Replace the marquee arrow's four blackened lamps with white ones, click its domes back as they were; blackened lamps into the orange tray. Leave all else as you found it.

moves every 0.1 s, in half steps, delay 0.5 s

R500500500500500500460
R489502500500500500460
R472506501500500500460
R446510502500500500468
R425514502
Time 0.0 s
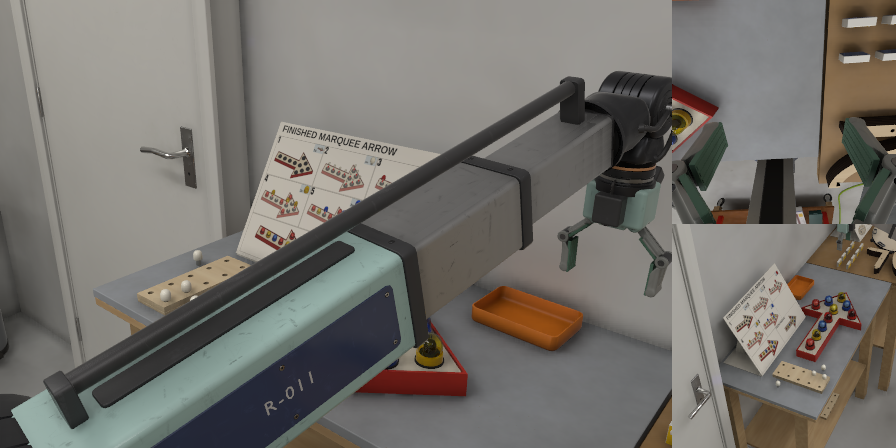C522 R587598441500600500575500434096e569547425

R406518504
R392520503
R386522504
R383522503
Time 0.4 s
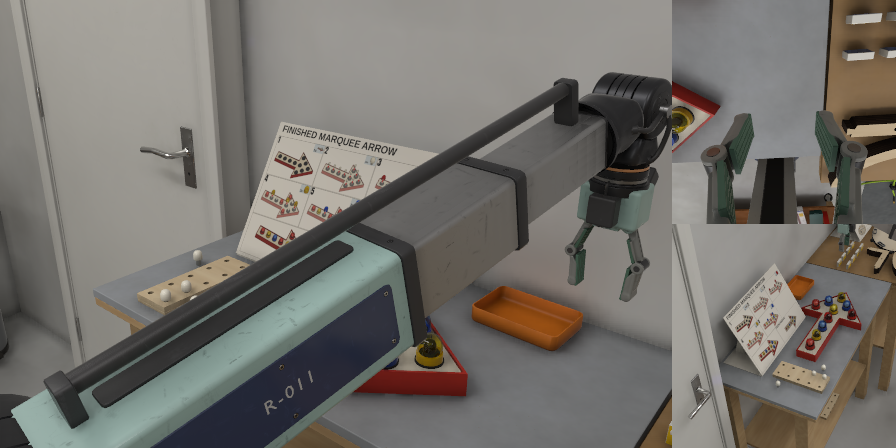C522 R584598441500600500575500434050e567547425

R384522505
R384522505
R391520504
R401520504
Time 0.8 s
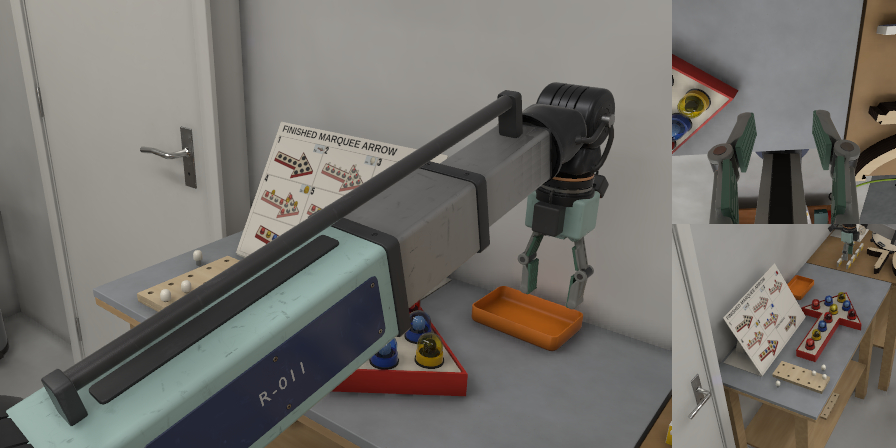C522 R567602442500600500575500434050e552550425

R420516502
R442512502
R463506501
hold
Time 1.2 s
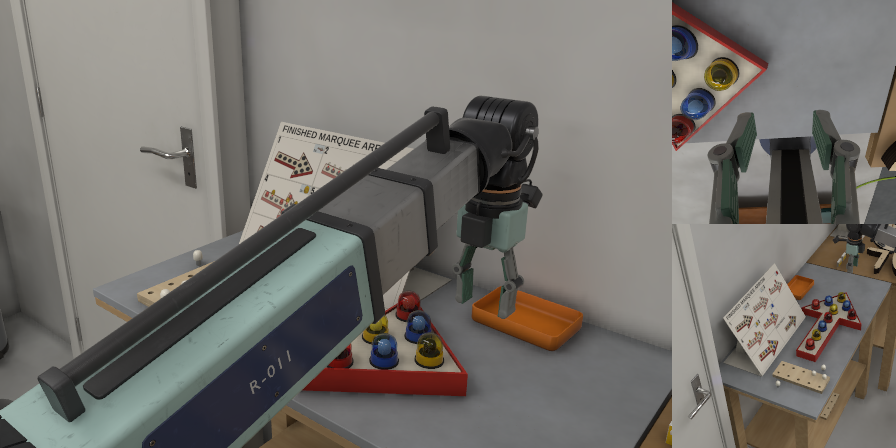C522 R546606443501600500575500434050e533554424

hold
hold
R501502502
R503510512
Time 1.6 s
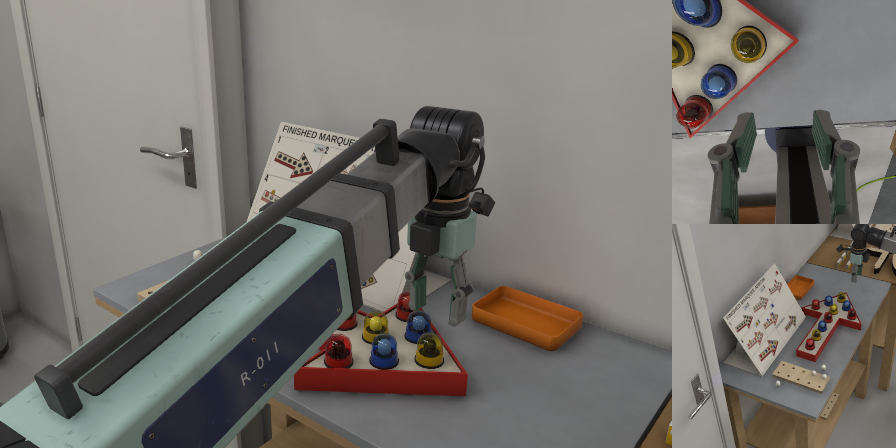C522 R532608443500600500575500434050e519557423

R505522526
R508536542
R510548557
R511552561
R511550561
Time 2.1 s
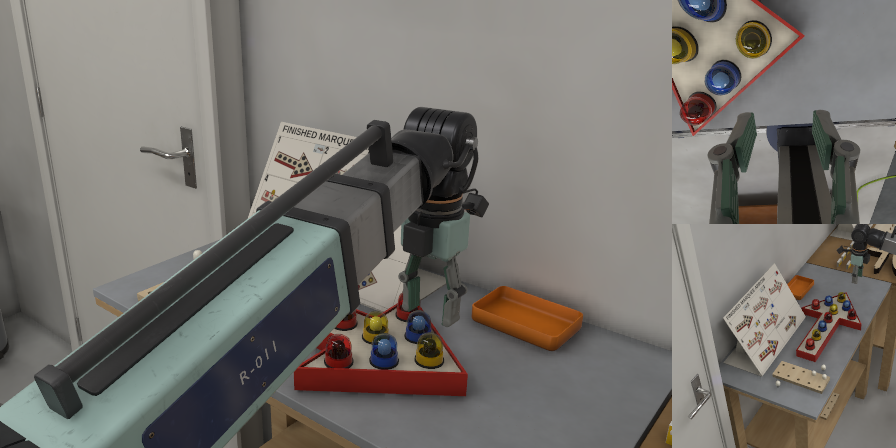C522 R531608443500600500575500434050e517557423

R508540549
R506528534
R504516518
hold
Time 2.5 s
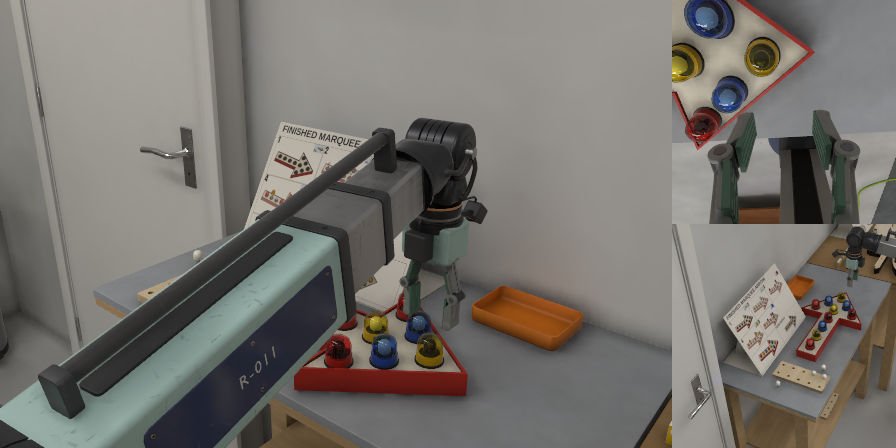C522 R532614450500600500575500434050e519561429

hold
hold
R500520500
R500540500
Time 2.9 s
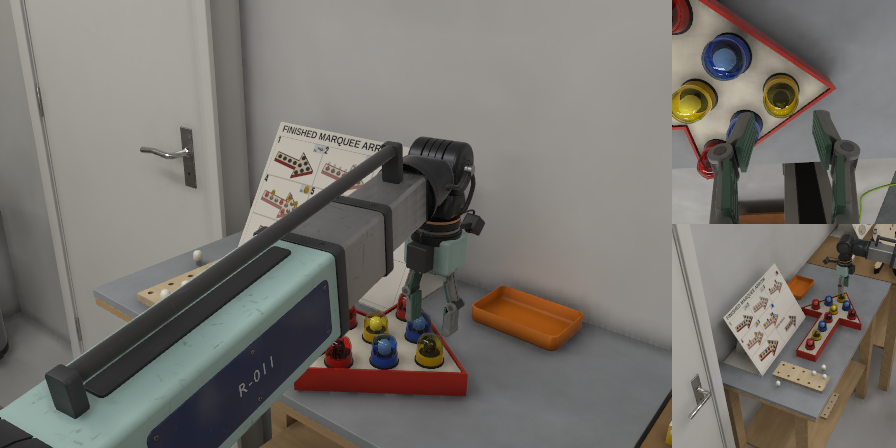C522 R534622459500600500575500434050e521568438

R500552500
R499546498
R500532500
R500518500
R500508500
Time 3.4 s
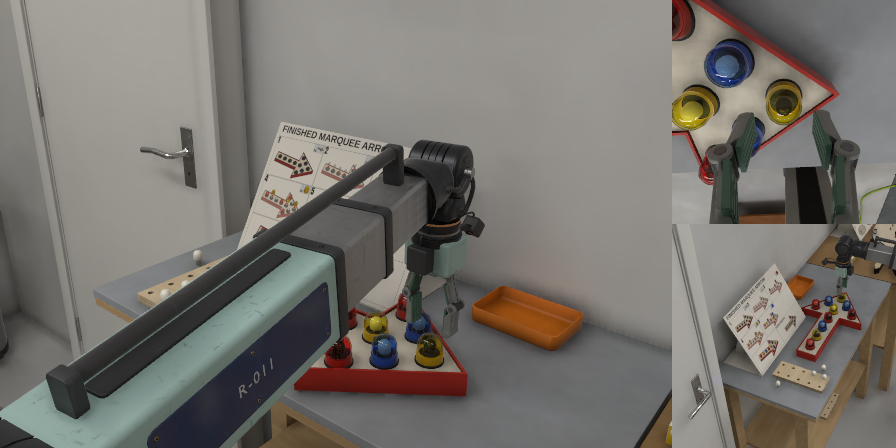C522 R534623460500600500575500434050e521569439

hold
R500500500500500500460
R500500500500500500460
R500500500500500500460
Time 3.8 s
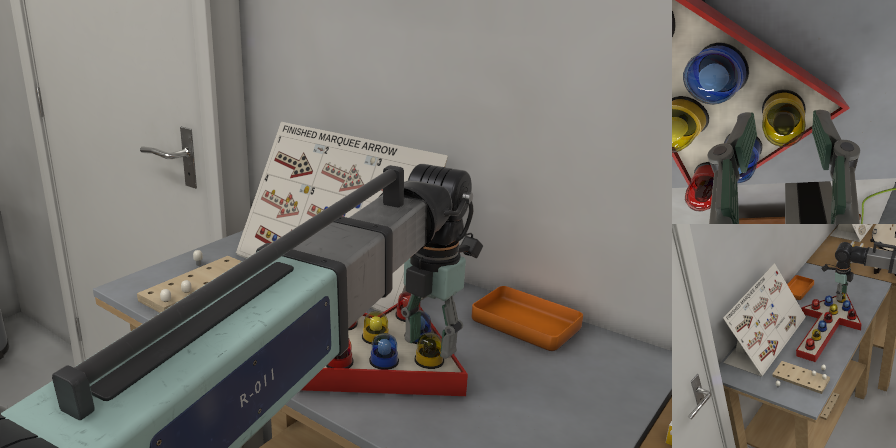C522 R534632460500600500575500434050e521576439

hold
R500500500500500500461
hold
hold
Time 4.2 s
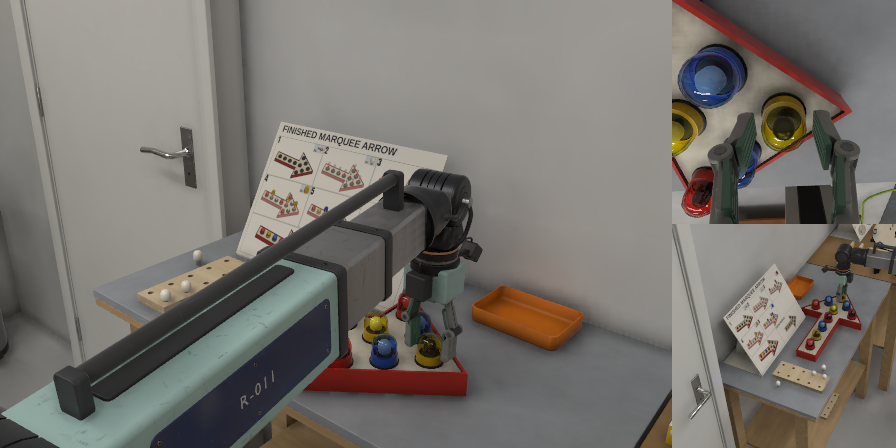C522 R534633460500600500575500434050e521577439

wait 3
R500484500
R500464500
R502436499
R507422501
R529430511
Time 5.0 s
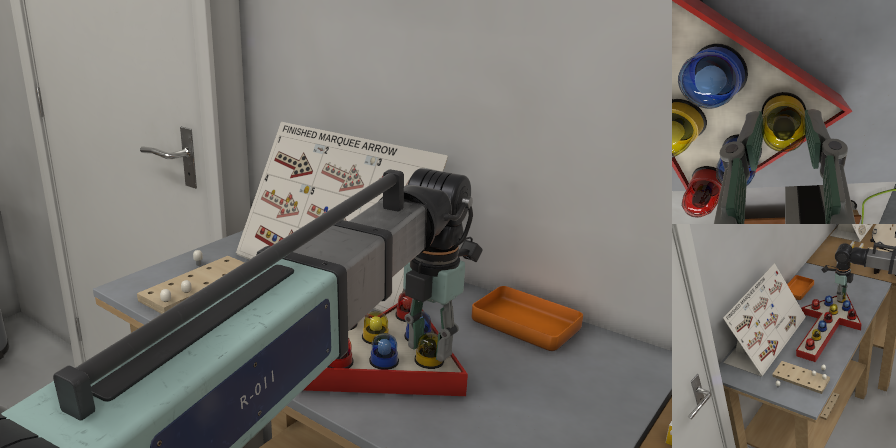C522 R534633460500600500575500434037e521577439

R553454522
R572502530
R577542532
R572562530
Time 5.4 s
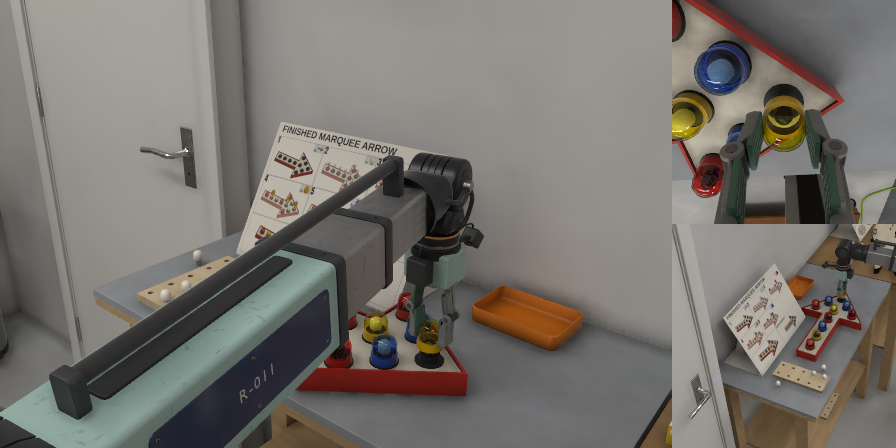C522 R534625460500600500575500434037e521572439

R563562525
R547548519
R534534513
R518518507
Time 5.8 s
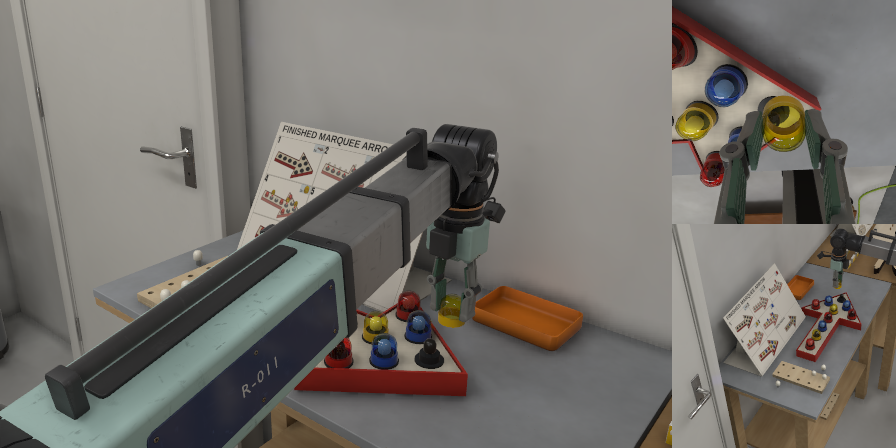C522 R544619464500600500575500434037e529565442

R508508503
hold
hold
R500522500
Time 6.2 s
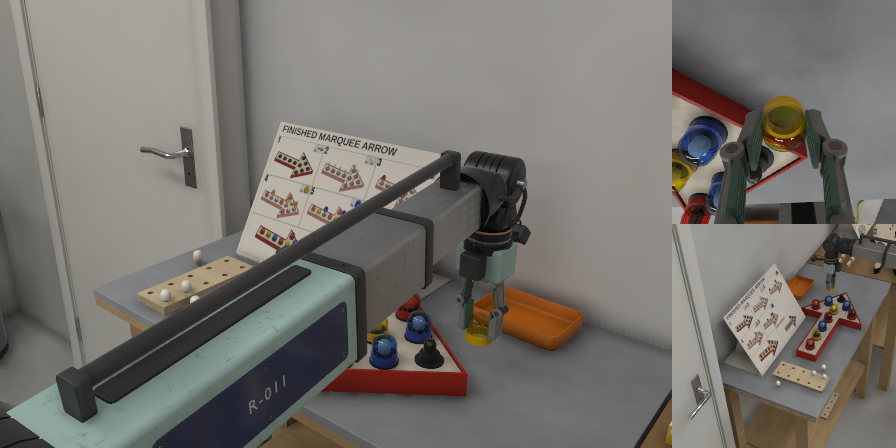C522 R554630468500600500575500434037e539574447

R498544501
R498556501
R498552501
R500536500
R500522500
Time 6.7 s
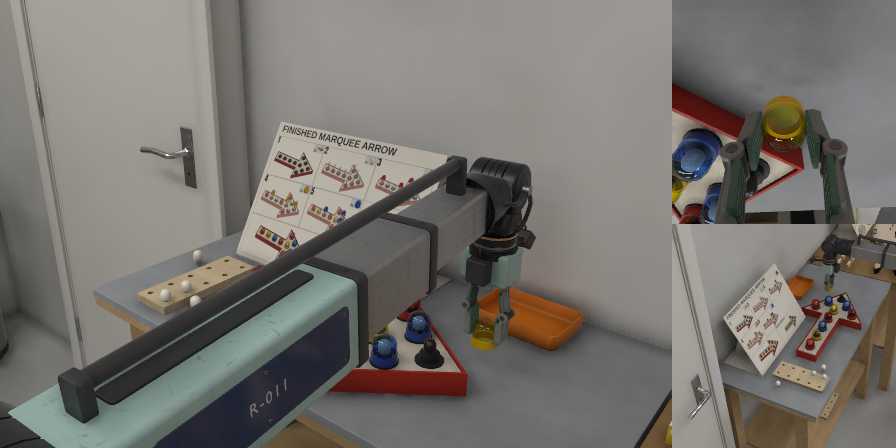C522 R556631468500600500575500434037e541576448

hold
R500504500500500500513
hold
hold
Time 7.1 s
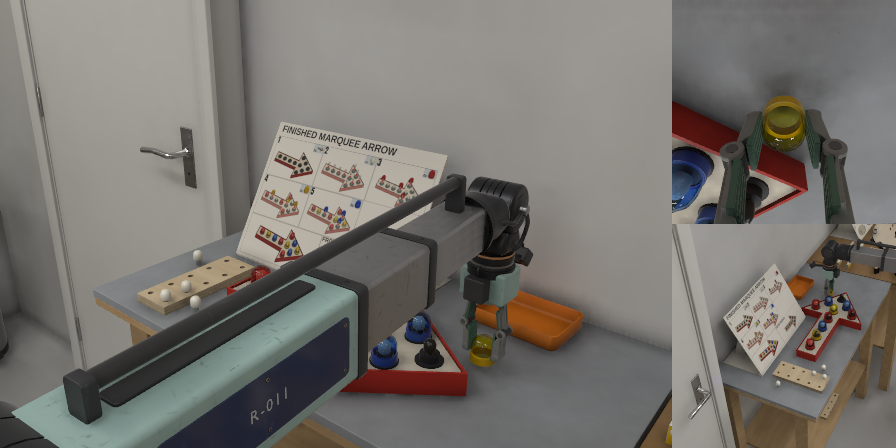C522 R556640469500600500575500434037e541583448

hold
hold
hold
R500482500
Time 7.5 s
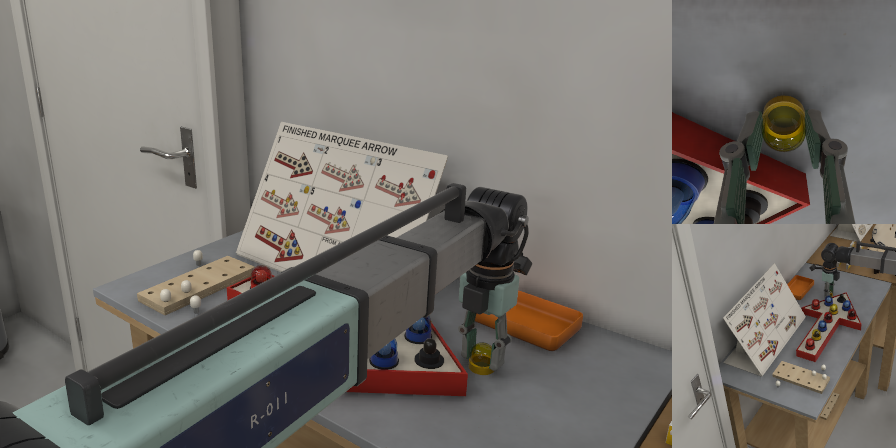C522 R556642469500600500575500434038e541585448

R499460498
R489434494
R473422488
R445424480
R424434470500500500482
R412448464
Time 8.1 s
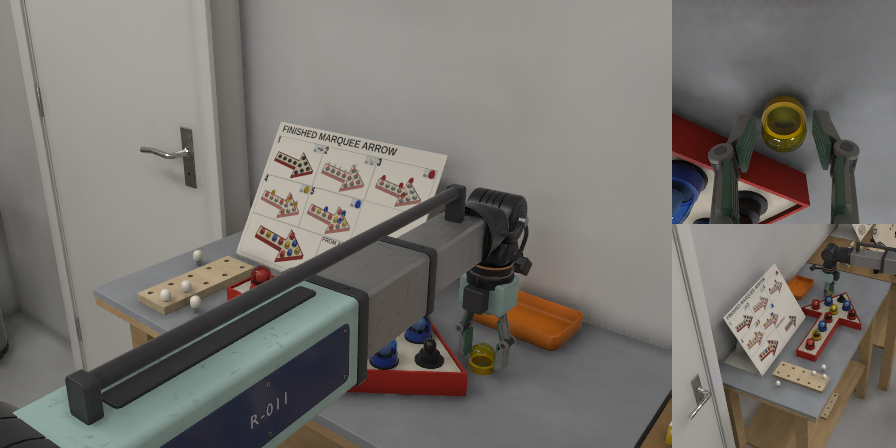C522 R556642469500600500575500434050e541585448

R417462464
R436482473
R458500484
R479506492
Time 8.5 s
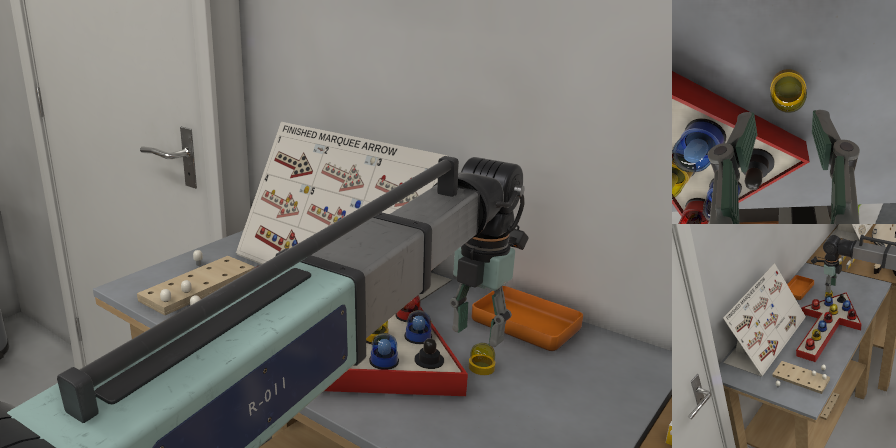C522 R552629467500600500575500434050e537574447

R492504497
hold
hold
R500520500
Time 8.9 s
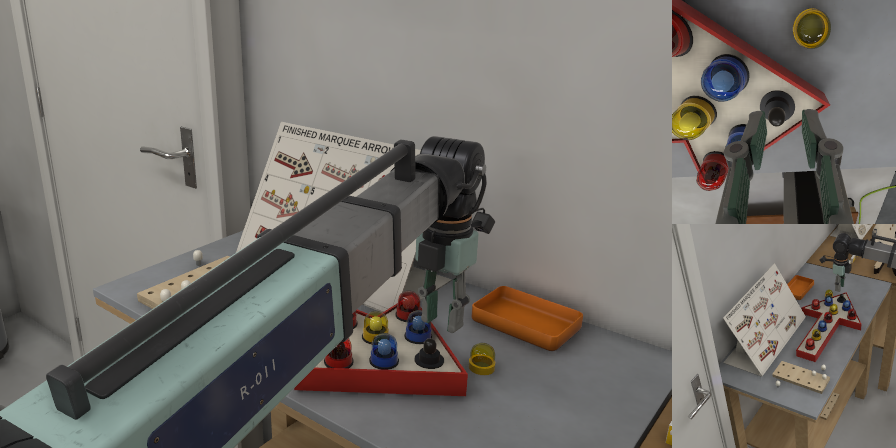C522 R537622461500600500575500434032e524568440

R500538500
R500548500
R500544500
R500530500
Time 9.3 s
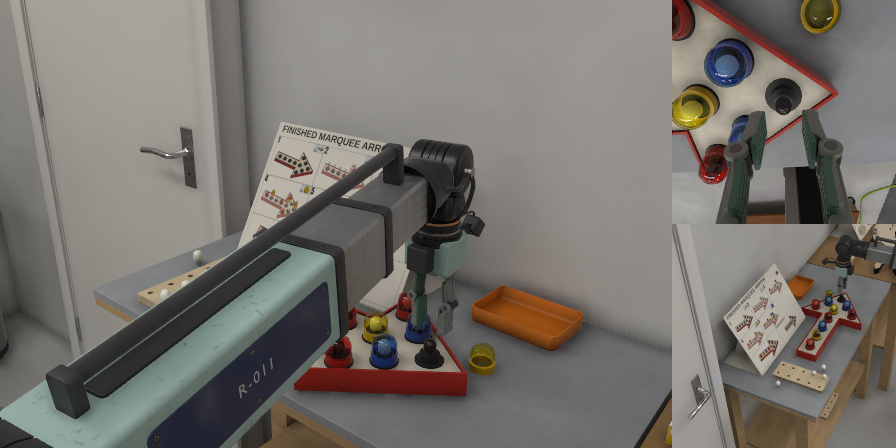C522 R534623460500600500575500434032e521568439

R500518500
hold
hold
R500500500500500500468
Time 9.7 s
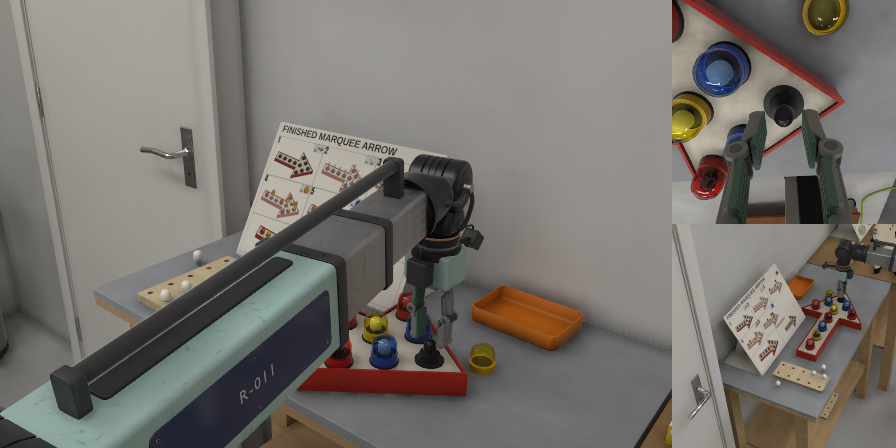C522 R534629460500600500575500434032e521573439

hold
hold
hold
hold
hold
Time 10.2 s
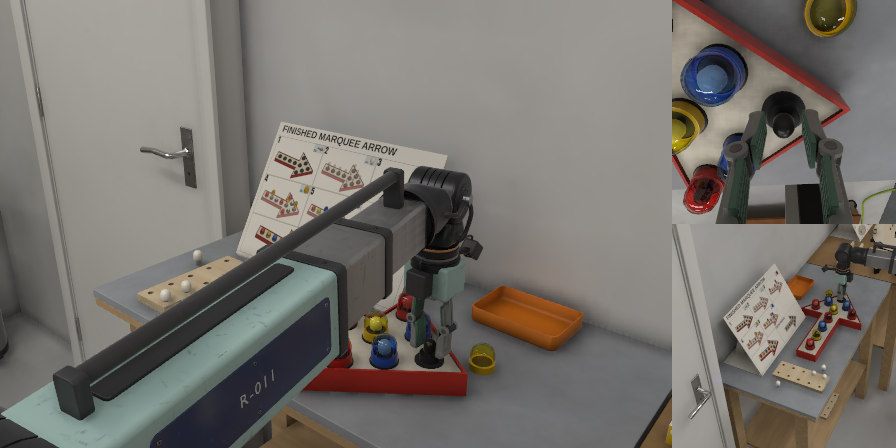C522 R534632460500600500575500434032e521576439

hold
hold
R500480500
R502460505
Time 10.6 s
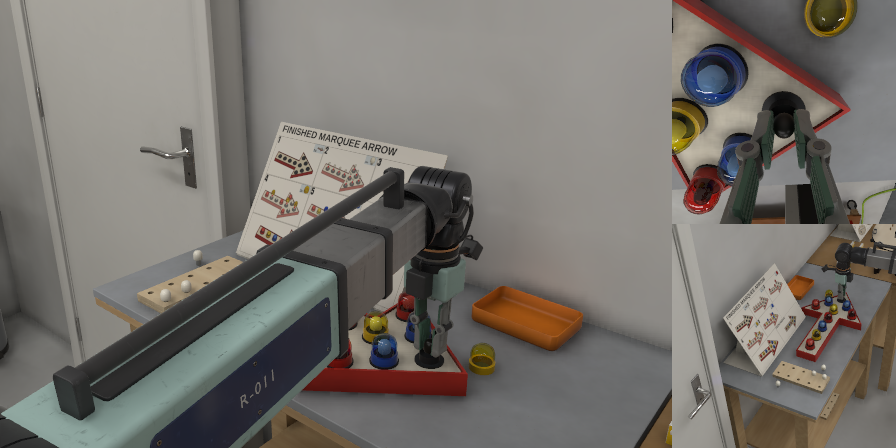C522 R534632460500600500575500434017e521576439

R522450525
R547458552
R569478577
R581498589
R586514596
R586520598
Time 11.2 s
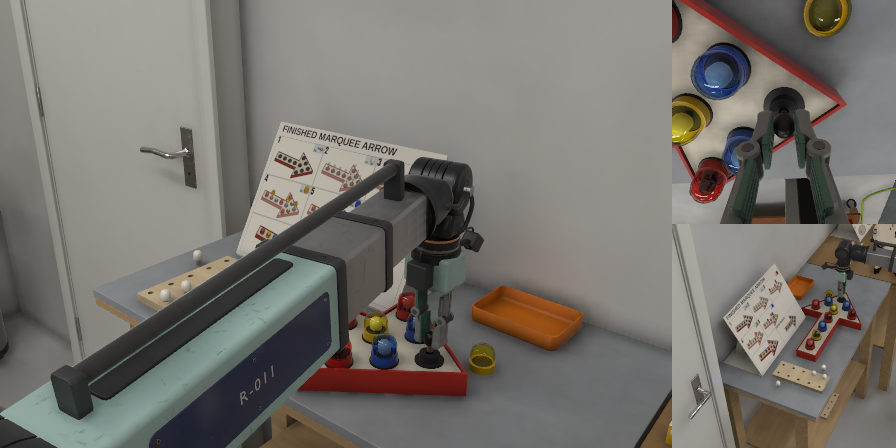C522 R534628460500600500575500434017e521574439

R586520596
R583520595
R581520589
R573518582
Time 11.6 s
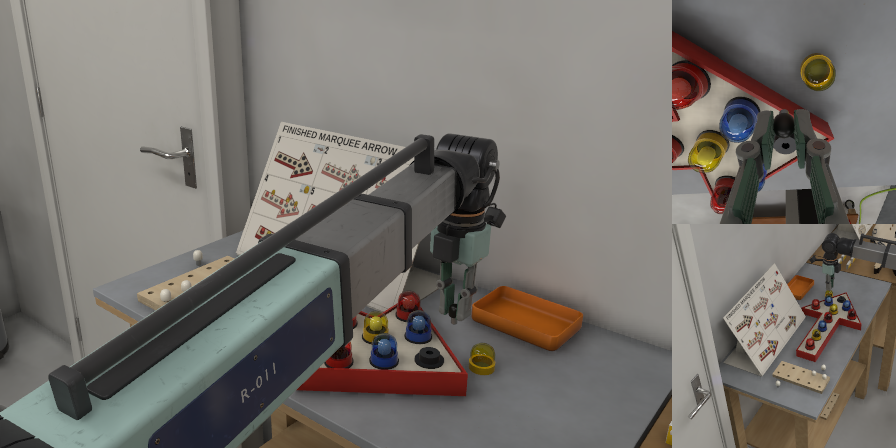C522 R547624474500600500575500434017e531569451

R559512564
R540508546
R521504523
R508502509
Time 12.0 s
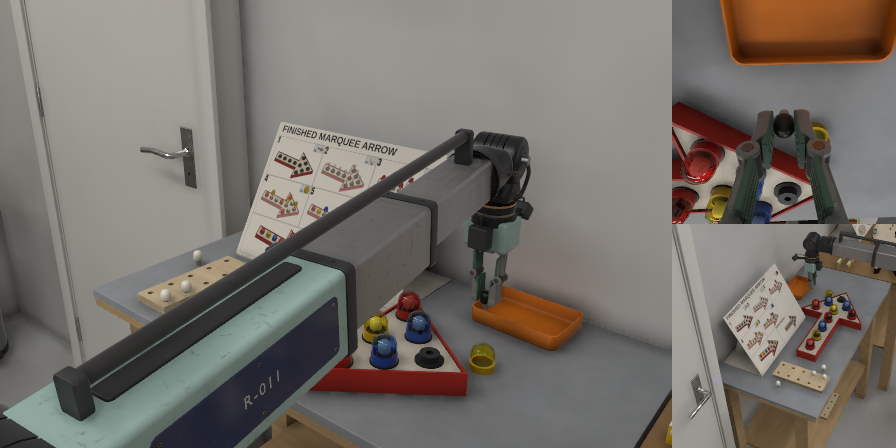C522 R562628491500600500575500434017e547572468

hold
hold
R498520501
R498540501
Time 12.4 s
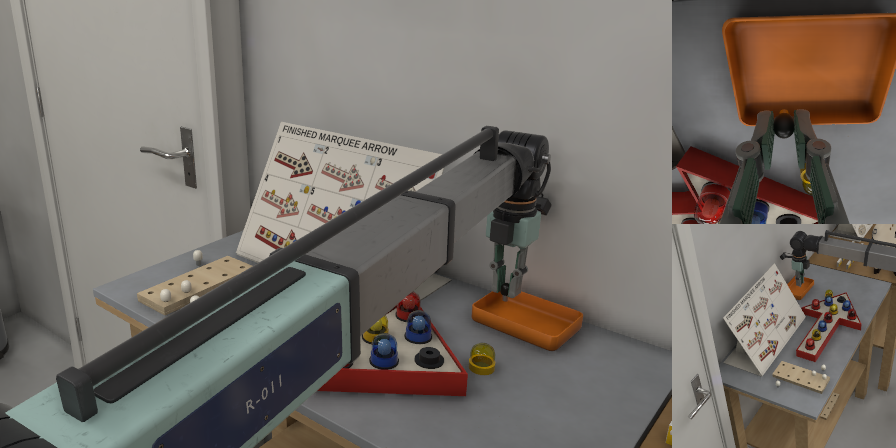C522 R572630502500600500575500434017e558574481

R498552501
R500548500
R500534500
R500520500
R500510500
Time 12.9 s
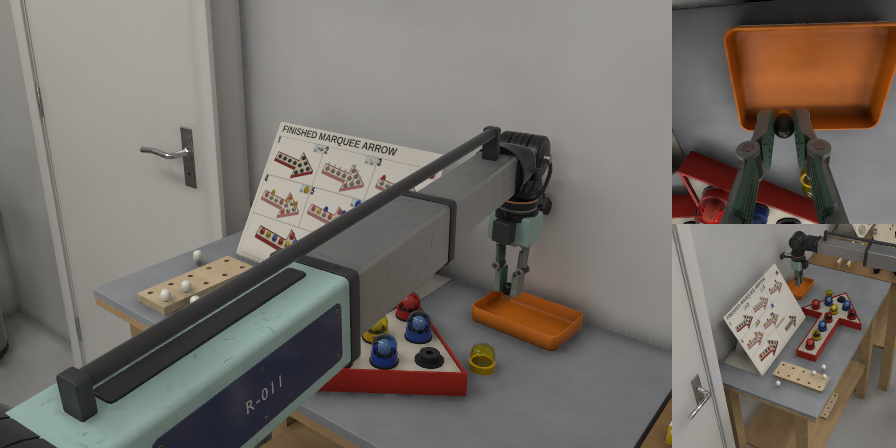C522 R572631503500600500575500434017e559575482

R500504500500500500514
hold
hold
hold
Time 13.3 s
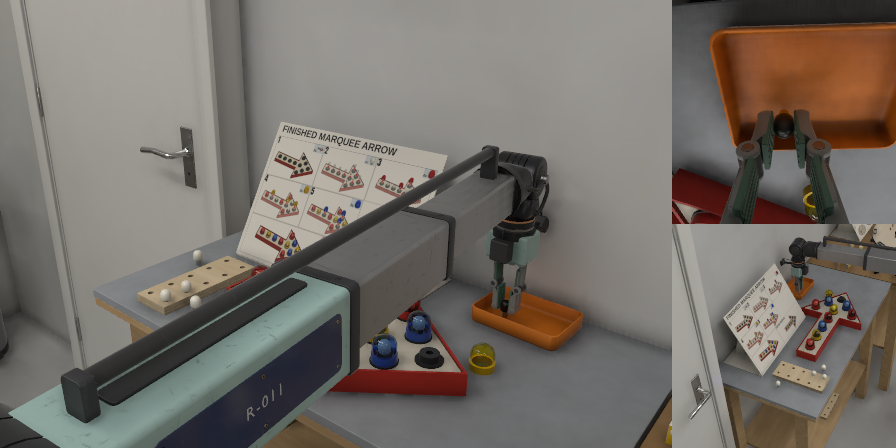C522 R572639503500600500575500434017e558582482

hold
hold
R500480500
R496458500
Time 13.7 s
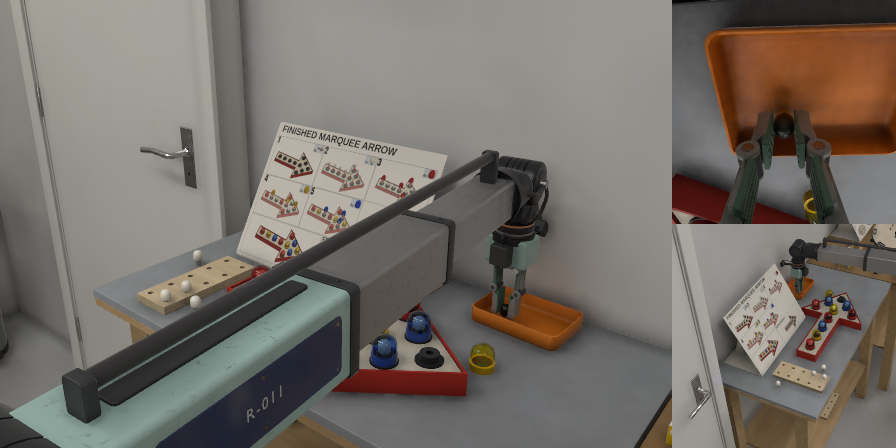C522 R572641503500600500575500434019e558584482

R472434501
R444426503
R411436506
R388456508
R372476508
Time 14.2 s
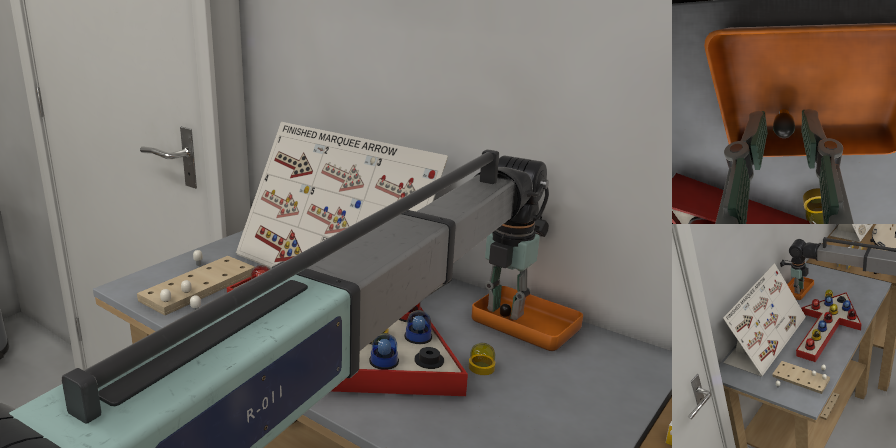C522 R572640503500600500575500434031e558583482

R368488508
R368494508
R366496508
R366496508
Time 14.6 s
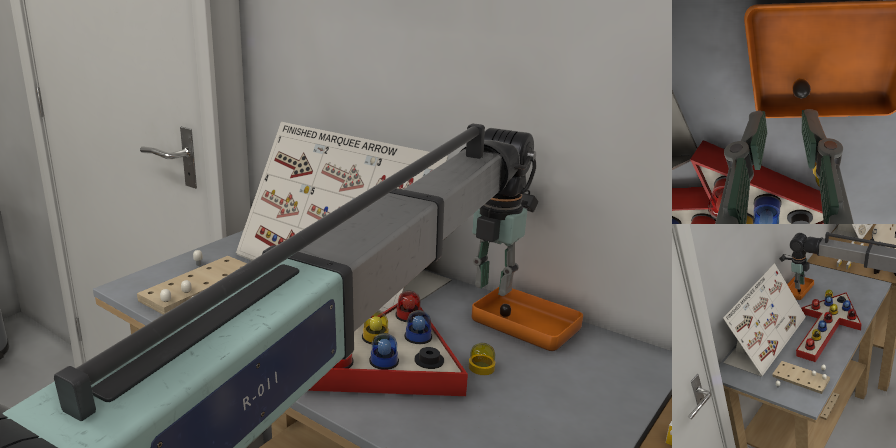C522 R564628503500600500575500434031e551572482

R366496508
R369496509
R369496509
R368496508
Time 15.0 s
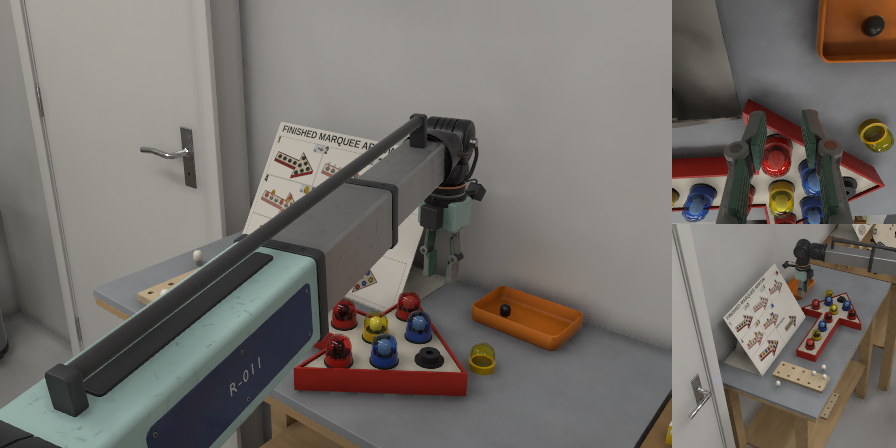C522 R541625505500600500575500434031e530570482

R366494508
R366494508
R366496508
R368496508
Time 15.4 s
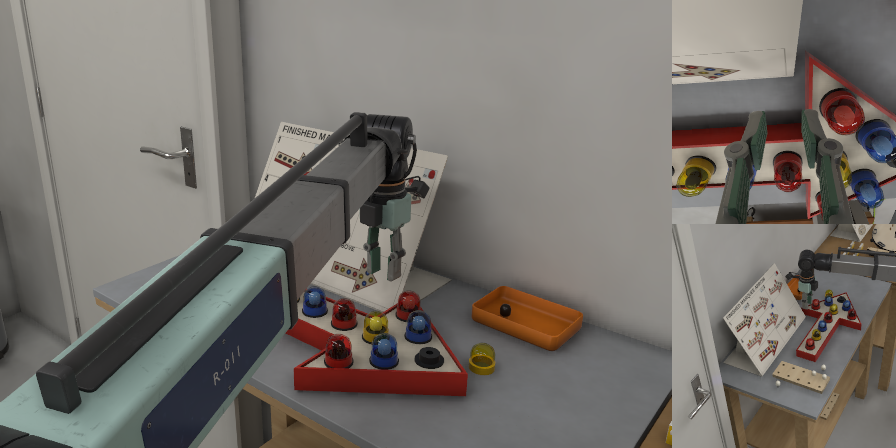C522 R517624506500600500575500434031e508569483

R368496508
R368496508
R366498508
R367502510
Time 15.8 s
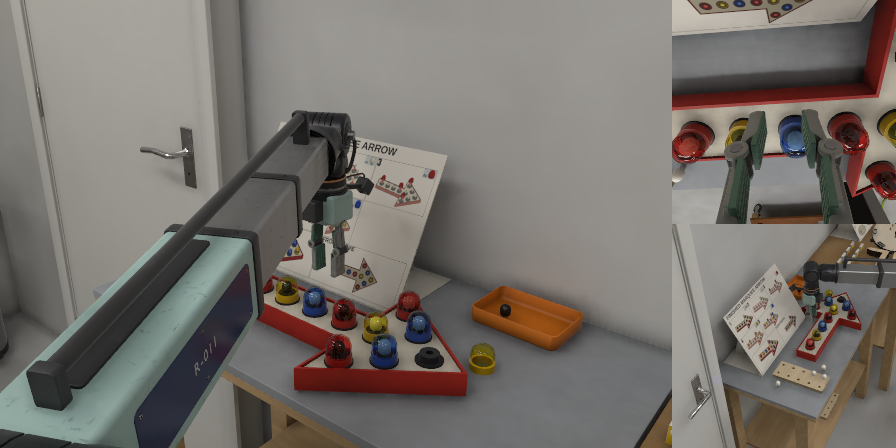C522 R493623508500600500575500434031e487568484

R369508509
R381524508
R398536506
R430544504
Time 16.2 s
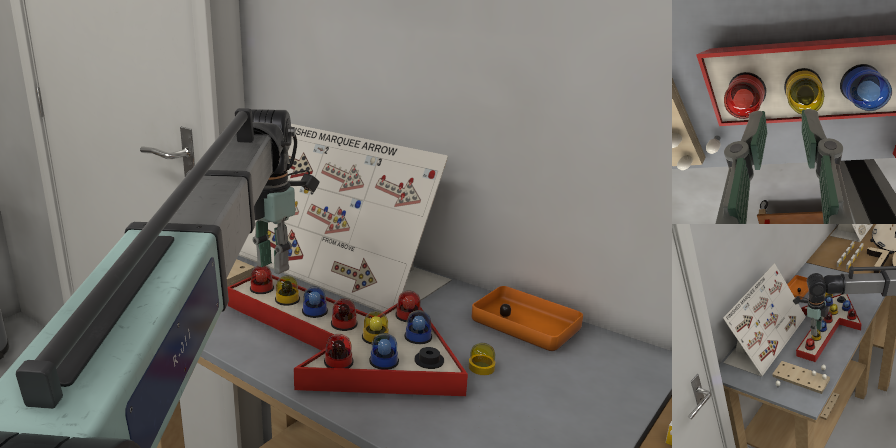C522 R469622509500600500575500434031e466568485

R460542502
R486528502
hold
R500502500
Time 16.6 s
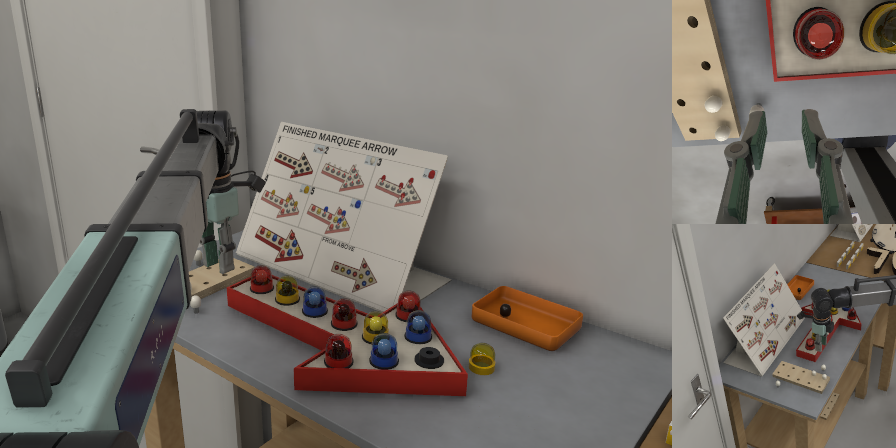C522 R445624511500600500575500434031e446569486

hold
hold
R500522500
R500542500
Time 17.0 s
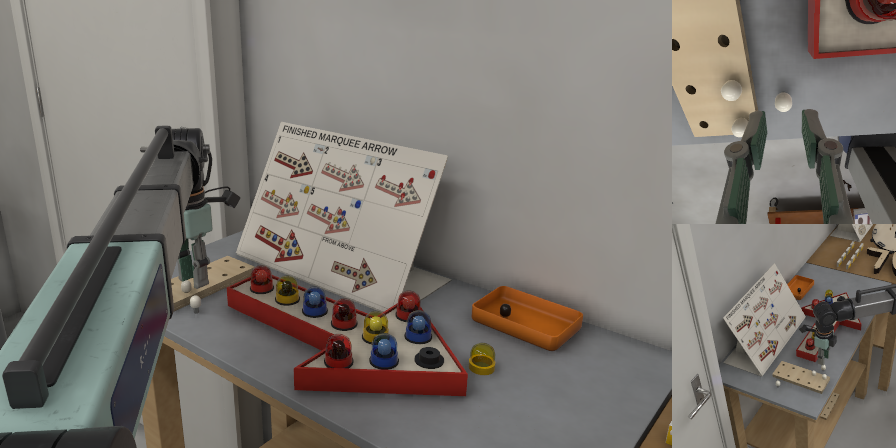C522 R436631512500600500575500434031e438575487

R500554500
R502548499
R502534499
R500520500
hold
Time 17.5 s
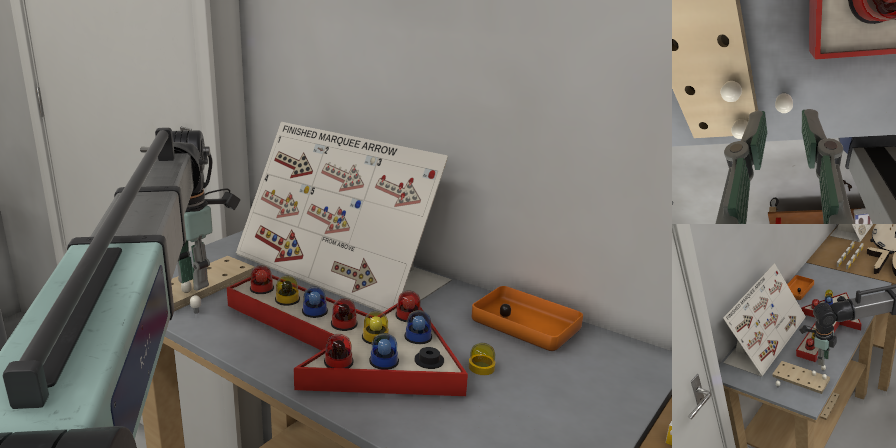C522 R436632511500600500575500434031e438576487

hold
R500500500500500500468
hold
hold
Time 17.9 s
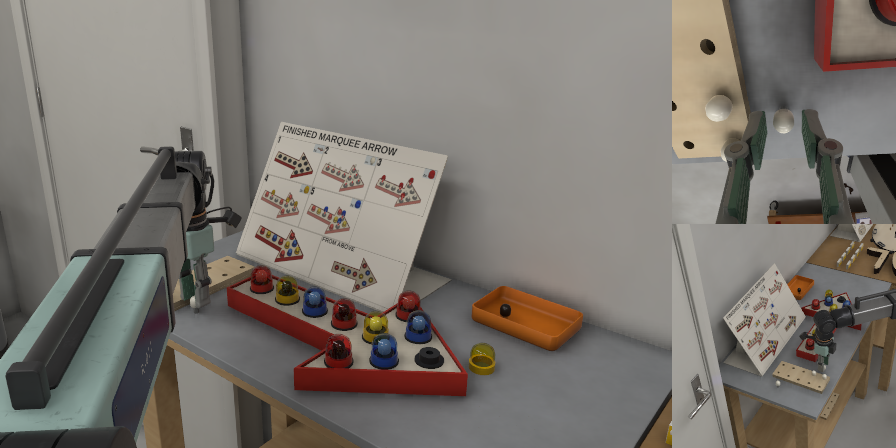C522 R436641511500600500575500434031e438584487

hold
hold
hold
hold
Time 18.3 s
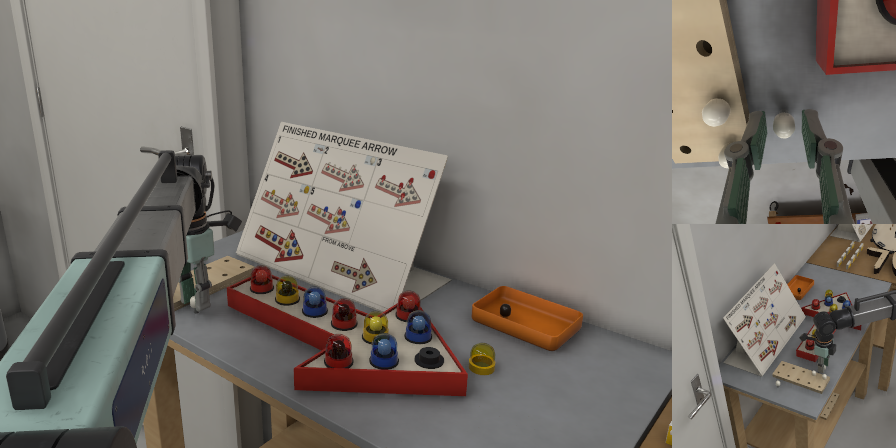C522 R436642512500600500575500434031e438585487

hold
R505482498
R518466490
R546458475
R575464461
R599470448
R608472442
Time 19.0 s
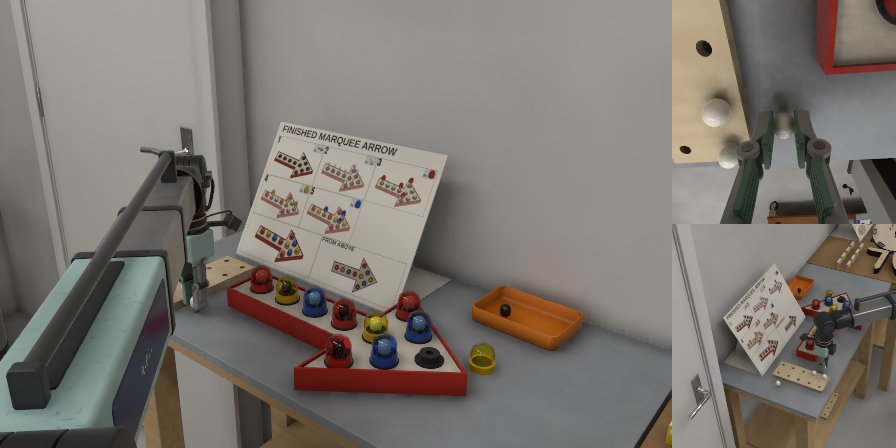C522 R436642512500600500575500434017e438585487

R613474439
R614476441
R616474441
R613474439
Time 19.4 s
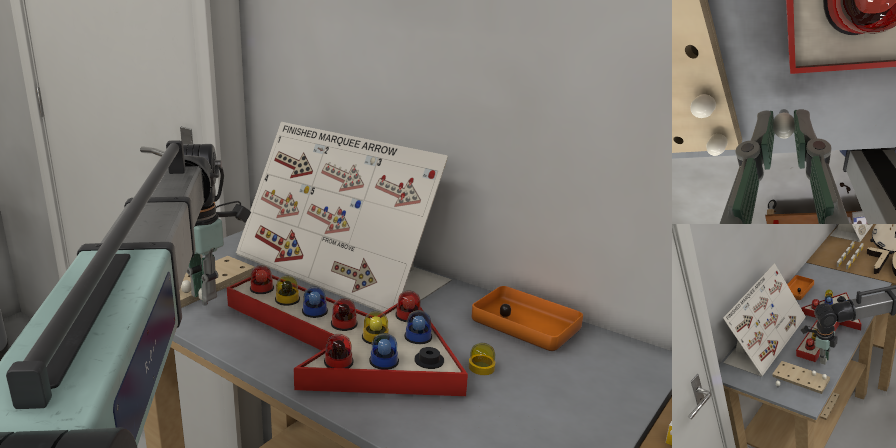C522 R443636508500600500575500434017e444579483

R613474439
R613476439
R614476441
R614474441
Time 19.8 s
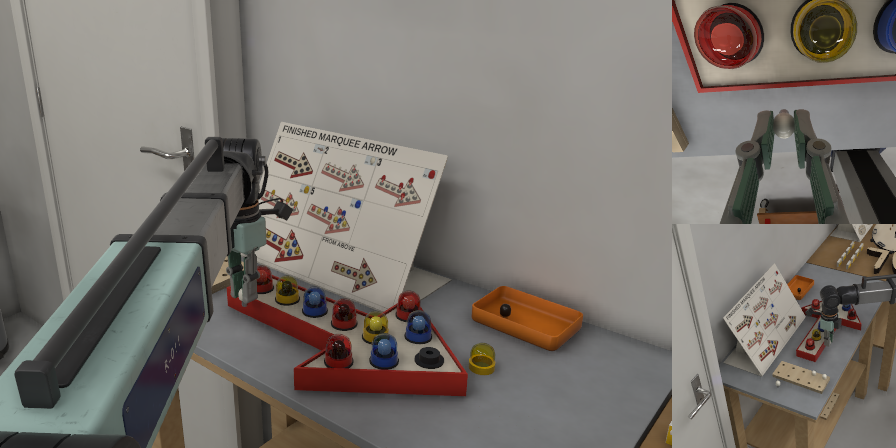C522 R463631497499600500575501434017e461575473

R614474441
R613474439
R613476439
R613474439
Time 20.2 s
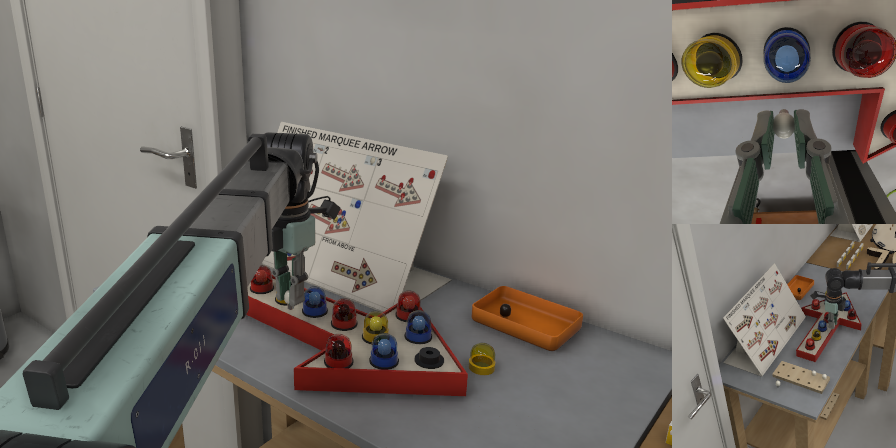C522 R483626486499600500575501434017e479571462

R611476440
R609478444
R592486451
R573496462
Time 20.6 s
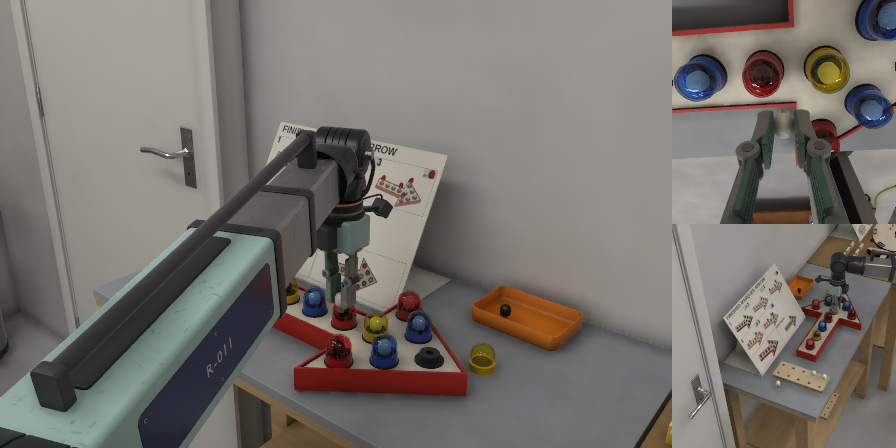C522 R504621476499600500575501434017e496567452

R544508476
R522516490
R505520498
R500520500
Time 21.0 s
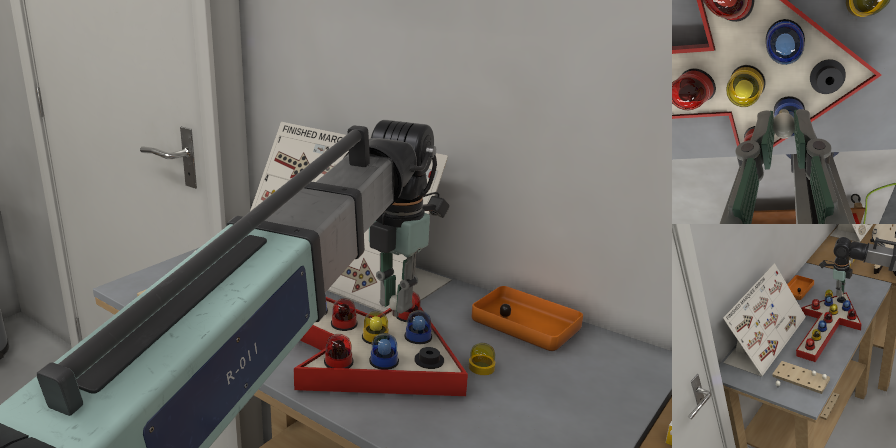C522 R524617465499600500575501434017e513564443

R500514500
hold
hold
hold
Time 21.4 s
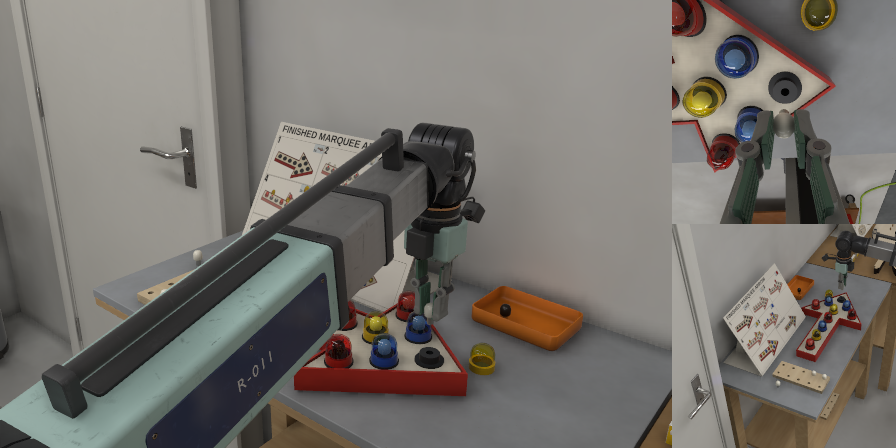C522 R534618460500600500575500434017e521564439

R500518500
R500536500
R500546500
R500542500
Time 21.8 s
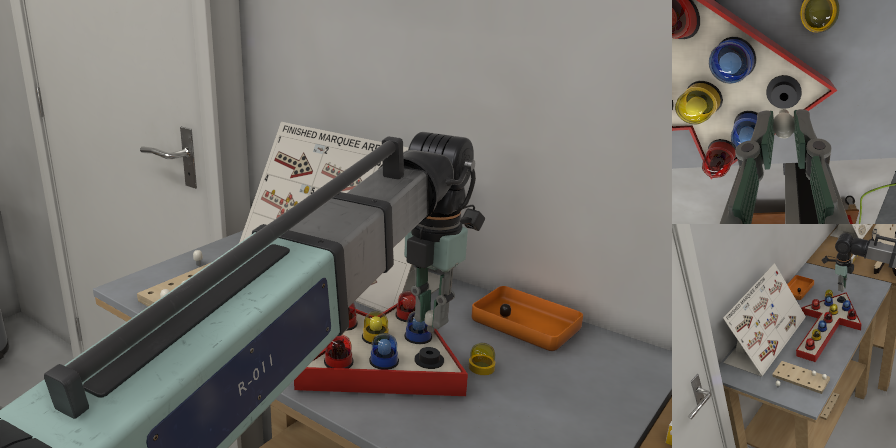C522 R534620460500600500575500434017e521566439

R500534500
R500526500
R500524500
R500522500
R500516500
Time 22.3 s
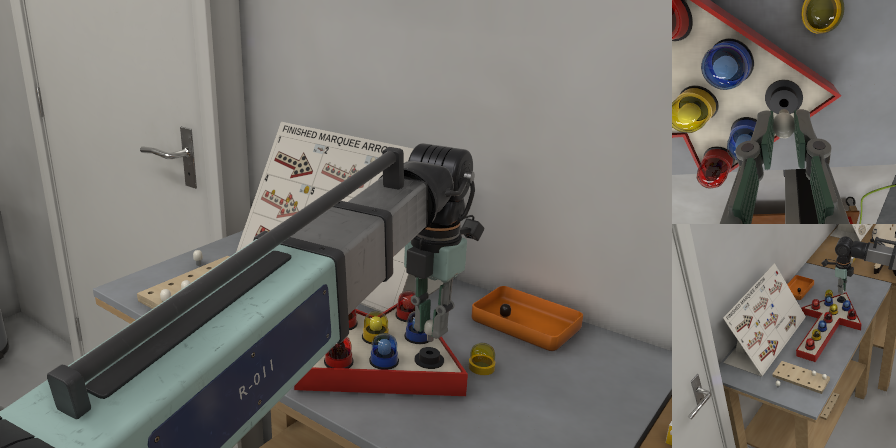C522 R534625460500600500575500434017e521570439

hold
hold
R500506500500500500514
hold
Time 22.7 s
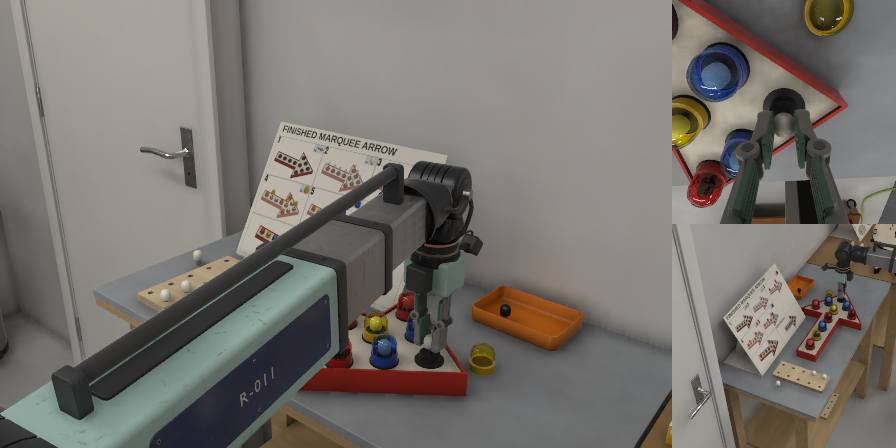C522 R534631460500600500575500434017e521575439

hold
R500500500
R500494500
R500482500
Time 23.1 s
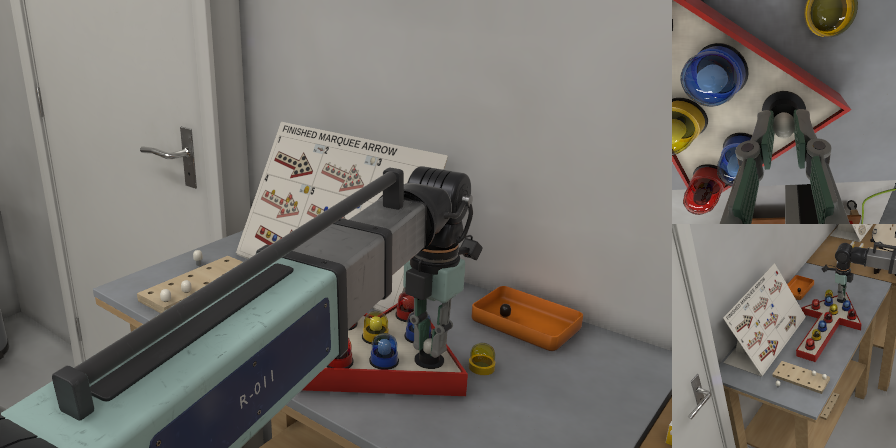C522 R534632460500600500575500434017e521576439

R503464501
R516448506
R534444513
R561474524
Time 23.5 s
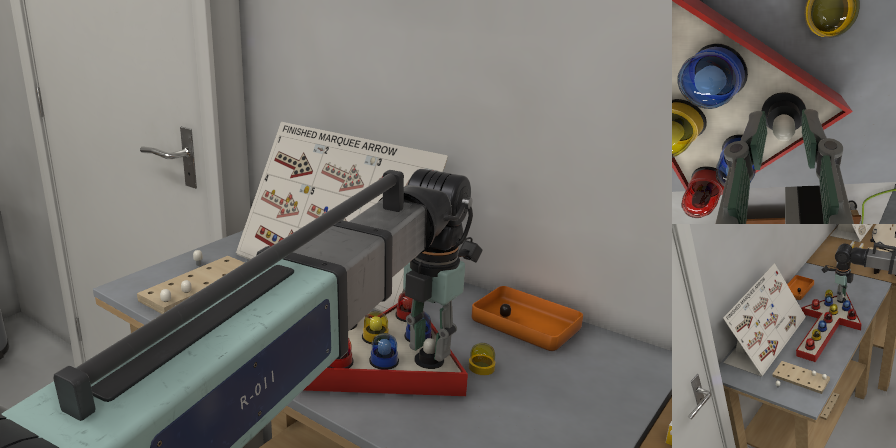C522 R534633460500600500575500434031e521577439

R580510533500500500518
R585538535
R577544532
R558536523
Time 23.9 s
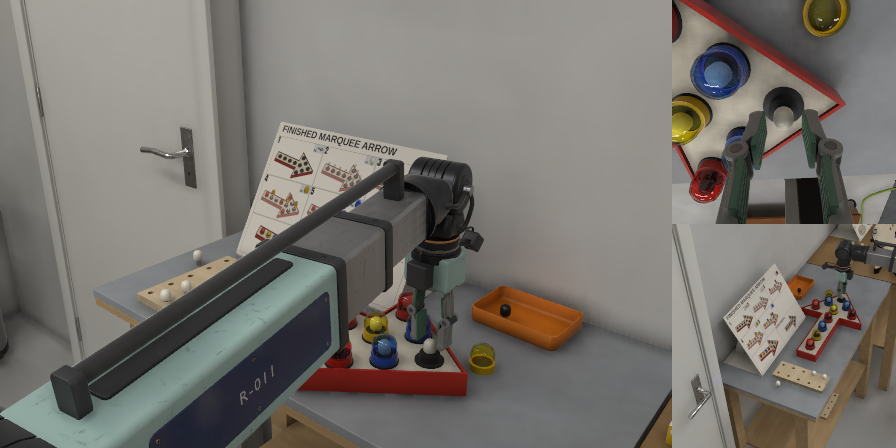C522 R535627460500600500575500434032e522572439

R540528515
R521516508
hold
hold
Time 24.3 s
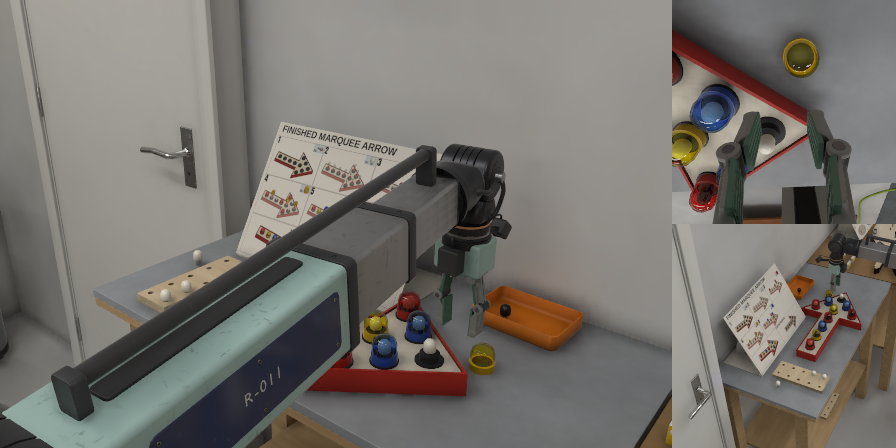C522 R547627465500600500575500434050e533571444

hold
R500522500
R500542500
R500554500
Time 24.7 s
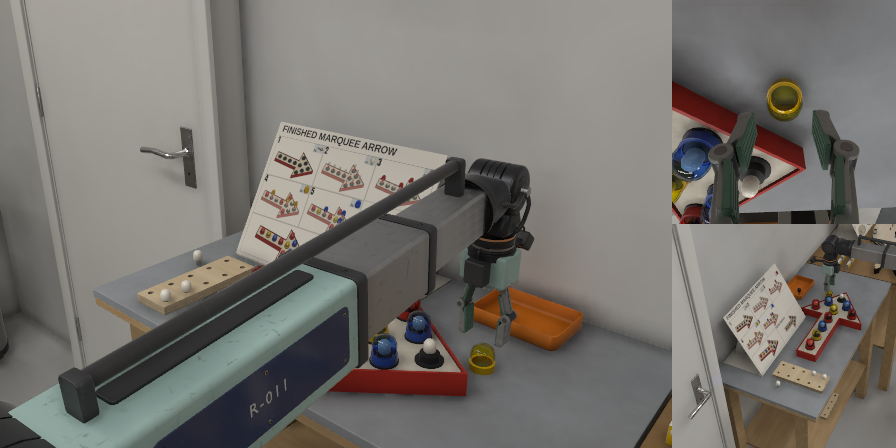C522 R556632468500600500575500434050e541576448

R500548500
R500532500
R500520500
hold
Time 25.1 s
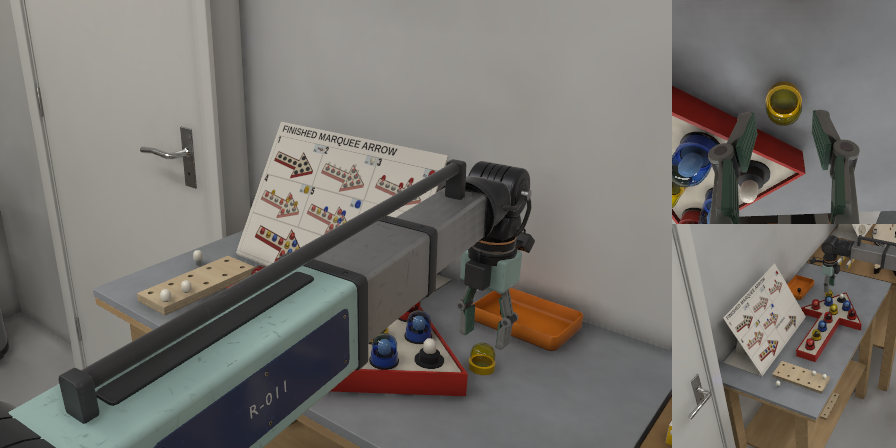C522 R556634469500600500575500434049e541577448

hold
hold
R500500500500500500460
R500500500500500500460
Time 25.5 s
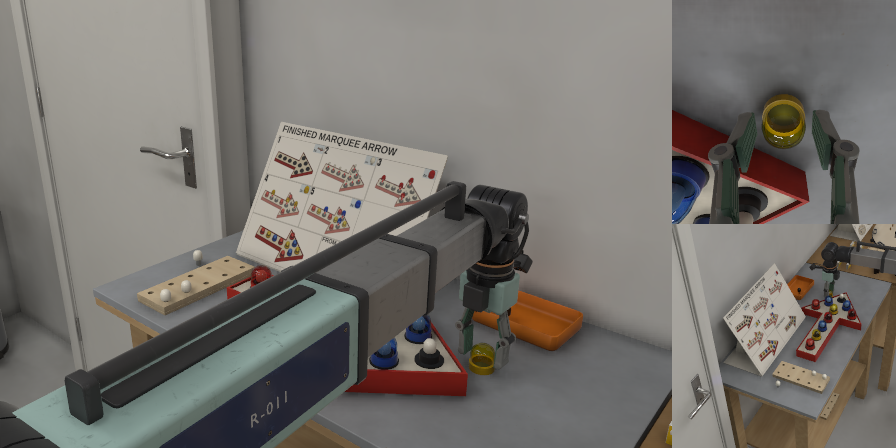C522 R556642469500600500575500434050e541584448

R500500500500500500460
R500500500500500500463
hold
hold
hold
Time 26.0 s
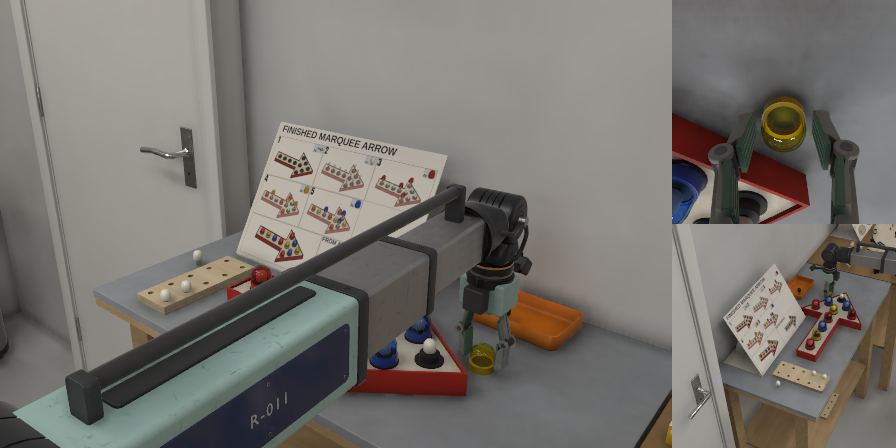C522 R556643469500600500575500434048e541585448

hold
R495480498
R487458495
R466434487
R442422477
R423414468
R417414464
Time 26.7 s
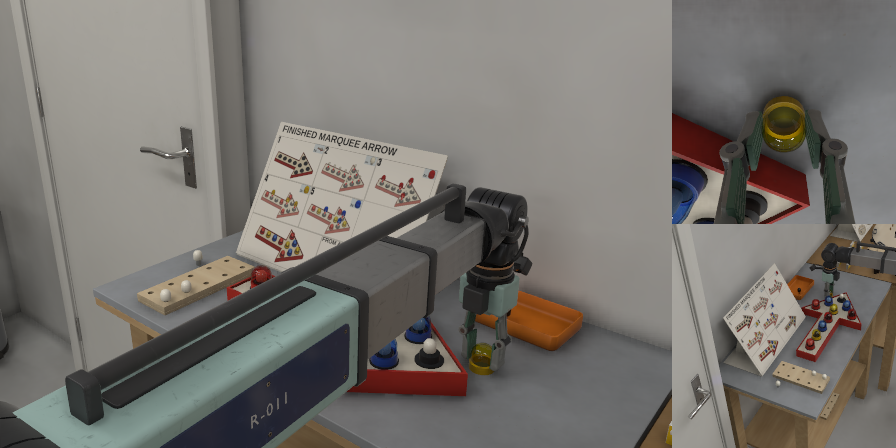C522 R556643469500600500575500434037e541585448

R423426468
R437444475
R458476484
R479502492
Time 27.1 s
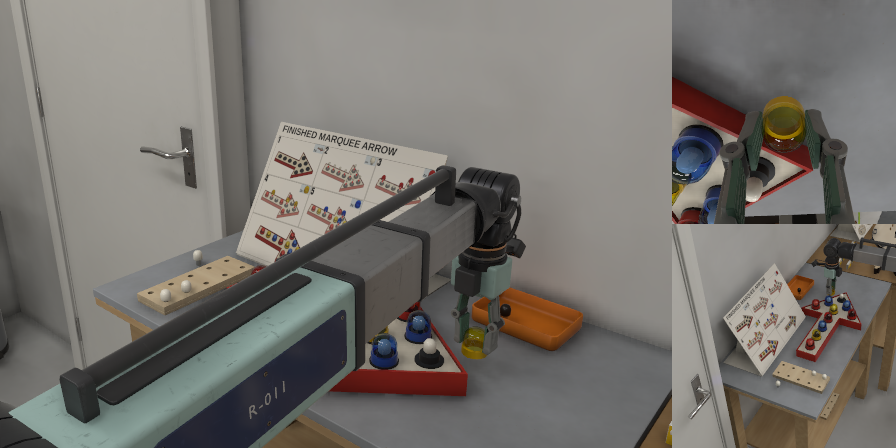C522 R551633467500600500575500434037e536577446

R494518496
R500520500
R500514500
hold
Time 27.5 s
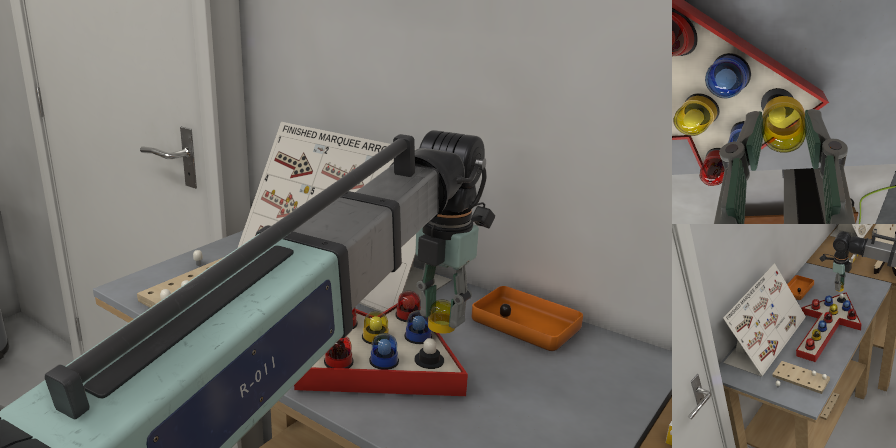C522 R537619461501600500575500434037e523565440

hold
hold
R500516500
R500534500
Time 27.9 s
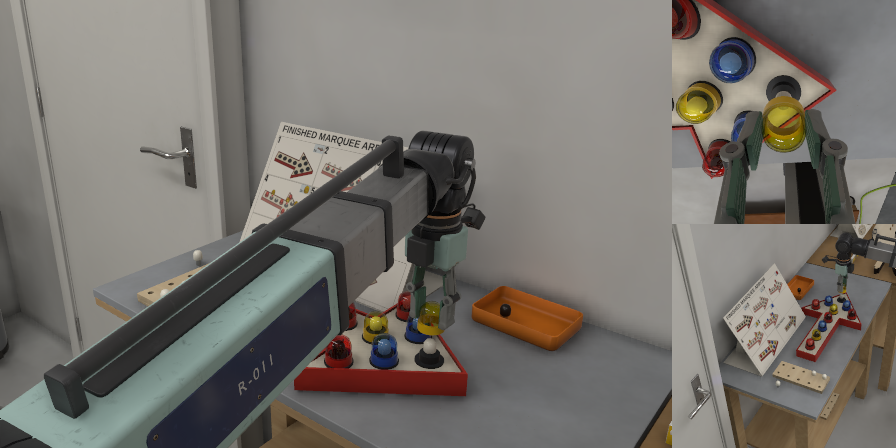C522 R534620460500600500575500434037e521566439

R500542500
R500538500
R500528500
R500520500
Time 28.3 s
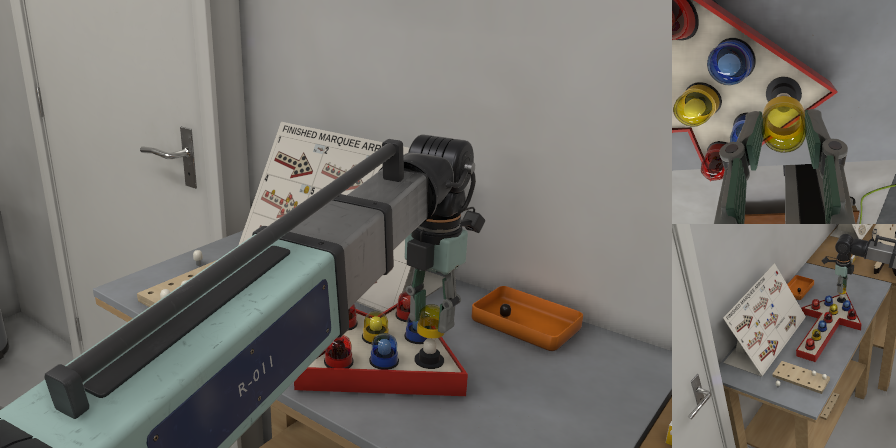C522 R534621460500600500575500434037e521567439

R500516500
R500514500
hold
hold
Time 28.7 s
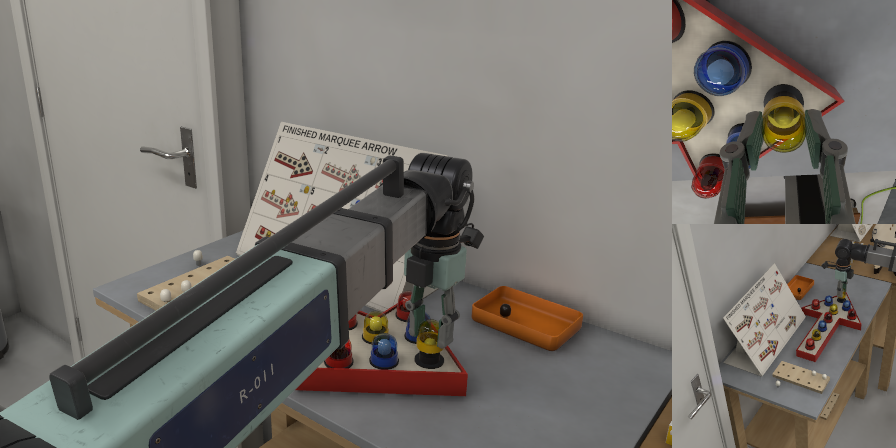C522 R534628460500600500575500434037e521572439

hold
R500508500
R500516500
R500520500
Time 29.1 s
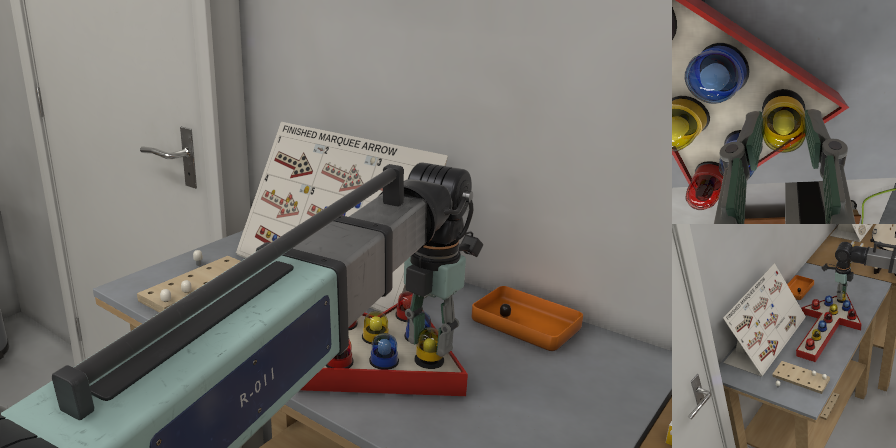C522 R534631460500600500575500434037e521575438

R500520500
R500522500
R500524500
R500524500
R500522500
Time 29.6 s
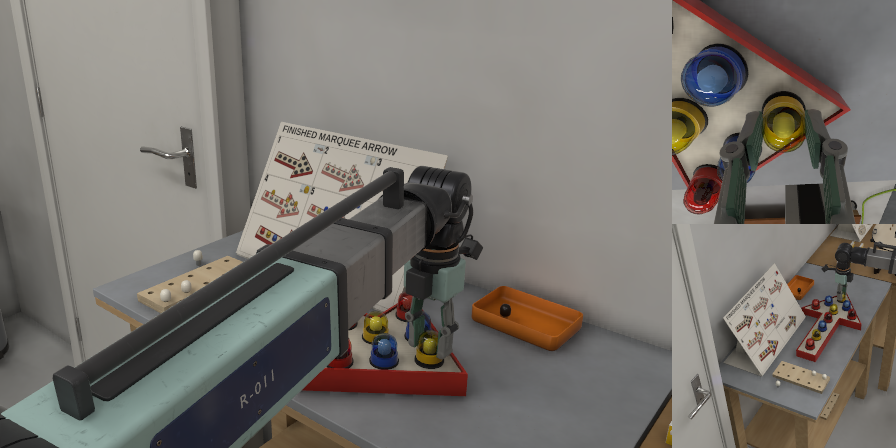C522 R534632460500600500575500434037e521577439

R500516500
R500506500
R500500500
R500496500
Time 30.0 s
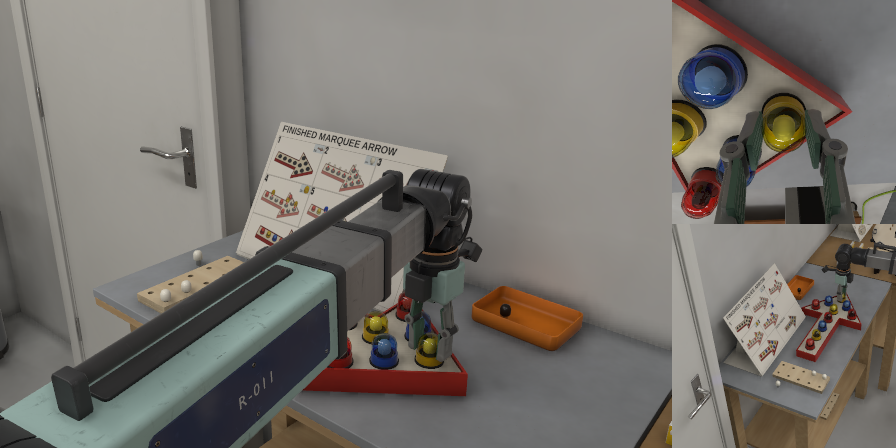C522 R534633460501600500575500434037e521577439

hold
hold
R500494500498500501513
hold
hold
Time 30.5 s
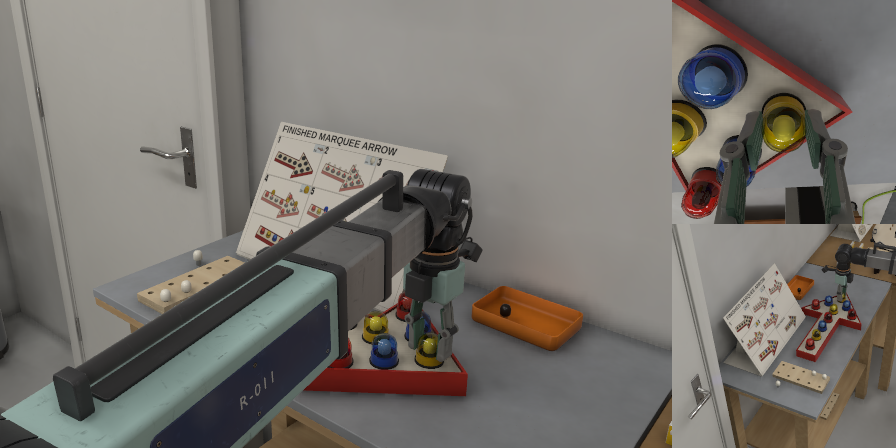C522 R534633460500600500575500434037e521577438

R500500500
R500500500
R500484500
R497466499
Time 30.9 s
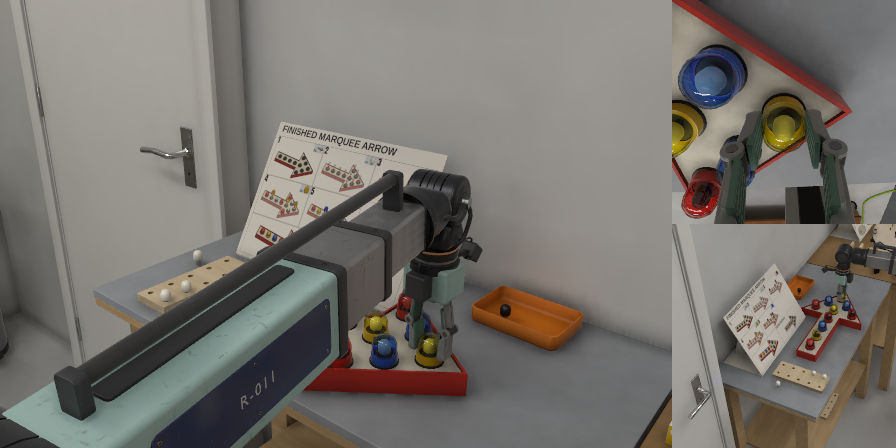C522 R534633460500600500575500434040e521577438

R488444499
R471434499
R440444498
R411466497
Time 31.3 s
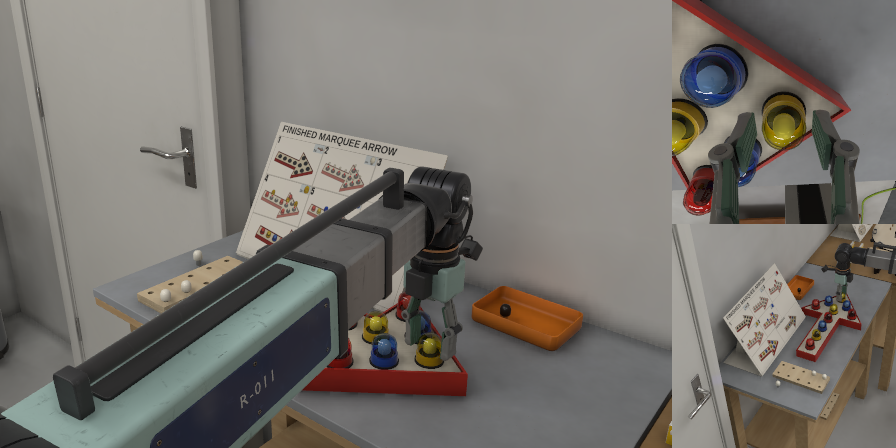C522 R534632460500600500575500434050e521576439

R391488495
R387500495
R395506496
R409510496
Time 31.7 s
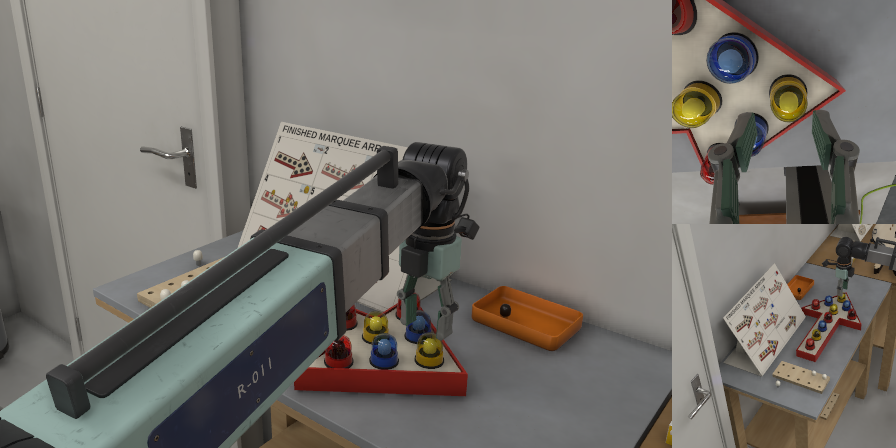C522 R531622460500600500575500434050e519569439

R434514498
R458518499
R480514500
hold
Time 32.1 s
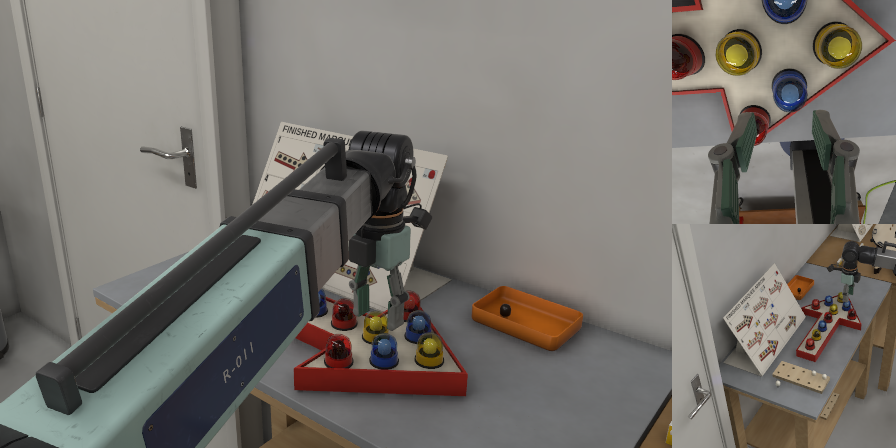C522 R512620459500600499575499434050e504566437

R498502501
hold
hold
R500522500
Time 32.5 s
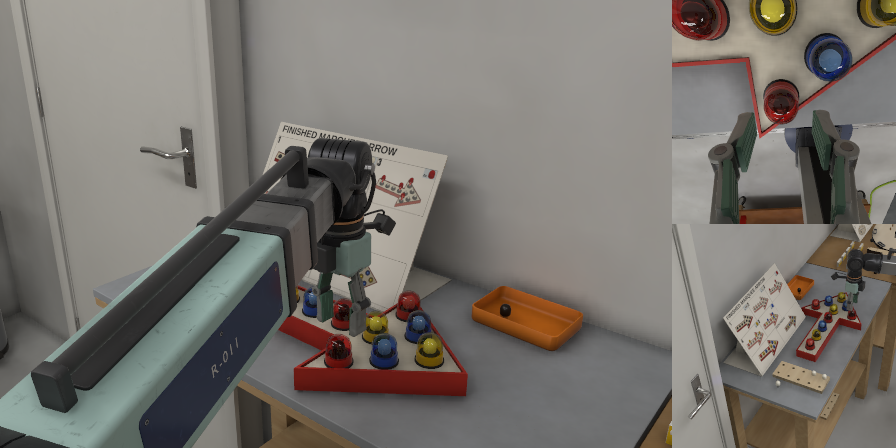C522 R501622459500600499575499434050e493568436

R500542500
R500552500
R500546500
R500530500
R500518500
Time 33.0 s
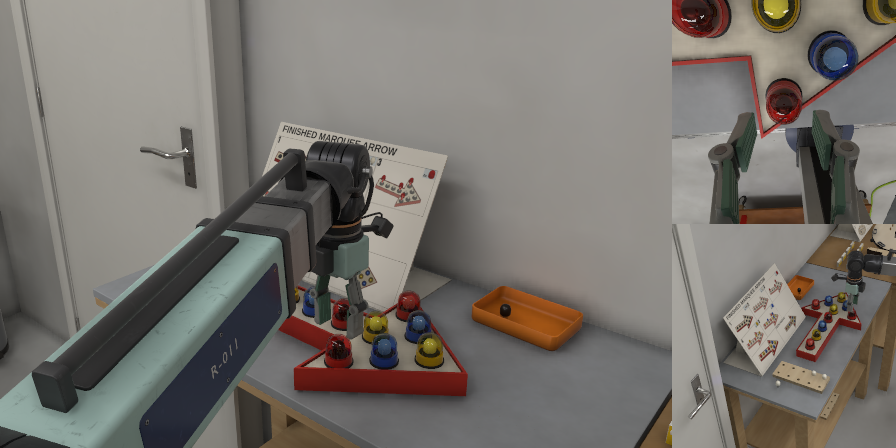C522 R500623459500600500575500434050e492569436

hold
hold
hold
R500500500502500499460
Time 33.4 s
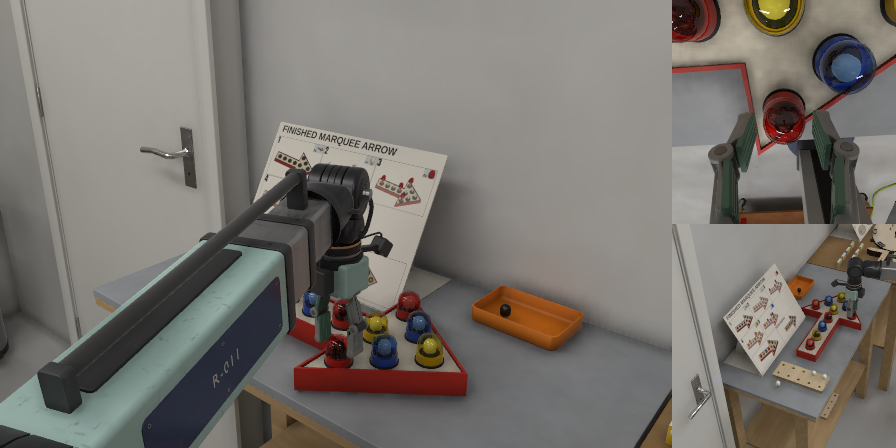C522 R500631459500600499575500434050e492575436

R500500500500500500460
R500500500500500500460
R500500500500500500460
R500500500500500500490
R500500500500500500490
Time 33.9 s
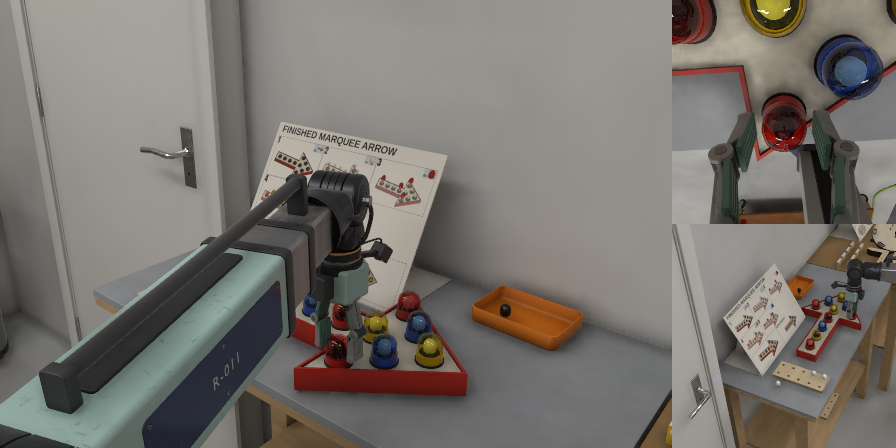C522 R500633459500600500575500434050e492577436

R500500500500500500490
hold
hold
hold
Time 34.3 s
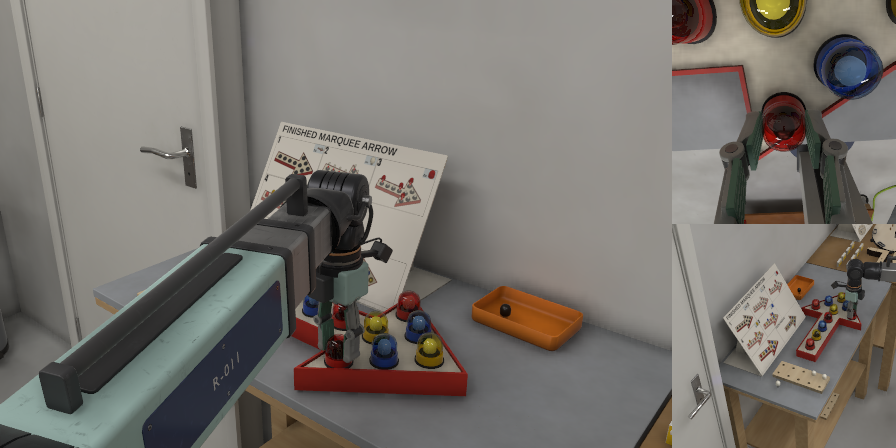C522 R500633459500600500575500434037e492577435

hold
R500482500
R498460501
R493430505
R482422514
R458456534
R435504550
R425546557
R429556553
R445548539
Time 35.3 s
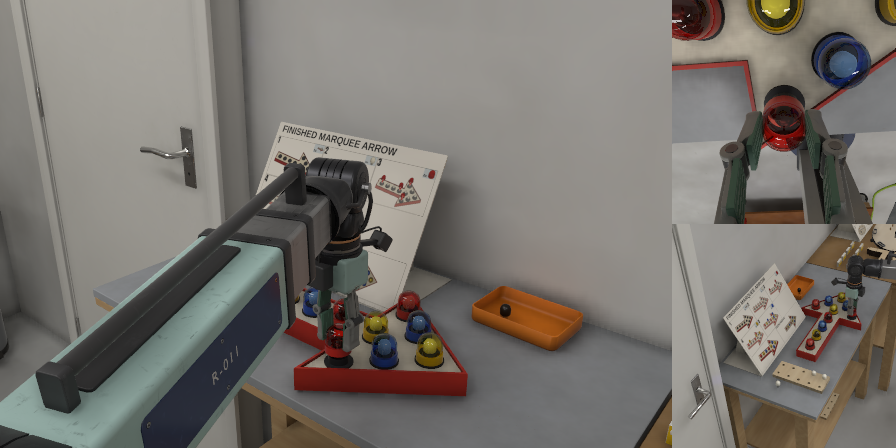C522 R500626459500600500575500434037e492572436

R462536528
R480520515
R492508506
hold
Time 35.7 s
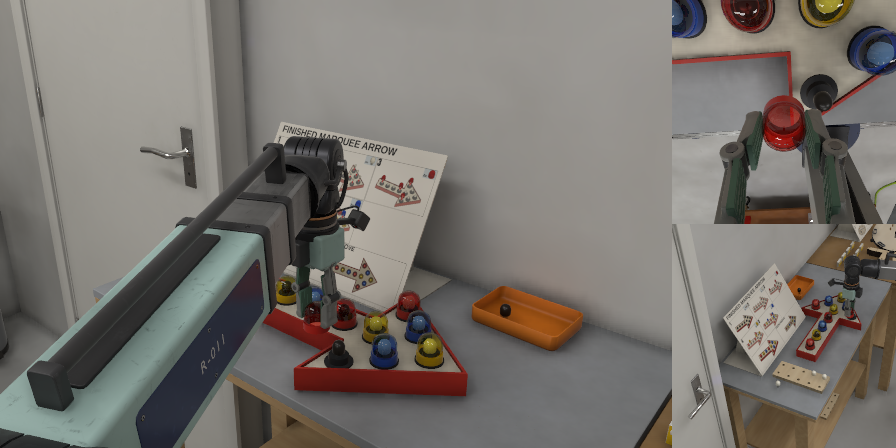C522 R490624466501600499575499434037e484570443

hold
hold
R500522500
R500544500
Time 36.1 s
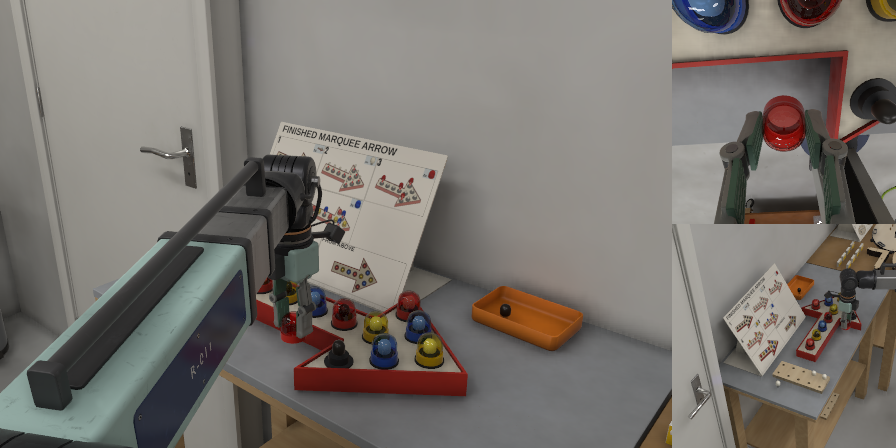C522 R483631472500600500575499434037e477576448

R501556502
R501552502
R500536500
R500522500
hold
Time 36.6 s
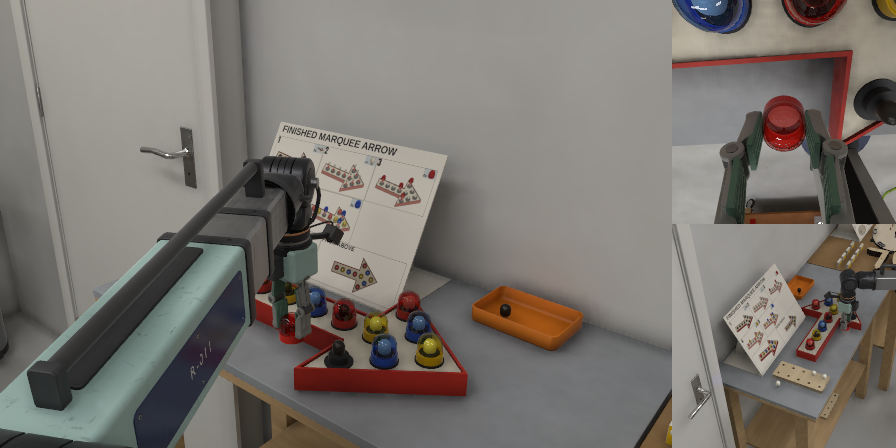C522 R482632472500600500575500434037e477576448

R500504500500500500513
hold
hold
hold
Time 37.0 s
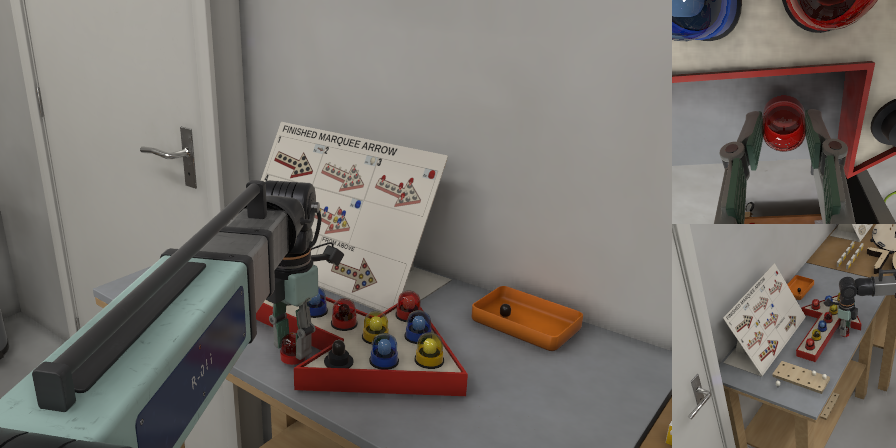C522 R482641473500600500575500434037e477584448

hold
hold
R500482500
R502462499
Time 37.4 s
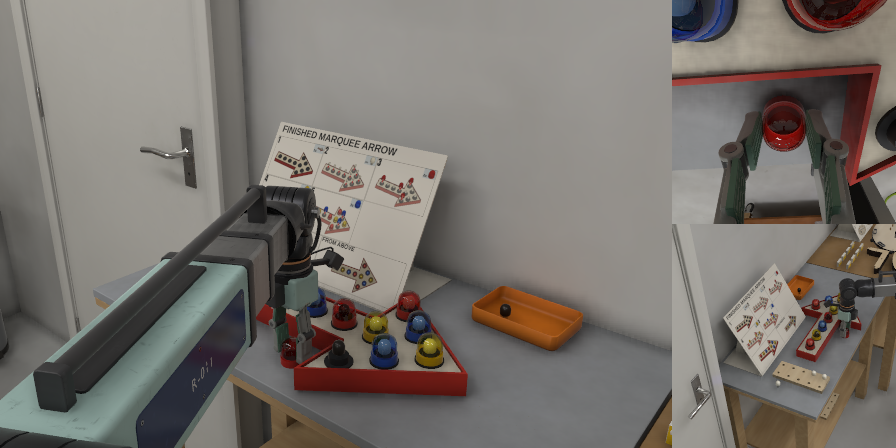C522 R482642472500600500575500434044e477585448

R507434495
R514418487
R537420471
R561436454500500500482
R574458444
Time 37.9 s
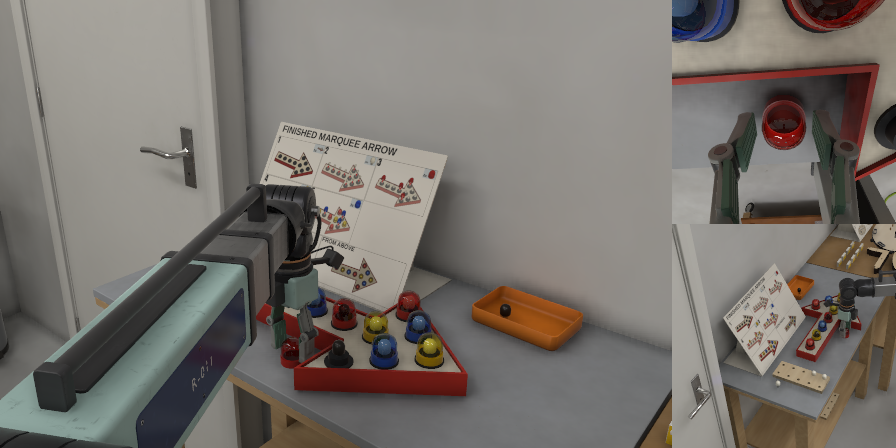C522 R482641473500600500575500434050e477585448

R574476444
R559488455
R543494468
R523496483
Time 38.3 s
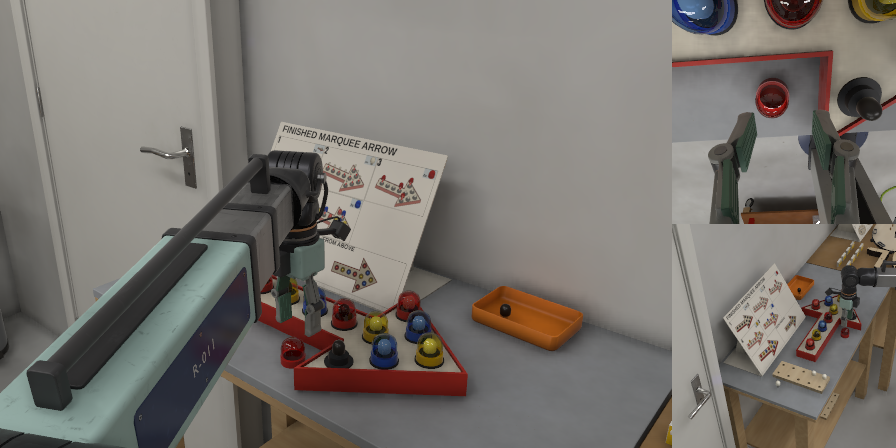C522 R486627469500600500575500434050e479574446

hold
hold
hold
R500520500
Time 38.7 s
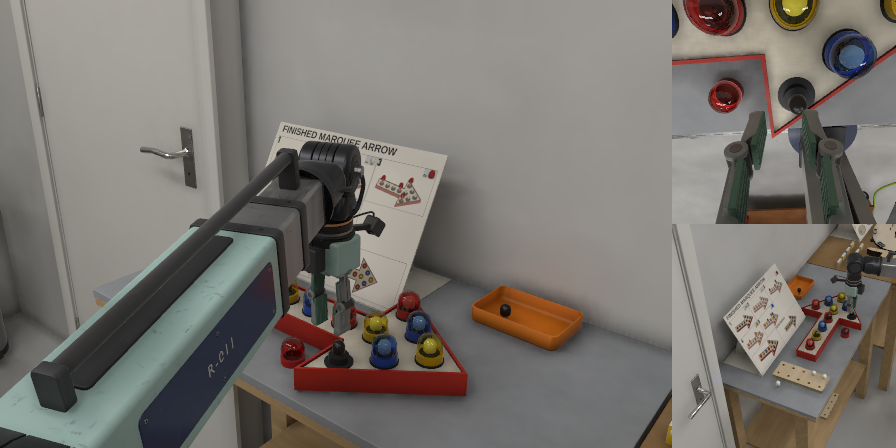C522 R498623460500600500575500434032e490569437

R500538500
R500548500
R500544500
R500530500
R500518500
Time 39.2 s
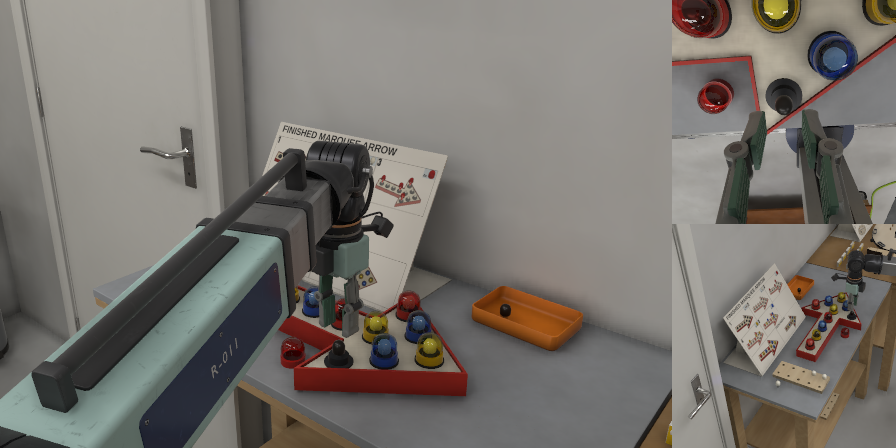C522 R500622459500600500575500434032e492569435

hold
hold
hold
R500500500500500500468
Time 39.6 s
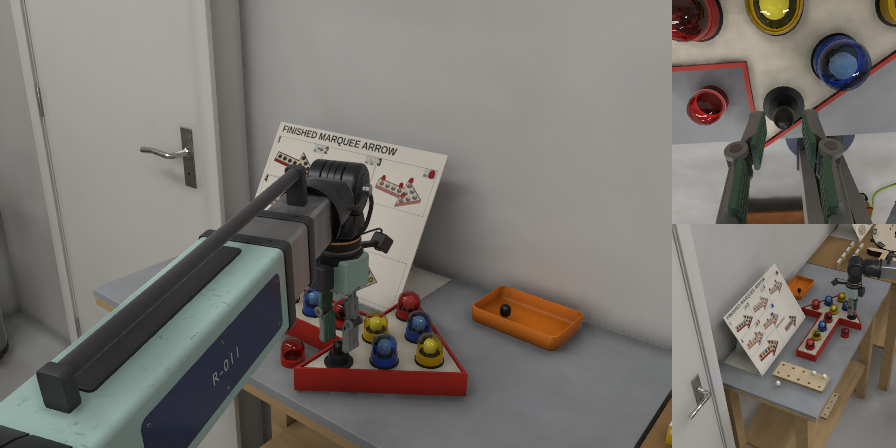C522 R501630459500600500575500434032e492574435

hold
hold
hold
hold
hold
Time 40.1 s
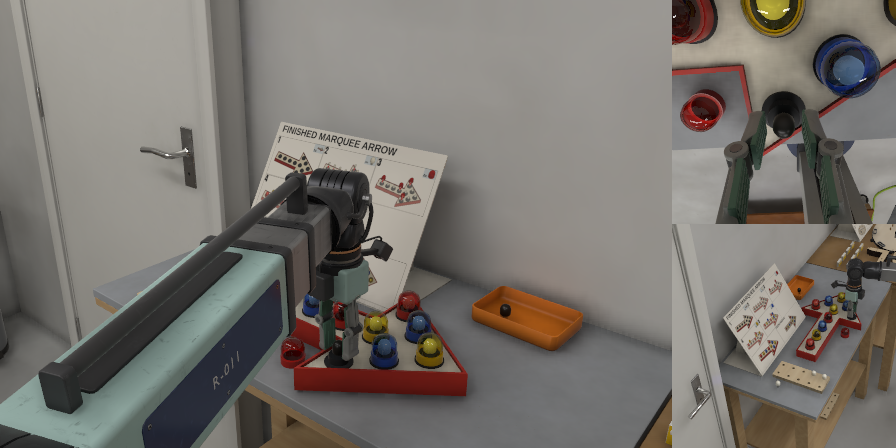C522 R501632459500600500575500434032e492576435

hold
hold
R500480500
R503458501
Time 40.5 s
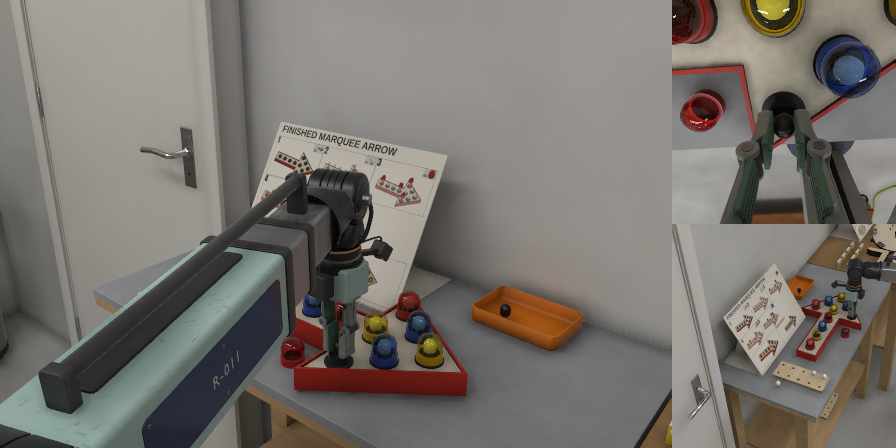C522 R501632459500600500575500434017e492576435

R521434508
R546426519
R578440534
R604464542
R618490549
R620504550
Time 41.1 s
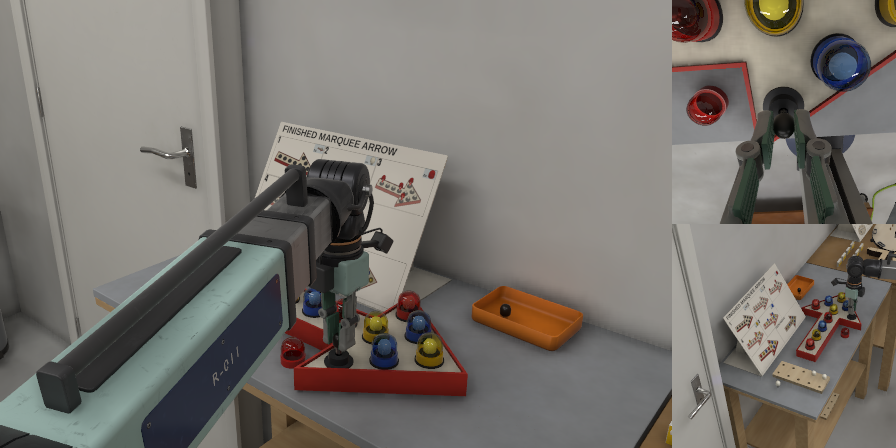C522 R501627459500600500575500434017e492574435

R620514550
R620520550
R620524550
R618526549
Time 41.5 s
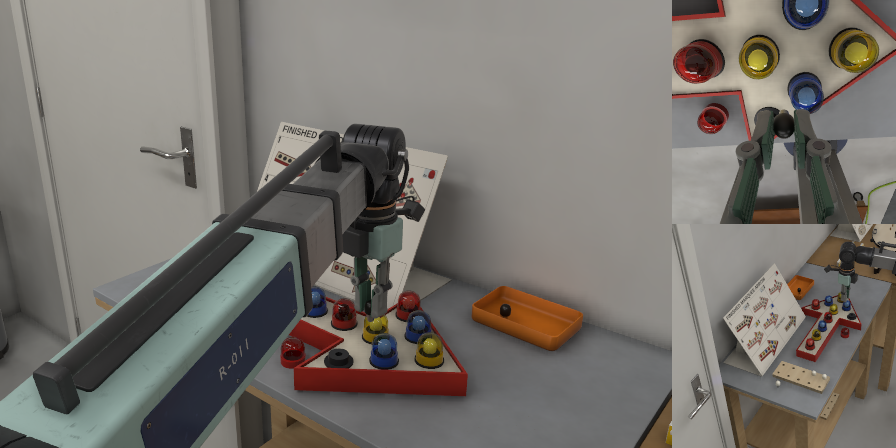C522 R515618465500600500575500434017e502565441

R618526549
R618526549
R619526548
R618524549
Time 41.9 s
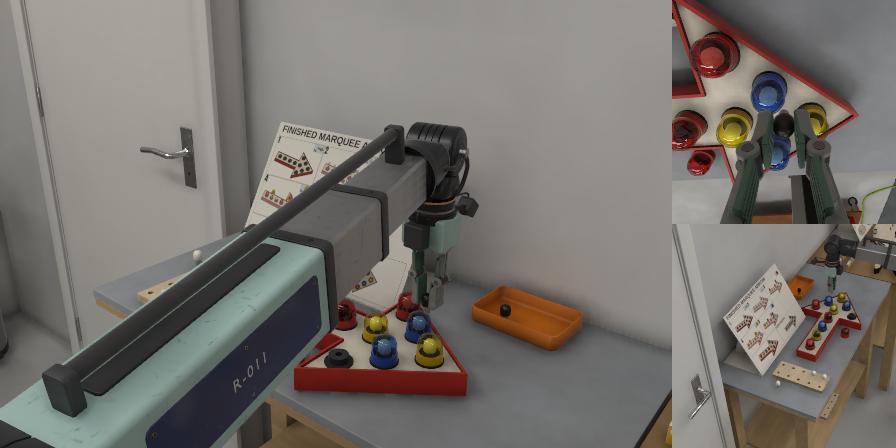C522 R537620474500600500575500434017e522566451

R610524546
R599522542
R577516532
R556510523
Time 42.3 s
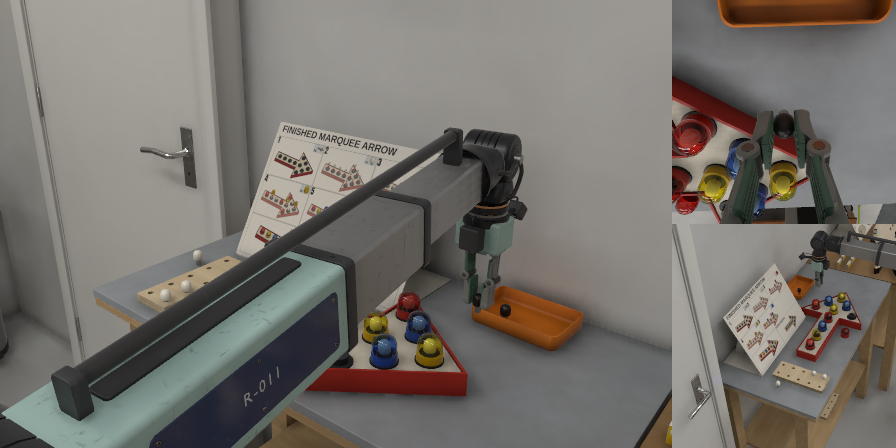C522 R558625483500600500575500434017e542570461

R532506512
hold
hold
hold
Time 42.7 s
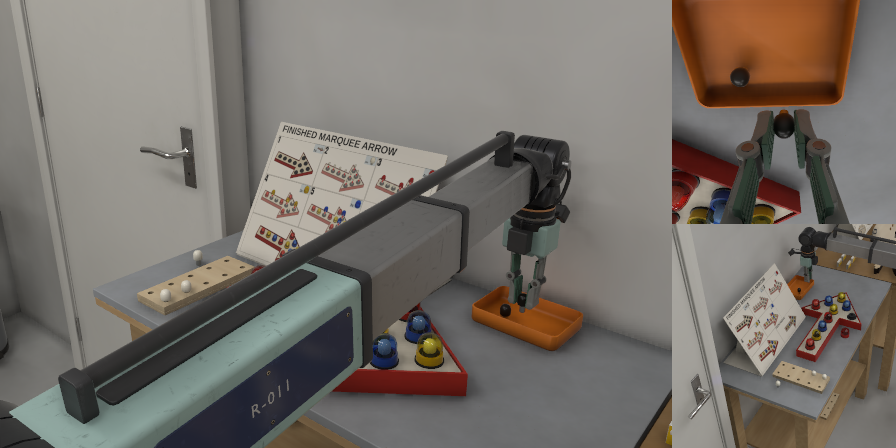C522 R577629491500600500575500434017e561573470

R498520501
R500540500
R500552500
R499548498
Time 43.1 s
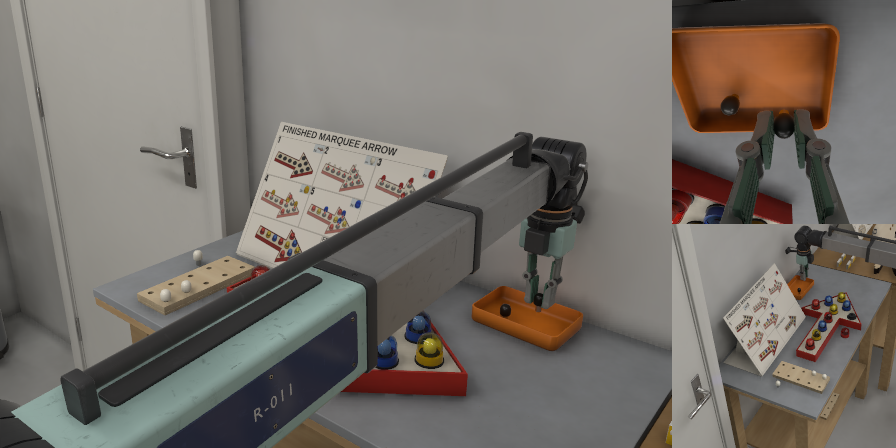C522 R583630493500600500575500434017e568575473

R499532498
R500520500
R500510500
R500504500500500500514
hold
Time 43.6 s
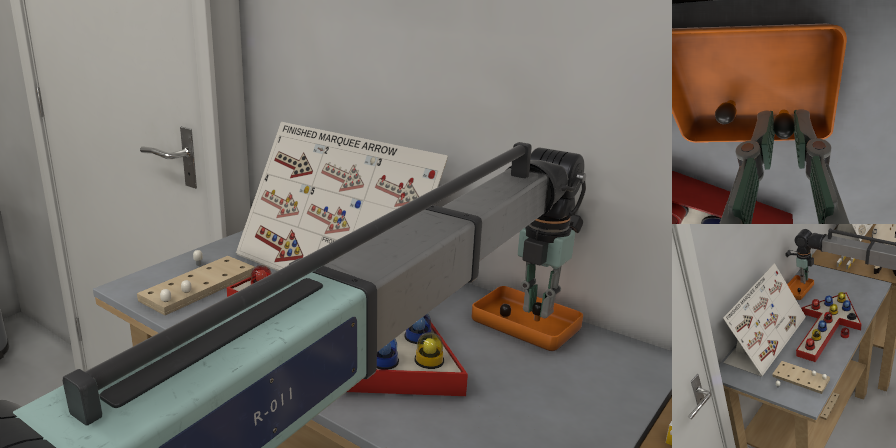C522 R583636493500600500575500434017e568579473

hold
hold
hold
hold
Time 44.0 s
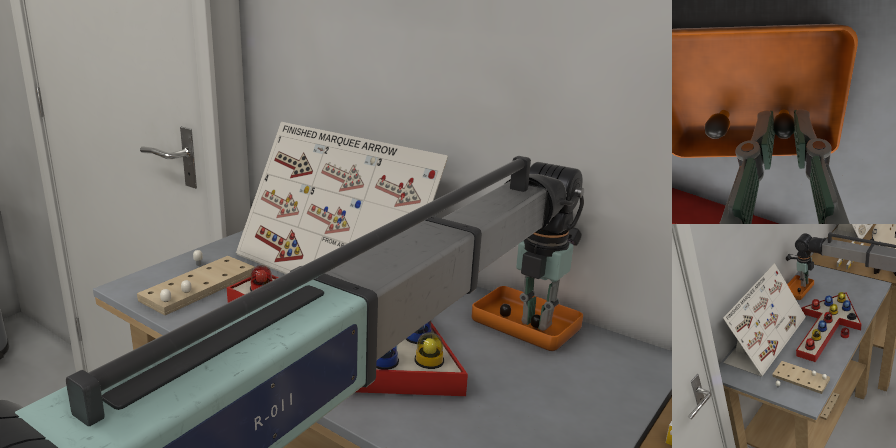C522 R583641493500600500575500434017e568584473

R500480500
R496456502
R477428503
R453416507
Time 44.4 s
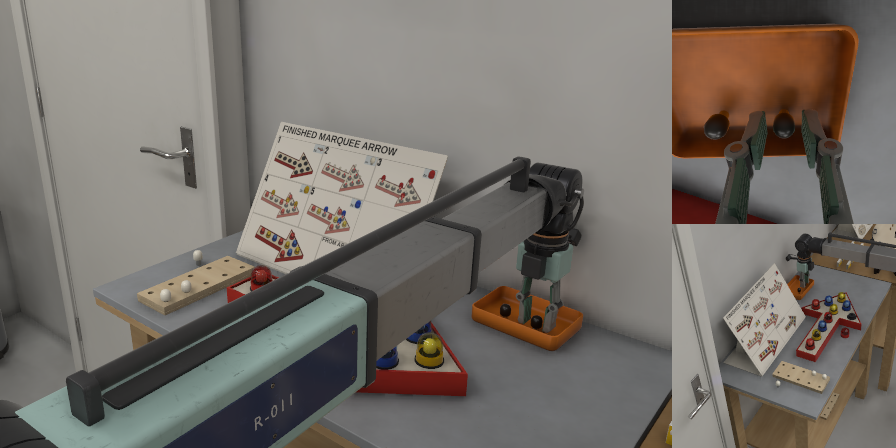C522 R583641493500600500575500434031e568584473

R420424511
R395444513
R376466515
R368478518
R366488517
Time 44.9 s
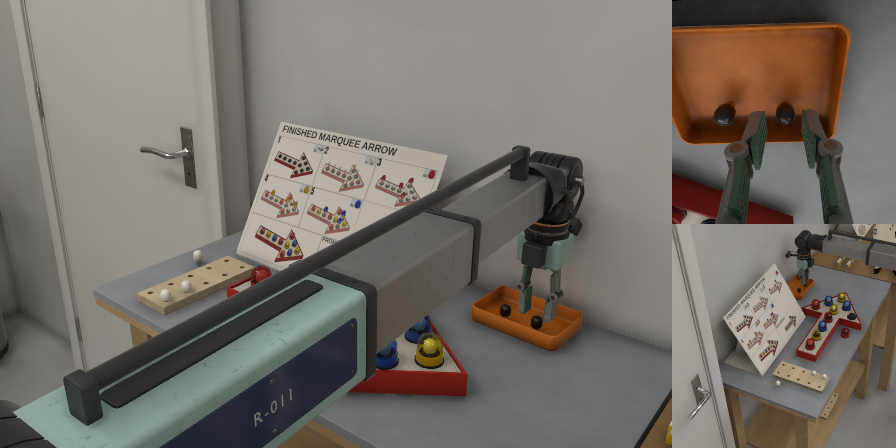C522 R582634493500600500575500434031e567578473

R366496519
R366502517
R366502519
R366502517
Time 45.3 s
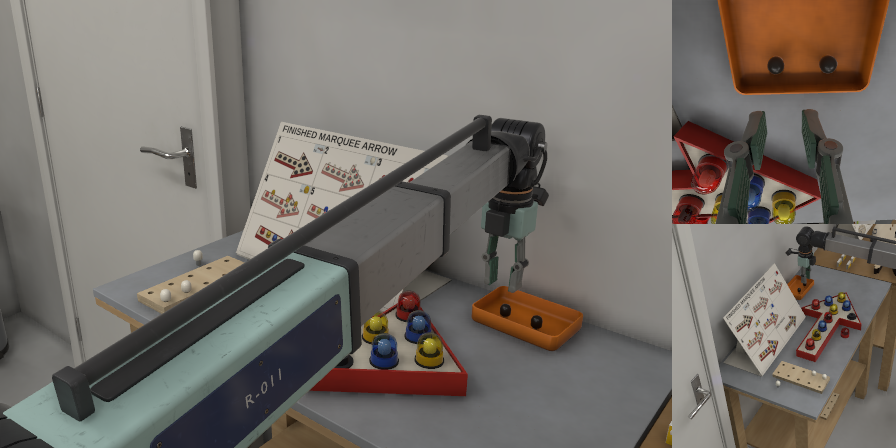C522 R565623495501600500575500434031e551568475

R368502518
R368504518
R366504519
R366502517
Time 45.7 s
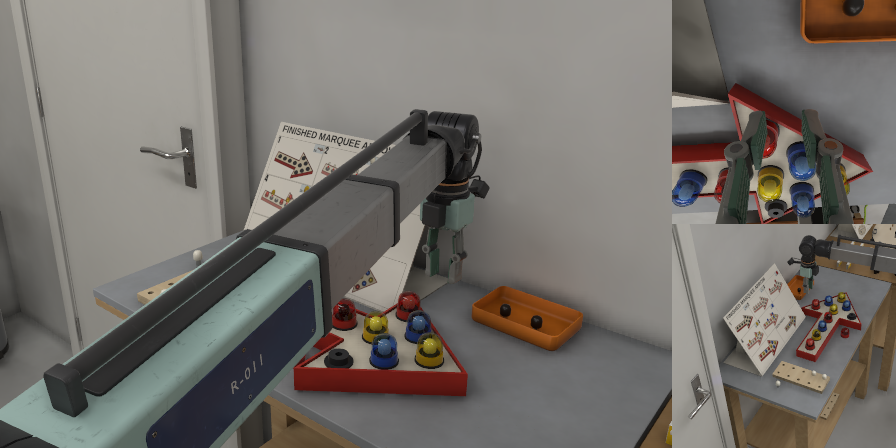C522 R541621499501600500575499434031e529567477

R366502517
R368502517
R366502519
R366502519
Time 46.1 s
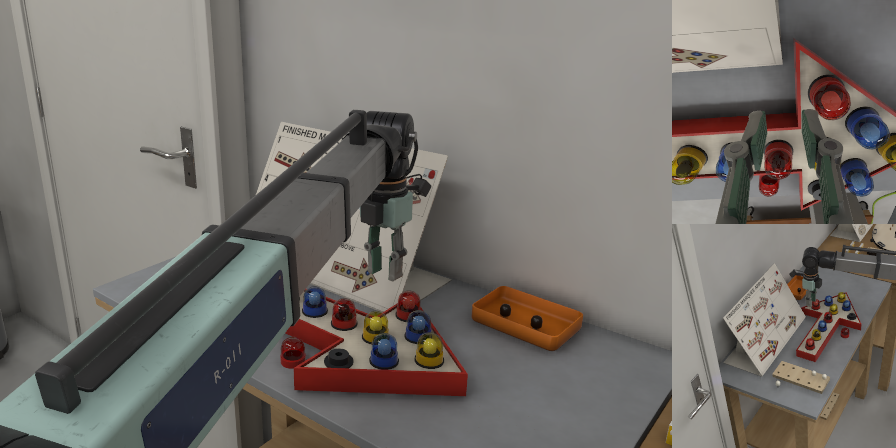C522 R517622502501600500575499434031e508567479

R366502519
R366502517
R366502517
R366502517
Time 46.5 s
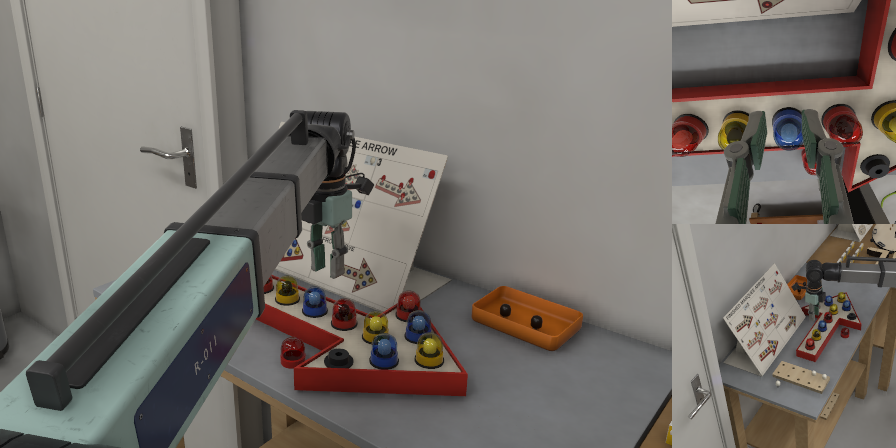C522 R492622505501600500575499434031e487568481

R366504519
R366504519
R368504518
R376512517
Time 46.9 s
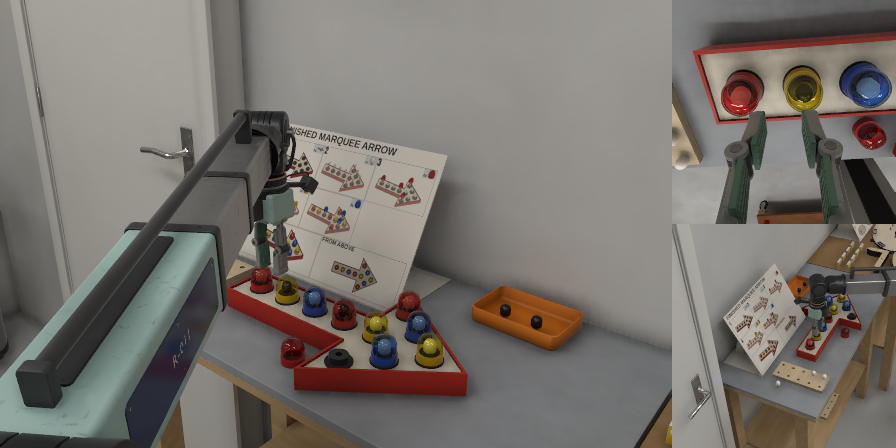C522 R468623508501600500575499433031e466568484

R391522515
R422532510
R454534505
R481524502
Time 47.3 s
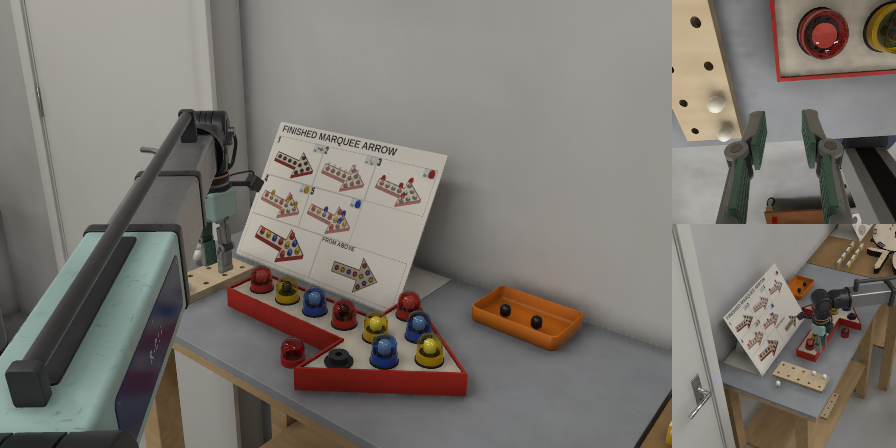C522 R444623512501600500575499434031e445569487

R494512501
hold
hold
R500522500
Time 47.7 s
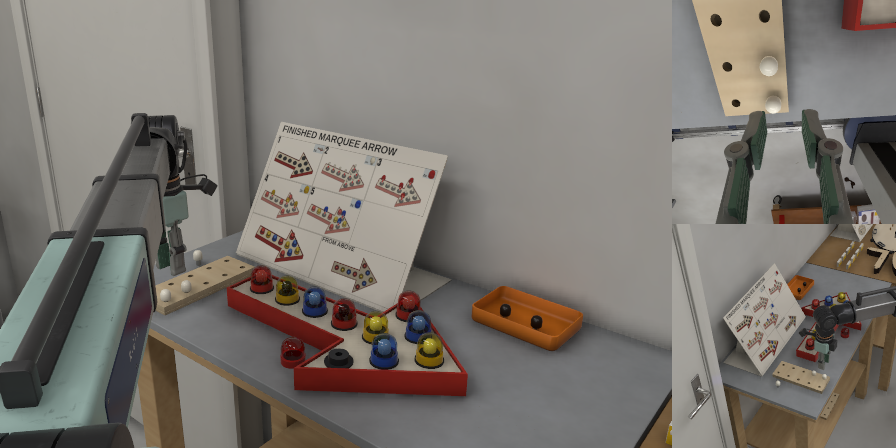C522 R424627515501600500575499434031e427571490

R500542500
R500554500
R500548500
R502534499
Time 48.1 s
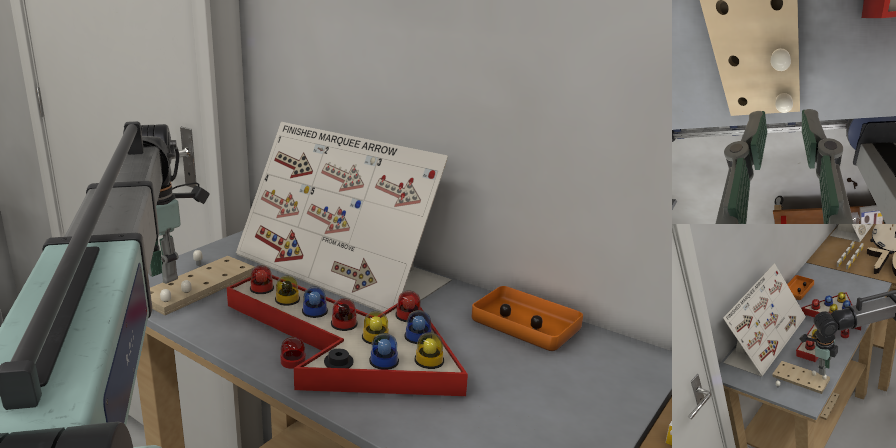C522 R422630515500600500575500434031e425574490

R500520500
hold
R500502500
hold
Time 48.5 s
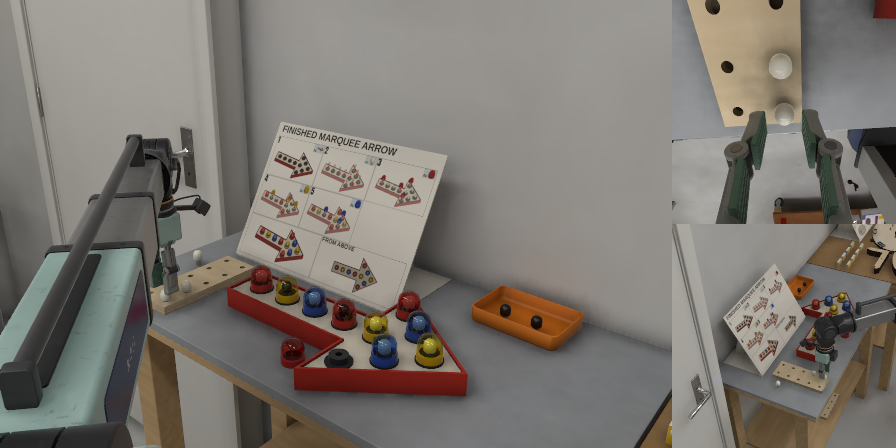C522 R422637515500600500575500434031e426579490

R500500500500500500468
R500500500
hold
hold
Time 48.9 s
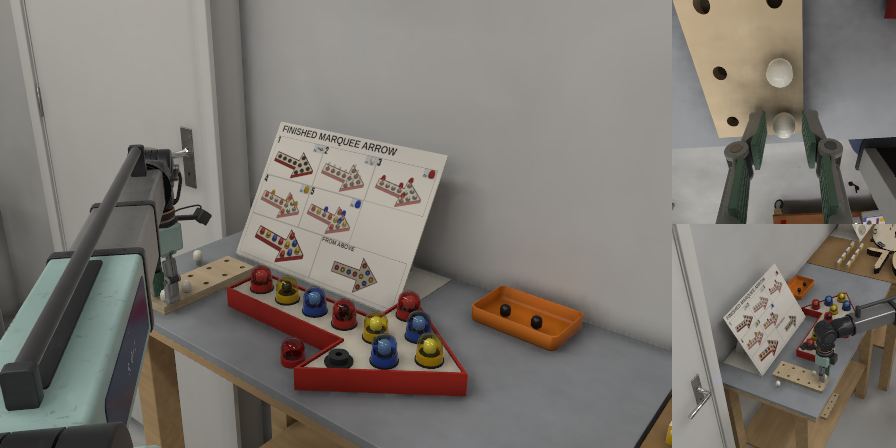C522 R422640515500600500575500434031e426583490

hold
hold
hold
hold
R500480500
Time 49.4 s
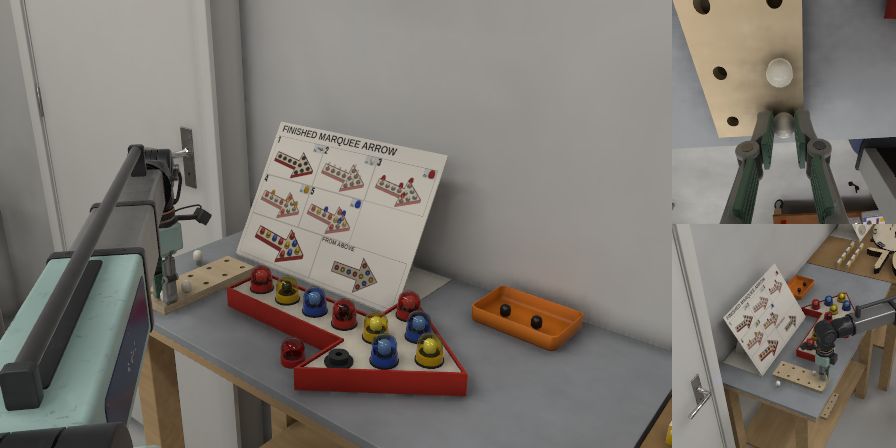C522 R422640515500600500575500434017e426583490

R505460496
R530448478
R560452458
R586462438
R598470429
R602474425
R605476426
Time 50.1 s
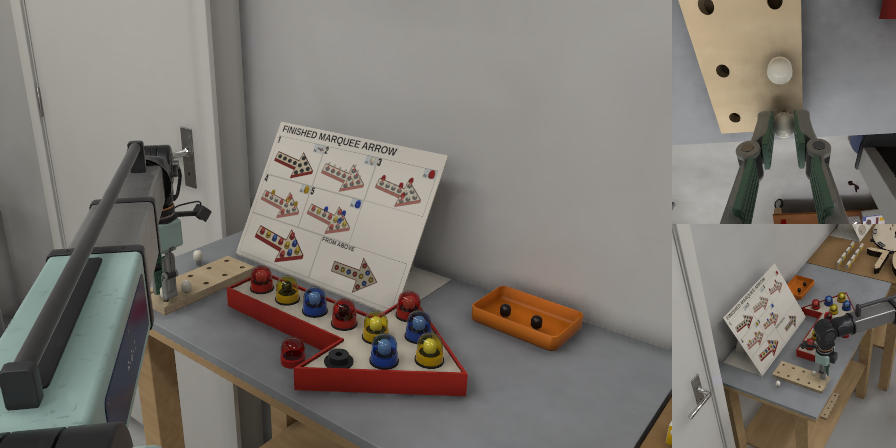C522 R422637515500600500575500434017e426581490

R605476426
R605478426
R605476426
R605476426
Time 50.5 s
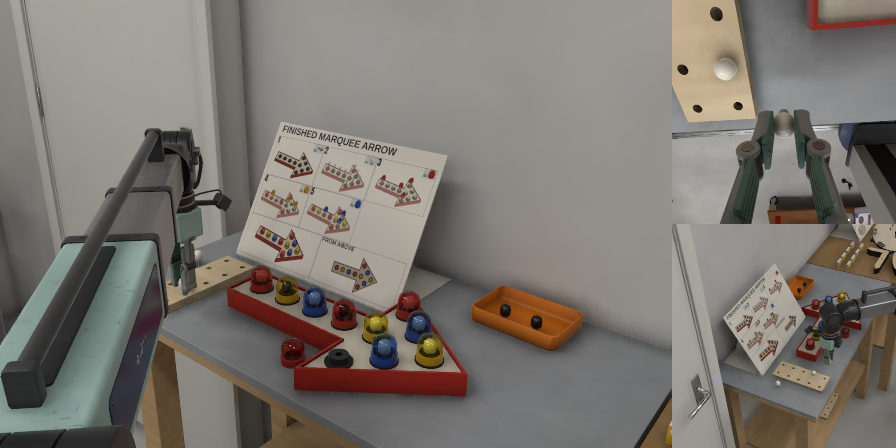C522 R435630505500600500575500434017e437574481

R605476426
R604476424
R604476424
R604476424
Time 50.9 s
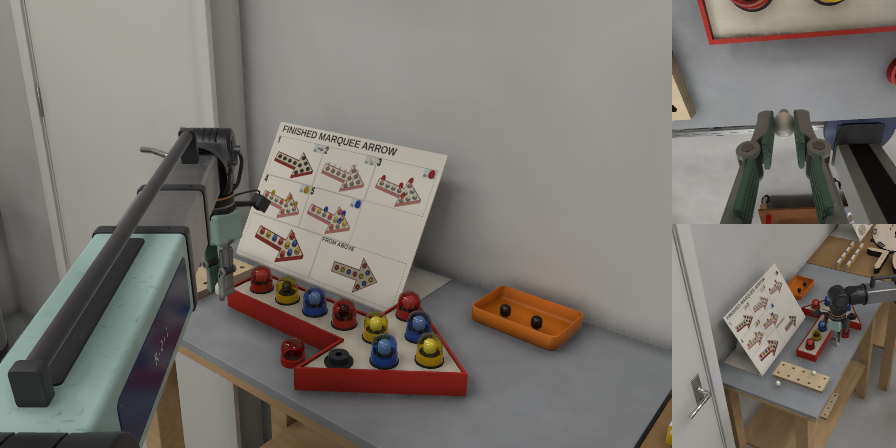C522 R454625492500600500575500434017e454570467

R601478427
R598480431
R583488440
R567498453
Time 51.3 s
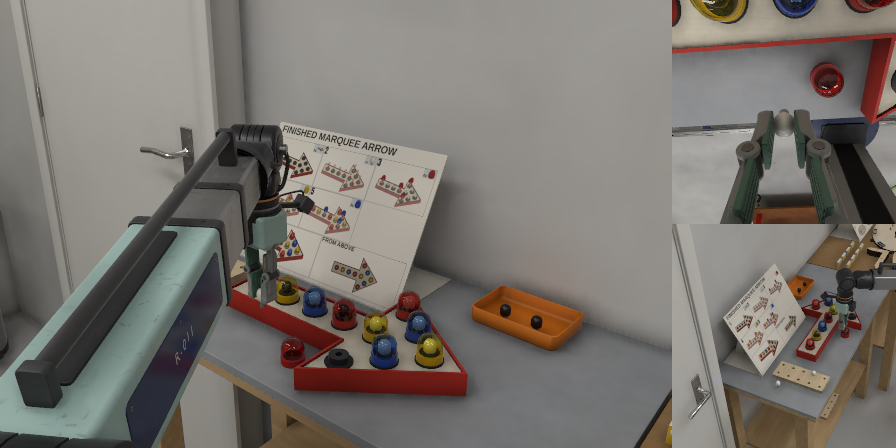C522 R473621478500600500575500434017e470567454

R540510472
R520516487
R505520496
R500520500
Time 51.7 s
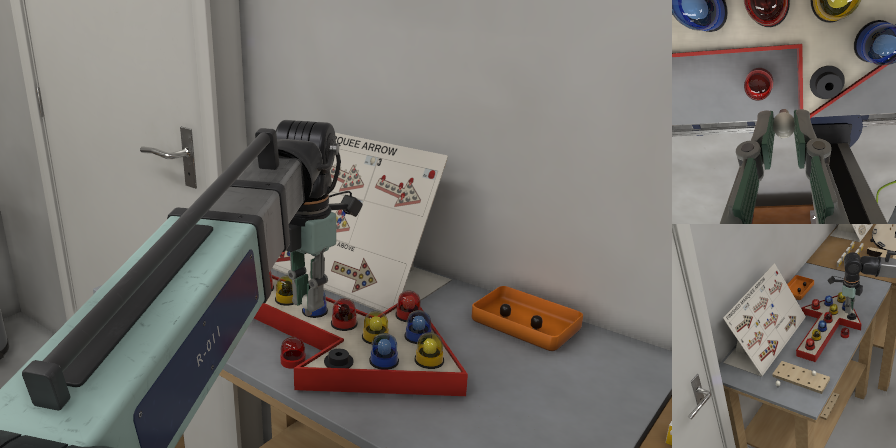C522 R491617465500600500575500434017e485564441

hold
hold
hold
R500520500
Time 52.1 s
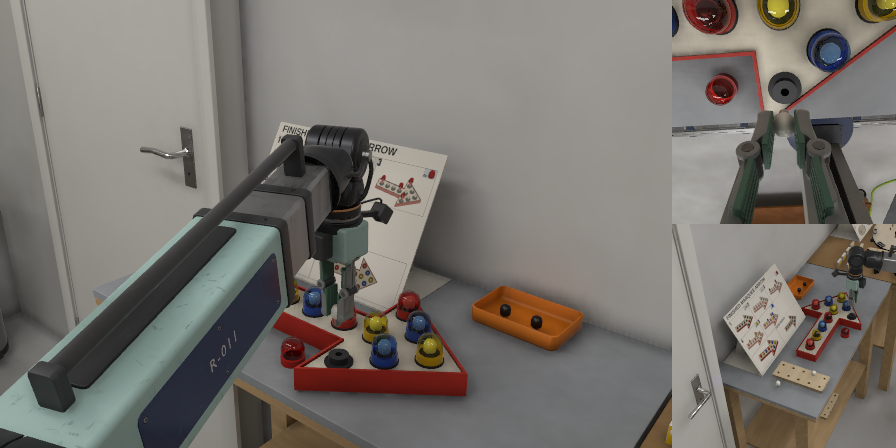C522 R500618458500600500575500434017e492564435

R500538500
R500546500
R500542500
R500532500
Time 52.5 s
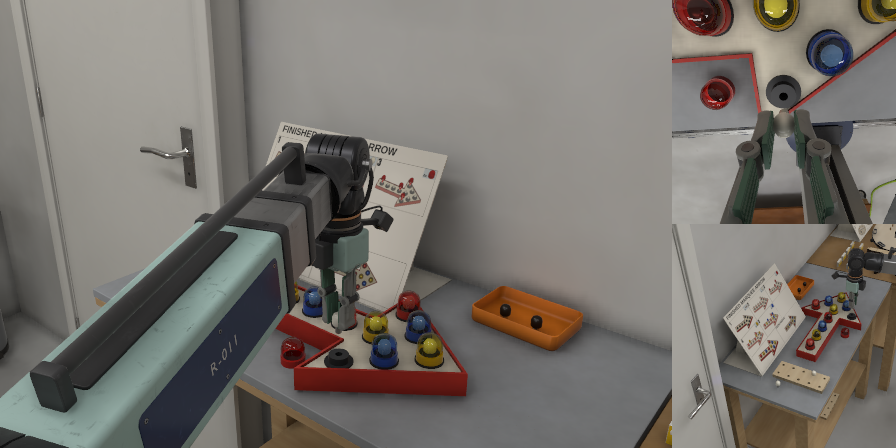C522 R500620458500600500575500434017e492567435

R500526500
R500522500
R500522500
R500516500
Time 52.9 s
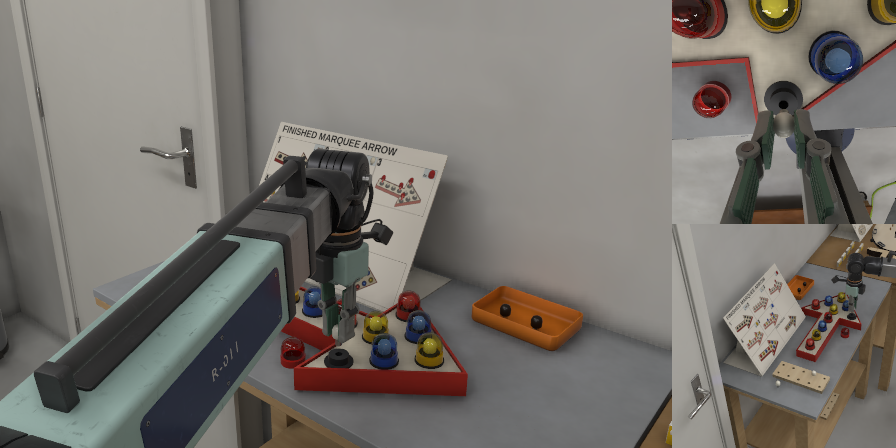C522 R500626458500600500575500434017e492571435

hold
hold
R500506500500500500514
hold
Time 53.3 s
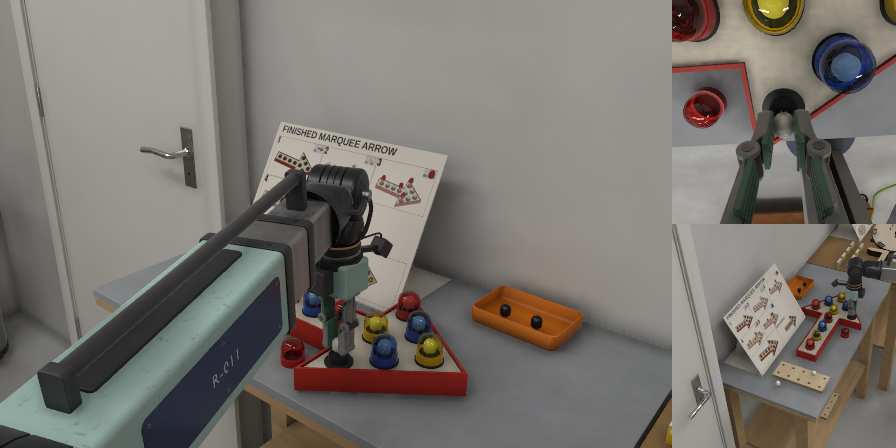C522 R500631458500600500575500434017e492575435

hold
hold
R500488500
R500472500
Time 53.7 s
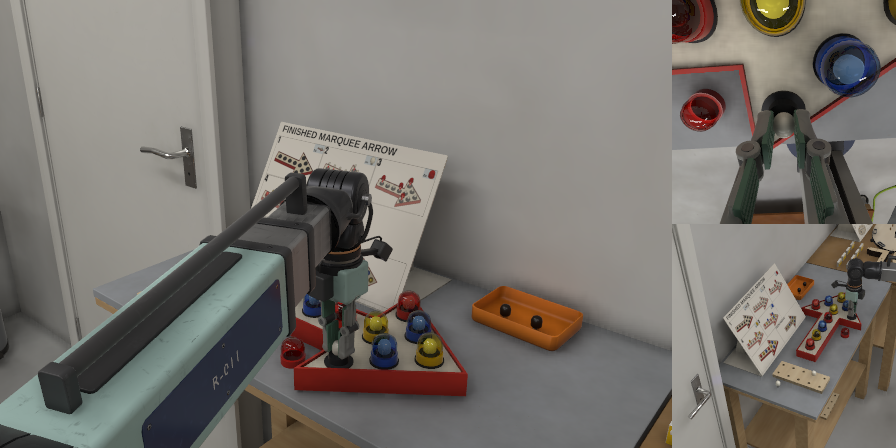C522 R500632458500600500575500434017e492576435

R492454506
R480440515
R460452533
R438486549
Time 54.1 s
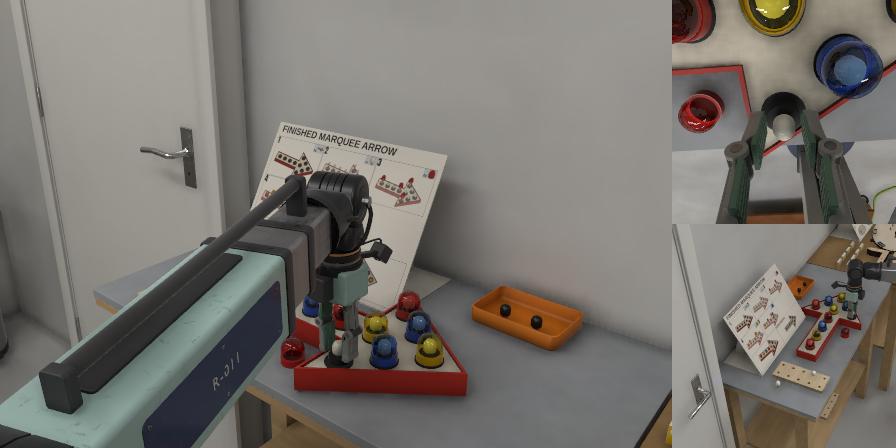C522 R500633458500600500575500434031e492577435

R426522556500500500519
R428542555
R442542543
R463538529
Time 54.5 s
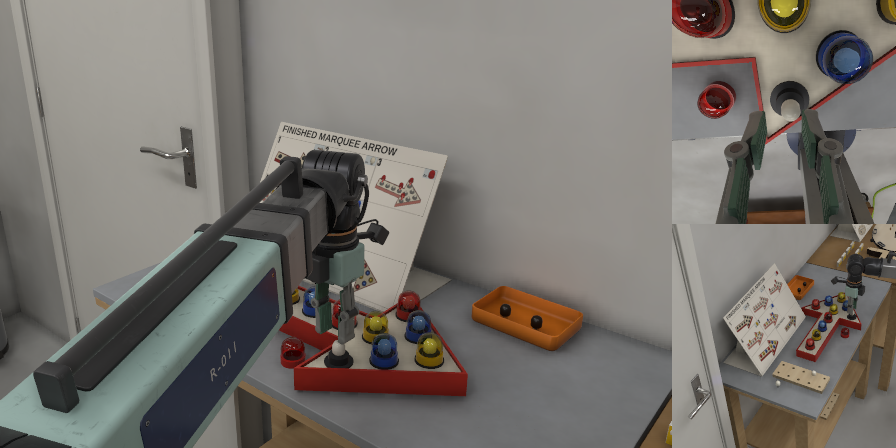C522 R498624460500600500575500434031e491571436

R480528515501500502500
hold
hold
hold
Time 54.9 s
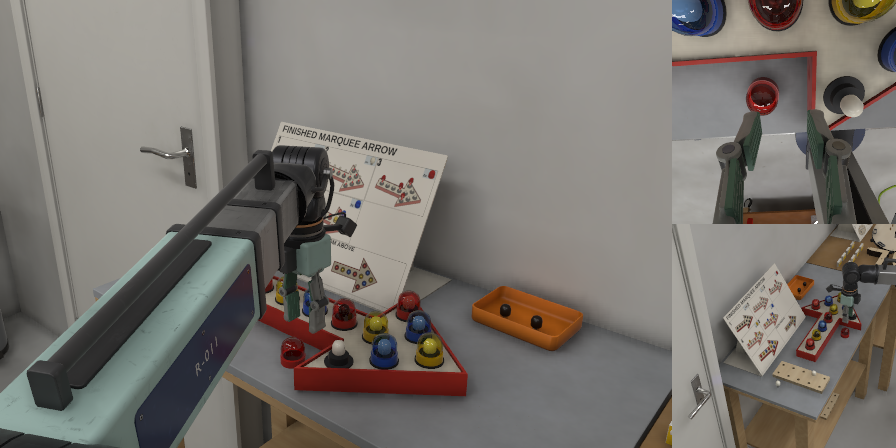C522 R486628470501600500575499434050e481572444

R500522500
R498542501
R498554501
R500548500
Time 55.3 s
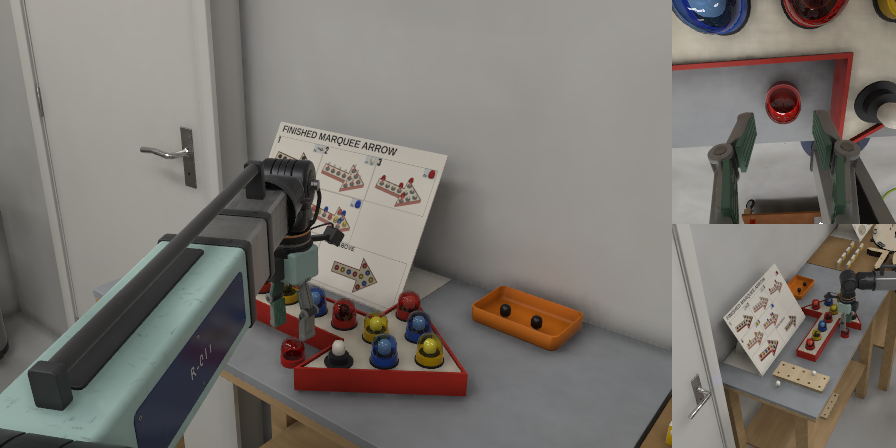C522 R482632472500600500575500434050e477576448

R500534500
R500520500
hold
hold
R500500500500500500460
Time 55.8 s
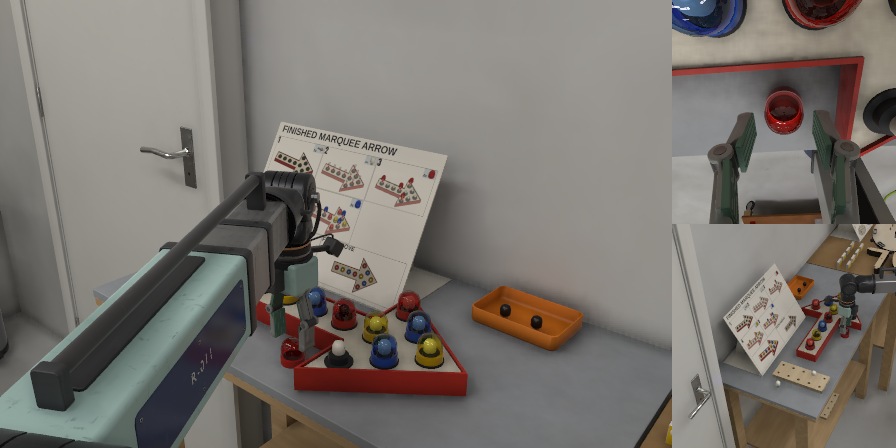C522 R482638472500600500575500434050e477581448

R500500500500500500460
R500500500500500500460
hold
R500500500500500500462
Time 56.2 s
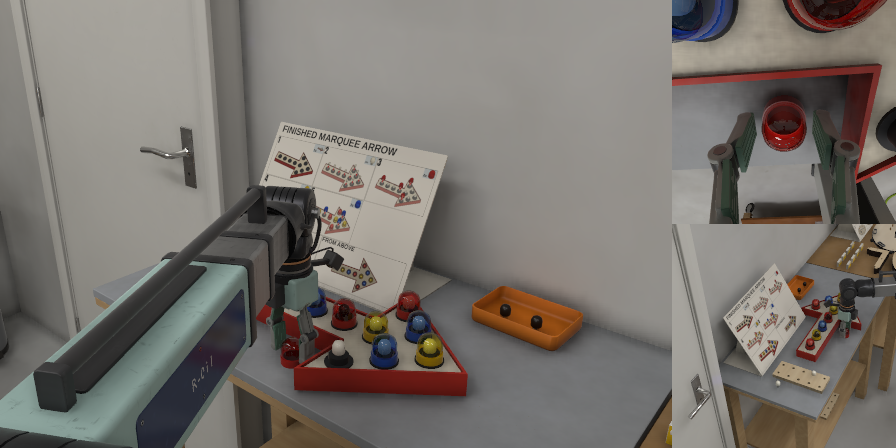C522 R482643472500600500575500434050e477585448

hold
hold
hold
R504480498
R510458493
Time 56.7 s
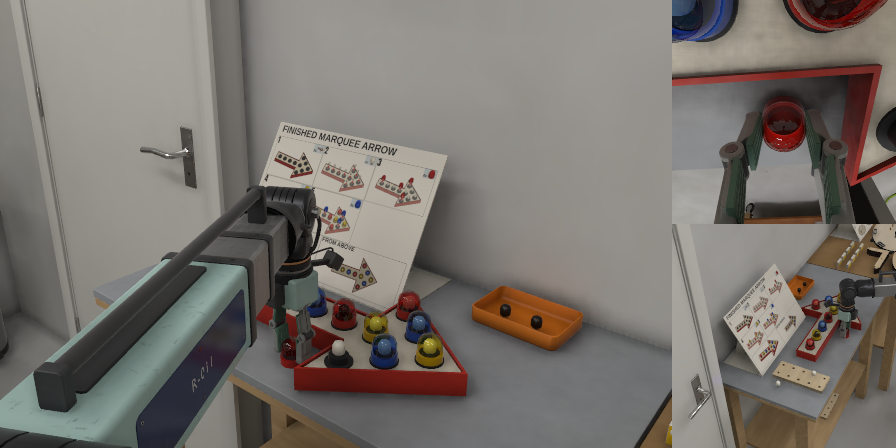C522 R482643472500600500575500434037e477585448

R530434478
R549422461
R565414450
R570414445
R563426450
R554446459
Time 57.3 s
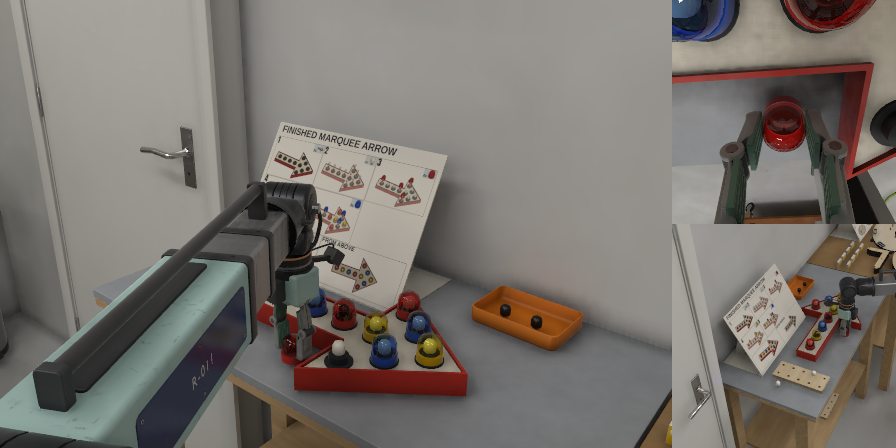C522 R483639472500600500575500434037e478582448

R534476474
R519502488
R507516495
R502520499
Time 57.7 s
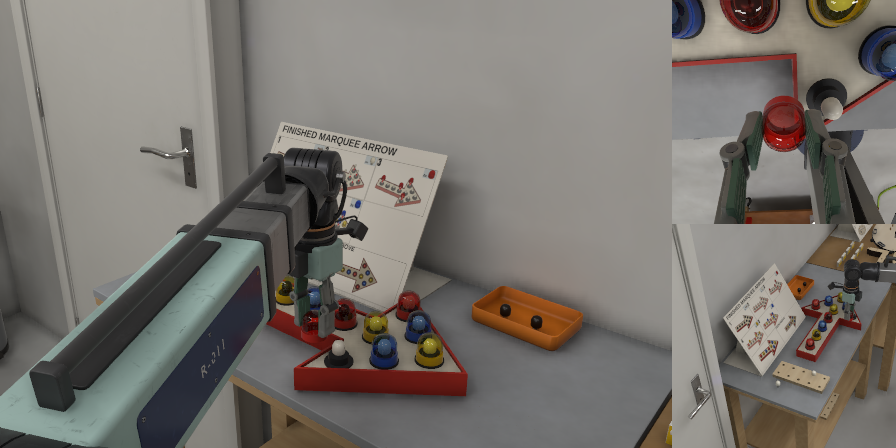C522 R493625464500600501575501434037e486570440

hold
hold
hold
hold
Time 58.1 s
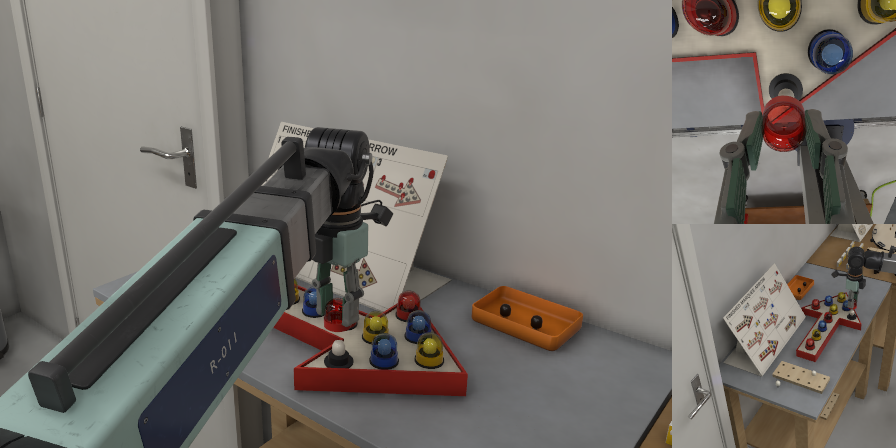C522 R500618459500600500575500434037e492565435

R500518500
R499534498
R499544498
R500538500
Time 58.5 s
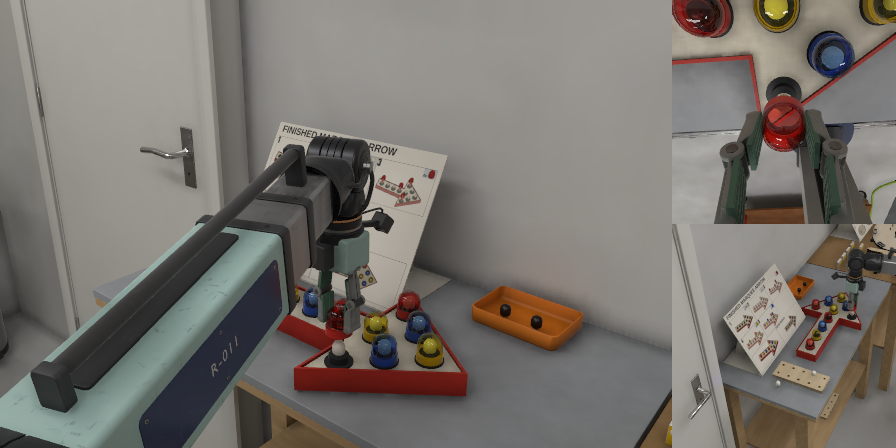C522 R501621459500600500575500434037e492567435

R500528500
R500520500
R500514500
R500512500
hold
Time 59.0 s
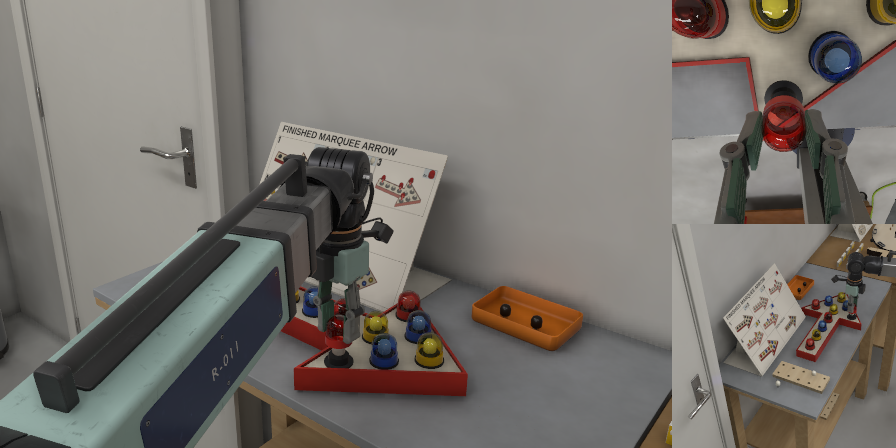C522 R500626458500600500575500434037e492571435

hold
hold
R500508500
R500516500
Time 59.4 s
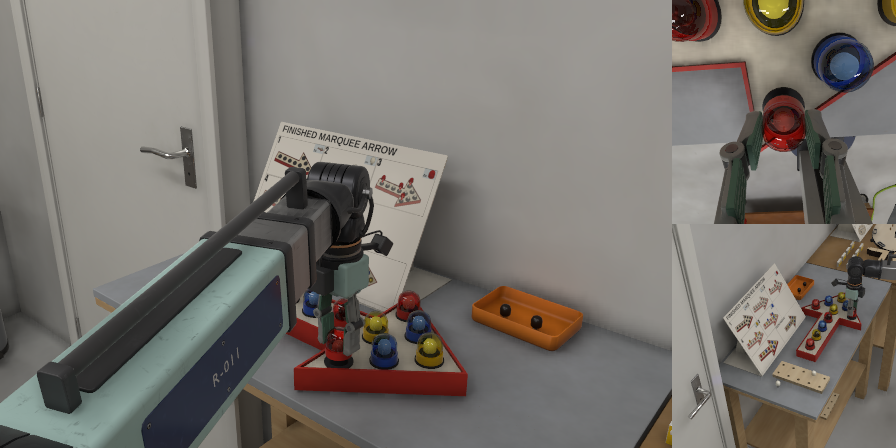C522 R500630458500600500575500434037e492575435

R500522500
R500520500
R500522500
R500524500
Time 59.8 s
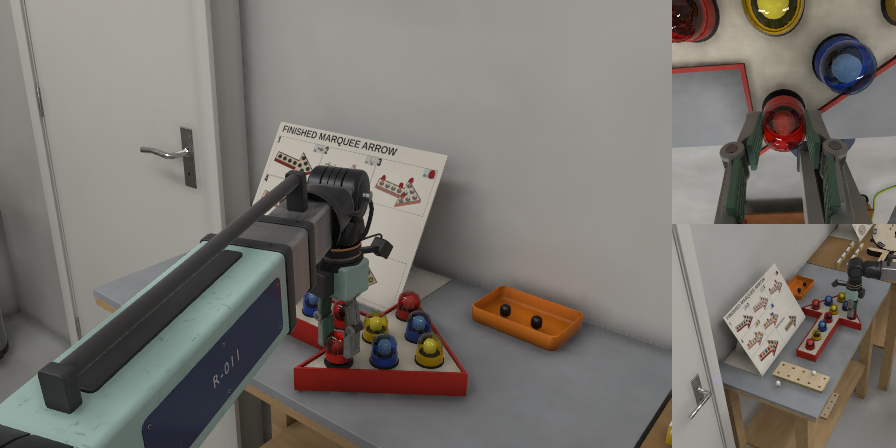C522 R501631459500600500575500434037e492575435

R500524500
R500522500
R500516500
R500506500
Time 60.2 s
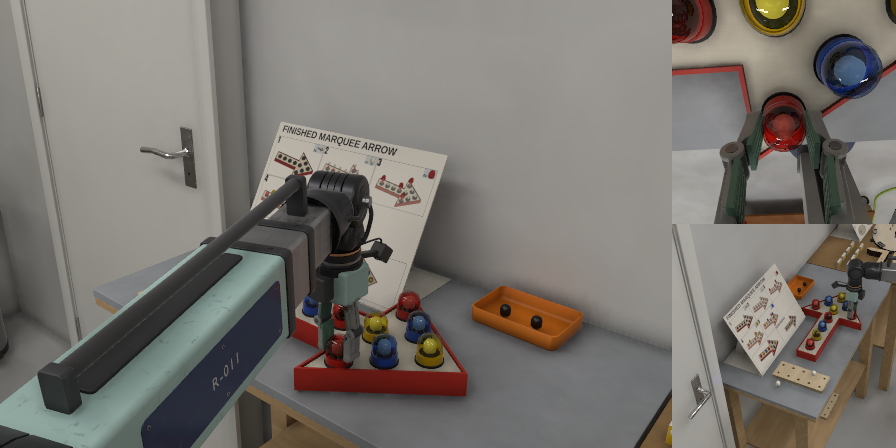C522 R500633459500600500575500434037e492577435

R500500500
R500496500
hold
hold
R500494500500500500513
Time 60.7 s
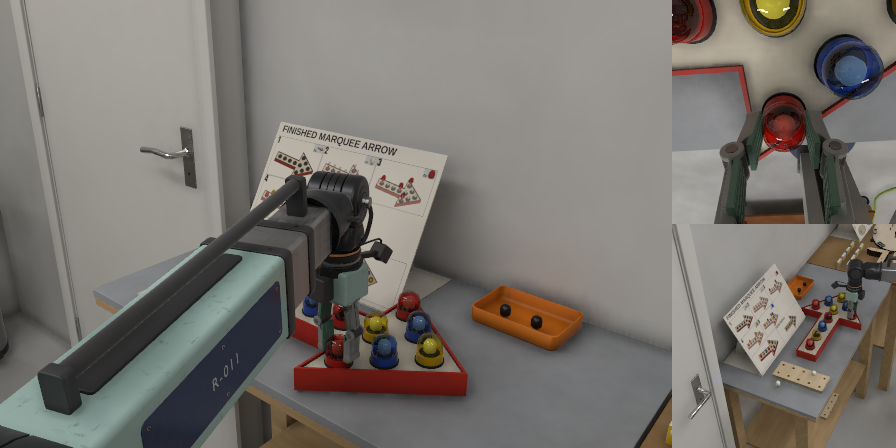C522 R500633459500600501575500434037e492577435

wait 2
R500496500
R500498500
R500484500
R501462502
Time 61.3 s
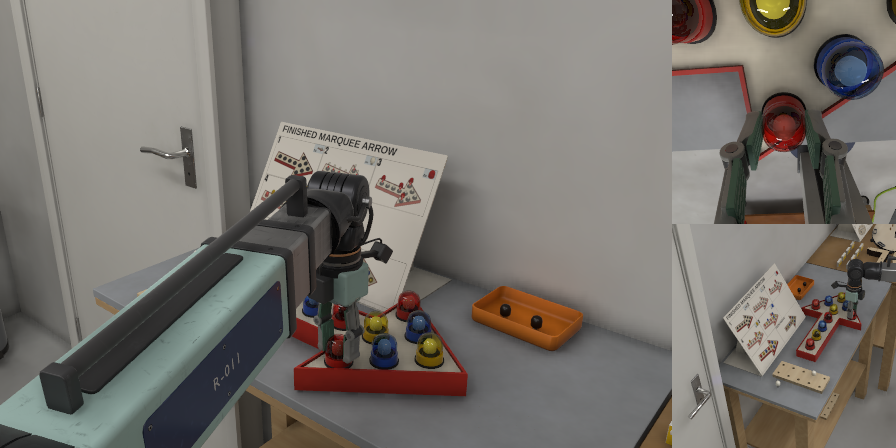C522 R500633459500600500575500434037e492577435

R501442517
R502436539
R505454572
R508482599
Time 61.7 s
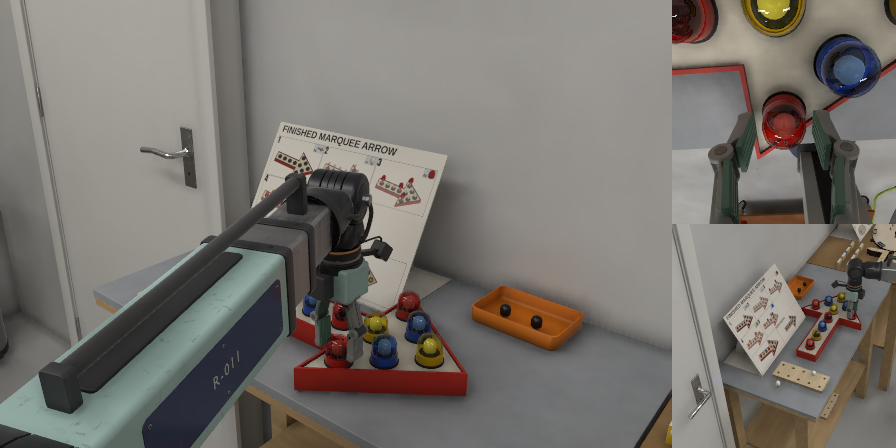C522 R500632459500600500575500434050e492576435

R508504608498500501500
R507512602
R506512578
R504508555
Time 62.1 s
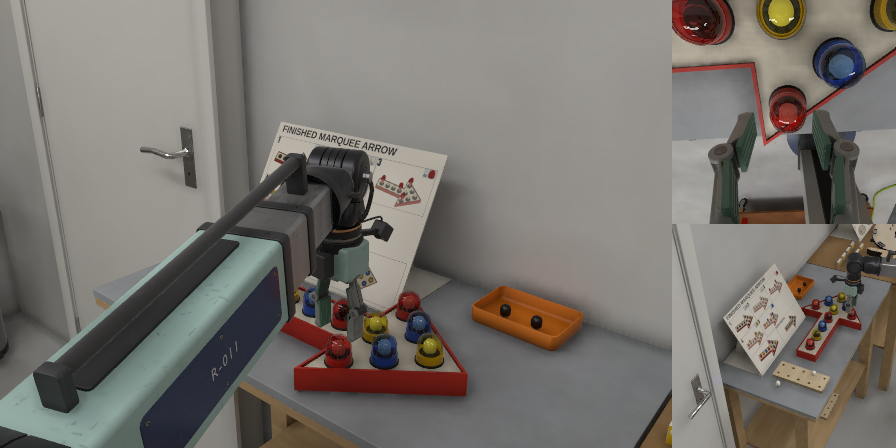C522 R501623461500600501575500434050e492569438

R502504530
hold
hold
hold
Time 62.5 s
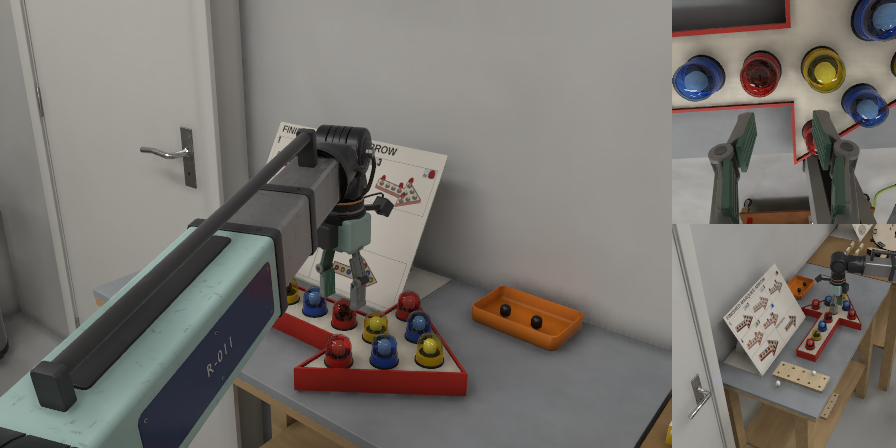C522 R502622479500600500575500434050e494567456

R500522500
R500542500
R500552500
R500546500
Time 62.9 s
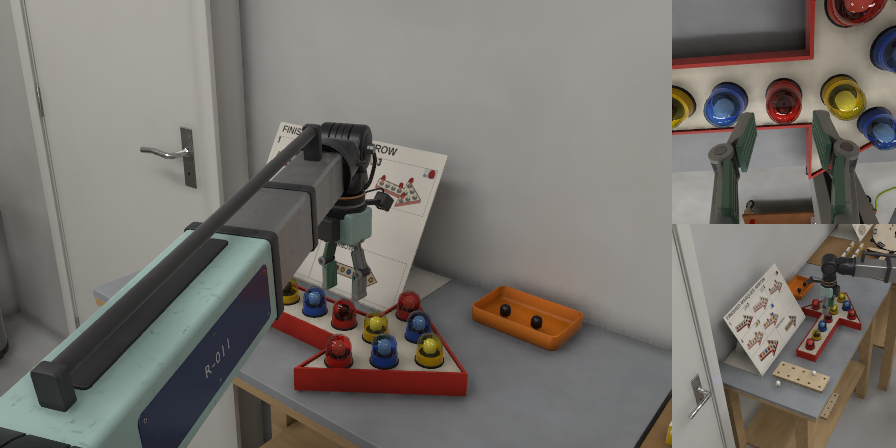C522 R502623486500600500575500434050e495568463

R500532500
R500520500
hold
hold
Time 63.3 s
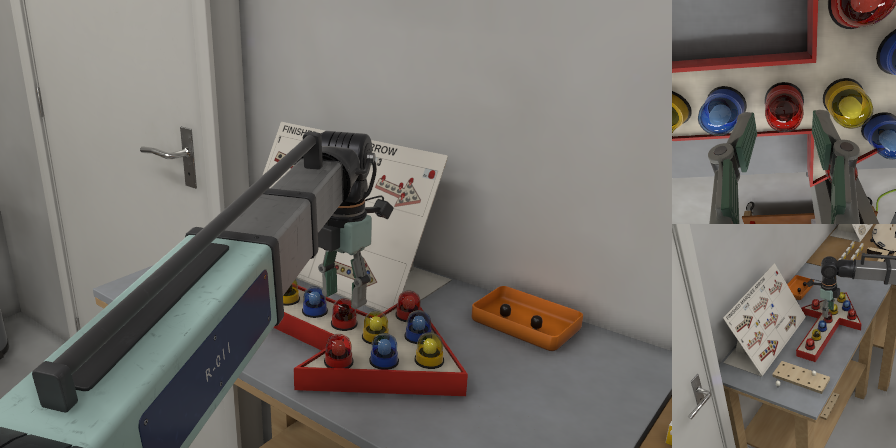C522 R502627486500600500575500434050e495571463

hold
R500500500500500500460
R500500500500500500460
R500500500500500500460
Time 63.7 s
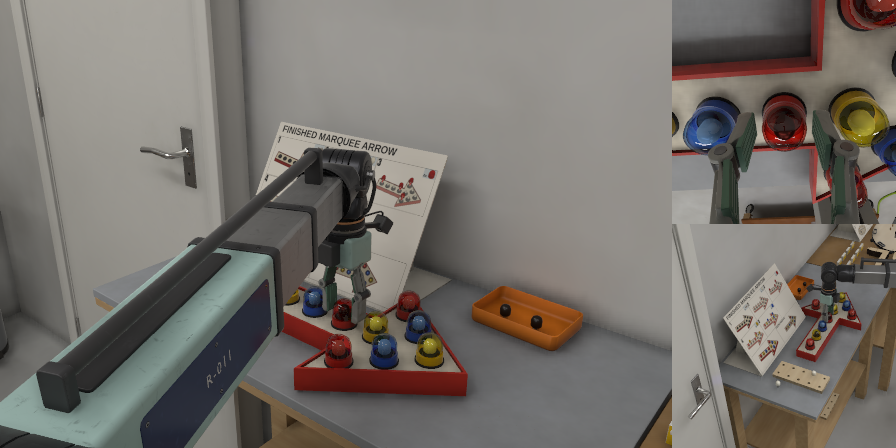C522 R502633486500600500575500434050e495577463

R500500500500500500462
hold
hold
hold
hold
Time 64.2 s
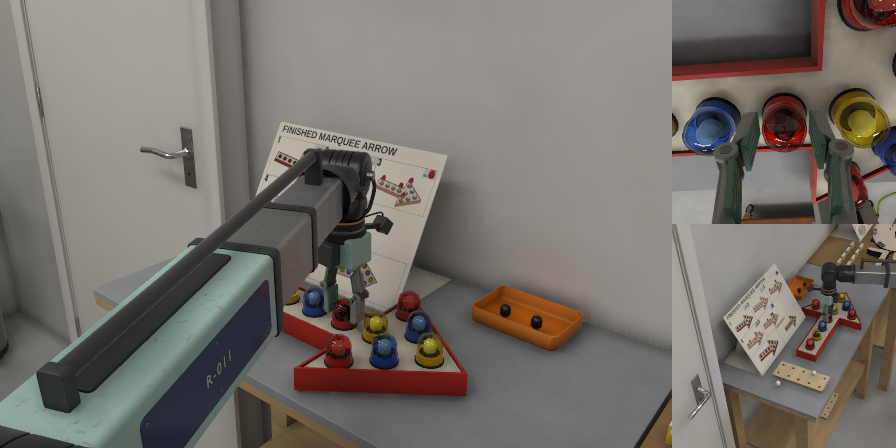C522 R502633486500600500575500434037e495577463

R500480500
R499458498
R494430496
R482422488
R454456474
R430504459
R418544453
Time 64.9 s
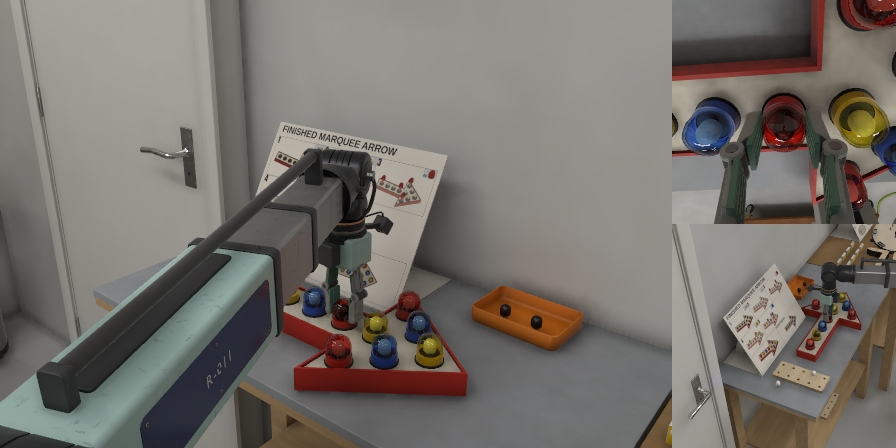C522 R502632486500600500575500434037e495576463

R426558456
R444550468
R462536477
R477518488
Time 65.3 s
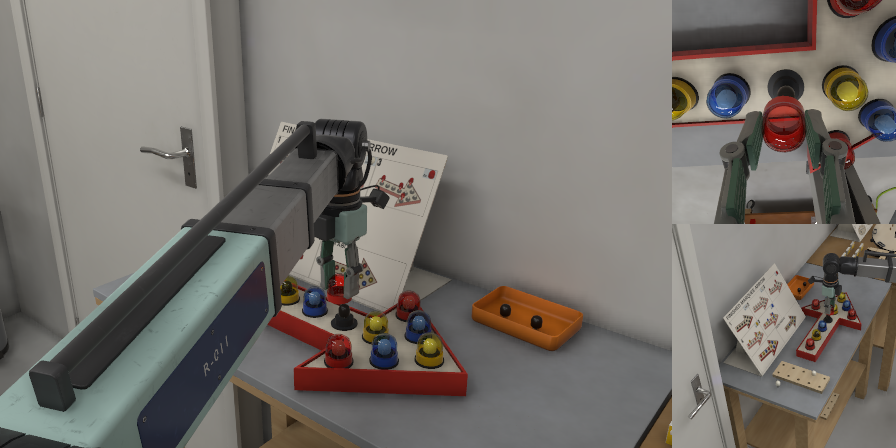C522 R499620484500600500575500434037e492566461

hold
R497502499
hold
hold
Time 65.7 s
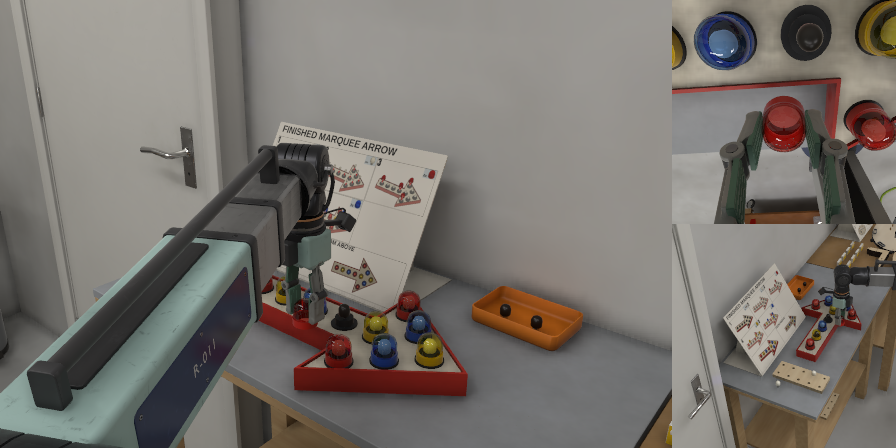C522 R486629477500600500575500434037e481574453

R500522500
R500544500
R500556500
R500552500
R500536500
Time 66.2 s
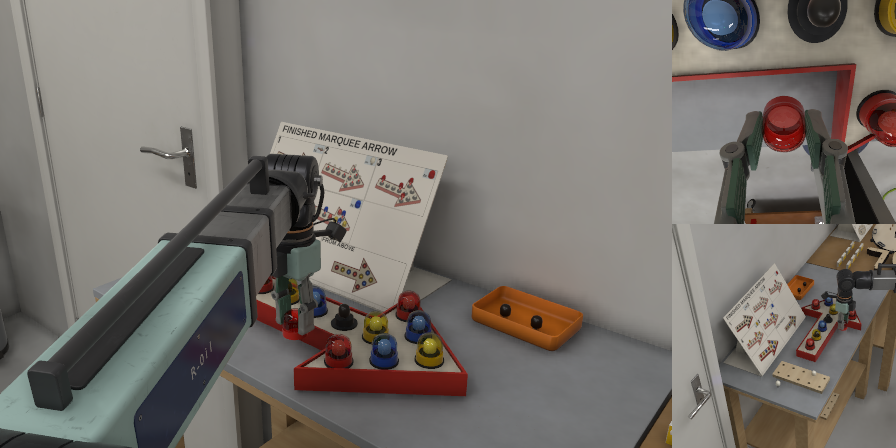C522 R483631475500600500575500434037e478576451

R500522500
hold
R500504500500500500513
hold
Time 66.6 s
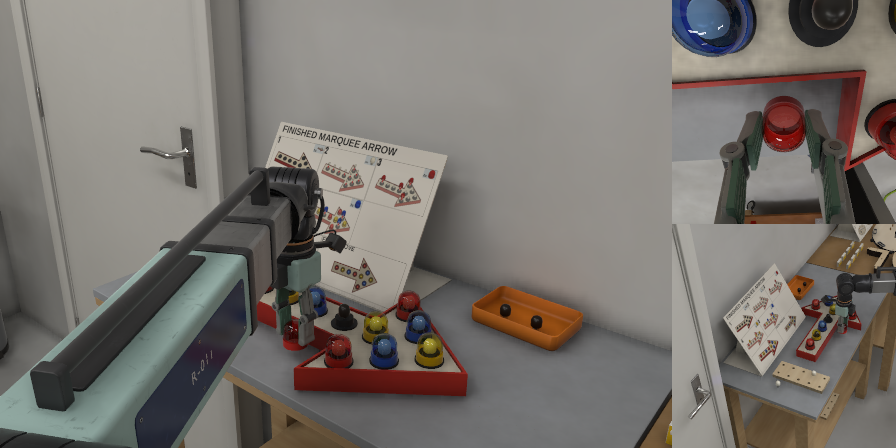C522 R483638475500600500575500434037e478581451

hold
hold
hold
hold
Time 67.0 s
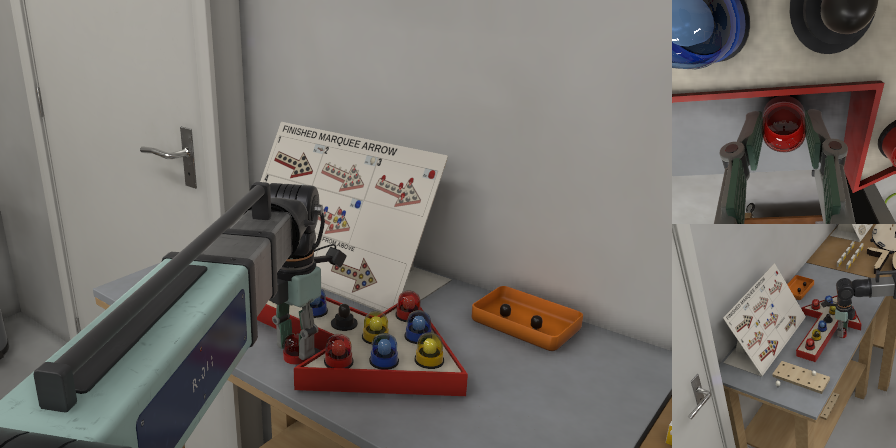C522 R483642475500600500575500434037e478585451

R500482500
R503464501
R509440505
R520428511
R544428526
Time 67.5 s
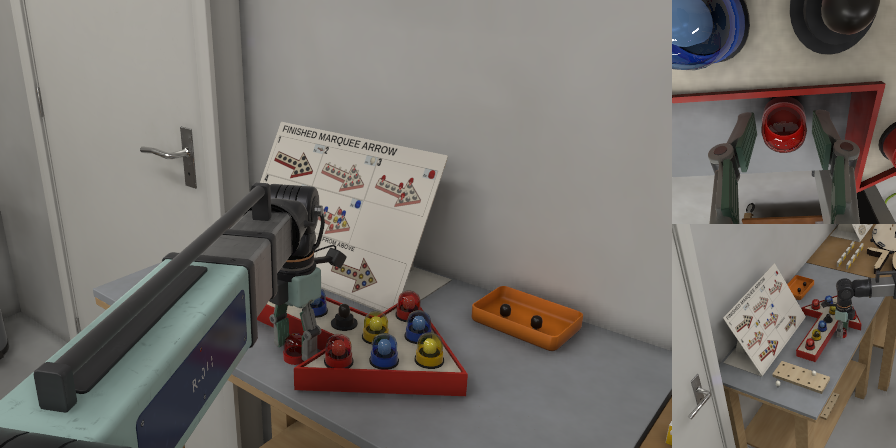C522 R483643475500600500575500434050e478585451

R567440538500500500482
R577456545
R574468544
R558478533
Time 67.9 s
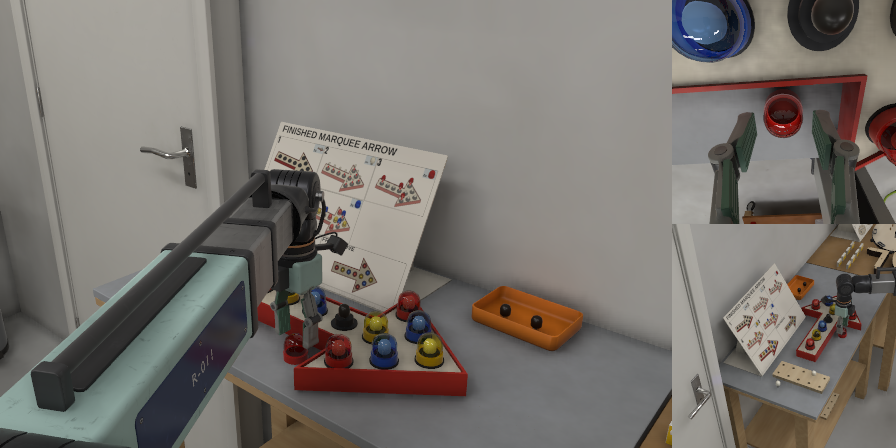C522 R484636476500600500575500434050e479581451

R543486523
R523494512
hold
hold
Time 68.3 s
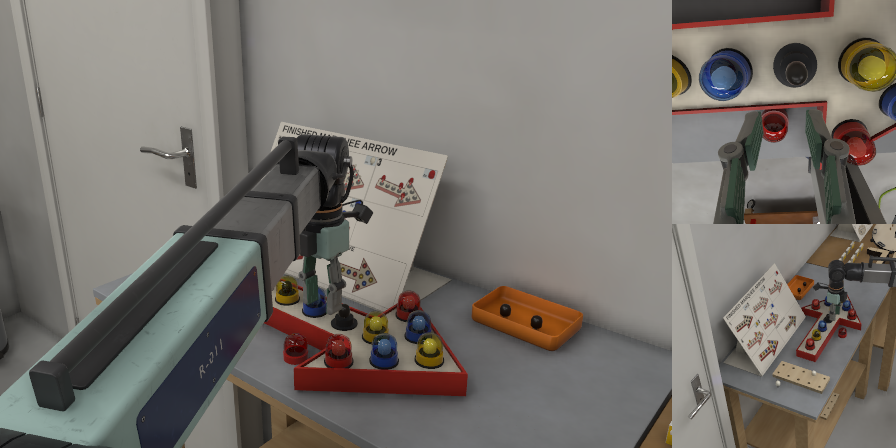C522 R495625482500600500575500434031e488571457

R500500500
hold
R500502500
R500518500
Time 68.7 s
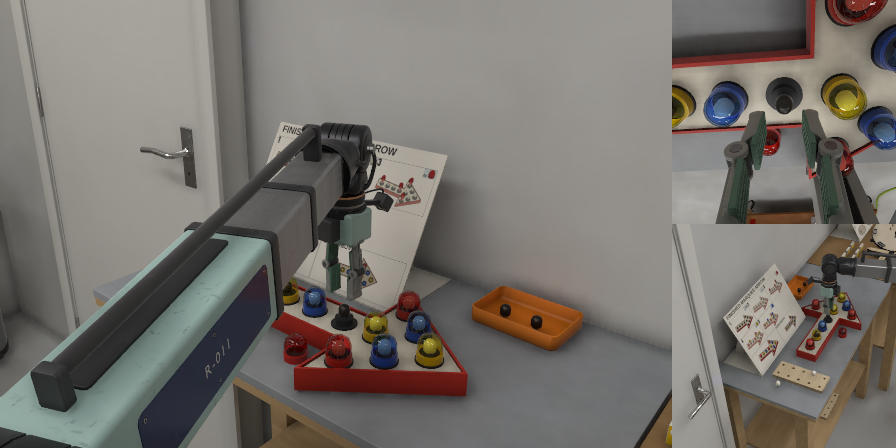C522 R502623486500600500575500434032e495568463

R500538500
R500546500
R500542500
R500530500
R500518500
R500508500
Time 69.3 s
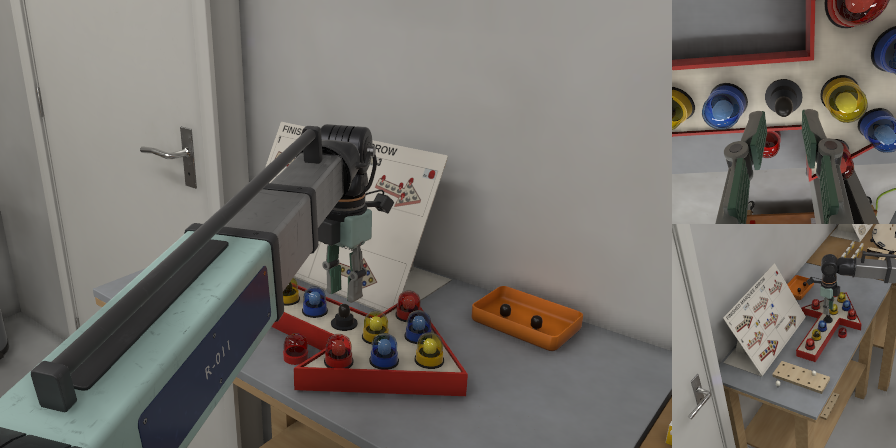C522 R503624486500600500575500434032e495569463

hold
R500500500500500500468
hold
hold
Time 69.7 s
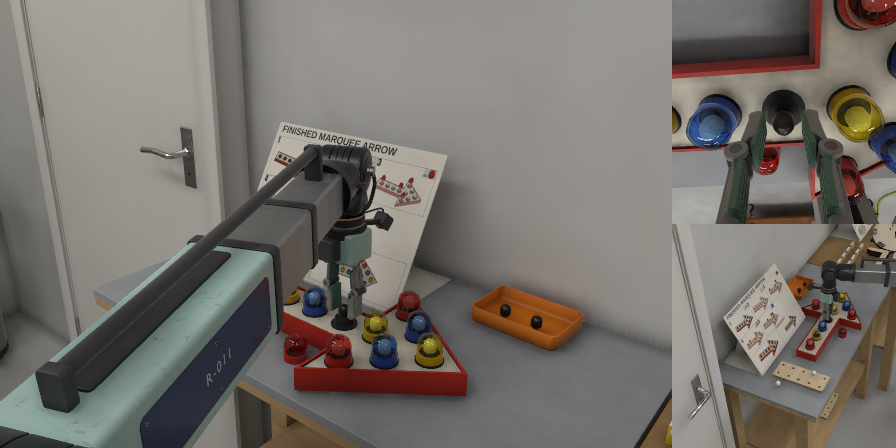C522 R503631486500600500575500434032e495575463

hold
hold
hold
hold
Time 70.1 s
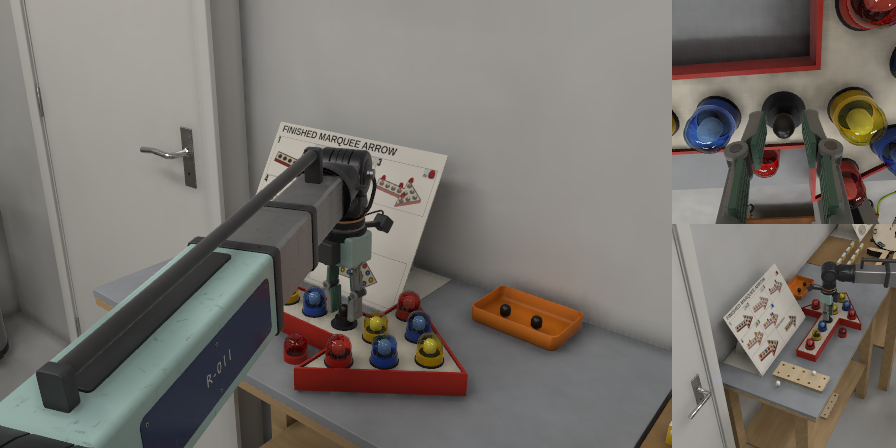C522 R503632486500600500575500434032e495576463

hold
R500480500
R504460500
R523436503
R546428506
R579440511
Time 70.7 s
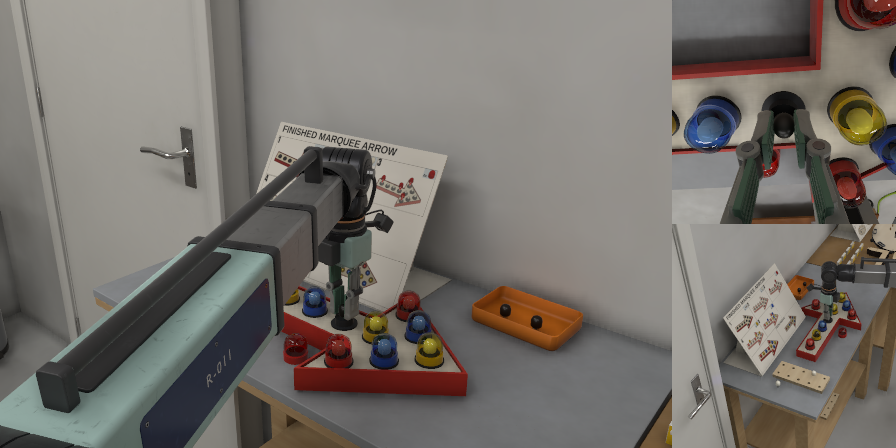C522 R503632486500600500575500434017e495576463

R604462513
R623488516
R627504516
R625514517
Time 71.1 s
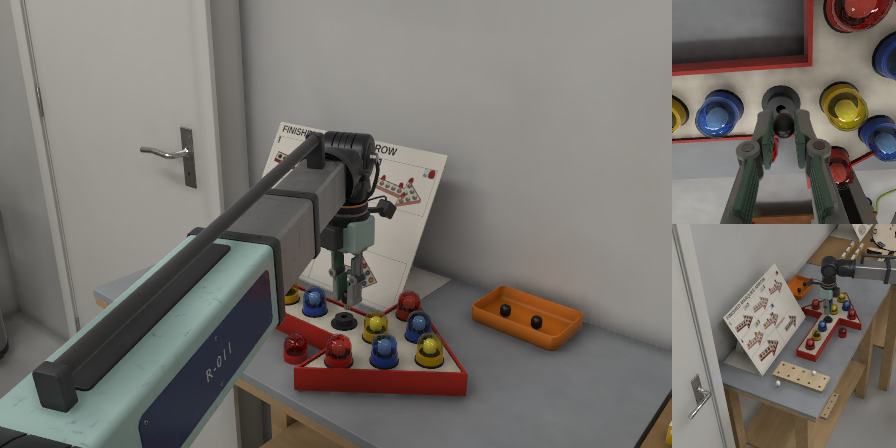C522 R505624487500600500575500434017e496571463

R625520517
R625522515
R625526515
R625526515
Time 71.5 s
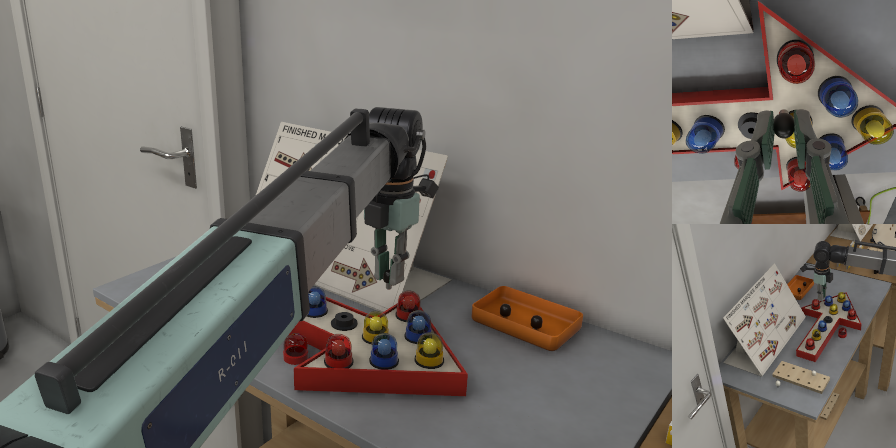C522 R523618489499600500575500434017e511564466

R625526517
R625524517
R623524516
R616524515
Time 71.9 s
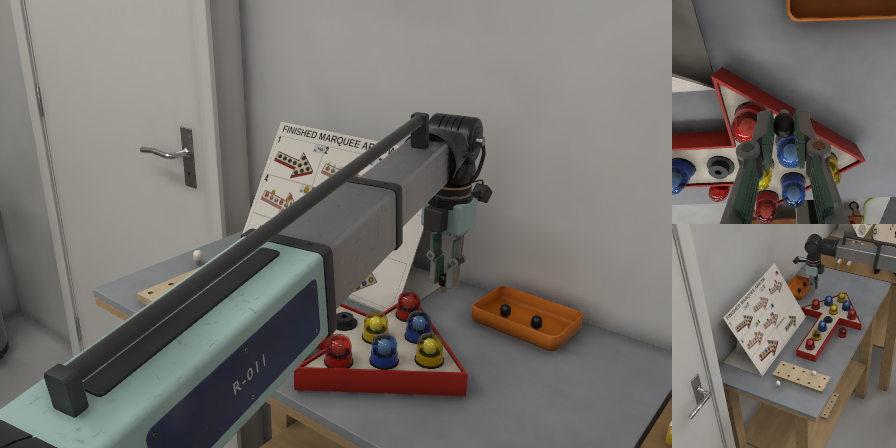C522 R546621492499600500575500434017e532566470

R604522513
R581516510
R558512507
R530506504
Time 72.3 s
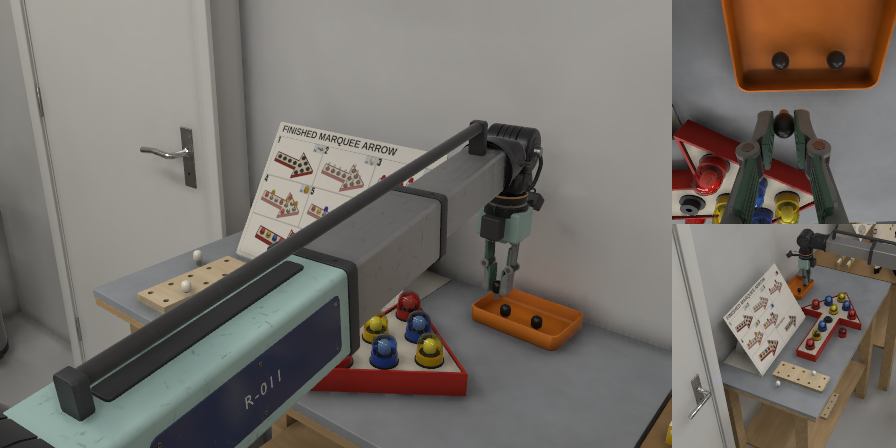C522 R569626495500600500575500434017e552570474

hold
hold
hold
R500522500
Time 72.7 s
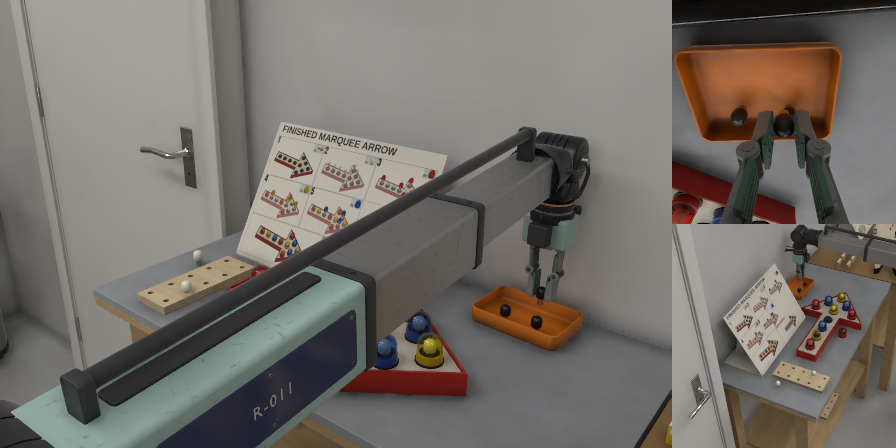C522 R586630497500600500575500434017e570574477

R503542501
R503552501
R501546502
R500532500
R500520500
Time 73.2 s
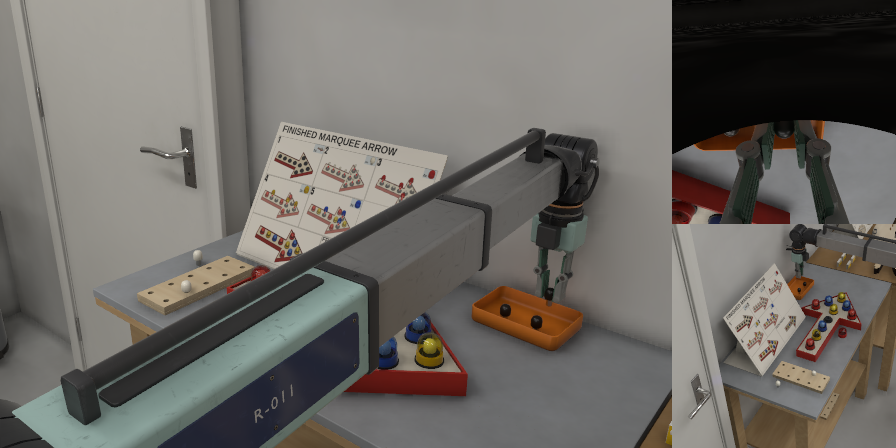C522 R589630498500600500575500434017e573574478

R500512500
R500504500500500500514
hold
R500500500
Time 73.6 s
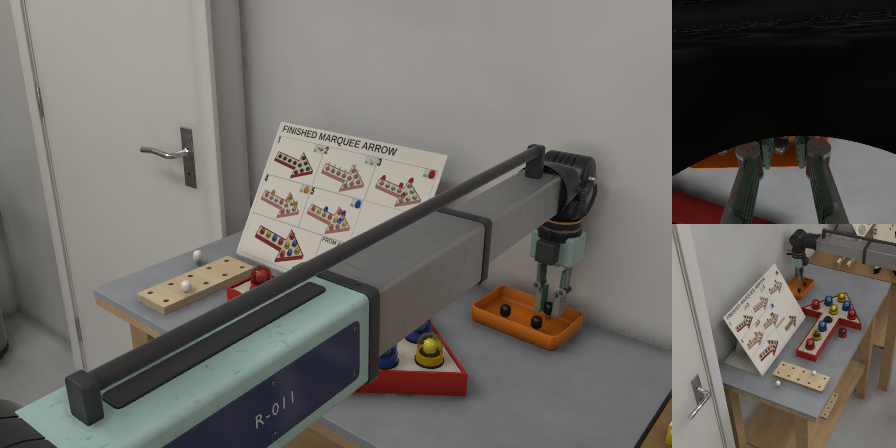C522 R589638498500600500575500434017e574581478

hold
hold
hold
R500480500
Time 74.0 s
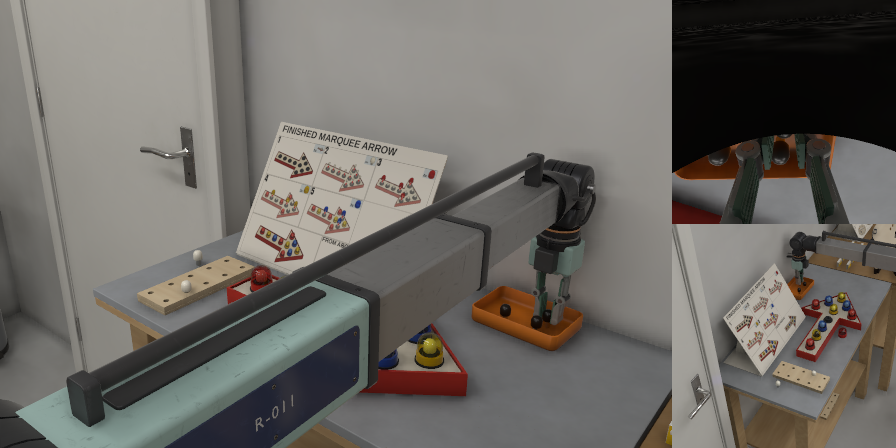C522 R589641498500600500575500434017e574584478

R496458500
R473434503
R445428509
R411438515
R388458518
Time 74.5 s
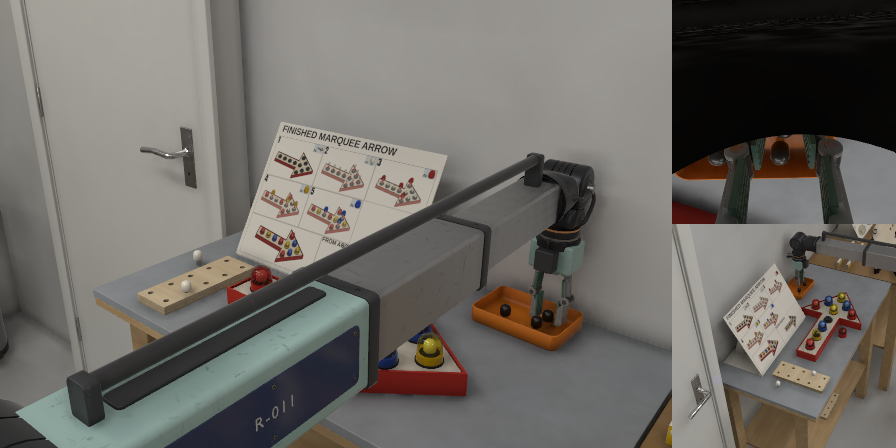C522 R589641498500600500575500434031e574584478

R374478520
R369490520
R369496520
R370498522
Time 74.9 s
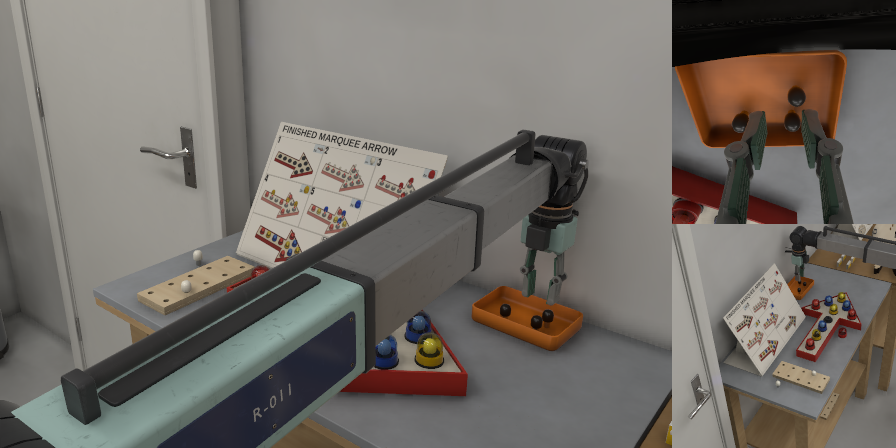C522 R583629499500600500575500434031e570575479

R370498522
R368498523
R369498520
R369498520
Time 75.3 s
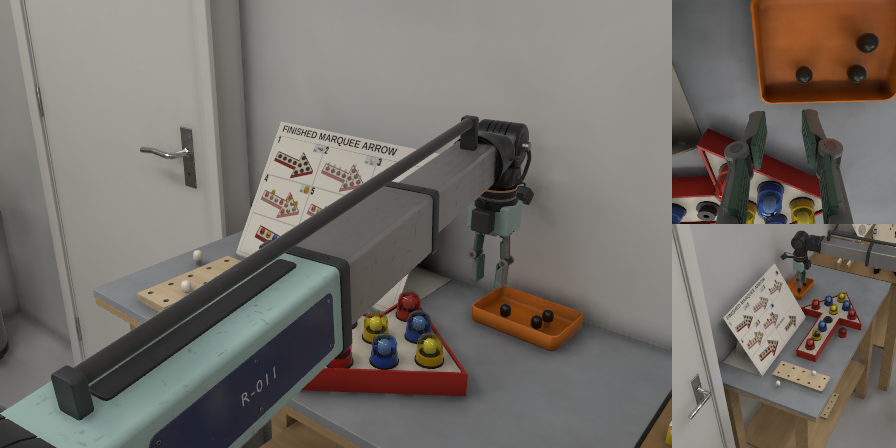C522 R561625502500600500575500434031e550570481

R369498520
R369498520
R367498521
R368498523
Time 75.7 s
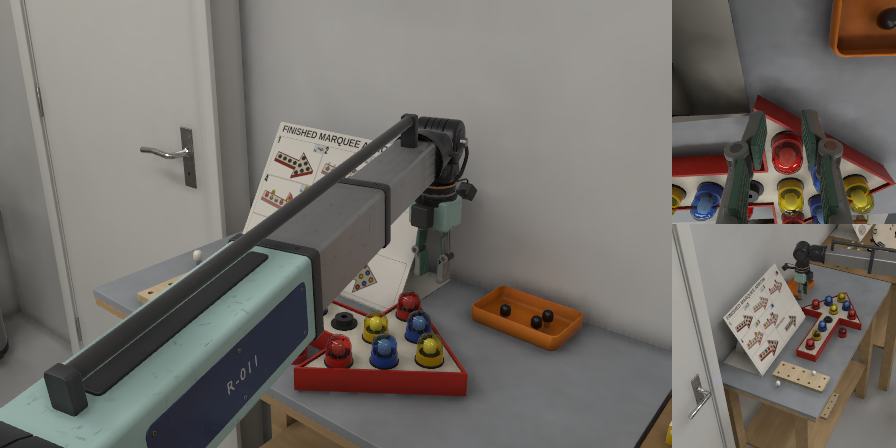C522 R537625506500600500575500434031e529570484

R368498523
R370498522
R369498520
R369498520
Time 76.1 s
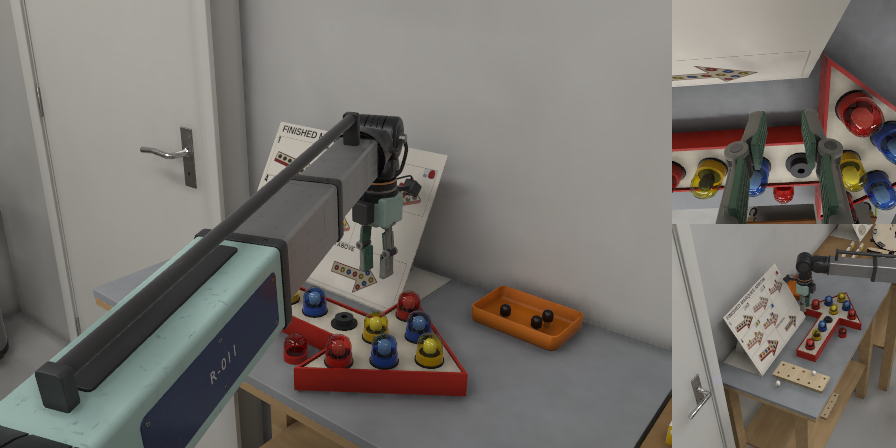C522 R513625510500600500575500434031e508570486

R369498520
R369498520
R369498520
R367498521
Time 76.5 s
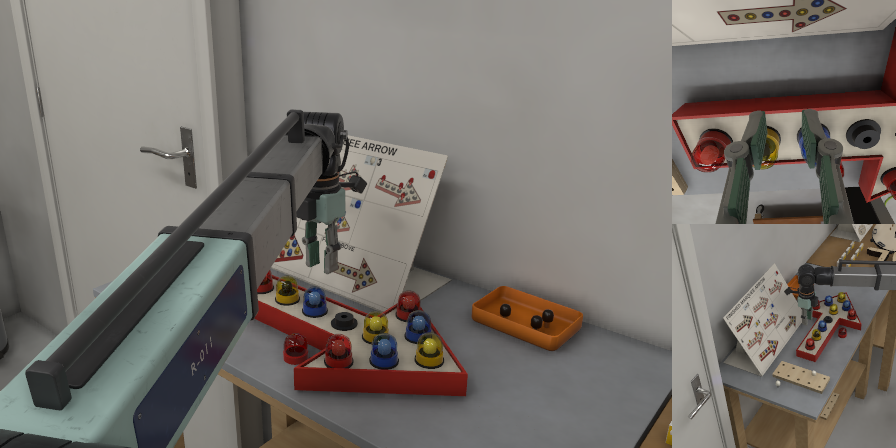C522 R490624514500600500575500434031e487569489

R368500523
R370502522
R378510521
R392518517
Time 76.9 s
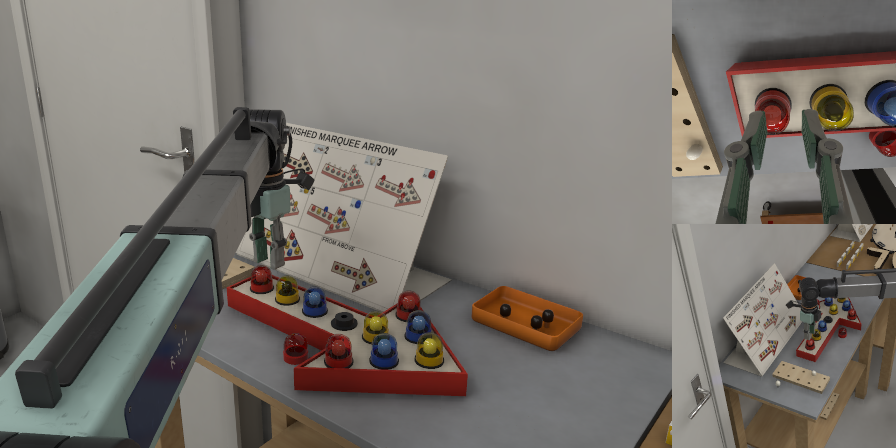C522 R466624518500600500575500434031e467569493

R424528511
R455532507
R482526504
hold
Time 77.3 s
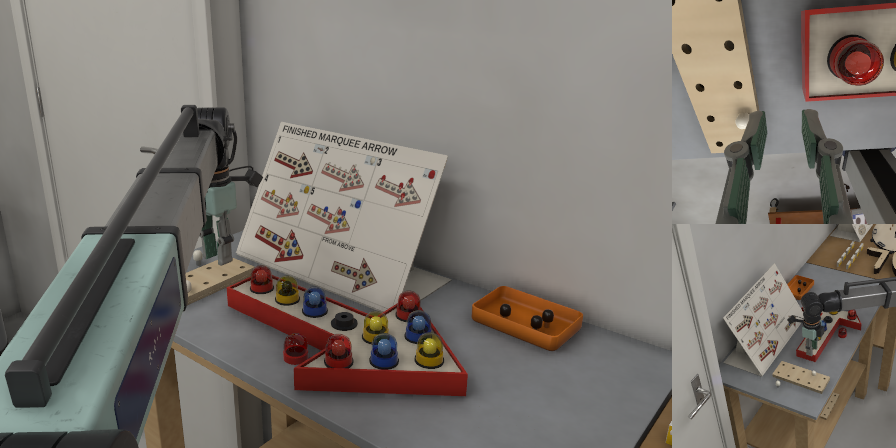C522 R442624522500600500575499434031e446569497

hold
hold
R500522500
R500542500
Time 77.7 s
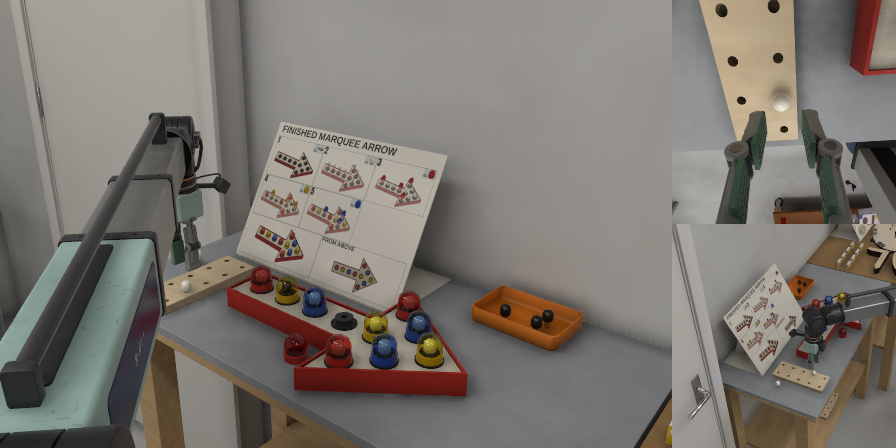C522 R429629524500600500575500434031e433573499

R500554500
R500548500
R500534500
R500520500
hold
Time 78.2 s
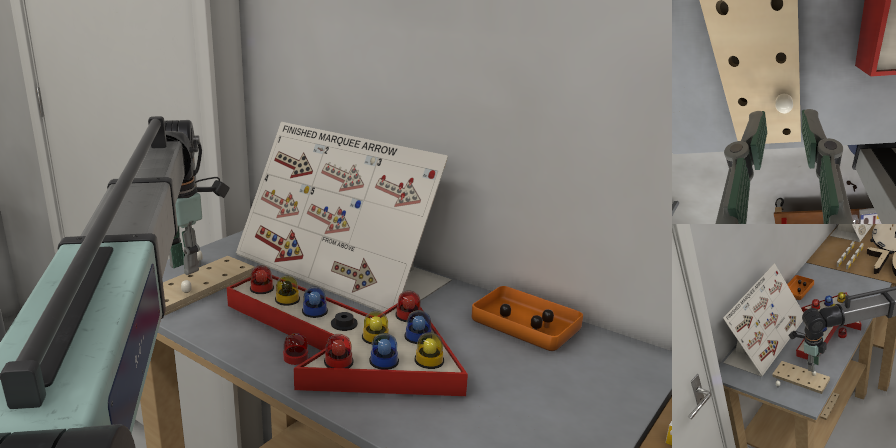C522 R429630524500600500575500434031e432575499

hold
R500500500500500500468
hold
hold
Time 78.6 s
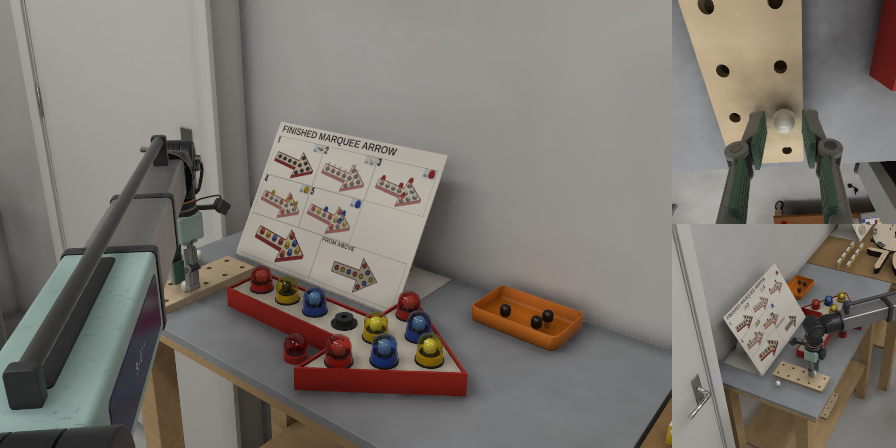C522 R429639524500600500575500434031e432582499

hold
hold
hold
hold
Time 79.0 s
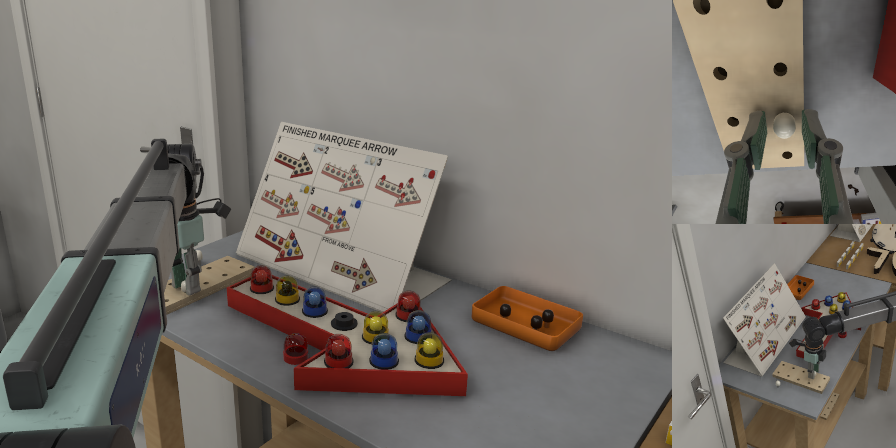C522 R429640524500600500575500434031e432583499

hold
R502480499
R507460497
R532448484
R561450469
R589458454
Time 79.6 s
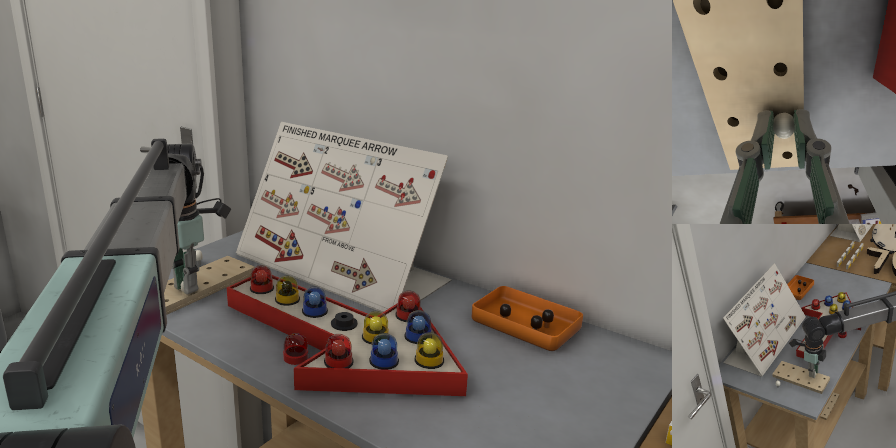C522 R429640524500600500575500434017e432583499

R603466446
R610472443
R612472442
R612474442
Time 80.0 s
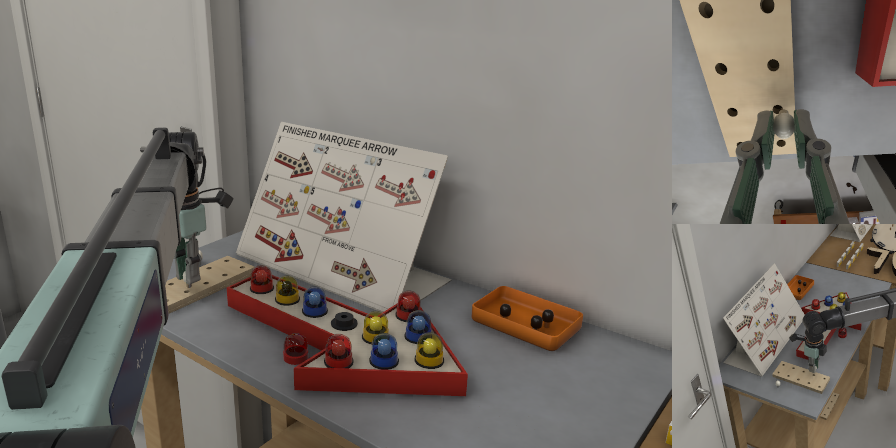C522 R432634522500600500575500434017e434579498

R612474442
R613472444
R613472444
R612472442
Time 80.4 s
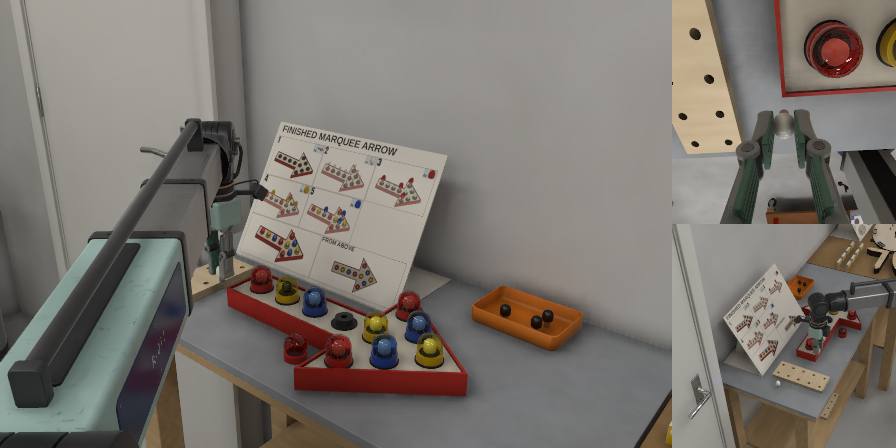C522 R451627513500600500575500434017e449573489

R610474443
R609474444
R604476448
R589486454
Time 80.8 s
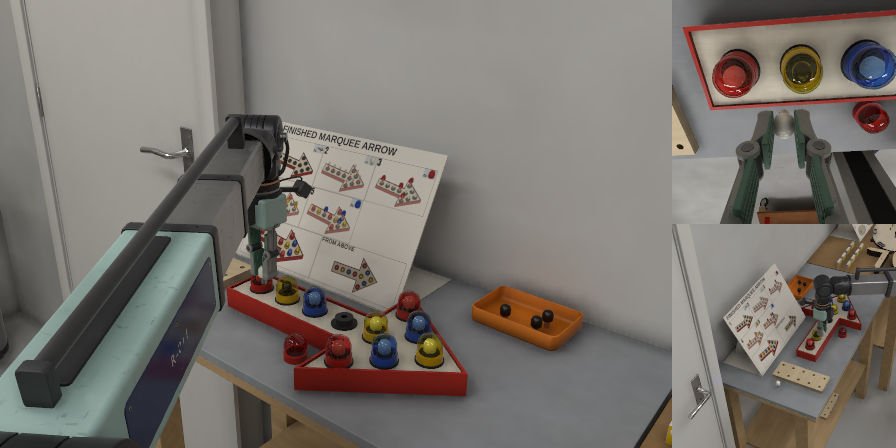C522 R471622502499600500575500434017e466568479

R570496465
R541508480
R518516490
R505520498
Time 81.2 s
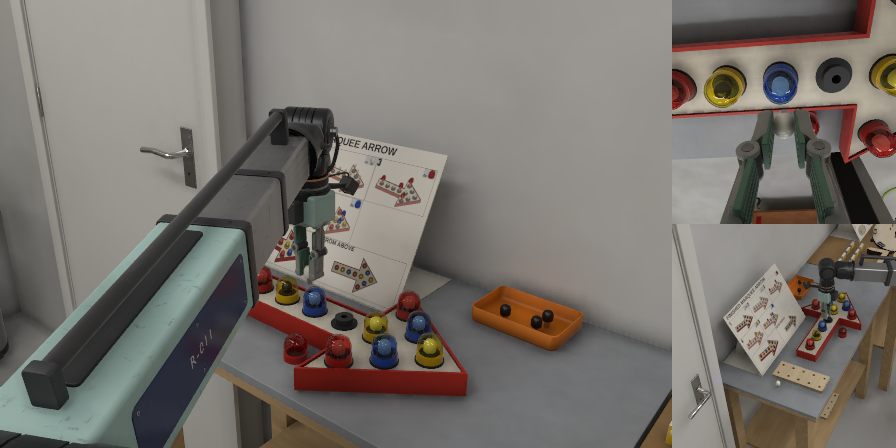C522 R491618492499600500575500434017e483564469

R502520499
R500514500
hold
hold
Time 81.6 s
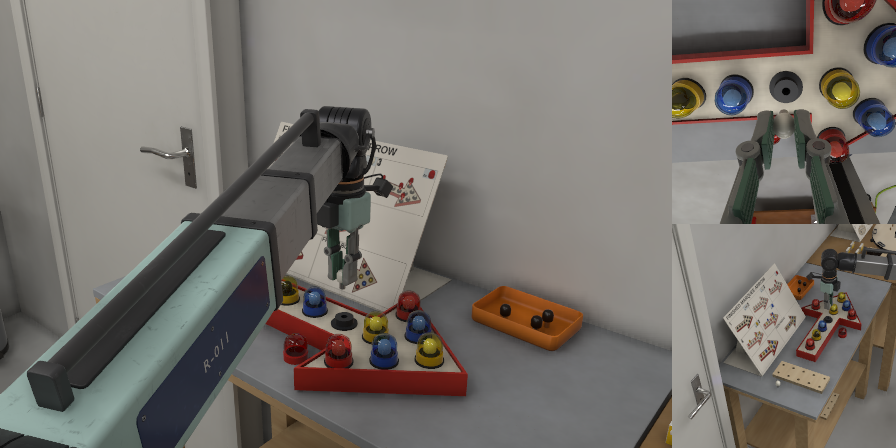C522 R502617486500600500575500434017e495563463

hold
R500518500
R500536500
R500546500
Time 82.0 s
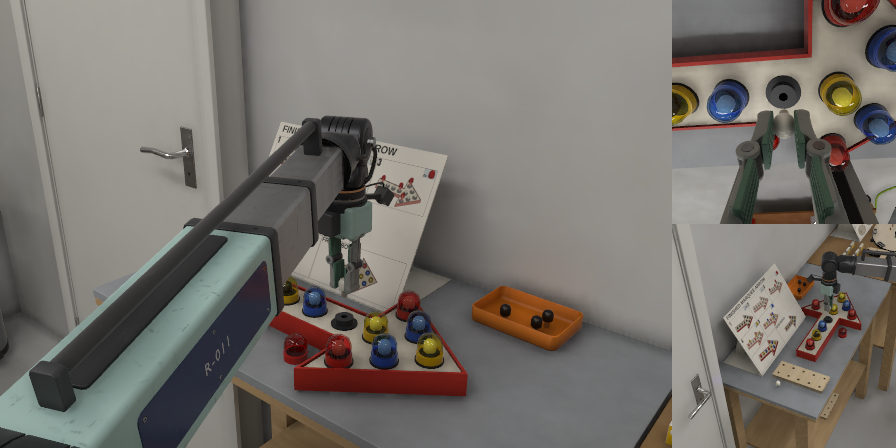C522 R503620486500600500575500434017e495566463

R501542502
R500532500
R500526500
R500524500
R500522500
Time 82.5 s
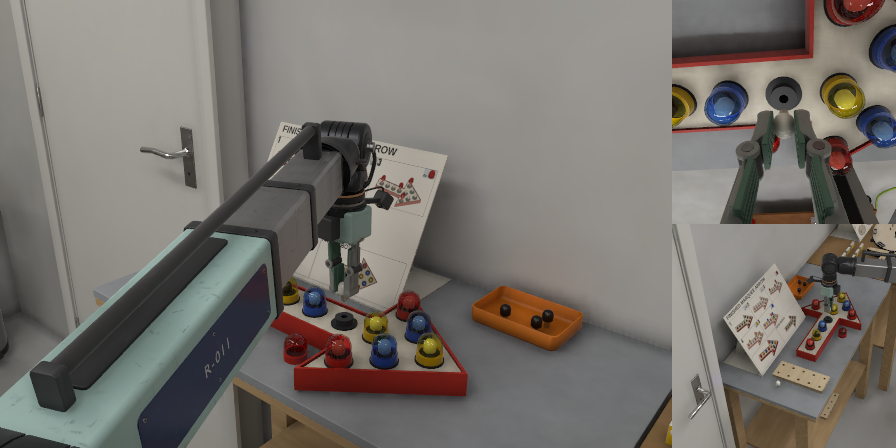C522 R502623486500600500575500434017e495569463

R500516500
hold
hold
R500504500500500500514
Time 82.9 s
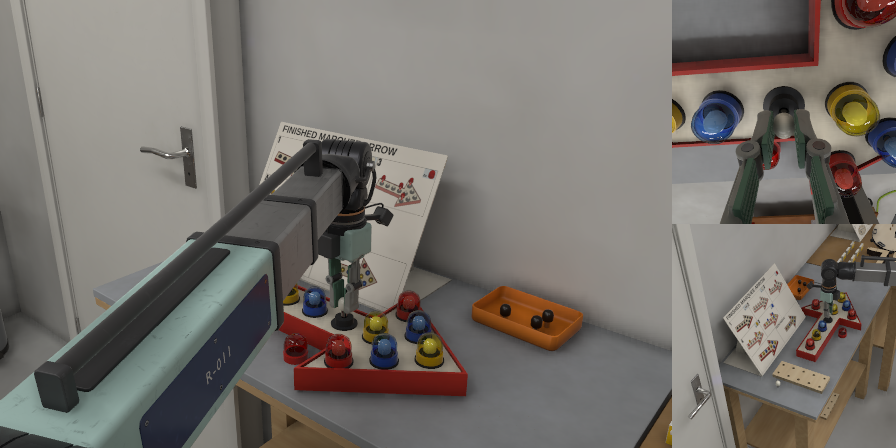C522 R502630486500600500575500434017e495574463

hold
hold
hold
R500498500
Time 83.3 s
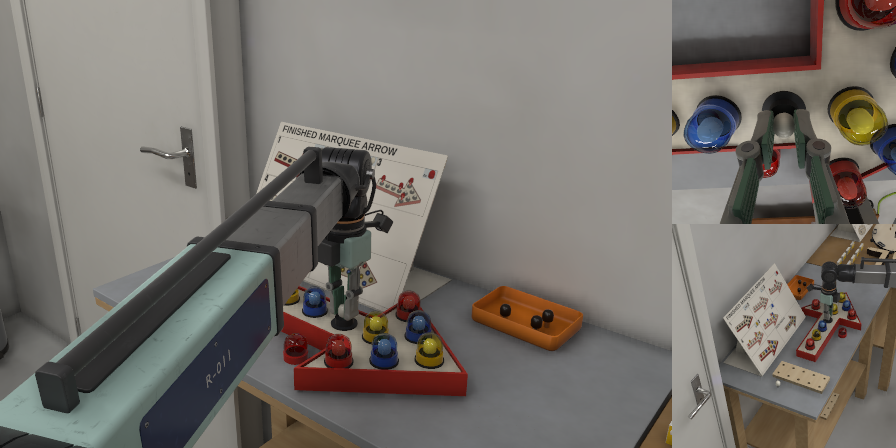C522 R502632486500600500575500434017e495576463

R500484500
R497470499
R485456491
R467454480
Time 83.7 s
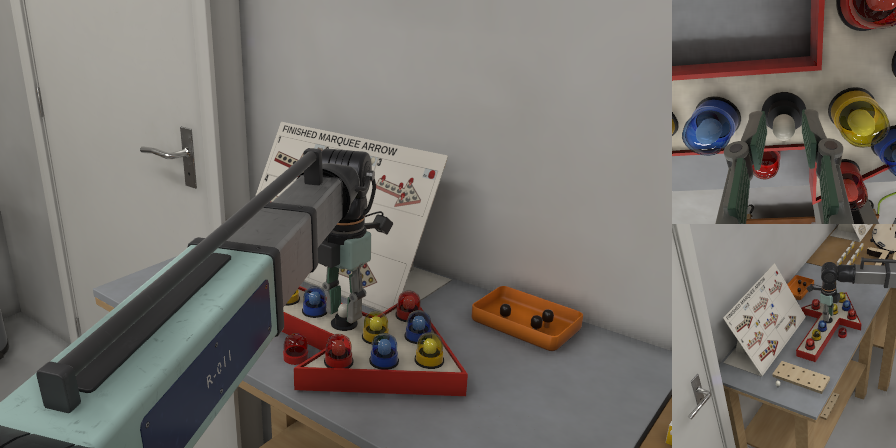C522 R502633486500600500575500434031e495577463

R442476467
R424504457500500500518
R422526456
R432532460
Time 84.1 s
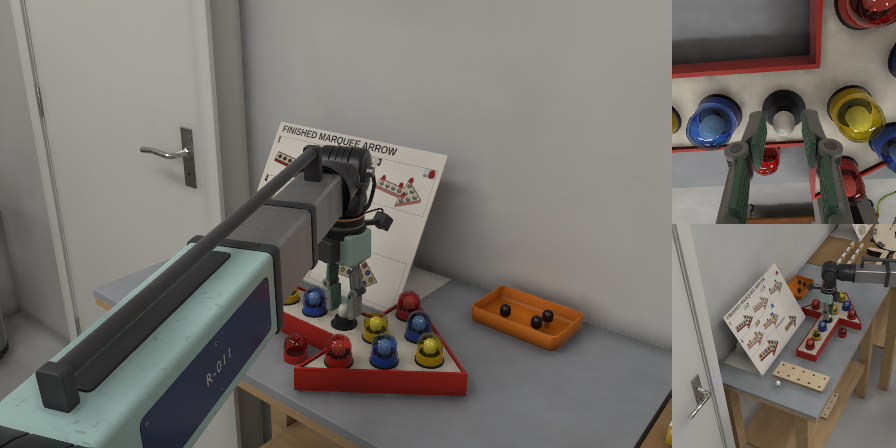C522 R502630486500600500575500434031e495575462

R453530473
R471528484
hold
R497508497
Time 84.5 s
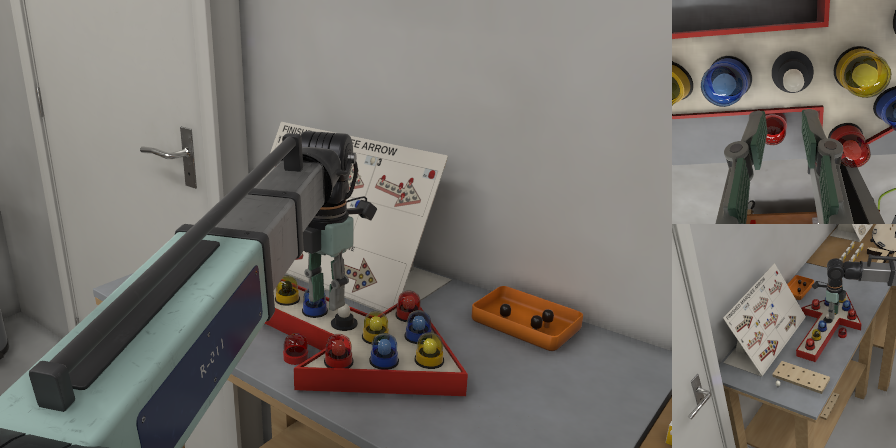C522 R494625481500600500575500434031e487571457

hold
hold
hold
R500522500
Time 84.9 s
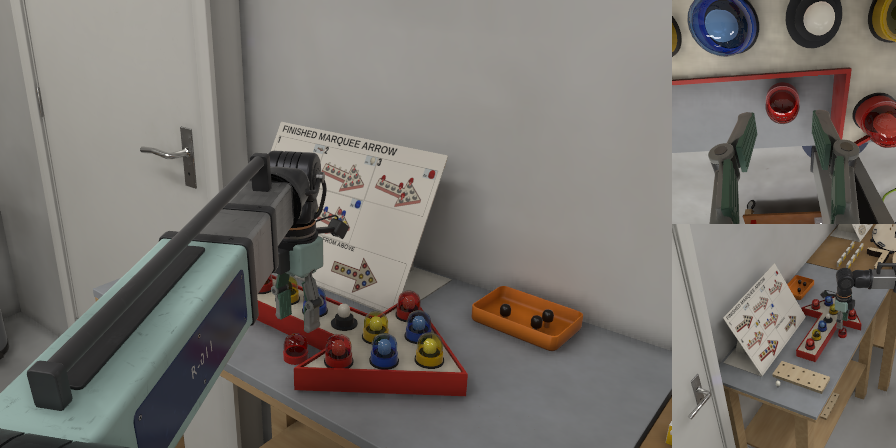C522 R484631476500600500575500434049e479575451

R500544500
R500556500
R500550500
R500532500
R500518500
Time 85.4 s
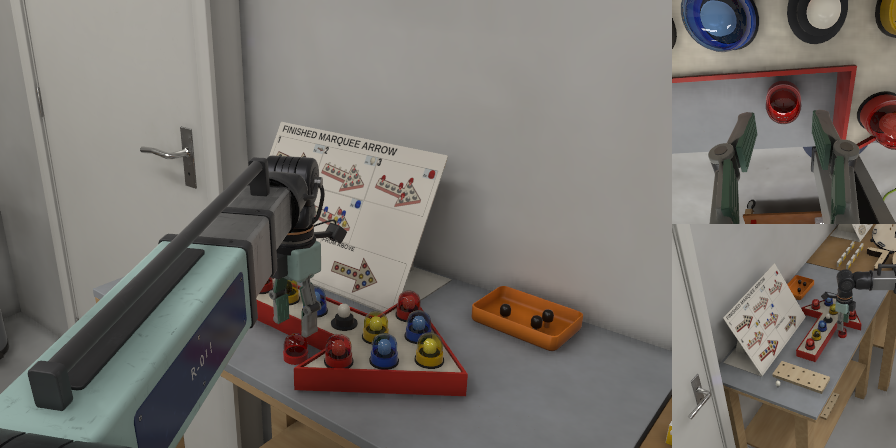C522 R483632475500600500575500434049e478576451

hold
R500502500
R500502500500500500460
R500500500500500500460
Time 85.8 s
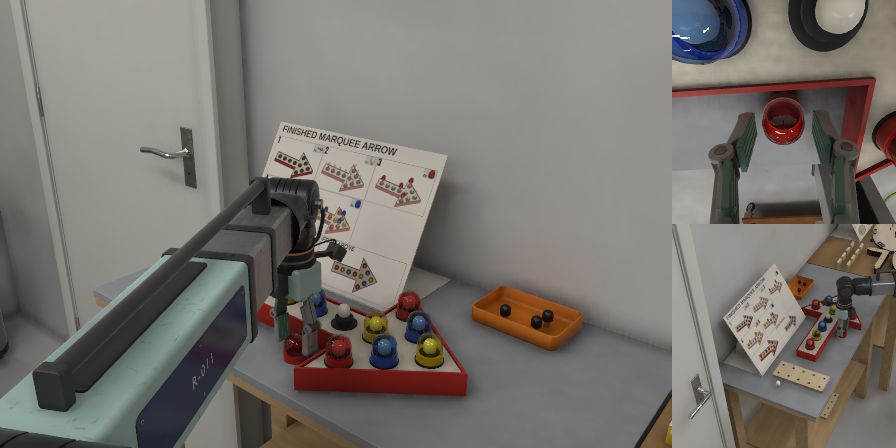C522 R483641475500600500575500434049e478583451

R500500500500500500460
R500500500500500500460
R500500500500500500490
R500500500500500500490
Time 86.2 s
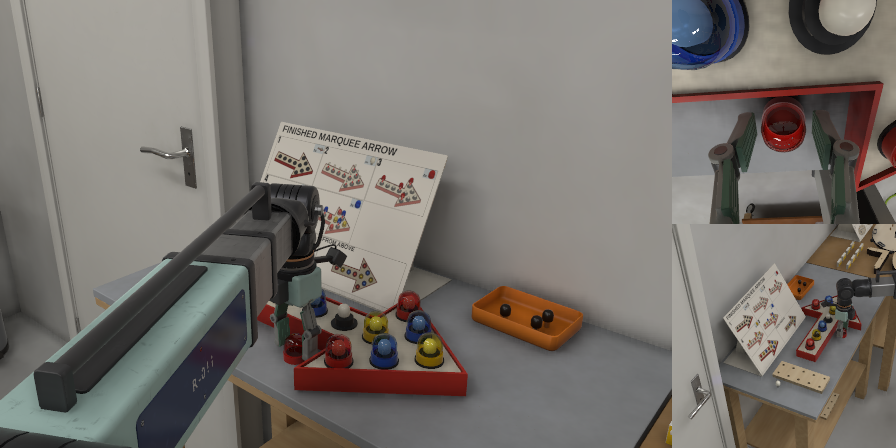C522 R483642475500600500575500434049e478585451

R500500500500500500490
hold
hold
hold
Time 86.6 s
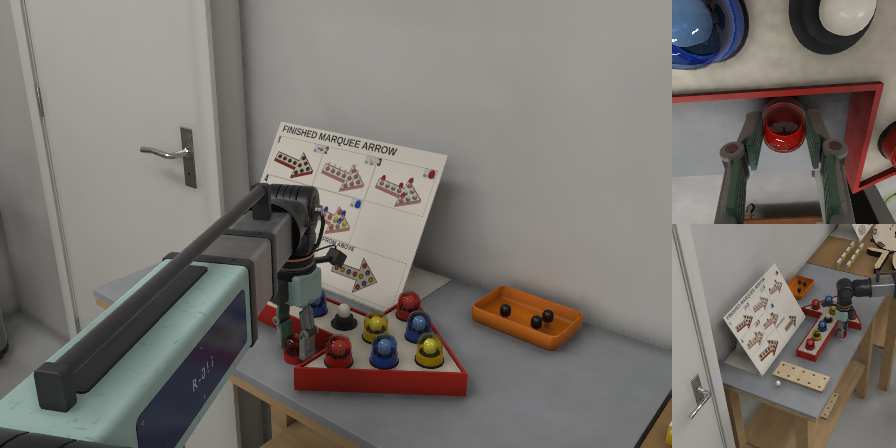C522 R483643475500600500575500434037e478585451

hold
R500482500
R500462500
R506434504
R517418510
R537410521
R556414532
R570430541
R577448545
R567470538
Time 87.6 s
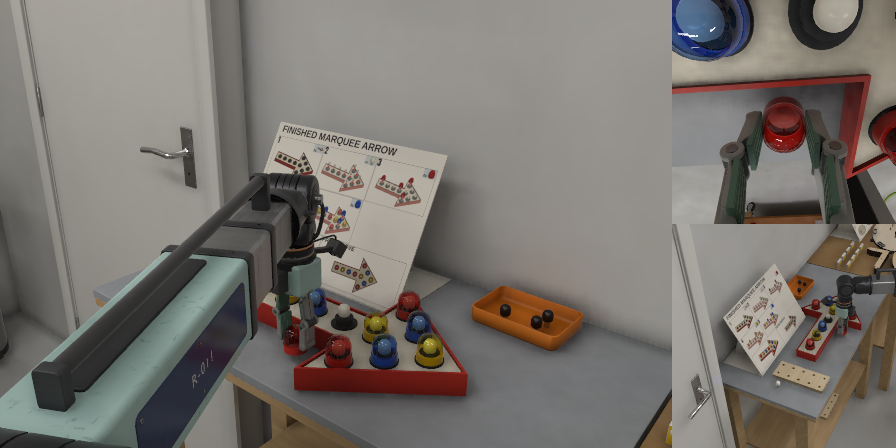C522 R484637475500600500575500434037e478580451

R552488530
R530506518
R513514510
R503518501
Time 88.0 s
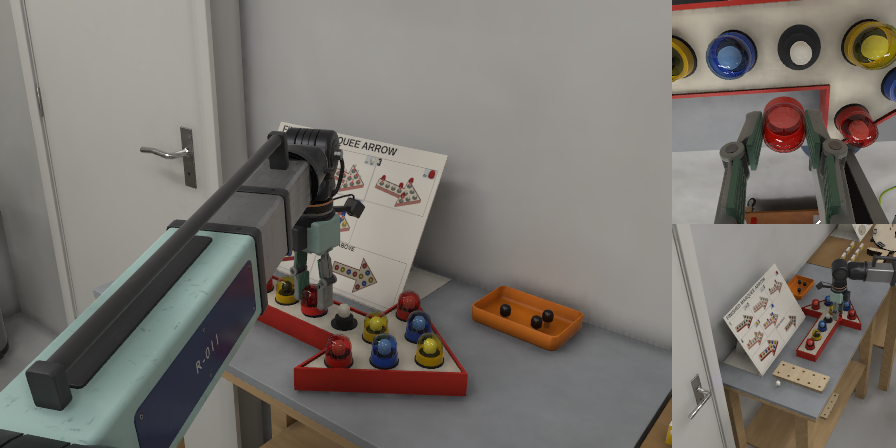C522 R492621480500600500575500434037e486567456

R500516500
R500512500
hold
hold
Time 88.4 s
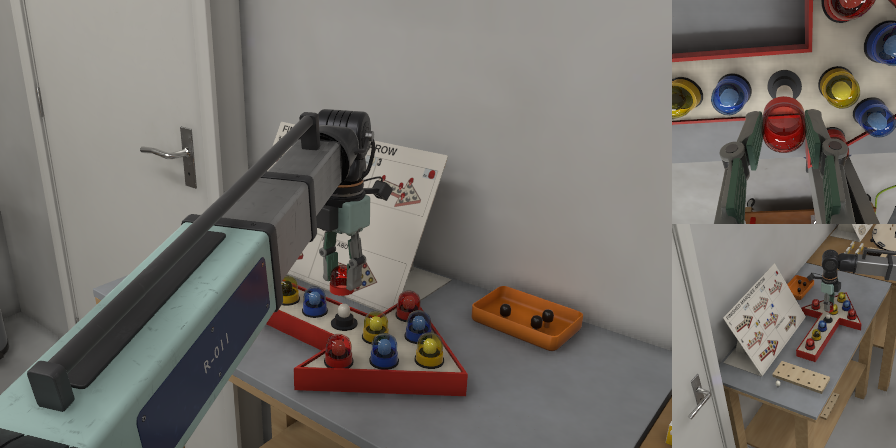C522 R502618486500600500575500434037e495564463

hold
R500516500
R500534500
R500542500
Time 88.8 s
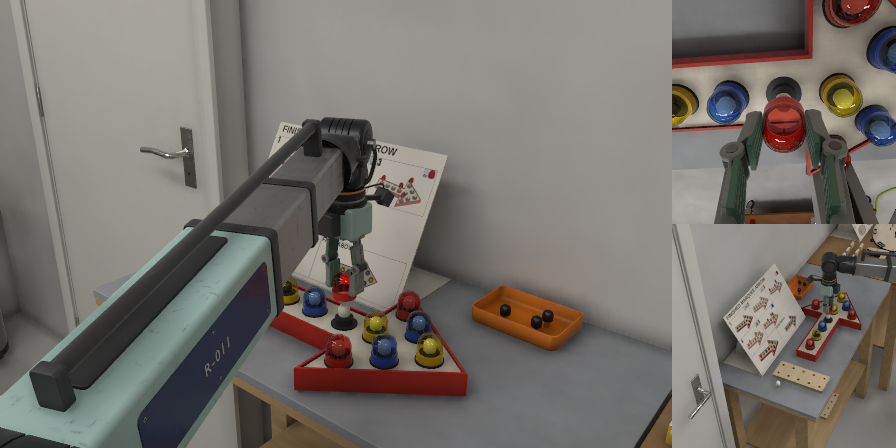C522 R503621486500600500575500434037e495567463

R500538500
R500528500
R500520500
R500516500
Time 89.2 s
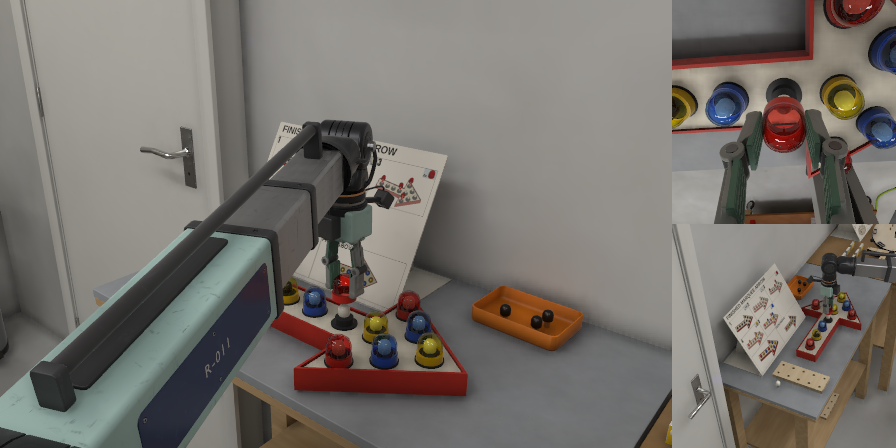C522 R503623486500600500575500434037e495567463

R499512498
hold
R500504500
hold
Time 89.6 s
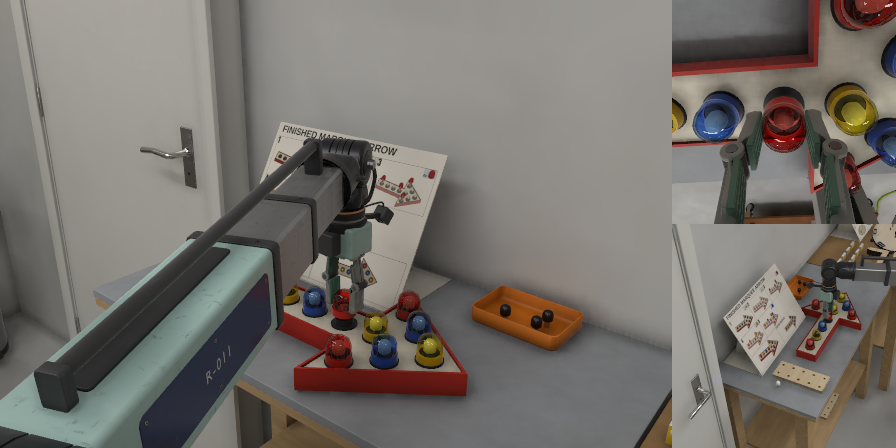C522 R503629486500600500575500434037e495573463

hold
hold
R500506500
R500514500
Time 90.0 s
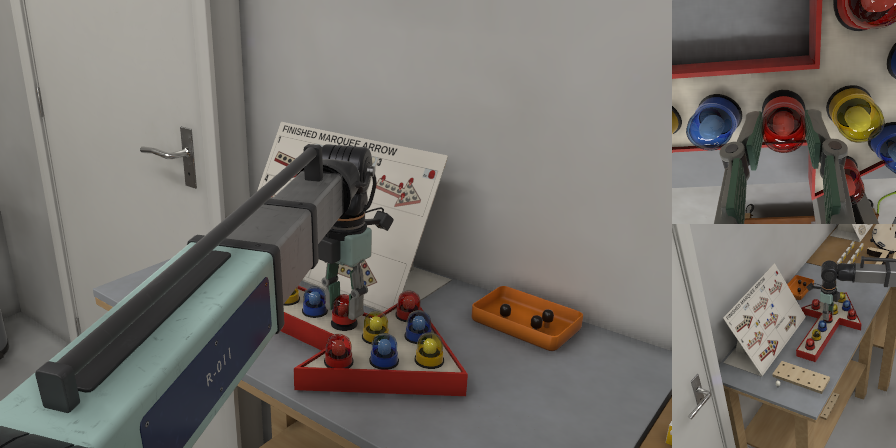C522 R503631486500600500575500434037e495575463

R500520500
R500520500
R500522500
R500526500
hold
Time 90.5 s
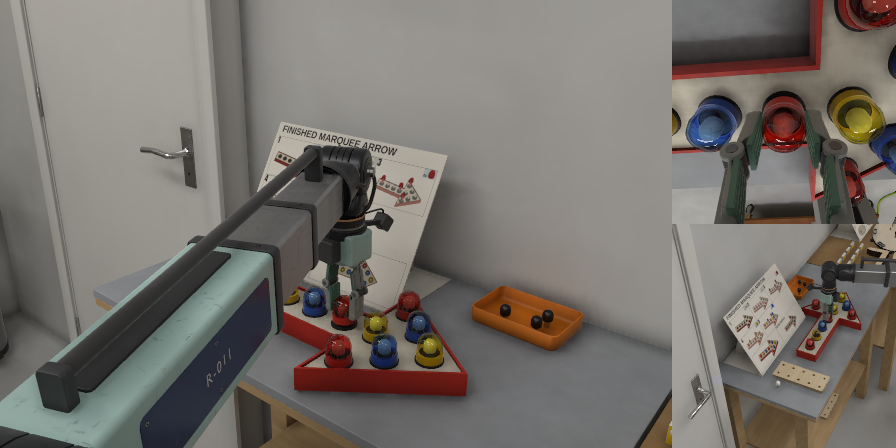C522 R503632486500600500575500434037e495576463

R500522500
R500516500
R500508500
R500502500
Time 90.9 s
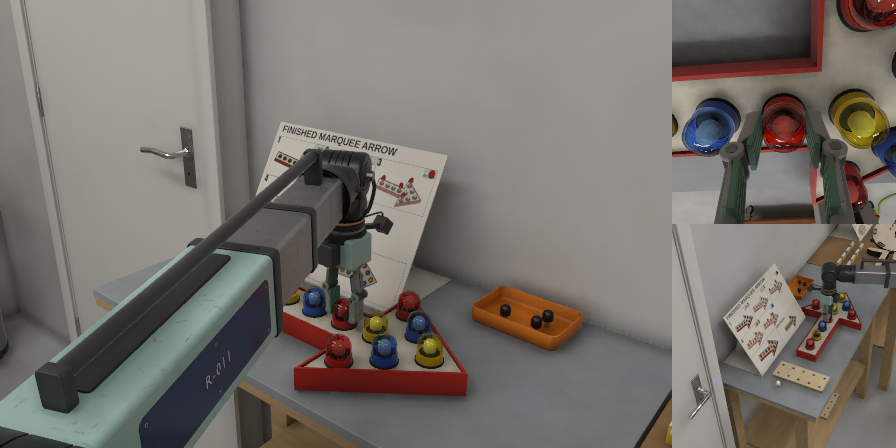C522 R503633486500600500575500434037e495577463

R500496500
hold
hold
R500496500500500500513
hold
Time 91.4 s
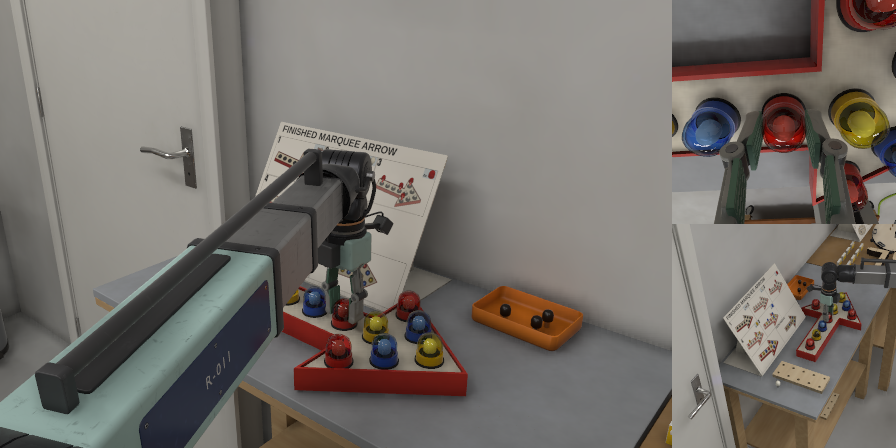C522 R503633486500600500575500434037e495577463

hold
hold
hold
hold
R500498500
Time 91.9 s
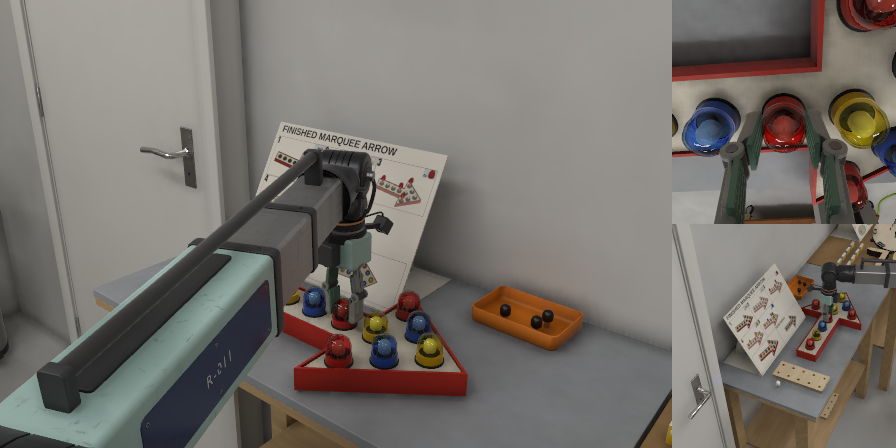C522 R503633486500600500575500434037e495577462

R500484500
R500464500
R495440504
R485426511
R462438532
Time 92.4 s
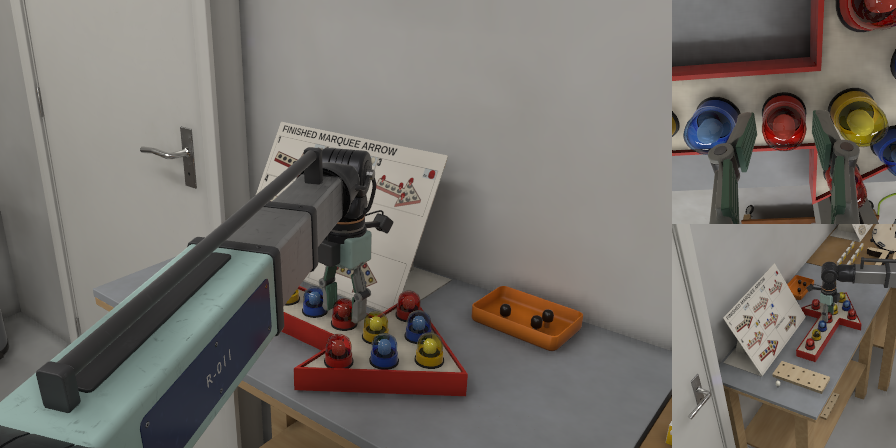C522 R503632486500600500575500434050e495576463

R437462551
R419492568
R415510570
R421520565
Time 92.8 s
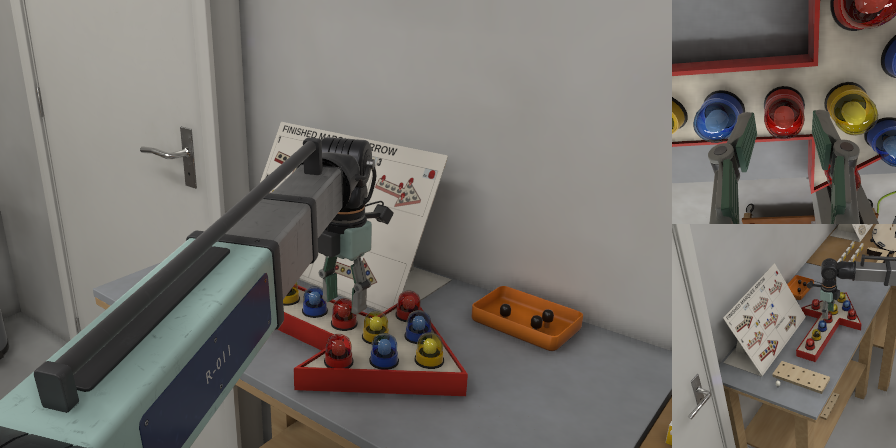C522 R502627487500600500575500434050e495572463

R431520556
R448518545
R463512531
R479508518
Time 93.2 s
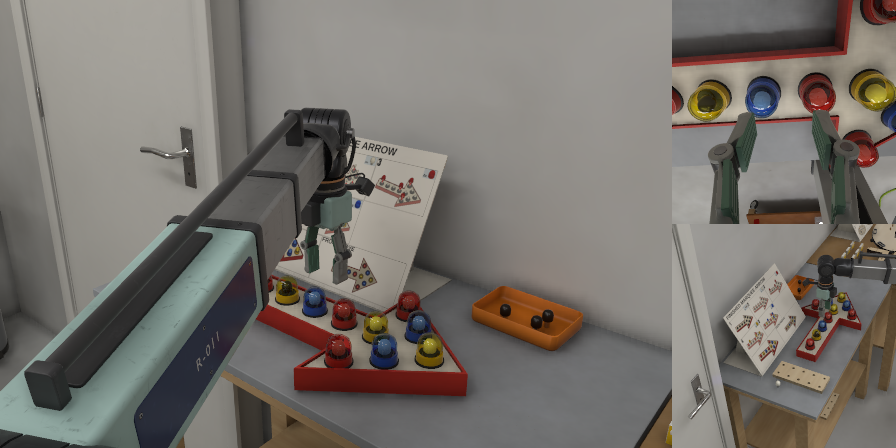C522 R493618494500600500575500434050e487565470

hold
hold
hold
R499520498
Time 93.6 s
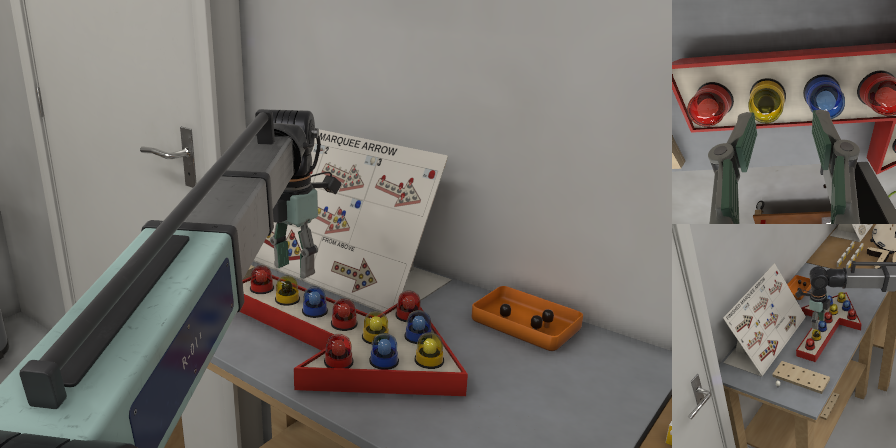C522 R480622505501600500575500434050e476567481

R500540500
R500552500
R500546500
R500532500
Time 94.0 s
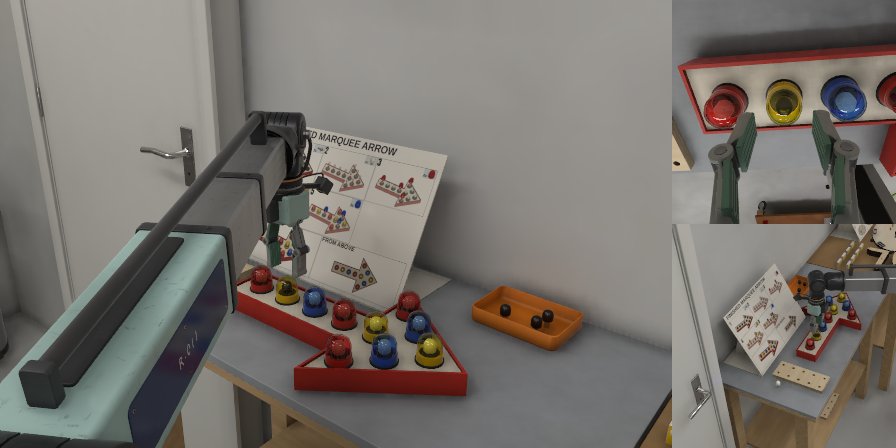C522 R478623507500600500575500434050e474568483

R500518500
hold
hold
hold
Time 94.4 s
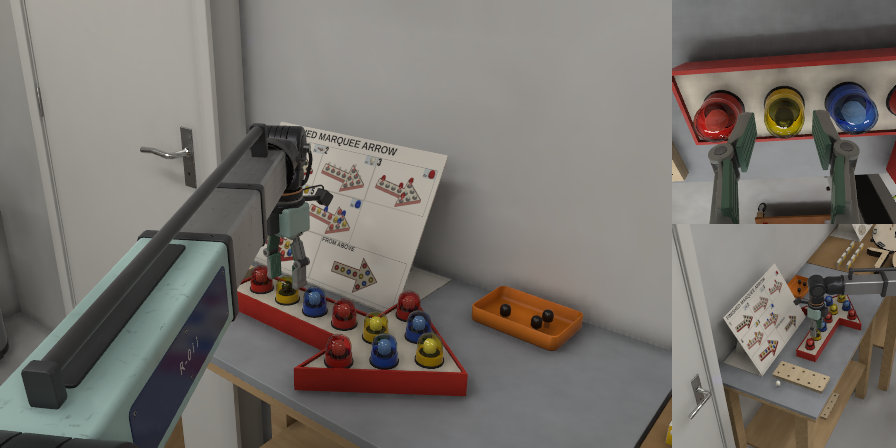C522 R478629507500600500575500434050e474573483

R500500500500500500460
R500500500500500500460
R500500500500500500460
R500500500500500500460
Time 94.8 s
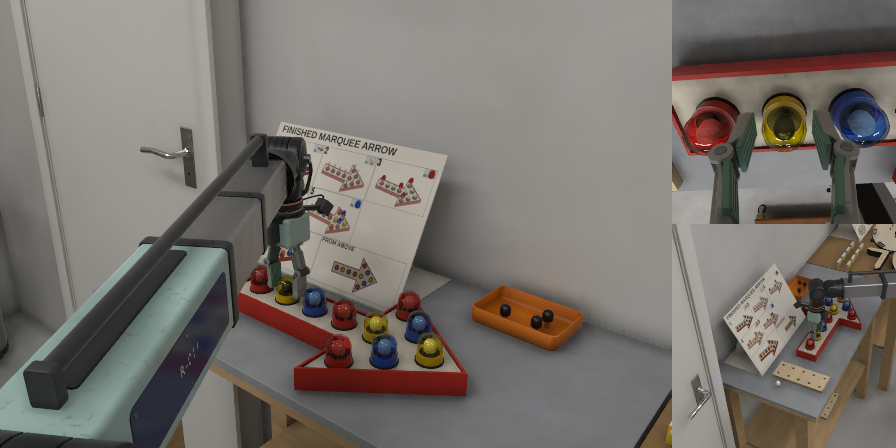C522 R478633507500600500575500434050e474577483

hold
hold
hold
hold
R500482500
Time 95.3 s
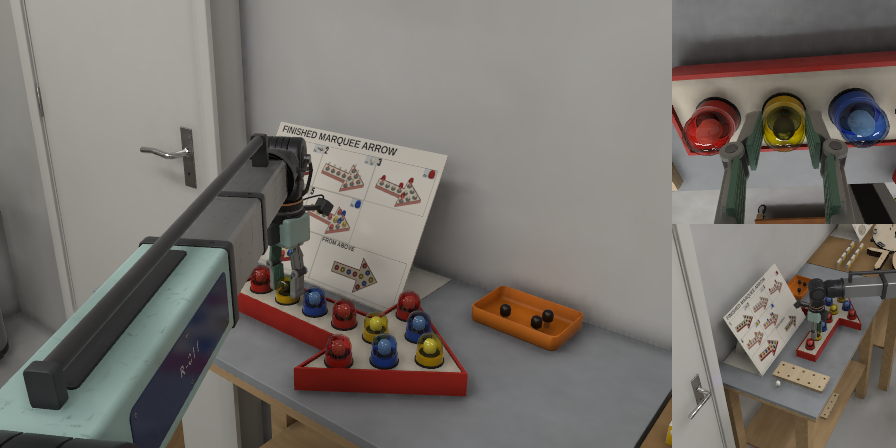C522 R478633507500600500575500434037e474577482

R499460498
R496430495
R487422486
R469456463
R448504442
R440544432
R445556439
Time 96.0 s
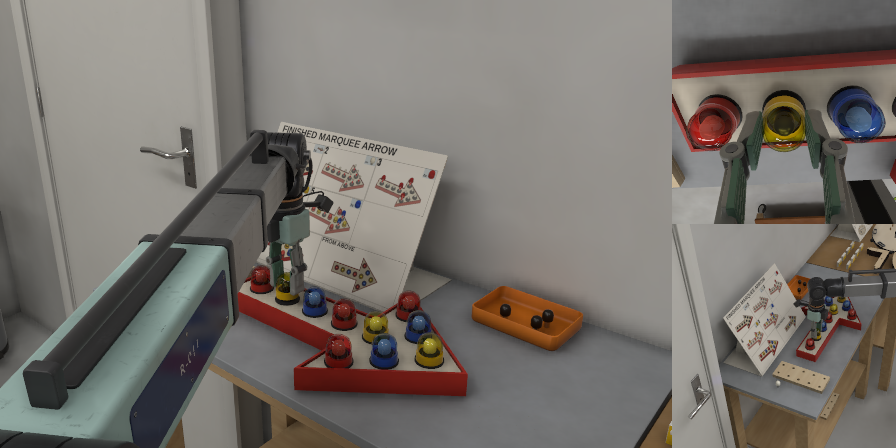C522 R478630507500600500575500434037e474574482

R459548452
R470534467
R486520482
hold
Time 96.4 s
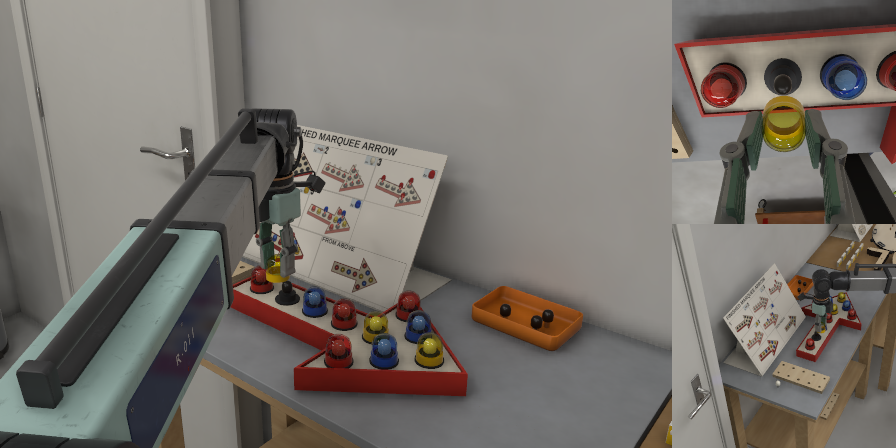C522 R473621502500600500575500434037e470567477

hold
hold
R498522501
R498544501
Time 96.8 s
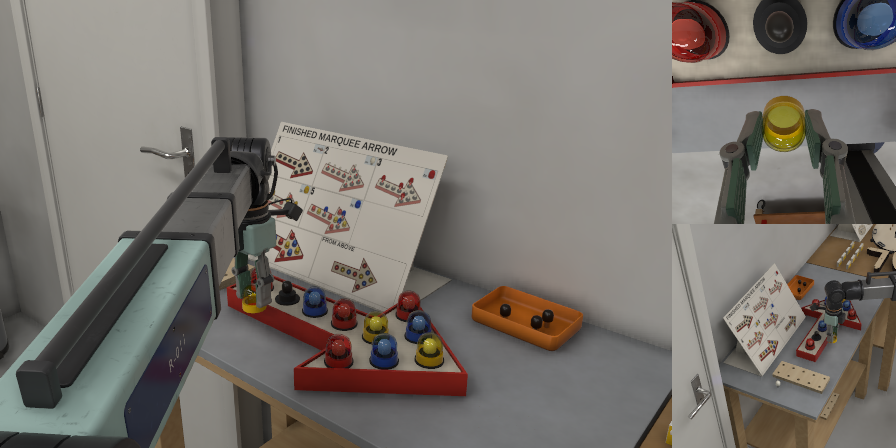C522 R465630492500600500575500434037e463575467

R500556500
R500552500
R500536500
R500522500
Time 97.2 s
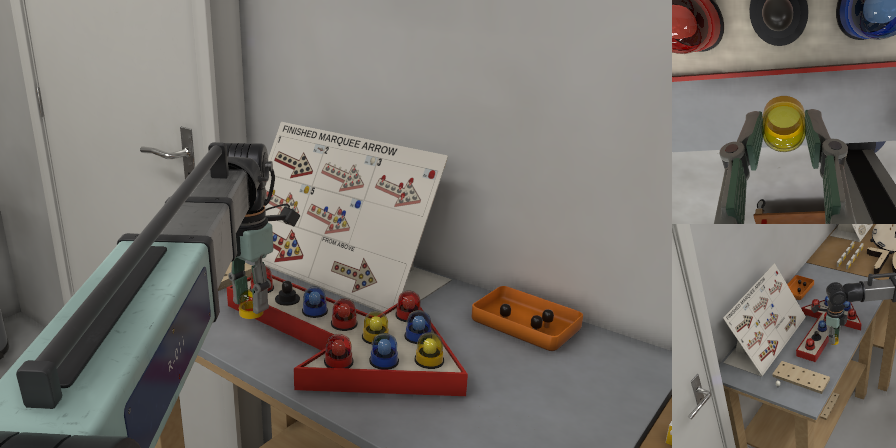C522 R464631492500600500575500434037e462576467

R500510500
R500504500500500500513
hold
hold
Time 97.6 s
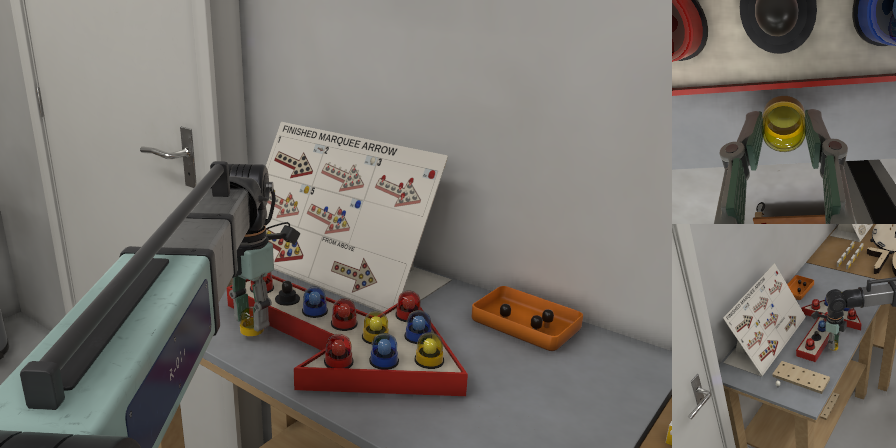C522 R464641492500600500575500434037e462583467

hold
hold
hold
R500484500
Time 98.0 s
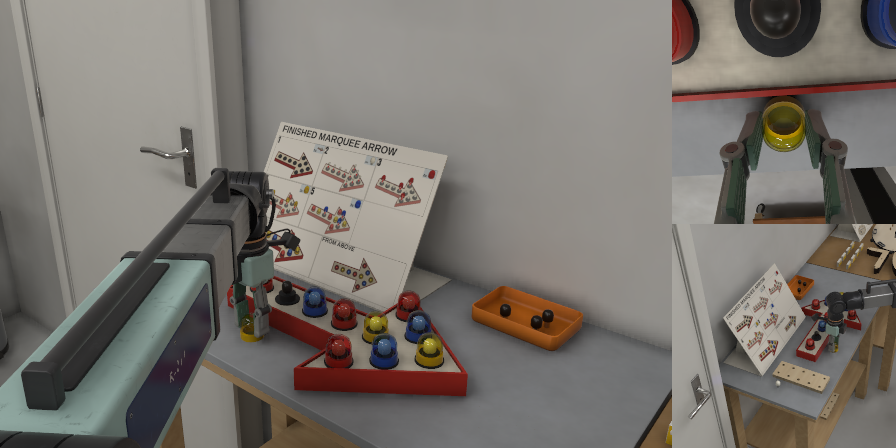C522 R464642492500600500575500434037e462585467

R502466499
R508444508
R517434519
R536436541
R551444556500500500482
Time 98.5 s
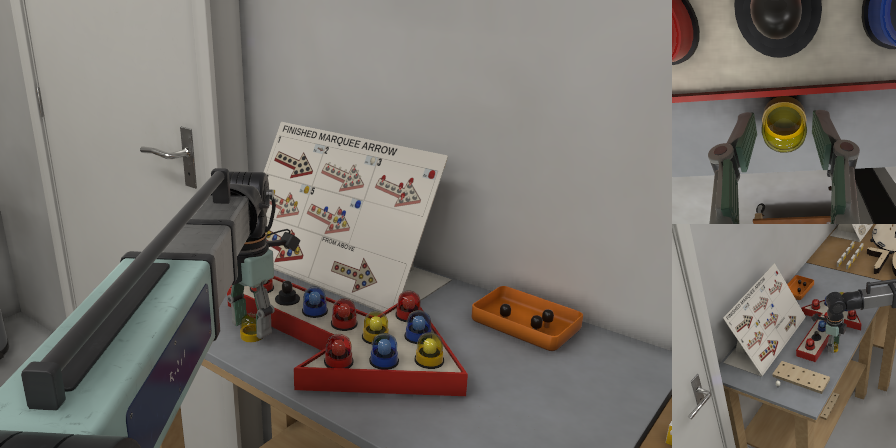C522 R464643492500600500575500434050e462585467

R556454563
R552462558
R539472544
R529480531
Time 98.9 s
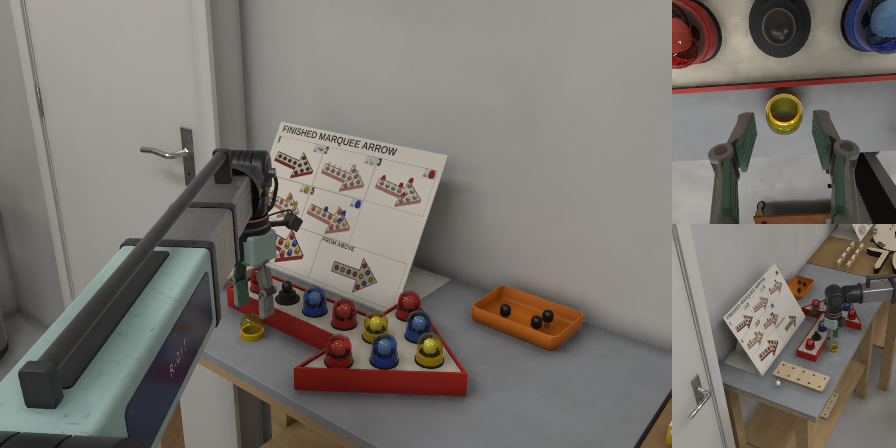C522 R465633494500600500575500434050e463578468

R515488515
hold
hold
hold
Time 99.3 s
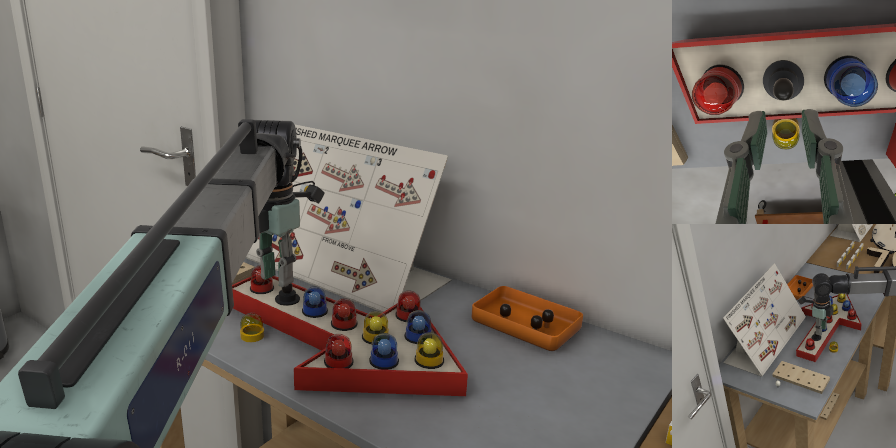C522 R475624504500600500575500434032e471570478

R500520500
R498540501
R498550501
R500544500
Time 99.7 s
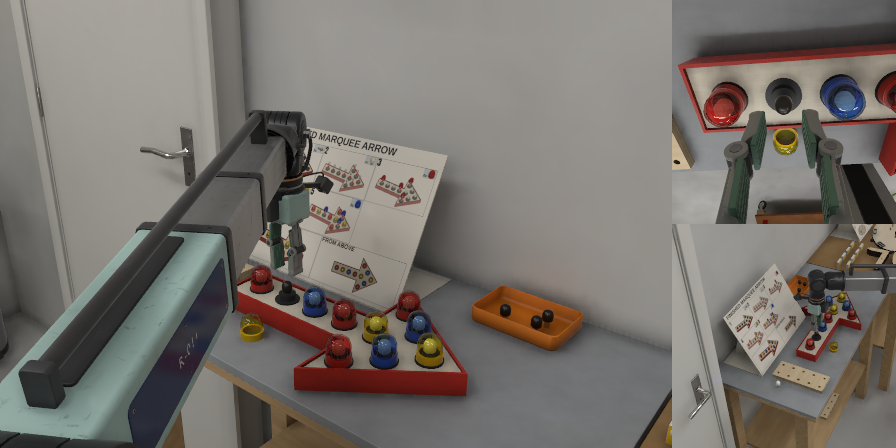C522 R478622507500600500575500434032e474568482

R500530500
R500516500
R501506502
R500502500
R500502500500500500468
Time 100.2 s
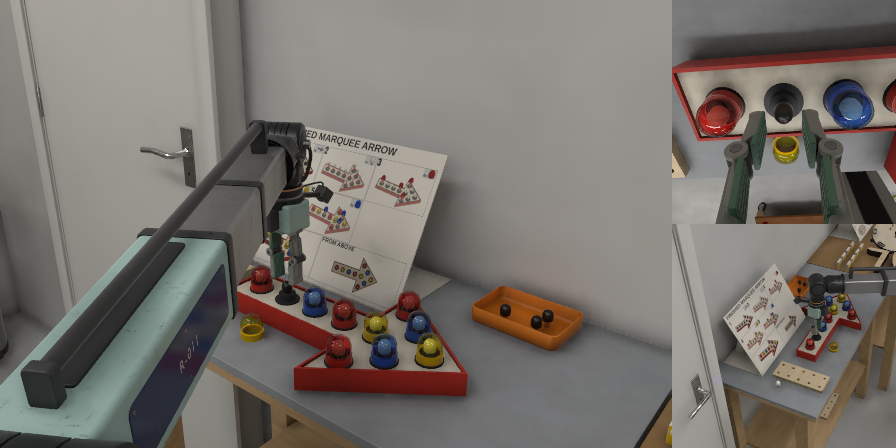C522 R478628507500600500575500434032e474572482

R500500500
hold
hold
hold
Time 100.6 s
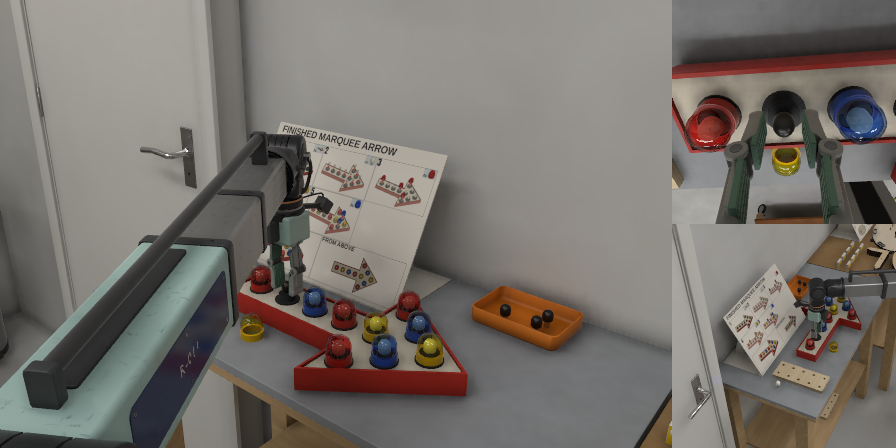C522 R478632507500600500575500434032e474576482

hold
hold
hold
R500482500
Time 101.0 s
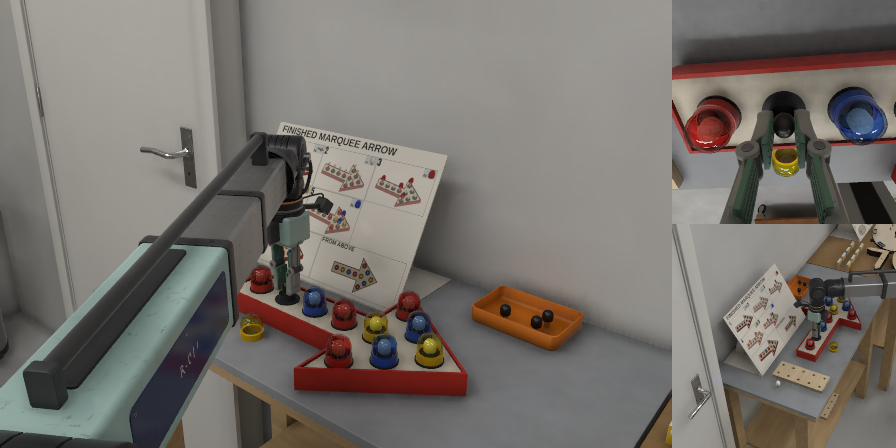C522 R478632507500600500575500434017e474576482

R504462500
R530448500
R563450499
R596470499
R614488500
R622504499
R626510499
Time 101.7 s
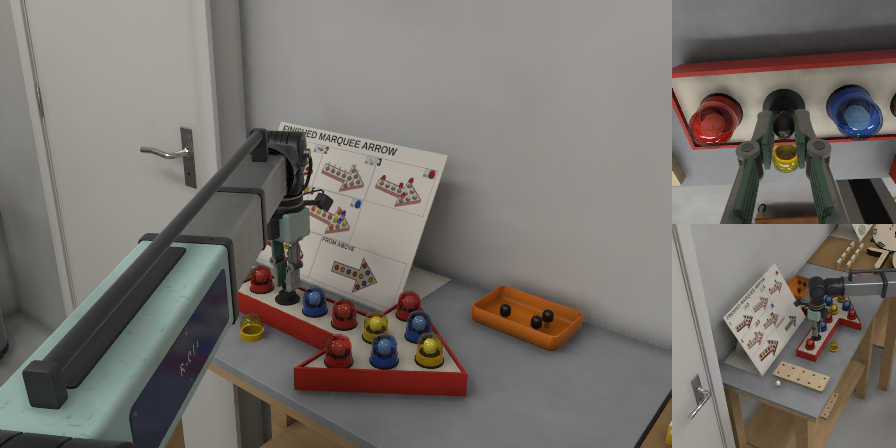C522 R478629507500600500575500434017e474574482

R626512497
R626512499
R626510499
R624510500
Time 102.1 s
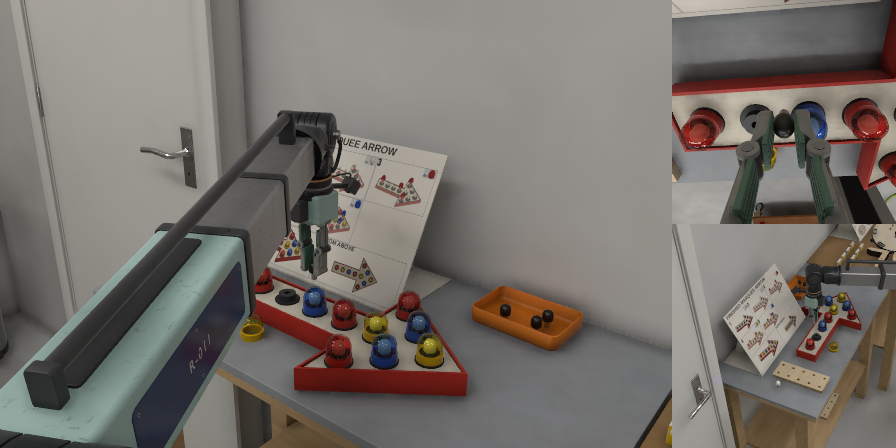C522 R492623507500600500575500434017e487568483

R624510500
R624512500
R626512499
R626512499
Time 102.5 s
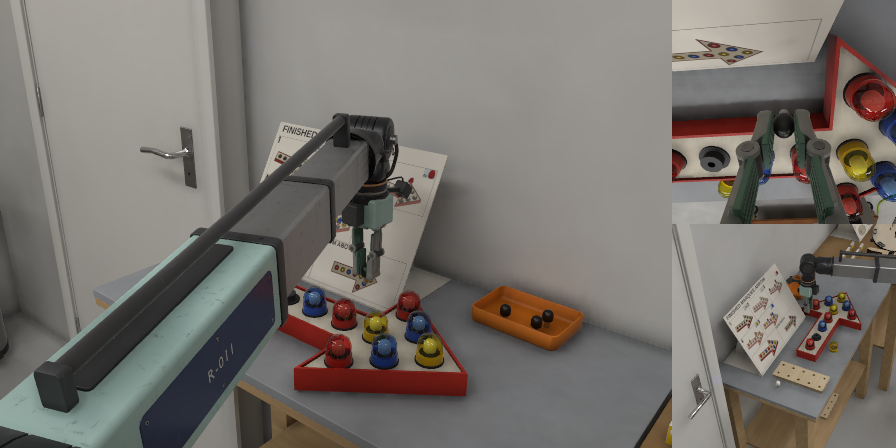C522 R515625507500600500575500434017e507570483

R626512497
R624512498
R616510500
R603508501
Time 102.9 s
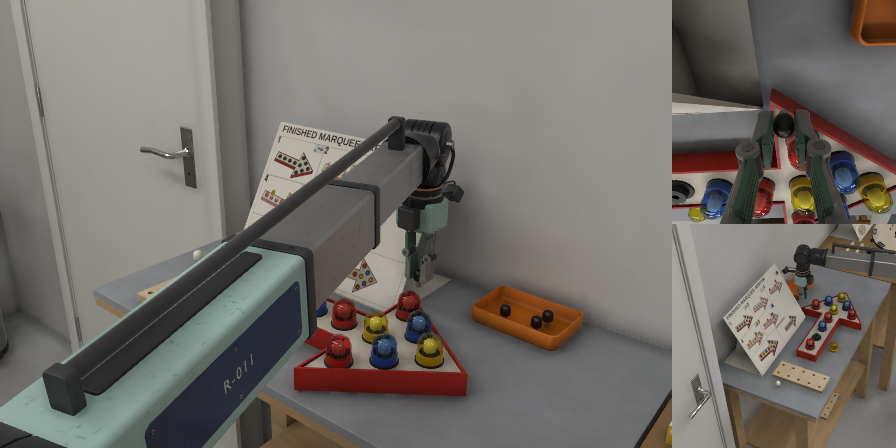C522 R537626507500600500575500434017e527571484

R581506500
R556504499
R532502499
hold
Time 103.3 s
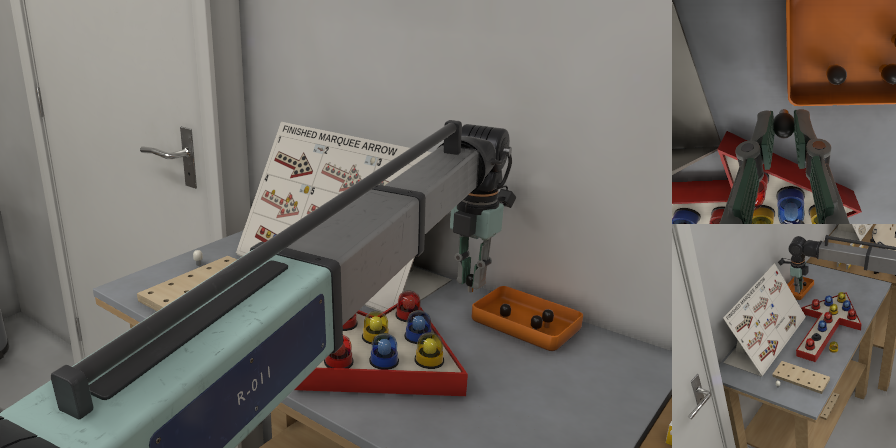C522 R560629507500600500575500434017e548573485

hold
hold
R498522501
R498542501
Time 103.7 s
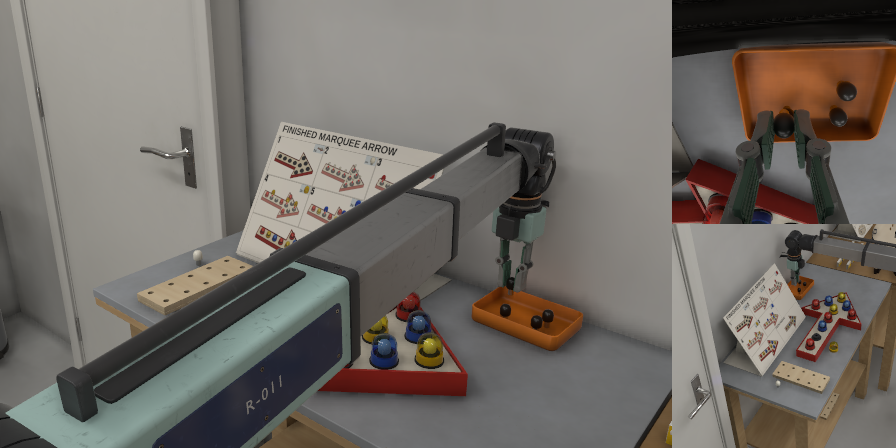C522 R576630507500600500575500434017e562574486

R498554501
R499548498
R499532498
R500520500
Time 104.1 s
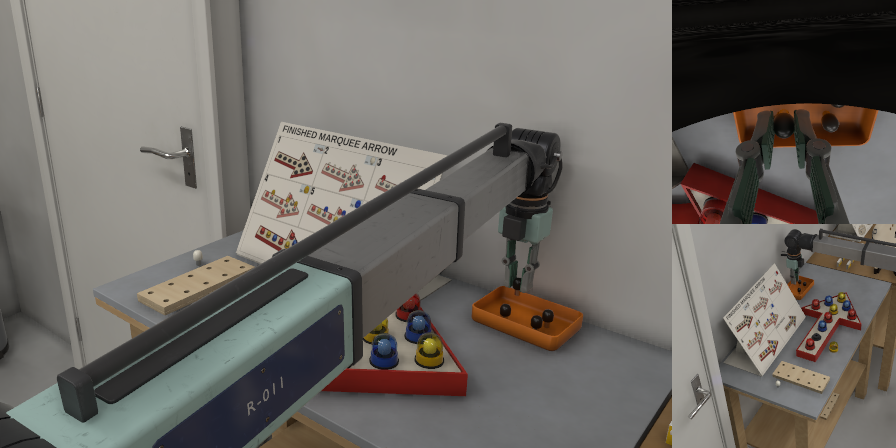C522 R578630506500600500575500434017e563574486

R500510500
R500504500500500500514
hold
hold
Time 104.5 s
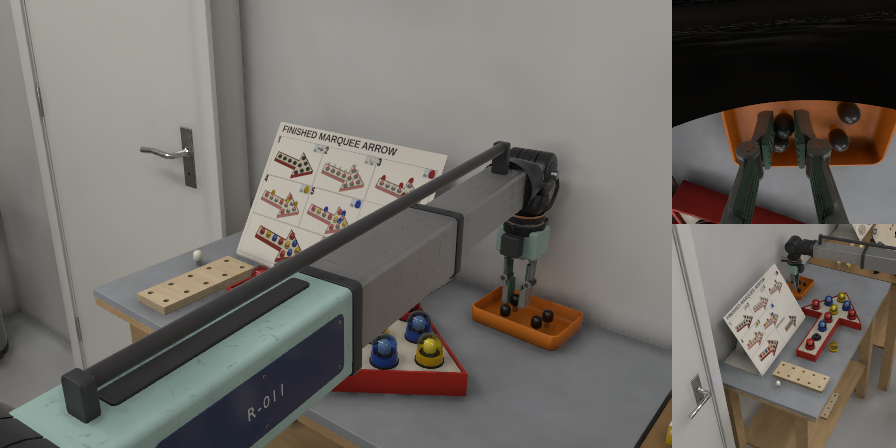C522 R577639506500600500575500434017e563581486

hold
hold
hold
hold
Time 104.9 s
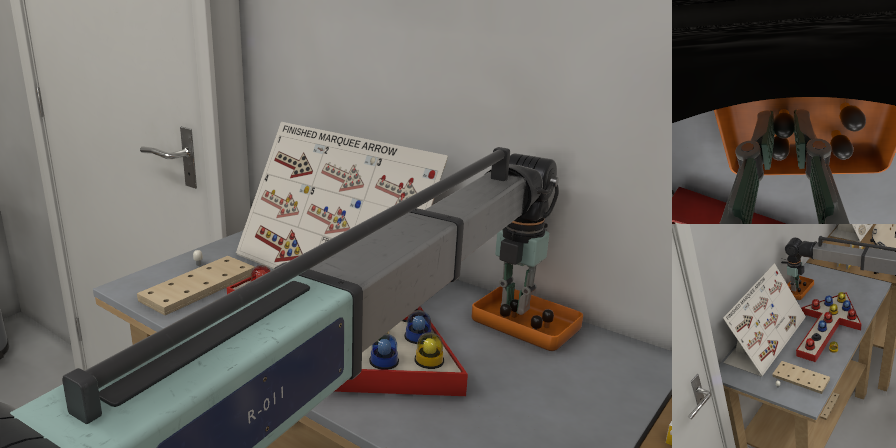C522 R577641506500600500575500434017e563584486

hold
R500480500
R498458501
R489426500
R475408502
R448402505
R423412508
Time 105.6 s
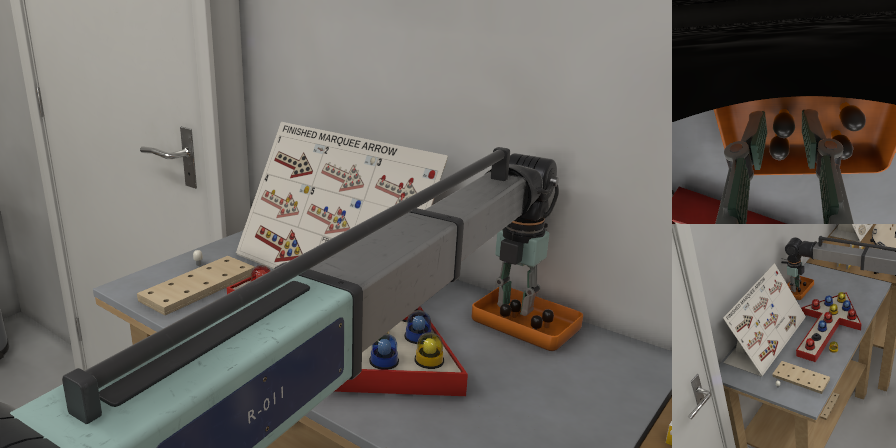C522 R577641506500600500575500434031e563584486

R399432509
R385450511
R377468513
R373480514
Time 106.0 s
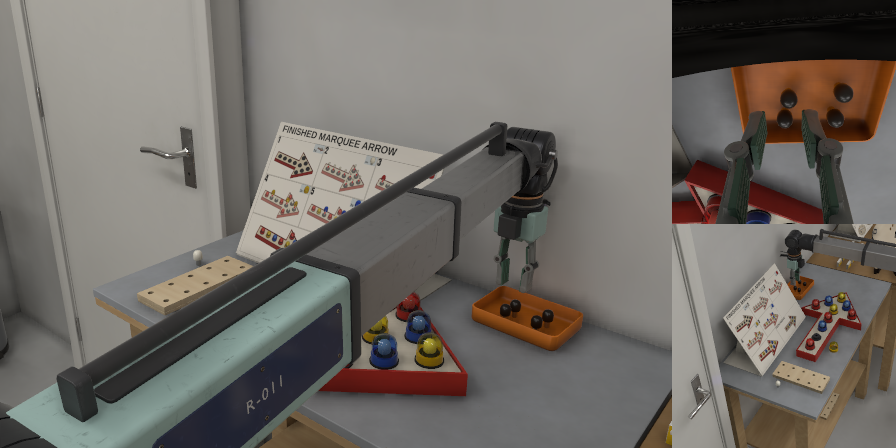C522 R575627507500600500575500434031e562574486

R372488512
R370496513
R371500515
R371502519
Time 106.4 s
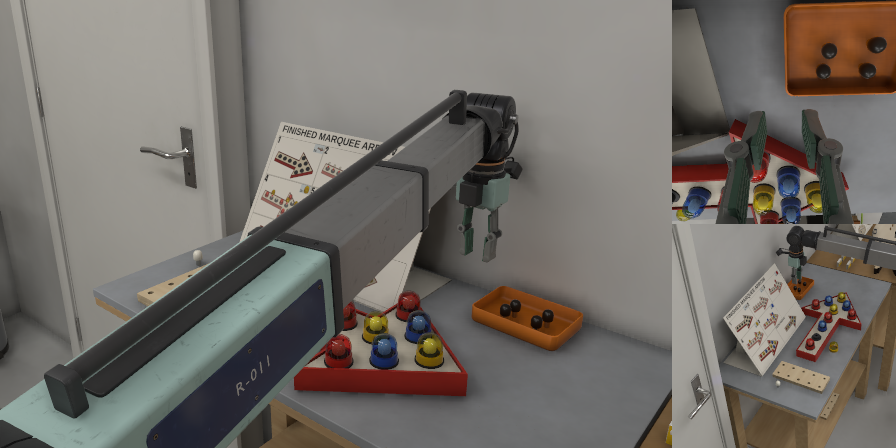C522 R556615508500600500575500434031e547562487

R373504523
R372508528
R375510533
R376512537
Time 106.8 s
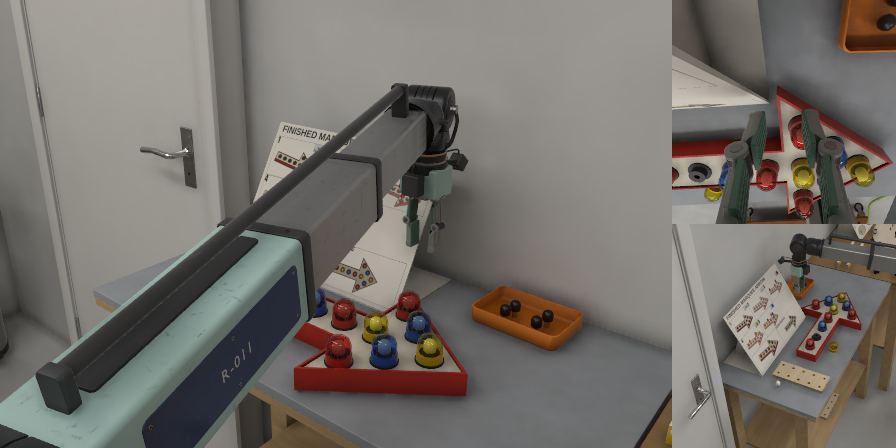C522 R533613511501600500575500434031e526560488

R379514542
R379516547
R381518552
R385520557
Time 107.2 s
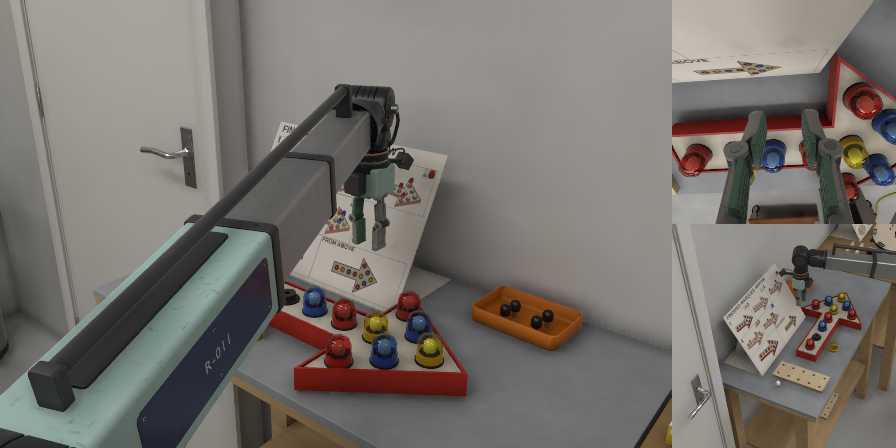C522 R510614515501600500575500434031e505560491

R389522562
R391524565
R392526567
R393526569
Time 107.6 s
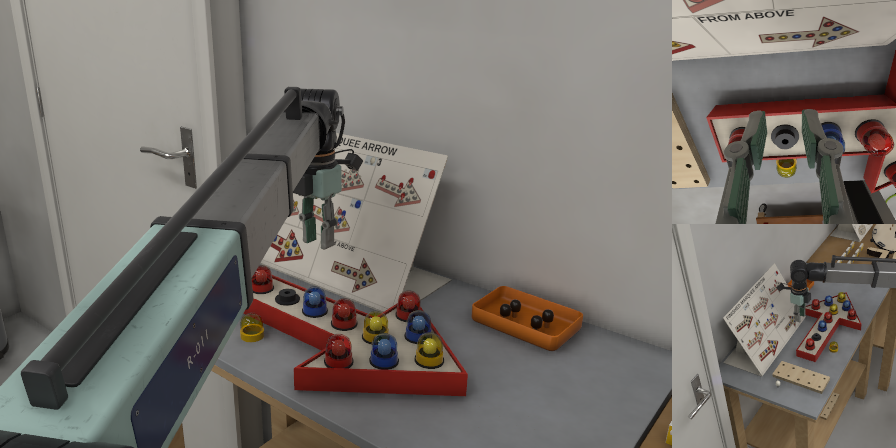C522 R488617523501600500575500434031e486562498

R393526569
R393526571
R393526571
R395526570
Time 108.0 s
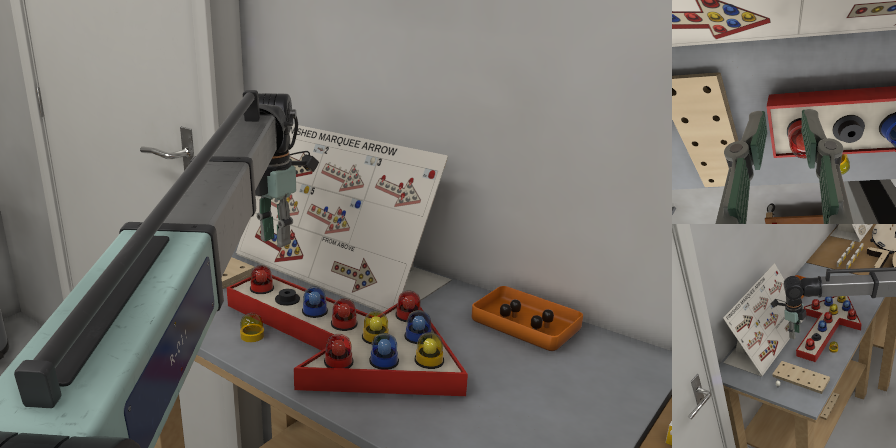C522 R468621534501600500575500434031e468566508

R402526565
R412522558
R429518547
R449512533
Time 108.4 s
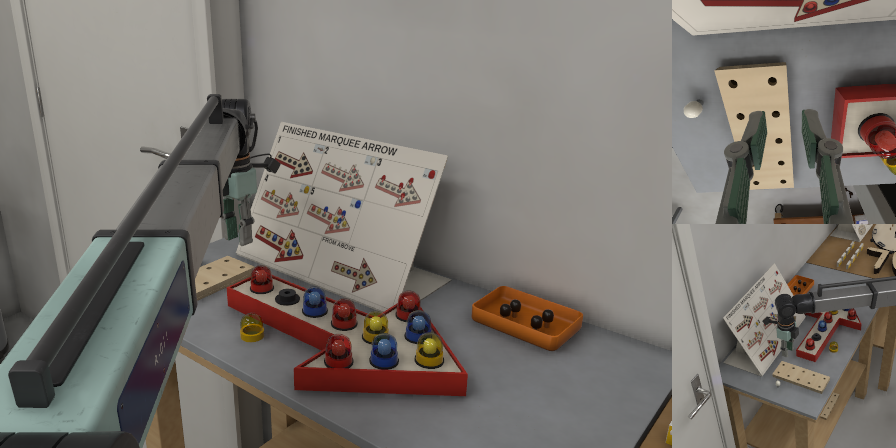C522 R449626547501600500575500434031e451570520

R472506517
R490502507
hold
hold
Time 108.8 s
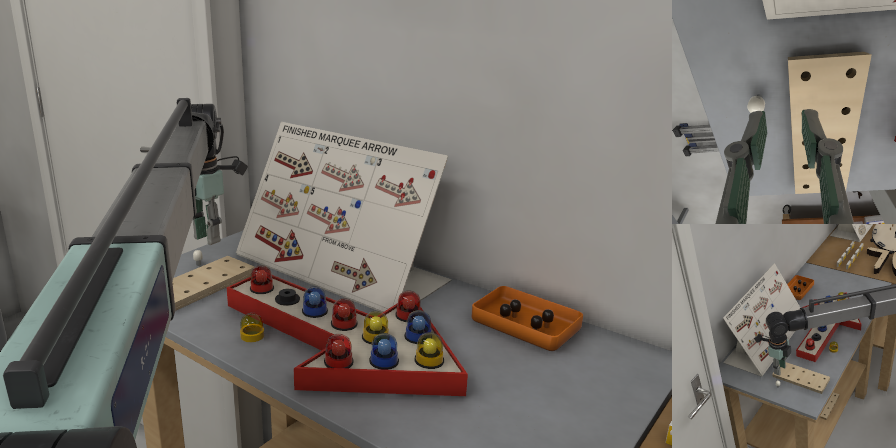C522 R432630558501600500575500434031e435574532

R500522500
R501544502
R501556502
R501548502
R502532499
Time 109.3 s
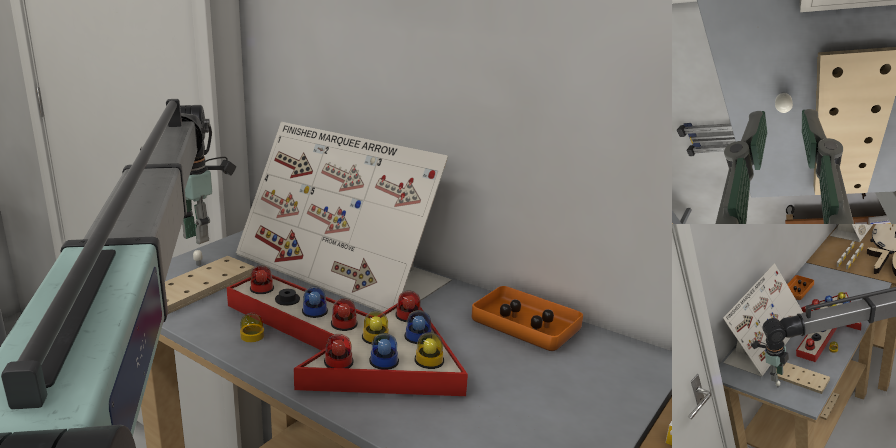C522 R427631561500600500575500434031e429575537

R500520500
hold
hold
R499500498500500500468
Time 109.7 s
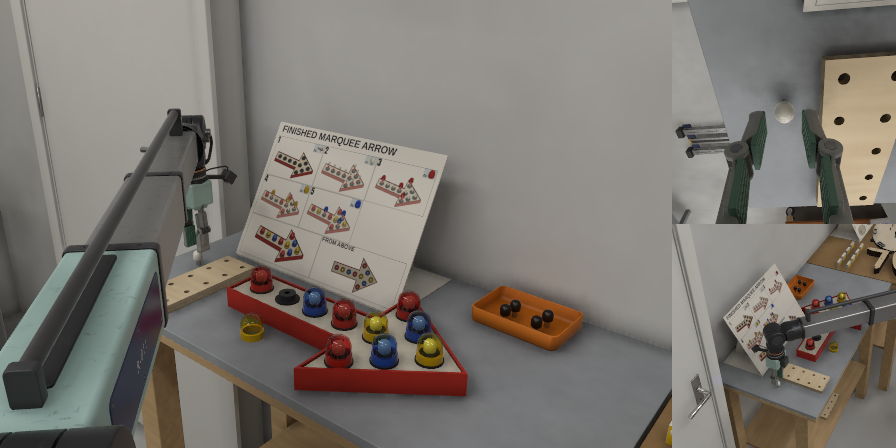C522 R427637562500600500575500434031e429581537

hold
hold
hold
hold
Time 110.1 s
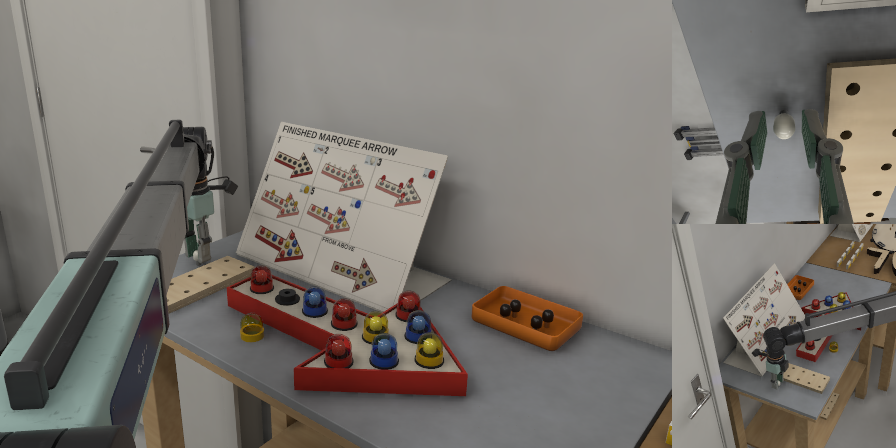C522 R427642562500600500575500434031e429585537

hold
hold
hold
R504480498
R509460492
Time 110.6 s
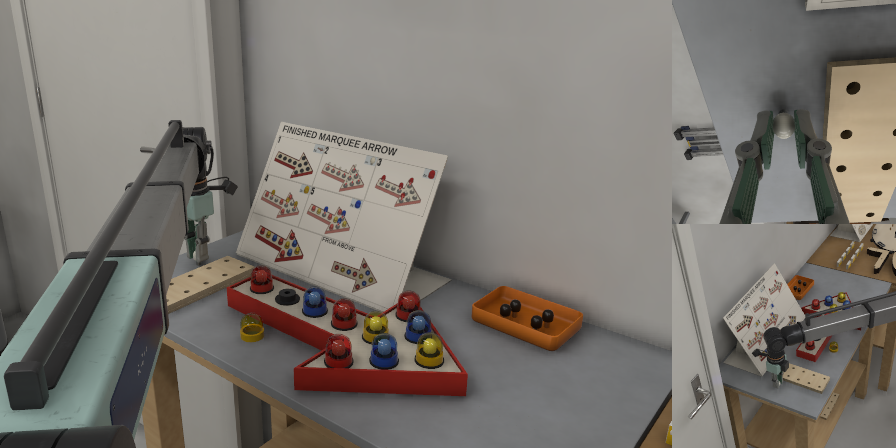C522 R427642561500600500575500434018e429585537

R530442469
R552442444
R571448423
R581458412
R586466408
R588468407
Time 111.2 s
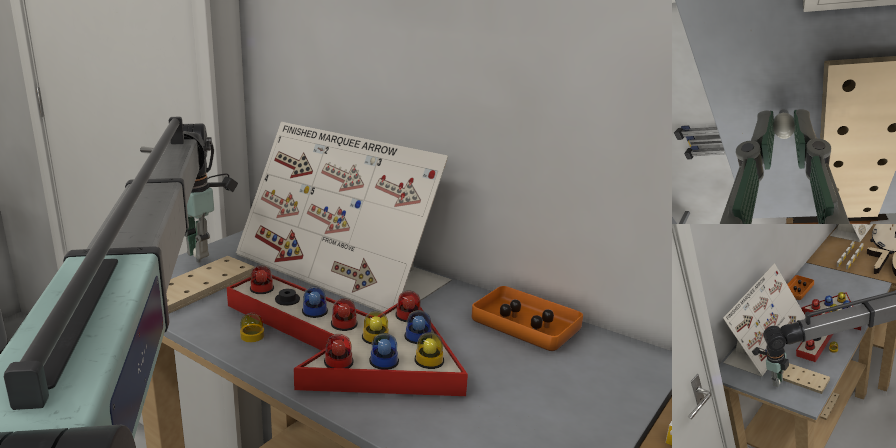C522 R427639561500600500575500434017e430582536

R587466405
R587468405
R588468407
R586468408
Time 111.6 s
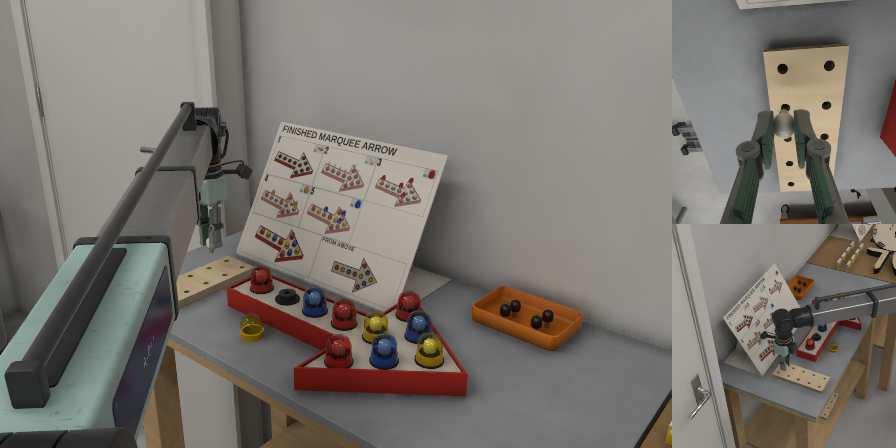C522 R438629549500600500575500434017e440574524

R586468408
R583472411
R573480422
R559490439
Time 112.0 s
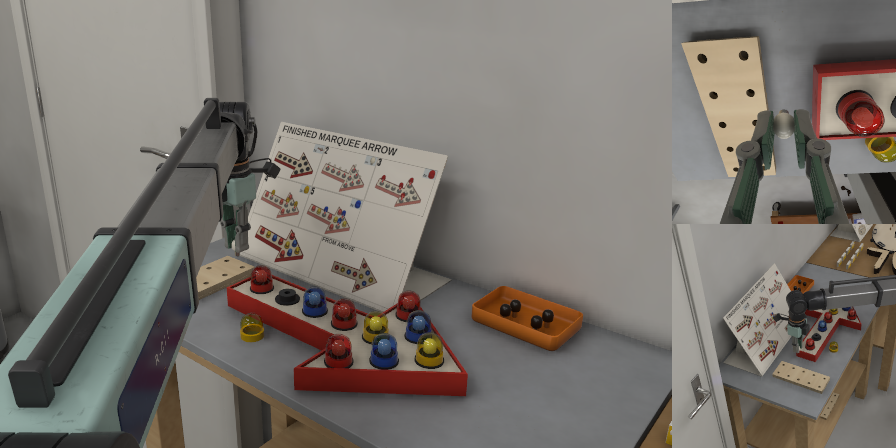C522 R454623532500600501575500434017e454568507

R536506462
R516516482
R505522496
R500520500
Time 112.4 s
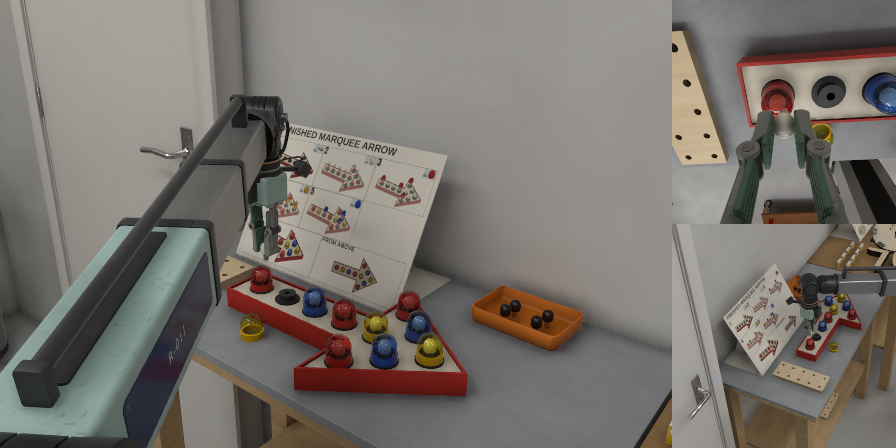C522 R470618515500600501575500434017e467564491

hold
R500506500
hold
hold
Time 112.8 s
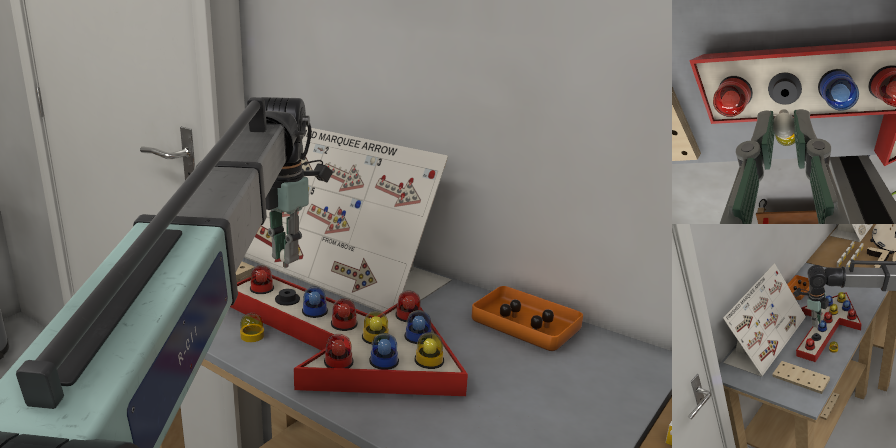C522 R477618507500600500575500434017e474564482

hold
R500518500
R500536500
R500546500
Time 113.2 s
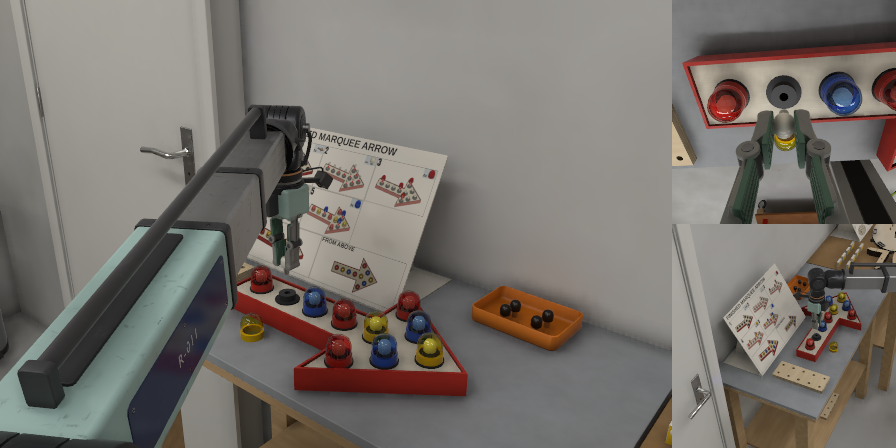C522 R478620507500600500575500434017e474566482

R500542500
R500532500
R500526500
R500524500
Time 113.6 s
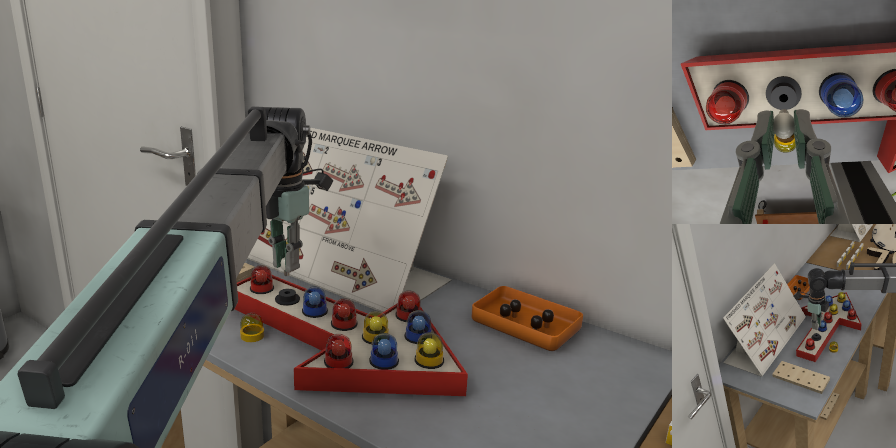C522 R478622507500600500575500434017e474567482

R500522500
R500516500
hold
hold
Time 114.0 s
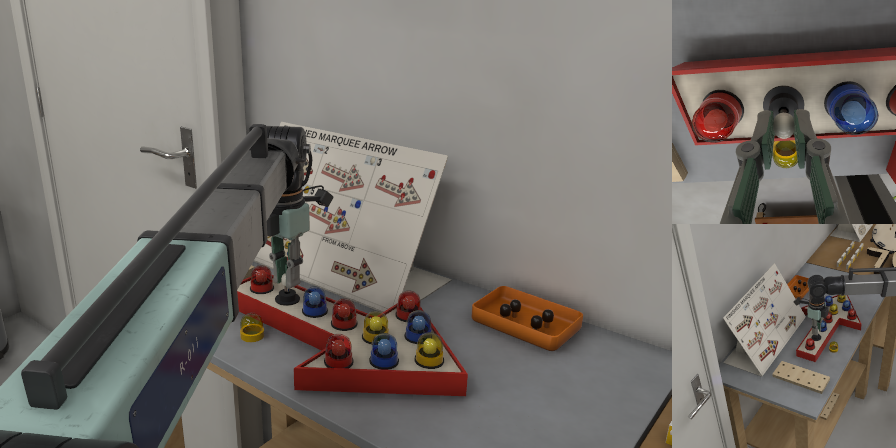C522 R478629507500600500575500434017e474573482

R500506500498500501514
hold
R500504500
hold
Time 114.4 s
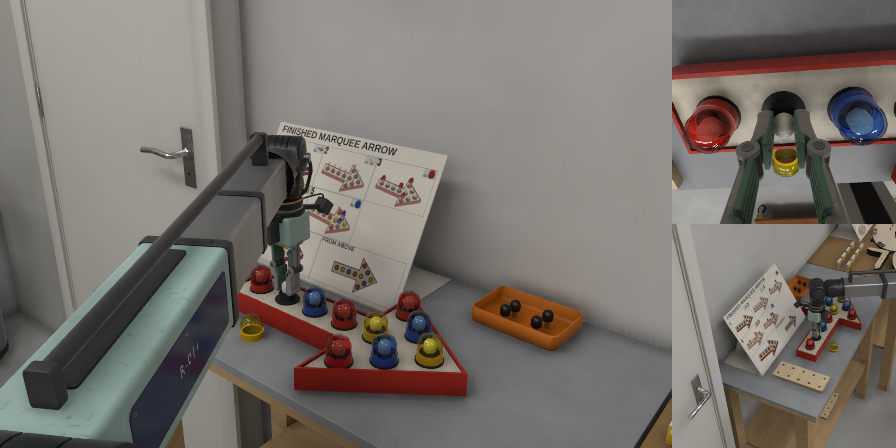C522 R478632507500600500575500434017e474576482

R500488500
R500472500
R487464486
R466474462
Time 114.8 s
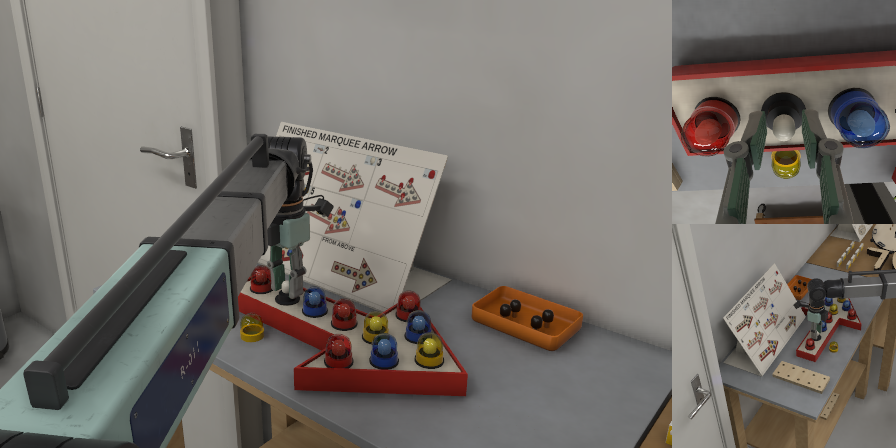C522 R478633507500600500575500434031e474577483

R446496441
R437516431
R444524437500500500519
R457522451
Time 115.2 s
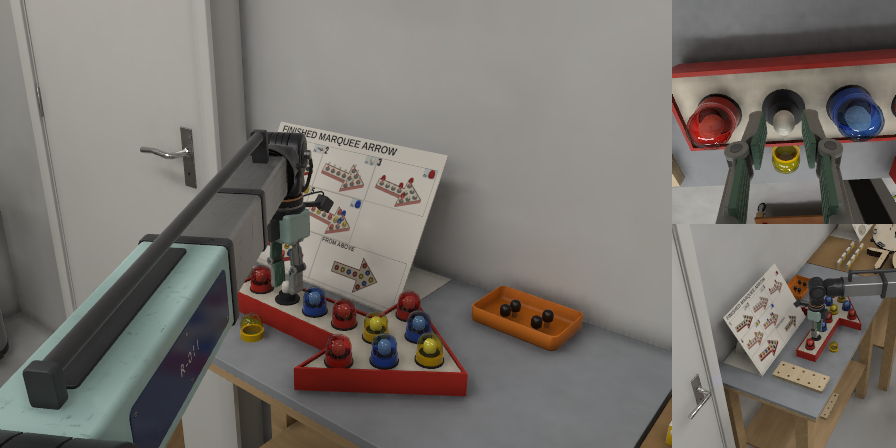C522 R478630507500600500575500434031e474575483

R473516468
R486508484
hold
hold
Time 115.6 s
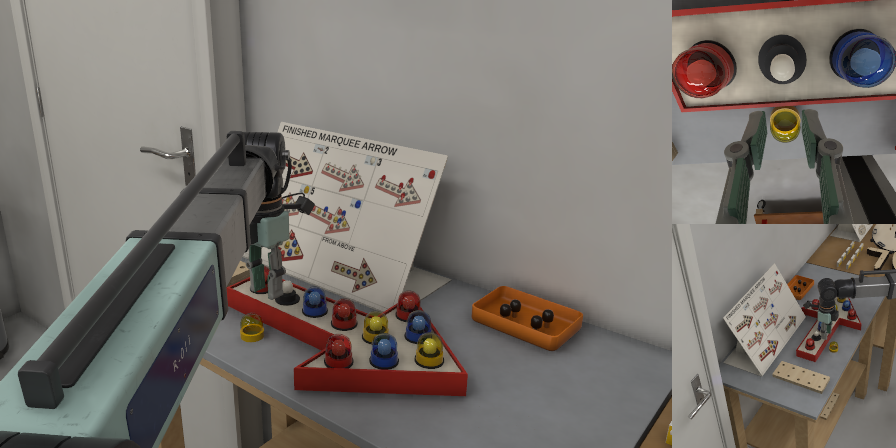C522 R468629497500600500575500434031e467573474

hold
hold
hold
R500522500
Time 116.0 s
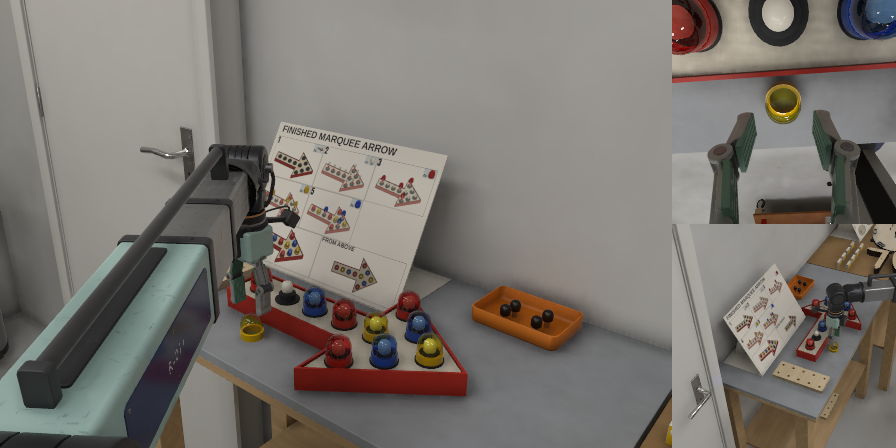C522 R464632491500600500575500434050e462576467

R500542500
R500554500
R500548500
R500532500
R500520500
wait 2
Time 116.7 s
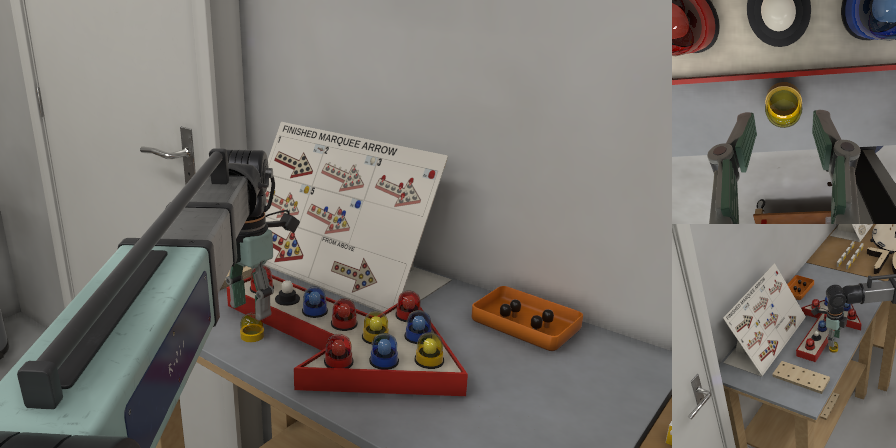C522 R464635491500600500575500434050e462579467

hold
R500500500500500500460
R500500500500500500460
R500500500500500500460
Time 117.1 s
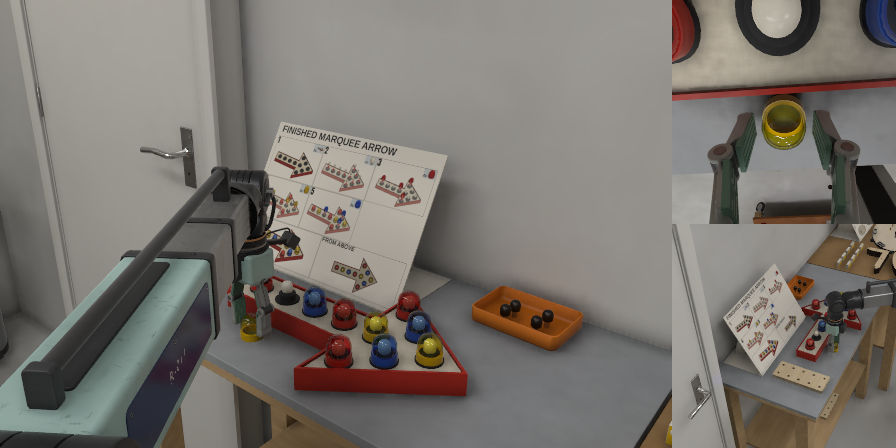C522 R464642492500600500575500434050e462585467

R500500500500500500463
hold
hold
hold
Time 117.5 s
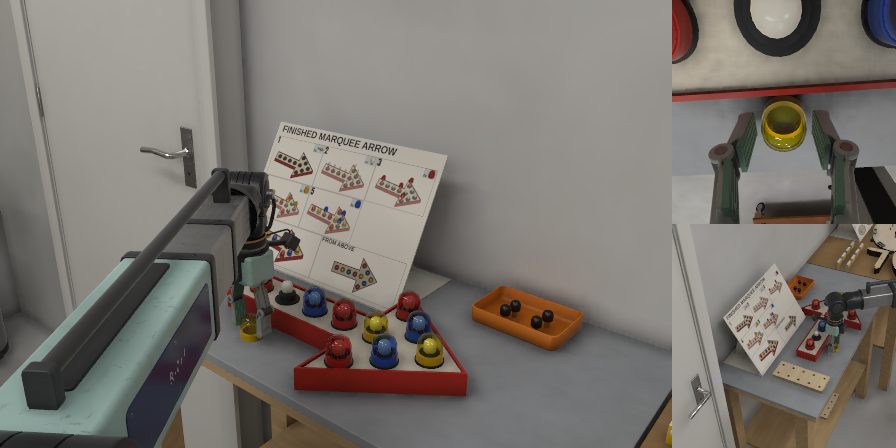C522 R464643492500600500575500434043e462585467

hold
R501478502
R503454503
R509420511
R520402522
R539400544
R556414563
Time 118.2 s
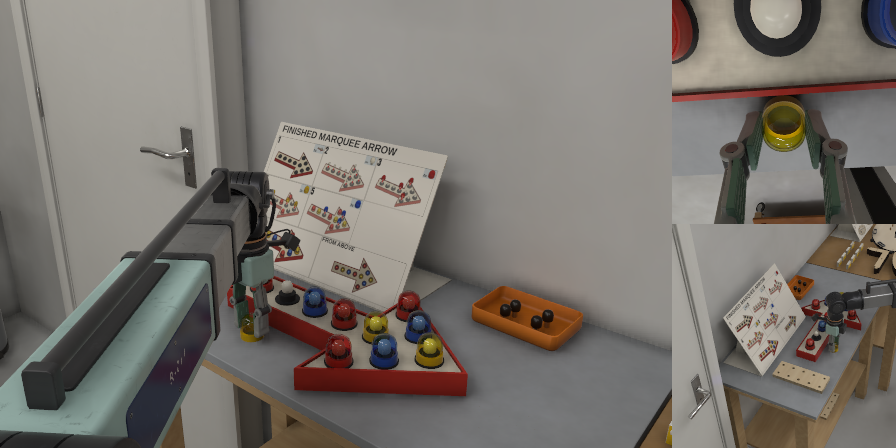C522 R464642492500600500575500434037e462585467

R563438569
R556462563
R537488540
R519508522
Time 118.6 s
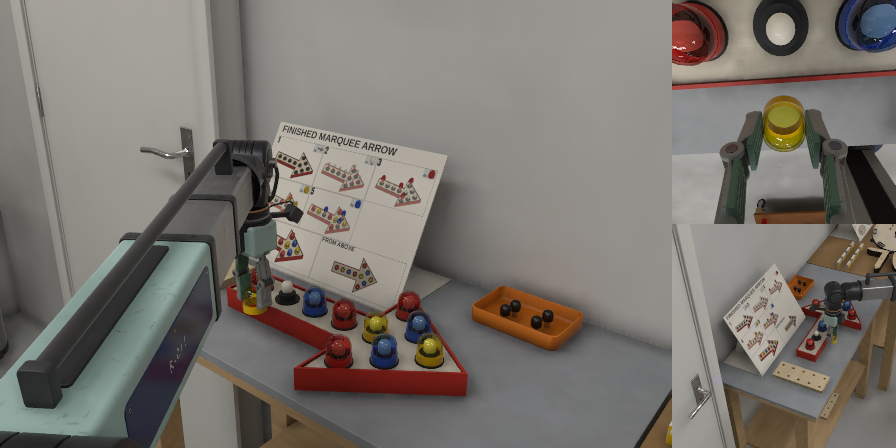C522 R466628494500600500575500434037e463575469

R506520508
R503520501502500499500
R502514499
hold
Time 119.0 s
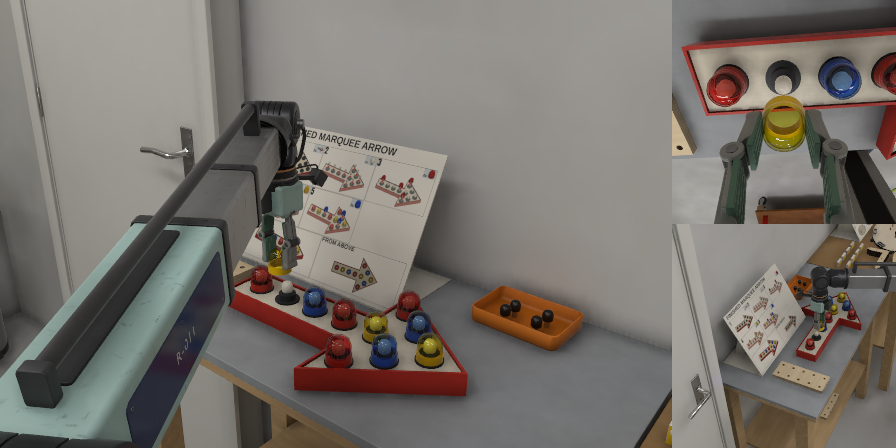C522 R476618505500600499575500434037e472564480

hold
hold
R500518500
R498534501
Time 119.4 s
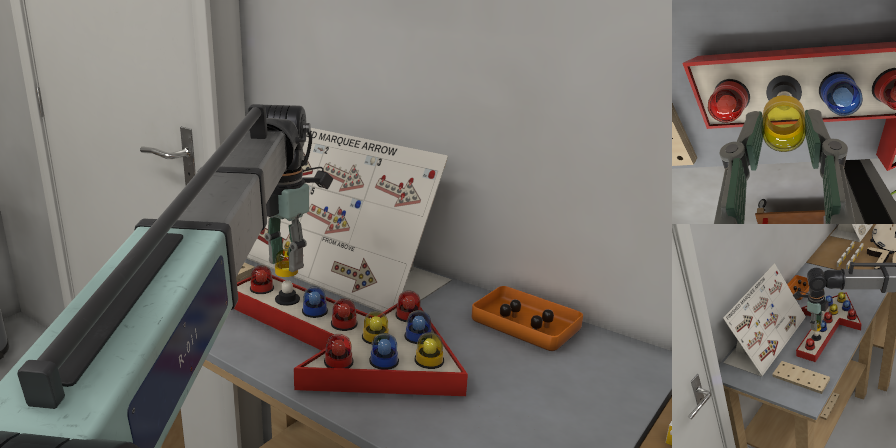C522 R478620507500600500575500434037e474566483

R498542501
R500538500
R500528500
R500522500
R500516500
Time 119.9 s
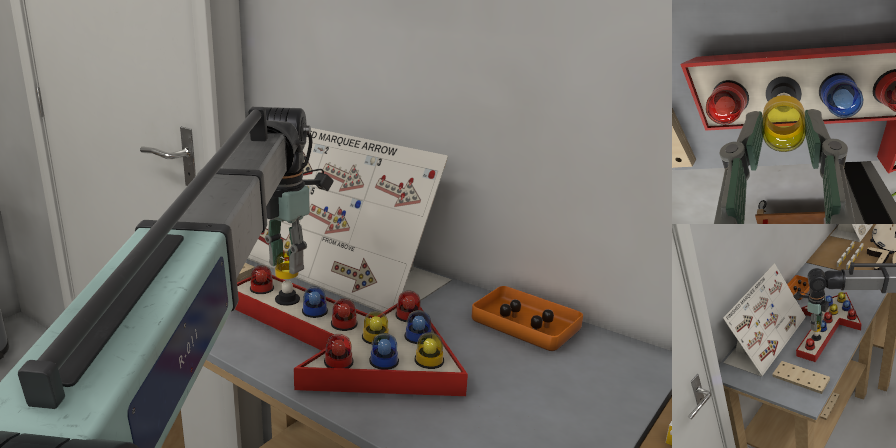C522 R478622507500600500575500434037e474567482

R500512500
hold
hold
hold
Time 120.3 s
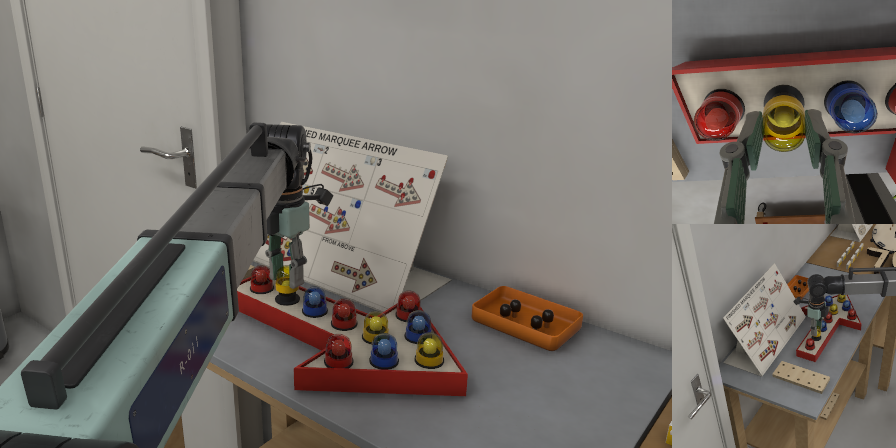C522 R478629507500600500575500434037e474573482

R500508500
R500516500
R500520500
R500520500
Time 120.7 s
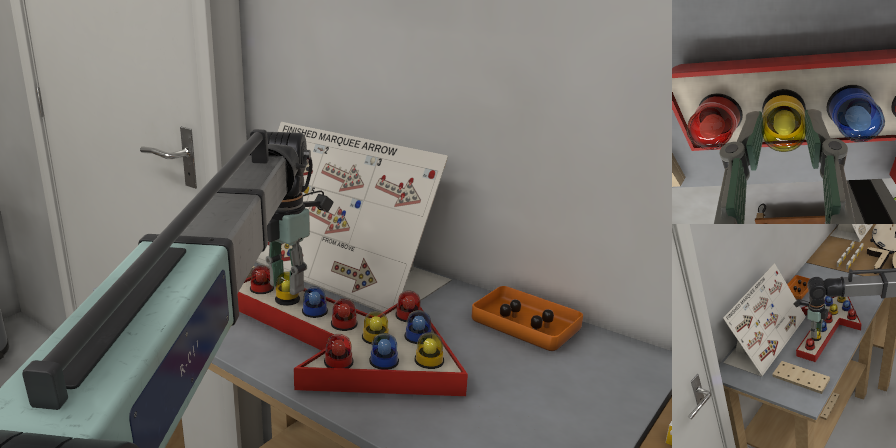C522 R478631507500600500575500434037e474575482

R500522500
R500526500
hold
hold
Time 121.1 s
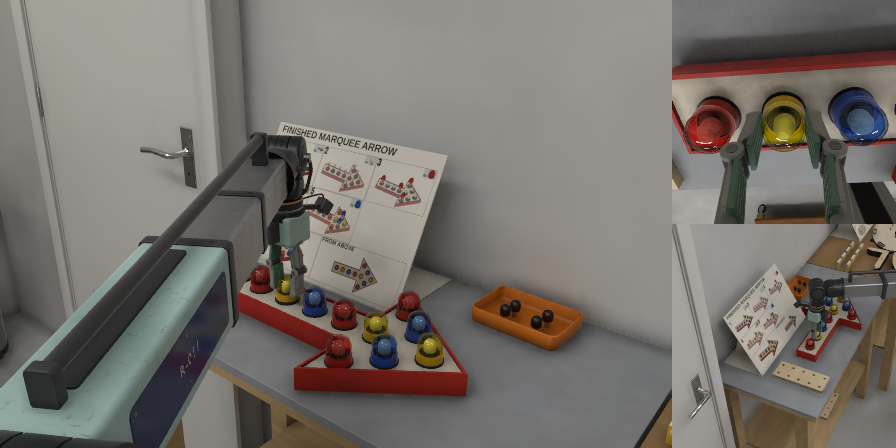C522 R478633507500600500575500434037e474576482

R500516500
R500508500
R500502500
R500496500
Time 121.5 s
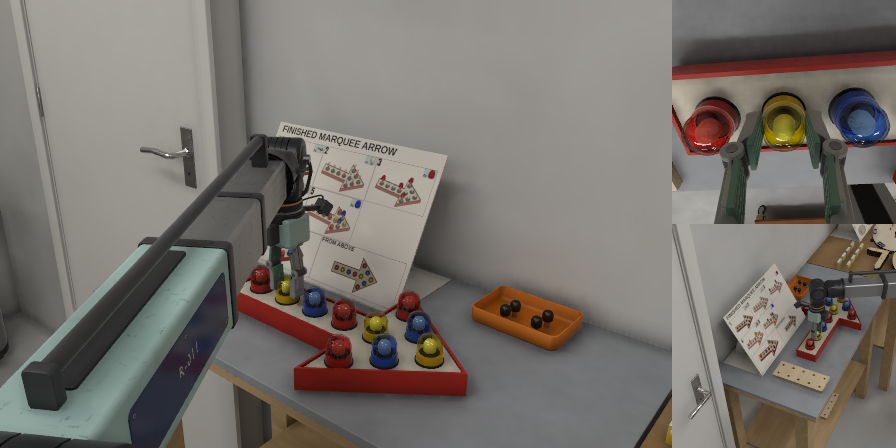C522 R478633507500600501575500434037e474577483

hold
hold
R500496500500500500513
hold
hold
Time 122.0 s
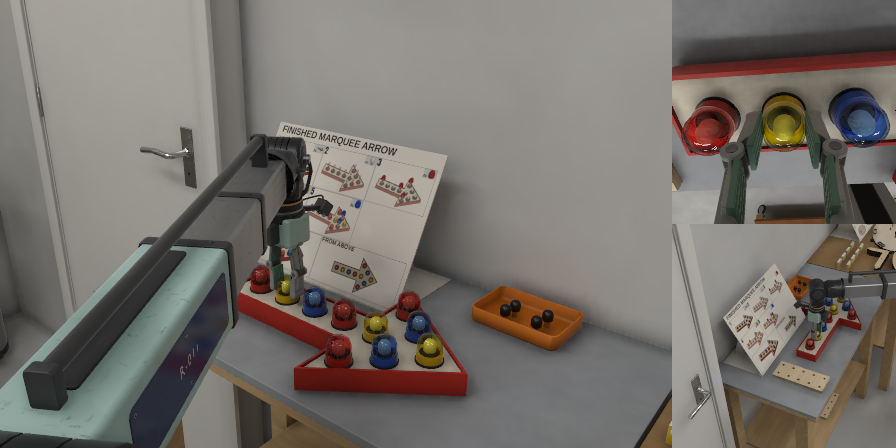C522 R478633507500600500575500434037e474577482

hold
R500498500
R500482500
R499464498
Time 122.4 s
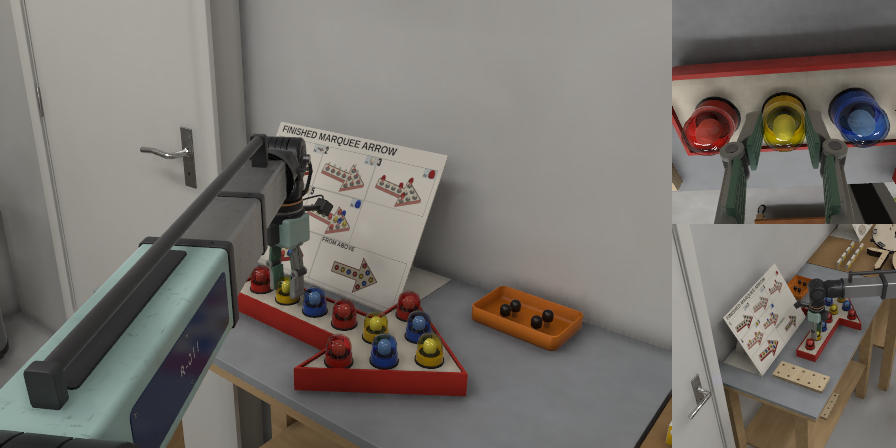C522 R478633507500600500575500434037e474577482

R499438494
R498418486
R495404469
R493400455500500500540
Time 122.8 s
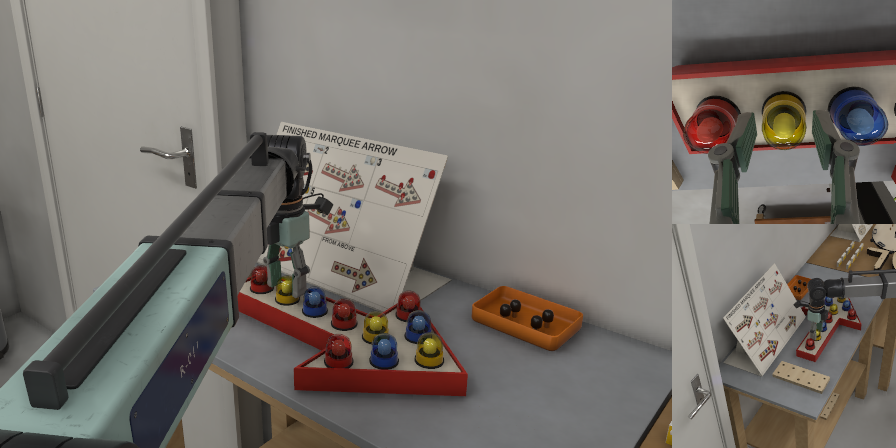C522 R478632507500600500575500434050e474576482

R494408450500500500540
R493418453500500500540
R496438465498500501540
R495456474498500501527
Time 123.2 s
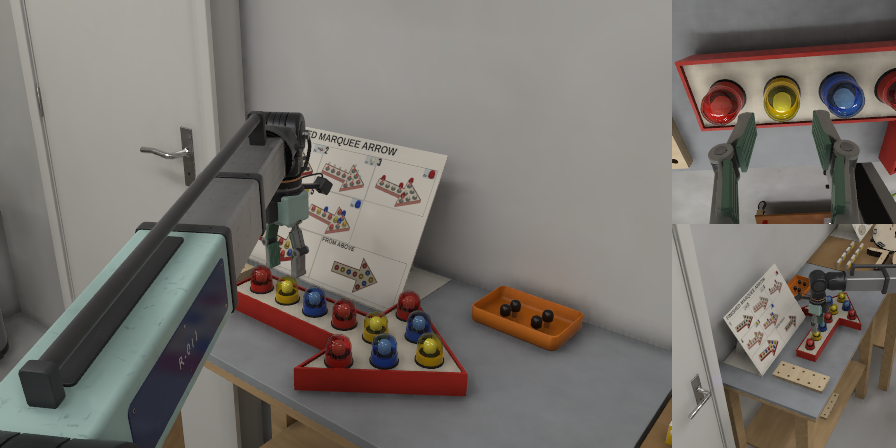C522 R477620506500600500575500434050e474568481

R499476487
hold
hold
hold
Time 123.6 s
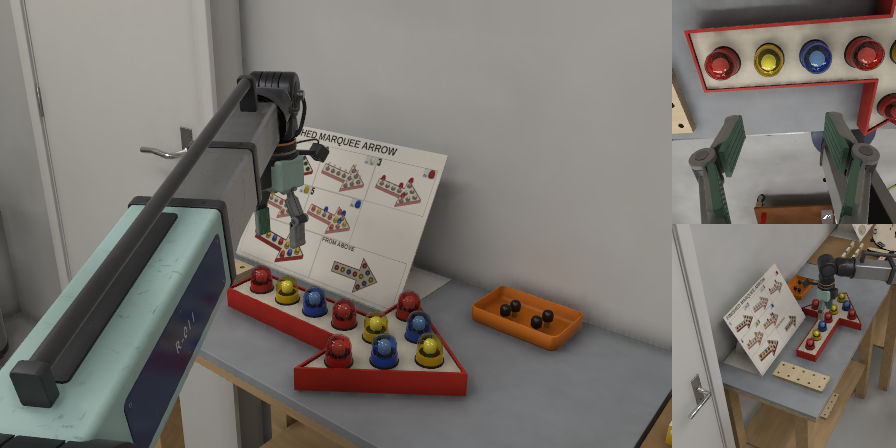C522 R476604497500600501575500434081e473553474

hold
hold
hold
hold
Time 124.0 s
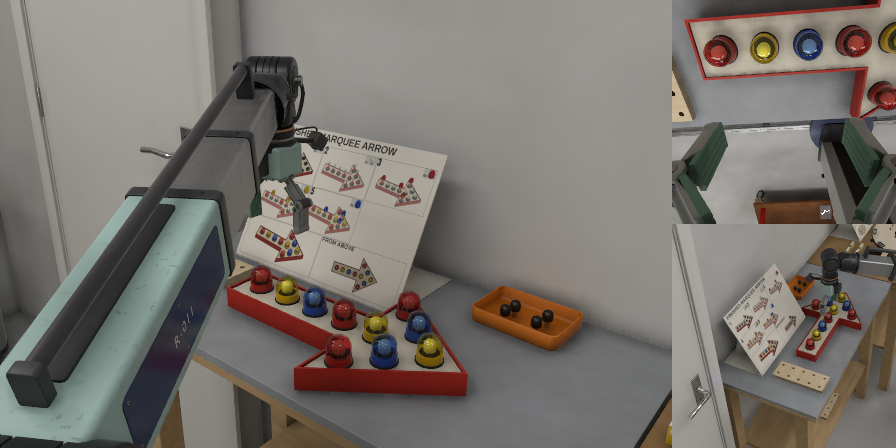C522 R476600495500600500575500434096e472548471

hold
hold
hold
hold
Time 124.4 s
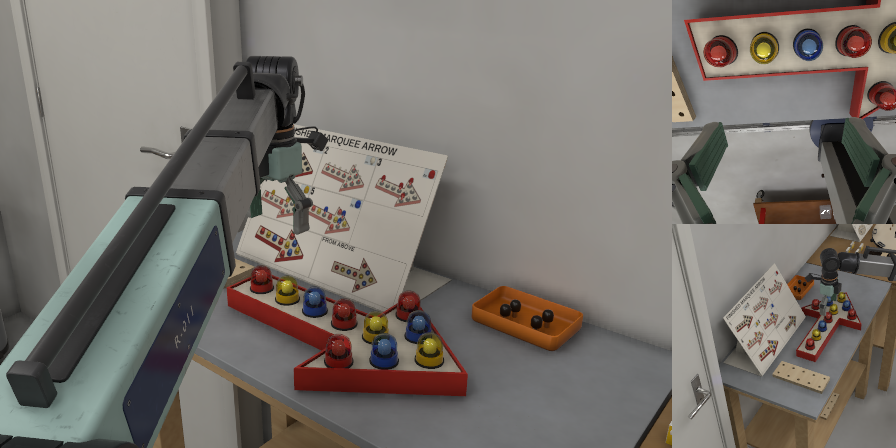C522 R476600495500600500575500434096e472548471

hold
hold
hold
hold
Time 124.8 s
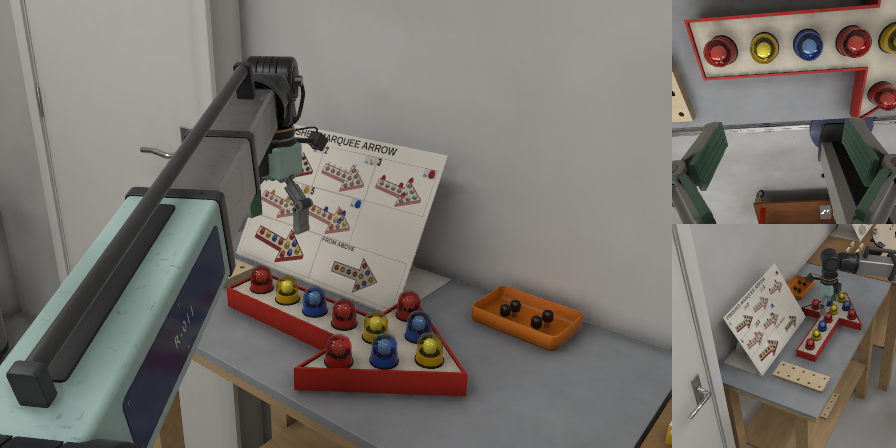C522 R476600495500600500575500434096e472548471

done
